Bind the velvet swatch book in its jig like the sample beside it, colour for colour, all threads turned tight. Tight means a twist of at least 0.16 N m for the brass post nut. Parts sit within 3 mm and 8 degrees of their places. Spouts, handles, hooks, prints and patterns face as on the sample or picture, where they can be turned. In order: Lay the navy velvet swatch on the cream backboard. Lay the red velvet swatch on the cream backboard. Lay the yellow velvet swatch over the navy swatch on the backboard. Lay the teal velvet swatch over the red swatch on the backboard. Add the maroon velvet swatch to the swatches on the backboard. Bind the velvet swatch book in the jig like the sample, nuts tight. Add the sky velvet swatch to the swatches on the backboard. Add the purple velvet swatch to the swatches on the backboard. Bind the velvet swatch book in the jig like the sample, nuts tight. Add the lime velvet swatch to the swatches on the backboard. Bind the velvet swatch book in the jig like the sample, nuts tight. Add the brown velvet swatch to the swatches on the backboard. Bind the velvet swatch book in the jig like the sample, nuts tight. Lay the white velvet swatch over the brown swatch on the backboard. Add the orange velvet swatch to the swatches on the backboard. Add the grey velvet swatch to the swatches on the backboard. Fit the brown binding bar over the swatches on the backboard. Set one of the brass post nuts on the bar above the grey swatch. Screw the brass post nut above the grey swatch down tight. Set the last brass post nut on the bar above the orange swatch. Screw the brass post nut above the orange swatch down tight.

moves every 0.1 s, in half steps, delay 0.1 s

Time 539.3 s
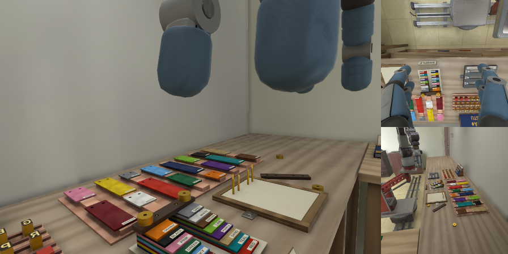C508 R515498279500600499433499426126t518426647i518574647m482574647r482426647e501372211

hold
R489500494t500504500i500496500m500496500r500504500
R472502484500502500500t500507500i500493500m500493500r500507500
R447504471500500500500t500510500i500491500m500491500r500509500
R424506461500494500500t500510500i500490500m500490500r500510500
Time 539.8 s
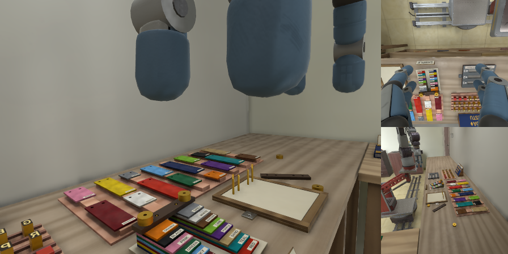C508 R512499277500600499433499426120t518432647i518568647m482568647r482432647e500372209

R410506454500488500500t500508500i500490500m500490500r500510500
R404506449500484500500t500506500i500489500m500489500r500511500
R402506448499480502500t500505500i500489500m500489500r500511500
R401508449500476503500t500506500i500489500m500489500r500511500
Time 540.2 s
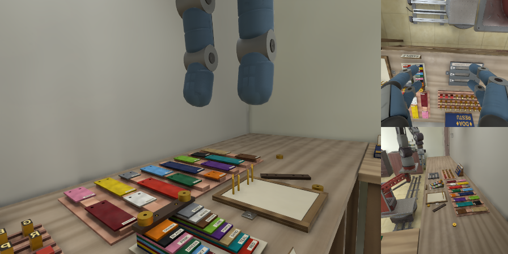C508 R493500267501600500439500420096t518443647i518555647m482555647r482445647e497371201

R401506449500474503500t500507500i500489500m500489500r500511500
R400506446499472502500t500508500i500489500m500489500r500511500
R400506446499472502500t500508500i500489500m500489500r500511500
R399508448499470502500t500508500i500495500m500495500r500505500
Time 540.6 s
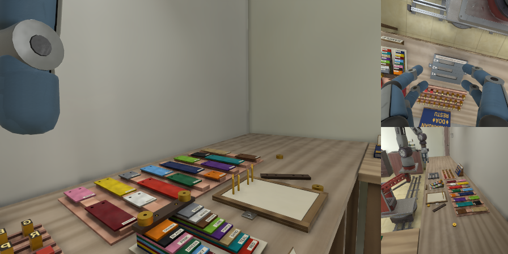C508 R474501257501600500455500411074t518452647i518542647m482542647r482458647e496371195

R399508448499470502500t500508500i500495500m500495500r500505500
R400508446499470502500t500508500i500496500m500496500r500504500
R400506446500472503500t500504500
R400506446499474502500t500505500
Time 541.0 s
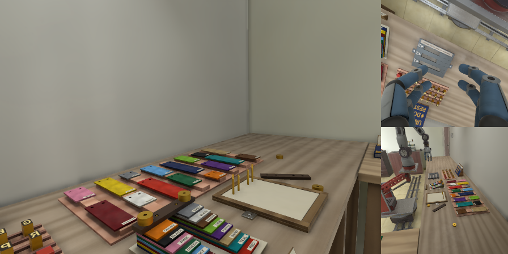C508 R454503246501600500474500403058t518462647i518535647m482535647r482465647e495371196

R399506448499476502500t500504499i500494499m500494499r500506499
R399506448498476503500t500511497i500484496m500484496r500516496
R401508449498480503500t500501500i500499500m500499500r500501500
R401508449499482502500t500499501i500505501m500505501r500495501
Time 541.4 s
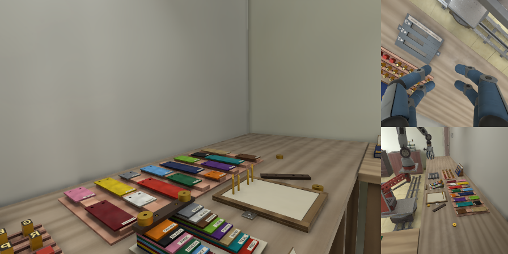C508 R436504237501600500489501401045t518468646i518528646m482528646r482472646e488371200

R399506448499486502500
R400506446499488502500
R404506449499490502500i500502500m500502500r500498500
R408506452
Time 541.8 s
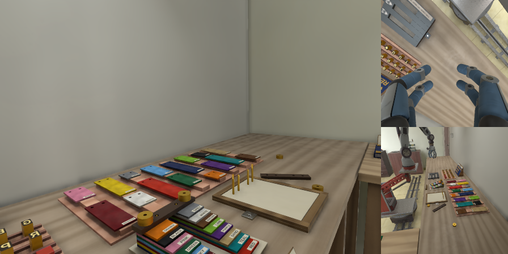C508 R414505225501600500501500400050t518467647i518533647m482533647r482467647e476373202

R427506461499500502500
R449504472499506502500
R473502485499506502500
R488500496
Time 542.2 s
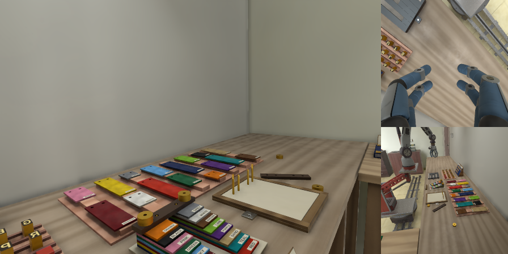C508 R401506218501600500501500400051t518467647i518534647m482534647r482466647e465376202

hold
R500500500
hold
B500497497
B500491488
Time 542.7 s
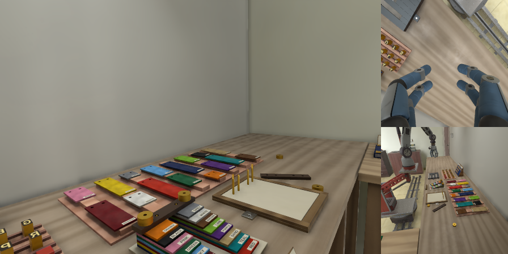C508 R399506217500600500499500400051t518467647i518534647m482534647r482466647e464376202

B500481475
B500471462
B501461451
B503454441
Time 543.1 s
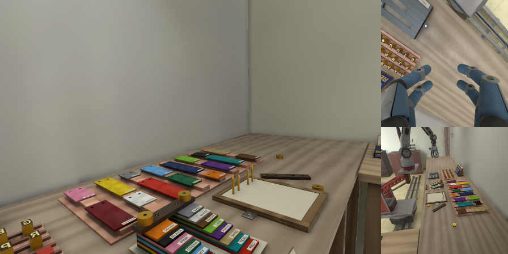C508 R408506231500600500493500400051t518467647i518534647m482534647r482466647e472376211

B505448433
B507444426
B511441421
B515441418
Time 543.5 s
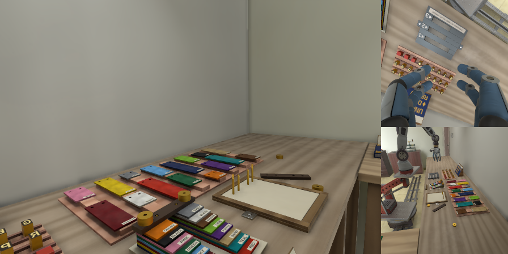C508 R439506271500600500475500403051t518467647i518534647m482534647r482466647e498376240

B517443418
B519447419
B522452423
B522458428
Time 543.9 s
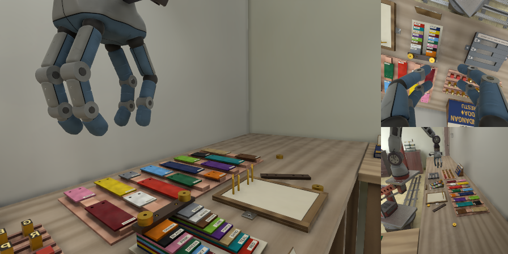C508 R483506316500600500453500412051t518467647i518534647m482534647r482466647e533376272

B521464436
B519471445
B516478455
B512484467
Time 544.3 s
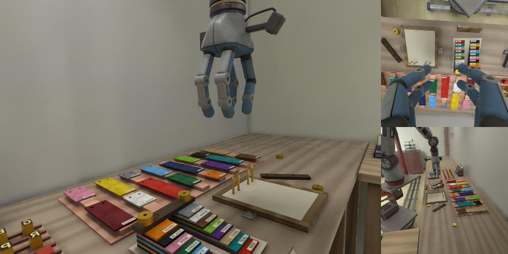C508 R521506346500600500438499422051t518467647i518534647m482534647r482466647e562376293

B507491479
B503496492
hold
hold
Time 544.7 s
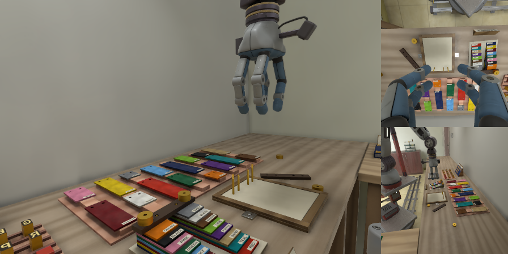C508 R535506354500600500432500426051t518467647i518534647m482534647r482466647e572376299

hold
hold
hold
R499506502
R499518504e501518506
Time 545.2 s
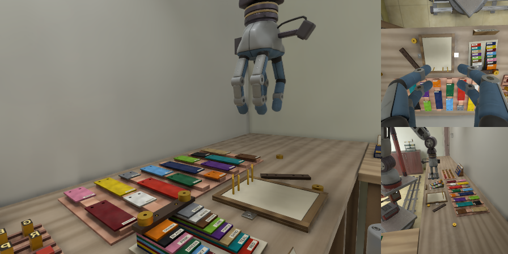C508 R535506354500600500433500426051t518467647i518534647m482534647r482466647e572376299

R499536504e501534508
R500550503e502544511
R501554498e499542512
R501550498e500542510
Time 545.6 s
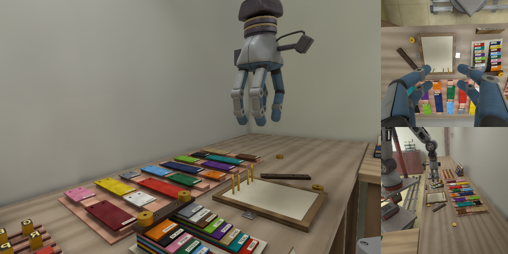C508 R535513355500600500432500426051t518467647i518534647m482534647r482466647e572382301

R500542497e502540504
R498530496e508536496
R500516497e508524493
hold
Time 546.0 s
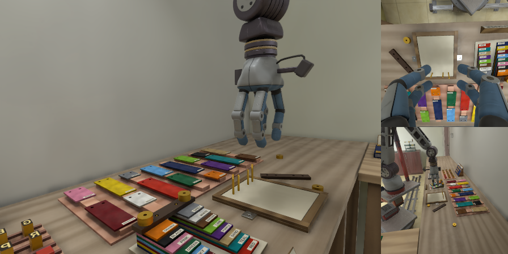C508 R535522354500600500432500426051t518467647i518534647m482534647r482466647e572390302

hold
hold
R500502500
R500502500
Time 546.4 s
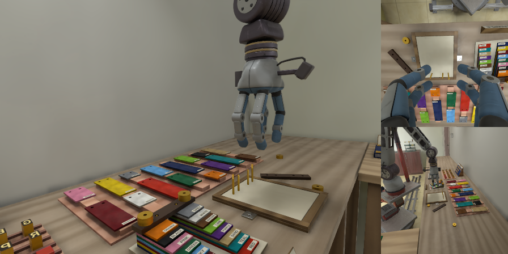C508 R535522354500600500432500426051t518467647i518534647m482534647r482466647e573391301

R501508508
R500518520
R502530534
R502536541
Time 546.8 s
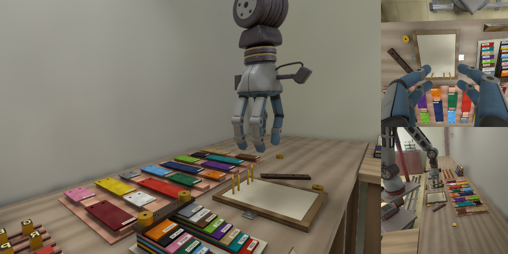C508 R535525357500600500432500426051t518467647i518534647m482534647r482466647e572392304

R502532538
R501524528
R499512514
R499506504
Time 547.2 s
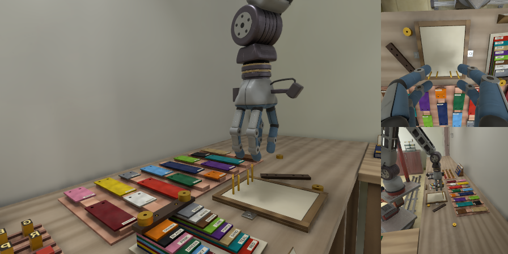C508 R535531364500600500432500426051t518467647i518534647m482534647r482466647e568395312

R500500500
hold
R499500502t500502500i500498500m500498500r500502500
R485500514500498500500t500504499i500495499m500495499r500505499
R471500529t500510498i500485497m500485497r500515497
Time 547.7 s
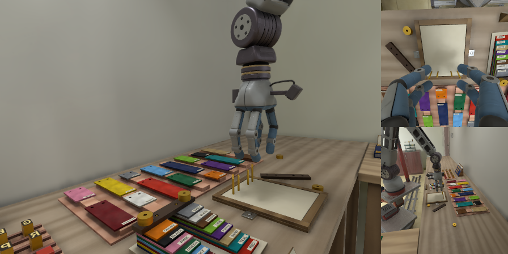C508 R535531364500600500433500426049t518468647i518533647m482533647r482467647e568396313

R450500550500496500500t500502500i500498500m500498500r500502500
R435500564t500498501i500503501m500503501r500497501
R423500575500496500500
R421500576
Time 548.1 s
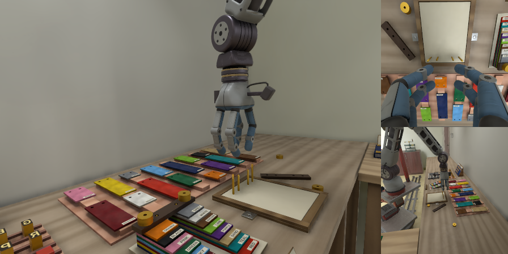C508 R524531375500600500434500425042t518471647i518529646m482529646r482471646e562400319

R420500578t500499500
R420500578i500501500m500501500r500499500
R421500581
R422502579502498501500
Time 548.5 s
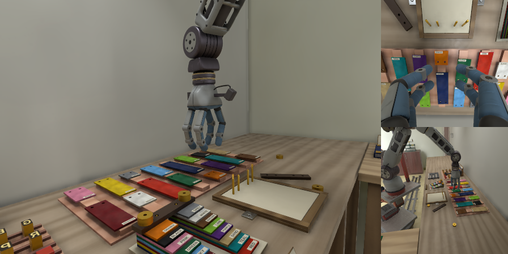C508 R508531391500600499435500424045t518469647i518531647m482531647r482469647e553409330

R424510576
R429522569502500501500
R444548556
R462566539502502501500
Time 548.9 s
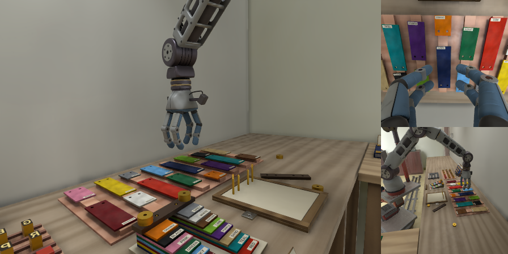C508 R493534406500600500435500424046t518469647i518531647m482531647r482469647e543422340

R478566523
R487548511502502501500
R495524504
hold
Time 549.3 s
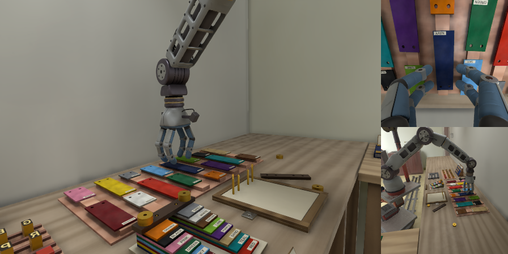C508 R488546411500600500434500424046t518469647i518531647m482531647r482469647e538433347

hold
hold
hold
R504514498
R506526495
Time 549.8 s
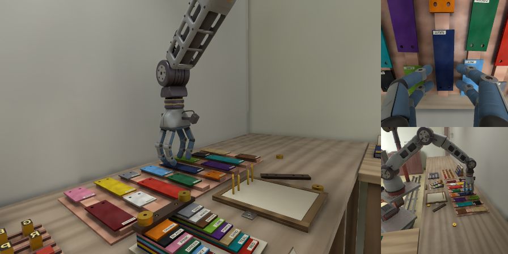C508 R488546411500600500434500425046t518469647i518531647m482531647r482469647e537433347

R505530496
R501522498
R500516500
hold
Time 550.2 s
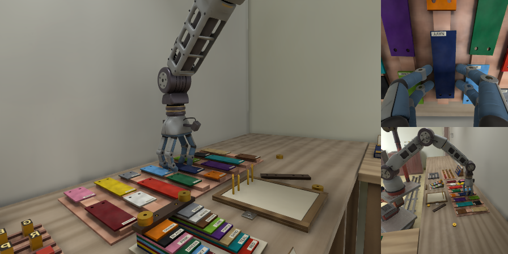C508 R489551410500600500434500425046t518469647i518531647m482531647r482469647e537435348

hold
hold
hold
Rt500502500i500498500m500498500r500502500
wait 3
Rt500502500i500498500m500498500r500502500
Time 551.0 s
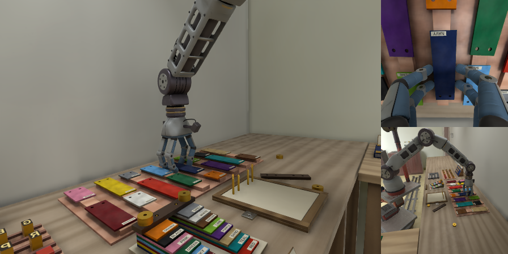C508 R489552410500600500434500425042t518471647i518529647m482529647r482471647e537435348

Rt500501500i500499500m500499500r500501500
Rt500502500i500498500m500498500r500502500
hold
Rm500498500
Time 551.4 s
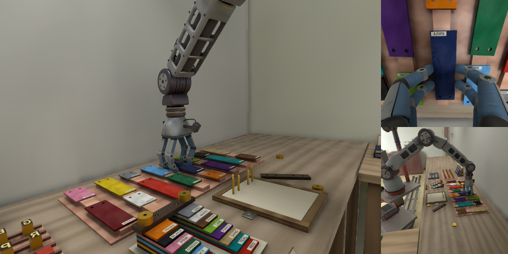C508 R489552410500600500434500425040t518472647i518528647m482528647r482472647e537435348

Rt500501500i500498500r500502500
R500498500t500501500m500498500
R500494500t500502500i500498500
R500478500r500502500
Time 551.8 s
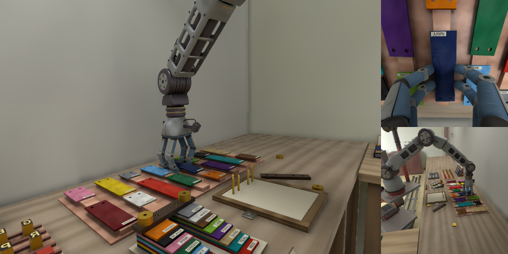C508 R489552410500600500434500425036t518474647i518526647m482526647r482474647e537435348

R500456500m500499500
R501426498r500501500
R505410494
R518414479
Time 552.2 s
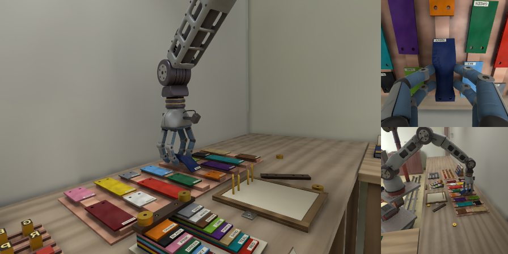C508 R489543410500600500434500425034t518475647i518525647m482525647r482475647e538431346

R535436459t500499500
R553464435
R564486420
R570498412498502499500
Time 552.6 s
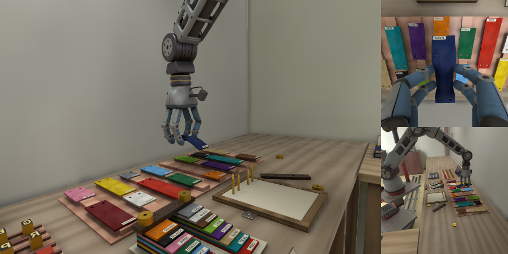C508 R496530402500600501434500425035t518474647i518525647m482525647r482475647e545418337

R571500413
R572500412
R572500412
R571500411
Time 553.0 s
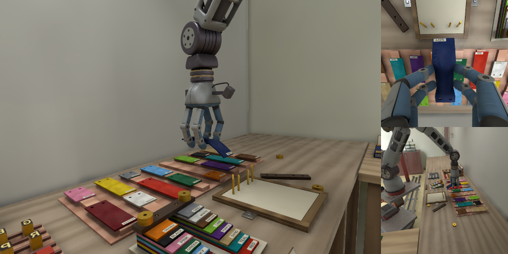C508 R510529384500600500434500425035t518474647i518525647m482525647r482475647e554406326

R570500412498502499500
R570500412
R569502417500502500500
R558508428
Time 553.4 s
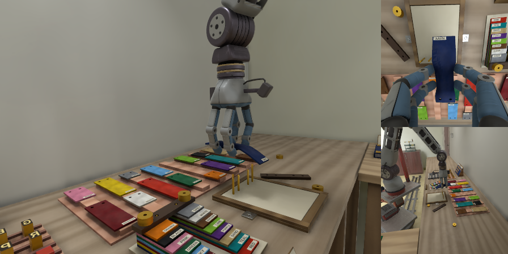C508 R525529366500600500433500426035t518474647i518525647m482525647r482475647e563397314

R543520445
R520542473
R502556494
R491554506
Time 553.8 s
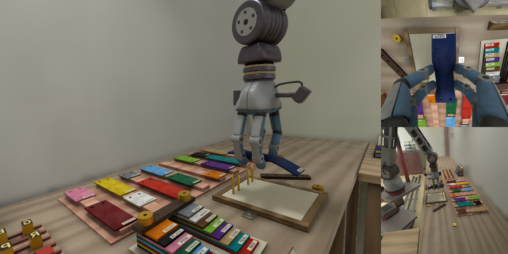C508 R534532354500600501433500426035t518474647i518525647m482525647r482475647e567394309

R492538504
R495520504
R499508502
hold
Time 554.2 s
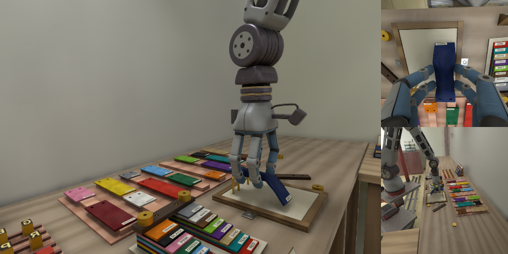C508 R533542355500600500433500426035t518474647i518525647m482525647r482475647e562398316

hold
R502504501500502500500
R504508501
R503514500
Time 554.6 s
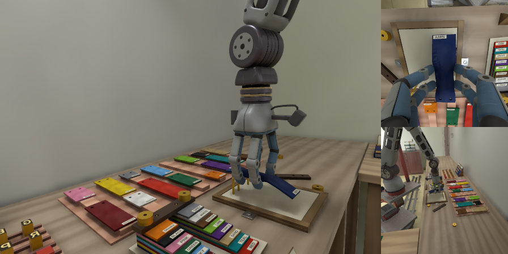C508 R533542355500600500432500426035t518474647i518525647m482525647r482475647e562398316

R501518498
R500522500
R500522500
R499526502
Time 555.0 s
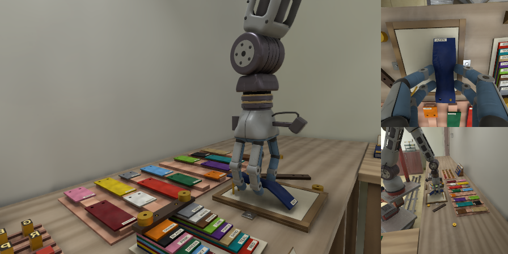C508 R533546355500600500432500427035t518474647i518525647m482525647r482475647e560400318

R500528500
R500522500
R500508500
hold
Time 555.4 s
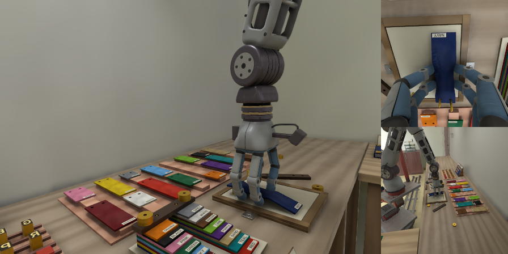C508 R533550355500600500432500427035t518474647i518525647m482525647r482475647e558403322

hold
R500500500i500501500m500501500r500499500
Rt500498500i500503500m500503500r500497500
R500498500t500496500i500505500m500505500r500495500
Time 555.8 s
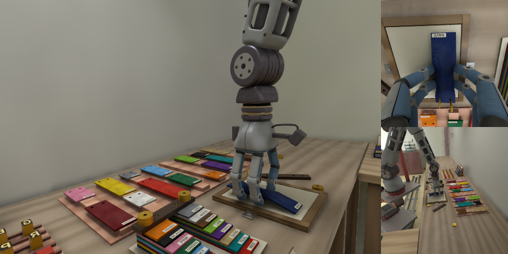C508 R533551355500600500432500427035t518474647i518525646m482525647r482475647e558403322

R500494500t500495500i500505500m500505500r500495500
R500478500t500497500
R499460502
R490440503
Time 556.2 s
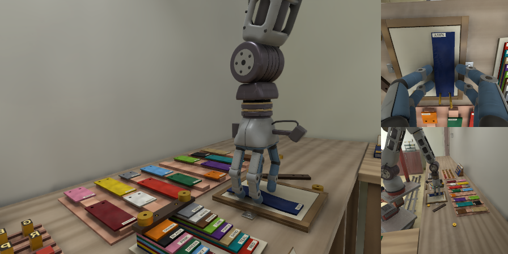C508 R533548355500600500432500427045t518469647i518530646m482530647r482470647e559402321

R478434506
R452450514
R427474525500498500500
R407492531500496500500
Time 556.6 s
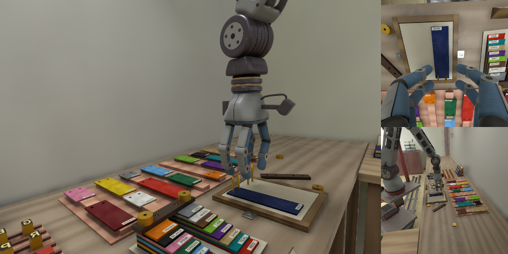C508 R526537357500600501432500427045t518469647i518530646m482531647r482469647e562397313

R399496532499496502500
R393500533499496502500
R393500533500496500500
R393502533
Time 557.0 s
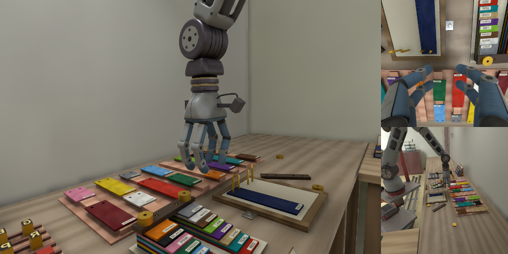C508 R506536364500600500434500425045t518469647i518530646m482531647r482469647e552403318

R396504533
R406520530499502502500
R421538526
R447544518499504502500
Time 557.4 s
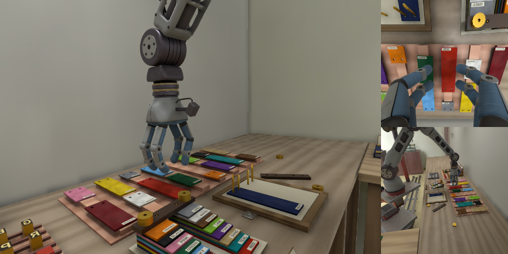C508 R485539371500600500434500425045t518469647i518530646m482531647r482469647e540412323

R468536509502506501500
R486520505
hold
hold
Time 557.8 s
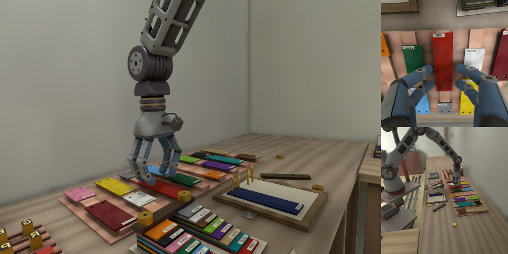C508 R479545373500600500432500426045t518469647i518530646m482531647r482469647e533419327

R501500498
R501502498
R501514498
R503528500
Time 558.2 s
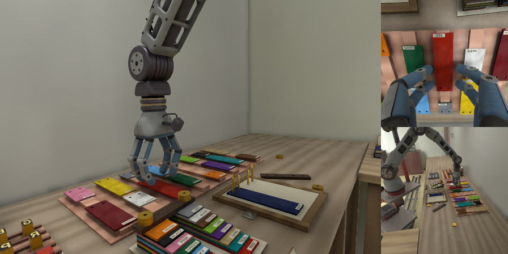C508 R480545373500600500432500426045t518469647i518530646m482531647r482469647e533419327

R502532501
R502526501
R500514500
hold
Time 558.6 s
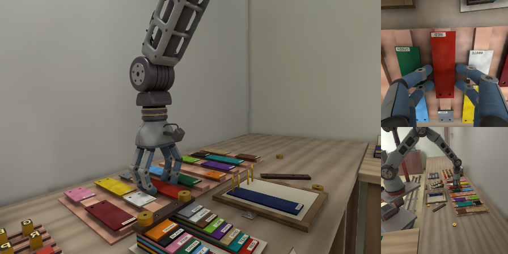C508 R480551373500600500432500426045t518469647i518530646m482531647r482469647e531421329

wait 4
R498500499
hold
hold
hold
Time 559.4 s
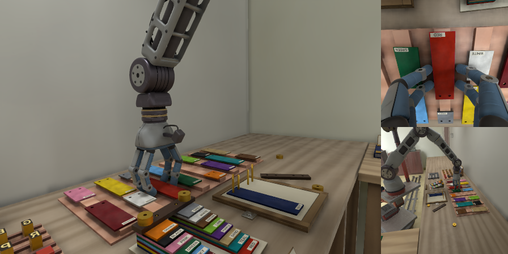C508 R480551372500600500432500426045t518469647i518530646m482531647r482469647e531422329

Rt500502500i500499500m500498500r500502500
hold
hold
Rt500502500i500498500m500498500r500502500
hold
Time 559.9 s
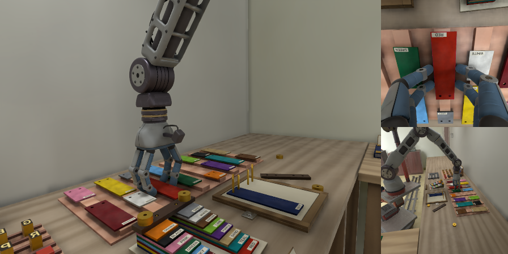C508 R480551372500600500432500426043t518471647i518530646m482529647r482471647e531422329

Ri500499500
Rt500502500i500499500m500498500r500502500
Ri500499500
Rt500501500
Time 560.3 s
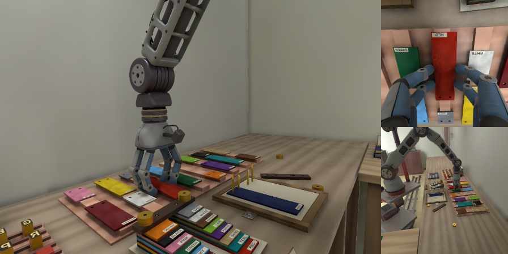C508 R480551372500600500432500426039t518473647i518528646m482527647r482473647e531422329

Rt500501500i500498500m500498500r500502500
hold
R500496500t500501500i500498500
R500480500m500499500r500501500
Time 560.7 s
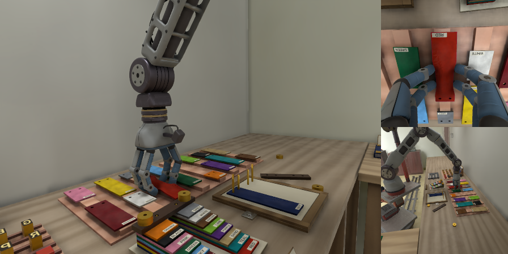C508 R480551372500600500432500426036t518474647i518527646m482526647r482475647e531422329

R500458500500498500500
R502432501i500499500
R504414501500496500500
R522416497500494500500
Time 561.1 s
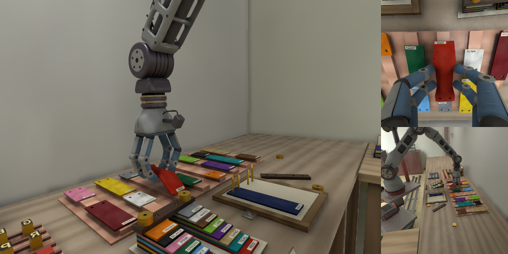C508 R480541373500600500433500426035t518475647i518526646m482525647r482475647e534418326

R544434495500494500500
R573462492498496499500
R594482490
R606496488
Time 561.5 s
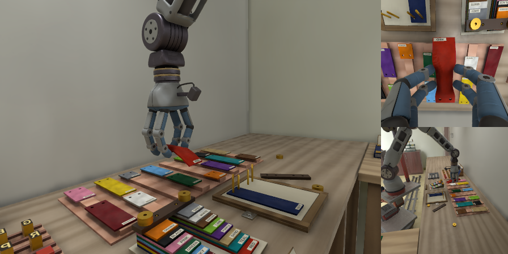C508 R491529371500600500436500423035t518475647i518525646m482525647r482475647e543409321

R606498488500502500500
R606500488
R608500488501504498500
R608502488501506498500
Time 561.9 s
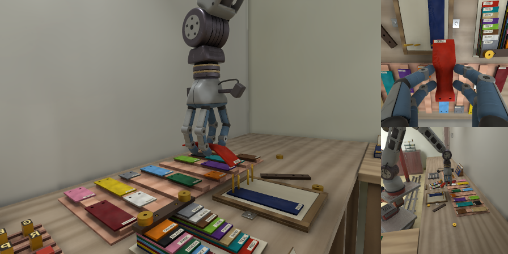C508 R512529369499600500435499424034t518475647i518525646m482525647r482475647e555401317

R608500488500506500500
R606500488498508499500
R603502489500508497500
R586510491500506497500
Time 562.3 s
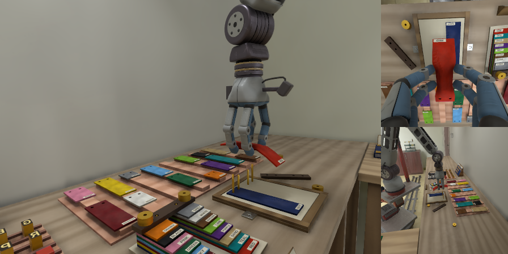C508 R534529366499600500431499427034t518475647i518525646m482525647r482475647e567396313

R565522496
R532542504500496500500
R507556510500492500500
R493552510
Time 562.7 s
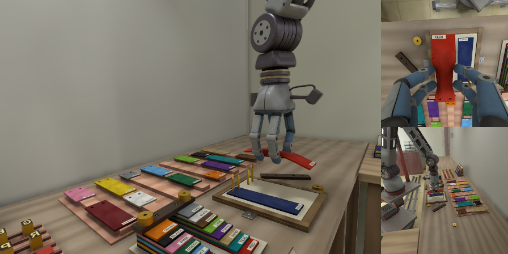C508 R545535366499600500431499427034t518475647i518525646m482525647r482475647e572395314

R492536507
R495518504
hold
hold
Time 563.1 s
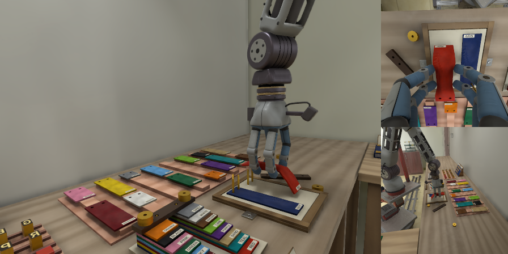C508 R544542367500600500432500426034t518475647i518525646m482525647r482475647e568399322

hold
R502502501
R502504501500498500500
R502512501
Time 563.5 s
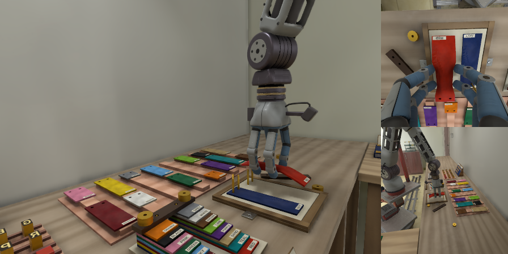C508 R544542367500600500433500426034t518475647i518525646m482525647r482475647e568399322

R500518500
R500520500
R500520500
R500528500
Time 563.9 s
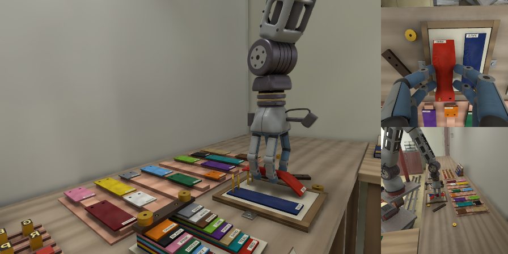C508 R544545367500600500433500426034t518475647i518525646m482525647r482475647e567401324

R499532502
R500522500
R500510500
hold
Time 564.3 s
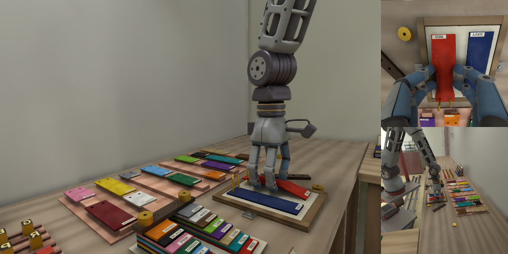C508 R544550367500600500433500426034t518475647i518525646m482525647r482475647e565404328

hold
hold
Rt500499500i500501500m500501500r500499500
Rt500496500i500504500m500504500r500496500
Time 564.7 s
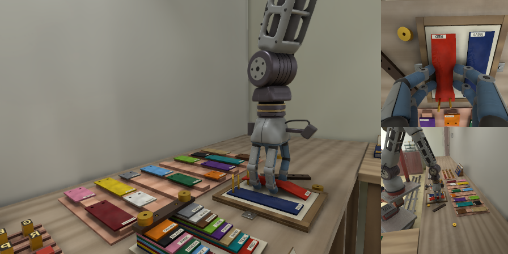C508 R544550367500600500433500426034t518475647i518525646m482525647r482475647e565404328

Rt500495500i500505500m500506500r500494500
Rt500496500
hold
Ri500501500
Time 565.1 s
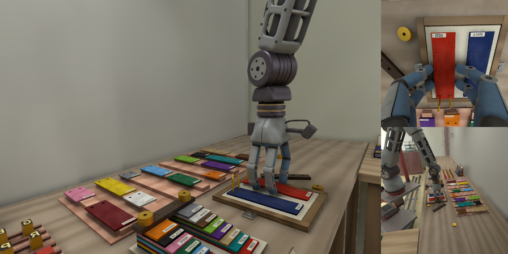C508 R544550367500600500433500426044t518470647i518530646m482530647r482470647e565404328

hold
R500496500
R500478500
R497458500
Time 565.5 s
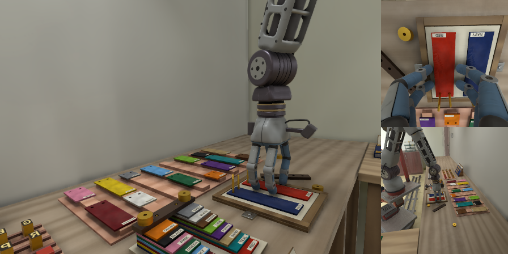C508 R544550367500600500433500426045t518469647i518530646m482531647r482469647e565404328

R489438502500498500500
R473434503500496500500
R445450504500492500500
R415476507500490500500
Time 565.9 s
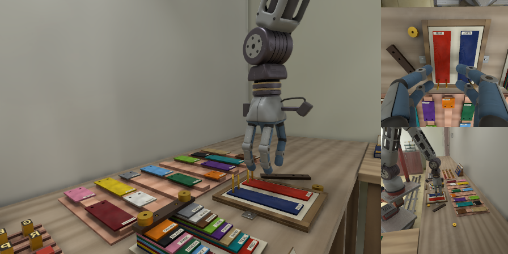C508 R541538367499600500435500424045t518469647i518530646m482531647r482469647e568399320

R396494510500492500500
R388498510499494502500
R386500510499496502500
R386500510500496500500
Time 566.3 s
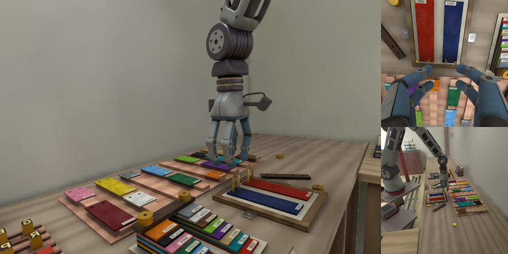C508 R520536370500600500439499421045t518469647i518530646m482531647r482469647e559401320

R386500510500498500500
R386500510
R386500510
R386500510
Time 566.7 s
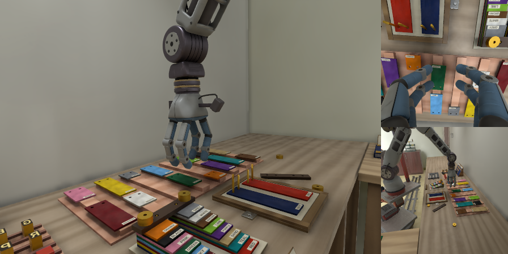C508 R496536372500600500440500420045t518469647i518530646m482531647r482469647e547408323

R387500509500502503500
R388500510502504501500
R387500511500504500500
R387504511500504500500
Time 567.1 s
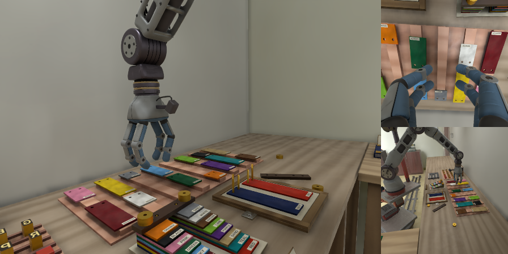C508 R473536374500600500438500421045t518469647i518530646m482531647r482469647e534417325

R398522510499506502500
R414538506500508503500
R441544506502510501500
R468534503502508501500
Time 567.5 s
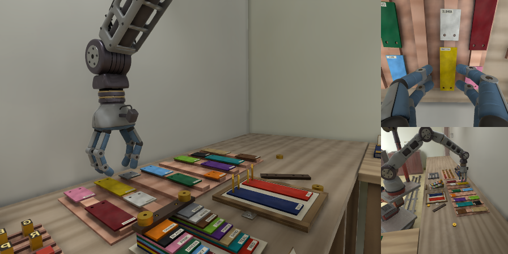C508 R453541376500600500435500424045t518469647i518530646m482531647r482469647e521430328

R486522502
R496508499499502502500
hold
hold
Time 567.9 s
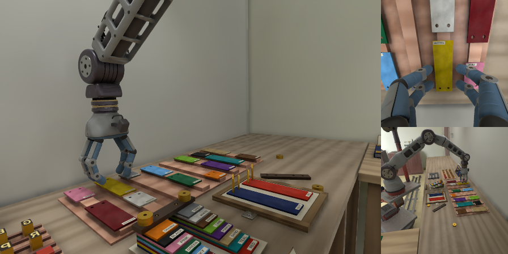C508 R451545376500600499432500426045t518469647i518530646m482531647r482469647e518435329

R500514503
R501528506
R501534506
R500524500
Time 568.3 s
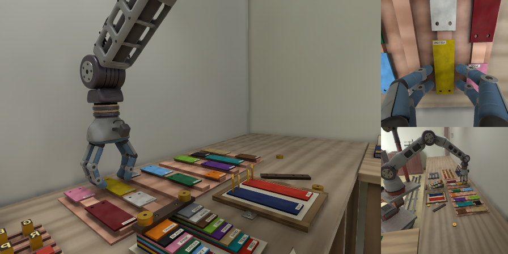C508 R451549377500600499432499426045t518469647i518530646m482531647r482469647e517437330

R500516500
hold
hold
hold
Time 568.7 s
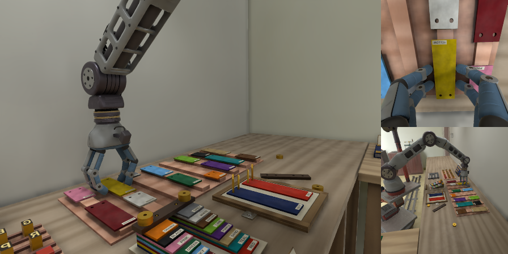C508 R451551377500600499432499426045t518469647i518530646m482531647r482469647e516439331

Rt500502500i500499500m500498500r500502500
hold
hold
Rt500501500i500498500m500498500r500502500
Rt500502500
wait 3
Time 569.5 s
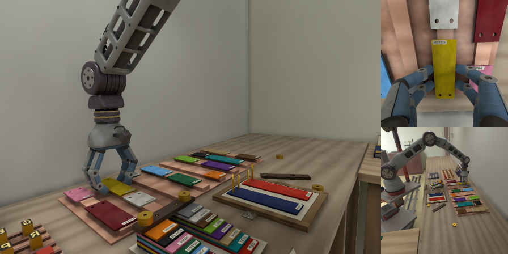C508 R451551377500600499432499426041t518472647i518529646m482529647r482471647e516439331

R500498500t500502499i500497499m500497499r500503499
R500494500
R500478500
R503458500
R515440496500498500500
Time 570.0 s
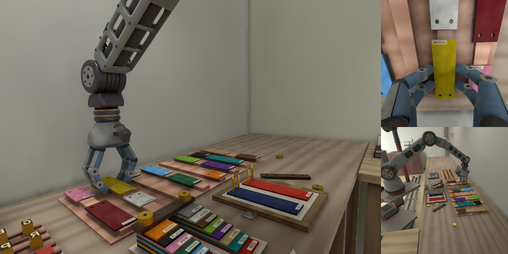C508 R451549377500600499432499426040t518472646i518529646m482528646r482472646e517438330

R534434491
R563450482500496500500
R589472476500494500500
R606490474
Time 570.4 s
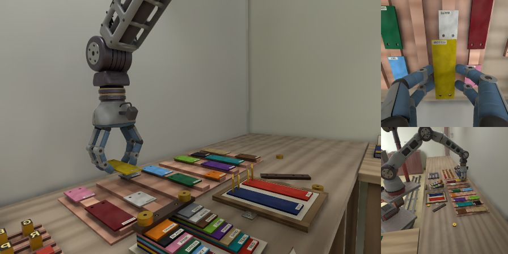C508 R457538375499600500434499425040t518472646i518529646m482528646r482472646e524427327

R609498474501496498500
R609502471
R610500472
R611500470498498499500
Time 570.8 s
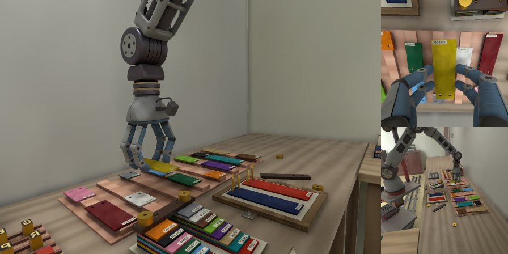C508 R479537369500600500436500423040t518472646i518529646m482528646r482472646e536414323

R610500472
R610500472
R610500472
R611500470501502498500
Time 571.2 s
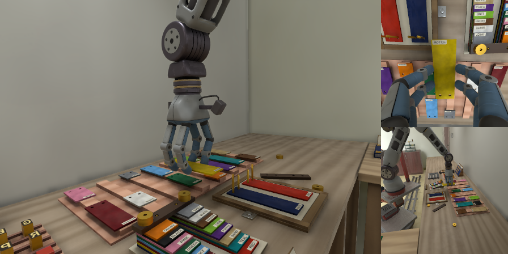C508 R502537363499600500436500423040t518472646i518529646m482528646r482472646e549405318

R609500471501504498500
R601502475498506499500
R587506477498506499500
R559514484
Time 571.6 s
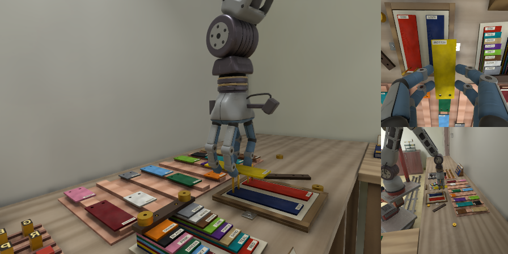C508 R524537357499600500435500424040t518472646i518529646m482528646r482472646e560398314

R532520491501504498500
R511516498
hold
R500500500
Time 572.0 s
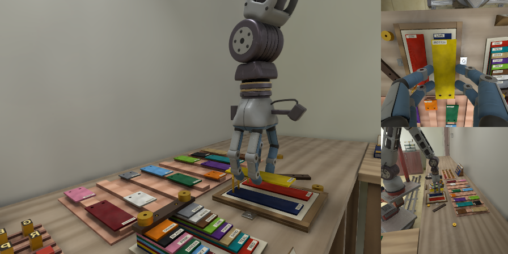C508 R533540355500600500432500426040t518472646i518529646m482528646r482472646e563397314

hold
hold
R502502501500498500500
R503504502
R503512502
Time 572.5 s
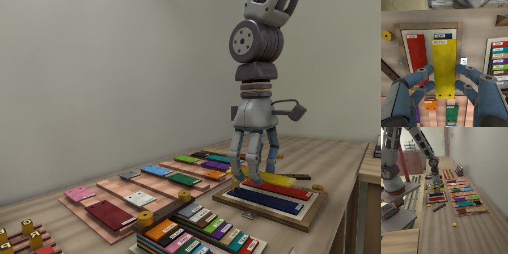C508 R533540355500600500433500426040t518472646i518529646m482528646r482472646e563397314

R502518501
R500520500
R500520500
R500524500
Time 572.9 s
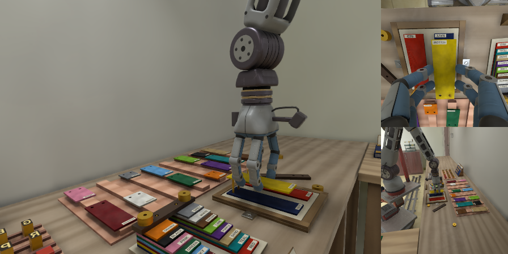C508 R533543355500600500433500426040t518472646i518529646m482528646r482472646e562399317

R500528500
R500528500
R500526500
R500516500
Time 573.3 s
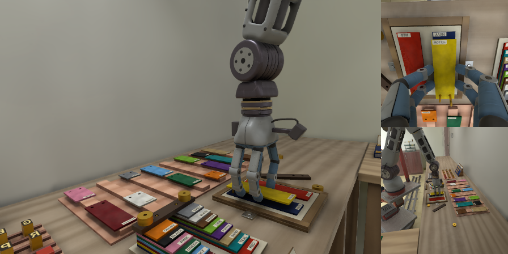C508 R533549355500600500433500426040t518472646i518529646m482528646r482472646e559401320

hold
R500500500
hold
Ri500498500r500502500
Rt500501500i500499500m500499500r500501500
Rt500499500i500501500m500501500r500499500
hold
Rt500499500i500501500m500501500r500499500
Rt500499500i500501500m500501500r500499500
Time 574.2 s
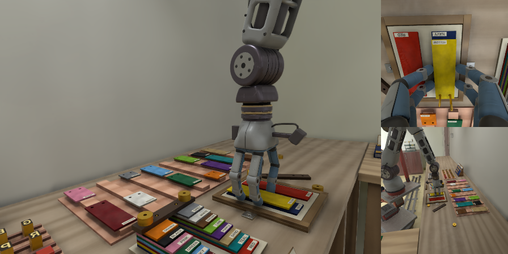C508 R533550355500600500433500426042t518471647i518530646m482529646r482471646e558402322

hold
Rt500499500r500499500
R500496500t500499500r500499500
R500480500t500499500
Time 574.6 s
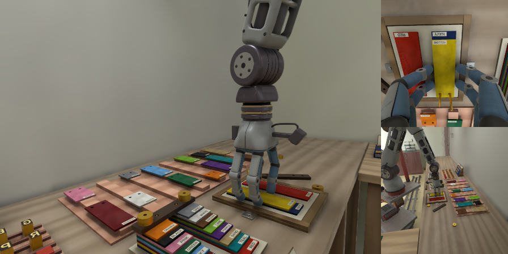C508 R533550355500600500433500426044t518470647i518530646m482530646r482470646e558402322

R499460502
R497440510m500501500
R497434525500502500500
R495450554500504500500
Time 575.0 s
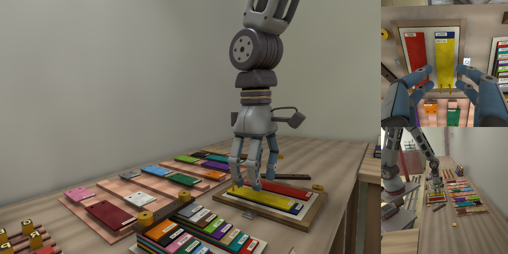C508 R533541357500600500433500426045t518469647i518530646m482531646r482470646e561399317

R491474583500504500500
R488492603500504500500
R486498609500504500500
R487500612
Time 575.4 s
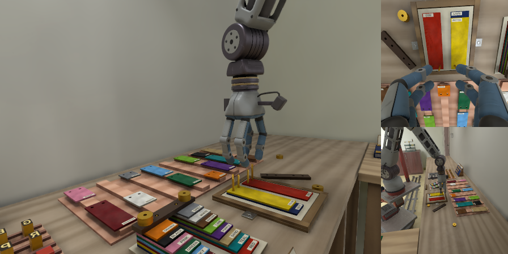C508 R531536371500600500431500428045t518469647i518530646m482531646r482470646e563400320

R486500614500502500500
R486500614
R486502614
R489502613
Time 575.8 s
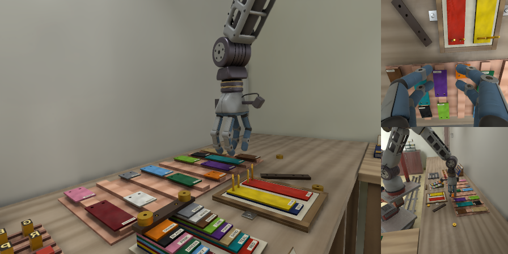C508 R528536397500600499430499429045t518469647i518530646m482531646r482470646e561408334

R487504612
R488520601
R489538586500498500500
R493546560500496500500
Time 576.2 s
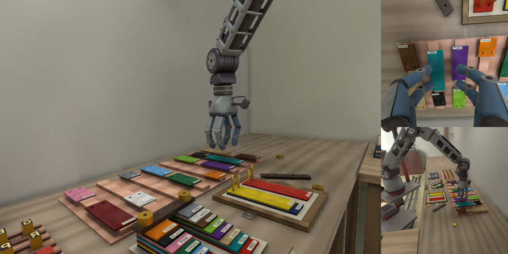C508 R525539419500600499430499429045t518469647i518530646m482531646r482470646e558420347

R495538534503496500500
R498520513
hold
R500500500
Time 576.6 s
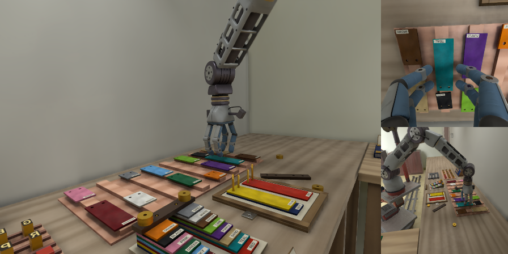C508 R525545425500600500432500427045t518469647i518530646m482531646r482470646e556429354

hold
R500502497
R501514498
R502526497
R502532497
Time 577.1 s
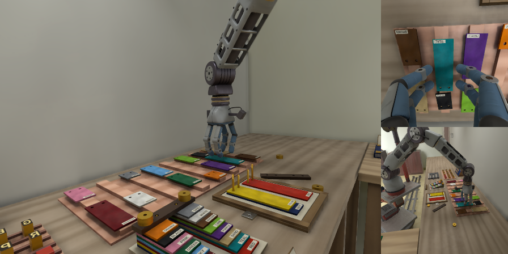C508 R525546425500600500432500427045t518469647i518530646m482531646r482470646e556429355

R501526498
R500516500
hold
hold
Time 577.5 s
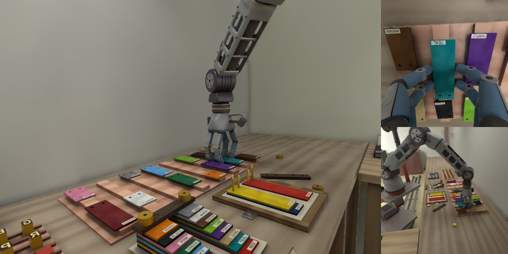C508 R525551425500600500432500427045t518469647i518530646m482531646r482470646e556431356

hold
Rt500503500i500497500m500497500r500503500
Rt500501500i500499500m500499500r500502500
Rr500501500
Rt500501500i500499500m500499500r500501500
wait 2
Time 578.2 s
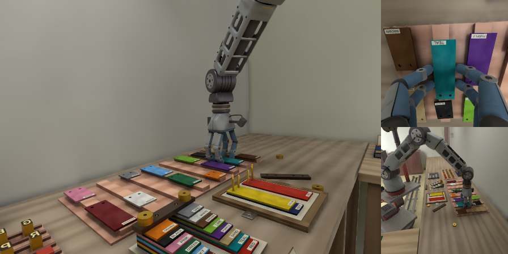C508 R525551425500600500432500427042t518471647i518529646m482529646r482471646e556431356

Rt500502500i500498500m500497500r500503500
R500494500i500497500
R500478500
R501458498t500502499m500497499r500503499
R505440486
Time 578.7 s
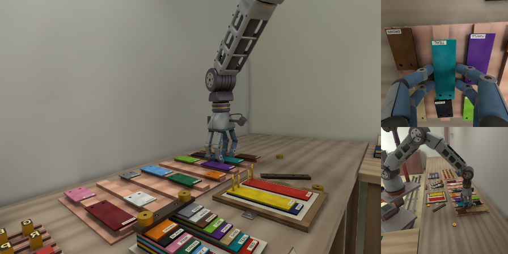C508 R525550425500600500432500427041t518472647i518529646m482529647r482472647e556430356

R511434468
R520448440
R527472416
R532490399
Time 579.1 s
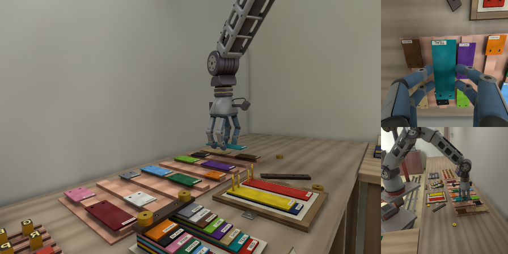C508 R527538418500600501432500427040t518472646i518529647m482529646r482472646e559420348

R536498395
R537502393
R537500393
R534500393
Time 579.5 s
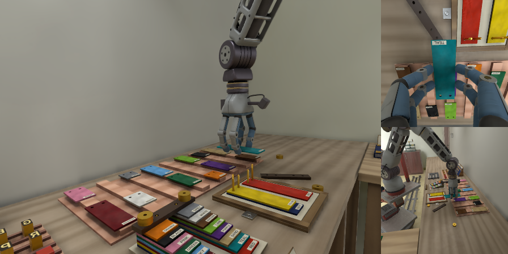C508 R534537397500600501432500427040t518472646i518529647m482529646r482472646e563408335

R534500393
R532502402497498500500
R529506414
R520514443
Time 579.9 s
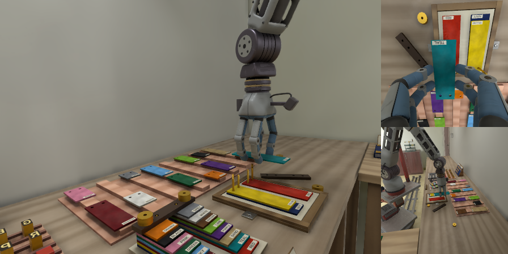C508 R541537376500600501432500427040t518472646i518529647m482529646r482472646e568400323

R509518467
R504514488
R501506496
hold
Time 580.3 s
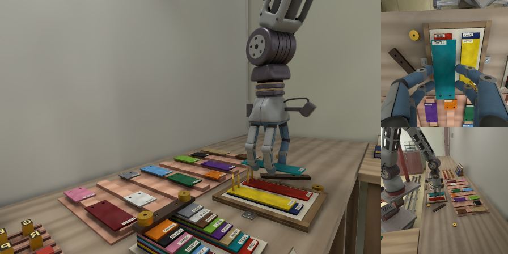C508 R544540367500600500432500426040t518472646i518529647m482529646r482472646e568399320

hold
R502502501
R503508502
R503514502
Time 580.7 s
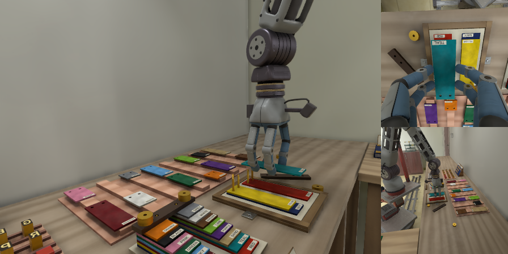C508 R544540367500600500432500426040t518472646i518529647m482529646r482472646e568399321

R502518501
R500520500
R500522500
R500522500
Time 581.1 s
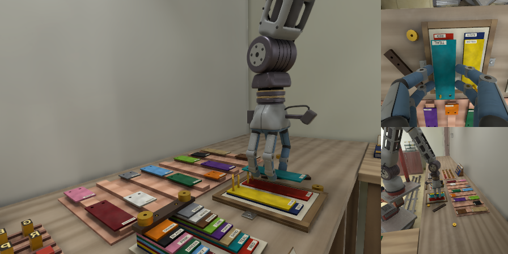C508 R544544367500600500432499427040t518472646i518529647m482529646r482472646e567400323

R500524500
R500526500
R499526502
R500516500
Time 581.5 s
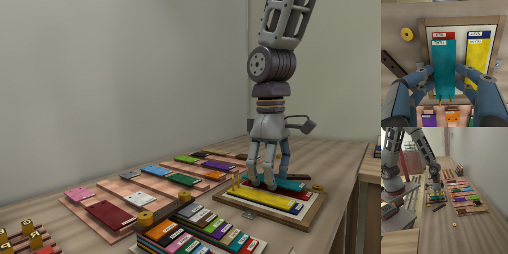C508 R544549367500600500432500427040t518472646i518529647m482529646r482472646e565403327

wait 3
R500500500t500501500m500498500r500502500
Ri500499500m500499500r500501500
Rt500499500i500501500m500501500r500499500
hold
Rt500499500i500501500m500501500r500499500
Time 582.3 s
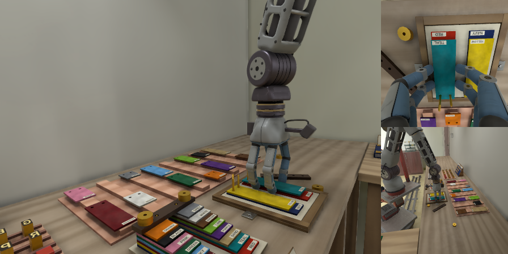C508 R544550367500600500432500427041t518472646i518529647m482529646r482472646e565404329

Rt500499500i500501500m500501500r500499500
hold
Rt500499500r500499500
R500496500r500499500
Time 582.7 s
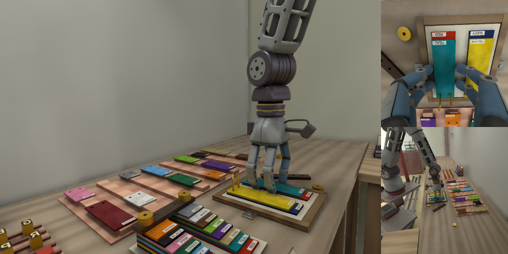C508 R544550367500600500432500427044t518470646i518530647m482530646r482471646e565404329

R500478500t500499500r500499500
R498456499500498500500r500499500
R488438496500496500500
R472434491500494500500
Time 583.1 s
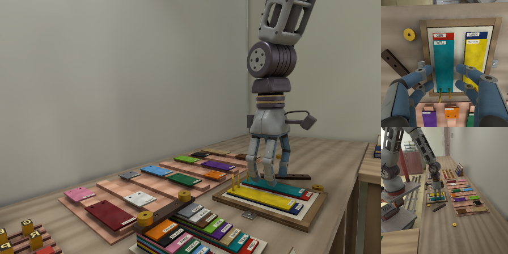C508 R544544367500600500433500426045t518469646i518530647m482530646r482470646e566402325

R441452482500492500500
R413476473500492500500
R392494468500494500500
R387498464499494502500
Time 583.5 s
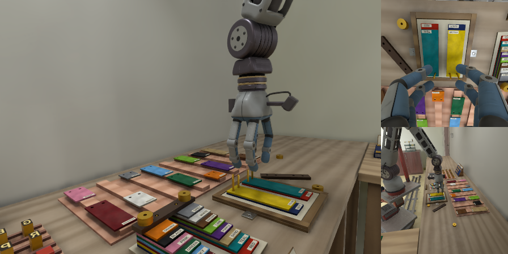C508 R531536363500600500437500423045t518469646i518530647m482530646r482469646e565398317

R385500465499494502500
R387500464
R386502466500498500500
R387500464499498502500
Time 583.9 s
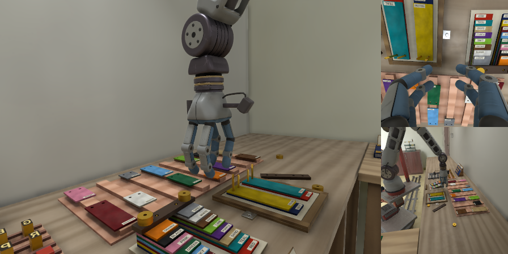C508 R507536356500600500439500421045t518469646i518530647m482530646r482469646e553401314

R386500466
R387500464499500502500
R386500466500502500500
R389502465500504500500
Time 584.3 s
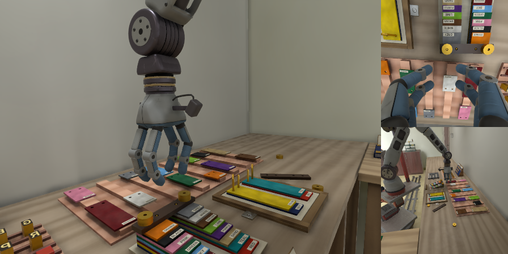C508 R484536349500600500440500420045t518469646i518530647m482530646r482469646e541406312

R397520468499506502500
R410536471499508502500
R437542481500510503500
R466536489502512501500
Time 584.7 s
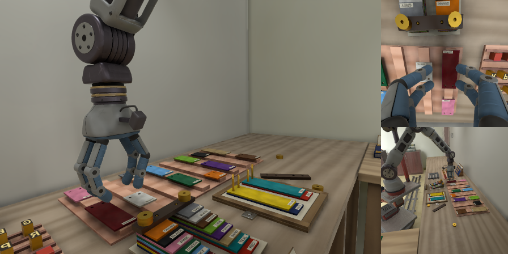C508 R464541343501600500436500423045t518469646i518530647m482530646r482469646e528414311

R487522498
R497510498
R500500500499500502500
hold
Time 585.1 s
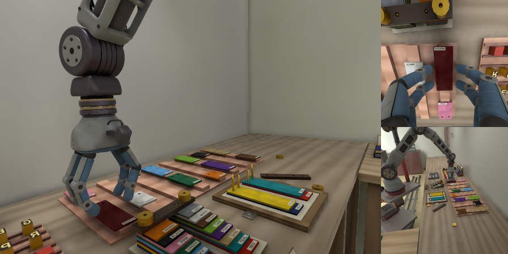C508 R461545342500600500432500426045t518469646i518530647m482530646r482469646e523418311

hold
R502514501
R502528501
R503534500
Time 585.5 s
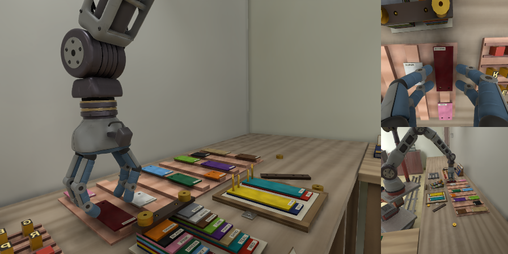C508 R461546342500600500432500426045t518469646i518530647m482530646r482469646e523418311

R501528498
R500516500
hold
hold
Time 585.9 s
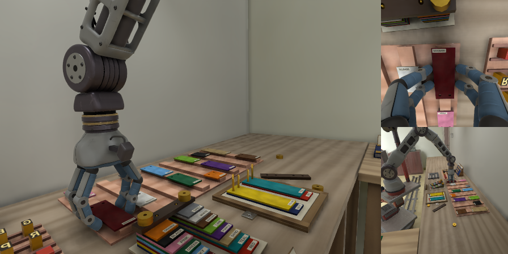C508 R461551342500600500432500426045t518469646i518530647m482530646r482469646e521421313

hold
Rt500503500i500497500m500497500r500503500
Rt500501500i500498500m500498500r500502500
Ri500499500m500499500r500501500
Rt500501500i500498500m500499500r500501500
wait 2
R500502500
hold
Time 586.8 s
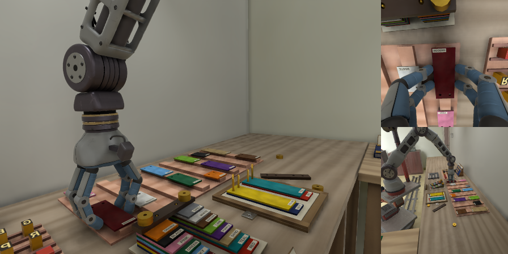C508 R461551342500600500432500426041t518471646i518528647m482529646r482471647e521421313

R500502500
Rt500501500i500500499r500501500
Ri500501500
Ri500501500
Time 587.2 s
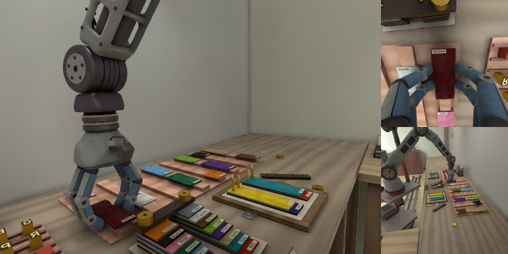C508 R461551342500600500432500426039t518472646i518527646m482528646r482472647e521421313

hold
hold
Rt500502500i500498500m500498500r500502500
R500494500t500501500
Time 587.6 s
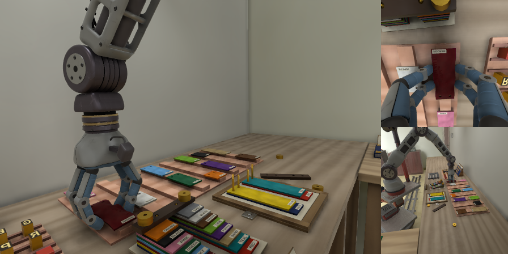C508 R461551342500600500432500426040t518472646i518528646m482528646r482472647e521421313

R500478500i500499500m500499500r500501500
R502458501t500501500i500499500m500498500r500502500
R509436502500498500500i500499500
R519424504500494500500i500498500
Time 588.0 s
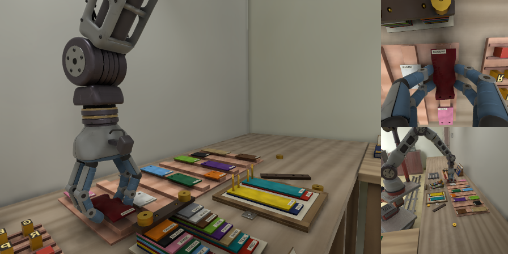C508 R462547342500600500432500426037t518473646i518526646m482527646r482474646e523419312

R546436509500494500500t500501500m500499500r500501500
R572460513500494500500m500499500
R594480517
R603492519501496498500
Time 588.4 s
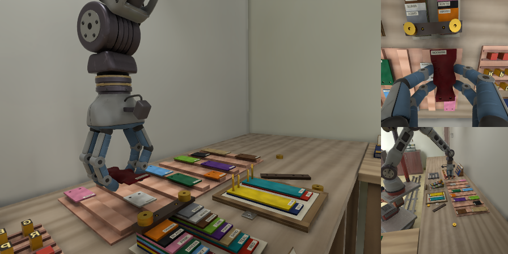C508 R470535344499600500435499424034t518475646i518525646m482525646r482475646e533410310

R608500522
R609502521
R609500521498502499500
R607500520
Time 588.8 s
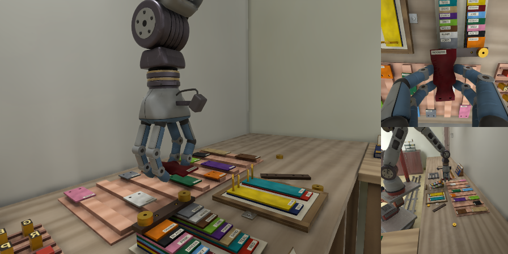C508 R492534348500600500437500423034t518475646i518525646m482525646r482475646e545403310

R608500522501504498500
R609500521501506498500
R607500520501506498500
R601504518501506498500
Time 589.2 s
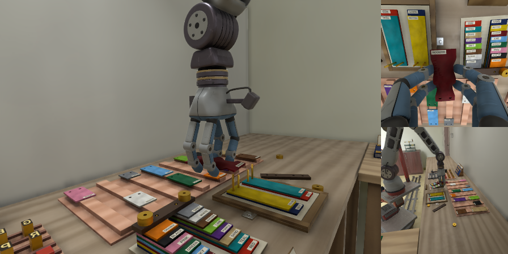C508 R514534352500600500435500424034t518475646i518525646m482525646r482475646e557398310

R583516516
R558532513
R530538507
R512532501
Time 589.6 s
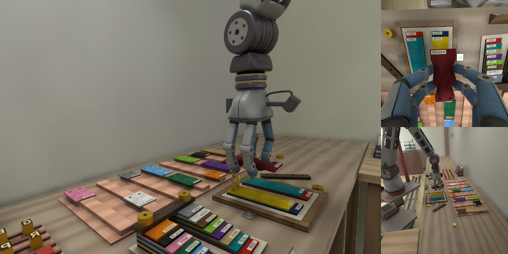C508 R531537355500600500433500426034t518475646i518525646m482525646r482475646e564396312

R502518501
hold
hold
hold
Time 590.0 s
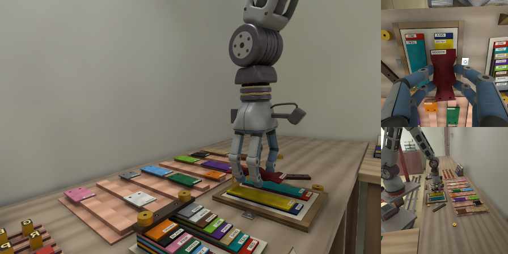C508 R533541355500600500433500426034t518475646i518525646m482525646r482475646e562398316

R501506498504498505500
R502512497508498509500
R502516497507500508500
R500518500
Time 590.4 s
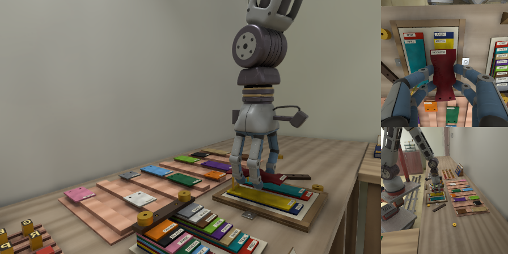C508 R533543355497600503433500426034t518475646i518525646m482525646r482475646e563398315

R500522500
R500520500
R500518500
R500514500
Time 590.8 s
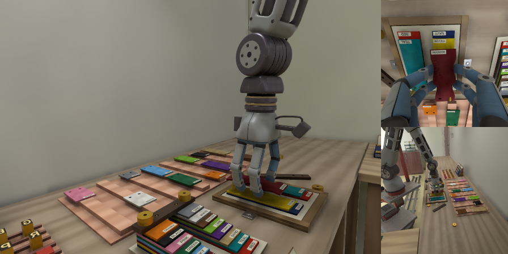C508 R533546355496600504433500426034t518475646i518525646m482525646r482475646e561400318

R500508500
hold
hold
hold
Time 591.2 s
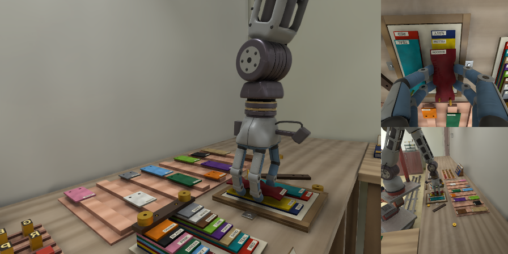C508 R533548355496600504433500426034t518475646i518525646m482525646r482475646e560401319

hold
hold
R502500501
hold
hold
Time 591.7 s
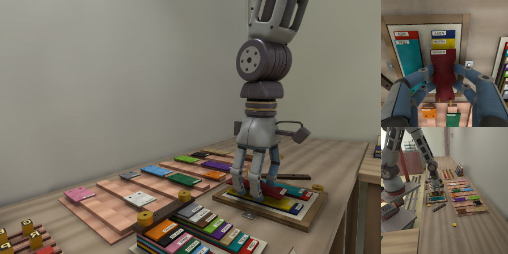C508 R533548355496600504433500426034t518475646i518525646m482525646r482475646e560401319

hold
R500504500t500499500i500501500m500501500r500499500
Rt500497500i500503500m500503500r500497500
R500506500t500495500i500505500m500505500r500495500
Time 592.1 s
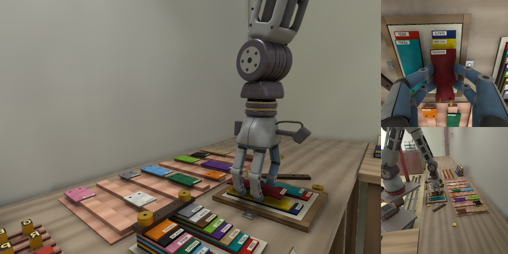C508 R533549355496600504433500426034t518475646i518525646m482525646r482475646e560401320

R500502500t500495500i500505500m500505500r500495500
R500482500t500497500
R500458503i500502500m500502500
R498438513
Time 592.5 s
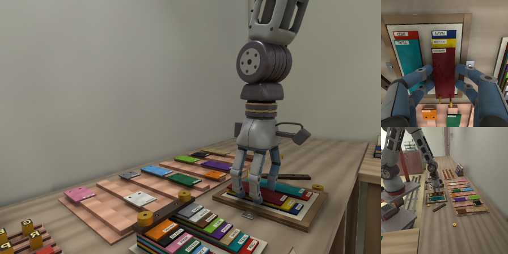C508 R533548355496600504433500426044t518469646i518530646m482530646r482470647e560400319

R496436532500504500500
R494454562500506500500
R491480593498508499500
R488496611498508499500
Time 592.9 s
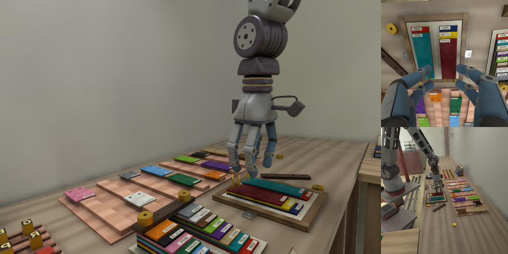C508 R532536362496600505431500427045t518469646i518531646m482531646r482470647e566397314

R487498615500506497500
R486500617500504497500
R486500617498504499500
R487500615
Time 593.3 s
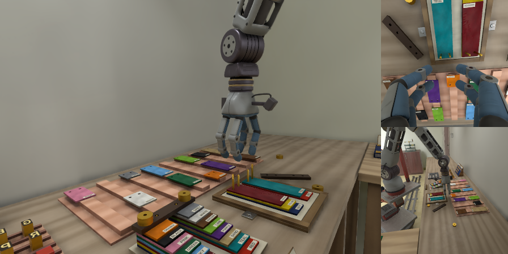C508 R530536385497600503428500430045t518469646i518531646m482531646r482470647e563404327

R489500616501502498500
R487500615
R486500617498500499500
R487500615498500499500
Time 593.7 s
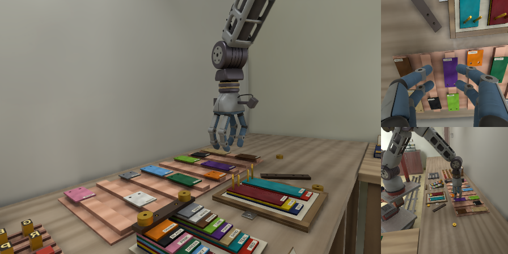C508 R527536409498600502427500431045t518469646i518531646m482531646r482470647e560414341

R488502618
R487500615501500498500
R486506614
R487520605500498500500
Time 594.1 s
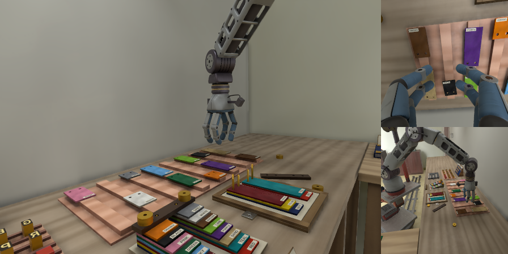C508 R525536433499600501427500431045t518469646i518531646m482531646r482470647e558429355

R490538592500496500500
R494542562
R497536535501498498500
R498520516
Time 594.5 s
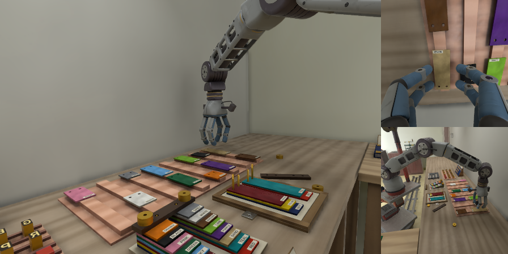C508 R523542451500600500429500430045t518469646i518531646m482531646r482470647e556449368

R498510506500498500500
hold
hold
R500514497
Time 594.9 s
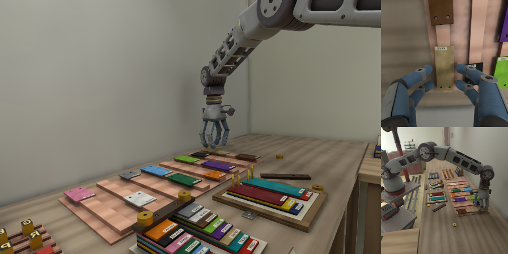C508 R522545453500600500429500429045t518469646i518531646m482531646r482470647e555453369

R500528497
R498534499
R500526500
R500514500
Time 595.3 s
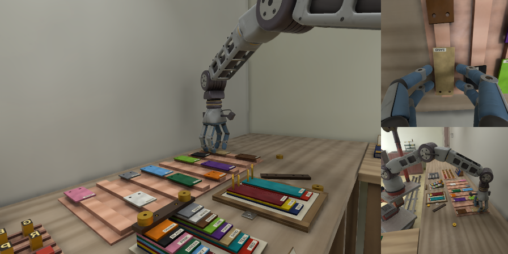C508 R522549452500600500429500429045t518469646i518531646m482531646r482470647e555455370

R500506500
hold
hold
Rt500501500i500498500m500498500r500502500
hold
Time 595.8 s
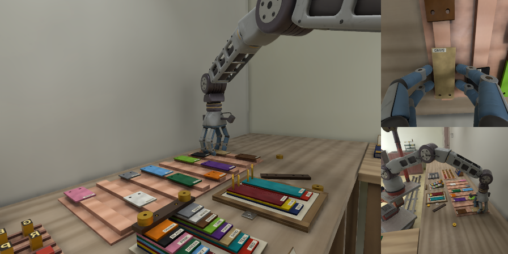C508 R522551452500600500429500429045t518469646i518531646m482531646r482470647e555456370

hold
Rt500502500i500498500m500498500r500502500
Rt500501500
Rt500501500
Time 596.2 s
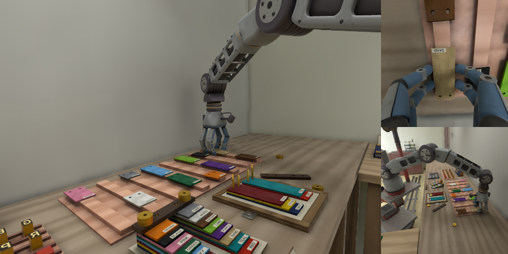C508 R522551452500600500429500429042t518471646i518528646m482528646r482472646e555456370

Rt500501500i500498500m500498500r500502500
hold
hold
Rt500501500
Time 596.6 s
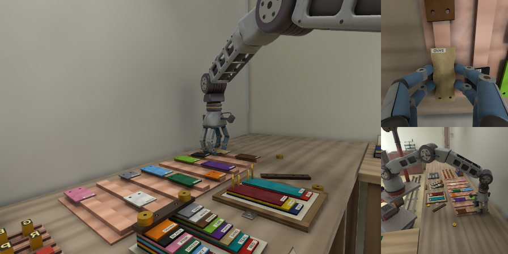C508 R522551452500600500429500429039t518472646i518527646m482527646r482473646e555456370

hold
Ri500499500m500499500r500501500
R500498500t500501500
R500494500
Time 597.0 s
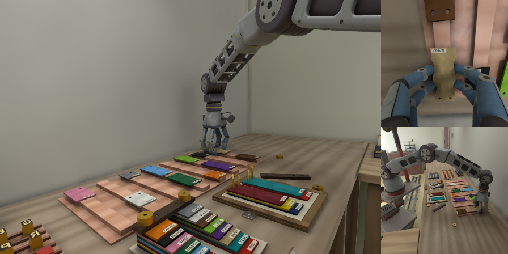C508 R522551452500600500429500429037t518472646i518526646m482526646r482474646e555456370

R500476500i500499500m500499500r500501500
R500456497t500501500
R503432490i500499500m500499500r500501500
R507422478i500499500m500499500
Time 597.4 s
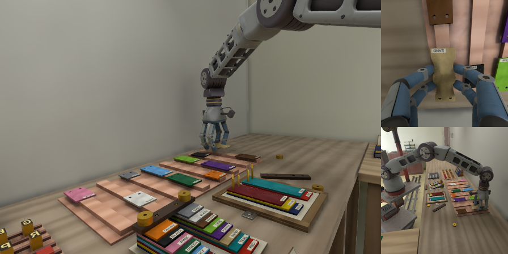C508 R522545452500600500429500429036t518473646i518525646m482525646r482475646e555453369

R514436451502500501500t500501500
R520462423
R526482400
R528494391502500501500
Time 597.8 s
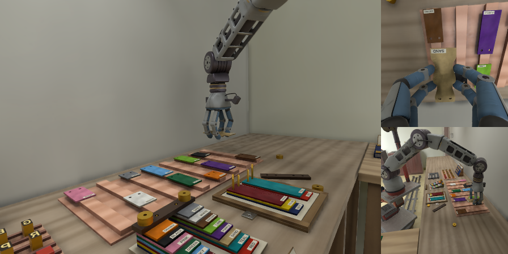C508 R525534440499600501429500429034t518474646i518524646m482525646r482475646e558436361

R530500388
R529502387499498502500
R529502390499498502500
R529500390
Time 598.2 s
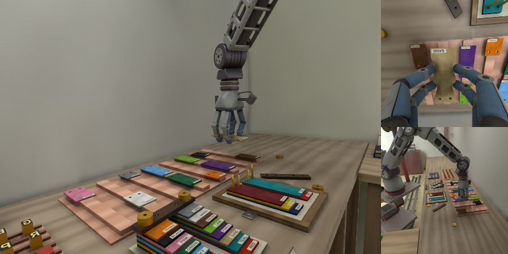C508 R531534418498600502430500429034t518474646i518524646m482524646r482475646e562418347

R530500388500498500500
R530500388
R529500390502496501500
R529500390
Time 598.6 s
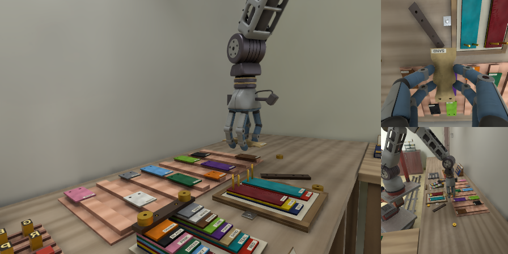C508 R537534395498600503431500428034t518474646i518524646m482524646r482475646e566406333

R528500391500496503500
R527504396
R522520417499498502500
R514534443500498500500
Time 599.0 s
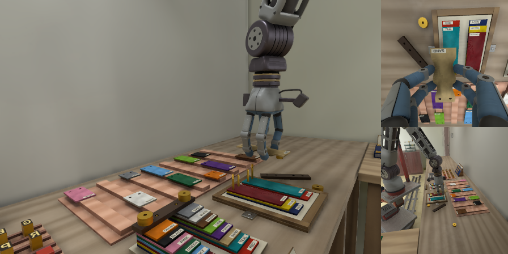C508 R543534373496600504432500426034t518474646i518524646m482524646r482475646e571398319

R507540473
R503534490
R500522500
R500508500
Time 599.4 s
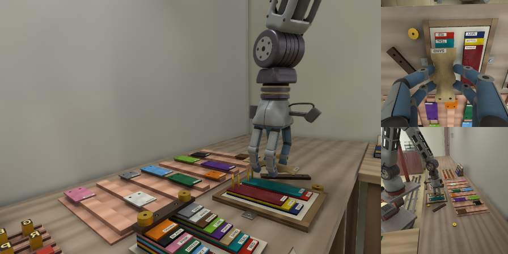C508 R545542367496600504433500426034t518474646i518524646m482524646r482475646e569398320

hold
hold
R498506503
R496512502
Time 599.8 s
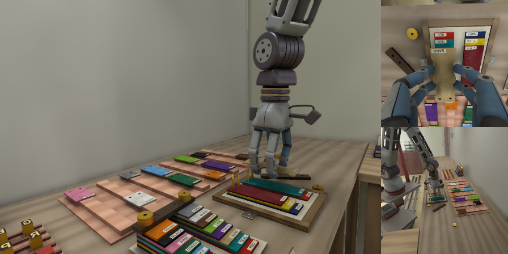C508 R544542368496600504433500426034t518474646i518524646m482524646r482475646e569399321

R496516502
R500514500
R500516500
R500516500
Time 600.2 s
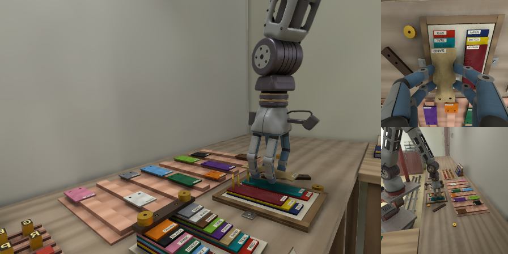C508 R544545368496600504433500426034t518474646i518524646m482524646r482475646e568400323

R500516500
R500514500
R500510500
hold
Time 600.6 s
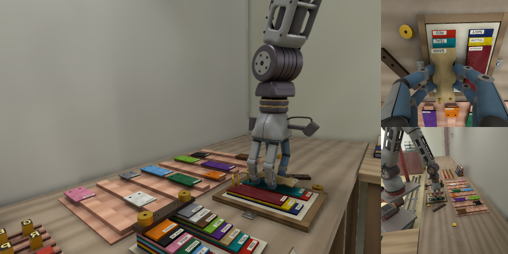C508 R544548368496600504433500426034t518474646i518524646m482524646r482475646e566402326

hold
hold
R500502500i500501500m500501500r500499500
R500504500t500498500i500503500m500503500r500497500
R500506500t500495500i500505500m500505500r500495500
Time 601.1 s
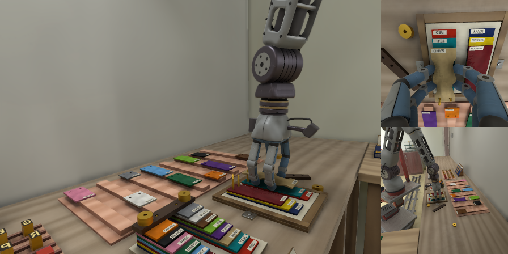C508 R544549368496600504433500426034t518474646i518525646m482525646r482475646e566402326

R500502500t500495500i500505500m500505500r500495500
R500484500i500504500m500504500
R499462502r500498500
R492442504
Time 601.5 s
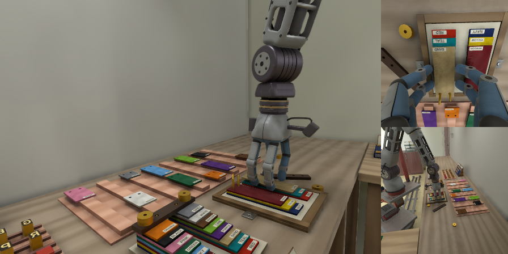C508 R544547368496600504433500426045t518469646i518530646m482530646r482470646e566402326

R478436509500498500500
R452452522498496499500
R428474534498494499500
R411494544
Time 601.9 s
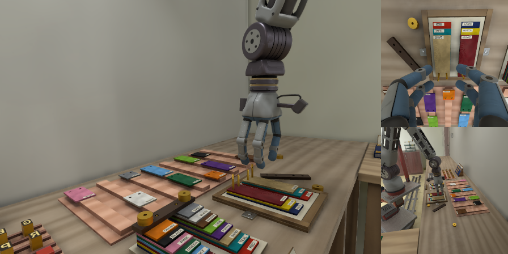C508 R537536371496600504434500425046t518469646i518531646m482531646r482469646e568398319

R404496546498496499500
R400502548
R401500546498498499500
R401500546
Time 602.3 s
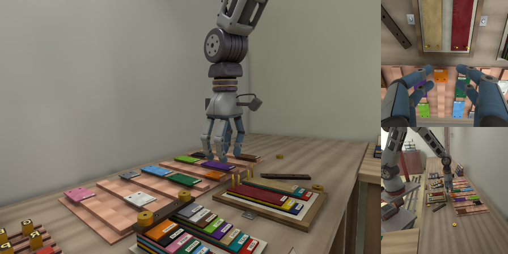C508 R518536381497600503436500423046t518469646i518531646m482531646r482469646e558404325

R401500546498498499500
R401500546
R402500549500502500500
R403500548500502500500
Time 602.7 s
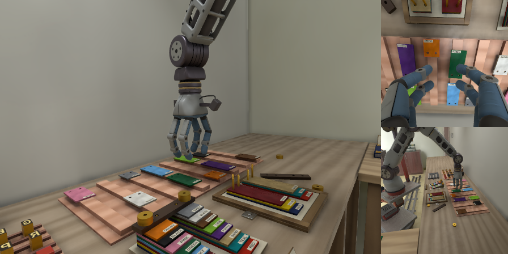C508 R498536390499600501437500423046t518469646i518531646m482531646r482469646e547413332

R404506546498502499500
R412524542498504499500
R427540535
R451544523500506500500
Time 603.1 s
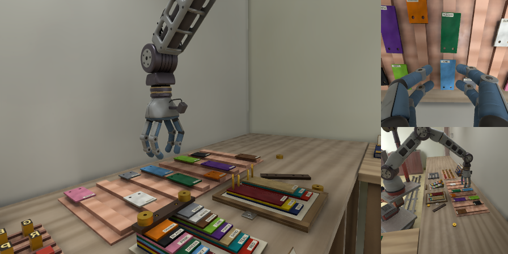C508 R479539400500600500435500424046t518469646i518531646m482531646r482469646e535426339

R472534514500506500500
R488520506
hold
hold
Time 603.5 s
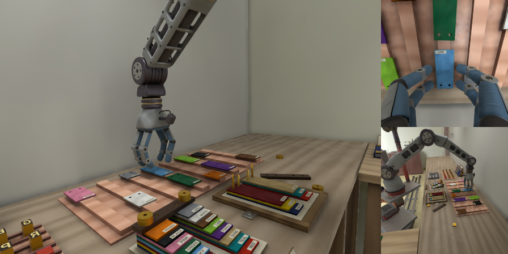C508 R473545402500600500433500426046t518469646i518531646m482531646r482469646e530435342

hold
R500514500
R500528500
R500534500
R500526500
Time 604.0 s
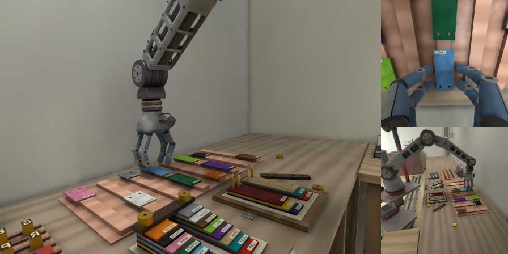C508 R473548402500600500433500426046t518469646i518531646m482531646r482469646e529437343

R500516500
hold
hold
Rt500501500i500499500m500499500r500501500
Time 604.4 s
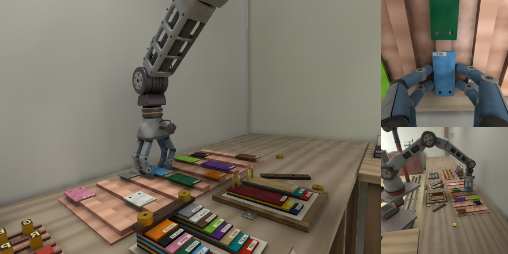C508 R473551402500600500433500426044t518470646i518530646m482530646r482470646e528438344

Ri500498500m500498500r500502500
hold
Rt500502500i500498500m500498500r500502500
Rt500501500
Rt500501500
Ri500499500
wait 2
R500502500
R500504500
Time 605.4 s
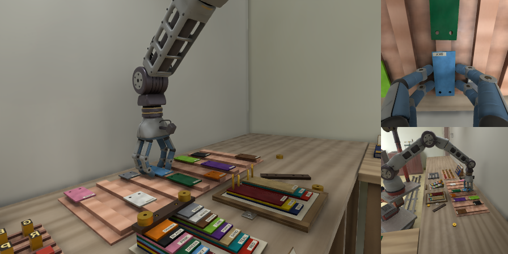C508 R473551402500600500433500426042t518471646i518529646m482529646r482471647e528438344

hold
Rt500501500i500499500m500498500r500502500
hold
Ri500498500
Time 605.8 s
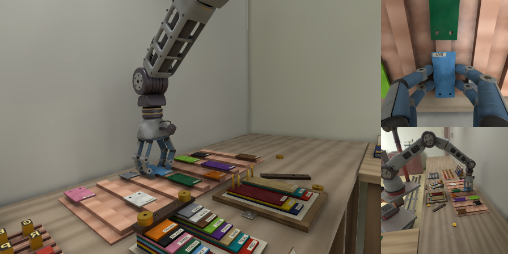C508 R473552402500600500433500426041t518471646i518528646m482528646r482472647e528438344

Rt500501500m500499500r500501500
R500498500i500498500m500499500r500501500
R500494500i500499500
R500476500t500501500i500499500m500498500r500502500
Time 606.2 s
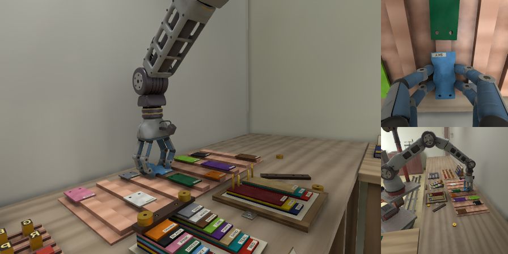C508 R473552402500600500433500426038t518472646i518526646m482527646r482473646e528438344

R503456500m500499500r500501500
R513436489i500498500m500499500r500501500
R528432479500498500500t500501500m500499500r500501500
R552446459
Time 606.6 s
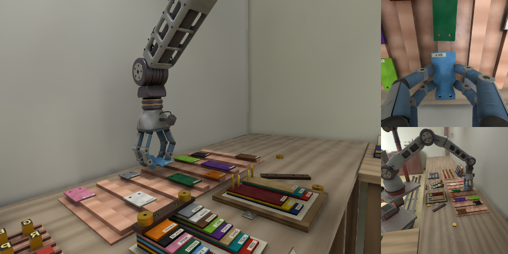C508 R474544401500600500433500426036t518473646i518525646m482526646r482475646e530434342

R573472445
R587490432498498499500t500501500
R591498430
R592500429
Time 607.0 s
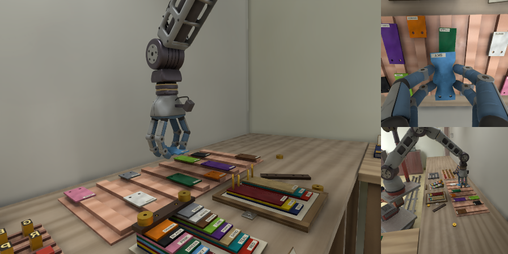C508 R488536391500600500434500425034t518474646i518524646m482525646r482475646e540419334

R593500427500500500500
R593500427
R593500427i500501500
R592500429
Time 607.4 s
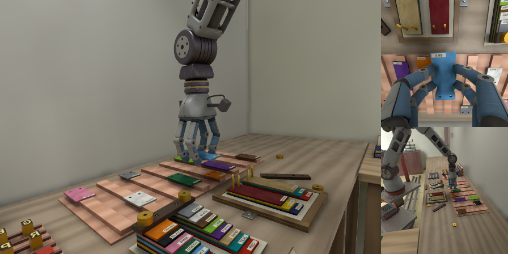C508 R507536376500600501434500425033t518475646i518524646m482525646r482475646e551407325

R591502430498502499500
R585508436
R570514445
R546522464
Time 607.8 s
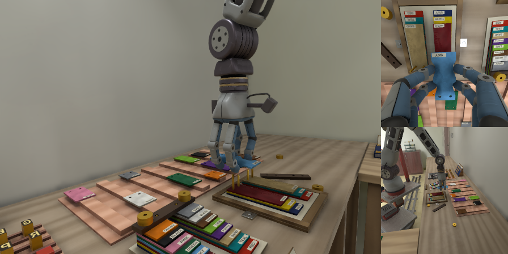C508 R525537362500600500433500426034t518475646i518525646m482525646r482475646e561399316

R522526484
R506520495
R501508498
R500502500500502500500
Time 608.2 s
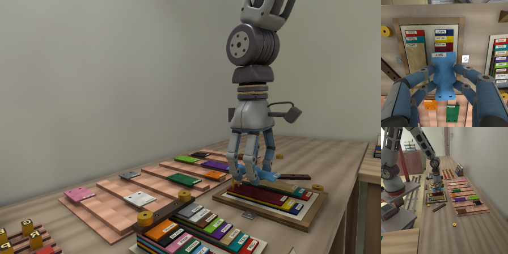C508 R532541357500600500433500426034t518475646i518525646m482525646r482475646e562399316

hold
hold
R498506499
R498512499
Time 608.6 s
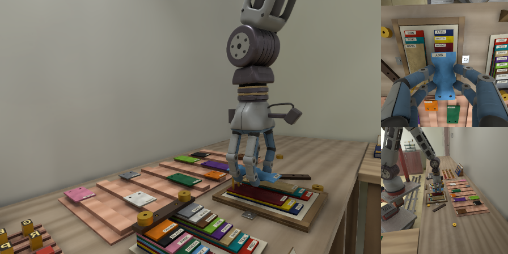C508 R532541357500600500433500426034t518475646i518525646m482525646r482475646e562399316

R498516499
R500516500
R500516500
R500516500
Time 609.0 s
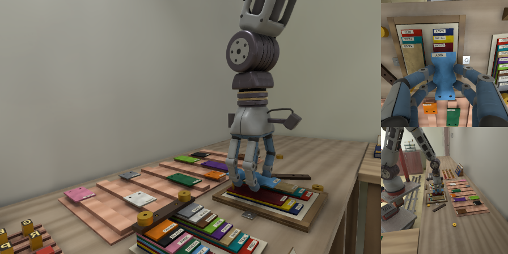C508 R531544357500600500433500426034t518475646i518525646m482525646r482475646e560400318

R500516500
R500514500
R500508500
hold
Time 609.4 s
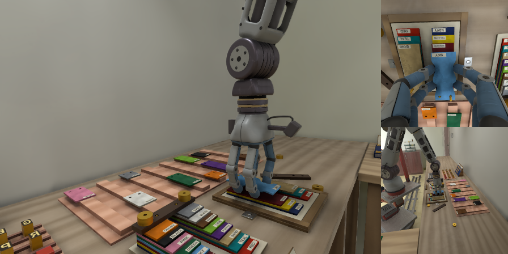C508 R532547356500600500433500426034t518475646i518525646m482525646r482475646e559402320

hold
R500502500
R500504500t500499500i500501500m500502500r500498500
R500506500t500496500i500504500m500504500r500496500
Rt500495500i500505500m500506500r500494500
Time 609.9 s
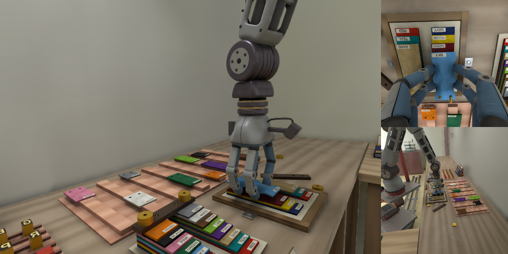C508 R532548356500600500433500426034t518475646i518525646m482525646r482475646e558402321

R500486500t500496500i500505500
R499466502
R497446510
R496440522500502500500
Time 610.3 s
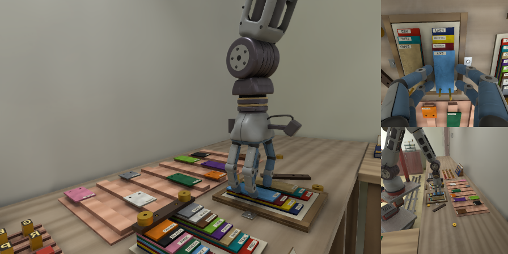C508 R531545357500600500433500426045t518470646i518531647m482531646r482470646e560401319

R491452546
R482474571500504500500
R478492591
R478498598500504500500
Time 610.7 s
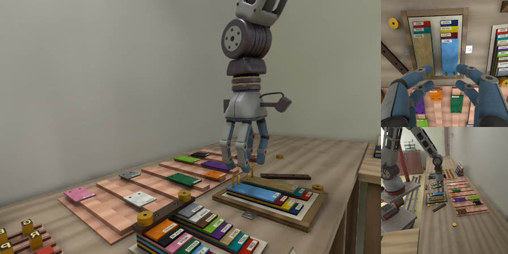C508 R529536365500600500431500427045t518469646i518531647m482531646r482469646e563399318

R477502602
R474500603500502500500
R474502603501502498500
R475506601
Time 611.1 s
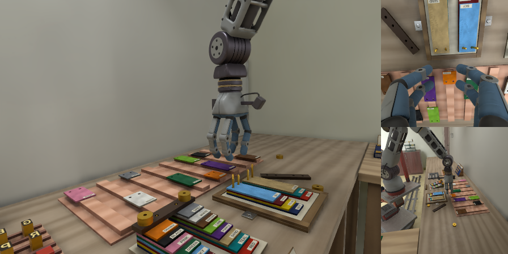C508 R524536386500600499430499429045t518469646i518531647m482531646r482469646e559406329

R479522589
R484538575
R488542551502498501500
R493534530
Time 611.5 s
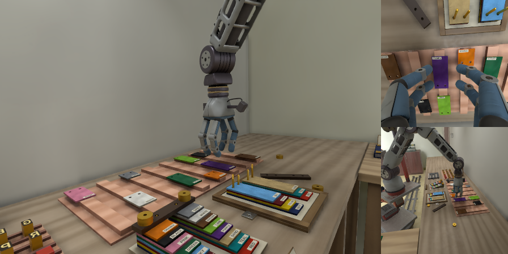C508 R520540404501600499429500429045t518469646i518531647m482531646r482469646e555416342

R497518510
R499508504
hold
R500500500
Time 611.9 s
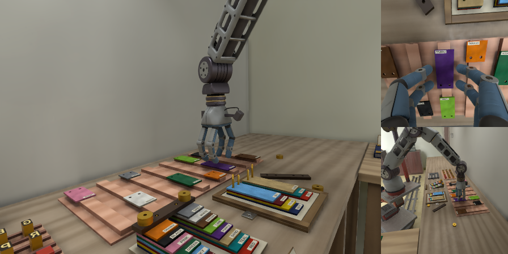C508 R519545408500600500430500428046t518469646i518531647m482531646r482469646e554420345

R501502498
R500514497
R500528497
R498532499
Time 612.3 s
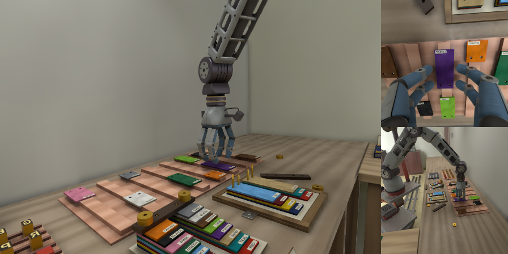C508 R519545408500600500430500429046t518469646i518531647m482531646r482469646e553421346

R500528500
R500516500
hold
hold
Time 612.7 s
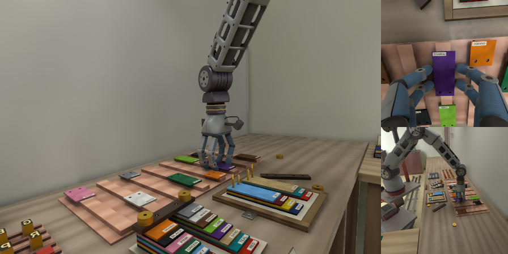C508 R519551408500600500430500429046t518469646i518531647m482531646r482469646e552423348

Rt500501500i500498500m500499500r500501500
Rm500498500r500502500
hold
Rt500502500i500498500m500498500r500502500
Rt500501500
Rt500501500
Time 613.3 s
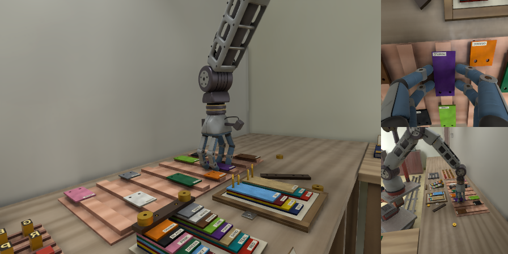C508 R519551408500600500430500429042t518471646i518529647m482529646r482471646e552423348

hold
Rt500501500i500498500m500498500r500502500
hold
Rt500501500
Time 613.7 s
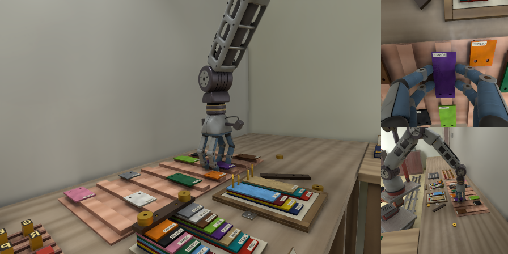C508 R519551408500600500430500429040t518472646i518528647m482528646r482472646e552423348

Rt500501500i500499500m500499500r500501500
Rt500501500i500499500m500499500r500501500
Rt500501500
R500496500i500499500m500499500r500501500
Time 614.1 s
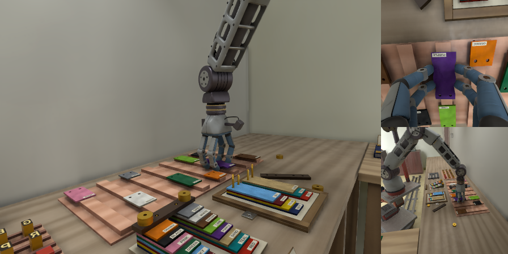C508 R519551408500600500430500429037t518473646i518526646m482527646r482474646e552423348

R500480500t500501500i500498500m500499500r500502500
R501460498
R507440488500498500500t500501500m500498500
R516434475
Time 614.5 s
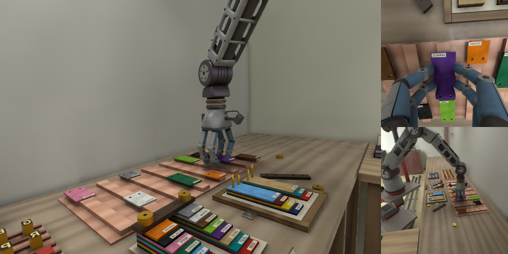C508 R519546408500600500430500428035t518474646i518525646m482526646r482475646e553421346

R532446449500498500500t500501500
R545470429500498500500
R552488412
R556496407498498499500t500499500i500502500m500502500r500498500
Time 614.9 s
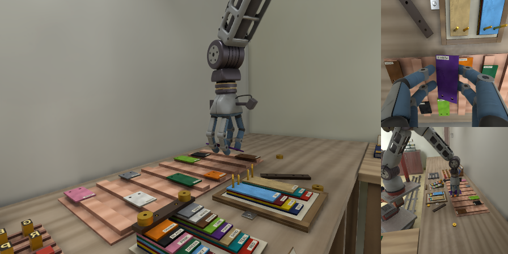C508 R526536396500600501431500427033t518475646i518524646m482524646r482476646e559411336

R556500410498498499500
R538500441
R515500476
hold
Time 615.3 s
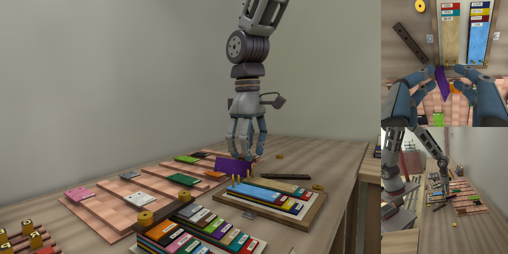C508 R536536381500600500432500427036t518474646i518526646m482526646r482474646e565402326

hold
R500500500500500500500
hold
hold
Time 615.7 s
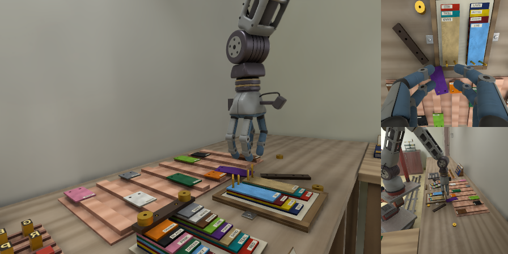C508 R536536381500600500432500427036t518474646i518526646m482526646r482474646e565402326

hold
hold
hold
R500500500500502500500t500499500i500501500m500501500
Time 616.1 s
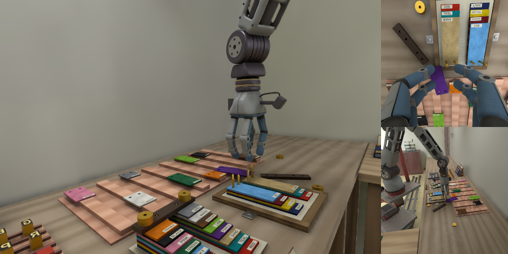C508 R536536381500600500432500427036t518474646i518526646m482526646r482474646e565402326

R499500502504516498500t500496500i500504500m500504500r500496500
R499500504507530498500t500493500i500508500m500508500r500492500
R498500506510536497500t500490500i500510500m500510500r500490500
R498500509510538497500t500489500i500511500m500511500r500489500
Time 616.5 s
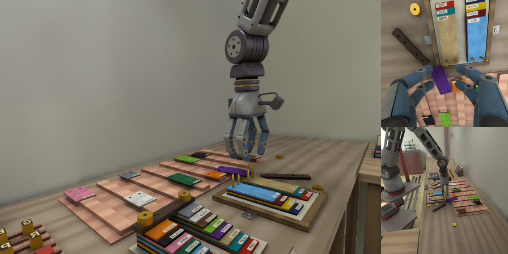C508 R535536382502600503423503437047t518468647i518531647m482531646r482469647e564402326

R494500511511538496500t500489500i500511500m500512500r500488500
R495500514511538496500t500489500i500512500m500512500r500488500
R494500515510538497500t500489500i500512500m500512500r500488500
R495500516510540497500t500489500i500512500m500511500r500489500
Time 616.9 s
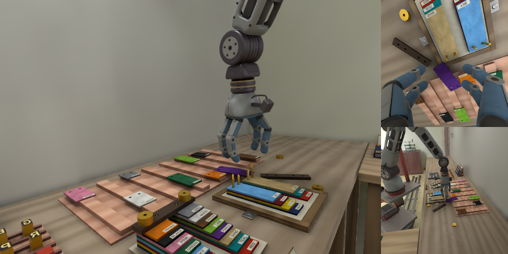C508 R535536384506599509409510460075t518454647i518545647m482545647r482455647e563402325

R493500520508538496500t500489500i500511500m500511500r500489500
R492500521508538496500t500489500i500511500m500511500r500489500
R493500522510538497500t500489500i500511500m500512500r500488500
R493500522511538496500t500489500i500511500m500512500r500488500
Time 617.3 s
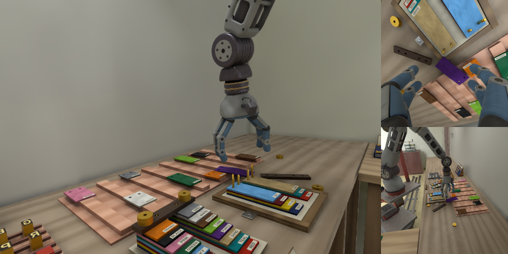C508 R534536388511599512402513483100t518442647i518557647m482557647r482443647e560404327

R495502521511538496500i500511500m500511500r500489500
R493504520510538497500t500493501i500509500m500508500r500491500
R494504515510538497500t500495500
R495508514508538496500i500502500m500502500
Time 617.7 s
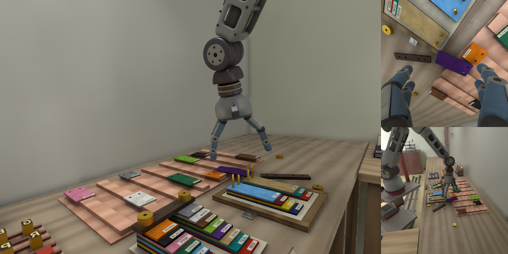C508 R533537393518597516402516515126t518428647i518573647m482573647r482426647e557406329

R496510512510538497500
R497512510510540497500r500501500
R498514506511538496500
R498514503508536496500
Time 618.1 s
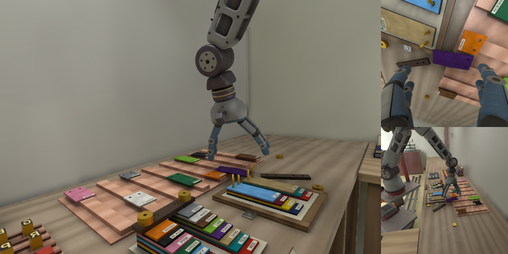C508 R532538395525596516409517539126t518426647i518574647m482574647r482426647e554410332

R496512502507526498500
R499510502504514498500
R500508500
R500508500500502500500
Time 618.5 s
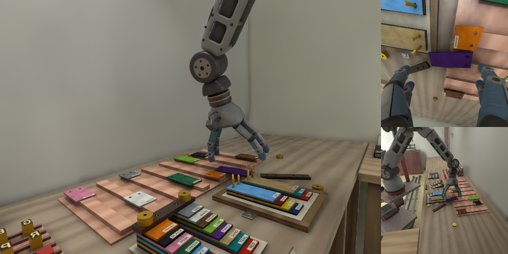C508 R532541396530594515419517556126t518426647i518574647m482574647r482426647e551412334

hold
hold
hold
R503510500
R506520499
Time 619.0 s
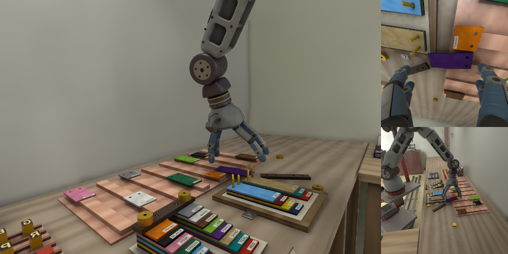C508 R532542396530594515419517557126t518426647i518574647m482574647r482426647e550413334

R506524499
R503520500
R502516497
R504514495
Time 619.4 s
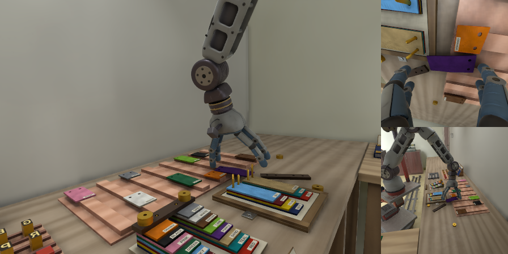C508 R533546395530594515419517557126t518426647i518574647m482574647r482426647e549415336

hold
hold
hold
hold
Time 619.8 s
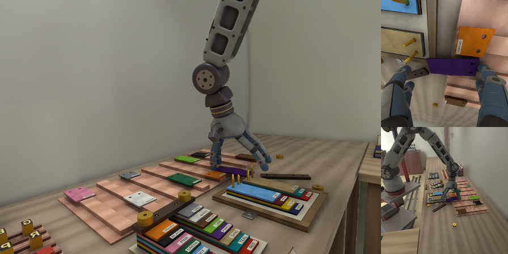C508 R533547395530594515419517557126t518426647i518574647m482574647r482426647e549415336

Rt500502500i500498500m500498500r500501500
R499500502t500505500i500495500m500494500r500505500
R498502503t500508500i500492500m500492500r500508500
R496502502t500510500i500490500m500490500r500510500
R496502502t500510500i500490500m500490500r500510500
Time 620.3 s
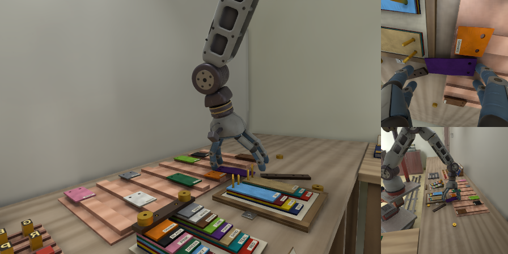C508 R533548395530594515419517557117t518433647i518567647m482567647r482433647e549415337

R496500502t500507499i500490499m500490499r500510499
R496500502t500505499i500490499m500490499r500510499
R496500502t500505500i500490500m500489500r500510500
R496502502t500507500i500490500m500489500r500510500
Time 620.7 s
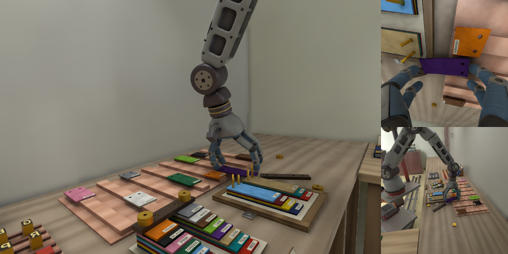C508 R532548396530594515419517557094t518443646i518554646m482554646r482446646e548416337

R498502503t500508500i500489500m500489500r500511500
R498500503t500508500i500495500m500495500r500505500
R496500502t500508500i500495500m500496500r500505500
R496502502t500500501i500499500m500499500r500501500
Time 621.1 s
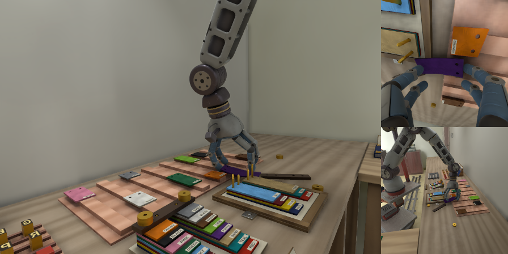C508 R531548396530594515419517557075t518453646i518544647m482543646r482456647e548416337

R495502504t500500501i500492500m500492500r500508500
Rt500499500i500499500m500499500r500501500
R496502502t500504499
R496502502t500504499i500502500r500498500
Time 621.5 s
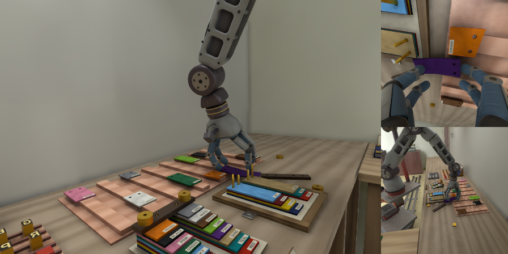C508 R530548397530594515419517557069t518454647i518540647m482539647r482461647e547417338

R496502502t500501500i500499500m500501500r500501500
R496500502t500503500i500493499m500494499r500506499
R496500502i500501500m500501500r500499500
R496500502t500502500i500502500m500501500r500498500
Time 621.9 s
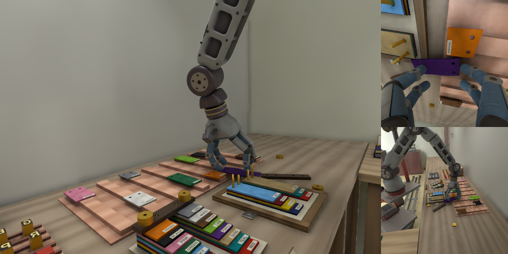C508 R530548397530594515419517557063t518458646i518537646m482538646r482462646e547418338

R495502504
hold
R498500503m500501500
R498500503
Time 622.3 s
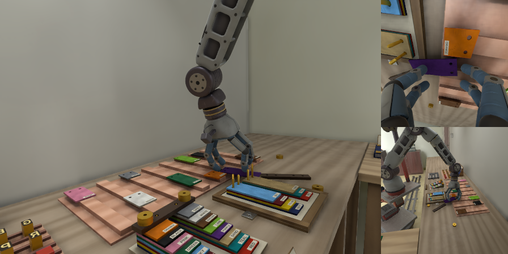C508 R529549398530594515419517557065t518459646i518540646m482540646r482460646e546418338

hold
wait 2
R498500499t500504500i500496500m500496500r500504500
R497500500502498501500t500505500i500495500m500495500r500505500
R496500502502496504500t500505500i500495500m500495500r500505500
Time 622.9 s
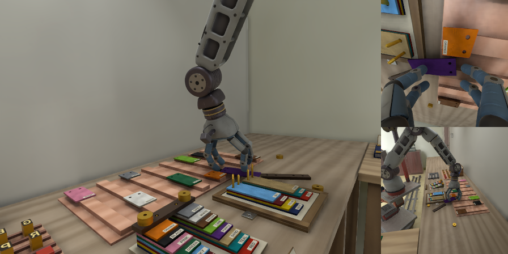C508 R528549398530594515419517557064t518460646i518540646m482540646r482460646e546418338

R499502502504496505500t500505500i500495500m500495500r500505500
R499502502502494507500i500495500m500495500r500505500
R499502502504492508500t500501500i500499500m500499500r500501500
R500502500504492508500t500501500i500498500m500498500r500502500
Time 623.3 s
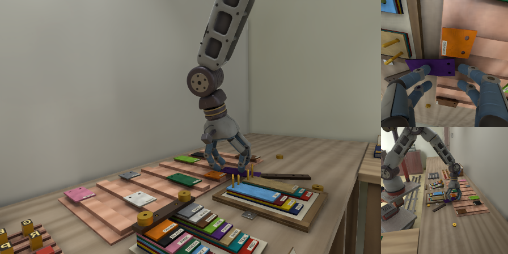C508 R528549398526595518417513554051t518466647i518534646m482534646r482466646e547417338

R500504500504494508500i500500501m500499500r500500501
R500504500504494508500i500500501r500501500
R500504500505492506500i500501500r500499500
R500502500504494505500i500500499r500500499
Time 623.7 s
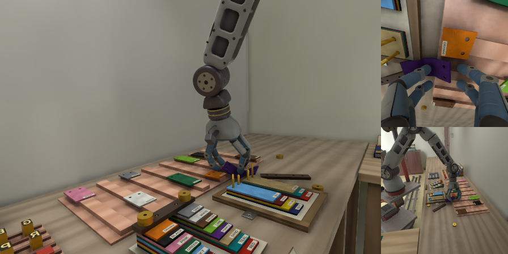C508 R528550399521595521414507551050t518467647i518533647m482533646r482467647e549416337

hold
hold
hold
R505498496500498503500t500503500i500497500m500497500r500503500
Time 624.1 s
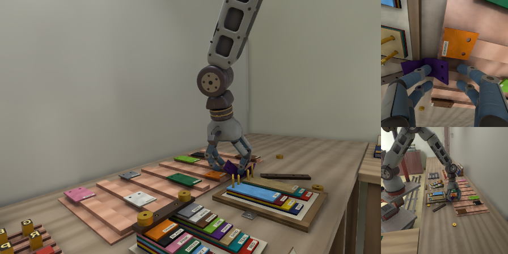C508 R528550399517596524412504548050t518467647i518533646m482533646r482467646e550415337

R510498493504498505500t500507500i500493500m500493500r500506500
R513496492504498508500t500510500i500490500m500490500r500509500
R512498494504496508500t500511500i500489500m500489500r500511500
R512496494506496509500t500502500i500497500m500497500r500503500
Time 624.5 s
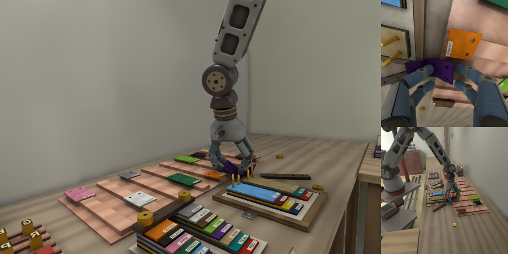C508 R529550398514596526412500547037t518474647i518527646m482527646r482472646e551413335

R509498494506496512500t500506498i500491498m500491498r500509498
R506498495t500502500i500498500m500498500r500501500
Rt500500501i500500501m500501501
Rt500502500i500497500m500497500r500503500
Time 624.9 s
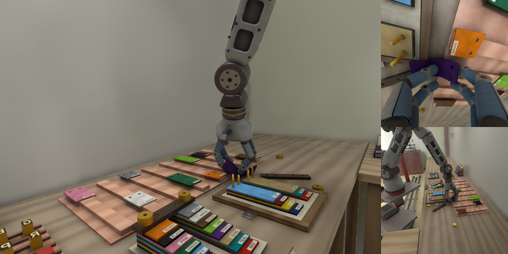C508 R531549397507595529411493545022t518481646i518519645m482518646r482481645e555411334

Rt500501500i500500501m500499500r500500501
Rt500503500i500497500m500497500r500503501
R497498500496502492500t500504500i500496500m500496500r500503500
R496496502492506484500t500504500i500495500r500505500
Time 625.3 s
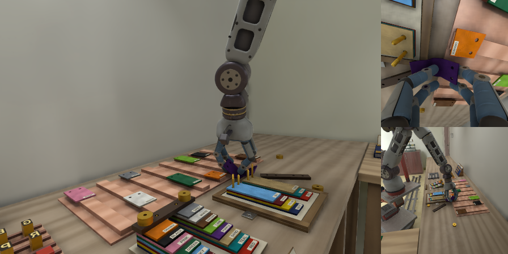C508 R531549397507595529411493545021t518482646i518519647m482518646r482481646e555411334

R493496502490508480500t500505500i500495500m500496500r500505500
R493496502490508480500t500504500i500495500m500496500r500504500
R492496501488506479500t500504500i500495500m500496500r500505500
R492496501488506479500t500504500i500495500m500496500r500505500
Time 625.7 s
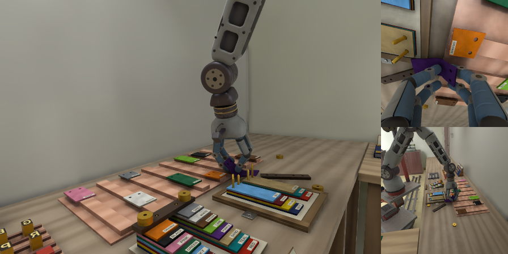C508 R530548397520595522413506549009t518488646i518513647m482513646r482486646e551414335

R494496501488508479500t500504500i500495500m500496500r500505500
R496498502490508480500t500505500i500495500m500496500r500505500
R496498499495504486500t500499500i500499500m500495500r500505500
R497500500t500501500i500497499m500499500r500501500
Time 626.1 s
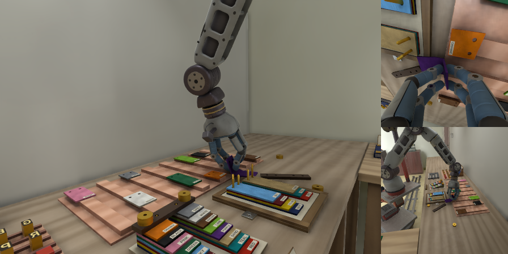C508 R529547397534593513418523552001t518491647i518509647m482508646r482492647e545419338

Rt500505497i500492496m500495497r500505497
Rt500509496i500488495m500491495r500509495
Ri500490496m500492496r500508496
Rt500506497i500491496m500494497r500506497
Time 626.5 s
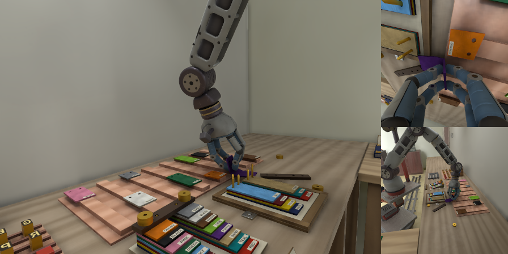C508 R529547397537592513418525552000t518492646i518507647m482506646r482494646e544419338

R500496500499500502500t500506498i500492497m500495498
R502482501497500508500i500493497
R502464504495498514500t500505498r500505498
R503452510492498521500
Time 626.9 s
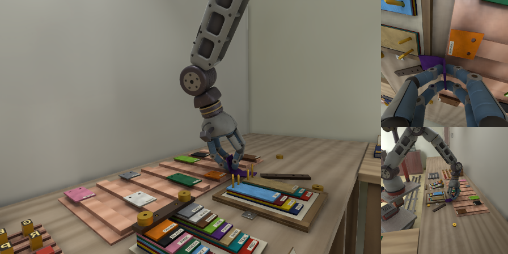C508 R529546397535593512418524552000t518492647i518507647m482506646r482494646e546418338

R504448515488498526500
R506446522489498529500m500495498
R507448525490500530500
R508456526492516531500
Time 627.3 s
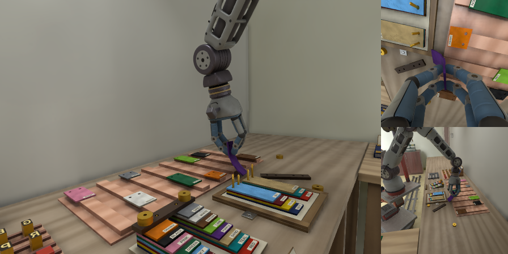C508 R529536399519598506414513549000t518492647i518507647m482506646r482494646e555412335

R511464523493538530500
R513480509496572519500
R512492494500602507500
R508500486499616502500
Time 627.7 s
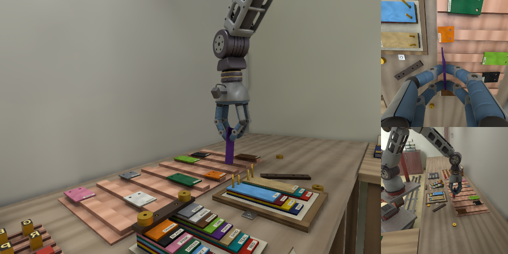C508 R531529403500600500429500570000t518492647i518507647m482506646r482494646e563409335

R506500482500620500500
R503502482500620500500
R499500482500620500500
R495500484499620502500
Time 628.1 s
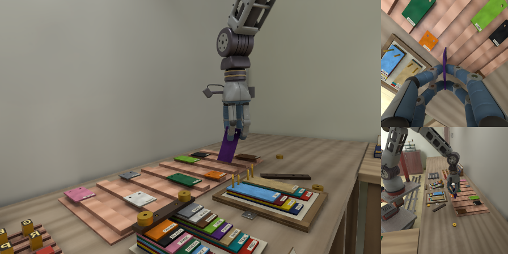C508 R532529400500600500504500600000t518492647i518507647m482506646r482494646e564407333

R492500484499622502500
R489502484500622500500
R487500488500620500500
R483500493500620500500
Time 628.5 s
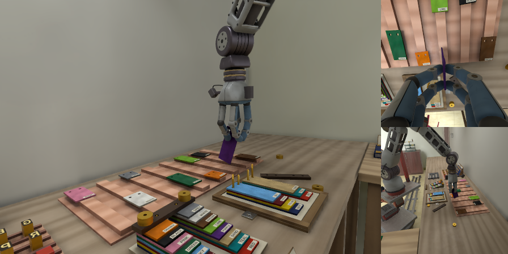C508 R530529397500600500578500562000t518492647i518507647m482506646r482494646e563406332

R482500497500622500500
R481500499500622500500
R483500503499618502500
R486500505499600502500
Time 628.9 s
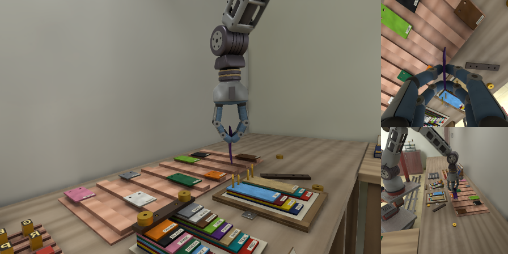C508 R527529396500600500598500482000t518492647i518507647m482506646r482494646e562406331

R491500506500576500500
R493498502502542501500
hold
R500500500500502500500
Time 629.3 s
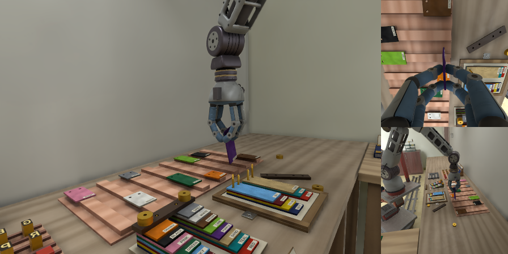C508 R525529397500600500575500433000t518492647i518507647m482506646r482494646e561407332

hold
hold
R496510505488502493500
R492524507472502487500
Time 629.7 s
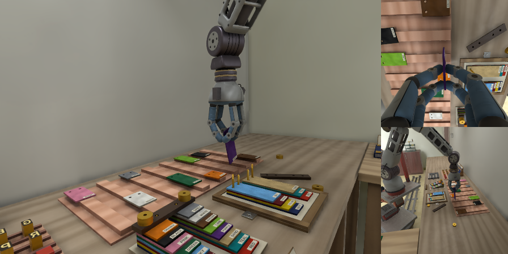C508 R525529397500600500574500433000t518492647i518507647m482506646r482494646e561407332

R488534513465504484500
R484530515463504485500
R479528522465504484500
R477526525466502485500
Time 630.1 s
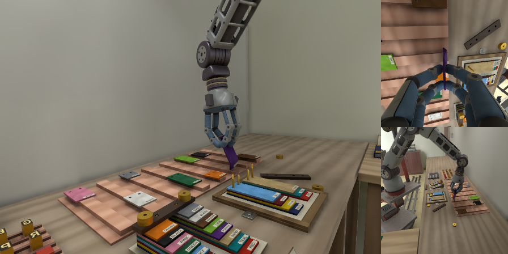C508 R523534398509597478571478433000t518492647i518507647m482506646r482494646e554419344

R475526524471502489500
R477528521479502492500
R481528519
R483530517
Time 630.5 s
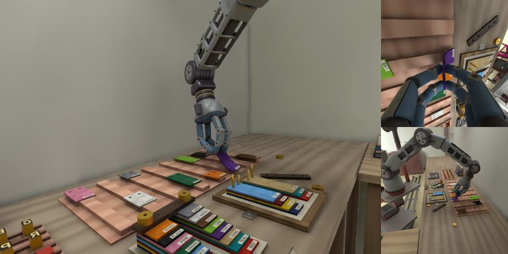C508 R518539403517590459567459439000t518492647i518507647m482506646r482494646e547436356

R485528514500500500500
R487528511
R491520508
R492516507
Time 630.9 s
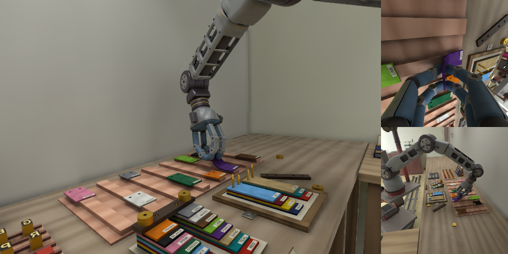C508 R515545405518589458567458439000t518492647i518507647m482506646r482494646e545444360

hold
R499504502
hold
hold
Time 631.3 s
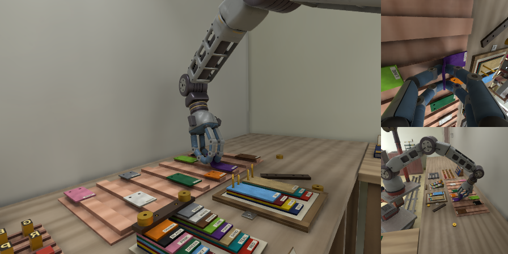C508 R514547406518589458567458439000t518492647i518507647m482506646r482494646e544446360

R495500504508500509500t500503499i500497499m500498499r500502499
R492502507515500516500t500501500i500499500m500499500r500501500
R492500507521500523500t500499500i500501500m500501500r500499500
R496504505522500524500
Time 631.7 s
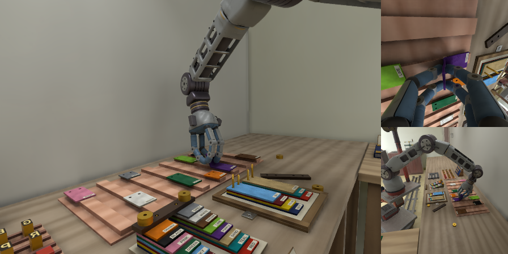C508 R513547407513592462569465437001t518491647i518508647m482507646r482493646e545443359

R498500503524500525500t500499500i500501500m500501500r500499500
R498502503521500523500t500499500i500501500m500501500r500499500
R496500505516500519500t500495500i500505500m500505500r500495500
R496502505512500514500t500491499i500511499m500509500r500491500
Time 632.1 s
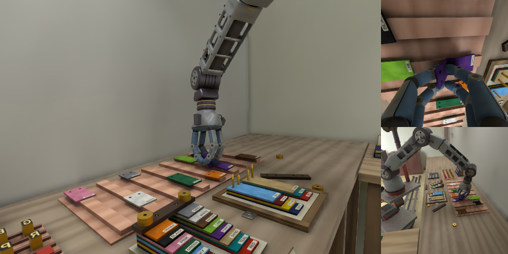C508 R512548408497597477573487433004t518489647i518509647m482508646r482492646e550432355

R495502504508500509500t500489499i500515499m500512500r500488500
R494500505504500505500t500490500i500518499m500513501r500487501
R494500505502500504500t500490500i500513500m500513501r500487501
R494500505t500490500i500509500m500512500r500488500
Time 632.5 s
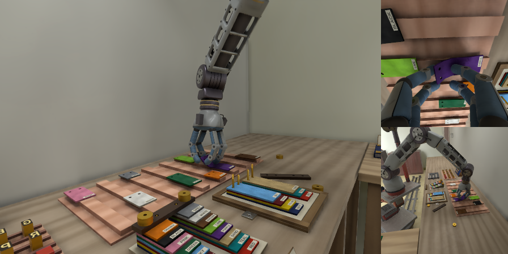C508 R511548410490598483574496433029t518478647i518523646m482520646r482481646e552430353

R495500504502500501500t500491500i500506501m500510500r500489500
Rm500507500
hold
Ri500503500
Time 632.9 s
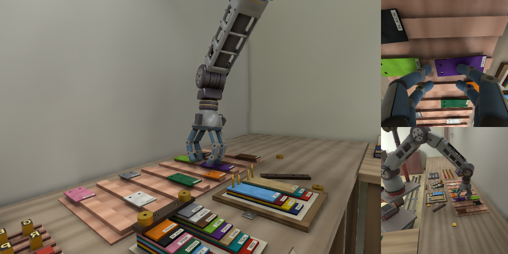C508 R510548410489598484574498433049t518467647i518532646m482532647r482468647e552430353

hold
hold
R500492500t500501500i500500501m500499500r500501500
R500484500500492500500t500504499i500494499m500494499r500506499
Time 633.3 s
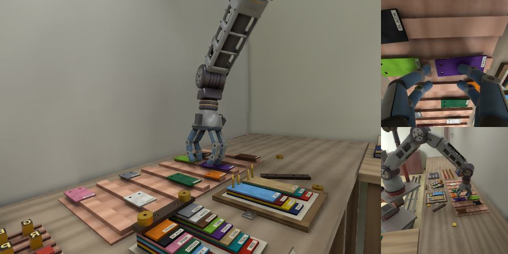C508 R510548410489598484574497433052t518466647i518534646m482534647r482466647e552430353

R497484500503456500500t500505499i500492499m500492499r500508499
R497492500504416498500t500505499i500492499m500493499r500507499
R498496499504392498500t500500501i500500501m500500501r500500501
R501496498504386498500i500503501m500504501r500496501
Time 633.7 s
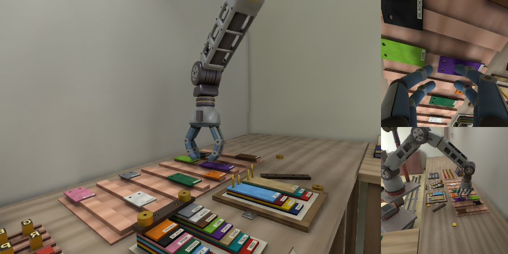C508 R510545410496598483594498466039t518471646i518527646m482527646r482473646e550430353

R501496498504386501500
R502496497504388501500
R505496496506388502500
R506496495505388504500i500501500
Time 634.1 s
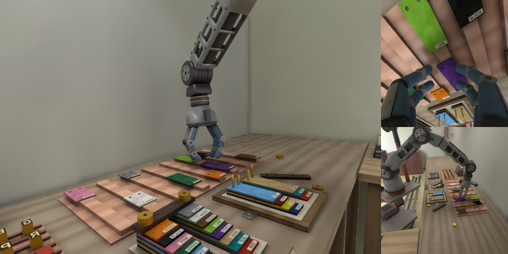C508 R511545410508599487590498544044t518469647i518530647m482531647r482469647e547431351

R508498496503388502500
R511500496502388501500
R511498496500388503500
R512500494499388504500
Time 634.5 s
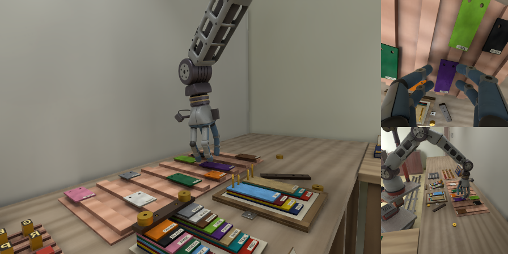C508 R512544410512599496541498591045t518469647i518531647m482531647r482469647e546427347

R512500494499388504500
R513500492499388504500
R514500495498388503500
R512500497498388503500
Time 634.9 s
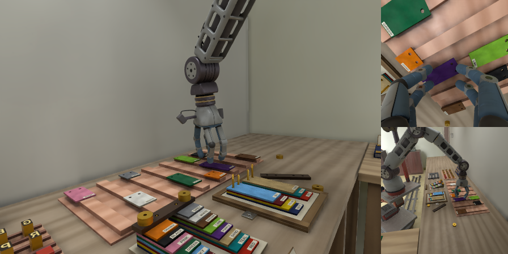C508 R515544408507600505455499589045t518469647i518531647m482531647r482469647e549422344

R510502497496388502500
R510500497496386502500
R508502496496386499500
R508502499496388499500
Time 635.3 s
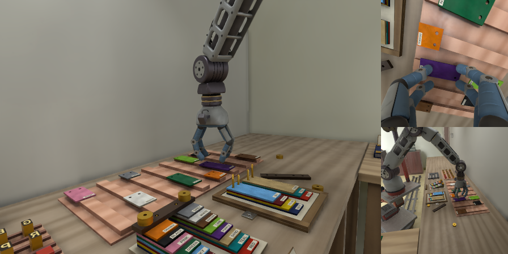C508 R517544408501600505405499530045t518469647i518531647m482531647r482469647e552419343

R506502499496388499500
R506500499495386496500
R504500498496386495500
R503502500498394496500
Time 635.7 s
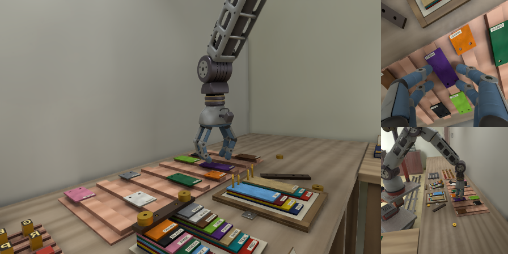C508 R518545407499600502412500453045t518469647i518531647m482531647r482469647e553419344

R503502500498430499500
hold
hold
hold
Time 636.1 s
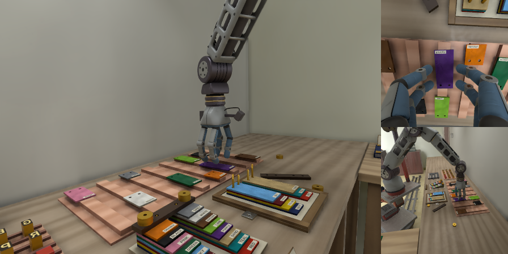C508 R518545407500600500438500422045t518469647i518531647m482531647r482469647e553420345

R498514499
R498528499
R500532500
R500526500
R500516500
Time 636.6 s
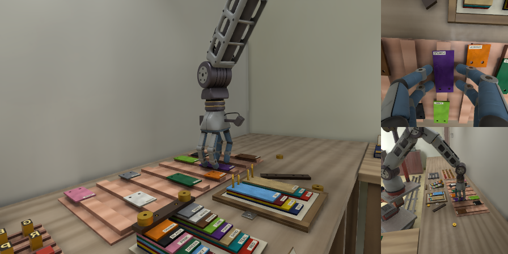C508 R518549407500600500438500422045t518469647i518531647m482531647r482469647e552422346

hold
R500498500500498500500
hold
hold
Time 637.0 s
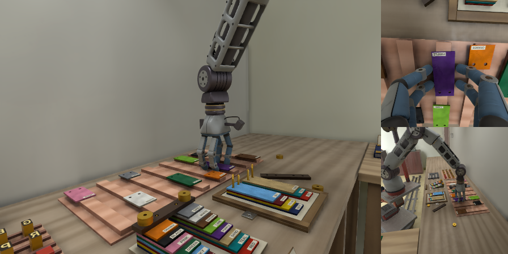C508 R518551407500600500438500421045t518469647i518531647m482531647r482469647e552423347

Rt500502500i500498500m500498500r500502500
hold
hold
hold
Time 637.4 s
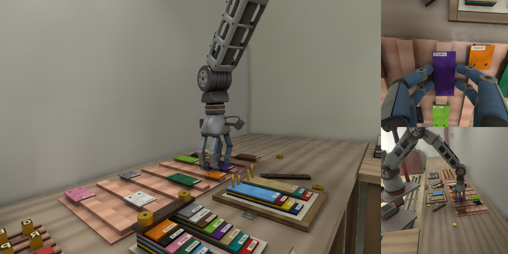C508 R518551407500600500438500421042t518471647i518529647m482529647r482471647e552423347

Rt500502500i500498500m500498500r500502500
hold
hold
hold
hold
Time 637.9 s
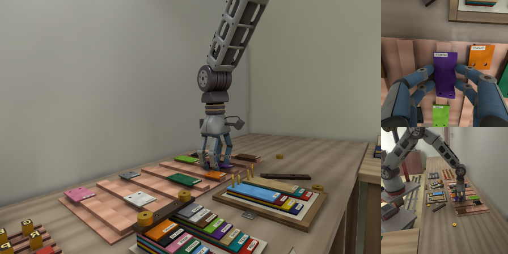C508 R518551407500600500438500421039t518473647i518528647m482528647r482472647e552423347

hold
hold
hold
hold
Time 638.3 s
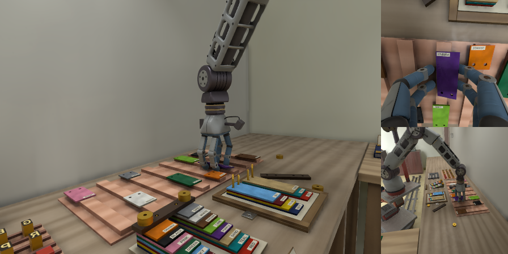C508 R518551407500600500438500421039t518473647i518528647m482528647r482472647e552423347

R500502500t500497500i500502500m500502500r500498500
Rt500494500i500506500m500506500r500494500
R500502500t500491500i500509500m500509500r500491500
R500502500
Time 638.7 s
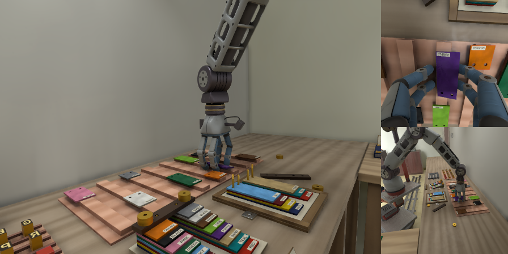C508 R518551407500600500438500421044t518470647i518530647m482530647r482470647e552423347

hold
hold
hold
hold
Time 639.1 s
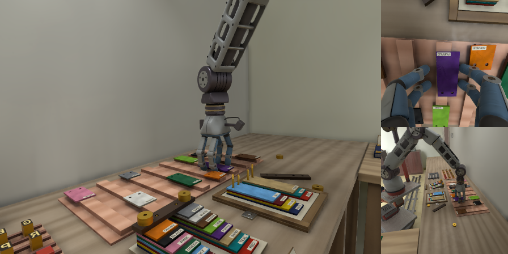C508 R518551407500600500438500421057t518463647i518536647m482536647r482464647e552423347

R498500499
R497500498
R500500500500504500500
R504500505500506500500
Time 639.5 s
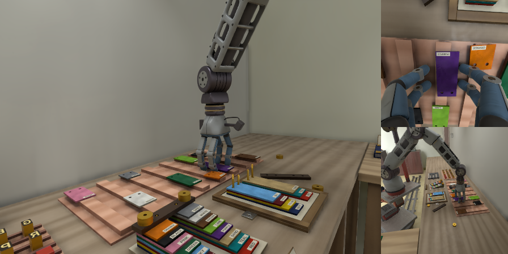C508 R518551407500600500438500421057t518463647i518537647m482536647r482463647e552423347

R507500508500506500500
R507502508500506500500
R507500508500506500500
R505500506
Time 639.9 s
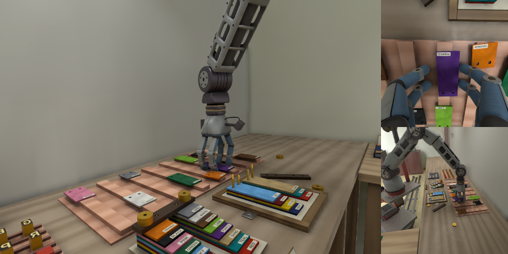C508 R519551408500600500435500424057t518463647i518537647m482537647r482463647e552424348

R500500500500502500500
R496502495
R496500495
hold
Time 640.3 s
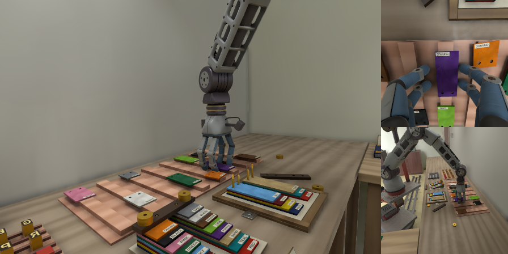C508 R519552408500600500434500425057t518463647i518537647m482537647r482463647e552424348

hold
hold
Rt500504500i500496500m500496500r500504500
Rt500505500i500495500m500495500r500505500
Rt500502500i500499500m500499500r500501500
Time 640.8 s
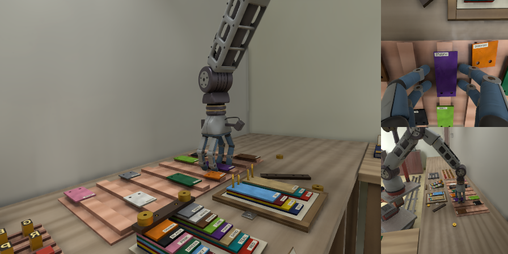C508 R519552408500600500434500425053t518465647i518535647m482535647r482465647e552424348

Rt500502500i500498500m500498500r500502500
Rm500498500r500502500
Ri500498500
Rt500502499i500498499m500498499r500502499
Rt500501500i500499500m500499500r500501500
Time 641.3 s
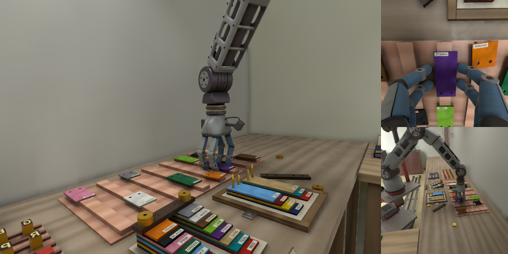C508 R519552408500600500434500425048t518468647i518532647m482532647r482468647e552424348

hold
hold
R498500499500502500500
R500500497
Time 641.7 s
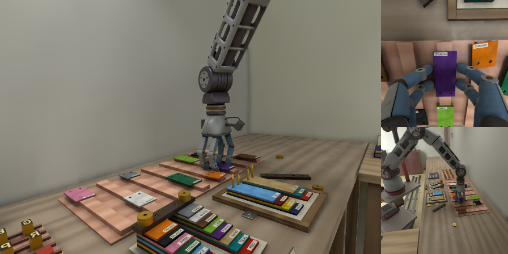C508 R519552408500600500434500425046t518469647i518532647m482531647r482469647e552424348

R500500497
hold
hold
Rt500503500i500496500m500497500r500503500
Rt500502500i500498500m500498500r500502500
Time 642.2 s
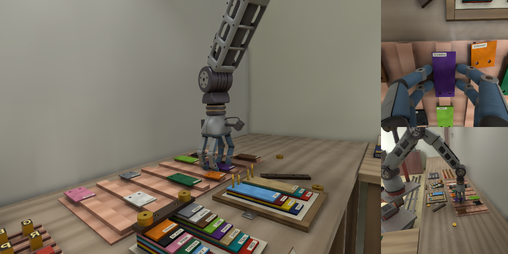C508 R519552408500600500433500426046t518469647i518531647m482531647r482469647e552423348

Rt500502500
Rt500502499i500498499m500498499r500502499
hold
Ri500498500m500498500
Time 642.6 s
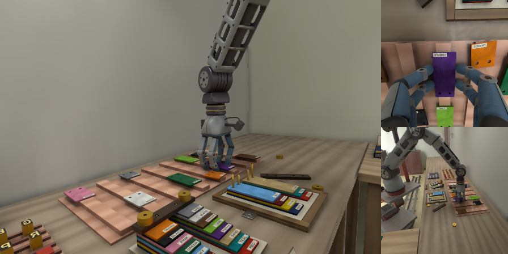C508 R519552408500600500433500426040t518472646i518529646m482528646r482472646e552423348

Rr500501500
hold
hold
Rt500501500
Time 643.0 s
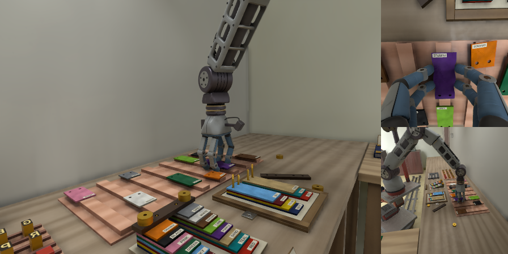C508 R519552408500600500433500426038t518473646i518527646m482527647r482473646e552423348

R500494500i500499500m500499500
R500478500i500498500m500498500r500501500
R501460498
R506440489
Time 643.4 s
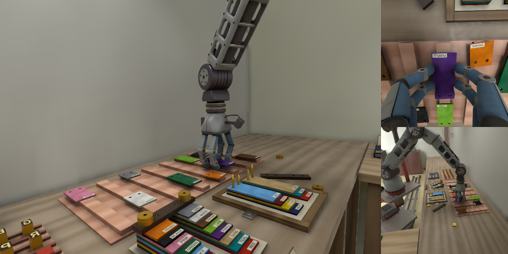C508 R519550408500600500433500426037t518474646i518527646m482526646r482473646e552423347

R516432475i500499500m500499500
R531446451m500499500
R545470429i500499500
R554488413r500501500
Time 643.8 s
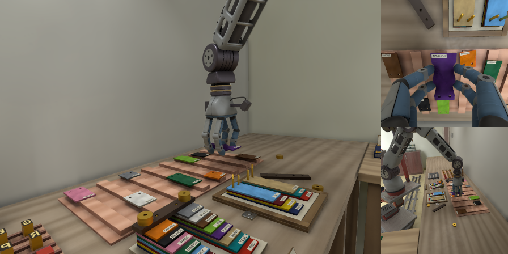C508 R523537400500600500433500426035t518474646i518525646m482525646r482473646e557414339

R558496408
R559500407
R559502407
R553508415
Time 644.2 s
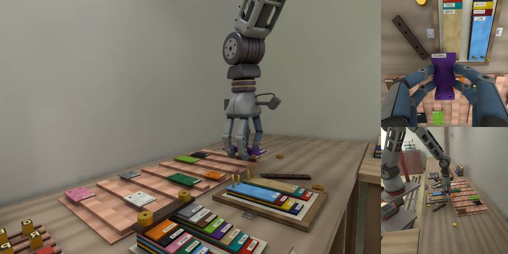C508 R535536382500600501433500426035t518474646i518525646m482525646r482474646e564404328

R544516430
R528522456
R513526479
R504520495
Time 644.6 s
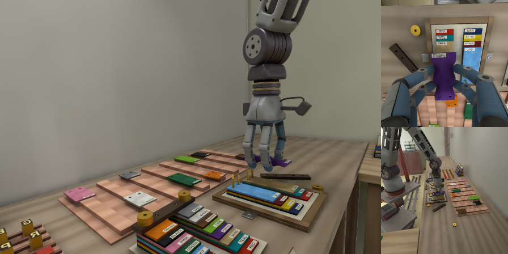C508 R543540369500600501433500426035t518474646i518525646m482525646r482474646e568399321

hold
R500500500
hold
hold
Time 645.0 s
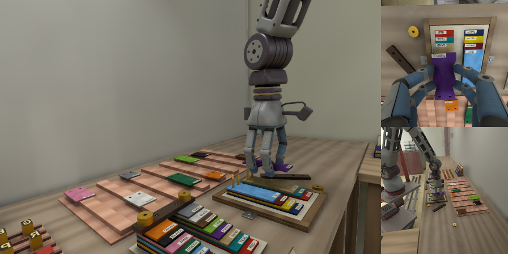C508 R543542369500600500433500426035t518474646i518525646m482525646r482474646e567400322

R497506500
R497512500
R497516500
R498516499
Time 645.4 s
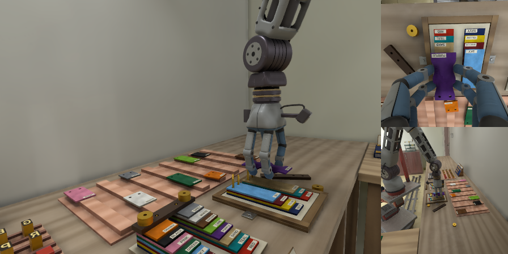C508 R543543369500600500433500426035t518474646i518525646m482525646r482474646e567401323

R500518500
R500518500
R500516500
R500514500
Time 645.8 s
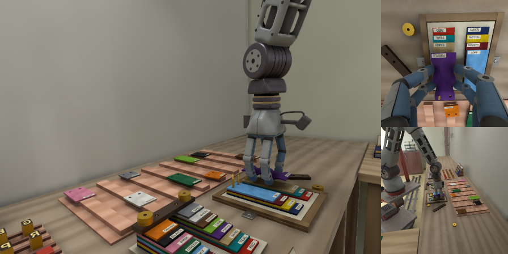C508 R543547369500600500433500426035t518474646i518525646m482525646r482474646e565402326

R500510500
hold
hold
hold
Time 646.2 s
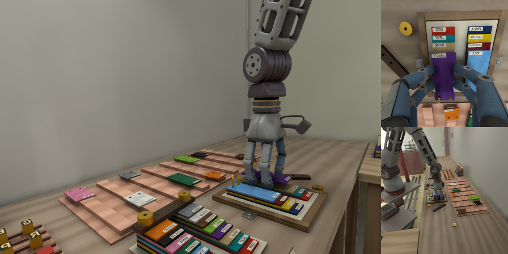C508 R543548369500600500433500426035t518474646i518525646m482525646r482474646e564403327

R500500500
R500502500t500498500i500503500m500503500r500498500
R500504500t500496500i500505500m500505500r500496500
R500502500i500506500m500506500r500495500
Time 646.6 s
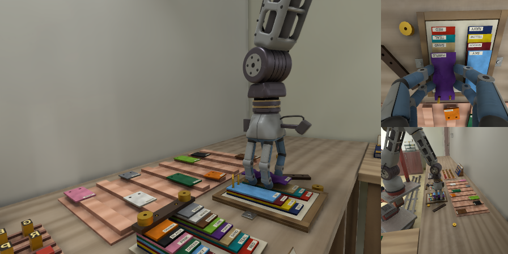C508 R543548369500600500433500426037t518473646i518526646m482526646r482473646e564403328

R500482500t500497500
R497460500
R488442503500502500500
R468440509
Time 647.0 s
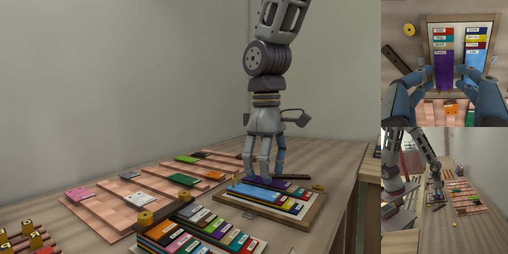C508 R542544369500600500433500426045t518469646i518531646m482531647r482469646e566402325

R438456517500500500500
R412480525500498500500
R395496527
R390498528500498500500
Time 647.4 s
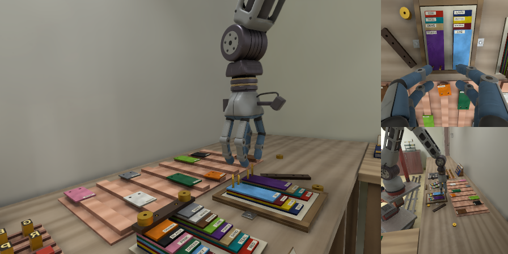C508 R528536373500600500433500426046t518469646i518531646m482531647r482469646e563400321

R389500530
R390506531
R397522528499502502500
R411538524499504502500
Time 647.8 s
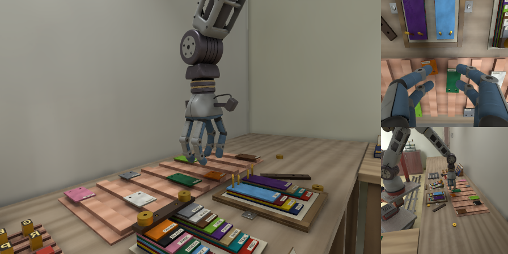C508 R506537379501600500433500425046t518469646i518531646m482531647r482469646e551407326

R438544517500508503500
R466538509502508501500
R486522505502506501500
hold
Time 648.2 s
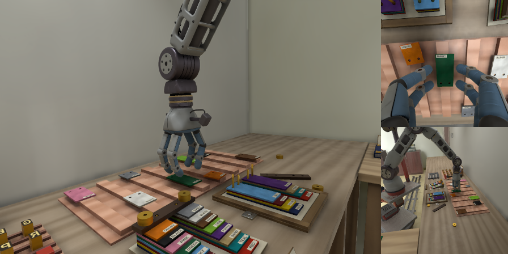C508 R495545382501600500430500429046t518469646i518531646m482531647r482469646e541416332

hold
hold
R501516498
R498530499
R498534499
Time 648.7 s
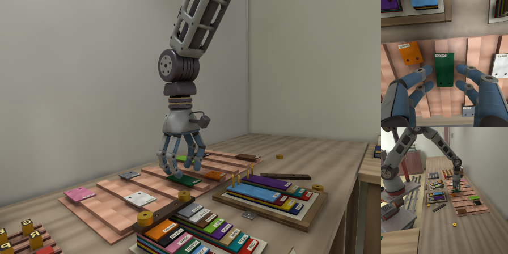C508 R494546382500600500429500429046t518469646i518531646m482531647r482469646e540417332

R500526500
hold
hold
R500500500
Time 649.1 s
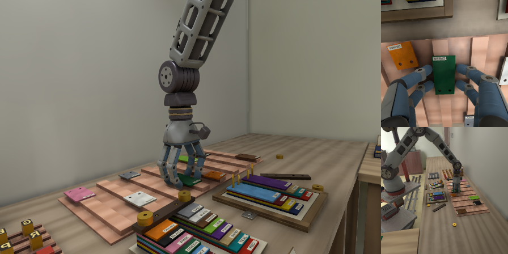C508 R494552382500600500430500429046t518469646i518531646m482531647r482469646e538420334

hold
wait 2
Rt500502500i500497500m500497500r500503500
Rt500500501i500498500m500498500r500501500
hold
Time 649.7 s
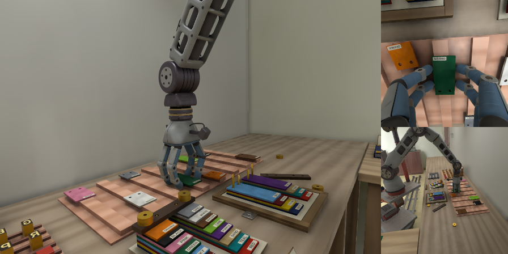C508 R494552382500600500430500429044t518470646i518530646m482530647r482470646e538420334

Rt500502500i500498500m500498500r500502500
Rt500502500r500501501
Rr500501501
hold
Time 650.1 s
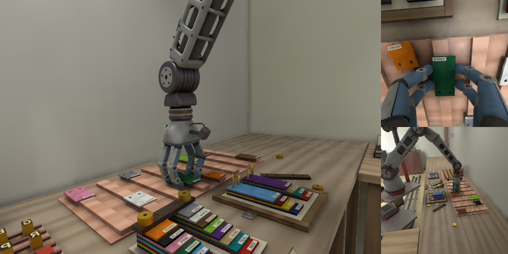C508 R494552382500600500430500429041t518471647i518528646m482528646r482471647e538420334

Rt500502500i500498500m500498500r500502500
hold
hold
Rr500502500
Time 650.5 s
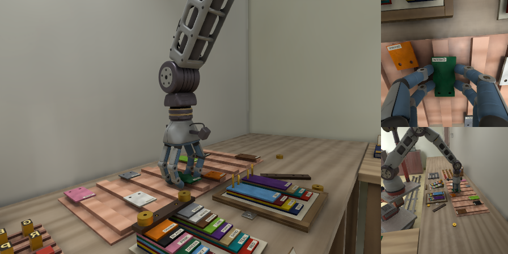C508 R494552382500600500430500429037t518473647i518526646m482526646r482473647e538420334

hold
hold
R500498500
R500494500
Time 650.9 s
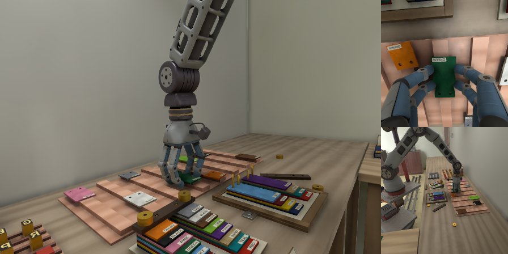C508 R494552382500600500430500429037t518473647i518526646m482526646r482474647e538420334

R500480500
R501462498
R510442493500496500500
R523434485500494500500
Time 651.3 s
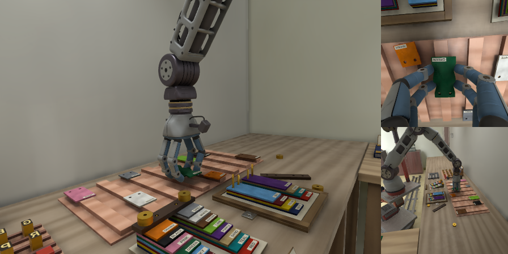C508 R495546382500600500430500429037t518473647i518526646m482526646r482474647e540418333

R544446470r500499500
R565468456498498499500
R580486445498498499500
R588496441500498500500
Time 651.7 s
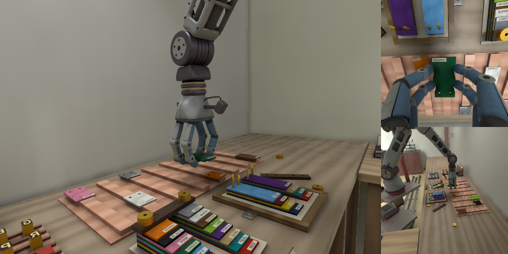C508 R505537375500600500432500427037t518473647i518526646m482526646r482474647e548409325

R591500440
R588502441
R578508448
R566514457498498499500
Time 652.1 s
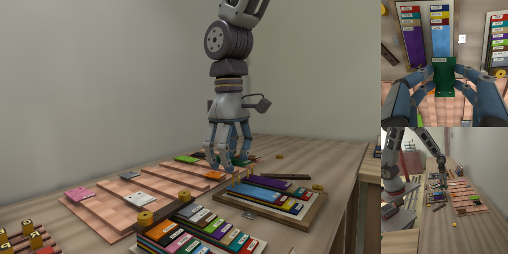C508 R523537363499600500432500426037t518473647i518526646m482526646r482473647e558400318

R542522474
R519526487
R505520496
R501506498
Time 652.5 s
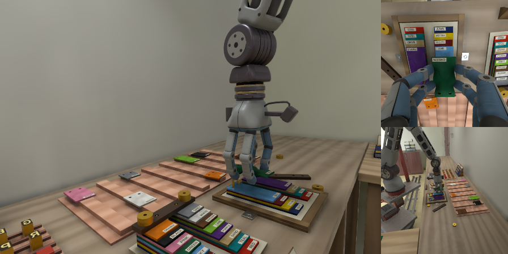C508 R531541358500600500433500426037t518473647i518526646m482526646r482473647e562399316

hold
hold
R497504500
R497510500
R498518499
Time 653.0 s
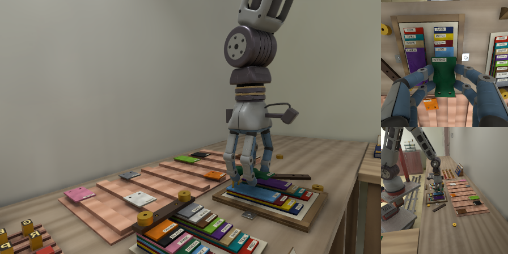C508 R531542358500600500433500426037t518473647i518526646m482526646r482473647e561399317

R500520500
R500522500
R500520500
R500514500
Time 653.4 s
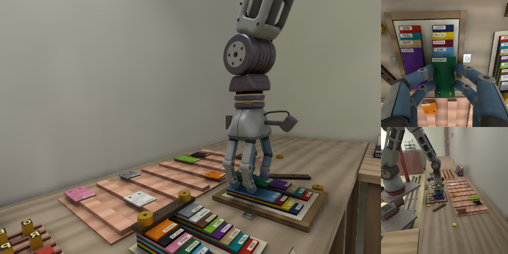C508 R530545357500600500433500426037t518473647i518526646m482526646r482473647e559401320

hold
hold
R500502500i500501500
Rt500499500m500501500r500499500
R500504500t500498500i500503500m500503500r500497500
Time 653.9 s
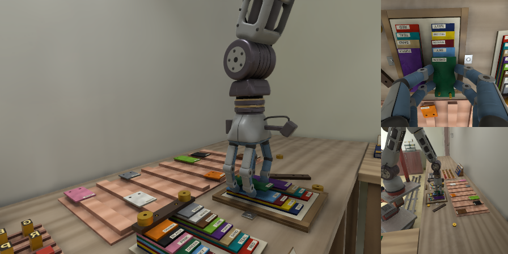C508 R530547358500600500433500426037t518473647i518526646m482526646r482473647e558402321

R500500500t500496500i500504500m500505500r500496500
R500484500t500497500i500504500
R499464502
R493446512
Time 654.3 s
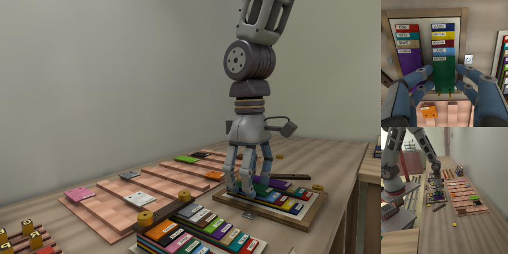C508 R530547357500600500433500426044t518470647i518530646m482530647r482470647e558402320

R486444529500502500500
R474458555
R463482577
R455496591500502500500
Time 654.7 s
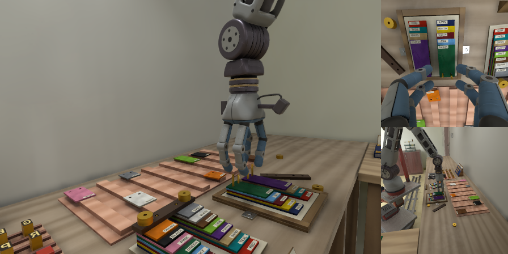C508 R527536363500600500432500426045t518469647i518531646m482531647r482469647e562399317

R453500597
R452500599
R453500597
R453500597
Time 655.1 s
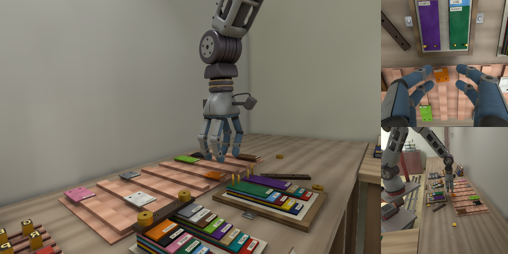C508 R518536383500600499432500427046t518469647i518531646m482531647r482469647e556406328

R453500597
R452500599
R453500597
R453504597
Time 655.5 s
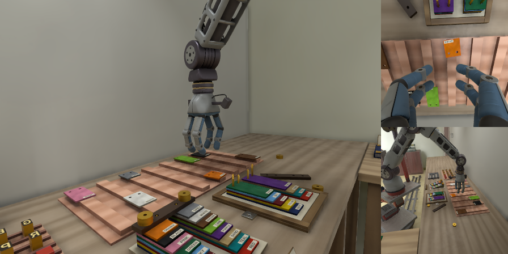C508 R508536403500600499432499427046t518469647i518531646m482531647r482469647e550417340

R453506594
R457524585
R465540571502498501500
R477544548
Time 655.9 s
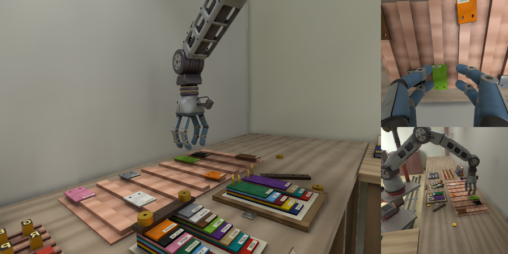C508 R499538422500600499432499427046t518469647i518531646m482531647r482469647e544432351

R487534528503498500500
R494520511
hold
hold
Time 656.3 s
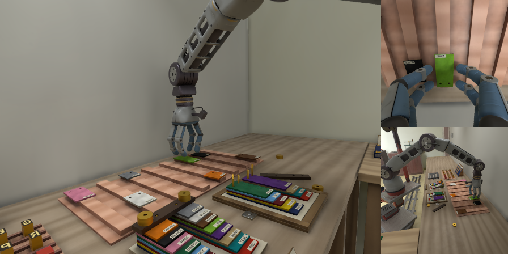C508 R496545429500600500433500426046t518469647i518531646m482531647r482469647e541442357

hold
R499514502
R499528502
R499534502
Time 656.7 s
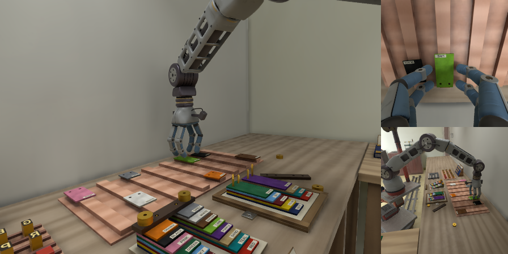C508 R495546429500600500433500426046t518469647i518531646m482531647r482469647e541443357

R500526500
R500516500
hold
hold
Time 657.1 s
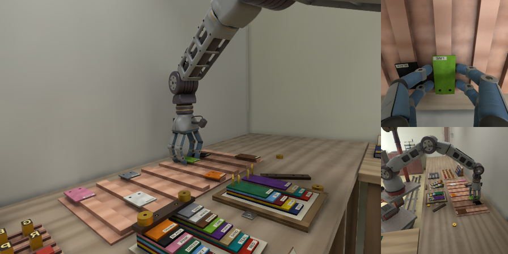C508 R495552429500600500433500426046t518469647i518531646m482531647r482469647e540446358

Rt500502500i500499500m500498500r500503500
Ri500498500
hold
Rt500502500i500498500m500498500
Rr500503500
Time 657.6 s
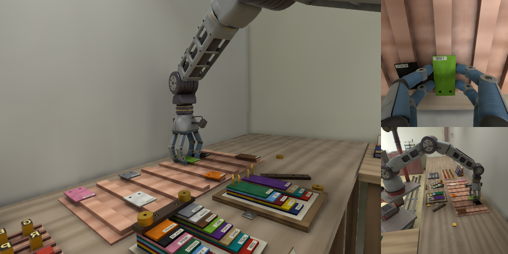C508 R495552429500600500433500426042t518471647i518529646m482529647r482472647e540446358

Rm500498500
Rt500502500i500498500
Rm500498500
hold
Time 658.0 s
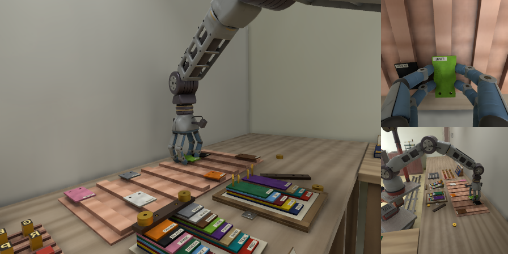C508 R495552429500600500433500426038t518473647i518528646m482527646r482474647e540446358

Ri500499500
R500498500r500499500
R500494500t500499500
R500476500
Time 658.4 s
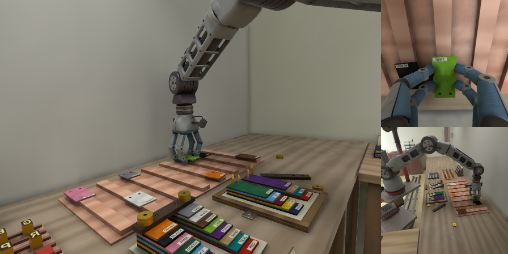C508 R495552429500600500433500426037t518474647i518527646m482526646r482474647e540445358

R502456497
R511436486
R523432469
R543448445500498500500
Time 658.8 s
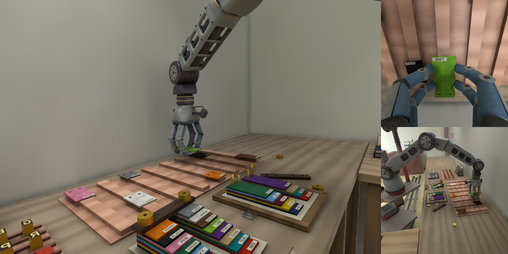C508 R497542427500600501433500426038t518473647i518527646m482526646r482474647e542440356

R560474425
R571492411
R573498407
R573500407
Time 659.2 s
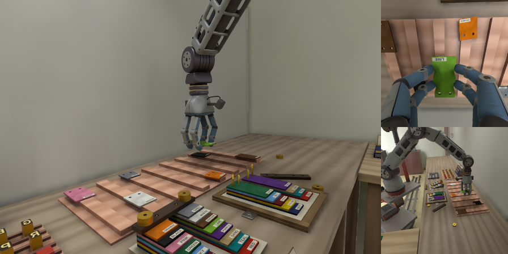C508 R509537412500600501433501425038t518473647i518527646m482526646r482474647e549423346

R573500407
R573500407
R573500407
R573500407
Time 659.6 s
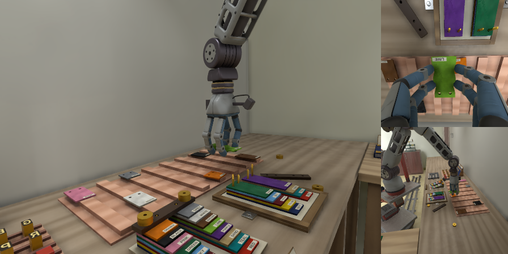C508 R524536393500600501433501426038t518473647i518527646m482526646r482474647e557410334

R573502407
R567506415
R555512429
R536522455
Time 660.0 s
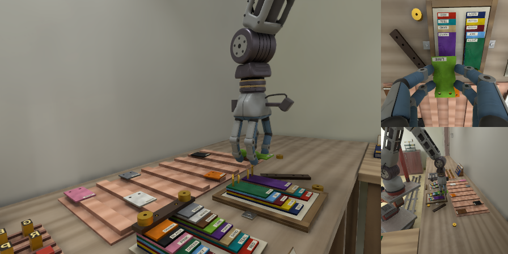C508 R538537374500600501433501426038t518473647i518527646m482526646r482474647e566401323

R518528479
R505522494
hold
R500500500
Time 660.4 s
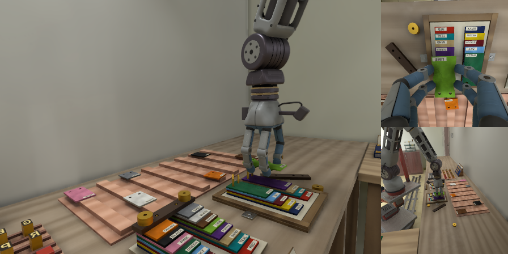C508 R542542370500600501433500426038t518473647i518527646m482526646r482474647e567400323

hold
R500500500
R497504500
R496510502
R496516502
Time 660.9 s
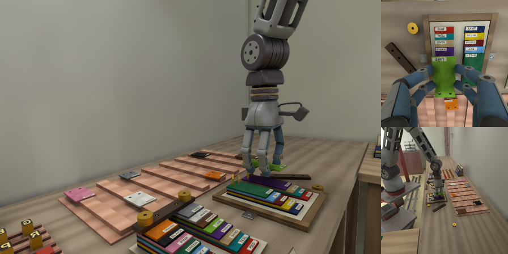C508 R542542370500600500433500426038t518473647i518527646m482526646r482474647e566400323

R500520500
R500522500
R500520500
R500512500
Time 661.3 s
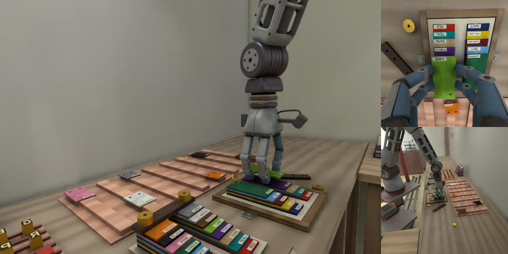C508 R541546370500600500433500426038t518473647i518527646m482526646r482474647e565402326

hold
hold
R500500500
hold
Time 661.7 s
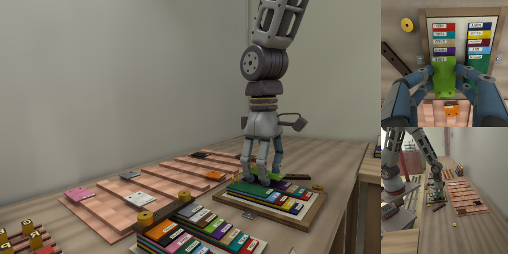C508 R541547370500600500433500426038t518473647i518527646m482526646r482474647e564403327

R500502500t500499500i500501500m500501500r500499500
R500504500t500498500i500503500m500503500r500497500
R500504500t500497500i500504500m500504500r500496500
Rt500497500m500504500
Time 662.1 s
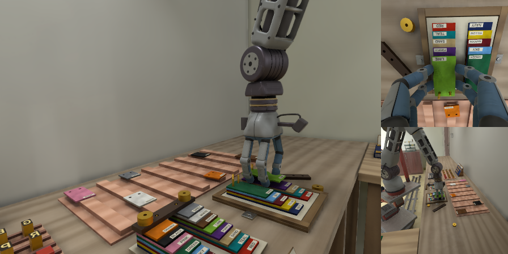C508 R541548370500600500433500426041t518472647i518528646m482528647r482472647e564403327

R500484500
R497462500
R484444498500498500500
R467444498500494500500
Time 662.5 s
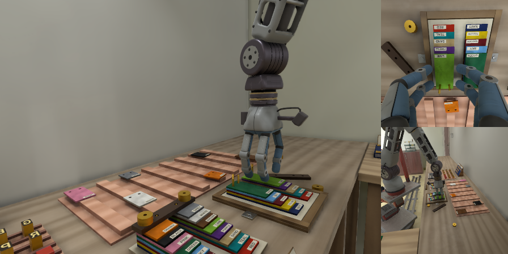C508 R541543370500600501433500425045t518469647i518531646m482531647r482470647e565402325

R436460495500490500500
R412482495500488500500
R396496493500488500500
R392500492499492502500
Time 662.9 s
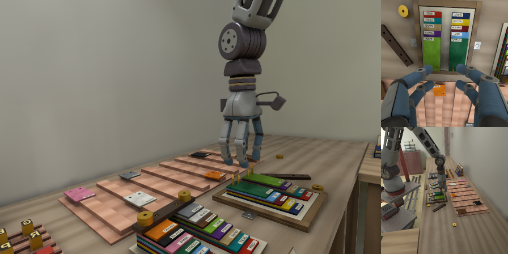C508 R527536369501600501439501421045t518469647i518531646m482531647r482470647e562400319

R389500493499496502500
R389500493499496502500
R390500491
R390500491
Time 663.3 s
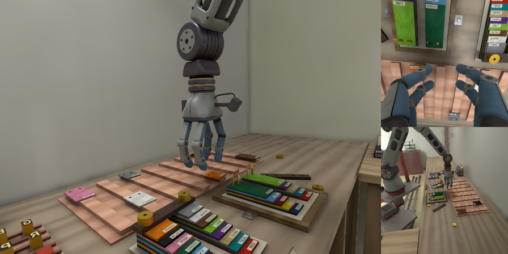C508 R504536368500600500442500419045t518469647i518531646m482531647r482470647e551404320

R392500492
R392500492
R390500494
R389500493500502500500
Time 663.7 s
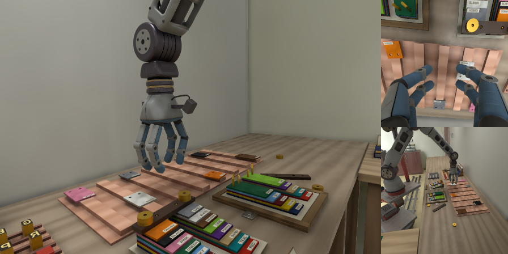C508 R482536366500600500442500419045t518469647i518531646m482531647r482470647e539411321

R392500492500504500500
R392500492499504502500
R392502492500504503500
R393508493500506503500
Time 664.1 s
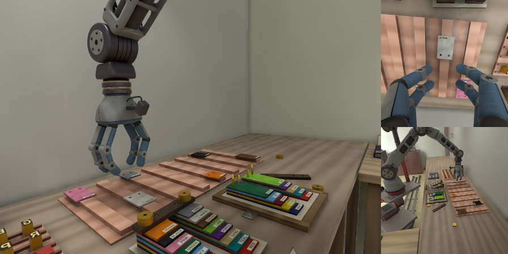C508 R460536365501600500440500420045t518469647i518531646m482531647r482470647e527420321

R404524492500508500500
R422540495500510500500
R446542495500510500500
R471534499500508503500
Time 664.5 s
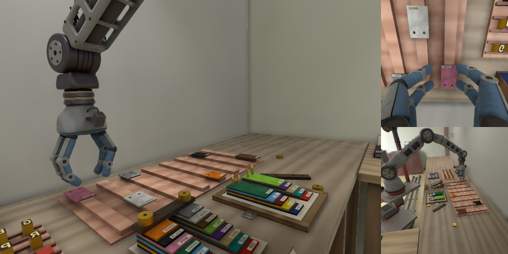C508 R441541363501600500435501424045t518469647i518531646m482531647r482470647e515433322

R487520501
R497508500
hold
hold
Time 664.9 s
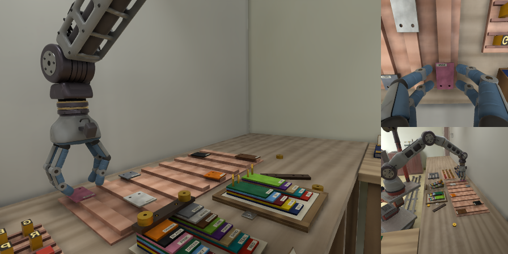C508 R439545363500600500433500426045t518469647i518531646m482531647r482470647e511438322

R499516502
R496530502500502500500
R496536502
R497526500
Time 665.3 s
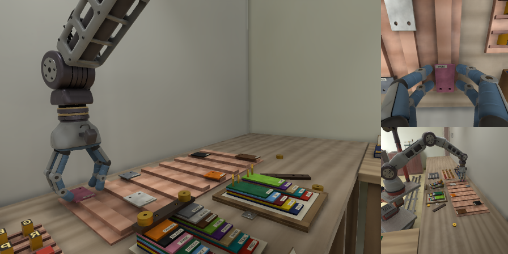C508 R438549364500600500433500426045t518469647i518531646m482531647r482470647e511440323

R500516500
hold
hold
hold
Rt500502500i500499500m500498500r500503500
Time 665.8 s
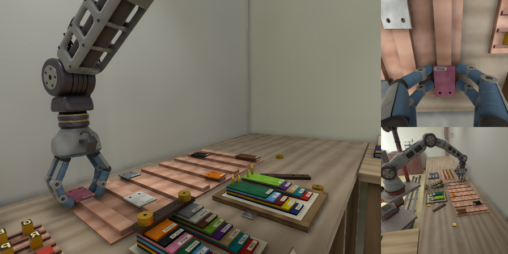C508 R438552364500600500433500426045t518469647i518531646m482531647r482470647e510442323

Ri500498500
hold
Rt500502500i500498500m500498500
Rr500502500
Rr500500499
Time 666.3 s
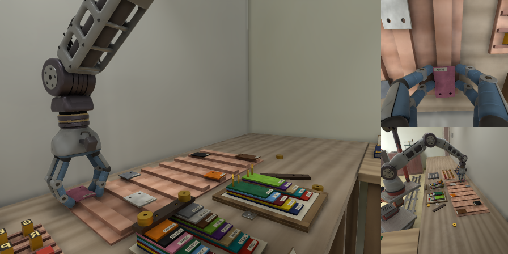C508 R438552364500600500433500426042t518471647i518529646m482529647r482472647e510441323

Rt500502500i500498500m500498500r500502500
hold
Rr500501500
Ri500499500m500499500
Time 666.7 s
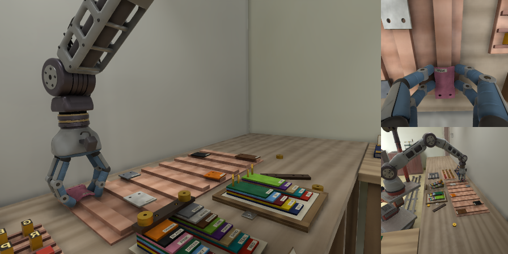C508 R438552364500600500433500426037t518474647i518527646m482527646r482474647e510441323

hold
R500494500
R500478500t500499500
R503458500
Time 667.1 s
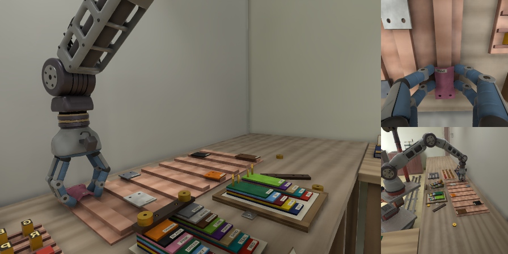C508 R438552364500600500433500426036t518474647i518526646m482527646r482474647e510441323

R514438498500498500500
R532432497
R562446496500496500500
R589472494498494499500
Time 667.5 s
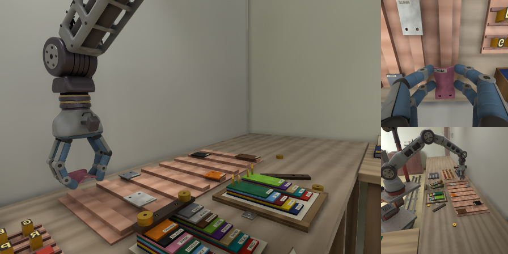C508 R441540363500600500433500425037t518473647i518526646m482526646r482474647e514434321

R608490492498494499500
R612498493500496500500
R613500491501496498500
R613500491501496498500
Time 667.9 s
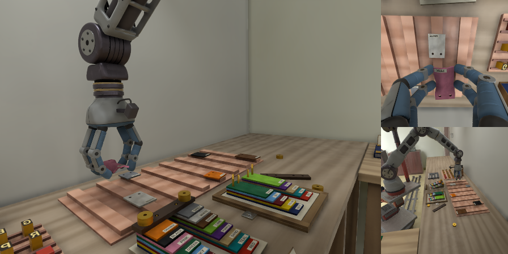C508 R461537362499600500436499423037t518473647i518526646m482526646r482474647e527419319

R613500491
R614500494498498499500
R612500493
R613500491
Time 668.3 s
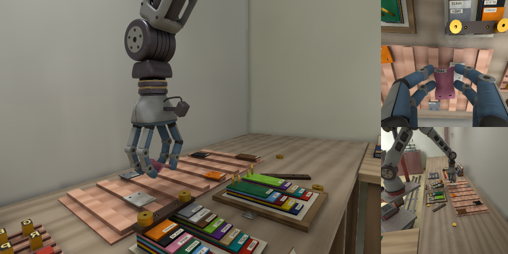C508 R485537360499600500438500422037t518473647i518526646m482526646r482474647e539409317

R613500491501502498500
R615500493
R613500491498504499500
R610502492498506499500
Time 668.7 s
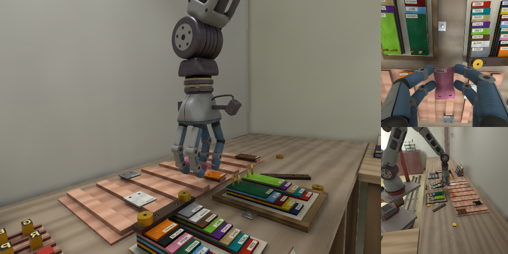C508 R508537358499600500437500422037t518473647i518526646m482526646r482474647e552402315

R599508494501506498500
R586514494501506498500
R555522496
R526526499498504499500
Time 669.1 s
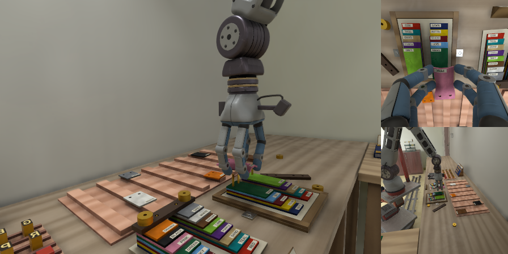C508 R528538357499600500434500425037t518473647i518526646m482526646r482474647e562398314

R506520499
hold
hold
hold
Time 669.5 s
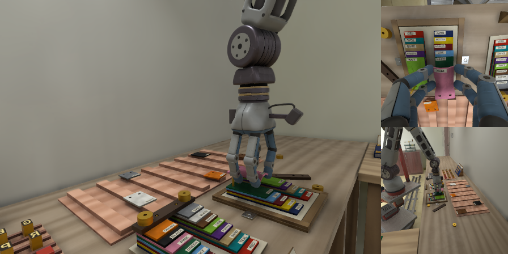C508 R532542356500600500433500426037t518473647i518526646m482526646r482474647e562399316

R499502502
R498506503
R496512502
R497516500
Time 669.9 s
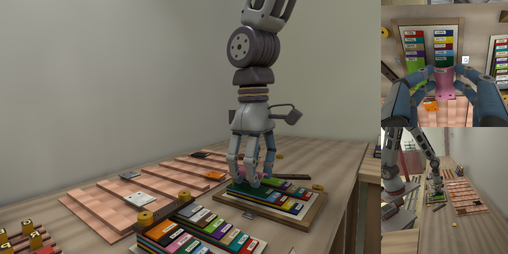C508 R532542357500600500433500426037t518473647i518526646m482526646r482474647e561399317

R500520500
R501520498
hold
R500504500
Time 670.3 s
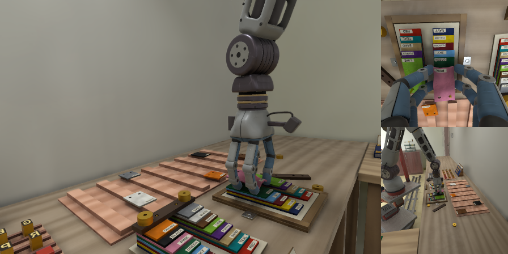C508 R531545357500600500433500426037t518473647i518526646m482526646r482474647e559401319

hold
hold
R500502500
R500504500t500499500i500501500m500501500r500498500
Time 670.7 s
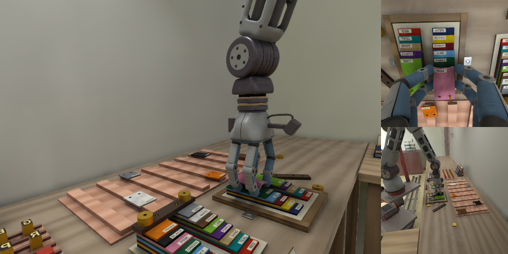C508 R531546357500600500433500426037t518473647i518526646m482526646r482474647e559401320

R500504500t500498500i500503500m500503500r500497500
R500500500t500497500i500504500m500504500r500496500
R500482500t500497500
R500462503500502500500i500502500m500502500r500498500
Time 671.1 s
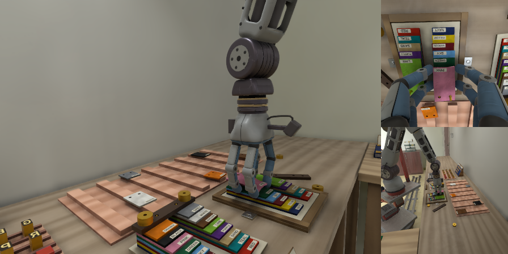C508 R531547357500600500433500426040t518472647i518528646m482528647r482472647e559401320

R506448519500504500500
R510450540500506500500r500499500
R519466569500506500500
R525486591500506500500
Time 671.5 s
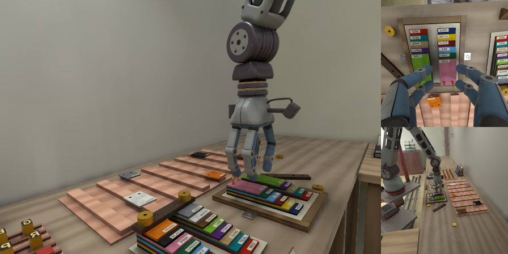C508 R532539359500600500432500427045t518469647i518530646m482530647r482470647e564398316

R529498606500506500500
R529498609
R529500609501504498500
R529500609
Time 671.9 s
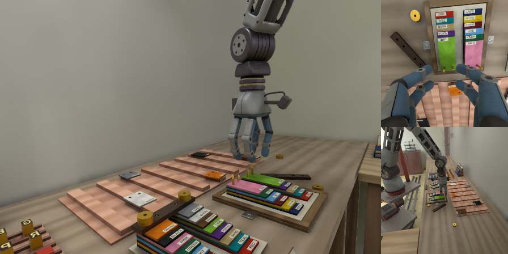C508 R538536380499600499428499430045t518469647i518531646m482531647r482469647e566402326

R529500609
R529500609
R529502609500498500500
R529506606
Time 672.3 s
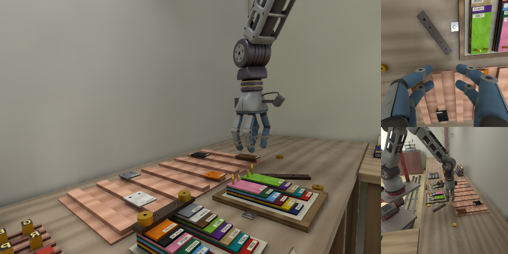C508 R543536400500600499428499431045t518469647i518531646m482531647r482469647e568409338

R526522596503496500500
R521538583503494500500
R514544555503492500500
R509536532500492500500
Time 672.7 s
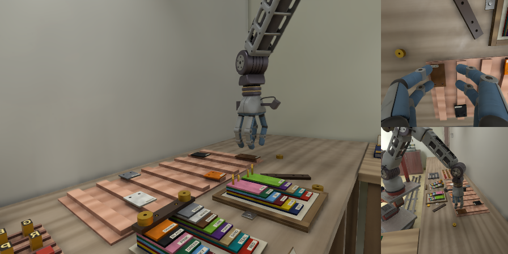C508 R549540423500600500430500429045t518469647i518531646m482531647r482469647e570420351

R503520512500494500500
hold
hold
R497514498
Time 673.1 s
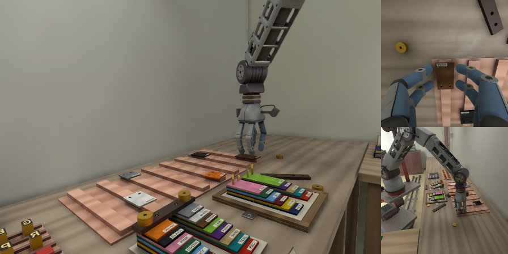C508 R550545427500600499433499426045t518469647i518531646m482531647r482469647e570424355

R496528499
R496534499
R498526499
R498516499
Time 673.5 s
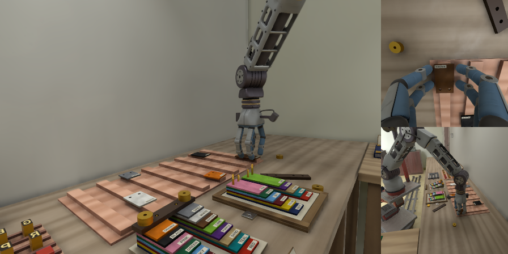C508 R550549427500600499433499426045t518469647i518531646m482531647r482469647e569426357

R500506500
hold
hold
Rt500502500i500498500m500498500r500502500
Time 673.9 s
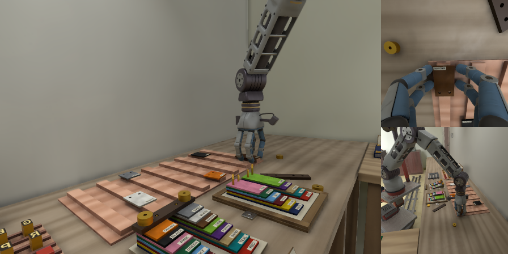C508 R550551427500600499433499426045t518469647i518531646m482531647r482469647e569427358

hold
hold
Rt500502500i500498500m500498500r500502500
hold
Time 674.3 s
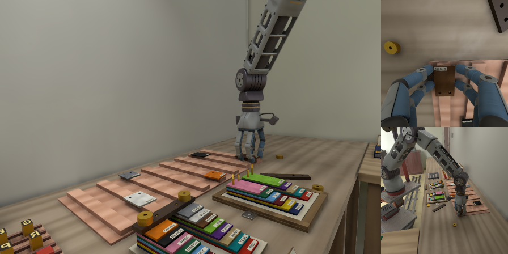C508 R550551427500600499433499426042t518471647i518529646m482529647r482471647e569427358

hold
Rt500502500i500498500m500498500r500502500
hold
hold
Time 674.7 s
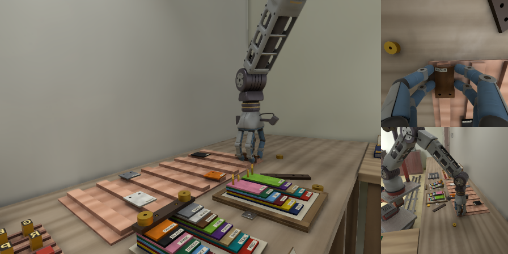C508 R550551427500600499433499426038t518473647i518527646m482527646r482473647e569427358

hold
R500496500
R500478500
R500458497
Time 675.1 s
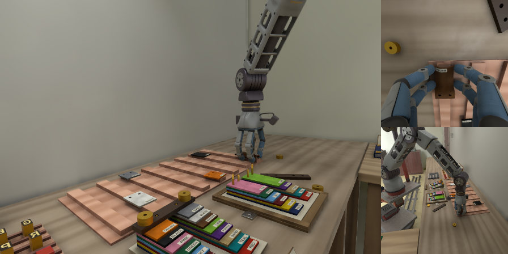C508 R550551427500600499433499426036t518474647i518526646m482526646r482473647e569427358

R498440486500502500500
R497434468500504500500
R494448441t500499500
R491470414500502500500
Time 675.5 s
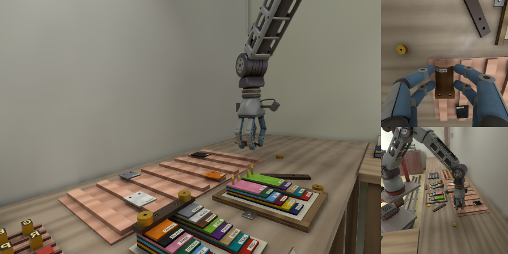C508 R549539422500600500431500427036t518474647i518526646m482526646r482473647e570420352

R489490397
R486496391
R487500389
R487500386
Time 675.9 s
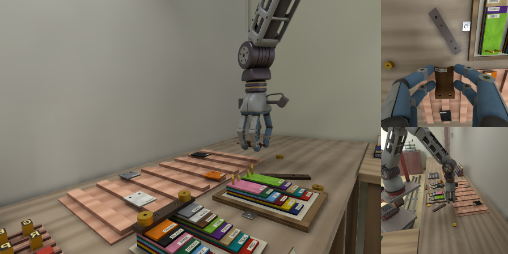C508 R547537401500600500431500428037t518473647i518526646m482526646r482473647e570409339

R489500387500498500500
R486502391500496500500
R488506402
R490514416497498500500
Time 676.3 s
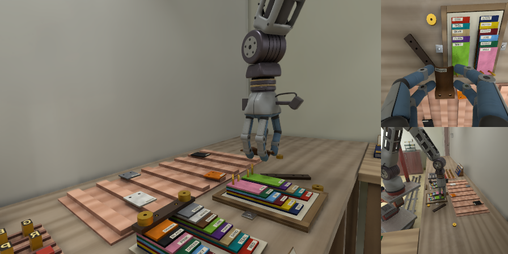C508 R544537379500600501432501427037t518473647i518526646m482526646r482473647e569401326

R495522446497498500500
R497528473
R498520493
hold
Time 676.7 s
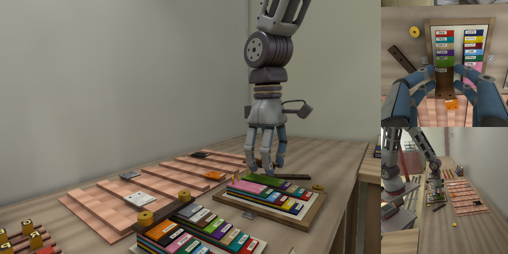C508 R543541369500600500433500426037t518473647i518526646m482526646r482473647e568400322

R499500502
hold
hold
R499504502
R499508502
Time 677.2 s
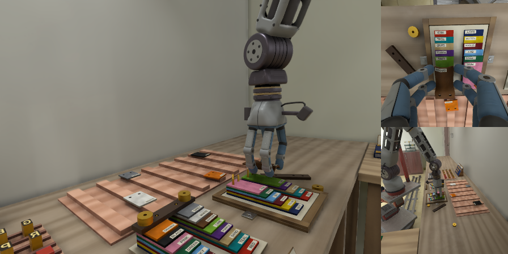C508 R543542369500600500433500426037t518473647i518526646m482526646r482473647e567400323

R499512502
R497516500
R498520499
R500518500
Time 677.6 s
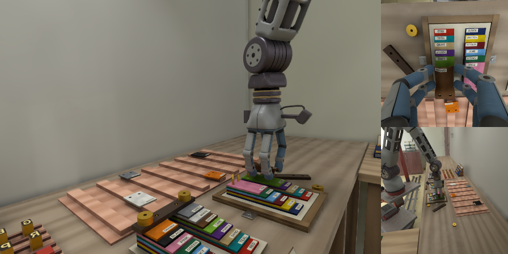C508 R543544369500600500433500426037t518473647i518526646m482526646r482473647e566401324

R502510501
R500504500
hold
hold
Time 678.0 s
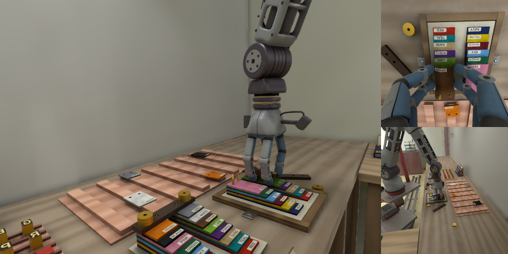C508 R543546369500600500433500426037t518473647i518526646m482526646r482473647e565402326

R500502500
R500504500t500499500i500501500m500501500r500499500
R500504500t500498500i500503500m500503500r500497500
R500500500t500497500i500504500m500504500r500496500
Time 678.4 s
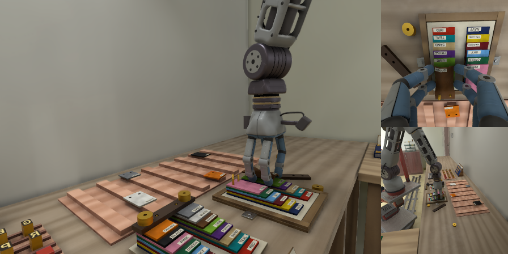C508 R543547369500600500433500426037t518473647i518526646m482526646r482473647e565403326

R500482500t500497500
R499460504i500502500m500502500
R492446521
R481448543
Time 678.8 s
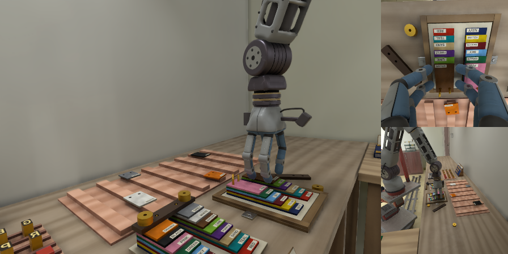C508 R543543369500600500433500426045t518469647i518530646m482530647r482470647e566401324

R469468569
R460488592500498500500
R453500604
R452498606500498500500
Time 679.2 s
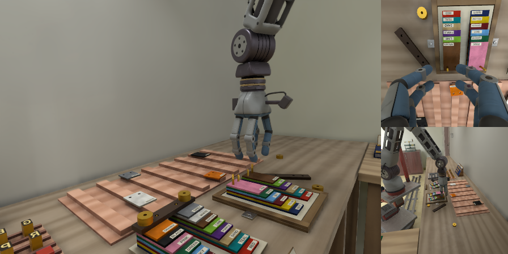C508 R537536382500600500433500425045t518469647i518530646m482530647r482470647e565403327

R453500604500496500500
R454500606
R453500607502498501500
R453500607502498501500
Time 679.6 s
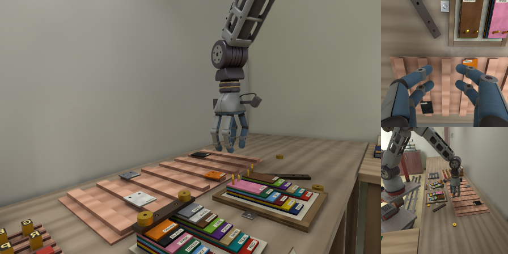C508 R527536404500600499435499424045t518469647i518530646m482530647r482470647e560413339

R453502604502496501500
R454506603503496500500
R457520595
R461538583502496501500
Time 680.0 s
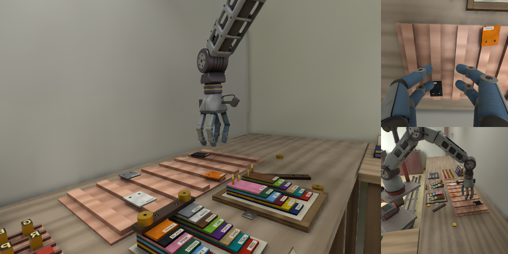C508 R518536426500600499437499423045t518469647i518530646m482530647r482470647e554427352

R474544558
R485538534502498501500
R493520512
hold
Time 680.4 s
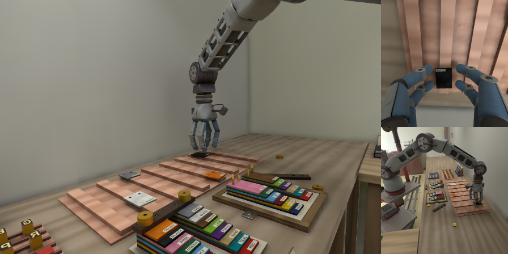C508 R512544438500600499438499421045t518469647i518530646m482530647r482470647e550442361

R500500500
hold
R500502500
R500514500
R500528500
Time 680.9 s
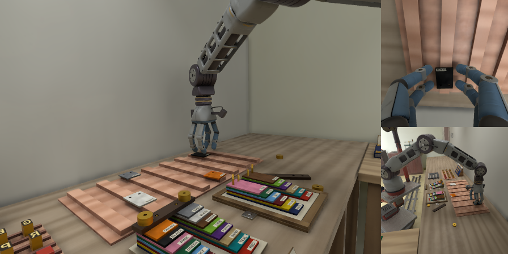C508 R512545439500600500438500421045t518469647i518530646m482530647r482470647e550443362

R500534500
R499528502
R499516502
hold
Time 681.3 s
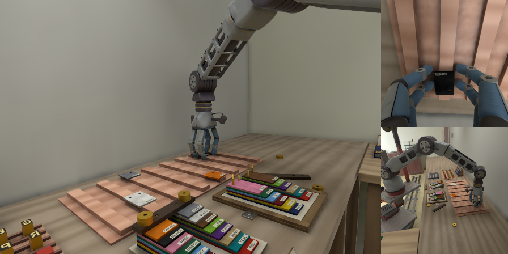C508 R511551439500600500438500421045t518469647i518530646m482530647r482470647e549446363

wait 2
Rt500502500i500499500m500498500r500502500
Ri500498500
Ri500499500m500499500
Rt500502500i500498500m500498500r500502500
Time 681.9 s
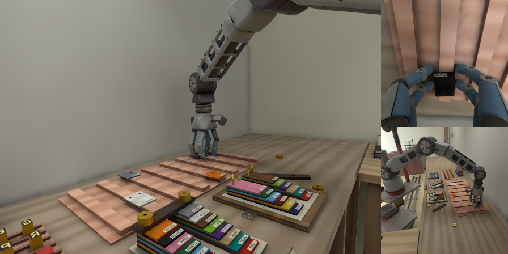C508 R511552439500600500438500421043t518470647i518530646m482529647r482471647e549446363

Rt500501500i500499500m500499500r500501500
hold
hold
hold
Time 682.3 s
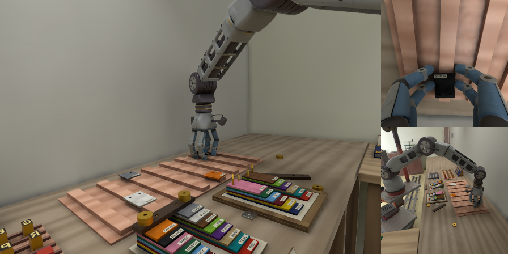C508 R511552439500600500438500421040t518472647i518528646m482528647r482472647e549446363

R500498500
R500496500
R500486500
R500476500
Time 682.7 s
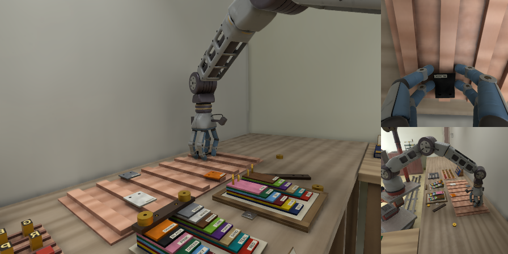C508 R511551439500600500438500421040t518472647i518528646m482528647r482472647e549446363

R501462498
R502454497
R504452488500502500500
R505456476498504499500
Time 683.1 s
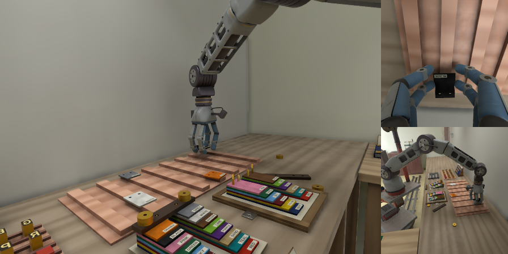C508 R512544439500600500438500421040t518472647i518528646m482528647r482472647e550442361

R507464463500504500500
R512476454500504500500
R516488437500504500500
R519496427500504500500
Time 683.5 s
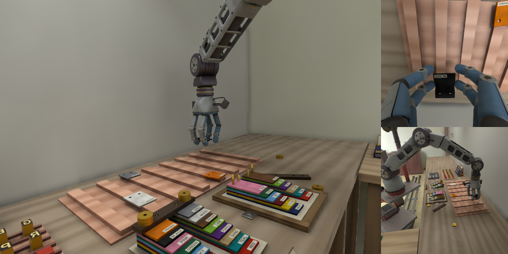C508 R513537432500600500436500423040t518472647i518528646m482528647r482472647e552433356

R519498417500504500500
R521500414498504499500
R521500411
R521500411498502499500
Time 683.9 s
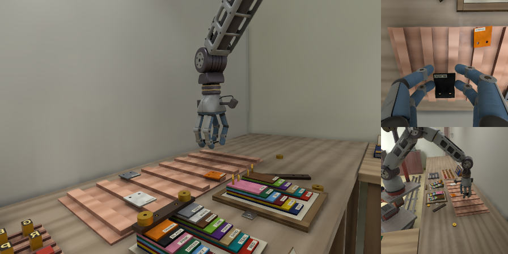C508 R517537416500600501434500425040t518472647i518528646m482528647r482472647e554421346

R522500409
R522500409500502500500
R521500411
R522500412
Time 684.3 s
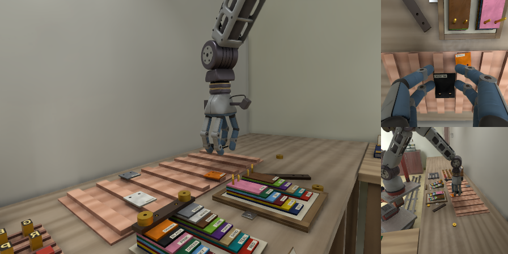C508 R522537397500600501433500426040t518472647i518528646m482528647r482472647e557411336

R522500412
R521500411
R520500413
R520500415
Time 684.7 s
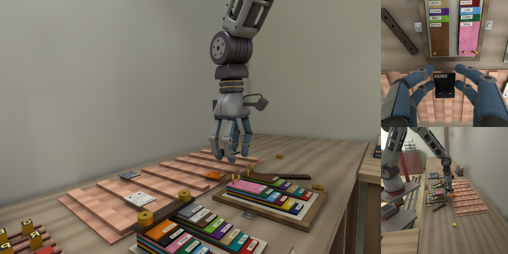C508 R526537379500600501433501426040t518472647i518528646m482528647r482472647e560403325

R520500423
R517502433
R513508445
R511512458
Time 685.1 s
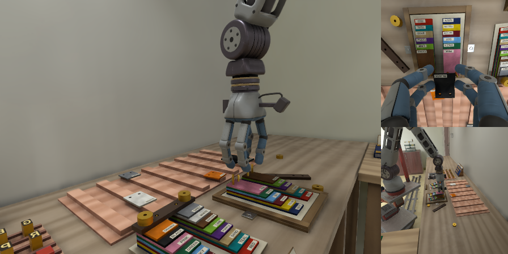C508 R530537363500600501433501426040t518472647i518528646m482528647r482472647e563398316

R506518475
R502520487
R501514496
hold
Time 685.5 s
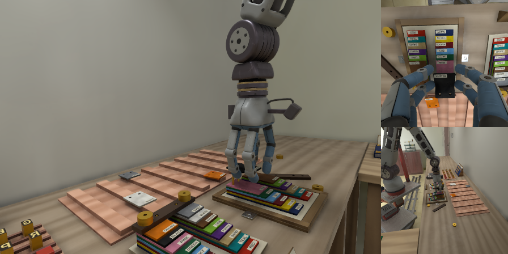C508 R532540357500600501433501426040t518472647i518528646m482528647r482472647e562398315

R500500500
hold
hold
hold
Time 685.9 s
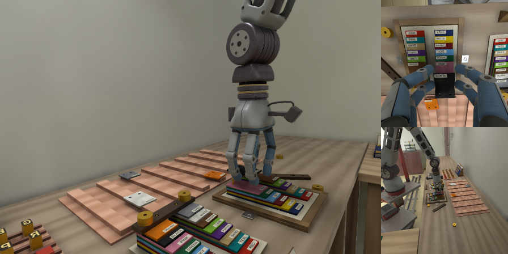C508 R532541357500600500433500426040t518472647i518528646m482528647r482472647e562398315

hold
hold
hold
R500506500500498500500
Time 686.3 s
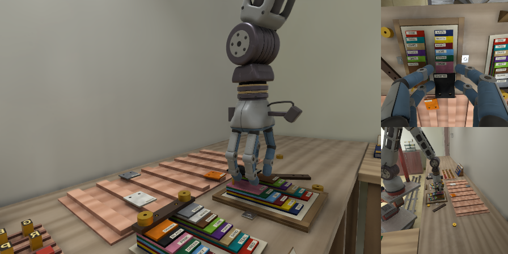C508 R532541357500600500433500426040t518472647i518528646m482528647r482472647e562398315

R500510500
R500516500
R500518500
R499520502
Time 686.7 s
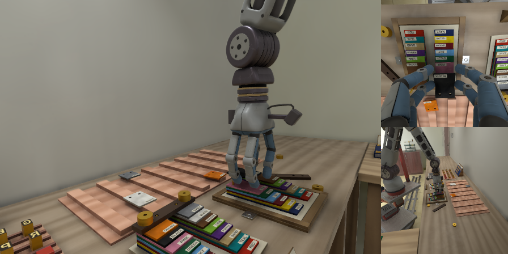C508 R532542357500600500433500425040t518472647i518528646m482528647r482472647e561399317

R500518500
R500512500
R500504500
hold
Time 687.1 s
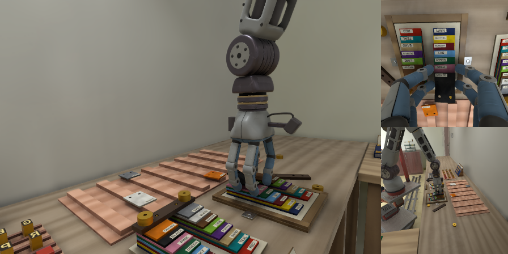C508 R532546357500600500433500425040t518472647i518528646m482528647r482472647e559401319

hold
hold
hold
R500498500
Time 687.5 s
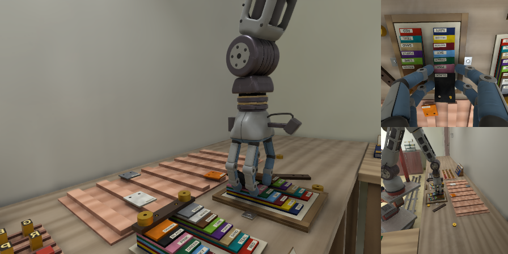C508 R532546357500600500433500425040t518472647i518528646m482528647r482472647e559401319

R501494498
R500492497
R500492497
hold
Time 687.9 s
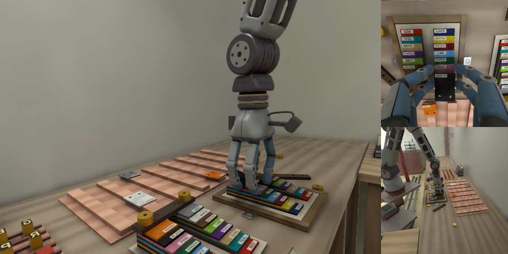C508 R532545356500600500433500425040t518472647i518528646m482528647r482472647e560400318

hold
hold
hold
hold
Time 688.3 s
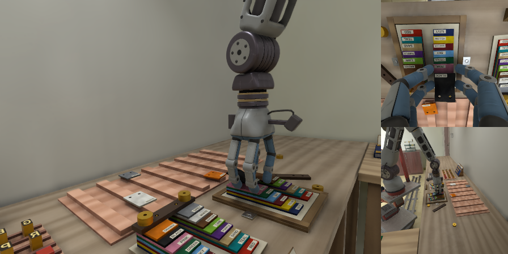C508 R532544356500600500433500425040t518472647i518528646m482528647r482472647e560400318

R499496502495500494500
R499494502489500487500
R499494502486500485500
R499494502485500484500
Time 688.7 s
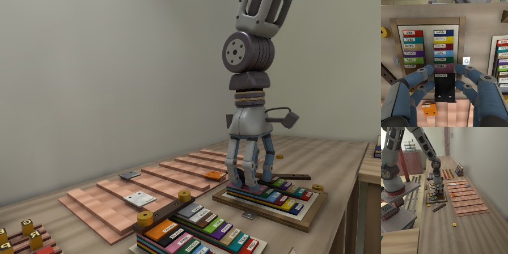C508 R532544356504600497433501425040t518472647i518528646m482528647r482472647e559401319

R498494503485500484500
R498494503486500485500
hold
R500498500
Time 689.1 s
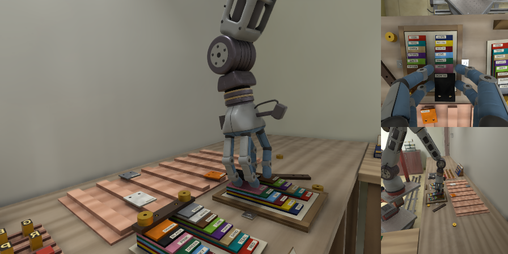C508 R532542357515598487433500425040t518472647i518528646m482528647r482472647e556403322

R501498498498500499500
hold
hold
hold
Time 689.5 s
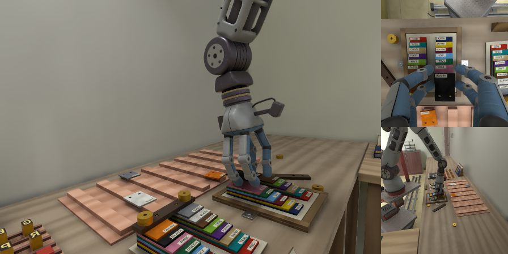C508 R532542356517597485433500425040t518472647i518528646m482528647r482472647e555404323

R500504500
R500508500
R500512500
R500512500
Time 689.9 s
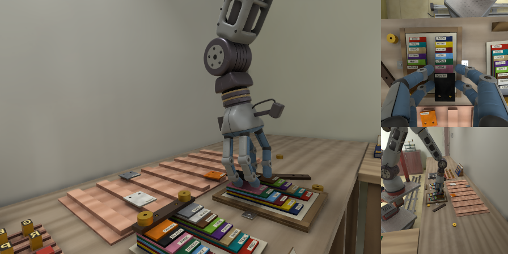C508 R532543356517597485433500425040t518472647i518528646m482528647r482472647e555404323

R500510500
R500508500
R500506500
hold
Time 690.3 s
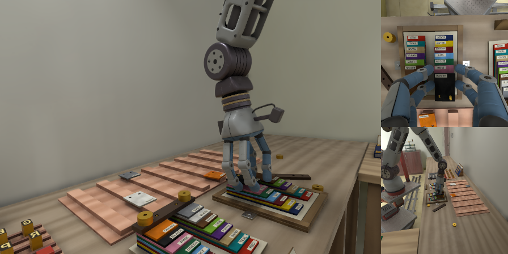C508 R532545356517597485433500425040t518472647i518528646m482528647r482472647e554405324

hold
hold
hold
hold
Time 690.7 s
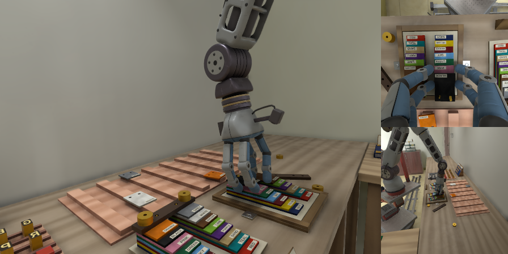C508 R532545356517597485433500425040t518472647i518528646m482528647r482472647e554405325

Rt500499500i500501500m500501500r500499500
Rt500497500i500502500m500503500r500497500
hold
hold
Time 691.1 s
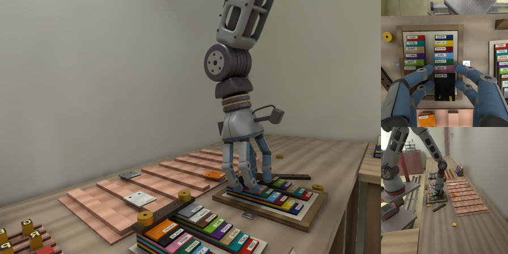C508 R532545356517597485433500425042t518471647i518529646m482529647r482471647e554405325

Ri500501500
hold
R500498500
R500486500
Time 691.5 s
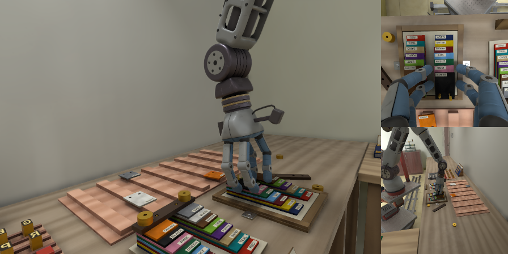C508 R532545356517597485433500425045t518469647i518530646m482531647r482469647e554405325

R497470500
R481458499502498501500
R460458498503496502500
R432470497504494505500
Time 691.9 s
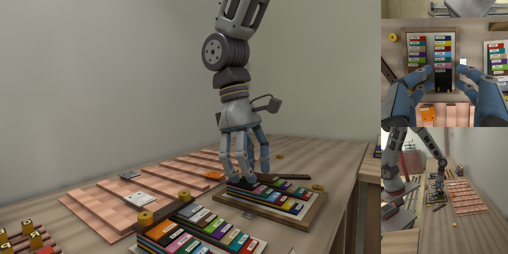C508 R529539356516598486434500425045t518469647i518531646m482531647r482469647e555403321

R412486498505496506500
R401496496505496506500
R398500494506498509500
R395500494506498509500
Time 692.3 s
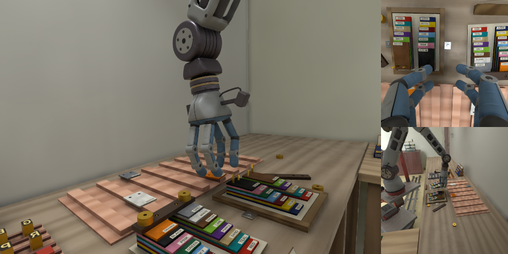C508 R511536356513599490437501423045t518469647i518531646m482531647r482469647e550404318

R395500494506498509500
R396502496506500509500
R398504497507502510500
R406518496507504510500
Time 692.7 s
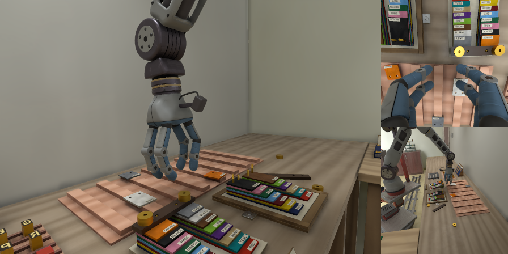C508 R490536355507600494437500422045t518469647i518531646m482531647r482469647e541408317

R421536496506506509500
R445544497505508506500
R467536498505510506500
R486520499505508506500
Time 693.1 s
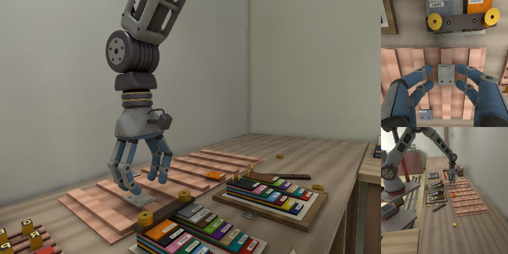C508 R475543355502600499433500425045t518469647i518531646m482531647r482469647e531415318

hold
R500500500
hold
R500502500
R502512501
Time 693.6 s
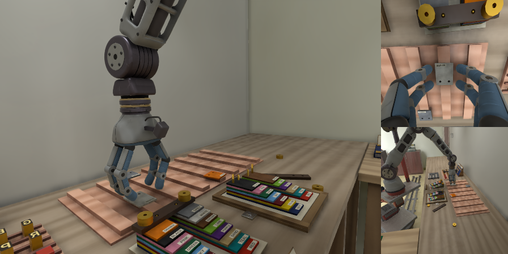C508 R474545355500600500431500427045t518469647i518531646m482531647r482469647e530416318

R502526501
R502534501
R500530500
R501518498
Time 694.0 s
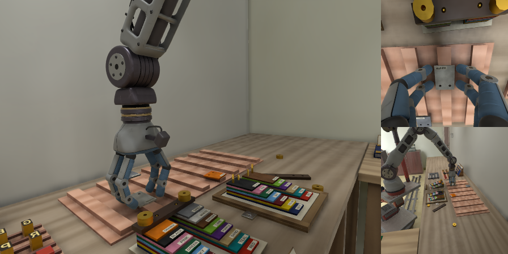C508 R474550355500600500431500427045t518469647i518531646m482531647r482469647e528418319

R500506500
R500502500
hold
Rt500502500i500499500m500499500r500501500
Rt500501500
Rt500502500i500498500m500498500r500502500
Rt500502500i500498500m500498500r500502500
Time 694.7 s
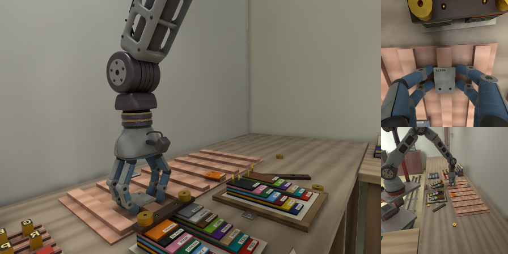C508 R474552355500600500431500427044t518470647i518530646m482531647r482469647e527419320

hold
Rt500502500i500498500m500498500r500502500
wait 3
R500498500t500502499i500497499m500498499r500502499
R500494500t500503499m500497499r500503499
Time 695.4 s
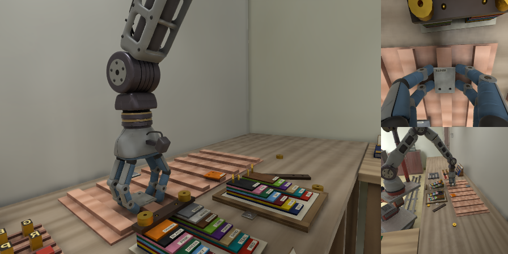C508 R474552355500600500431500427041t518472647i518529647m482529647r482471647e527419320

R500480500i500496499
R502462501500498500500
R512440504500496500500
R528432506498494499500
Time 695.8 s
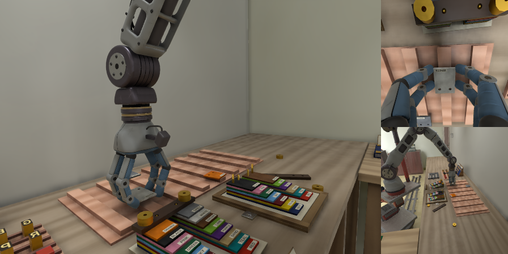C508 R474548355500600500432500427040t518472647i518528646m482528646r482472646e529417318

R555446513500492500500
R582470521500492500500
R599488524
R605496526
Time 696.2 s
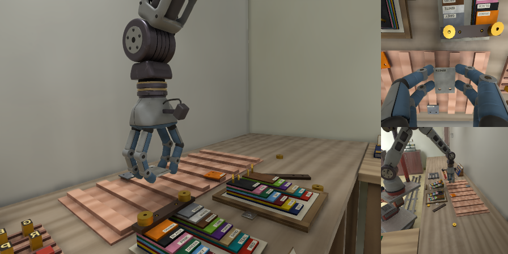C508 R482537357500600500435500424040t518472647i518528646m482528646r482472646e539409316

R607500527
R607502527
R605502526
R607500527
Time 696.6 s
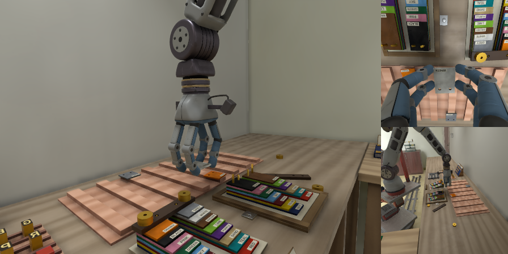C508 R506537362499600500436499423040t518472647i518528646m482528646r482472646e551403318

R607500527501502498500
R605500526501504498500
R597504524
R582506521
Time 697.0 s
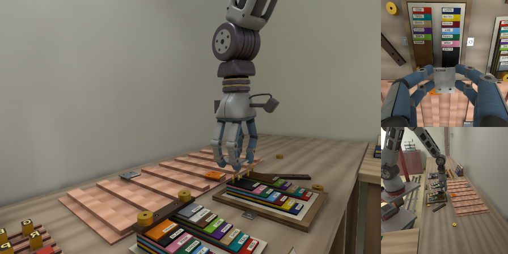C508 R528537368499600500435500424040t518472647i518528646m482528646r482472646e562400319

R555514513500502497500
R530518507500504497500
R513516502
R504506501500502500500
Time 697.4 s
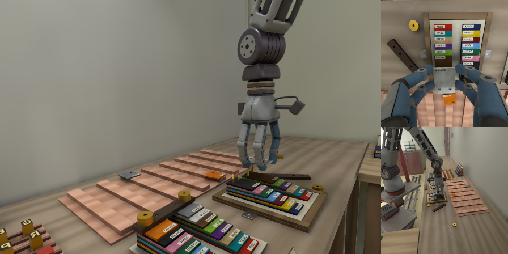C508 R540539371500600500434500425040t518472647i518528646m482528646r482472646e567400322

hold
hold
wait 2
R499504502
R499508502
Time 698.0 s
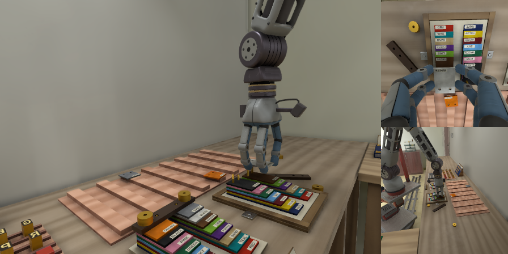C508 R541540371500600500433500426040t518472647i518528646m482528646r482472646e567400323

R499514502
R500518500
R500520500
R500520500
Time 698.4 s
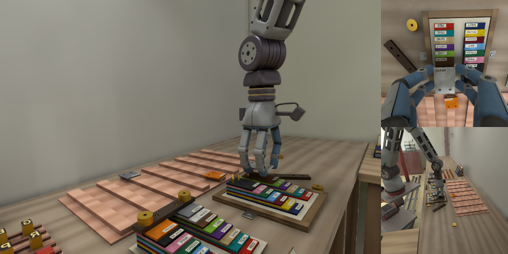C508 R541542371500600500433500426040t518472647i518528646m482528646r482472646e566401324

R500516500
R500514500
hold
R500504500
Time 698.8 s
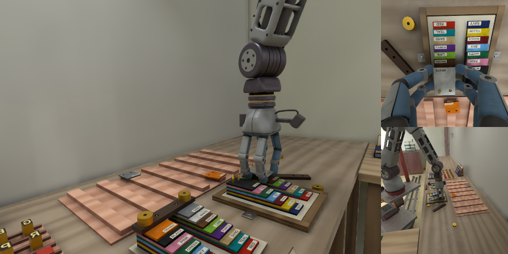C508 R541546371500600500433500426040t518472647i518528646m482528646r482472646e564403327

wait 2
Rt500501500i500498500m500499500r500501500
Rt500499500i500499500m500499500r500501500
Ri500501500m500501500r500499500
Rt500499500m500501500r500499500
Rt500499500i500502500m500502500r500498500
hold
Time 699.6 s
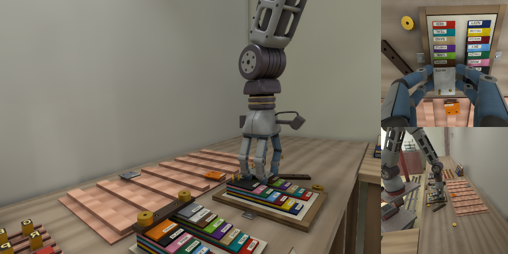C508 R541546371500600500433500426043t518471647i518529646m482529646r482471646e564403327

Rt500499500
Rt500499500
R500490500
R500474500
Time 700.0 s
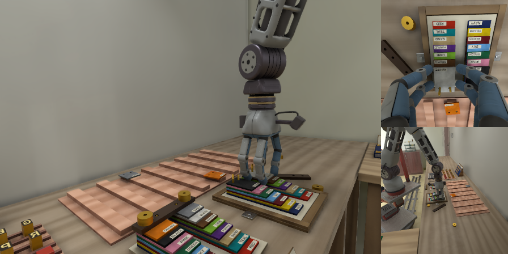C508 R541546371500600500433500426045t518470647i518531646m482530646r482470646e564403327

R491458506500498500500r500499500
R477450515500494500500
R455460527500492500500
R435480541500490500500
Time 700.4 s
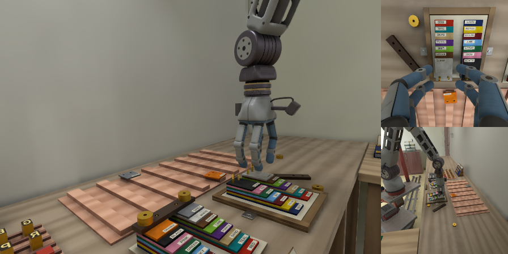C508 R538538373500600500435500424045t518469647i518531646m482530646r482469646e566400323

R423506547500488500500
R426528547500488500500
R441542536500492500500
R462542524500494500500
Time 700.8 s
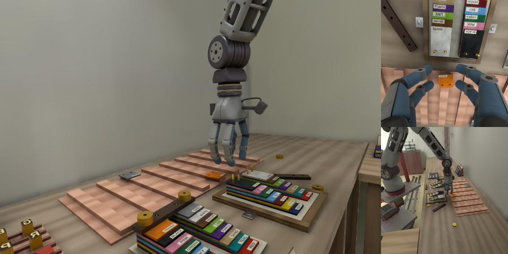C508 R525539381500600500440500420045t518469647i518531646m482530646r482469646e558406328

R482528511
R494514505
hold
R500500500
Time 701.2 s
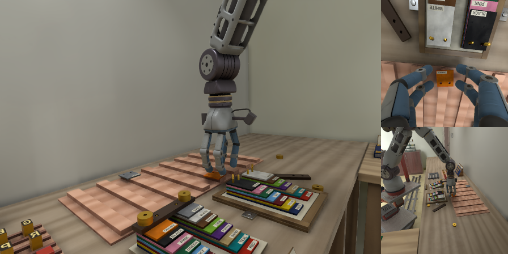C508 R519545385500600500443500418045t518469647i518531646m482530646r482469646e553411333

hold
R500508500
R498522499
R498530499
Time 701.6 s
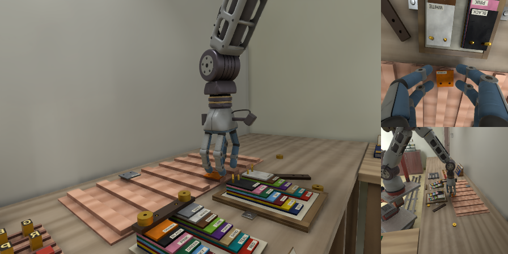C508 R519546385500600500442500418045t518469647i518531646m482530646r482469646e553411333

R500528497
R500522500
hold
R500502500
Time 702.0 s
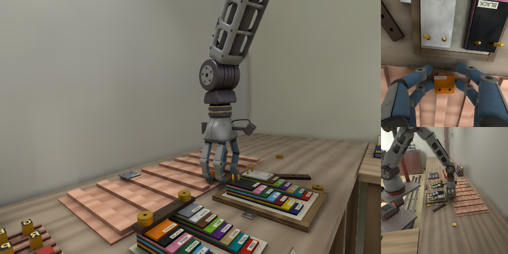C508 R519551384500600500442500418045t518469647i518531646m482530646r482469646e551414336

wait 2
Rt500501500
Ri500498500m500499500r500501500
Rt500502500i500499500
Ri500498500r500502500
Rm500499500
Ri500499500m500500501r500500501
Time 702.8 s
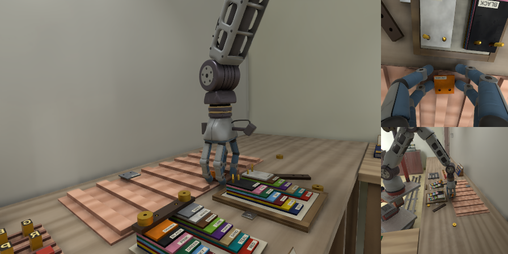C508 R519551384500600500442500418042t518471647i518529646m482530646r482470646e551414336

Rm500499500r500501500
hold
hold
Rm500499500
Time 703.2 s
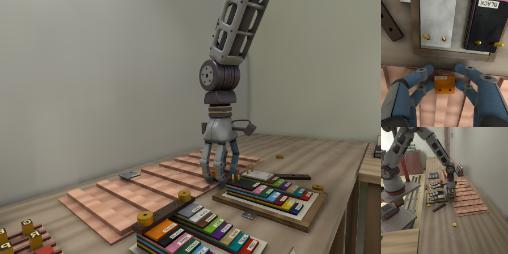C508 R519551384500600500442500418041t518471647i518529646m482529646r482471647e551414336

R500502500
hold
hold
hold
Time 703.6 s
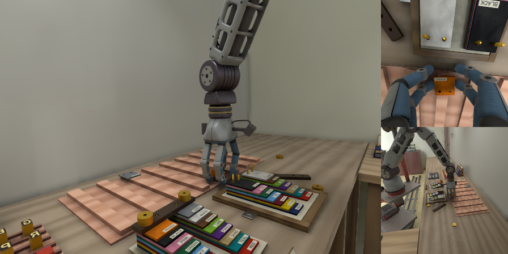C508 R519551384500600500442500418041t518471647i518529646m482528646r482471646e551414336

hold
R500496500
R500486500
R500476500
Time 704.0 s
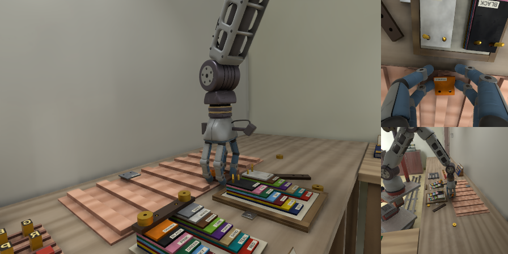C508 R519551384500600500442500418041t518471647i518529646m482528646r482471646e551414336

R501464498500502500500
R502456497500504500500
R506452489500506500500
R508456479500508500500
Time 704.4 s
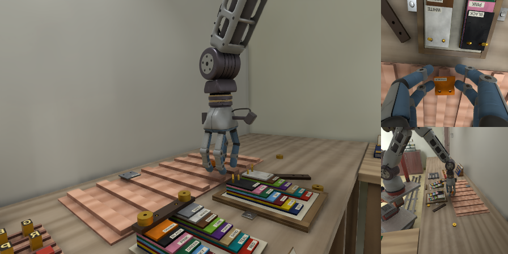C508 R519543384500600500441500419041t518471647i518529646m482528646r482471646e554410333

R513466465500508500500
R518476456500506500500
R524488443500504500500
R529496434500504500500
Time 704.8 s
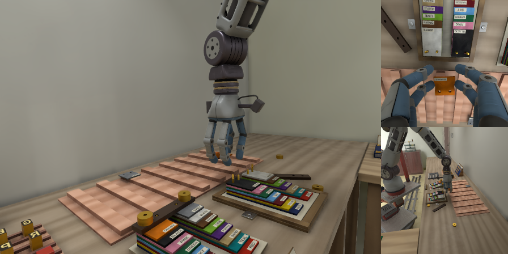C508 R522537376500600500437500422041t518471647i518529646m482528646r482471646e558404325

R528500431499504502500
R527500436497506500500
R522506447498506499500
R518512459500504500500
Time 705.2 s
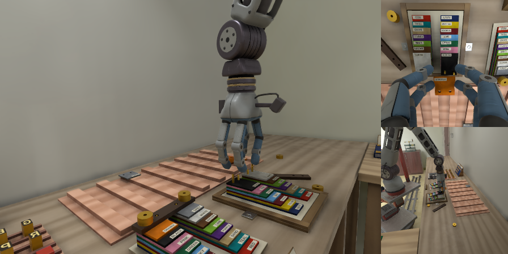C508 R528537363500600500434500425041t518471647i518529646m482528646r482471646e562399317

R510518473500502500500
R506520485
R502516494
hold
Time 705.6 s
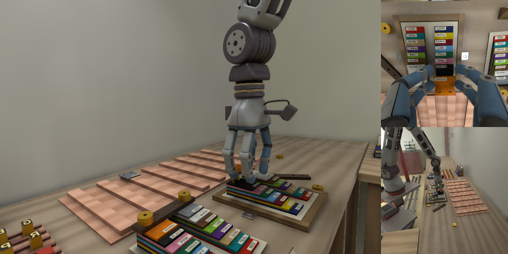C508 R530540358500600500433500425041t518471647i518529646m482528646r482471646e562398316

hold
hold
hold
hold
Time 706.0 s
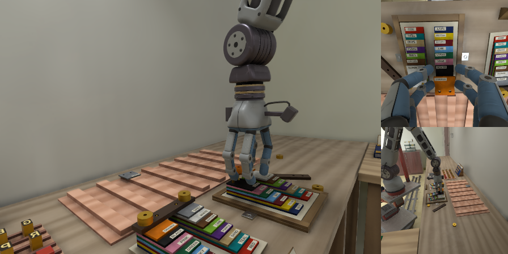C508 R530541358500600500433500425041t518471647i518529646m482528646r482471646e561399316

hold
hold
hold
hold
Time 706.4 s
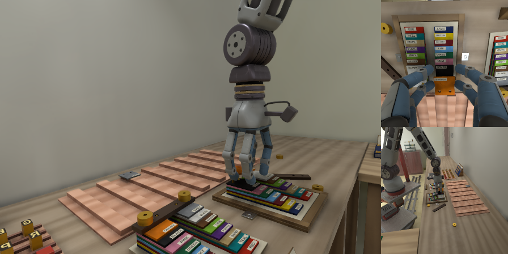C508 R530541358500600500433500425041t518471647i518529646m482528646r482471646e561399316

R500504500
R497508500
R498510499
R500508500
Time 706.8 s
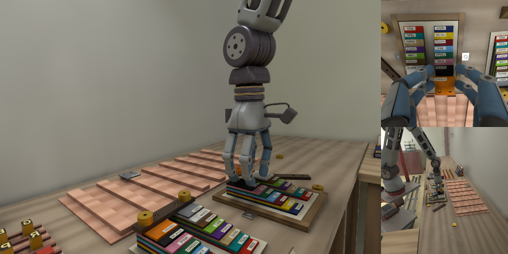C508 R530542358500600500433500425041t518471647i518529646m482528646r482471646e561399317

hold
hold
hold
hold
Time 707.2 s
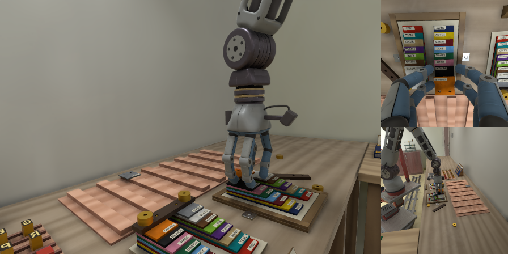C508 R530542358500600500433500425041t518471647i518529646m482528646r482471646e560400318

R500504500
R500508500
R500510500
R500510500
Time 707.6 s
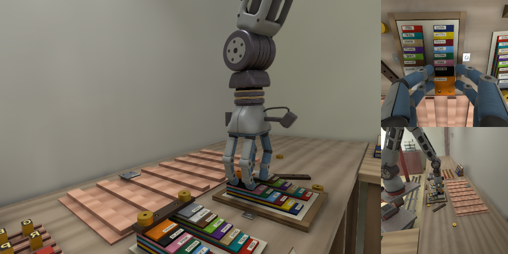C508 R530543358500600500433500425041t518471647i518529646m482528646r482471646e560400318

R500510500
R500508500
hold
R500502500
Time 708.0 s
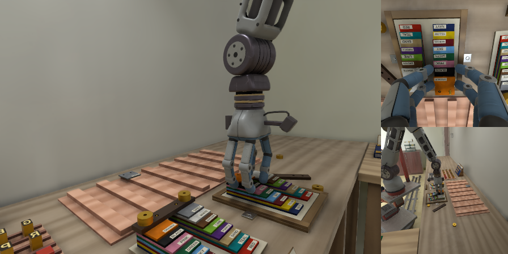C508 R530545358500600500433500425041t518471647i518529646m482528646r482471646e559401319

hold
hold
hold
hold
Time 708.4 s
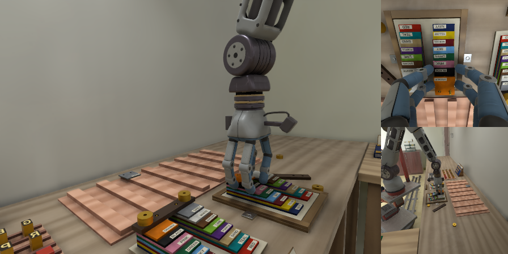C508 R530545358500600500433500425041t518471647i518529646m482528646r482471646e559401320

hold
Rt500498500i500502500m500502500r500498500
hold
Rm500502500
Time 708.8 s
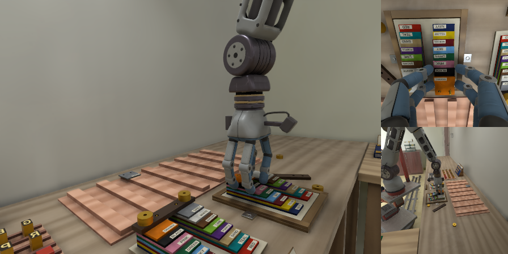C508 R530545358500600500433500425043t518471647i518529646m482529646r482471646e559401320

hold
hold
R500502500
R500498500
R497478500
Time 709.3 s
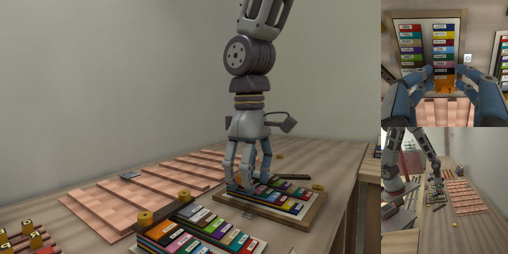C508 R530545358500600500433500425045t518470647i518530646m482530646r482469646e559401320

R490460503
R471454513500498500500
R447462525500494500500
R420476538500494500500
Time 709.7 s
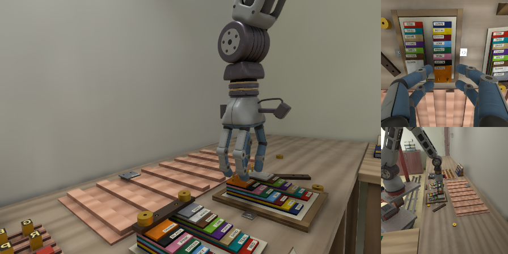C508 R526538360500600500434500425045t518470647i518530646m482530646r482469646e561399316

R404492543500496500500
R396502547
R396500547500498500500
R396500550
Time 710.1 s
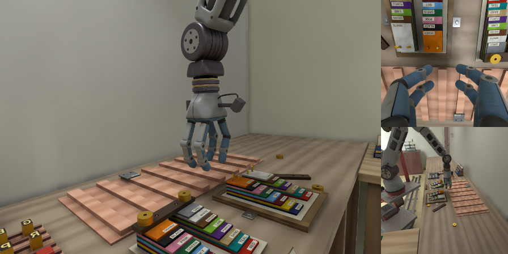C508 R507536369500600500436500423045t518470647i518530646m482530646r482469646e552404320

R397500548
R396500547
R396500547
R396502547500502503500
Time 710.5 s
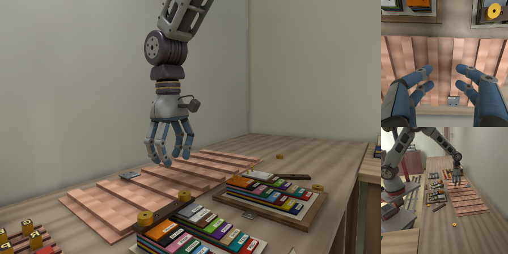C508 R485536379501600500437500423045t518470647i518530646m482530646r482469646e540413327

R400506548
R408522544500504500500
R421540536500504500500
R448546524502504501500
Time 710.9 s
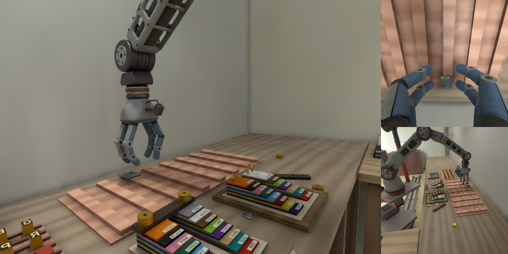C508 R465539388501600499435500424045t518470647i518530646m482530646r482469646e528427333

R472536514502504501500
R488520506
hold
hold
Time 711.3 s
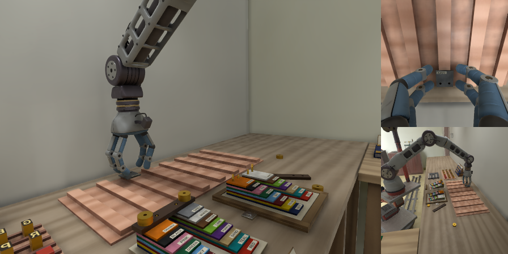C508 R460545391501600500433500425045t518470647i518530646m482530646r482469646e522437337

hold
R500514500
R500528500500502500500
R500534500
R500526500
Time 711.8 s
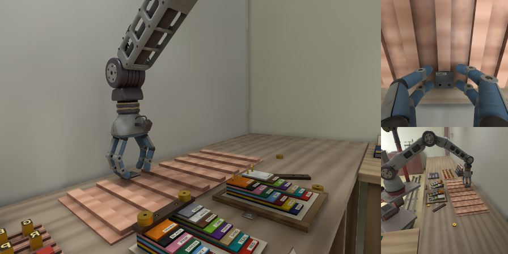C508 R460548391500600500433500426045t518470647i518530646m482530646r482469646e522438337

R500514500
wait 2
Rt500502500i500498500m500499500r500501500
Rm500498500r500502500
hold
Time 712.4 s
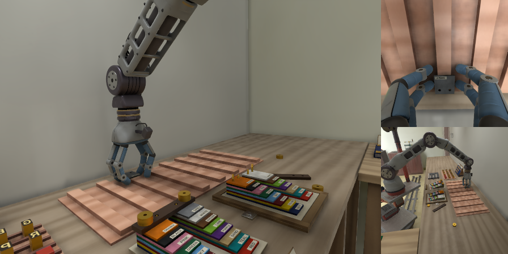C508 R460551391500600500433500426043t518471647i518530646m482530646r482470646e521440338

Rm500499500r500501500
Rr500501500
hold
hold
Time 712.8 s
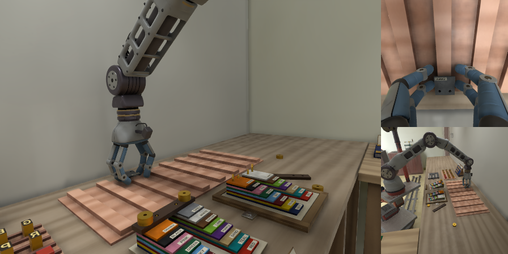C508 R460551391500600500433500426041t518471647i518529646m482529646r482471646e521440338

hold
hold
R500496500
R500488500
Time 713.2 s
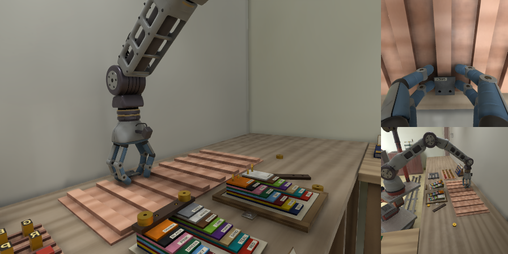C508 R460551391500600500433500426041t518471647i518529646m482529646r482471646e521440338

R500476500
R503464500
R504454498
R512452497500498500500
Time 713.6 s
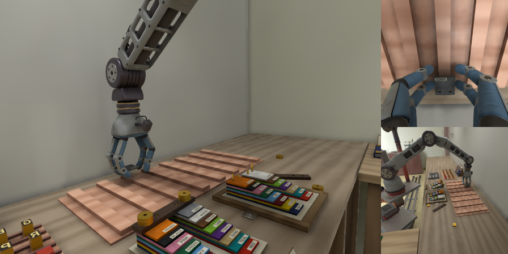C508 R460546391500600500433500426041t518471647i518529646m482529646r482471646e522438337

R522456494500494500500
R536466492500492500500
R548476488500494500500
R562488486500496500500
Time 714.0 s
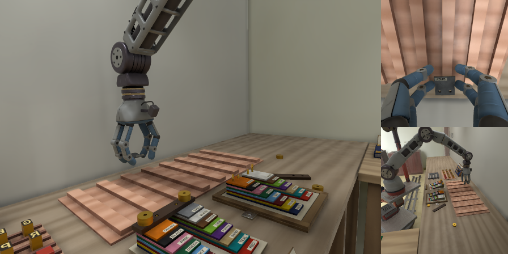C508 R464538389500600500435500424041t518471647i518529646m482529646r482471646e526430334

R572496483500496500500
R581500481
R585500479
R588500478498498499500
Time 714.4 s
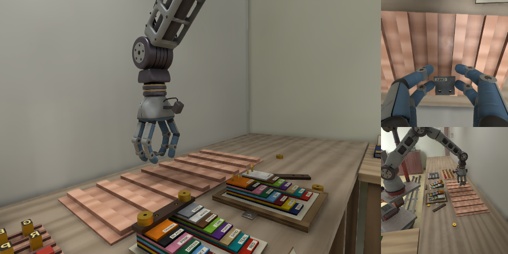C508 R481537385500600500437500422041t518471647i518529646m482529646r482471646e535421332

R588500478
R591500478
R589500476
R588500478500502500500
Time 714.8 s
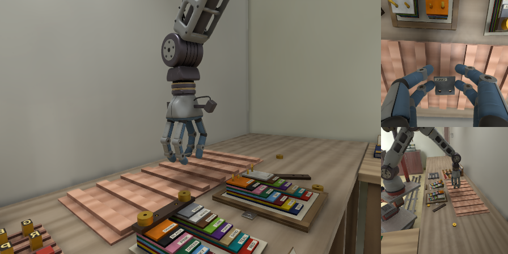C508 R499537381500600500438500422041t518471647i518529646m482529646r482471646e545412328

R587500480
R588500478500502500500
R588500478500504497500
R587500480500504497500
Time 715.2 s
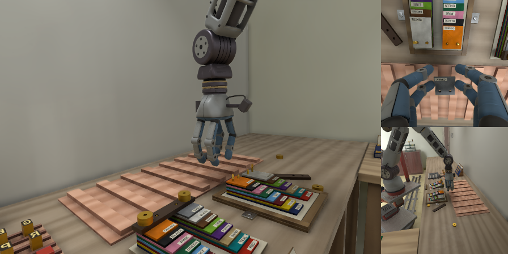C508 R517537376499600500437499422041t518471647i518529646m482529646r482471646e555405325

R584500480500504500500
R576500481
R567502483498502499500
R554508488500504497500
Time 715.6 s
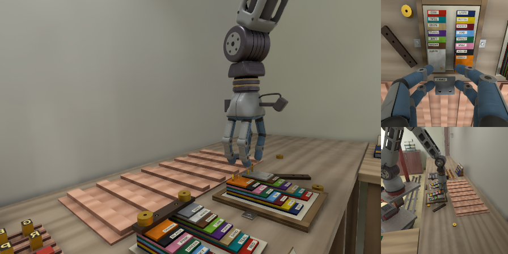C508 R533537372499600500435499424041t518471647i518529646m482529646r482471646e564400322

R542512491
R525518493
R514520495500502500500
R506514499
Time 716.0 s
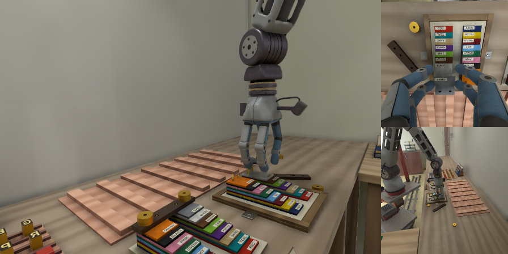C508 R541540370500600500434500425041t518471647i518529646m482529646r482471646e567399321

hold
hold
hold
hold
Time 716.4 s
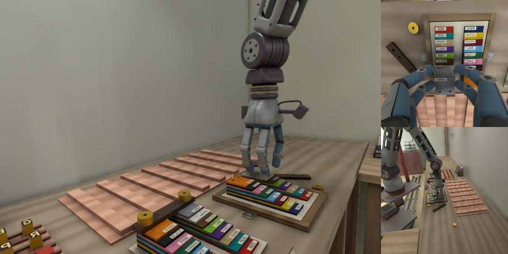C508 R542541370500600500433500426041t518471647i518529646m482529646r482471646e567400323

R497502500
R497504500
R499508502
R500508500
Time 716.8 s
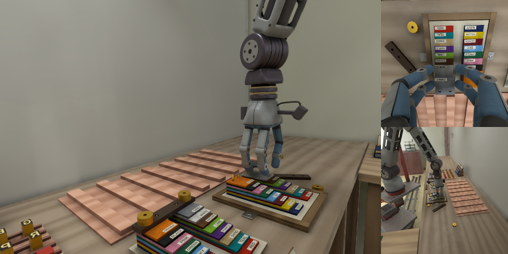C508 R541541370500600500433500426041t518471647i518529646m482529646r482471646e566400323

hold
R500502500
hold
hold
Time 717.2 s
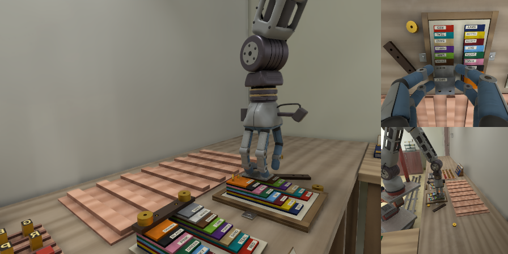C508 R541542370500600500433500426041t518471647i518529646m482529646r482471646e566401324

hold
hold
R500504500
R500508500
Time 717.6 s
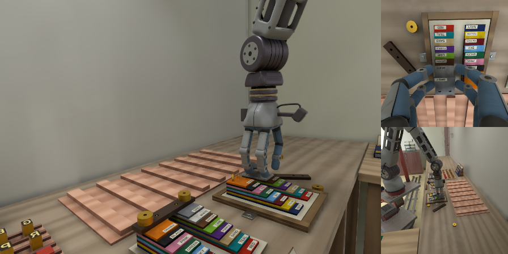C508 R541542370500600500433500426041t518471647i518529646m482529646r482471646e566401324

R500510500
R500510500
R500510500
R500508500
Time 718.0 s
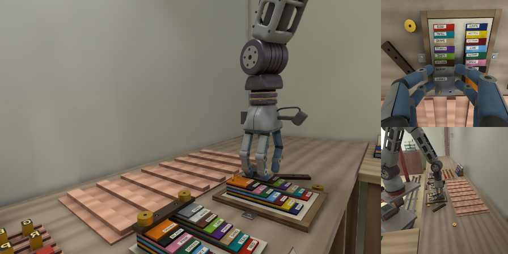C508 R541544370500600500433500426041t518471647i518529646m482529646r482471646e565402325

R500506500
hold
hold
hold
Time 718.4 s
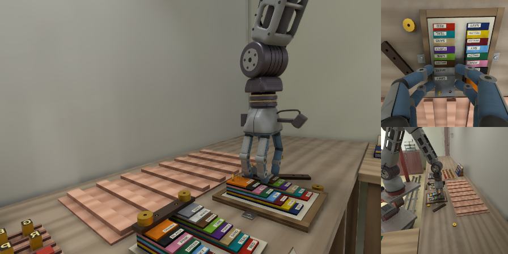C508 R541545370500600500433500426041t518471647i518529646m482529646r482471646e565402326

hold
hold
Rt500498500i500502500m500502500r500498500
hold
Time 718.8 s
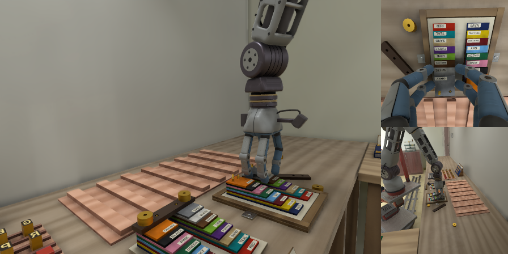C508 R541545370500600500433500426041t518471647i518529646m482529646r482471646e565402326

hold
hold
hold
hold
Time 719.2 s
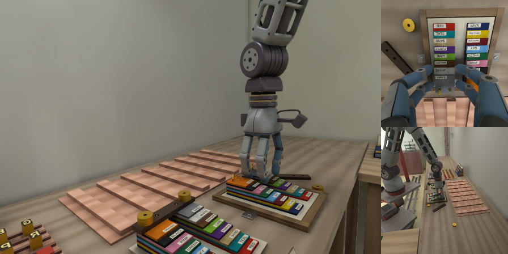C508 R541545370500600500433500426045t518470647i518530646m482530646r482470646e565402326

R500492500
R501474498
R501458498
R500452500
R499464502
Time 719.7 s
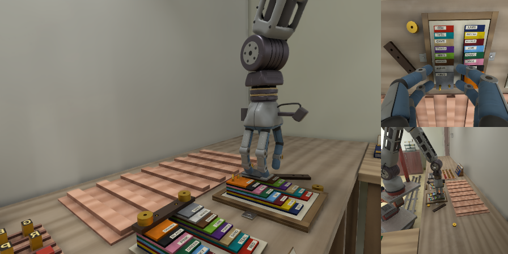C508 R541541370500600500433500426045t518470647i518530646m482531646r482470646e567400323

R500480500
hold
R500500500
hold
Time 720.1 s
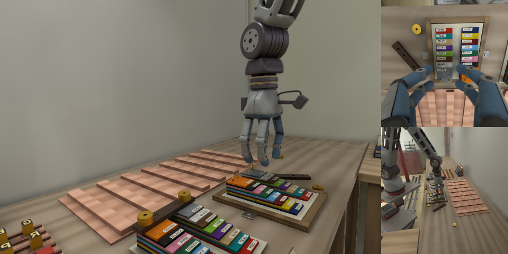C508 R541536370500600500433500426045t518470647i518530646m482531646r482470646e568398319

hold
Rt500499500i500501500r500499500
Rt500493502i500507502m500507502r500493502
Rt500480504i500520504m500520504r500480504
Rt500467502i500534502m500534502r500466502
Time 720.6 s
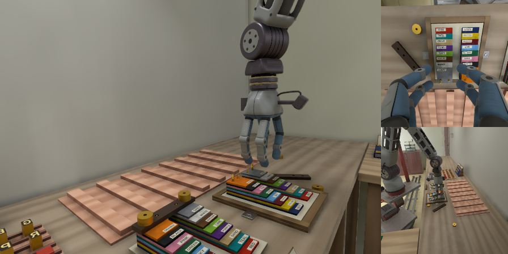C508 R541536370500600500433500426054t518465648i518535648m482535648r482465648e568398319

Rt500469499i500535498m500535498r500465498
Rt500477496i500524496m500524496r500476496
hold
hold
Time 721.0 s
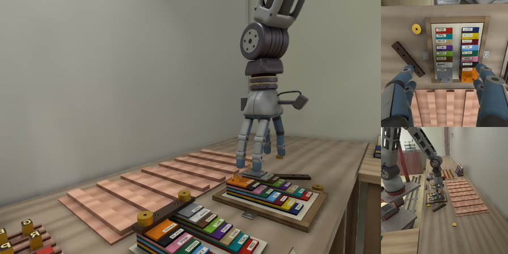C508 R541536370500600500433500426126t518429648i518572648m482572647r482428647e568398319

hold
R516500509500504500500t500505500i500499500m500499500r500501500
R532500521500506500500t500511500i500495500m500495500r500505500
R554500535500494500500t500512500i500492500m500492500r500508500
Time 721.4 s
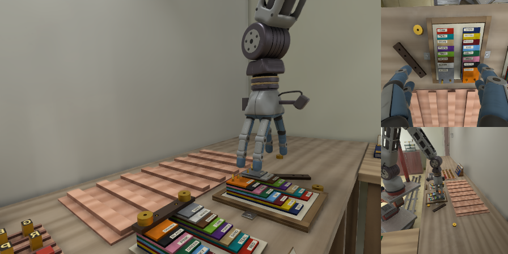C508 R543536371500600500432500427126t518429647i518573647m482573647r482427647e569398320

R571502545500476500500t500509500i500490500m500490500r500510500
R584506552500466500500t500506500i500490500m500490500r500510500
R584514552501464498500t500505500i500490500m500490500r500510500
R570536544501460498500t500504499i500490499m500489499r500510499
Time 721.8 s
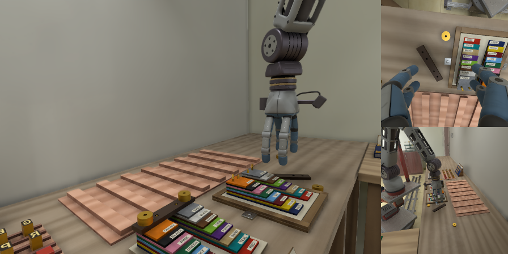C508 R558537381499600500445499417102t518442647i518560647m482560647r482440647e575399324

R553554532500456497500t500504500i500490500m500489500r500511500
R532556521501452498500t500506500i500489500m500489500r500511500
R517540510501454498500t500507500i500489496m500489496r500511496
R506522505501472498500t500507500i500489492m500489492r500511492
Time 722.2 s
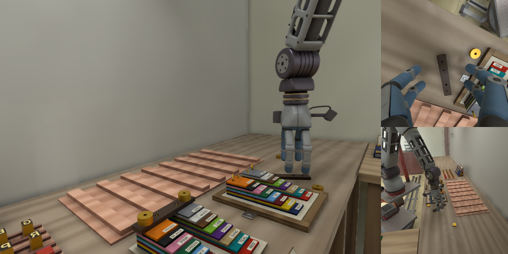C508 R567546387499600500474500404083t518448647i518547647m482547647r482453647e578404334

Rt500508499i500489488m500490488r500511488
R500500500500498500500t500508495i500490488m500490488r500510488
Rt500508492i500490492m500490492r500510492
Rt500508489i500490496m500490496r500510496
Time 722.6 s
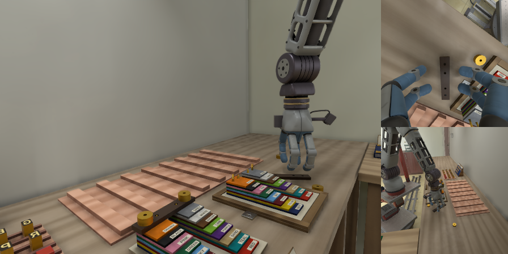C508 R568548387500600500482500402060t518457645i518534635m482533635r482467635e578406337

Rt500509489
Rt500510492i500497499m500497499r500503499
Rt500508496i500498500m500498500r500502500
Rt500507499r500501500
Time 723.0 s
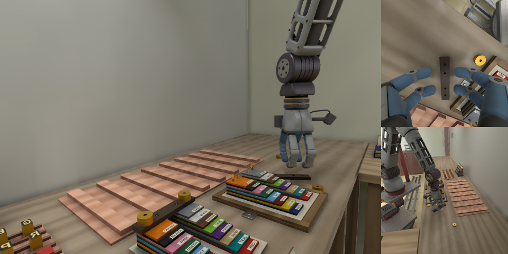C508 R568548387500600500482500402038t518471631i518525631m482524631r482476631e578406337

Rt500494503i500498499m500499499
Rt500503500i500499500m500499500
hold
hold
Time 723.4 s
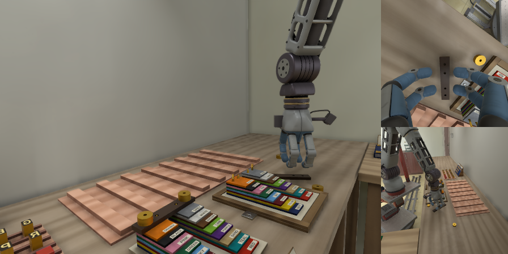C508 R568548387500600500482500402034t518473632i518523630m482523630r482477631e578406337

hold
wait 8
R507510498
R512522497
R514532495
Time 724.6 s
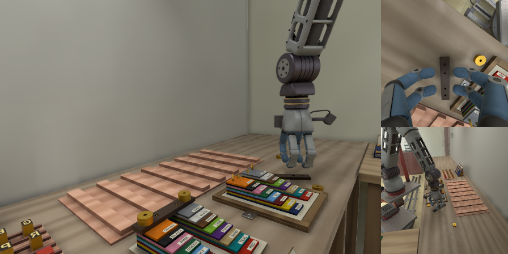C508 R568549387500600500482500402030t518477631i518523631m482523631r482477631e578406337

R510534497
R506532499
R503526500
R500514500
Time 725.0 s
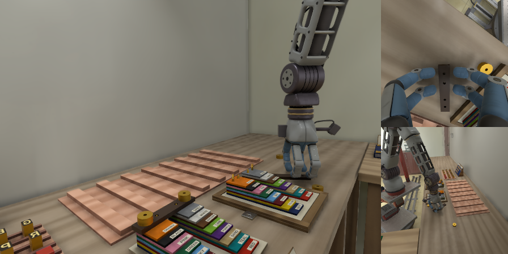C508 R570555386500600500482500402030t518477631i518523631m482523631r482477631e579410342

hold
R500500500
hold
Rt500501500i500498500m500498500r500502500
Rt500505500i500495500m500495500r500505500
Rt500508500i500495500m500495500r500505500
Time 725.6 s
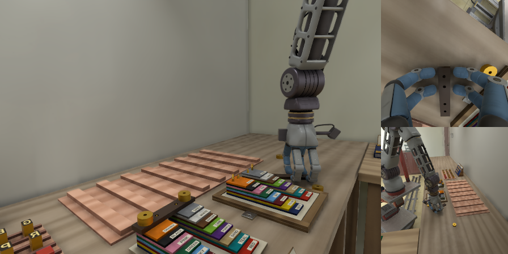C508 R570557386500600500482500402030t518477631i518523631m482523631r482477631e579411343

Rt500504500i500495500m500495500r500505500
Rt500502500i500495500m500495500r500505500
Rt500497500i500500499m500498500r500505500
Rt500500498i500497498m500498498r500503498
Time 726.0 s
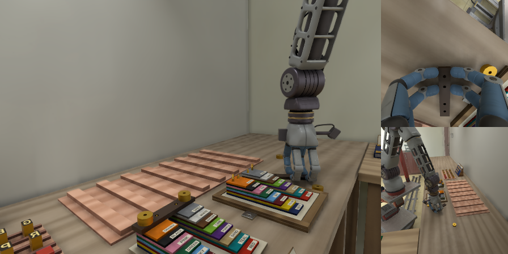C508 R570557386500600500482500402019t518482631i518518631m482517631r482482631e579411343

Rt500502498i500495497m500495497r500505497
Rt500505497i500491496m500491495r500508495
Rt500504498i500493497
Rt500501499i500497499m500496498r500504498
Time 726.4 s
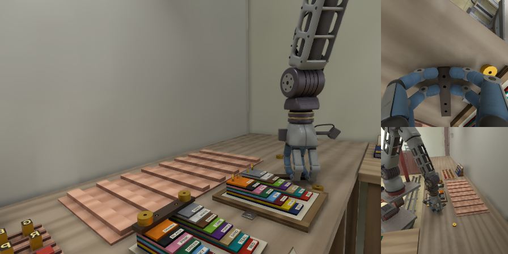C508 R570557386500600500482500402017t518482630i518516630m482516630r482483630e579411343

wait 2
R500492500
R500482500500502500500r500505498
R500468500500512500500
R498458499500526500500t500502500i500496498m500495498r500506497
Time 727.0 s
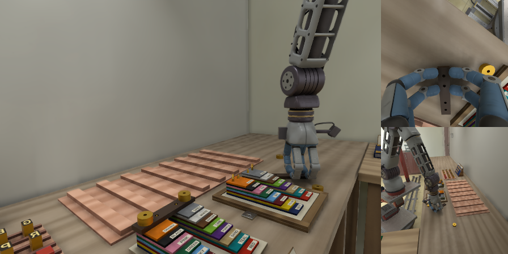C508 R570555386500600500482500402017t518482629i518515630m482516630r482483630e579410342

R494448495500550500500i500495498m500494498r500507497
R486448492500570500500t500503499i500494497m500493497r500508496
R477452488500578500500
R467462481499576502500
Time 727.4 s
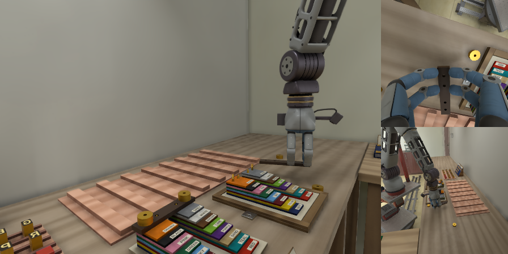C508 R569546385500600500451500413017t518482630i518515630m482516630r482483630e579404334

R456474475499574502500
R449484472500572500500
R442492467500570500500
R442498464499570502500
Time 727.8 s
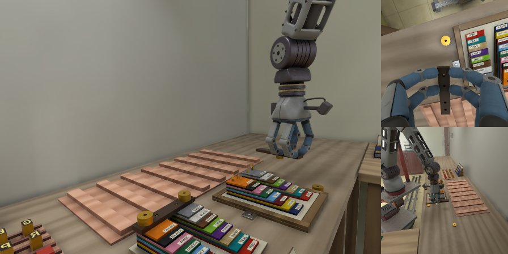C508 R561540381500600500414500449017t518482630i518515630m482516630r482483630e576401327

R441500466499570502500
R441500466499568502500
R439500465502568501500
R441500466502568501500
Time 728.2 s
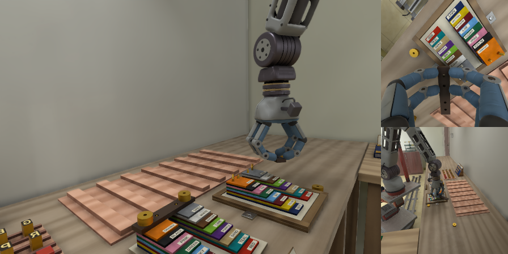C508 R549539374500600500400500495017t518482630i518515630m482516630r482483630e570400324

R442500467499570502500
R447502468499570502500
R455506474499570502500
R464508478499564502500
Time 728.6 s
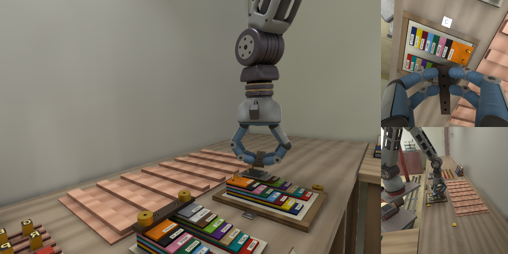C508 R537540367500600500410500543017t518482630i518515630m482516630r482483630e565399320

R477512488499540502500
R486510492
R495508496
hold
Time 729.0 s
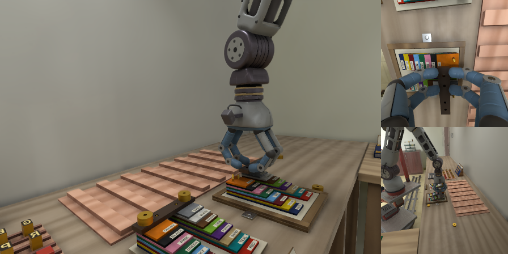C508 R531542364500600500426500568017t518482630i518515630m482516630r482483630e561400320

hold
hold
R484500501498500499500
R470498500
R464498498498502496500
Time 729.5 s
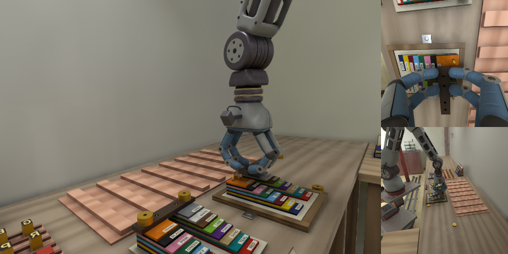C508 R530542363500600499426500567017t518482630i518515630m482516630r482483630e561401321

R468498499498502496500
R478506499
R493512500
R500514500
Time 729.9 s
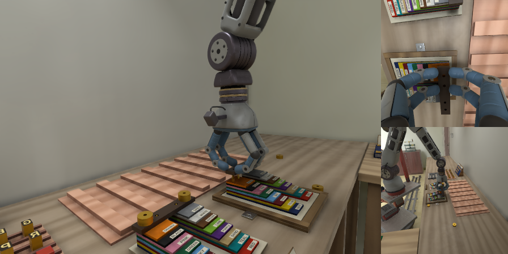C508 R524542363502600498427503568017t518482630i518515630m482516630r482483630e557402321

R500516500
R500520500
R500524500m500494498r500508497
R501524498m500493498
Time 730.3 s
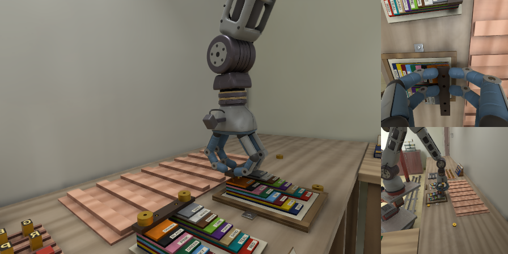C508 R524543363502600498427503568017t518482629i518515629m482516629r482482629e556403322

hold
hold
Rt500504498
Ri500494497
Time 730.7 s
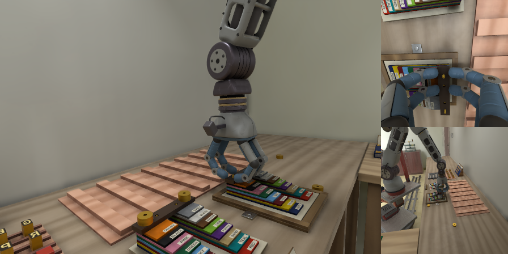C508 R524546363502600498427503568017t518482630i518515629m482515630r482483630e555405324

Rm500493496
Rt500503498i500495497m500495497r500506497
Rt500501499i500498499m500498499r500502499
Rt500499500i500501500m500501500r500499500
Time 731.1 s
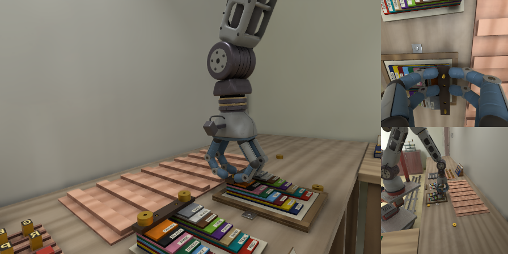C508 R524546363502600498427503568017t518482630i518515629m482515630r482483630e555405324

hold
Rt500498500i500502500m500502500
Rt500496500i500505500m500505500r500496500
Rt500493501i500508501m500508501r500493501
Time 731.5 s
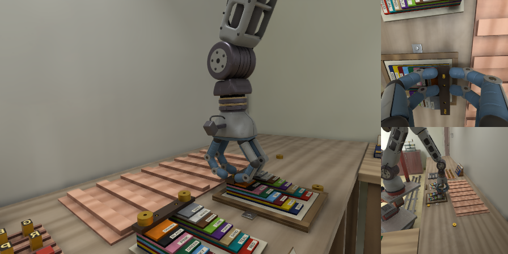C508 R524546363502600498427503568020t518481630i518517629m482517630r482482630e555404324

Rt500491502i500511501m500511501r500490501
Rt500491501i500511501m500511500r500490500
Rm500507500
Rt500498499
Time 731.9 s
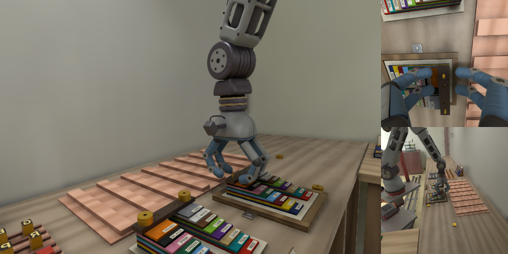C508 R524546363502600498427503568042t518470631i518528630m482528631r482471631e555404324

Rr500499500
Rm500501500
hold
R500496500
R502480501
R500460500
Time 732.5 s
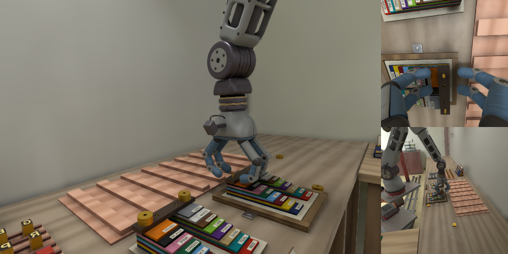C508 R524546363502600498427503568045t518469630i518531631m482531630r482469631e555404323

R500450500
R500452500
R500470500
hold
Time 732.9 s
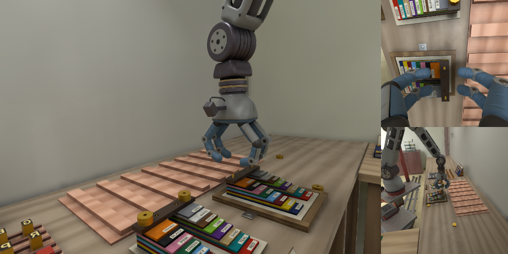C508 R524536363502600498427503568045t518469630i518531631m482531630r482469631e559400318

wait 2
Rt500498502i500502502m500502502r500498502
Rt500490509i500511510m500511510r500489510
Rt500477516i500526516m500526516r500474516
Rt500464513i500532513m500532513r500468513
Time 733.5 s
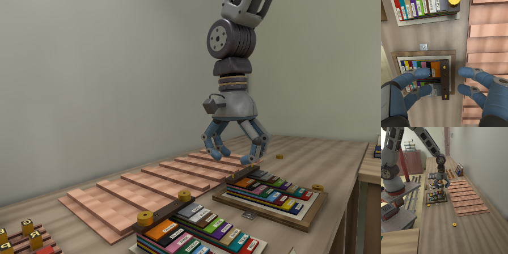C508 R524536363502600498427503568053t518466634i518535634m482535634r482465634e559400317

Ri500526506m500526506r500474506
Rt500483500i500518500m500518500r500482500
Rt500492499
Rm500504500
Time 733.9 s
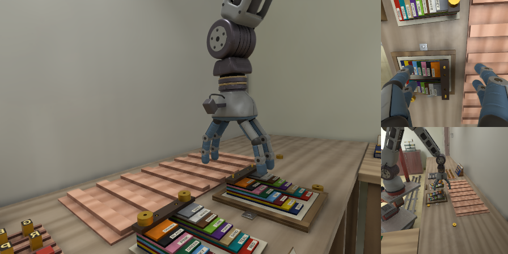C508 R524536363502600498427503568123t518430647i518570647m482570647r482430647e559400317

Ri500501500r500499500
hold
R510498503500504500500t500507500i500495500m500495500r500505500
R531496505500508500500t500511500i500492500m500492500r500508500
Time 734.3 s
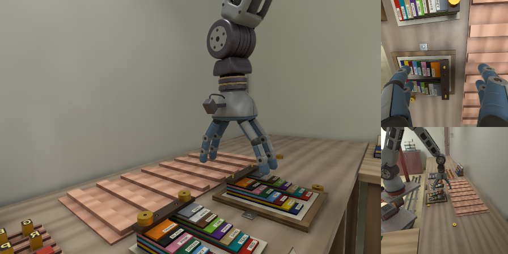C508 R524536363502600498427503568126t518426647i518574646m482574647r482426646e559400317

R560496510500508500500t500511500i500490500m500490500r500510500
R588500512500506500500t500509500i500490500m500490500r500510500
R607500514t500506500i500489500m500490500r500510500
R617500514502502501500t500505500i500489500m500490500r500511500
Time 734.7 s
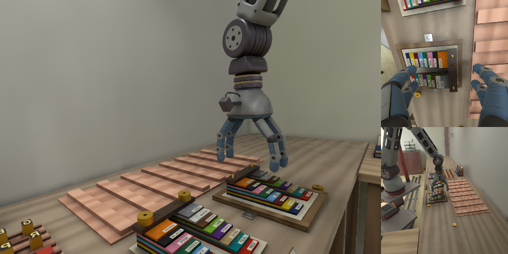C508 R535535365502600498430503572108t518439647i518563647m482563647r482437647e565398317

R618500515t500505500i500489500m500489500r500511500
R618502515503502500500t500506500i500489500m500489500r500511500
R609518514501500498500t500507499i500489500m500489499r500511500
R596540511501496498500t500507500i500489500m500489500r500512500
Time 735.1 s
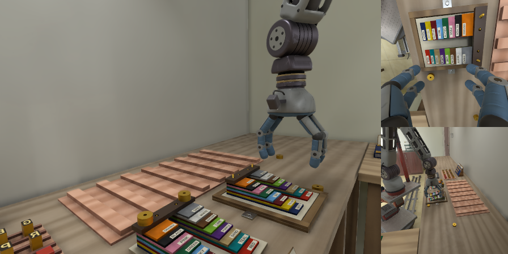C508 R559536368500600499431501572087t518446647i518549646m482550647r482451647e577396317

R570554509500490500500t500508500i500489500m500489500r500512500
R542552506502484501500t500508500i500488500m500489500r500512500
R519536504503486500500t500509500i500488500m500489500r500511500
R507518500501492498500t500508500i500488500m500488500r500511500
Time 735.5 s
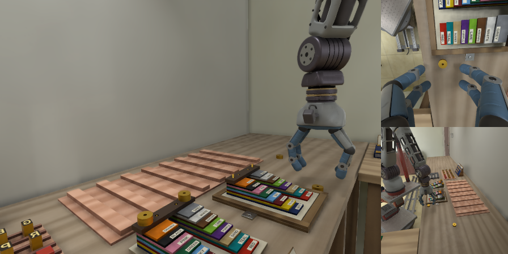C508 R574545370499600499427500568064t518456647i518536647m482536647r482465647e582399325

Rt500509500i500495500m500495500r500505500
Rt500510500i500495500m500495500r500505500
Rt500511500m500496500r500503500
Rt500501499i500497499m500496499r500503499
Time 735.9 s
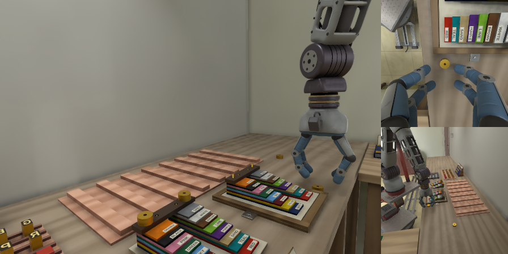C508 R575547370500600500424500565042t518467647i518526647m482527647r482474647e582400327

Rt500504499i500491498m500490498r500509498
Rt500503500i500499500m500499500r500501500
Ri500502501
Rt500500501i500502501m500502501r500499501
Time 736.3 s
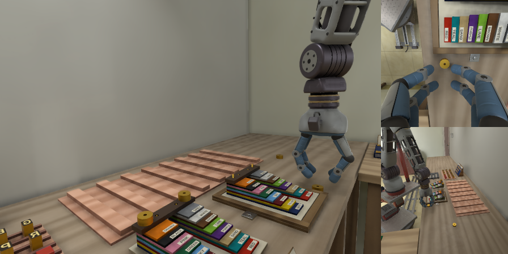C508 R575547370500600500424500565030t518474646i518520645m482520646r482480645e582400327

Rt500502500i500502500m500502500r500498500
Ri500501500r500499500
Rm500501500
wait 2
R497512500
R496524499
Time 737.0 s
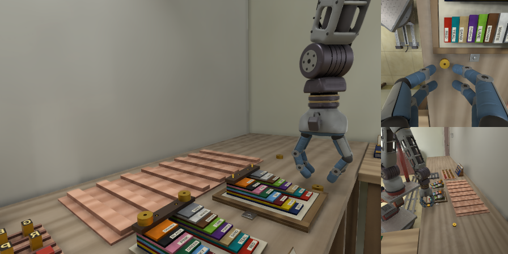C508 R575547370500600500424500565030t518477647i518523646m482523646r482477646e582400327

R496530499
R498526499
R500516500
hold
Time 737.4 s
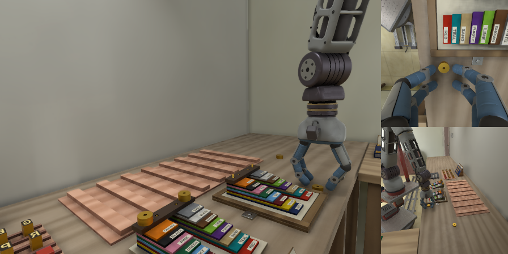C508 R574552370500600500424500565030t518477647i518523646m482523646r482477646e581403332

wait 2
Rt500503500i500497500m500497500r500503500
Rt500505500i500496500m500496500r500504500
Rt500505500i500496500m500495500r500504500
Rt500505500i500496500m500496500r500504500
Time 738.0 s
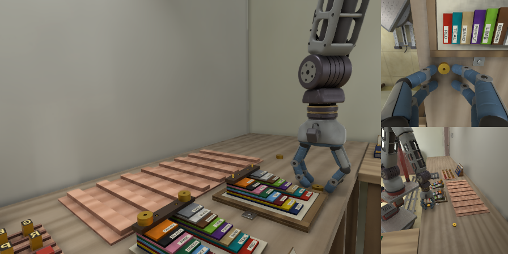C508 R574553370500600500424500565026t518479646i518521646m482521646r482479646e581403333

Rt500505500i500496500m500495500r500504500
Rt500499500i500501500m500496500r500504500
Rt500502499i500497499m500498499r500502499
Rt500506498i500491497m500494498r500506498
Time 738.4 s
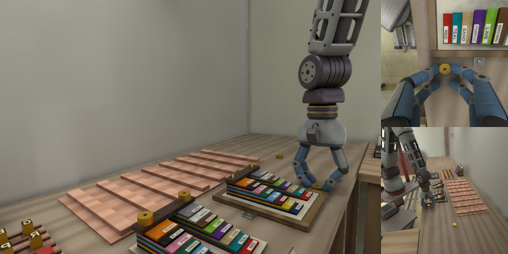C508 R574553370500600500424500565021t518483647i518519647m482516646r482484646e581403333

Rt500510497i500486496m500490496r500510496
Ri500486495m500490496
Rt500510496i500486495m500493497r500507497
Rr500504499
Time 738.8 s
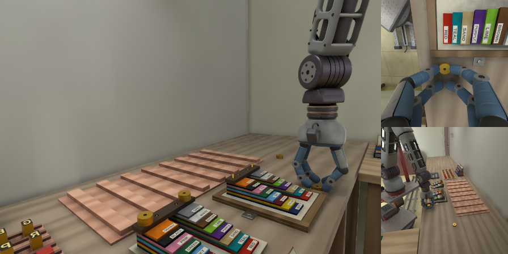C508 R574553370500600500424500565017t518484646i518518646m482507643r482492643e581403333

hold
Ri500486495
hold
R500494500500498500500
R500482500500494500500
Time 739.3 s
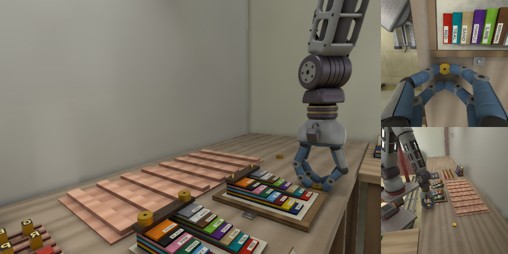C508 R574553370500600500424500565017t518484646i518518646m482506643r482493643e581403333

R499466502500476500500
R496450502500448500500
R489440502500424500500
R479438502500412500500
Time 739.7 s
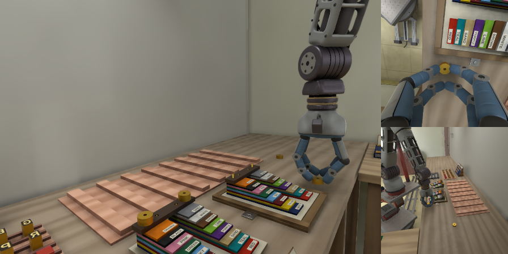C508 R574546370500600500414500551017t518484646i518518646m482506643r482493643e582400327

R465446504500408500500
R448458506500404500500
R435474507500400500500
R426488510500398500500
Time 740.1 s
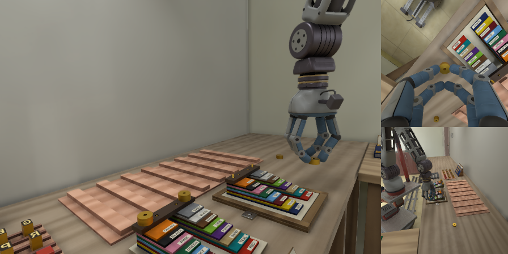C508 R567535371500600500401500489017t518484646i518518646m482506643r482493643e580395318

R420498511500396500500
R417502511500396500500
R417502508500398500500
R417502508500400500500
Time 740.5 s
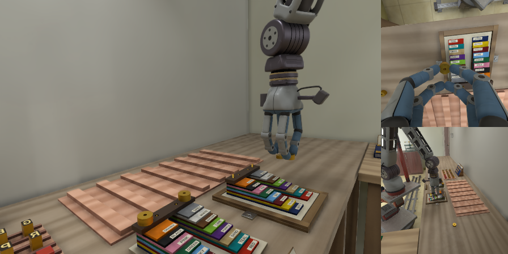C508 R551534373500600500434500425017t518484646i518518646m482506643r482493643e573397319

R424502509500400500500
R434502509500404500500
R448500506502414501500
R462500504502432501500
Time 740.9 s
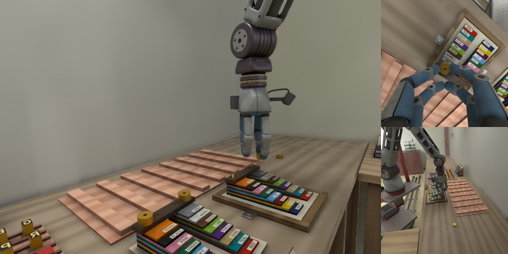C508 R536534374501600499498499400017t518484646i518518646m482506643r482493643e566400321

R479500502500456500500
R492502501500480500500
hold
hold
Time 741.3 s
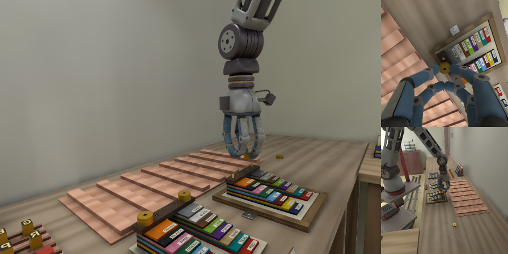C508 R530535375500600500532500405017t518484646i518518646m482506643r482493643e563401322

hold
R509508504
R517516507
R515520506
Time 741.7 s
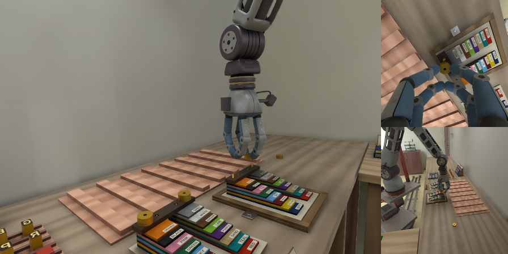C508 R531535375500600500532500405017t518484646i518518646m482506643r482493643e563401322

R508518503
R503518502
R502516501
R500510500
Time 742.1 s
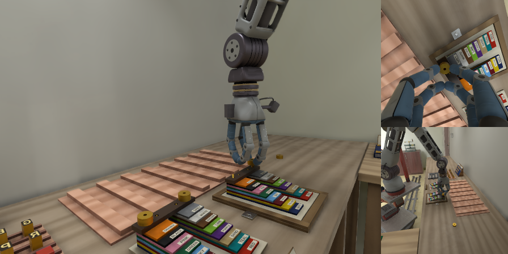C508 R533540377500600500532500405017t518484646i518518646m482506643r482493643e563403325

hold
hold
R500500507500546500500
R499500514499592502500
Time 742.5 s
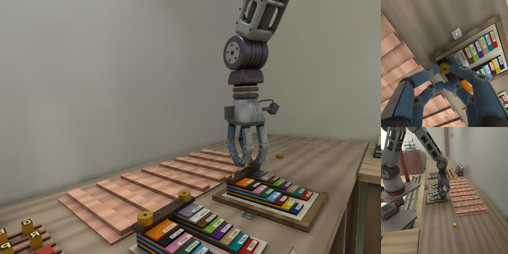C508 R533540377500600500530500405017t518484646i518517646m482506643r482493643e562403326

R503500517499618502500
R505500516500620500500
R508500516500620500500
R512500514500618500500
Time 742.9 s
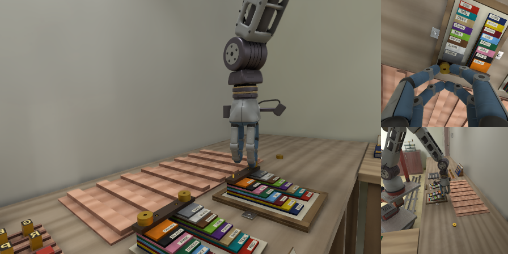C508 R534540380500600500451500413017t518484646i518517646m482506643r482493643e563404328

R514500511500620500500
R517502507500620500500
R518500503499620502500
R517500500500618503500
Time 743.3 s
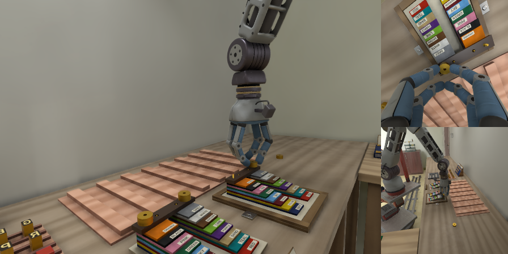C508 R537540382500600500402500478017t518484646i518518646m482506643r482493643e564404329

R518500496500620500500
R518500493500620500500
R516502489500620500500
R512500487500618500500
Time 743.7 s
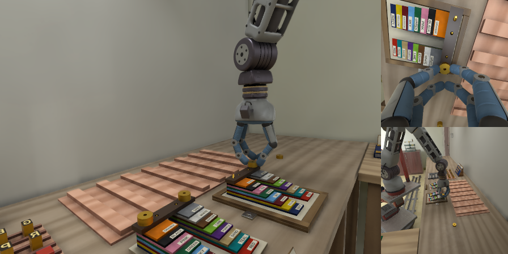C508 R540540381500600500419500558017t518484646i518518646m482506643r482493643e566403329

R507500483499618502500
R505500484499620502500
R500502483500620500500
R497502483500620500500
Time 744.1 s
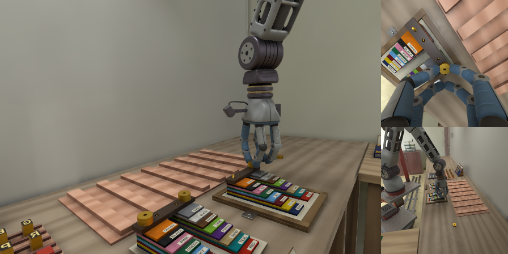C508 R542540378500600500489500599017t518484646i518517646m482506643r482493643e567402327

R493500482500620500500
R491500486499620502500
R487500488499620502500
R486500489500620500500
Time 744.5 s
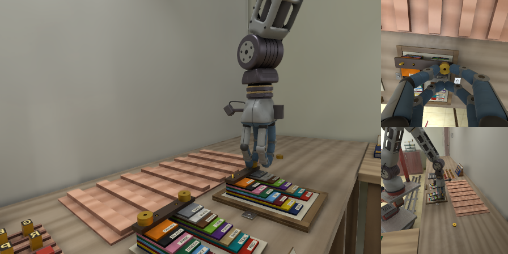C508 R540540374500600500567500574017t518484646i518517646m482506643r482493643e566401325

R483502493500620500500
R482502497499620502500
R482500501499620502500
R482500504500618500500
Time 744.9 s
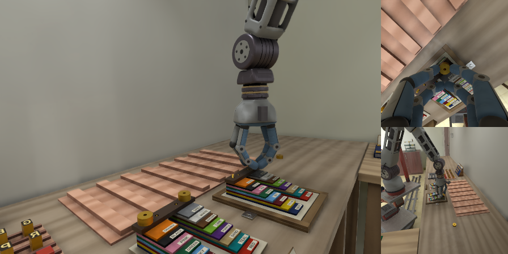C508 R537540373500600500600500499017t518484646i518517646m482506643r482493643e565402324

R484502508500618500500
R486502509499612502500
R492500507499574502500
R498500503500530500500
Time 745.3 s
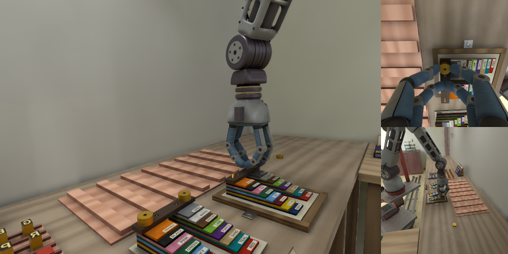C508 R534540375500600500570500428017t518484646i518518646m482506643r482493643e563402325

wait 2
R500500500500500500500t500507498i500489496m500498499r500502499
Rt500502499i500496499m500499500r500501500
R501500498t500499500i500501500m500501500r500499500
R502500497500492500500
R508500493500454500500i500501500m500501500r500499500
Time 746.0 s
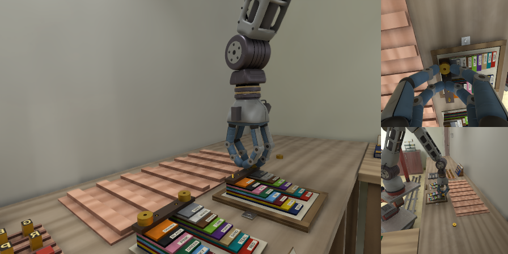C508 R534540375500600500565500424019t518483647i518518646m482507643r482493643e563403325

R512500491500410500500t500500499i500501500m500501500r500499500
R516500492500386500500t500498500i500503500m500503500r500497500
R518500496500382500500t500494500i500505500m500509502r500490502
R518500499501380498500t500493500m500511502r500489502
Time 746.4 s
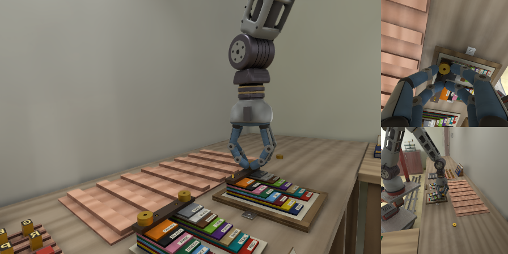C508 R536540373500600500594500467022t518481646i518520646m482509643r482491643e564402324

R518500503501380498500t500497500i500502500m500510503r500490503
R517500507500380500500m500507502r500493502
R516500509500380500500
R513500512500380500500t500501500m500503500
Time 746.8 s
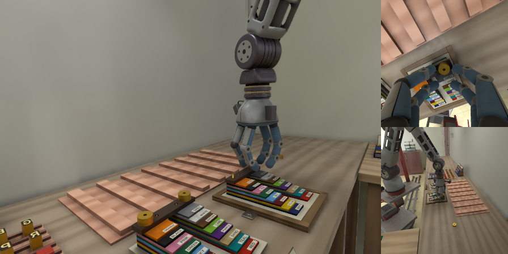C508 R540540374500600500588500548031t518476646i518523646m482520646r482480646e566401325

R509500514501380498500m500502500
R507500518501380498500r500499500
R503500517501380498500
R499500519500380500500
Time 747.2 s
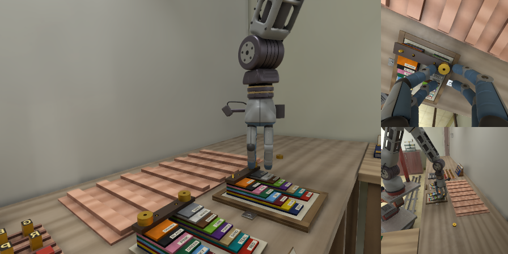C508 R542540377500600500522500598030t518477646i518523646m482523646r482478647e567402326

R494500518500380500500
R491502516500382500500
R488502513501382498500
R486500512501380498500
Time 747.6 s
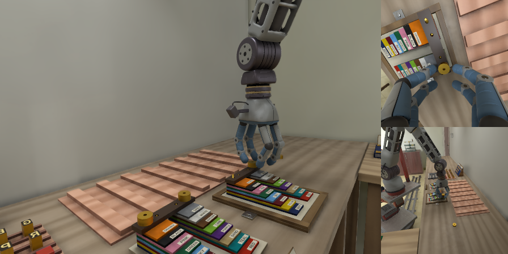C508 R541541380500600500442500581030t518477646i518523646m482523646r482477647e566403328

R484498508501380498500
R482500504500380500500
R480500500500380500500
R482502497500380500500
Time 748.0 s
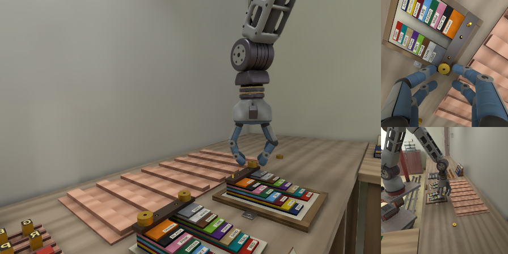C508 R538540382500600500401500510030t518477646i518523646m482523646r482477647e565404329

R483500493501380498500
R486500489501380498500
R488500486501380498500
R492502484500382500500
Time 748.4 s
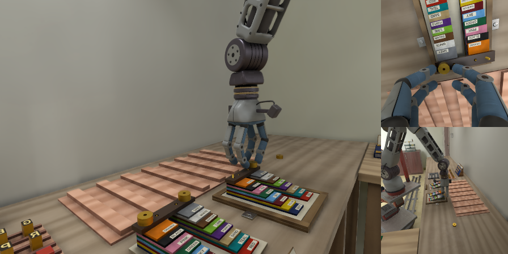C508 R534541381500600500426500432030t518477646i518523646m482523646r482477647e563404328

R493500482500382500500
R497500483500380500500
R500500483500388500500
R501500488500428500500
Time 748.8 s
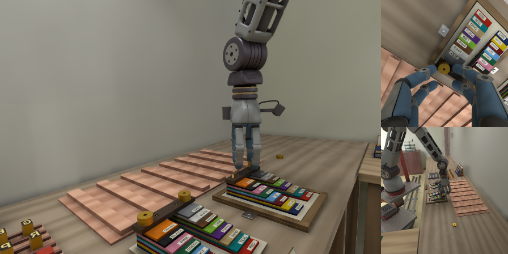C508 R533541377500600500501500400030t518477646i518523646m482523646r482477647e562404327

R501500496500470500500
hold
hold
R502498501500506500500t500501500i500499500m500499500r500502500
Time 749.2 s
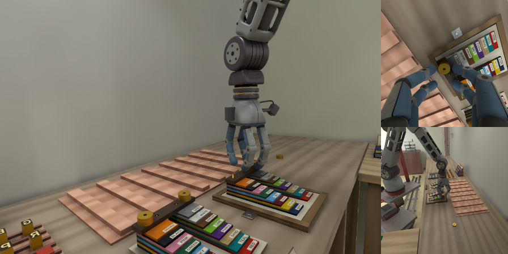C508 R533541376500600500534500406030t518477646i518523646m482523646r482477647e562403326

R502498501500512500500t500505500i500495500m500496500r500505500
R502498501500516500500t500508500i500492500m500492500
R500500503500522500500t500505500i500495500m500494500r500505500
R498500509500558500500t500499500i500495500r500505500
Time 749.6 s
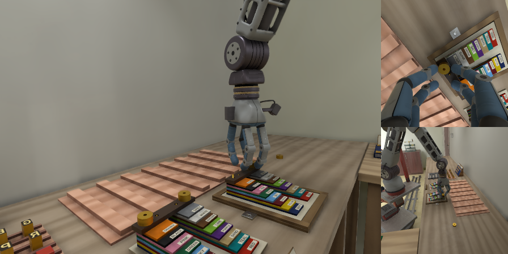C508 R533541376500600500527500404022t518481647i518519647m482519646r482481647e562403326

R499500514500598500500t500499500i500499500m500496501r500505500
R503500517500622500500t500505498i500495498m500497499r500503498
R506500519500628500500t500509497i500490496m500492497r500507497
R510500517499628502500t500511496i500486494m500489495r500510495
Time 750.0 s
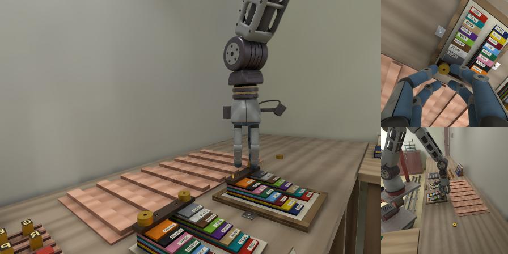C508 R533540379500600500469500405020t518481647i518517647m482514647r482486646e562404327

R514500515499626502500t500509497m500492496r500508497
R516500512500626500500
R517500507500628500500i500486495m500498499
R518500503500628500500i500487495
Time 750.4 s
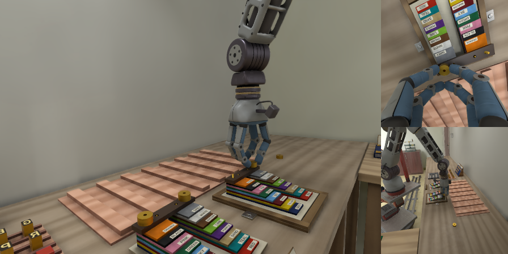C508 R536541381500600500406500465017t518484646i518517646m482506643r482493643e564404329

R520500500500628500500
R519500494500626500500
R519500491502626501500
R515500486499626502500
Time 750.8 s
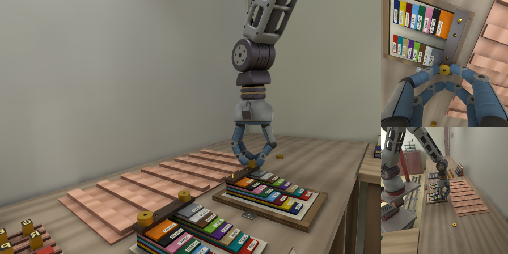C508 R539541381500600500409500541017t518484646i518517646m482507643r482493643e565404329

R512500484499628502500
R509500482500628500500
R504500481500626500500i500485494
R500500480500626500500
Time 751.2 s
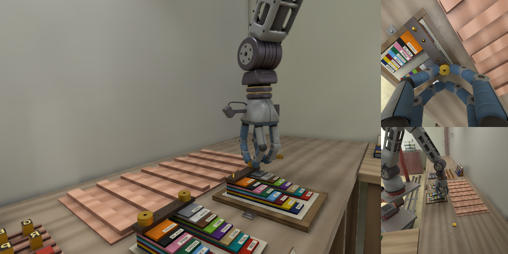C508 R542541378500600500486500599017t518484646i518517646m482507643r482493643e567402327

R497500480499628502500
R493500482499628502500
R489500484499628502500
R484500488500626500500i500487496
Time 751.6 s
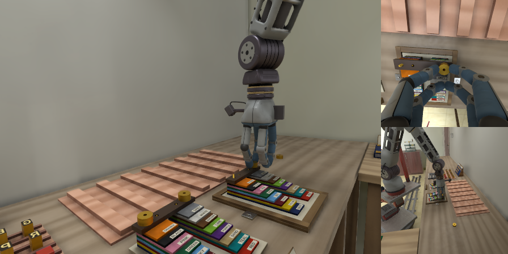C508 R541541375499600500569500573017t518483646i518516646m482507643r482493643e566402325

R483500490500626500500
R481500496500628500500
R481500499499628502500
R482500504499628502500
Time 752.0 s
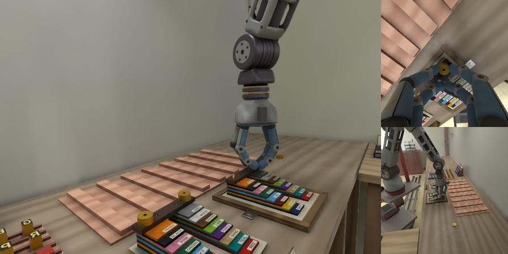C508 R537541373500600501600500492017t518483646i518516646m482507643r482493643e565402324

R484500508499618502500
R490500507500578500500
R496500502500532500500
Rt500508497i500489496m500499500r500501500
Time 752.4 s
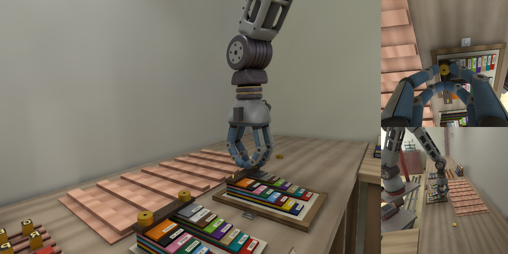C508 R534541374500600500569500427017t518483646i518516646m482507643r482493643e563402325

Rt500507498i500491497m500501501r500499501
Rt500506498i500492497m500500501r500499500
Rt500502499i500497499m500499499r500500499
R498498499t500500499i500501500m500499499
Rt500499500m500500499
R498500496500492500500i500501500m500501500r500499500
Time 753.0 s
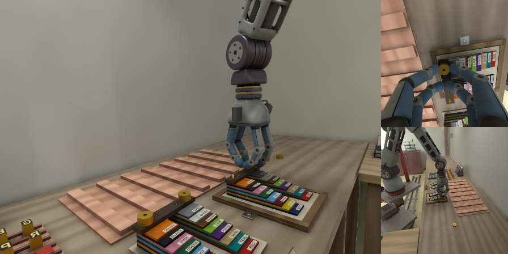C508 R534541374500600500564500423019t518482647i518517647m482507643r482492643e563402325

R505500494500454500500t500499500i500501500m500502500
R512500491500410500500t500497500i500503500m500504501r500497501
R516500492500386500500t500494500i500505500m500509502r500491502
R516500495500380500500m500511503r500489503
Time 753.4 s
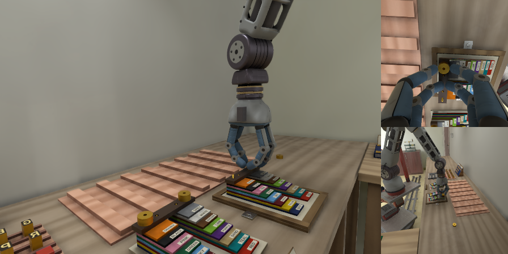C508 R535541373500600500585500447023t518480647i518519647m482509643r482491643e563402324

R517500500501380498500t500499500m500510503r500490503
R518500503501380498500m500507502r500493502
R517500507501380498500
R517500510500380500500
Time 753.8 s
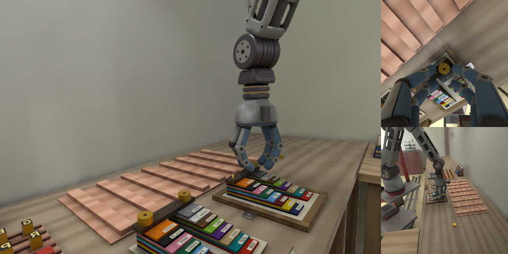C508 R538541373500600500596500528030t518476647i518523647m482520646r482480646e565401324

R513500512500380500500r500498500
R509500514500380500500m500501500
R505500516501380498500r500499500
R503502520501380498500
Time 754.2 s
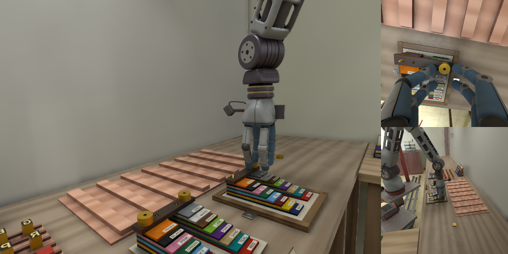C508 R541540375499600500543500590030t518477647i518523647m482522647r482477646e567402325

R499500519501380498500
R496500519500380500500
R491500516500380500500
R488502513501380498500
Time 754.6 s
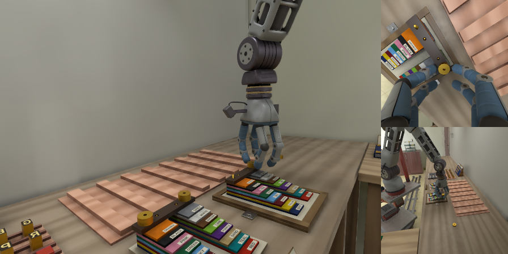C508 R541540379500600500461500592030t518477647i518523647m482523647r482477646e566403327

R486500509501378498500
R484500508501378498500
R482500504500380500500
R482500501500380500500
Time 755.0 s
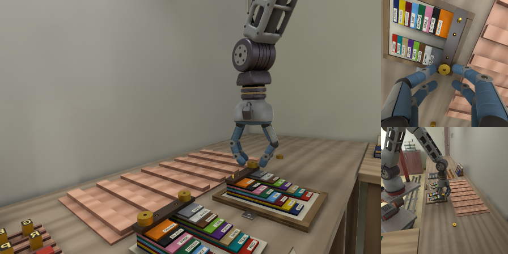C508 R538541381500600500405500531030t518477647i518523647m482523647r482477646e565404329

R482500497500380500500
R483500493501380498500
R484500488501380498500
R488500486500380500500
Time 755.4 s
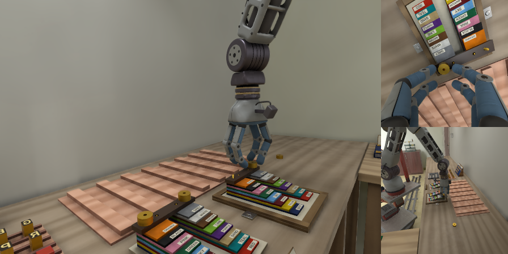C508 R535541381500600500414500449030t518477647i518523647m482523647r482477646e563404329

R492500484500380500500
R495500484500380500500
R496500482501380498500
R500500483501388498500
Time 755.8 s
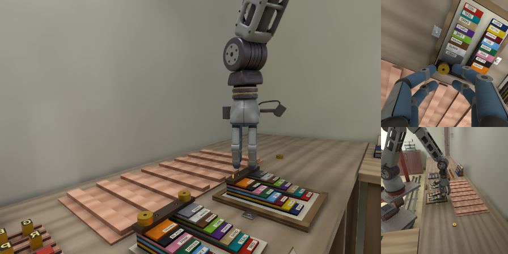C508 R533541378500600500481500402030t518477647i518523647m482523647r482477646e562404327

R501500488500428500500
R502500497500470500500
hold
R500500500
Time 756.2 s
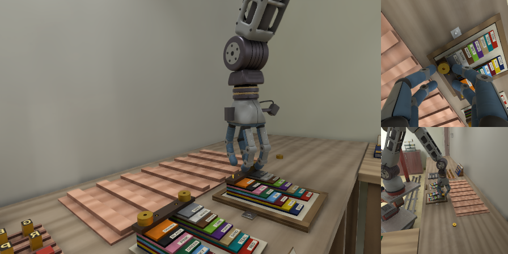C508 R533541376500600500534500406030t518477647i518523647m482523647r482477646e562403326

R500500500500502500500t500502500i500498500m500498500r500501500
R500500500500508500500t500506500i500495500m500495500r500505500
R500500503500512500500i500495500m500495500r500508500
R500500503500514500500t500506500i500495500m500495500r500505500
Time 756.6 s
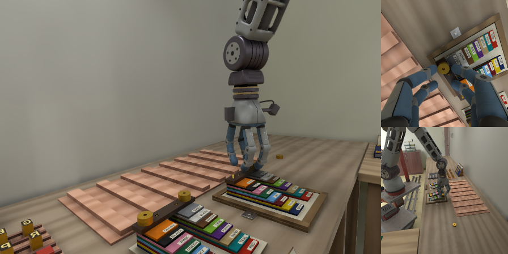C508 R533541376500600500531500405024t518480647i518520647m482520647r482480646e562403326

R500500503500522500500t500500499i500495500m500495500r500505500
R500500507499560502500t500502499i500498499m500498499r500501499
R501500516499600502500t500506498i500493497m500495498r500506498
R503500520500622500500t500511497i500489496m500491496r500510496
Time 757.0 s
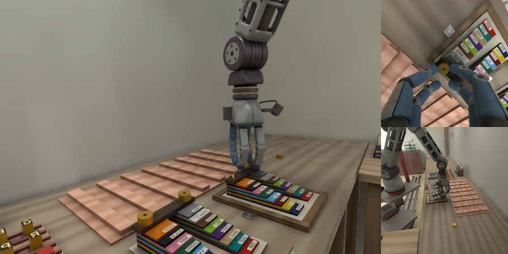C508 R533541377500600500501500400020t518481647i518517647m482515646r482485646e562403326

R506500519500626500500t500511496i500488495m500489496r500511496
R511500516499626502500i500488495m500492497
R513500512499626502500i500487495
R516500509500626500500
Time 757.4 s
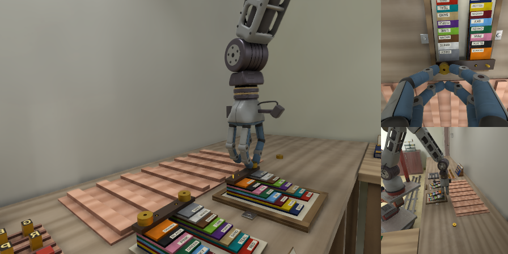C508 R534541381499600500424500436017t518484646i518516646m482507643r482494643e563404328

R518500506500628500500
R519500501500628500500t500509497i500488496m500498499r500502499
R518500499499628502500t500510497i500487495m500497499r500503499
R518500493499626502500
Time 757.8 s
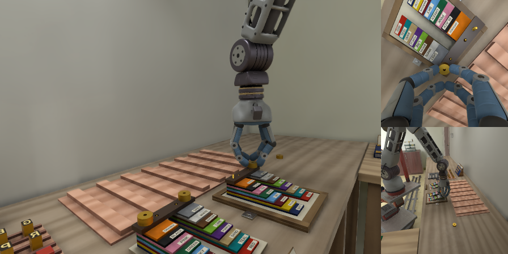C508 R538541381500600500402500519017t518484646i518516646m482507643r482494643e564404329

R517500490499626502500t501508497i500489496m500498500r500501500
R512500487500626500500t501509497i500487496m500497499r500503499
R509500484500628500500i500486495
R506500482500628500500
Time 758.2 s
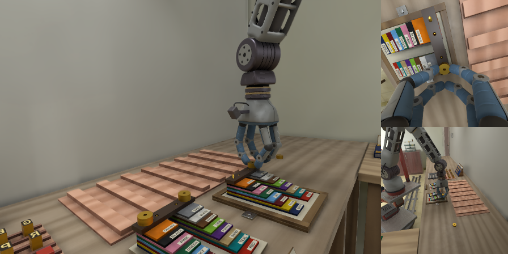C508 R541541379500600500453500588017t518484647i518517646m482507643r482493643e566403328

R503500482499628502500t500510496
R497500480499626502500
R494500481500626500500
R490500483500626500500
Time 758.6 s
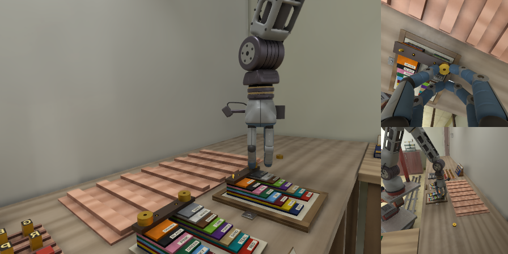C508 R541541375500600500540500592016t518484647i518517646m482507643r482494643e567402326

R488500486500628500500
R483500490499628502500
R480500493499628502500
R481500499499628502500
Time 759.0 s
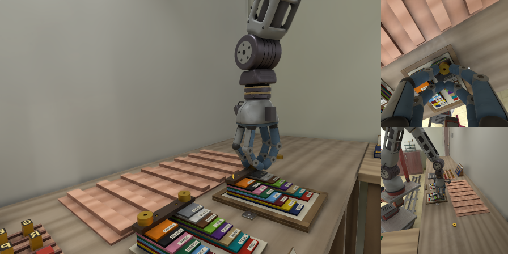C508 R538541373500600500597500526016t518484647i518517646m482507643r482494643e565401324

R482500501500626500500
R484500505500626500500
R484500508500620500500
R491500506499578502500
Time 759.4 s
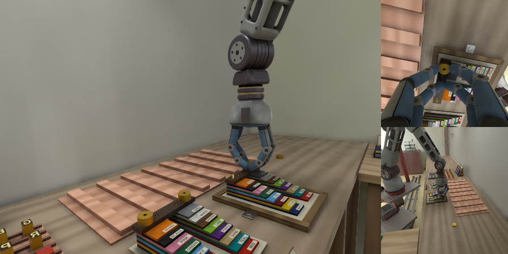C508 R535541374500600500581500442016t518484647i518516646m482507643r482494643e563402325

R496500502500532500500t500508497i500489496m500499499r500501499
Rt500509497i500487496m500497499r500503499
Rt500510496i500487495
Rt500508497i500490496m500497499
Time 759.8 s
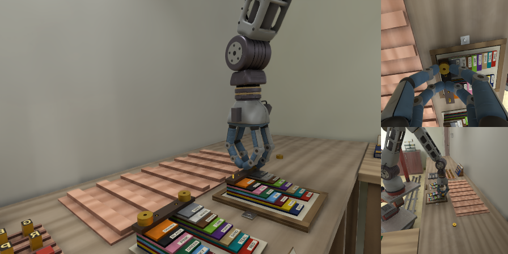C508 R534541374500600500565500424017t518483647i518516646m482507643r482494643e563403325

Rt500503499i500497499m500499500r500501500
R500498500t500499500i500501500m500501500r500499500
hold
R501500498500492500500t500499500i500501500m500501500r500499500
R506500495500454500500i500501500m500502500r500498500
R512500491500410500500t500497500i500503500m500503500r500497500
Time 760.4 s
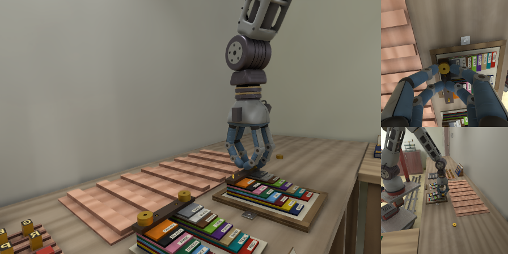C508 R534541374500600500569500427021t518481647i518518647m482508644r482492643e563402325

R516500492500386500500t500494499i500506500m500510501r500490501
R518500496500380500500t500494499i500505500m500511502r500489502
R518500499500380500500t500498500i500502500m500510502r500490502
R519500501501380498500m500506502r500493502
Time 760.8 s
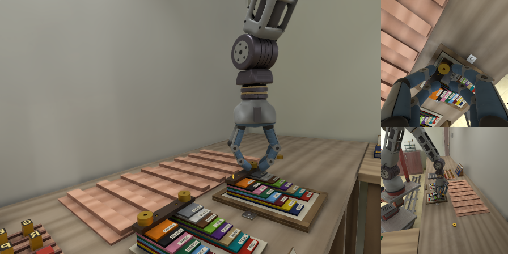C508 R537541373500600500600500497032t518475646i518523647m482518645r482483645e564402324

R517500507501380498500t500502500m500504501
R514500511500380500500t500501500
R512500514500380500500
R509500514500380500500
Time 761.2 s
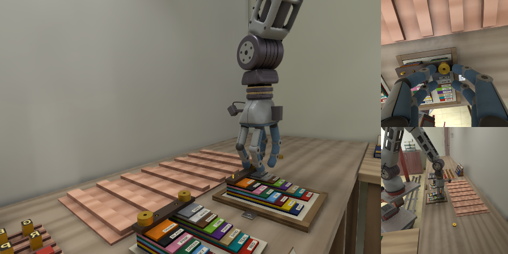C508 R541541374500600500568500573030t518477647i518523647m482522646r482478646e566401325

R507500518501380498500
R504500518501380498500
R499500519500380500500
R494500518500380500500
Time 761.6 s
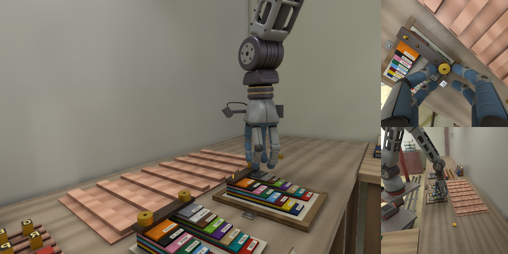C508 R542541378500600500491500600030t518477647i518523647m482523646r482478646e567402326

R491502516501380498500
R488500513501380498500
R484500511500380500500
R484500508500380500500
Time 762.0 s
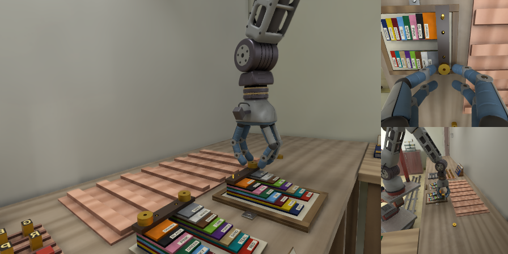C508 R540541381500600500419500559030t518477647i518523647m482523646r482478646e566403328

R482500504500380500500
R482500501501380498500
R484500495501380498500
R483502493500380500500
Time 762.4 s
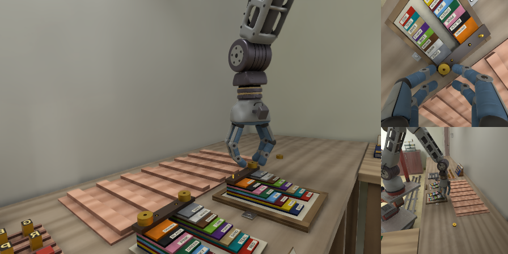C508 R536541381500600500402500478030t518477647i518523647m482523646r482478646e564404329

R484500488500380500500
R488500486500380500500
R492500484501380498500
R495502484501380498500
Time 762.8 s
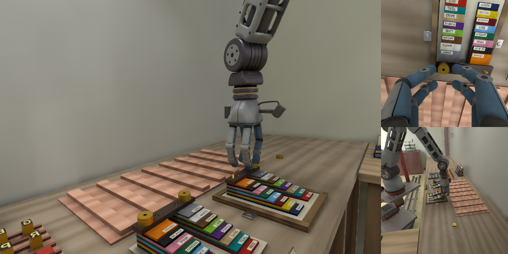C508 R533541379500600500451500413030t518477647i518523647m482523646r482478646e562404328

R497500480500380500500
R500500483500388500500
R501500488500428500500
R501500496500470500500
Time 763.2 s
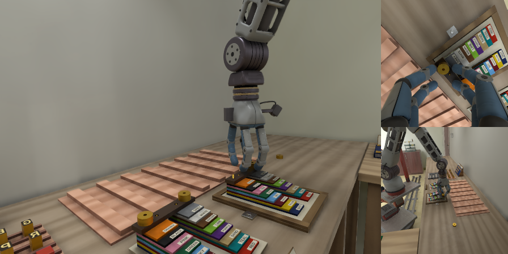C508 R533541375500600500529500404030t518477647i518523647m482523646r482478646e562403326

hold
hold
R500498503500506500500t500502500i500498500m500499500r500501500
R501496506500512500500t500505500i500494500m500495500r500505500
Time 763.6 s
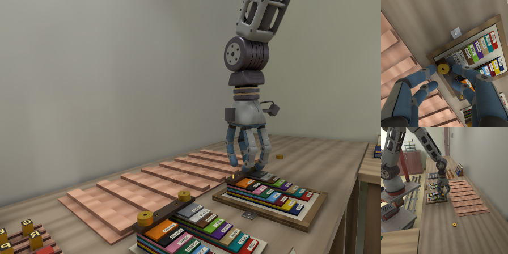C508 R533541375500600500534500406030t518477647i518523647m482523646r482478646e562403326

R501498506500516500500t500508500i500491500m500492500r500508500
R499500504500522500500t500510500i500489500m500490500r500510500
R498500509500558500500t500500499i500499500m500495500r500504500
R499500514500600500500t500499499i500500499m500495500r500505500
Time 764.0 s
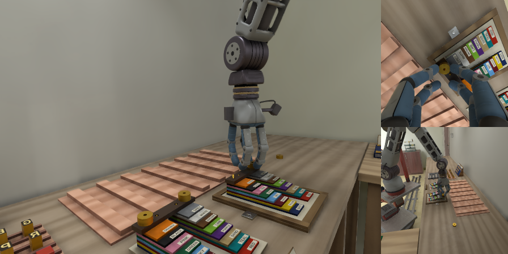C508 R533541376500600500520500402019t518483648i518518648m482514647r482486646e562403326

R504502518499622502500t500508497i500489496m500495498r500505498
R507500518499626502500t500517495i500476491m500483492r500518492
R510500517500628500500t500524489i500466483m500473484r500527484
R512500514500628500500t500525488i500464480m500475485r500525485
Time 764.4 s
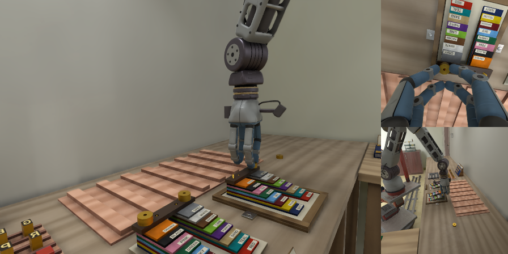C508 R534541380500600500440500420016t518484647i518516647m482506643r482495643e563404328

R517502510500626500500t500525487i500464480
R518500506499626502500
R519500501499628502500
R518500499500628500500
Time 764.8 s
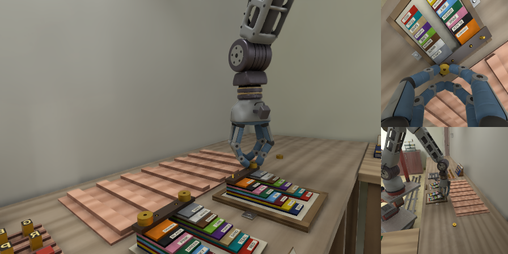C508 R537541382500600500400500497015t518485646i518516647m482505643r482495643e564404329

R519500494500628500500
R517500490500626500500
R512500487500626500500
R509500484499628502500
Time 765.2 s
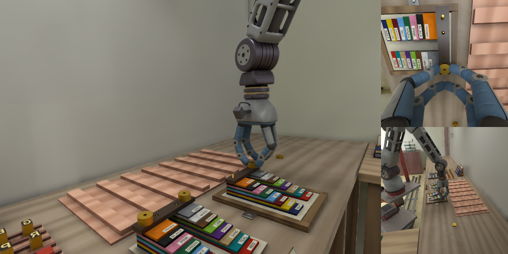C508 R541541381500600500427500568015t518485646i518516647m482505643r482495643e566403328

R506500482499628502500
R501500481500628500500
R497500480500626500500
R494500481499626502500
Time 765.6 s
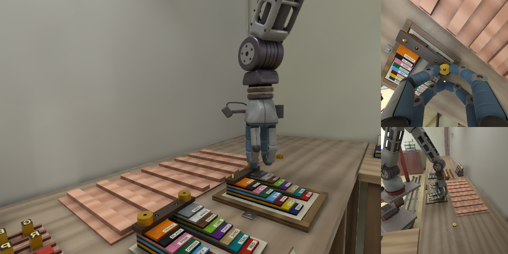C508 R542541377500600500519500598015t518485646i518516647m482505643r482495643e567402327

R490500483499628502500
R488500486499628502500
R486500489500628500500
R483500493500628500500
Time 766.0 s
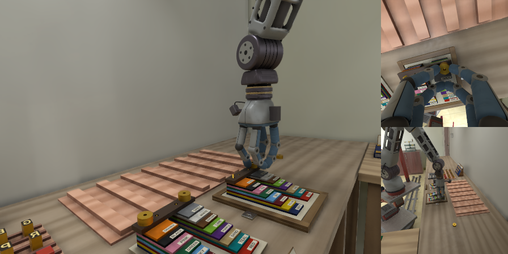C508 R540541374500600500588500547015t518485646i518516647m482505643r482495643e566401325

R481500496499628502500
R482500501499626502500
R484500505499626502500
R484502508499620502500
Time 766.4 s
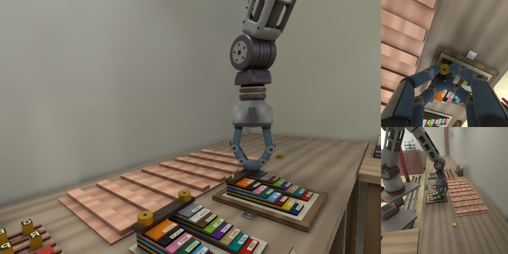C508 R536541373500600500592500461015t518485646i518516647m482505643r482495643e564402325

R491500506500578500500
R496500502498532499500
hold
hold
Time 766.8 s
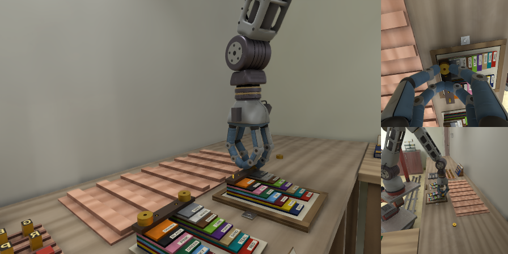C508 R534541374500600500565500424015t518485646i518516647m482505643r482495643e563403325

Rt500519492i500472487m500482491r500517491
R501500498t500507497i500490496m500494497r500506497
Rt500499500i500500501m500500499r500500501
Ri500501500m500501500r500499500
hold
R500500497500492500500t500500499i500501499m500500499r500499499
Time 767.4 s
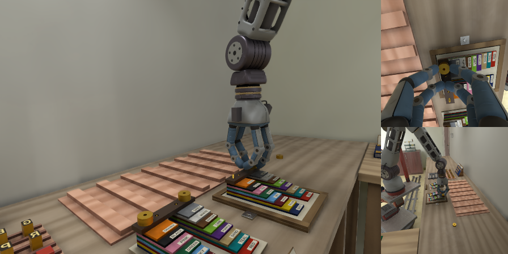C508 R534541374500600500565500424019t518482647i518517648m482507643r482493644e563403325

R505500494500454500500t500498500i500503500m500502500r500498500
R512500491500410500500t500494499i500506499m500510501r500490501
R518500493500386500500t500493500m500512503r500488503
R518500496502382501500t500496500m500511502r500488502
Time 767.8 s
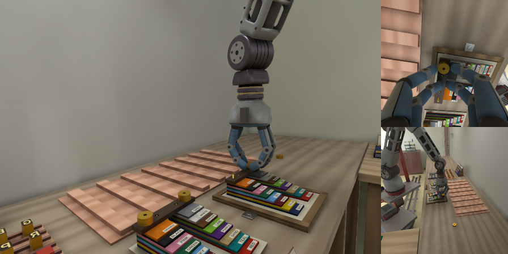C508 R536541373500600499590500457027t518478646i518521647m482513644r482488644e563402325

R518500499502380501500t500500501i500501500m500507502
R519500501501380498500t500502500m500504501r500496501
R517500507501380498500m500503501r500498501
R514500511501380498500
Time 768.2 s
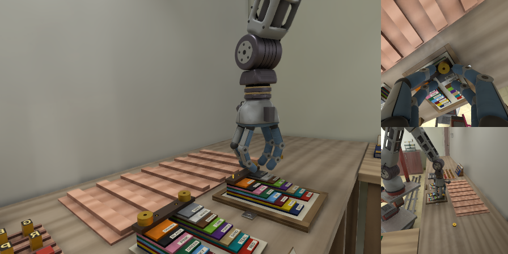C508 R539541373500600500592500538030t518477647i518523646m482522646r482478646e565401324

R512500514500380500500r500499500
R509500514500380500500
R507500518500380500500
R504500518501380498500
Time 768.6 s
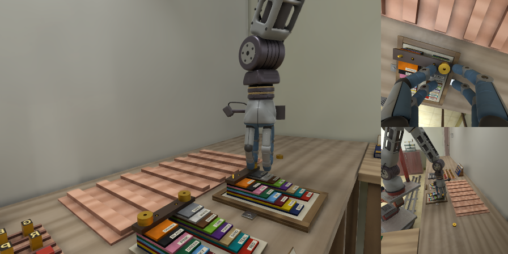C508 R542541376499600500533500594030t518477646i518523646m482523647r482477647e567402326

R499500519501380498500
R494500518501380498500
R491500516500380500500
R488500513500380500500
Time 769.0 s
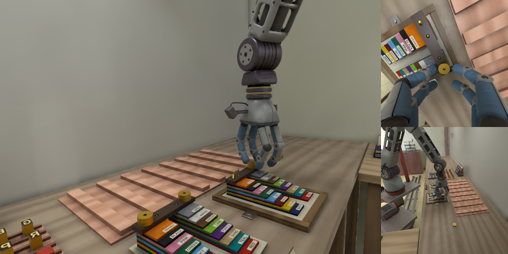C508 R541541379500600500451500587030t518477646i518523646m482523647r482477646e566403328

R484500511501380498500
R484502508501380498500
R483500503501380498500
R483500500500380500500
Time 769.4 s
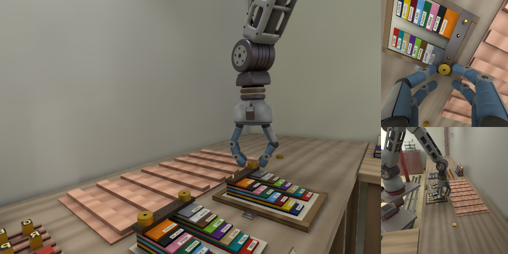C508 R538541381500600500402500521030t518477646i518523646m482523647r482477646e565404329

R481500496500380500500
R482502494500380500500
R486500489501380498500
R488500486501380498500
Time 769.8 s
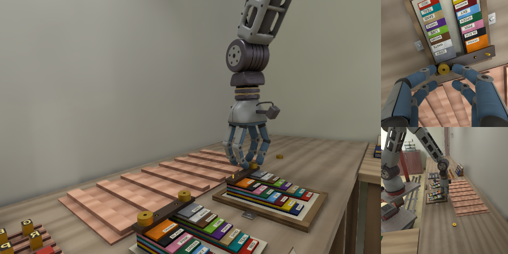C508 R534541381500600500420500441030t518477646i518523646m482523647r482477646e563404329

R492500484500380500500
R495500484500380500500
R499500482500380500500
R500500483501388498500
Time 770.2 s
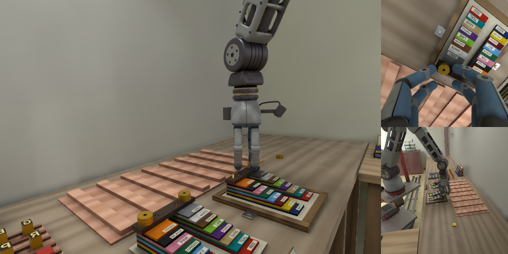C508 R533541377500600500491500400030t518477646i518523646m482523647r482477646e562404327

R501500488501428498500
R501500496500470500500
hold
hold
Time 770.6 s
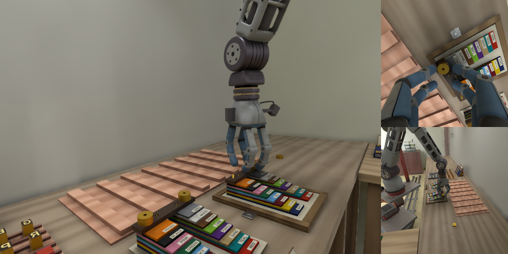C508 R533541375500600500534500406030t518477646i518523646m482523647r482477646e562403326

R499498502500508500500t500501500i500499500m500498500r500501500
R499498504500512500500t500505500i500495500m500495500r500505500
R499498504500514500500t500508500i500492500m500492500r500508500
R499500504500522500500t500510500i500489500m500490500r500511500
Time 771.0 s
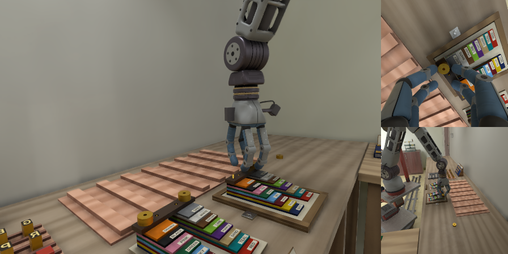C508 R533541376500600500529500404024t518480646i518521647m482520647r482480647e562403326

R498500509500560500500t500501499i500498499m500497499r500502499
R499502514500600500500t500508496i500488494m500489495r500510495
R504502518500622500500t500515492i500477488m500481489r500519489
R507500518499626502500t500521489i500471484m500474485r500526485
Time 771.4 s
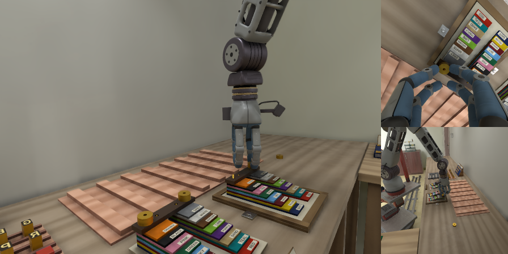C508 R533541378500600500480500402017t518483646i518516646m482509644r482490644e562404327

R510498517499626502500t500521489i500471485m500481489r500519489
R512500514500628500500t500523490i500469485m500480490r500520490
R517500510500628500500i500469484
R520500507500628500500t501522490
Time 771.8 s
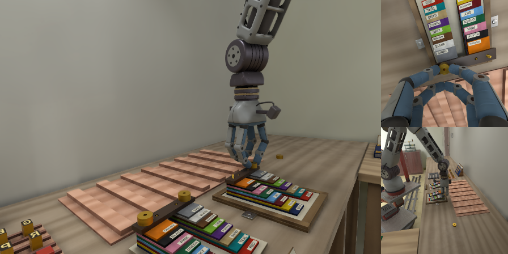C508 R535541381500600500411500454015t518484645i518516645m482505642r482495642e563405329

R519498501499626502500
R517500497499626502500
R518500493500628500500
R517500490500628500500
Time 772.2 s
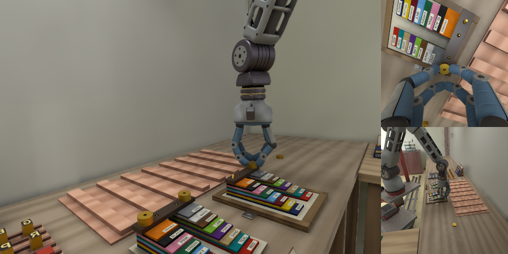C508 R539541381500600500409500541015t519485646i518516646m482505642r482495642e565404329

R513500485500626500500
R510500483499626502500
R506500482499628502500
R503500482500628500500
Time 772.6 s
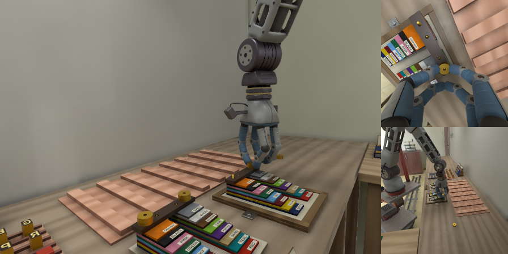C508 R542541378500600500475500597015t519485646i518516646m482505642r482495642e566403328

R497500480500626500500
R493500482500626500500
R489500484499628502500
R486500485499628502500
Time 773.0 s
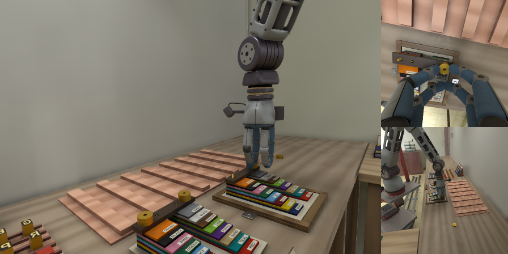C508 R541541375500600500559500580015t519485646i518516646m482505642r482495642e566402326

R483500490500628500500
R482500494500628500500
R481500499500628500500
R482500501499628502500
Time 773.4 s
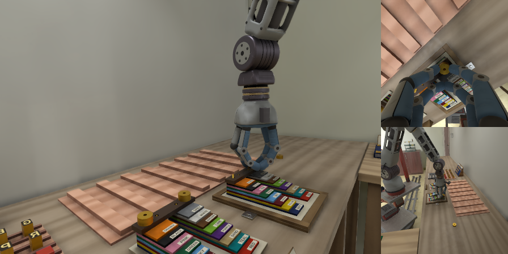C508 R538541373500600500600500503015t519485646i518516646m482505642r482495642e565402325

R481500506499626502500
R484500508500618500500
R491500506500578500500
R497500500500534500500
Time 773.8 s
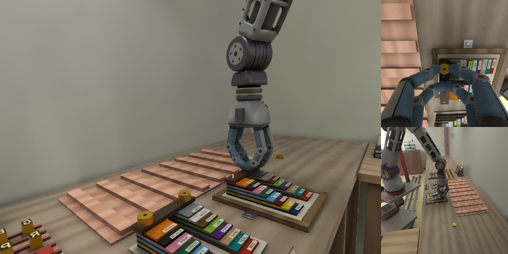C508 R534541374500600500570500428015t518485646i518516646m482505642r482495642e563403325

hold
R500500500500498500500
hold
hold
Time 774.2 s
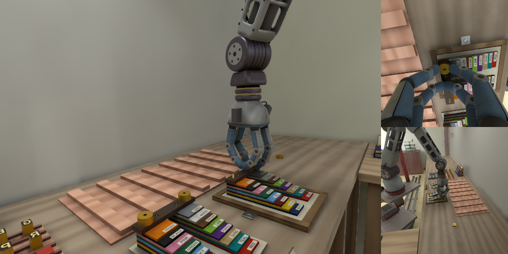C508 R534541374500600500566500425015t518485646i518516646m482505642r482495642e563403326

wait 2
Rt500517493i500476489m500485492r500515492
R500498500t500506498i500491497m500495498r500505498
Rt500499500i500500501m500500501r500500501
Ri500501500m500501500r500499500
Rt500500499
R501500498500494500500t500500499i500500499m500500499r500500499
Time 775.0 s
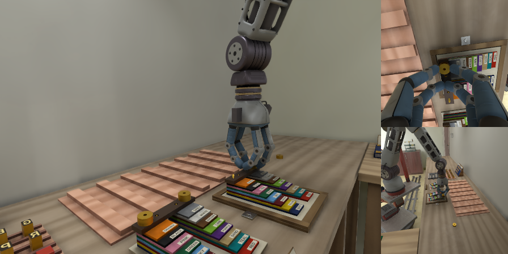C508 R534541374500600500566500425019t518483646i518518647m482507644r482493643e563403325

R508500493500452500500t500498499i500502499m500502499r500498499
R513500489500408500500t500494500i500506499m500509501r500491501
R516500492501384498500t501493501i500506501m500512503r500488503
R518500496501378498500i500503501m500512503r500489503
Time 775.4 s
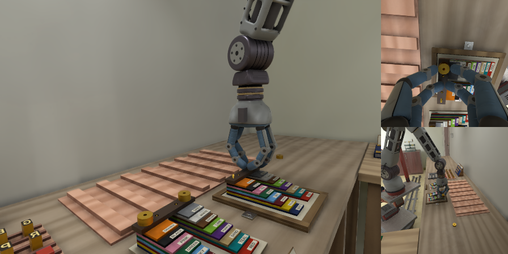C508 R535541373500600500586500449024t518480645i518520645m482510643r482490643e563402325

R520500500500376500500t500500501i500500501r500492503
R519500504500378500500m500505501
R517502507501378498500m500503501
R514502508501384498500
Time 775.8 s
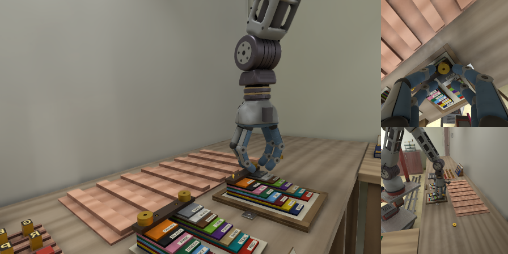C508 R539541373500600500595500531031t518476647i518523647m482521646r482478646e565402325

R508500506500424500500r500499500
R504500505500470500500
R500500503
R500500500
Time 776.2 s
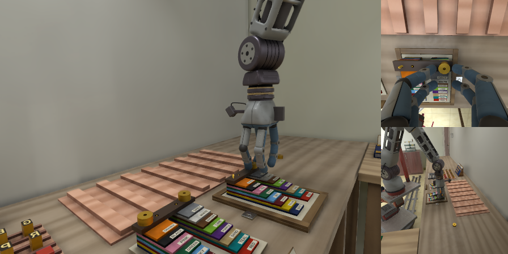C508 R541541374500600500564500577030t518477647i518523647m482523646r482477647e566402325

hold
Rt500502500i500498500m500499500r500502500
Rt500506500i500495500m500495500r500506500
R498498499t500509500i500492500m500492500r500509500
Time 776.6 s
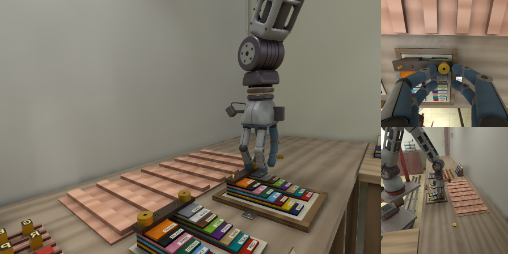C508 R541541374500600500565500576028t518478647i518522647m482522646r482478647e566402325

Rt500501500i500490500m500489500r500511500
R500500500i500500499m500495500r500506500
Ri500501499m500495500r500505500
R500500500500502500500t500508498i500491497m500494498r500506497
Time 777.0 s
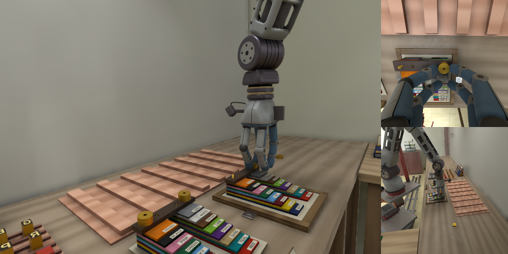C508 R541541374500600500565500576021t518480647i518518647m482513647r482488647e566402325

R498500499500512500500t500518493i500477491m500482491r500518490
R497500498500524500500t500524489i500467483m500473483r500527483
R495500496500532500500t500525488i500466482m500475485r500525485
R495500496500534500500m500477486r500523486
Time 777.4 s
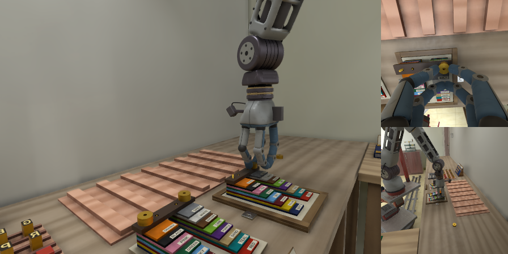C508 R541541374500600500573500569015t518484646i518515646m482506643r482495643e566402325

R495500496500534500500
R497500498500530500500
R498498499500520500500
hold
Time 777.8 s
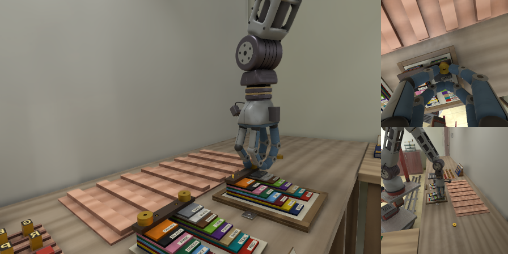C508 R540541373500600500586500551015t517484646i518515646m482506643r482496643e565402325

hold
R498500499499514502500
R497500498499528502500
R495500496500534500500
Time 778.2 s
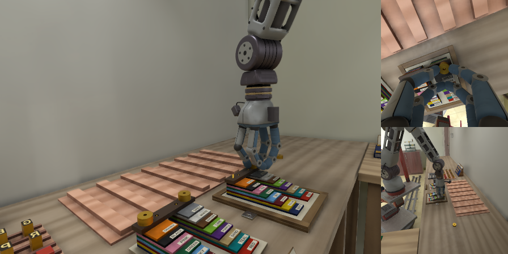C508 R540541373500600500588500548015t517484646i518516646m482506643r482496643e565402325

R495500496500532500500
R497500498500520500500
Rt502523489i499466481
R500500500500502500500
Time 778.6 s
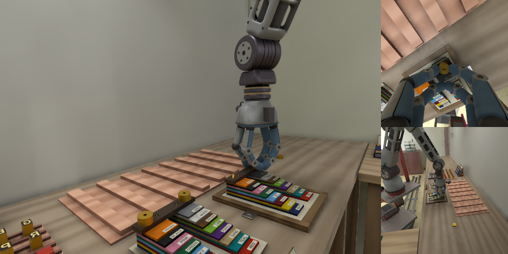C508 R539541373500600500596500529015t517485646i518516646m482506643r482496643e565402325

Ri499466481
Rt501518492i499473487m500482490r500518490
Rt500506498i500490497m500494497r500506497
Rt500499500i500500501m500500501r500500501
Ri500501500m500501500r500499500
hold
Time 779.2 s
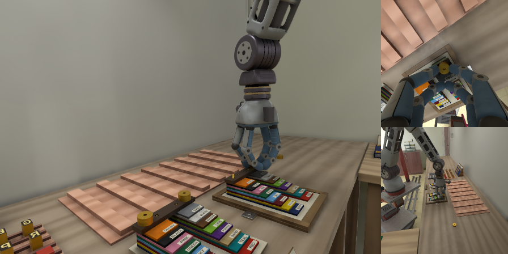C508 R539541373500600500596500529018t517483647i518517647m482507644r482494644e565402325

Rt500500499i500500499m500500499r500500499
Rt500498499i500502499m500502499r500498499
Rt500493500i500506499m500510501r500490501
Rt501492500i500507499m500512502r500486502
Rt501496500i500504500m500511502r500487503
Rt501500500i500501501m500507502
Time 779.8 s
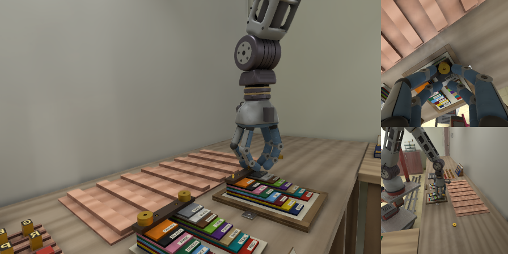C508 R539541373500600500596500529030t518476646i518523646m482515644r482486644e565402325

Rr500495502
Rm500503501
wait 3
R500498500
R500490500
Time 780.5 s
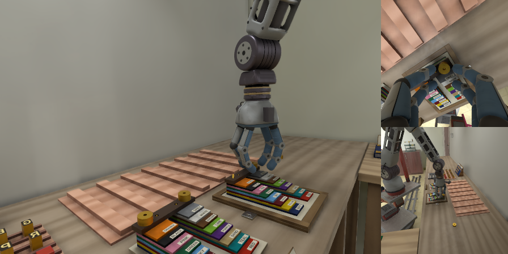C508 R539541373500600500596500528031t519476646i518524647m482523646r482477647e565402325

R500482503500502500500
R506476509
R511476518500504500500
R517480530500508500500
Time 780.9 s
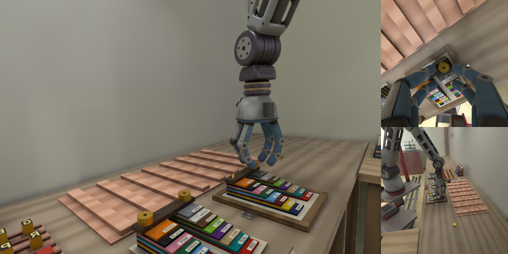C508 R539538374500600500596500528031t519476646i518524647m482523646r482477647e566400323

R522488541500504500500
R528494550500470500500
R531498555500432500500
R532500558501412498500
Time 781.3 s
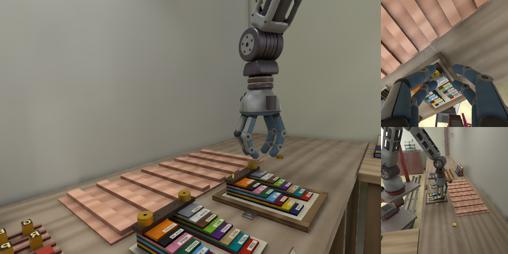C508 R543535381500600500595500532031t519476646i518524647m482523646r482477647e569401325

R532500558501408498500
R531500555501406498500
R533502557500406500500
R531500555500406500500
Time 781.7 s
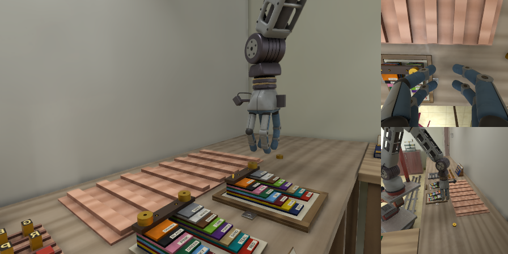C508 R550535393500600500557500582031t519476646i518524647m482523646r482477647e572404332

R530500557501406498500
R531500555501404498500
R532500558501404498500
R533500557500404500500
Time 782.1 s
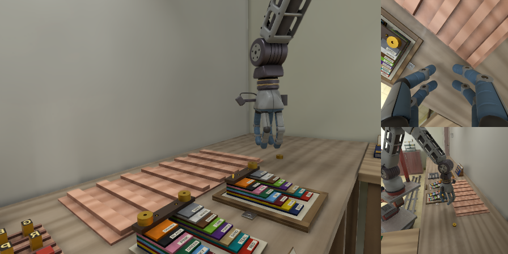C508 R556535405500600500494500600031t519476646i518524647m482523646r482477647e574408338

R531500555500404500500
R531500555500402500500
R530500557501402498500
R530500557501402498500
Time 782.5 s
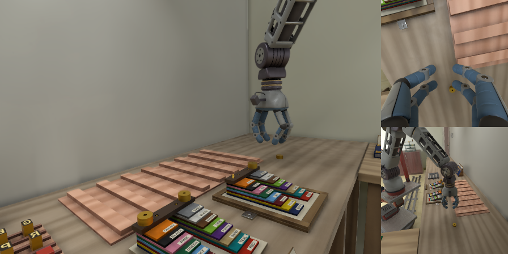C508 R563535416500600500433500574031t519476646i518524647m482523646r482477647e577412345

R530502557501402498500
R532510554500402500500
R529518551500402500500
R525528543501400498500
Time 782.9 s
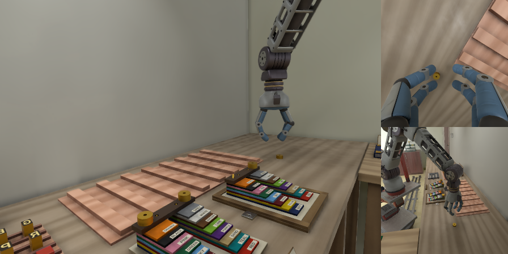C508 R569536428500600500401500514031t519476646i518524647m482523646r482477647e580418352

R517536535501398498500
R512538524501398498500
R508536516500400500500
R506526509500414500500
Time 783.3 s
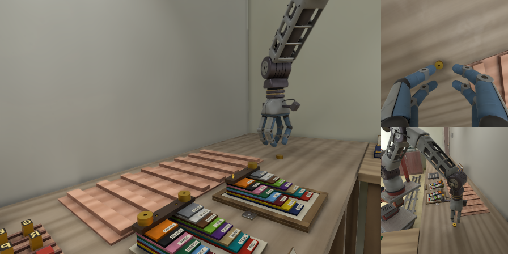C508 R573543435500600500416500446031t519476646i518524647m482523646r482477647e582425359

R504520505500436500500
R500508503503464500500
hold
R500500500500498500500
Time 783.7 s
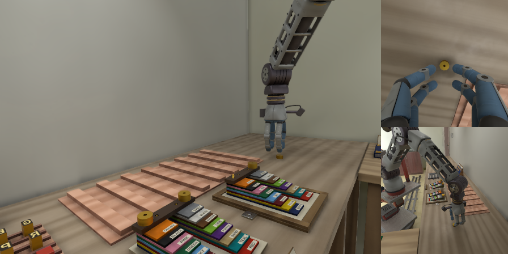C508 R574547437500600500450500414031t519476646i518524647m482523646r482477647e582428361

hold
R500500500
R498500499
R496512499
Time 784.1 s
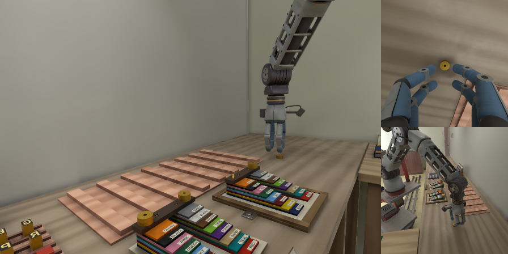C508 R574547437500600500450500413031t519476646i518524647m482523646r482477647e582428361

R496526499
R496532499
R498528499
R500516500
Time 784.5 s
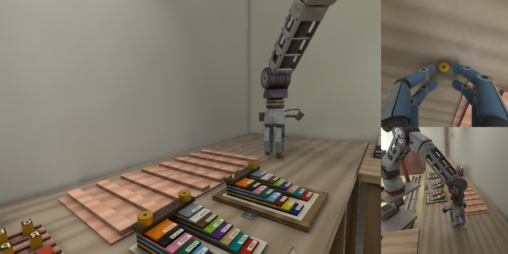C508 R573551437500600500450500413031t519476646i518524647m482523646r482477647e582430362

R500506500
hold
hold
Rt500502500i500496500m500497500r500504500
Rt500506500i500495500m500495500r500505500
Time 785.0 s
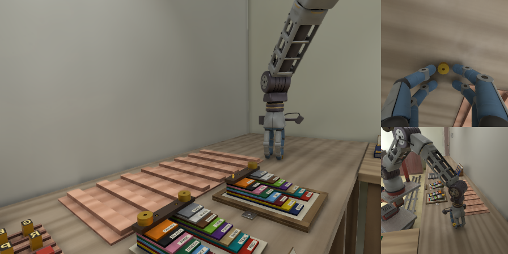C508 R573553437500600500450500413031t519476646i518524647m482523646r482477647e581431363

Rt500509501i500494500r500506500
Rt500504501i500494500m500495500r500506500
Rt500504500i500495500m500495500r500505500
Ri500497499m500499500r500502499
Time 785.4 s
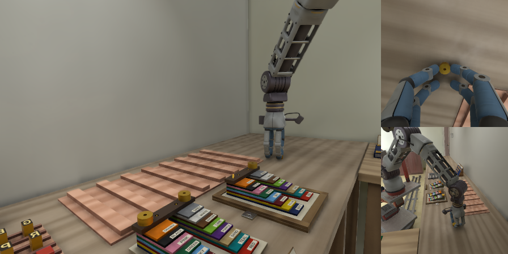C508 R573553437500600500450500413020t519483647i518519647m482518647r482483647e581431363

Rt500506498i500493497m500495498r500505498
Rt500510496i500488495m500491496r500510496
Rt500511495i500485494m500489495r500511495
Rt500510496i500486495m500493497r500508497
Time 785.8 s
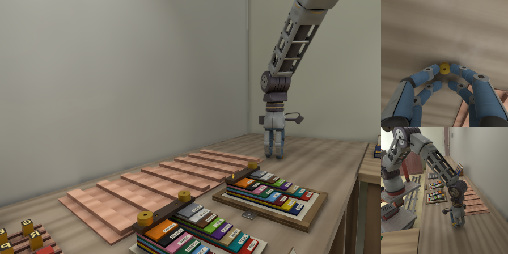C508 R573553437500600500450500413018t519484647i518518647m482512645r482489645e581431363

Rt500510497i500485495m500496499
hold
hold
hold
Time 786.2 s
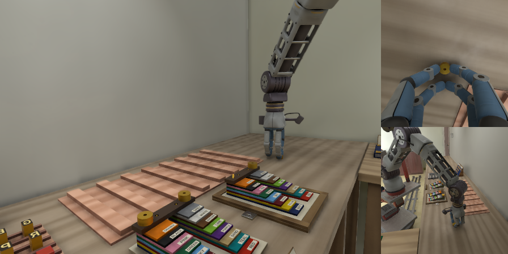C508 R573553437500600500450500413017t519484647i518517647m482508643r482494643e581431363

R500478500
R498454499500498500500t500509496i500486495m500498499r500502499
R494428491500494500500i500487496m500499500r500501500
R484418478500488500500i500488496
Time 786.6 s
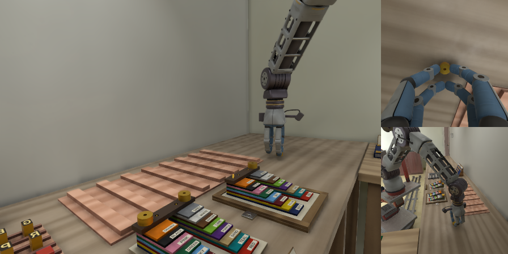C508 R573548437500600500451500413017t519484647i518517647m482507643r482494643e582429361

R468424456500482500500i500486495m500498499r500502499
R453448436500478500500i500485494r500503498
R442476417498474499500
R435490410500474500500t500510496m500497498
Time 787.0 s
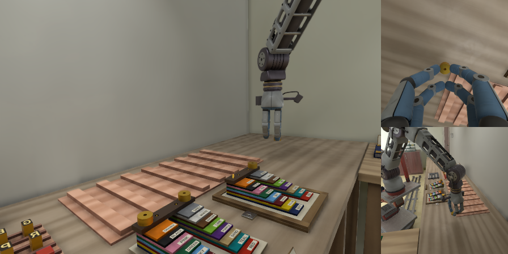C508 R567535428500600500461500408017t519485647i518518647m482508643r482494643e579418351

R432500407500472500500m500497499r500503499
R433500406500470500500
R433502406497468500500
R433502406497468500500
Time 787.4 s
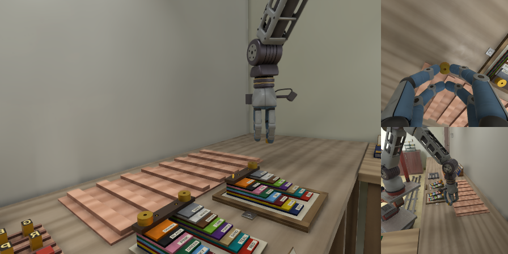C508 R554533410500600501480501402017t519484647i518517647m482507643r482494643e573409340

R432502407500468500500
R430500406500466500500
R432500407499464502500
R432502407497464500500
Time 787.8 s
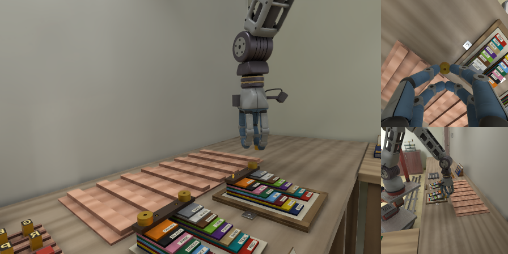C508 R540534390500600501503501400017t519484647i518517647m482507643r482494643e567404329

R433502406498464499500
R433502406500462500500
R436500411499462502500
R442502420499464502500
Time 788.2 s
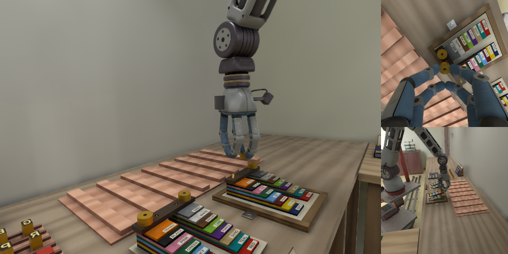C508 R526534371501600501529500404017t519484647i518517647m482507643r482494643e561400320

R455502440499472502500
R471500459500482500500
R487500481500490500500
R495500494
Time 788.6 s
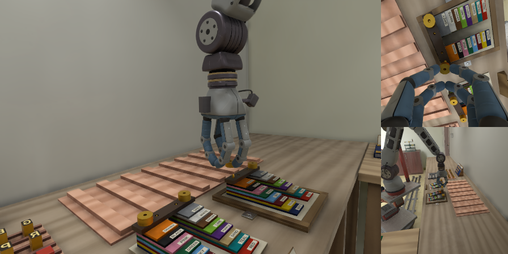C508 R517534358500600501548500412017t519484647i518517647m482507643r482494643e557399313

R500500500497500500500
hold
hold
R508510506
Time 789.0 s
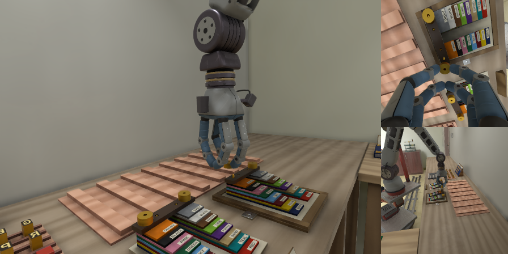C508 R516534357500600500549500413017t519484647i518517647m482507643r482494643e557399313

R514518511
R514524511
R508522506
R503520502
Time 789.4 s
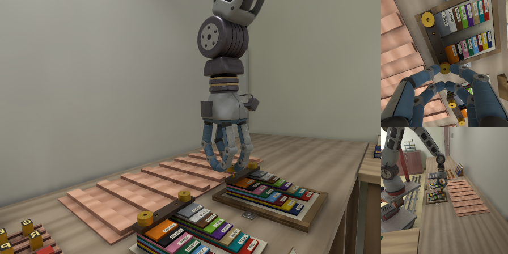C508 R518537359500600499549500413017t519484647i518517647m482507643r482494643e557400316

R500514500
R500508500
hold
hold
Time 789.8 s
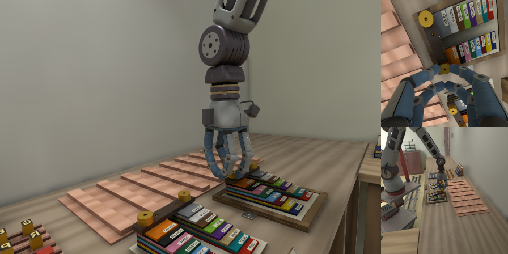C508 R518540359500600500549500413017t519485647i518517647m482507643r482494643e555401317

R498502506502546501500
R498502513500594500500
R500502517500618500500
R501502518499620502500
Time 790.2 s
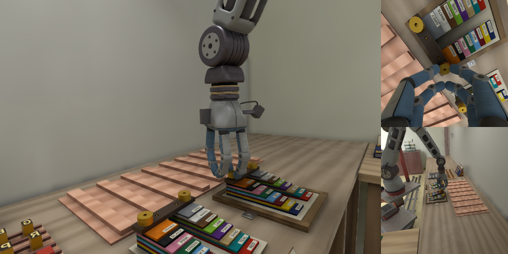C508 R518540360500600500521500402017t519484647i518517647m482507643r482494643e555402318

R507500518499620502500
R510500517500620500500
R513502512500620500500
R514502511500620500500
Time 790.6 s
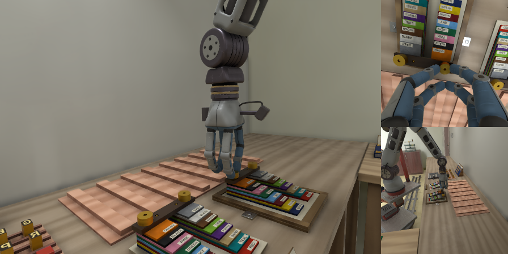C508 R519540364500600500441500420017t519485646i518518647m482507643r482494643e556402320

R517502507499620502500
R518502503500618500500
R518500499500618500500
R516500495500620500500
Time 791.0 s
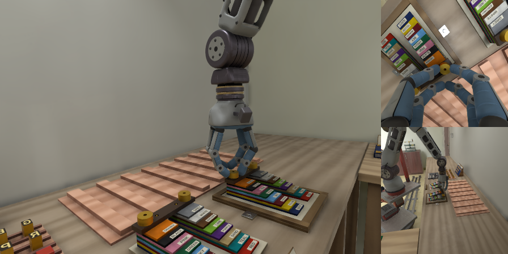C508 R522540365500600500400500491017t519485646i518518647m482507643r482494643e557402321

R516502492502620501500
R514502488502620501500
R511502486499620502500
R509502484499620502500
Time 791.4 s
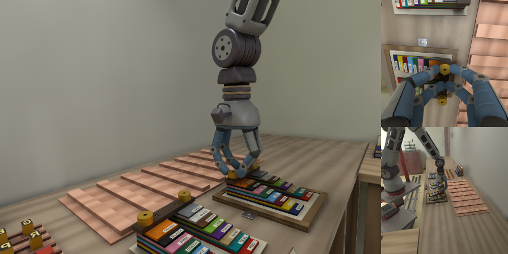C508 R526540364500600500427500568017t519485646i518518647m482507643r482494643e559401319

R505502484500618500500
R500500483500618500500
R496502482499620502500
R493502482499620502500
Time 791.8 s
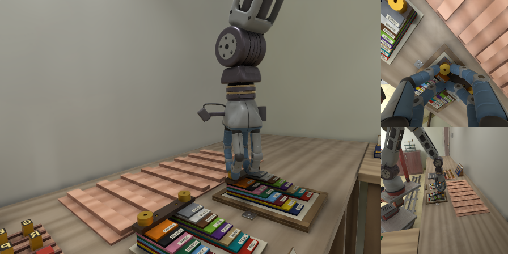C508 R527540360500600500502500600017t519485646i518518647m482507643r482494643e560400318

R489502484500620500500
R487502488500620500500
R484502491499620502500
R482500494499620502500
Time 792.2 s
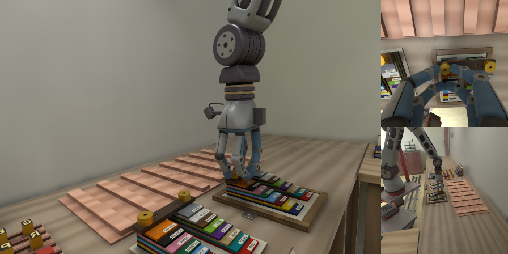C508 R525541357500600500576500565017t519485646i518518647m482507643r482494643e559400316

R482500497499620502500
R482502501500620500500
R484502505500620500500
R485502507499612502500
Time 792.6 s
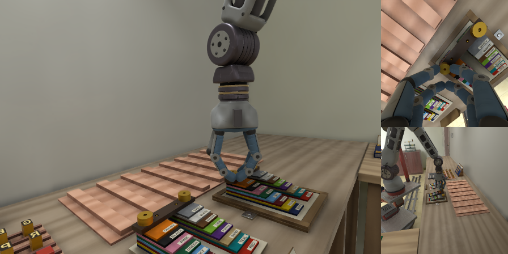C508 R521541357500600500599500486017t519485646i518518647m482507643r482494643e557400316

R491500506499572502500
hold
R500502500500506500500
R500502500
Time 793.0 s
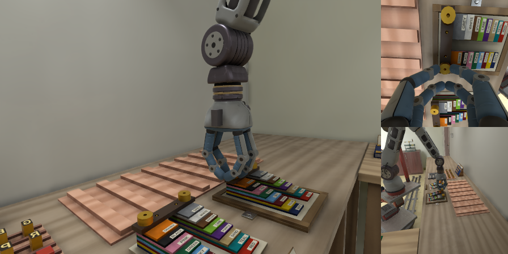C508 R519541358500600500579500438017t519485646i518518646m482507643r482494643e556401317

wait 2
R500500500t500507498i500488496m500498499r500502499
Rt500502499i500496499m500499500r500501500
R501500498t500500499i500501500m500501500r500499500
R502500497500492500500t500499500
R508500493500452500500i500501500m500501500r500499500
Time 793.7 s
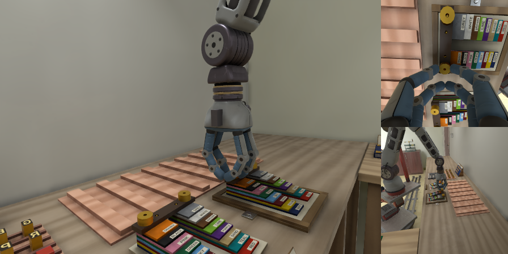C508 R520541358500600500578500438019t519483646i518519647m482508643r482493643e556401316

R513500492500410500500t500499500i500501500m500501500r500499500
R518500496500386500500t500498500i500503500m500503500r500497500
R520500500501380498500t500494499i500506500m500509501r500490501
R518500503501380498500t500494499m500511502r500488502
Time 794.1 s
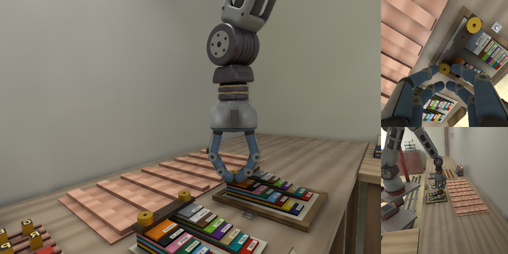C508 R522541356499600500600501495024t519481647i518521647m482510643r482491643e557400316

R516500505501380498500t500497500i500502500m500510503r500489503
R514500511500380500500r500493502
R515500513500380500500i500499500m500504501r500496501
R510500517501380498500
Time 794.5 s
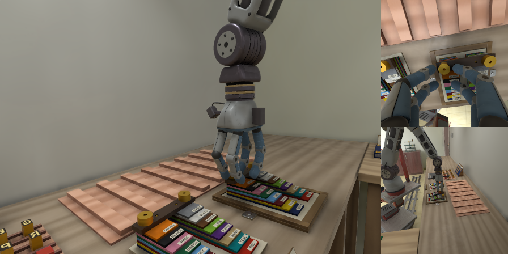C508 R526541358499600500570500572031t519476646i518524647m482521646r482479646e559399316

R505500516501380498500r500498500
R501500518501380498500
R501502518501380498500
R497500518501380498500
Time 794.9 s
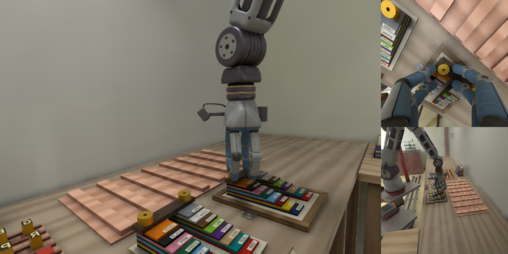C508 R527541361500600500492500600031t519477647i518523647m482523646r482477646e560400318

R491500516500380500500
R488500513500380500500
R486502512501380498500
R484500508501380498500
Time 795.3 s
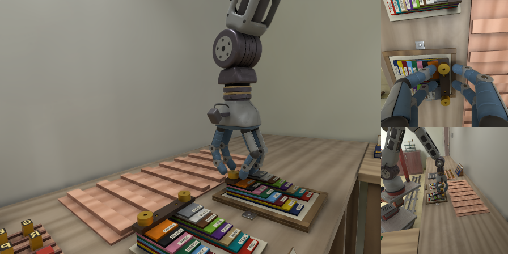C508 R525541364500600500420500560031t519477647i518523647m482523646r482477646e559401320

R482500504501380498500
R481500499500380500500
R481500496500380500500
R483500493501380498500
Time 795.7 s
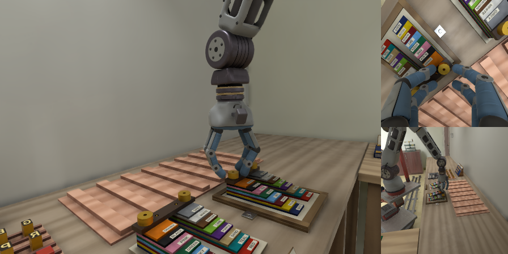C508 R522541365500600500400500491031t519477647i518523647m482523646r482477646e557402321

R484500491501380498500
R488500486501380498500
R492500484500380500500
R496500482500380500500
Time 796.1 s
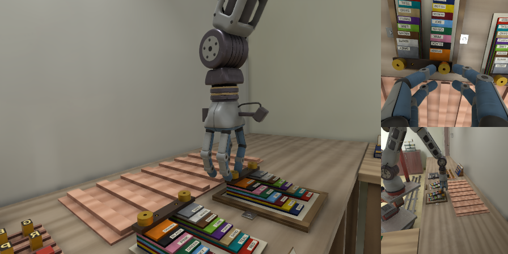C508 R519541363500600500450500413031t519477647i518523647m482523646r482477646e555402320

R497500483500380500500
R500500483501380498500
R505500484501388498500
R504500488500426500500
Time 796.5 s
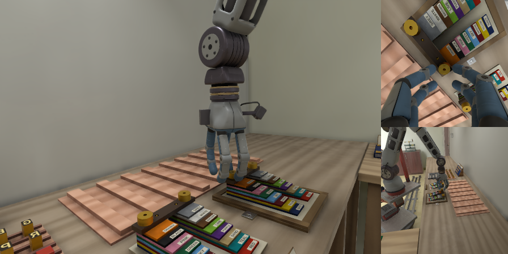C508 R518541359500600500531500405031t519477647i518523647m482523646r482477646e555402318

R501500496500470500500
hold
R500500500500500500500
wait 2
R499500502500506500500t500502500i500498500m500499500r500501500
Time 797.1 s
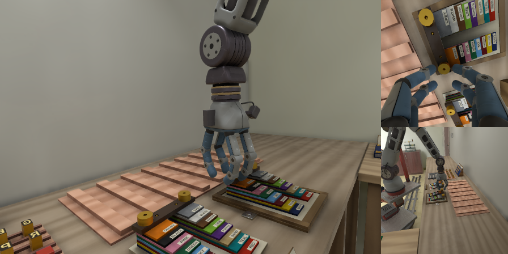C508 R519541358500600500552500415031t519477647i518523647m482523646r482477646e555401317

R500498503500512500500t500505500i500495500m500495500r500504500
R500498503500516500500t500508500i500495500m500492500r500508500
R499498504500522500500t500505500i500495500m500496500r500506500
R497500508500558500500i500495500m500495500r500504500
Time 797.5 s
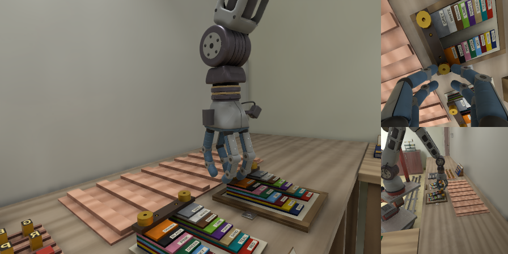C508 R519540359500600500546500411022t519481647i518520647m482519646r482480646e555401317

R497500515500598500500i500499500m500498500
R499502519499622502500t500505499i500495498m500495499r500504499
R503502520499626502500t500509497i500490496m500491497r500509497
R507500518499628502500t500510496i500486494m500489495r500511495
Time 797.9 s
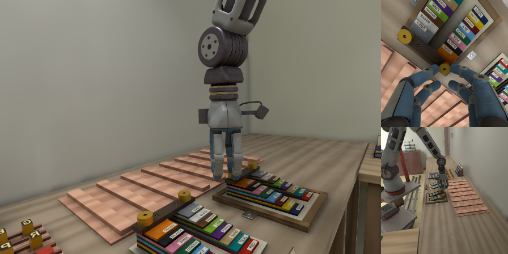C508 R518541361500600500489500401019t519483647i518518647m482515646r482485646e555402319

R511500516500628500500
R513500512500628500500t500511496i500485495m500494498r500506498
R516500509499626502500m500496499r500504499
R518500506499626502500i500486495
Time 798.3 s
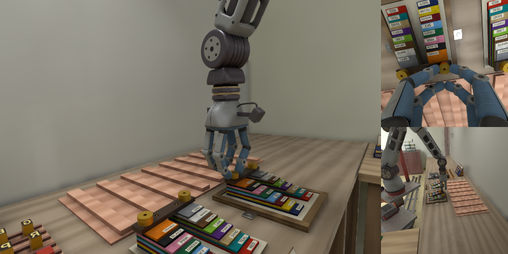C508 R520541365500600500416500447017t518484646i518517646m482506643r482493642e556402320

R519500501499628502500
R520500497500628500500
R518500493500628500500
R516500489500626500500
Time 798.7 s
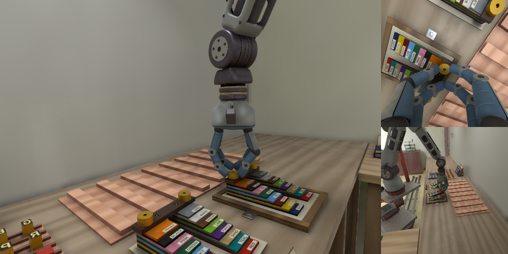C508 R524541365500600500405500532017t518484647i518517647m482506643r482493643e558402320

R514500488499626502500
R509500484499628502500
R506500482499628502500
R500500480500628500500
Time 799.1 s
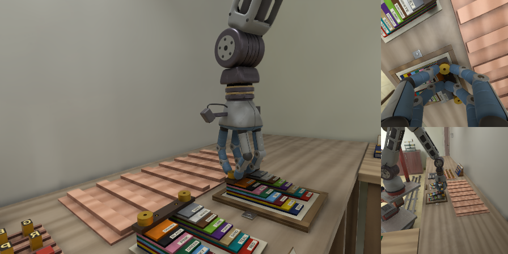C508 R527541362500600500466500594017t518484647i518517647m482506643r482493643e559401319

R497500480500626500500
R493500482499626502500
R490500483499628502500
R487500488500628500500
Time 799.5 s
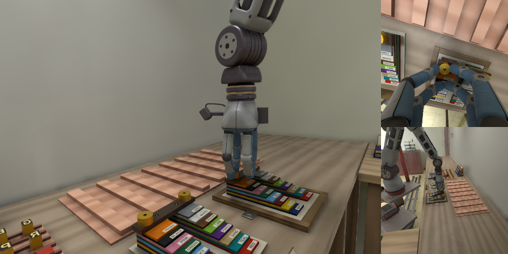C508 R526541359500600500552500586017t518484647i518517647m482506643r482493643e559400317

R486500489500628500500
R482500494499628502500
R480500497499628502500
R482500501499626502500
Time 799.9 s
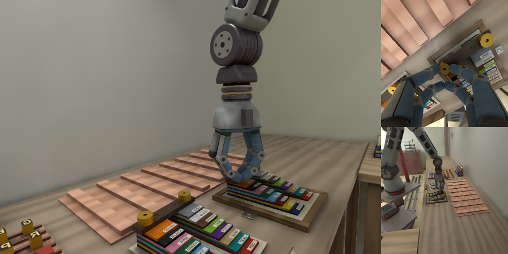C508 R523541356500600500599500512017t518484647i518517647m482506643r482493643e558400316

R484500505500618500500
R489500504500578500500
hold
R500500500500506500500
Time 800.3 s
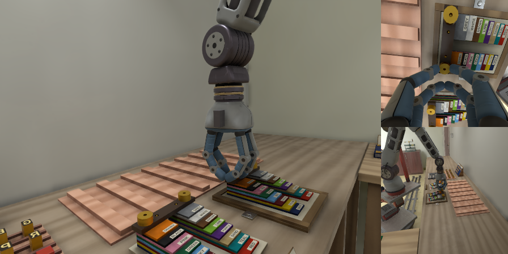C508 R520541357500600500580500440017t518484647i518517647m482506643r482493643e556401316

hold
R501500498
Rt500508497i500489496m500497499r500503499
Rt500503499i500496499m500499500r500501500
R501498498t500499500i500501500m500501500r500499500
hold
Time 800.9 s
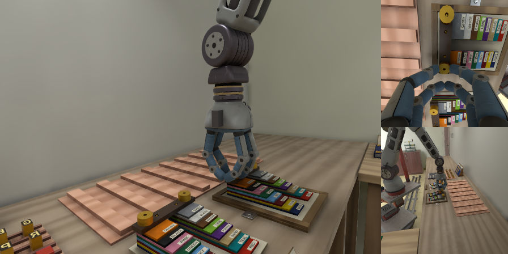C508 R520541357500600500579500438018t518483647i518517647m482507644r482493643e556401316

R502500497500492500500i500501500m500501500r500499500
R508500496500454500500t500500499i500501500m500501500r500499500
R514500495500410500500t500498499i500503500m500503500r500497500
R518500496500386500500t500494499i500506500m500510501r500490501
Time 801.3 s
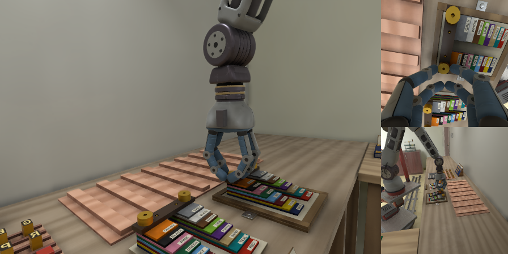C508 R521541357500600500590500456022t519481647i518518647m482508644r482492643e556400316

R518500499500380500500i500505500m500512502r500489502
R518500503501380498500t500497500i500502500m500511502r500490502
R517500507501380498500t500501500m500507502r500494502
R514500511501380498500r500496502
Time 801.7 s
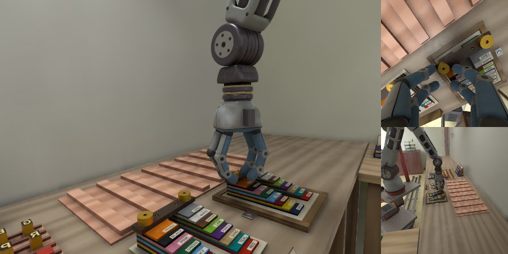C508 R524541357500600500593500537031t519476646i518523647m482520645r482480645e558400316

R513500512500380500500m500502501
R509500514500380500500
R507500518500380500500r500499500
R503500520501380498500
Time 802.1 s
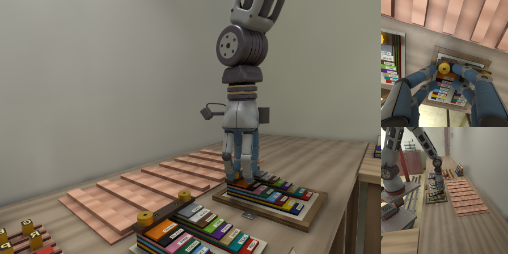C508 R527541359500600500533500594030t519477646i518523647m482522647r482477647e560400317

R500500517501380498500
R495500516501380498500
R491500516500380500500
R488500516500380500500
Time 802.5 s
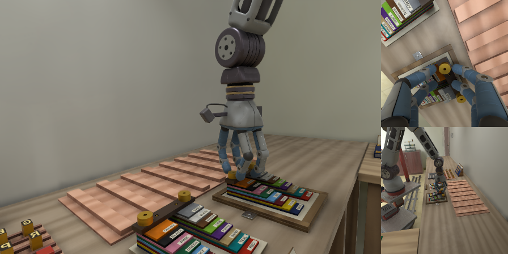C508 R527541363500600500452500588030t519477646i518523647m482522647r482477647e559400319

R486502512500380500500
R484502508501380498500
R482500504501380498500
R481498499501380498500
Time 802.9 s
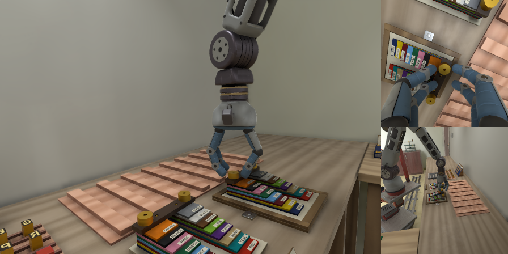C508 R524541365500600500402500522030t519477646i518523647m482522647r482477647e558402321

R482500497500380500500
R483500493500380500500
R484502491500380500500
R486500485501380498500
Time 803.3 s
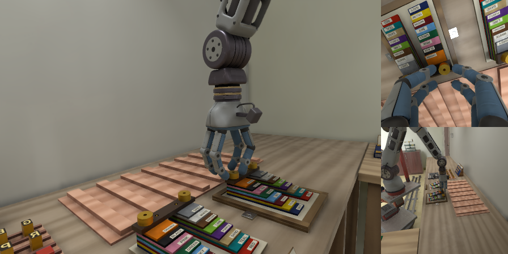C508 R520541364500600500419500441030t519477646i518523647m482522647r482477647e556402320

R492500484501380498500
R494500481500380500500
R497500483500380500500
R500500483500382500500
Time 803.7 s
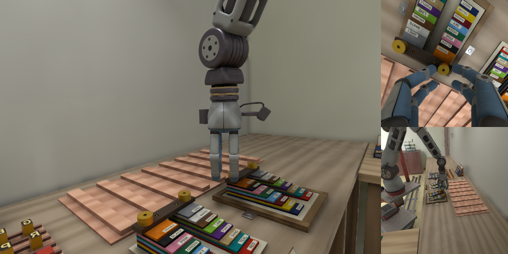C508 R518541361500600500491500400030t519477646i518523647m482522647r482477647e555402319

R505500484500388500500
R506500489500428500500
R502500497500470500500
hold
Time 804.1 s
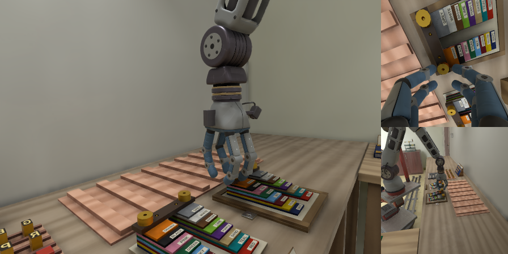C508 R519541358500600500551500414030t519477646i518523647m482522647r482477647e555401317

hold
R499498502500506500500t500501500i500498500m500498500r500502500
R498498503500512500500t500504500i500495500m500495500r500505500
R498498503500516500500t500508500i500495500r500505500
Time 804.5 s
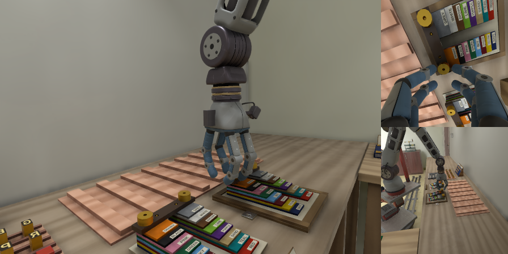C508 R519541358500600500550500413028t519478646i518522647m482522647r482478647e555401317

R498500503500522500500t500504500i500495500m500495500r500505500
R497500508500558500500i500495500m500495500r500505500
R498500513500600500500i500499500m500498500r500503500
R501500518500622500500t500505499i500495498m500496498r500505498
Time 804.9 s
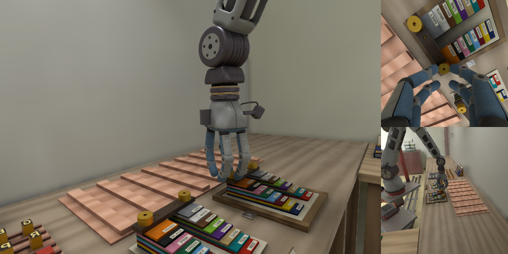C508 R518541360500600500522500402019t518482647i518517647m482516647r482484647e555401318

R503500520500626500500t500509497i500490496m500492496r500508496
R507500518499628502500t500511496i500487495m500489495r500511495
R511500516499628502500
R515500513500628500500i500487495
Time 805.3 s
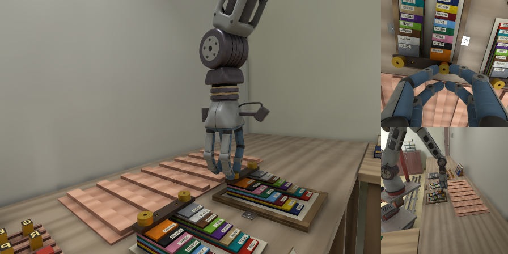C508 R519541363500600500438500422017t518483646i518516647m482507643r482493643e555402320

R517500510500626500500m500497499r500503499
R518500506500626500500i500486495
R519500501499628502500
R518500496499628502500
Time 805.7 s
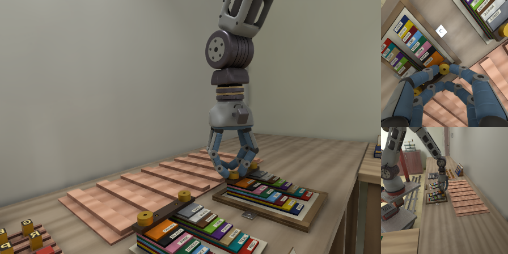C508 R522541365500600500400500499017t518483646i518516646m482507643r482493643e557402321

R518500493500628500500
R516500489500628500500
R513500485499628502500
R509500484499626502500
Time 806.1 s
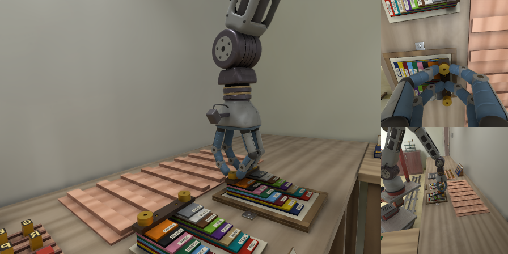C508 R526541364500600500438500578017t518483646i518516647m482507643r482493643e559401320

R506500482500626500500
R501500481500628500500
R497500480499628502500
R493500482499628502500
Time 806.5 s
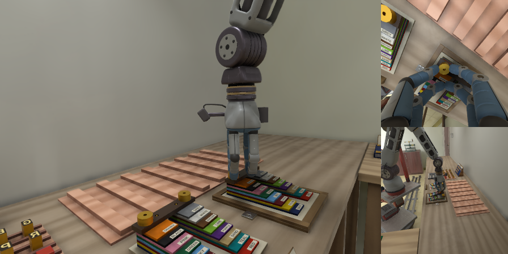C508 R527541360500600500522500598017t518483646i518516647m482507643r482493643e559400318

R489500484500628500500
R485500487500626500500
R483500490499626502500
R482500494499628502500
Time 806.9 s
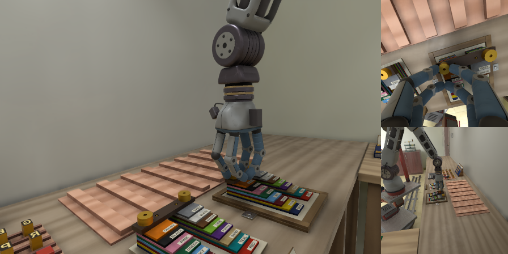C508 R524541357500600500590500544017t518483646i518516647m482507643r482493643e558400316

R481500499499628502500
R480500503500628500500
R484500505500620500500
R489500504500578500500
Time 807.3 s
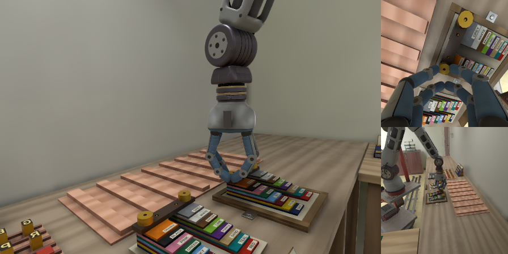C508 R521541357500600500595500468017t518483646i518516647m482507643r482493643e557400316

hold
R500500500500506500500
hold
hold
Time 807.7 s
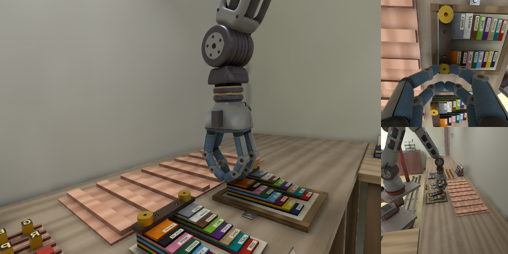C508 R520541357500600500578500437017t518483646i518516647m482507643r482493643e556401317

Rt500507497i499490496r500502499
Rt500502499i500496499m500499500r500501500
R501498498t500499500i500501500m500501500r500499500
R501498498500492500500
R506500495500452500500i500501500m500501500r500499500
R512500494500410500500t500500499i500501500m500501500r500499500
R518500496500386500500t500497500i500503500m500503500r500497500
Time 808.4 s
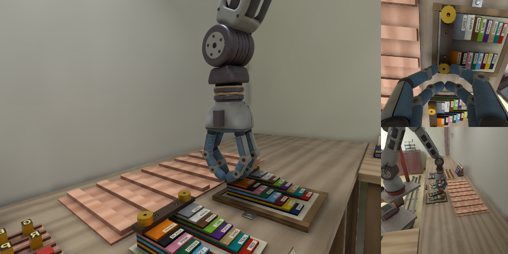C508 R520541357500600500585500448020t518481647i518518647m482508643r482492643e556401316

R518500499500380500500t500494500i500505500m500509502r500491502
R519500501501380498500m500511503r500489503
R518500506501380498500t500498500m500510503r500490503
R516500512500380500500t500501500m500507502r500493502
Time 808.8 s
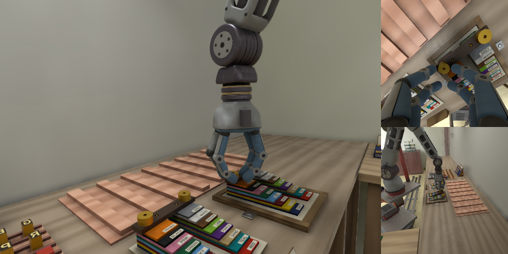C508 R524541356500600500596500526030t518476646i518522647m482515644r482485645e558400316

R512500514500380500500
R510500517500380500500m500503500r500497500
R507500518501378498500m500502500
R504500518501380498500r500499500
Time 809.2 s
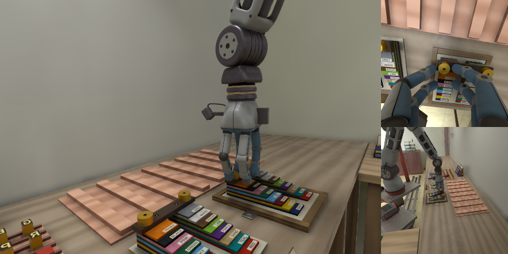C508 R527541359500600500544500590030t518477646i518523647m482522646r482478646e559400317

R500500517501380498500
R494500518500380500500
R491500516500380500500
R488500513500380500500
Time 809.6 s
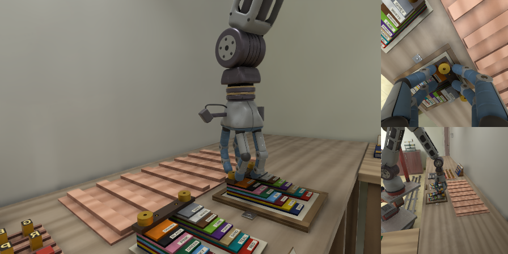C508 R527541363500600500462500592030t518477646i518523647m482523646r482477646e559401319

R486502512501380498500
R483500510501380498500
R482500504500378500500
R483500500500378500500
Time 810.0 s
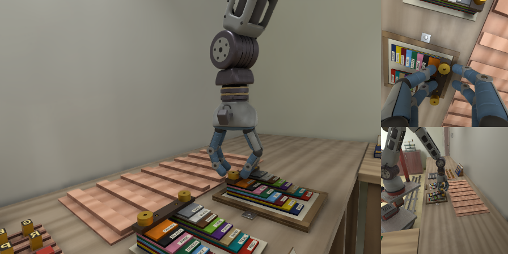C508 R524541365500600500405500533030t518477646i518523647m482523646r482477646e558402321

R482500497500380500500
R483500493501380498500
R484500488501380498500
R486502485500380500500
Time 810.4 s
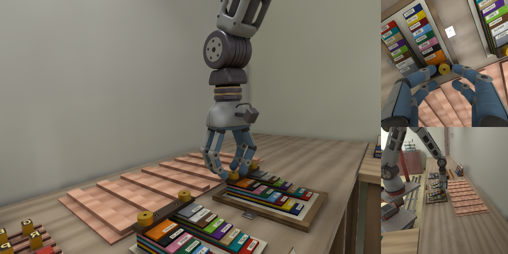C508 R520541365500600500413500450030t518477646i518523647m482523646r482477646e556402321

R491500486500380500500
R495500484500380500500
R497500480500380500500
R501500481500380500500
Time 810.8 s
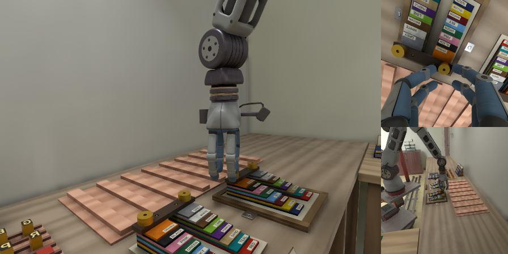C508 R518541361500600500480500402030t518477646i518523647m482523646r482477646e555402319

R505500484501388498500
R504500491501428498500
R501500496500470500500
R500500500
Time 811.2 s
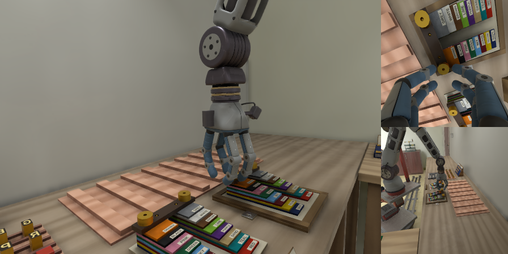C508 R519541358501600500550500413030t518477646i518523647m482523646r482477646e555401317

hold
Rt500501500i500498500m500499500r500501500
R499498502500506500500t500505500i500494500m500496500r500505500
R499498502500512500500t500508500i500491500m500492500r500508500
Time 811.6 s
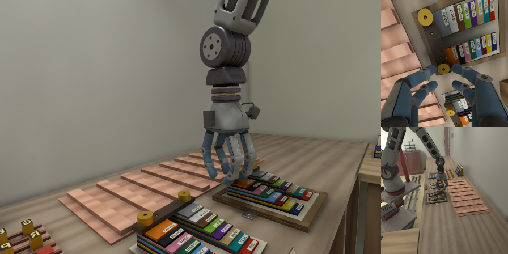C508 R519541358500600500552500415028t518478646i518522647m482522646r482477646e555401317

R498498503500516500500t500510500i500489500m500490500r500510500
R499500504500522500500t500499500i500497500m500494500r500505500
R498502509500558500500i500500499m500495500r500505500
R497502515500598500500t500506498i500490497m500496499r500505499
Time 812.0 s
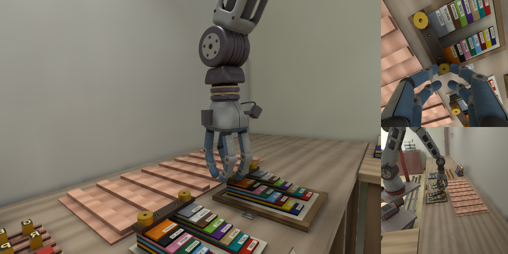C508 R518541359500600500539500408020t518481647i518517648m482514646r482486646e555401317

R499500519499622502500t500517494i500478490m500484492r500517492
R503500520499628502500t500524490i500467483m500474485r500527485
R507500518500628500500t500526487i500464479m500474484r500525484
R511500516500626500500t500525488m500477487r500523486
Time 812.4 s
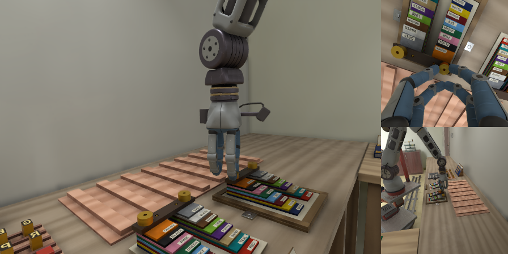C508 R519541363500600500457499410015t518484647i518515647m482506643r482495643e555402319

R515500513500626500500
R517500510500628500500
R518500506500628500500
R519500501499626502500
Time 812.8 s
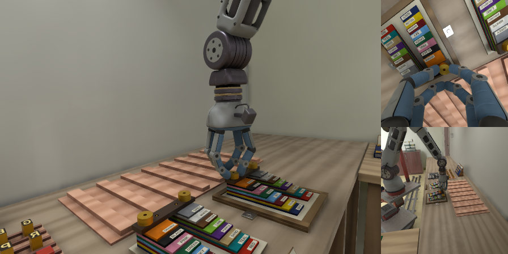C508 R521541365500600500403500477015t518484647i518515647m482505643r482495643e556403321

R520500497499626502500
R518500493500628500500
R516500489500628500500
R513500485500628500500
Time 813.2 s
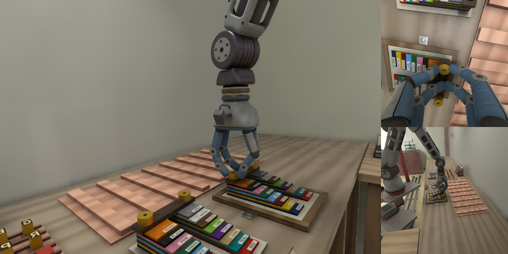C508 R525541364500600500421500562015t518484646i518515647m482505643r482495643e558402321

R509500484499626502500
R506500482499626502500
R501500481500628500500
R497500480500628500500
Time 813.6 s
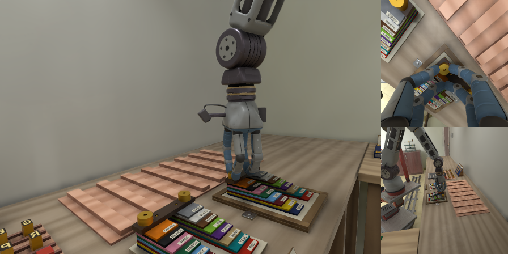C508 R527541361500600500499500600015t518484646i518515647m482505643r482495643e559400319

R494500481499626502500
R490500483499626502500
R487500488500628500500
R483500490500628500500
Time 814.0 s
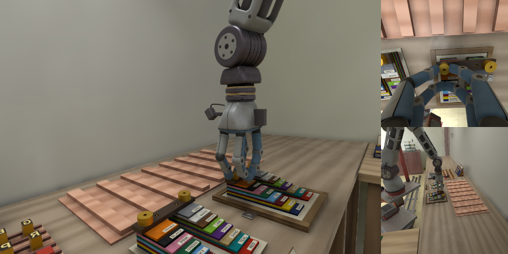C508 R525541357500600500577500564015t518484646i518515647m482505643r482495643e559400317

R482500494499628502500
R481500499499628502500
R482500501499628502500
R482500504500618500500
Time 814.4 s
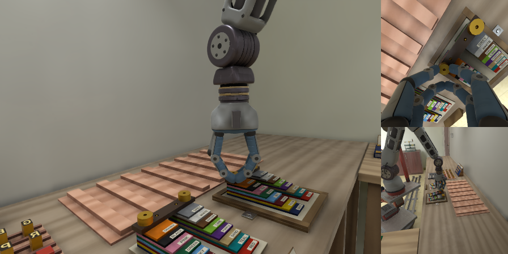C508 R522541357500600500598500479015t518484646i518515647m482505643r482495643e557400316

R489500504500578500500
hold
hold
hold
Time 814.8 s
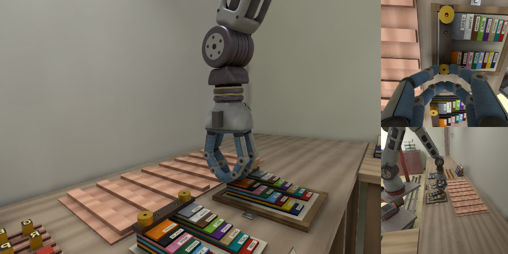C508 R520541357500600500579500438015t518484647i518515647m482505643r482495643e556401317

Rt500513495i500481492m500488494r500512494
R500498500t500501500i500499500m500499500r500501500
Rt500499500i500501500m500501500r500499500
hold
R500500497t500500499i500500499m500500499r500500499
R501500496500492500500t500499499i500500499m500501499r500500499
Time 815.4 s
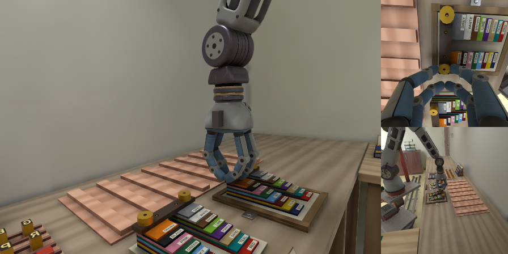C508 R520541357500600500579500438020t518482647i518518647m482507644r482493644e556401317

R506500495500454500500t500496499i500504499m500505500r500495500
R514500495500410500500t500493500i500506500m500512502r500488502
R517500497500386500500m500512503r500487503
R518500499501382498500t500499500m500510502r500490502
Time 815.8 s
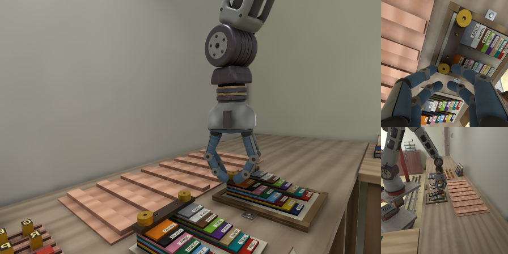C508 R522541356500600500597500476029t518476646i518522647m482515644r482486644e556400316

R518500503501380498500i500501500m500506502r500494502
R518500506500380500500
R514500511500380500500
R513500512501380498500r500499500
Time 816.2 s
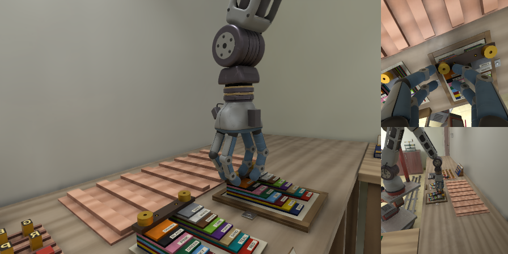C508 R525541357500600500583500556031t518476646i518523647m482522647r482478647e558400316

R510500517501380498500
R507500518500380500500
R501500518500380500500
R500500517501380498500
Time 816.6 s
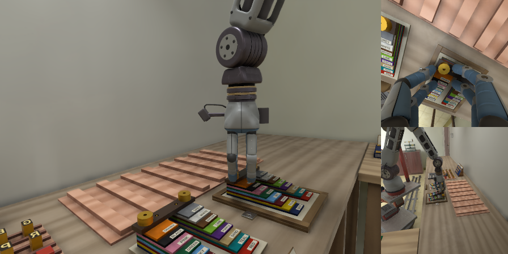C508 R527541360500600500513500599031t518476646i518523647m482523647r482477647e559400318

R495500516501380498500
R491500516500380500500
R488500513500380500500
R486500512501380498500
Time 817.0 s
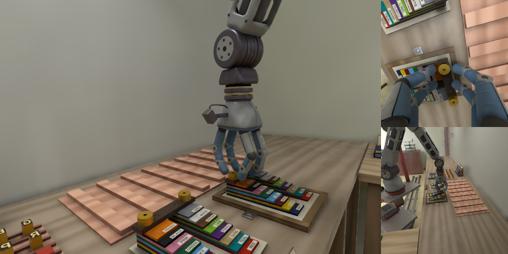C508 R526541364500600500434500576031t518476646i518523647m482523647r482477647e559401320

R484500508501380498500
R482502504500380500500
R483500500500380500500
R482500497501380498500
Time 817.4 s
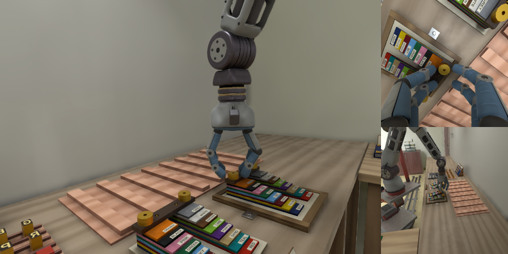C508 R522541365500600500400500501031t518476646i518523647m482523647r482477647e557402321

R483500493501380498500
R483500490500380500500
R488500486500380500500
R492500484500380500500
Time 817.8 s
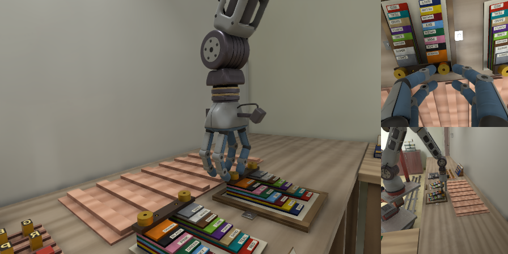C508 R519541363500600500433500426031t518476646i518523647m482523647r482477647e555403320

R496500482501380498500
R496500482501380498500
R500500483500380500500
R505500484500388500500
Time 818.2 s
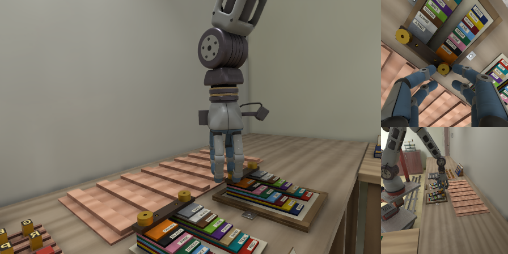C508 R518541360500600500512500401031t518476646i518523647m482523647r482477647e555402318

R506500489500428500500
R501500496500470500500
hold
hold
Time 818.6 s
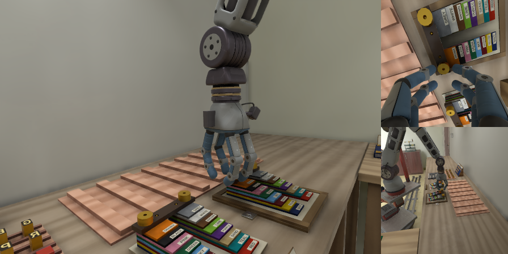C508 R519541358500600500552500415031t518476646i518523647m482523647r482477647e555401317

R500500503500508500500t500501500i500498500m500498500r500502500
R499498504500512500500t500505500i500494500m500495500r500505500
R498498503500514500500t500508500i500491500m500491500r500509500
R498500503500522500500t500510500i500489500m500489500r500511500
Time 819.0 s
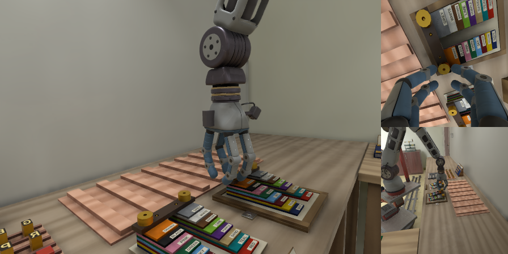C508 R519541359500600500548500412024t518480646i518520647m482520647r482480647e555401317

R498500509500560500500t500504500i500499500m500495500r500505500
R497500515500600500500t500498500m500495500r500505500
R500502517500622500500t501509496i500484494m500489495r500511495
R503502520499626502500t501519492i500472487m500477488r500523488
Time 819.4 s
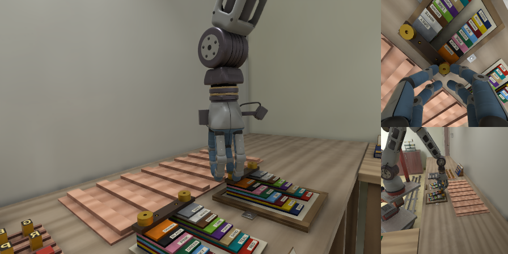C508 R518541361500600500500500400020t518482647i518518647m482511647r482489647e555402318

R509500519499626502500t500526488i500465481m500472482r500528482
R511500516500628500500r500524485
R513500512500628500500t500525488i500465481m500476485
R517500510500628500500
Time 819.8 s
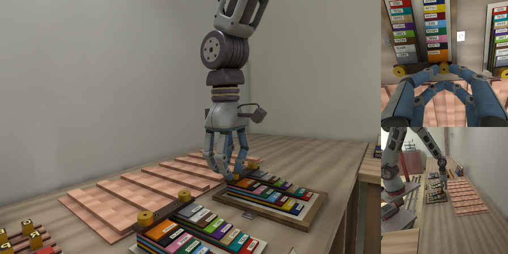C508 R520541364500600500422500438015t518484647i518515647m482505643r482495643e555403320

R521500505499626502500
R519500501499626502500
R518500496500628500500
R518500493500628500500
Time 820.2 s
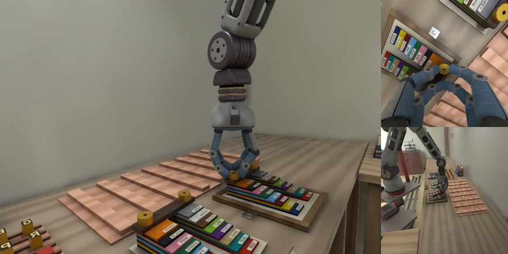C508 R523541365500600500402500522015t518484646i518516647m482505643r482495643e557402321

R516500489499628502500
R512500487499628502500
R509500484500626500500
R506500482500626500500
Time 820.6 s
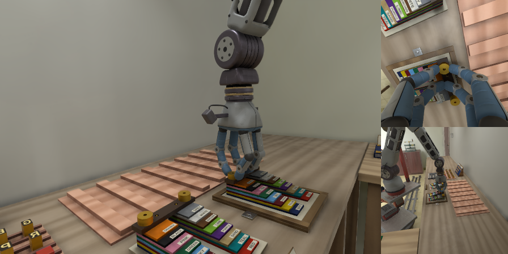C508 R526541363500600500456500590015t518484647i518516647m482505643r482495643e559401320

R503500480499628502500
R497500480499628502500
R493500482500628500500
R489500484500628500500
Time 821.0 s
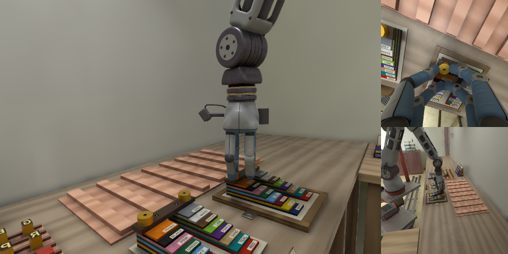C508 R526541359500600500542500591015t518484646i518516647m482505643r482495643e559400318

R485500487499628502500
R483500490499628502500
R482500494499628502500
R481500499500628500500
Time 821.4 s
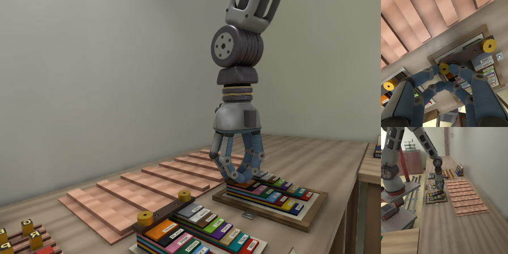C508 R524541357500600500597500523015t518484647i518516647m482505643r482495643e558400316

R482500501500628500500
R482500504499620502500
R489500504499578502500
R496500502500534500500
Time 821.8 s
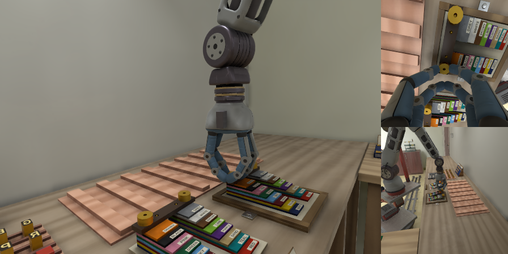C508 R520541357500600500582500443015t518484647i518516647m482505643r482495643e556401317

hold
hold
R500500500
R500500500500500500500
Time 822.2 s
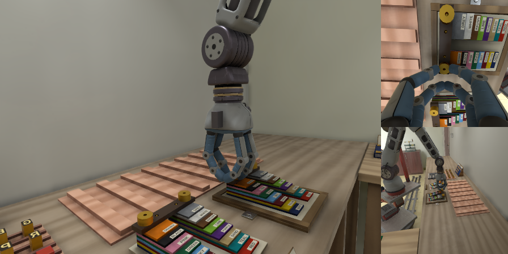C508 R520541357500600500578500438015t518484647i518516647m482505643r482495643e556401317

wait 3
R500498500t500514494i500479491m500486493r500514493
Rt500501500i500498500m500498500r500502500
Rt500499500i500501500m500501500r500499500
hold
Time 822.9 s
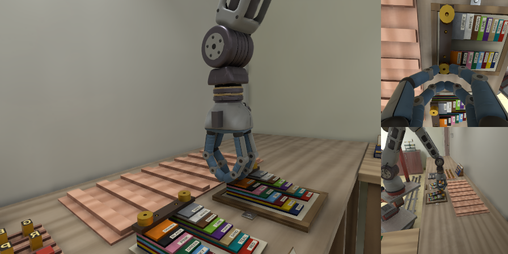C508 R520541357500600500578500438018t518483647i518517647m482506644r482494644e556401317

Rt500500499i500500499m500500499r500500499
R501500498500492500500t500500499i500500499m500500499r500500499
R508500496500452500500t500496500i500504500m500503500r500497500
R515500493500406500500t501493500i500507500m500512502r500488502
R518500496500382500500i500505500m500513503r500487503
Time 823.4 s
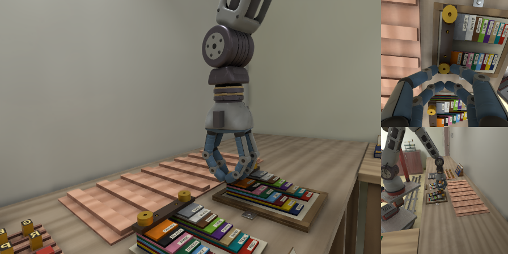C508 R520541357500600500585500448022t518481647i518519647m482508643r482492643e556401317

R518500499501376498500t501498500i500502500m500511502r500489502
R519500504501376498500t500501500m500506501r500494501
R517500507500376500500t500502500m500504501
R516502512500376500500r500498501
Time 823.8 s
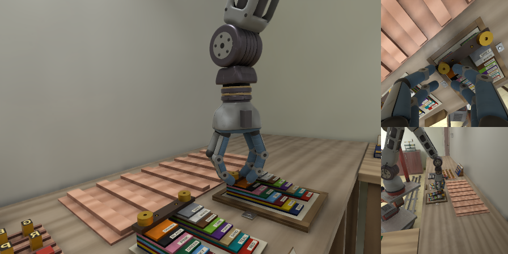C508 R524541356500600500595500530032t519476647i518524647m482521646r482479646e558400316

R513500512500384500500
R508500509501424498500r500499500
R502500504500468500500
hold
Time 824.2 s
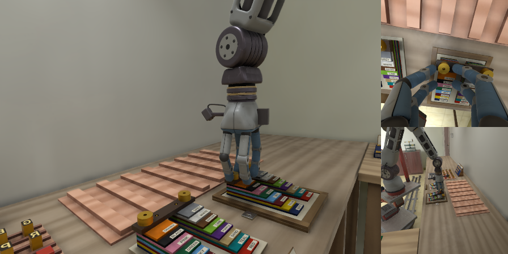C508 R527541359500600500549500587030t519477647i518524647m482523647r482477647e559400317

hold
Rt500502500i500497500m500498500r500501500
Rt500505500i500494500m500494500r500505500
R497500500t500508500i500498500m500491500r500508500
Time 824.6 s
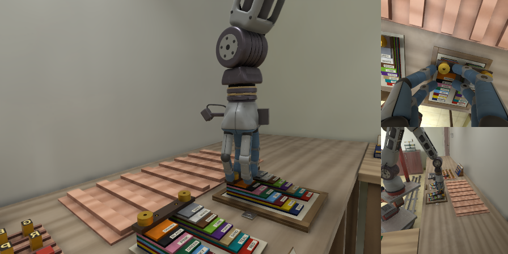C508 R527541359500600500547500588029t519478647i518523647m482522647r482478646e559400318

Rt500510500i500499499m500489500r500511500
Rt500499500m500494500r500505500
Rm500495499r500505500
R502500501t500505498i500494499m500495498r500503499
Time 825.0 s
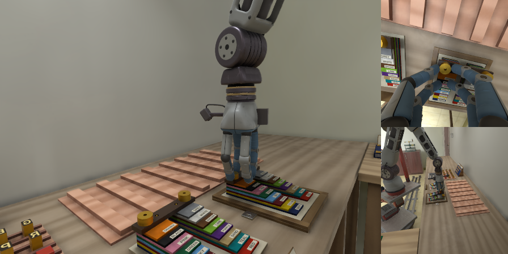C508 R526541359500600500547500588022t518483647i518521647m482512647r482487647e559400317

Rt500515495i500483495m500486493r500514494
Rt500522491i500473488m500476487r500523487
Rt500526487i500468483m500474483r500527483
Ri500469484m500476485r500524485
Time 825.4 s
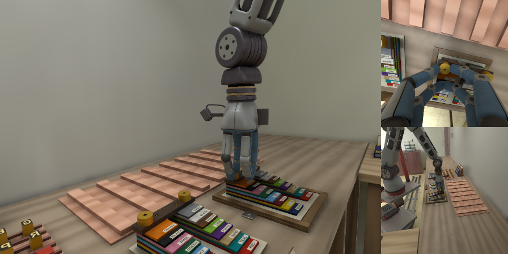C508 R526541359500600500547500588015t518486646i518517646m482504643r482494644e559400318

hold
Rt500524488
hold
R500498500502502501500
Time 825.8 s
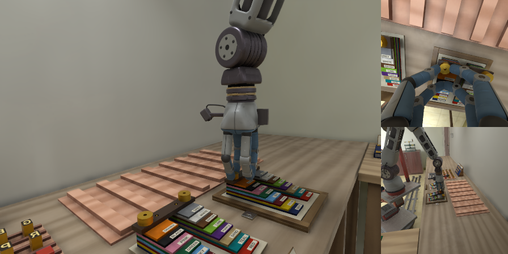C508 R526541359500600500547501588015t519486646i518517646m482504643r482494643e559400318

R498498499502514501500
R498498499500526500500
R497500498500532500500
R498500496500534500500
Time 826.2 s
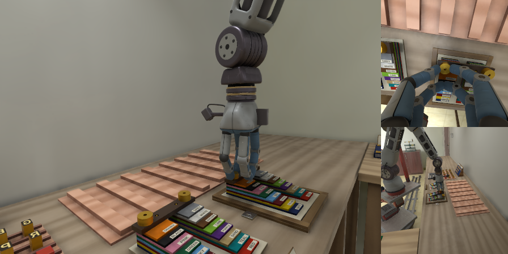C508 R526541358500600500557500582015t518486646i518517646m482504643r482494643e559400317

R498500496500534500500
R498498496500532500500
R498498499500522500500
hold
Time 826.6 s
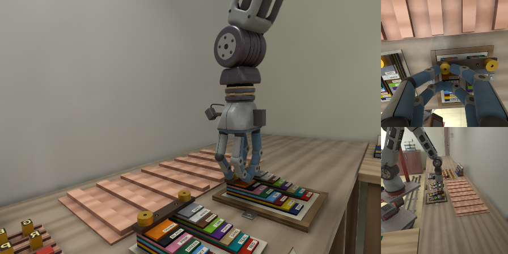C508 R525541358500600500573500568015t518486646i518518646m482504643r482494643e559400317

hold
R500500500500514500500
R498500499500526500500
R497500498500534500500
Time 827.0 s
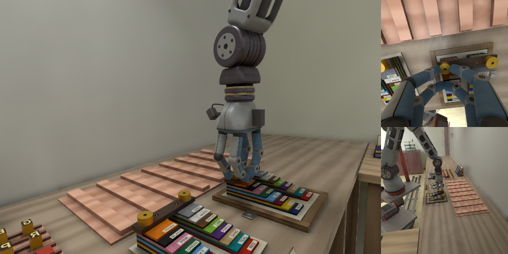C508 R525541357500600500578500563015t517486646i518517646m482504643r482494643e559400317

R497500498500532500500
R498500499500522500500
hold
hold
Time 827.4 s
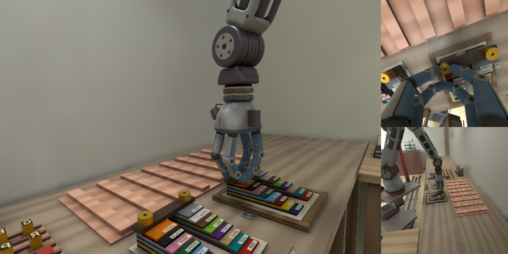C508 R524541357500600500587500549015t517486646i518517646m482504643r482494643e558400317

hold
Rt501519491i499476489m500482490r500519490
Rt500507497i500491497m500494497r500507497
Rt500499500i500500501m500500501r500499500
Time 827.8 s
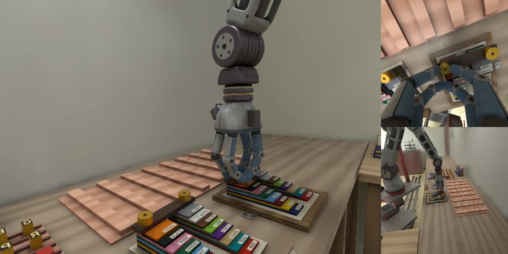C508 R524541357500600500587500549016t517486646i518518646m482504643r482494644e558400317

Ri500501500m500501500
hold
Rt500500499i500501499m500501499r500500499
Rt500498500i500503500m500502500r500498500
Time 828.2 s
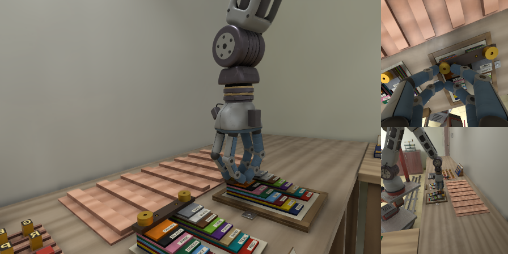C508 R525541357500600500588500548020t517483647i518519646m482506644r482492644e558400317

Rt501494499i500507500m500510501r500491501
Rt501489499i500510500m500516502r500486502
Rt501489500i500512500m500519502r500483502
Rt501490501i500512501m500518502r500484502
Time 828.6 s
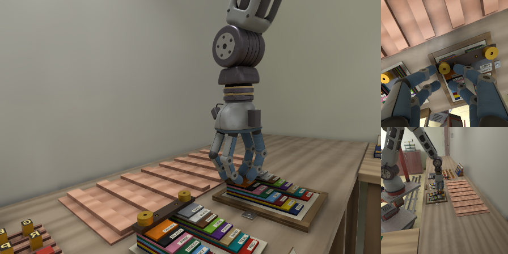C508 R525541357500600500588500548036t518475646i518527646m482517645r482481645e558400317

Rt500490500i500512500m500516501r500485501
Rt500492500i500509500m500512500r500488500
Ri500505500m500507500
Ri500501500r500496500
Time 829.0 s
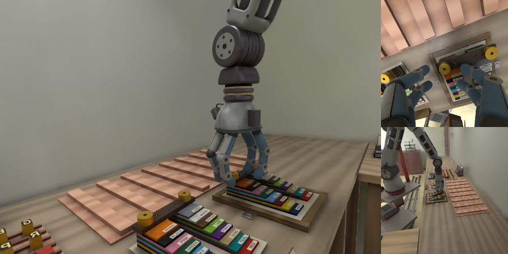C508 R525541357500600500588500548061t518463646i518540646m482536646r482464646e558400317

Ri500499500
Ri500498500
Ri500498500
Ri500498500
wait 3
R500496500
R500484500
R500466500
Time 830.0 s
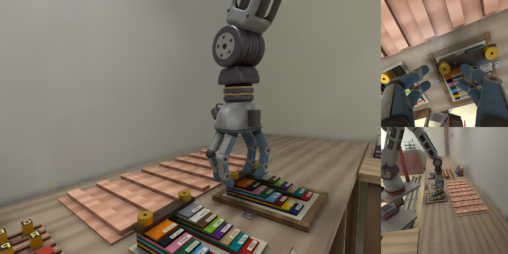C508 R525541357500600500588500548060t518462646i518538646m482537646r482462646e558400316

R496442502
R491424508
R477416521
R463418533
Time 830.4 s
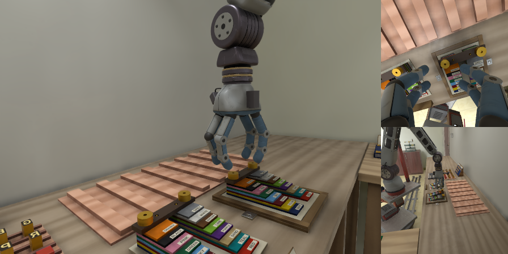C508 R524530358499600500588500548060t518462646i518538646m482537646r482462646e563396310

R455420541
R454424543
R454430543
R457438538
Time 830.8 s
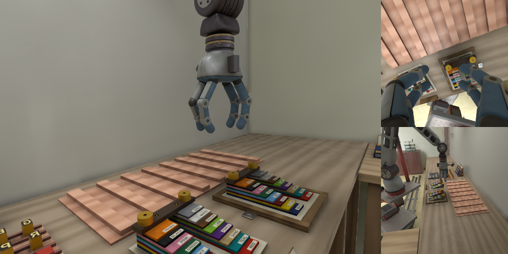C508 R516514365500600500588500548060t518462646i518538646m482537646r482462646e565395308

R467452528
R479468519
R490484510
R496494505
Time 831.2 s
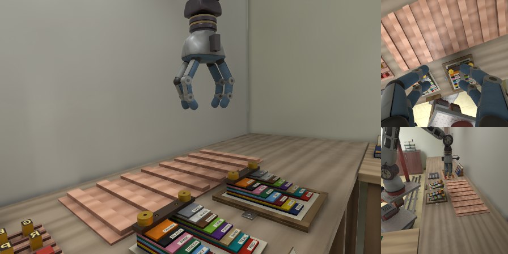C508 R508504372500600500588500548060t518462646i518538646m482537646r482462646e563396309

hold
hold
hold
hold
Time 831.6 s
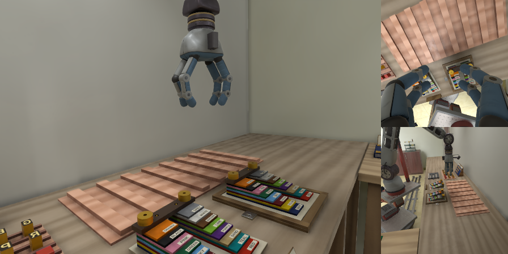C508 R508503372500600500588500548060t518462646i518538646m482537646r482462646e563396309

hold
hold
hold
hold
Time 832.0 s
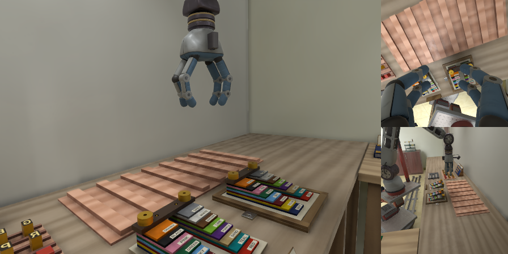C508 R508503372500600500588500548060t518462646i518538646m482537646r482462646e563396309

hold
hold
hold
hold
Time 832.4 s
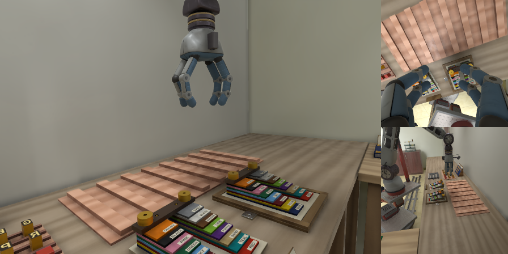C508 R508503372500600500588500548060t518462646i518538646m482537646r482462646e563396309

done
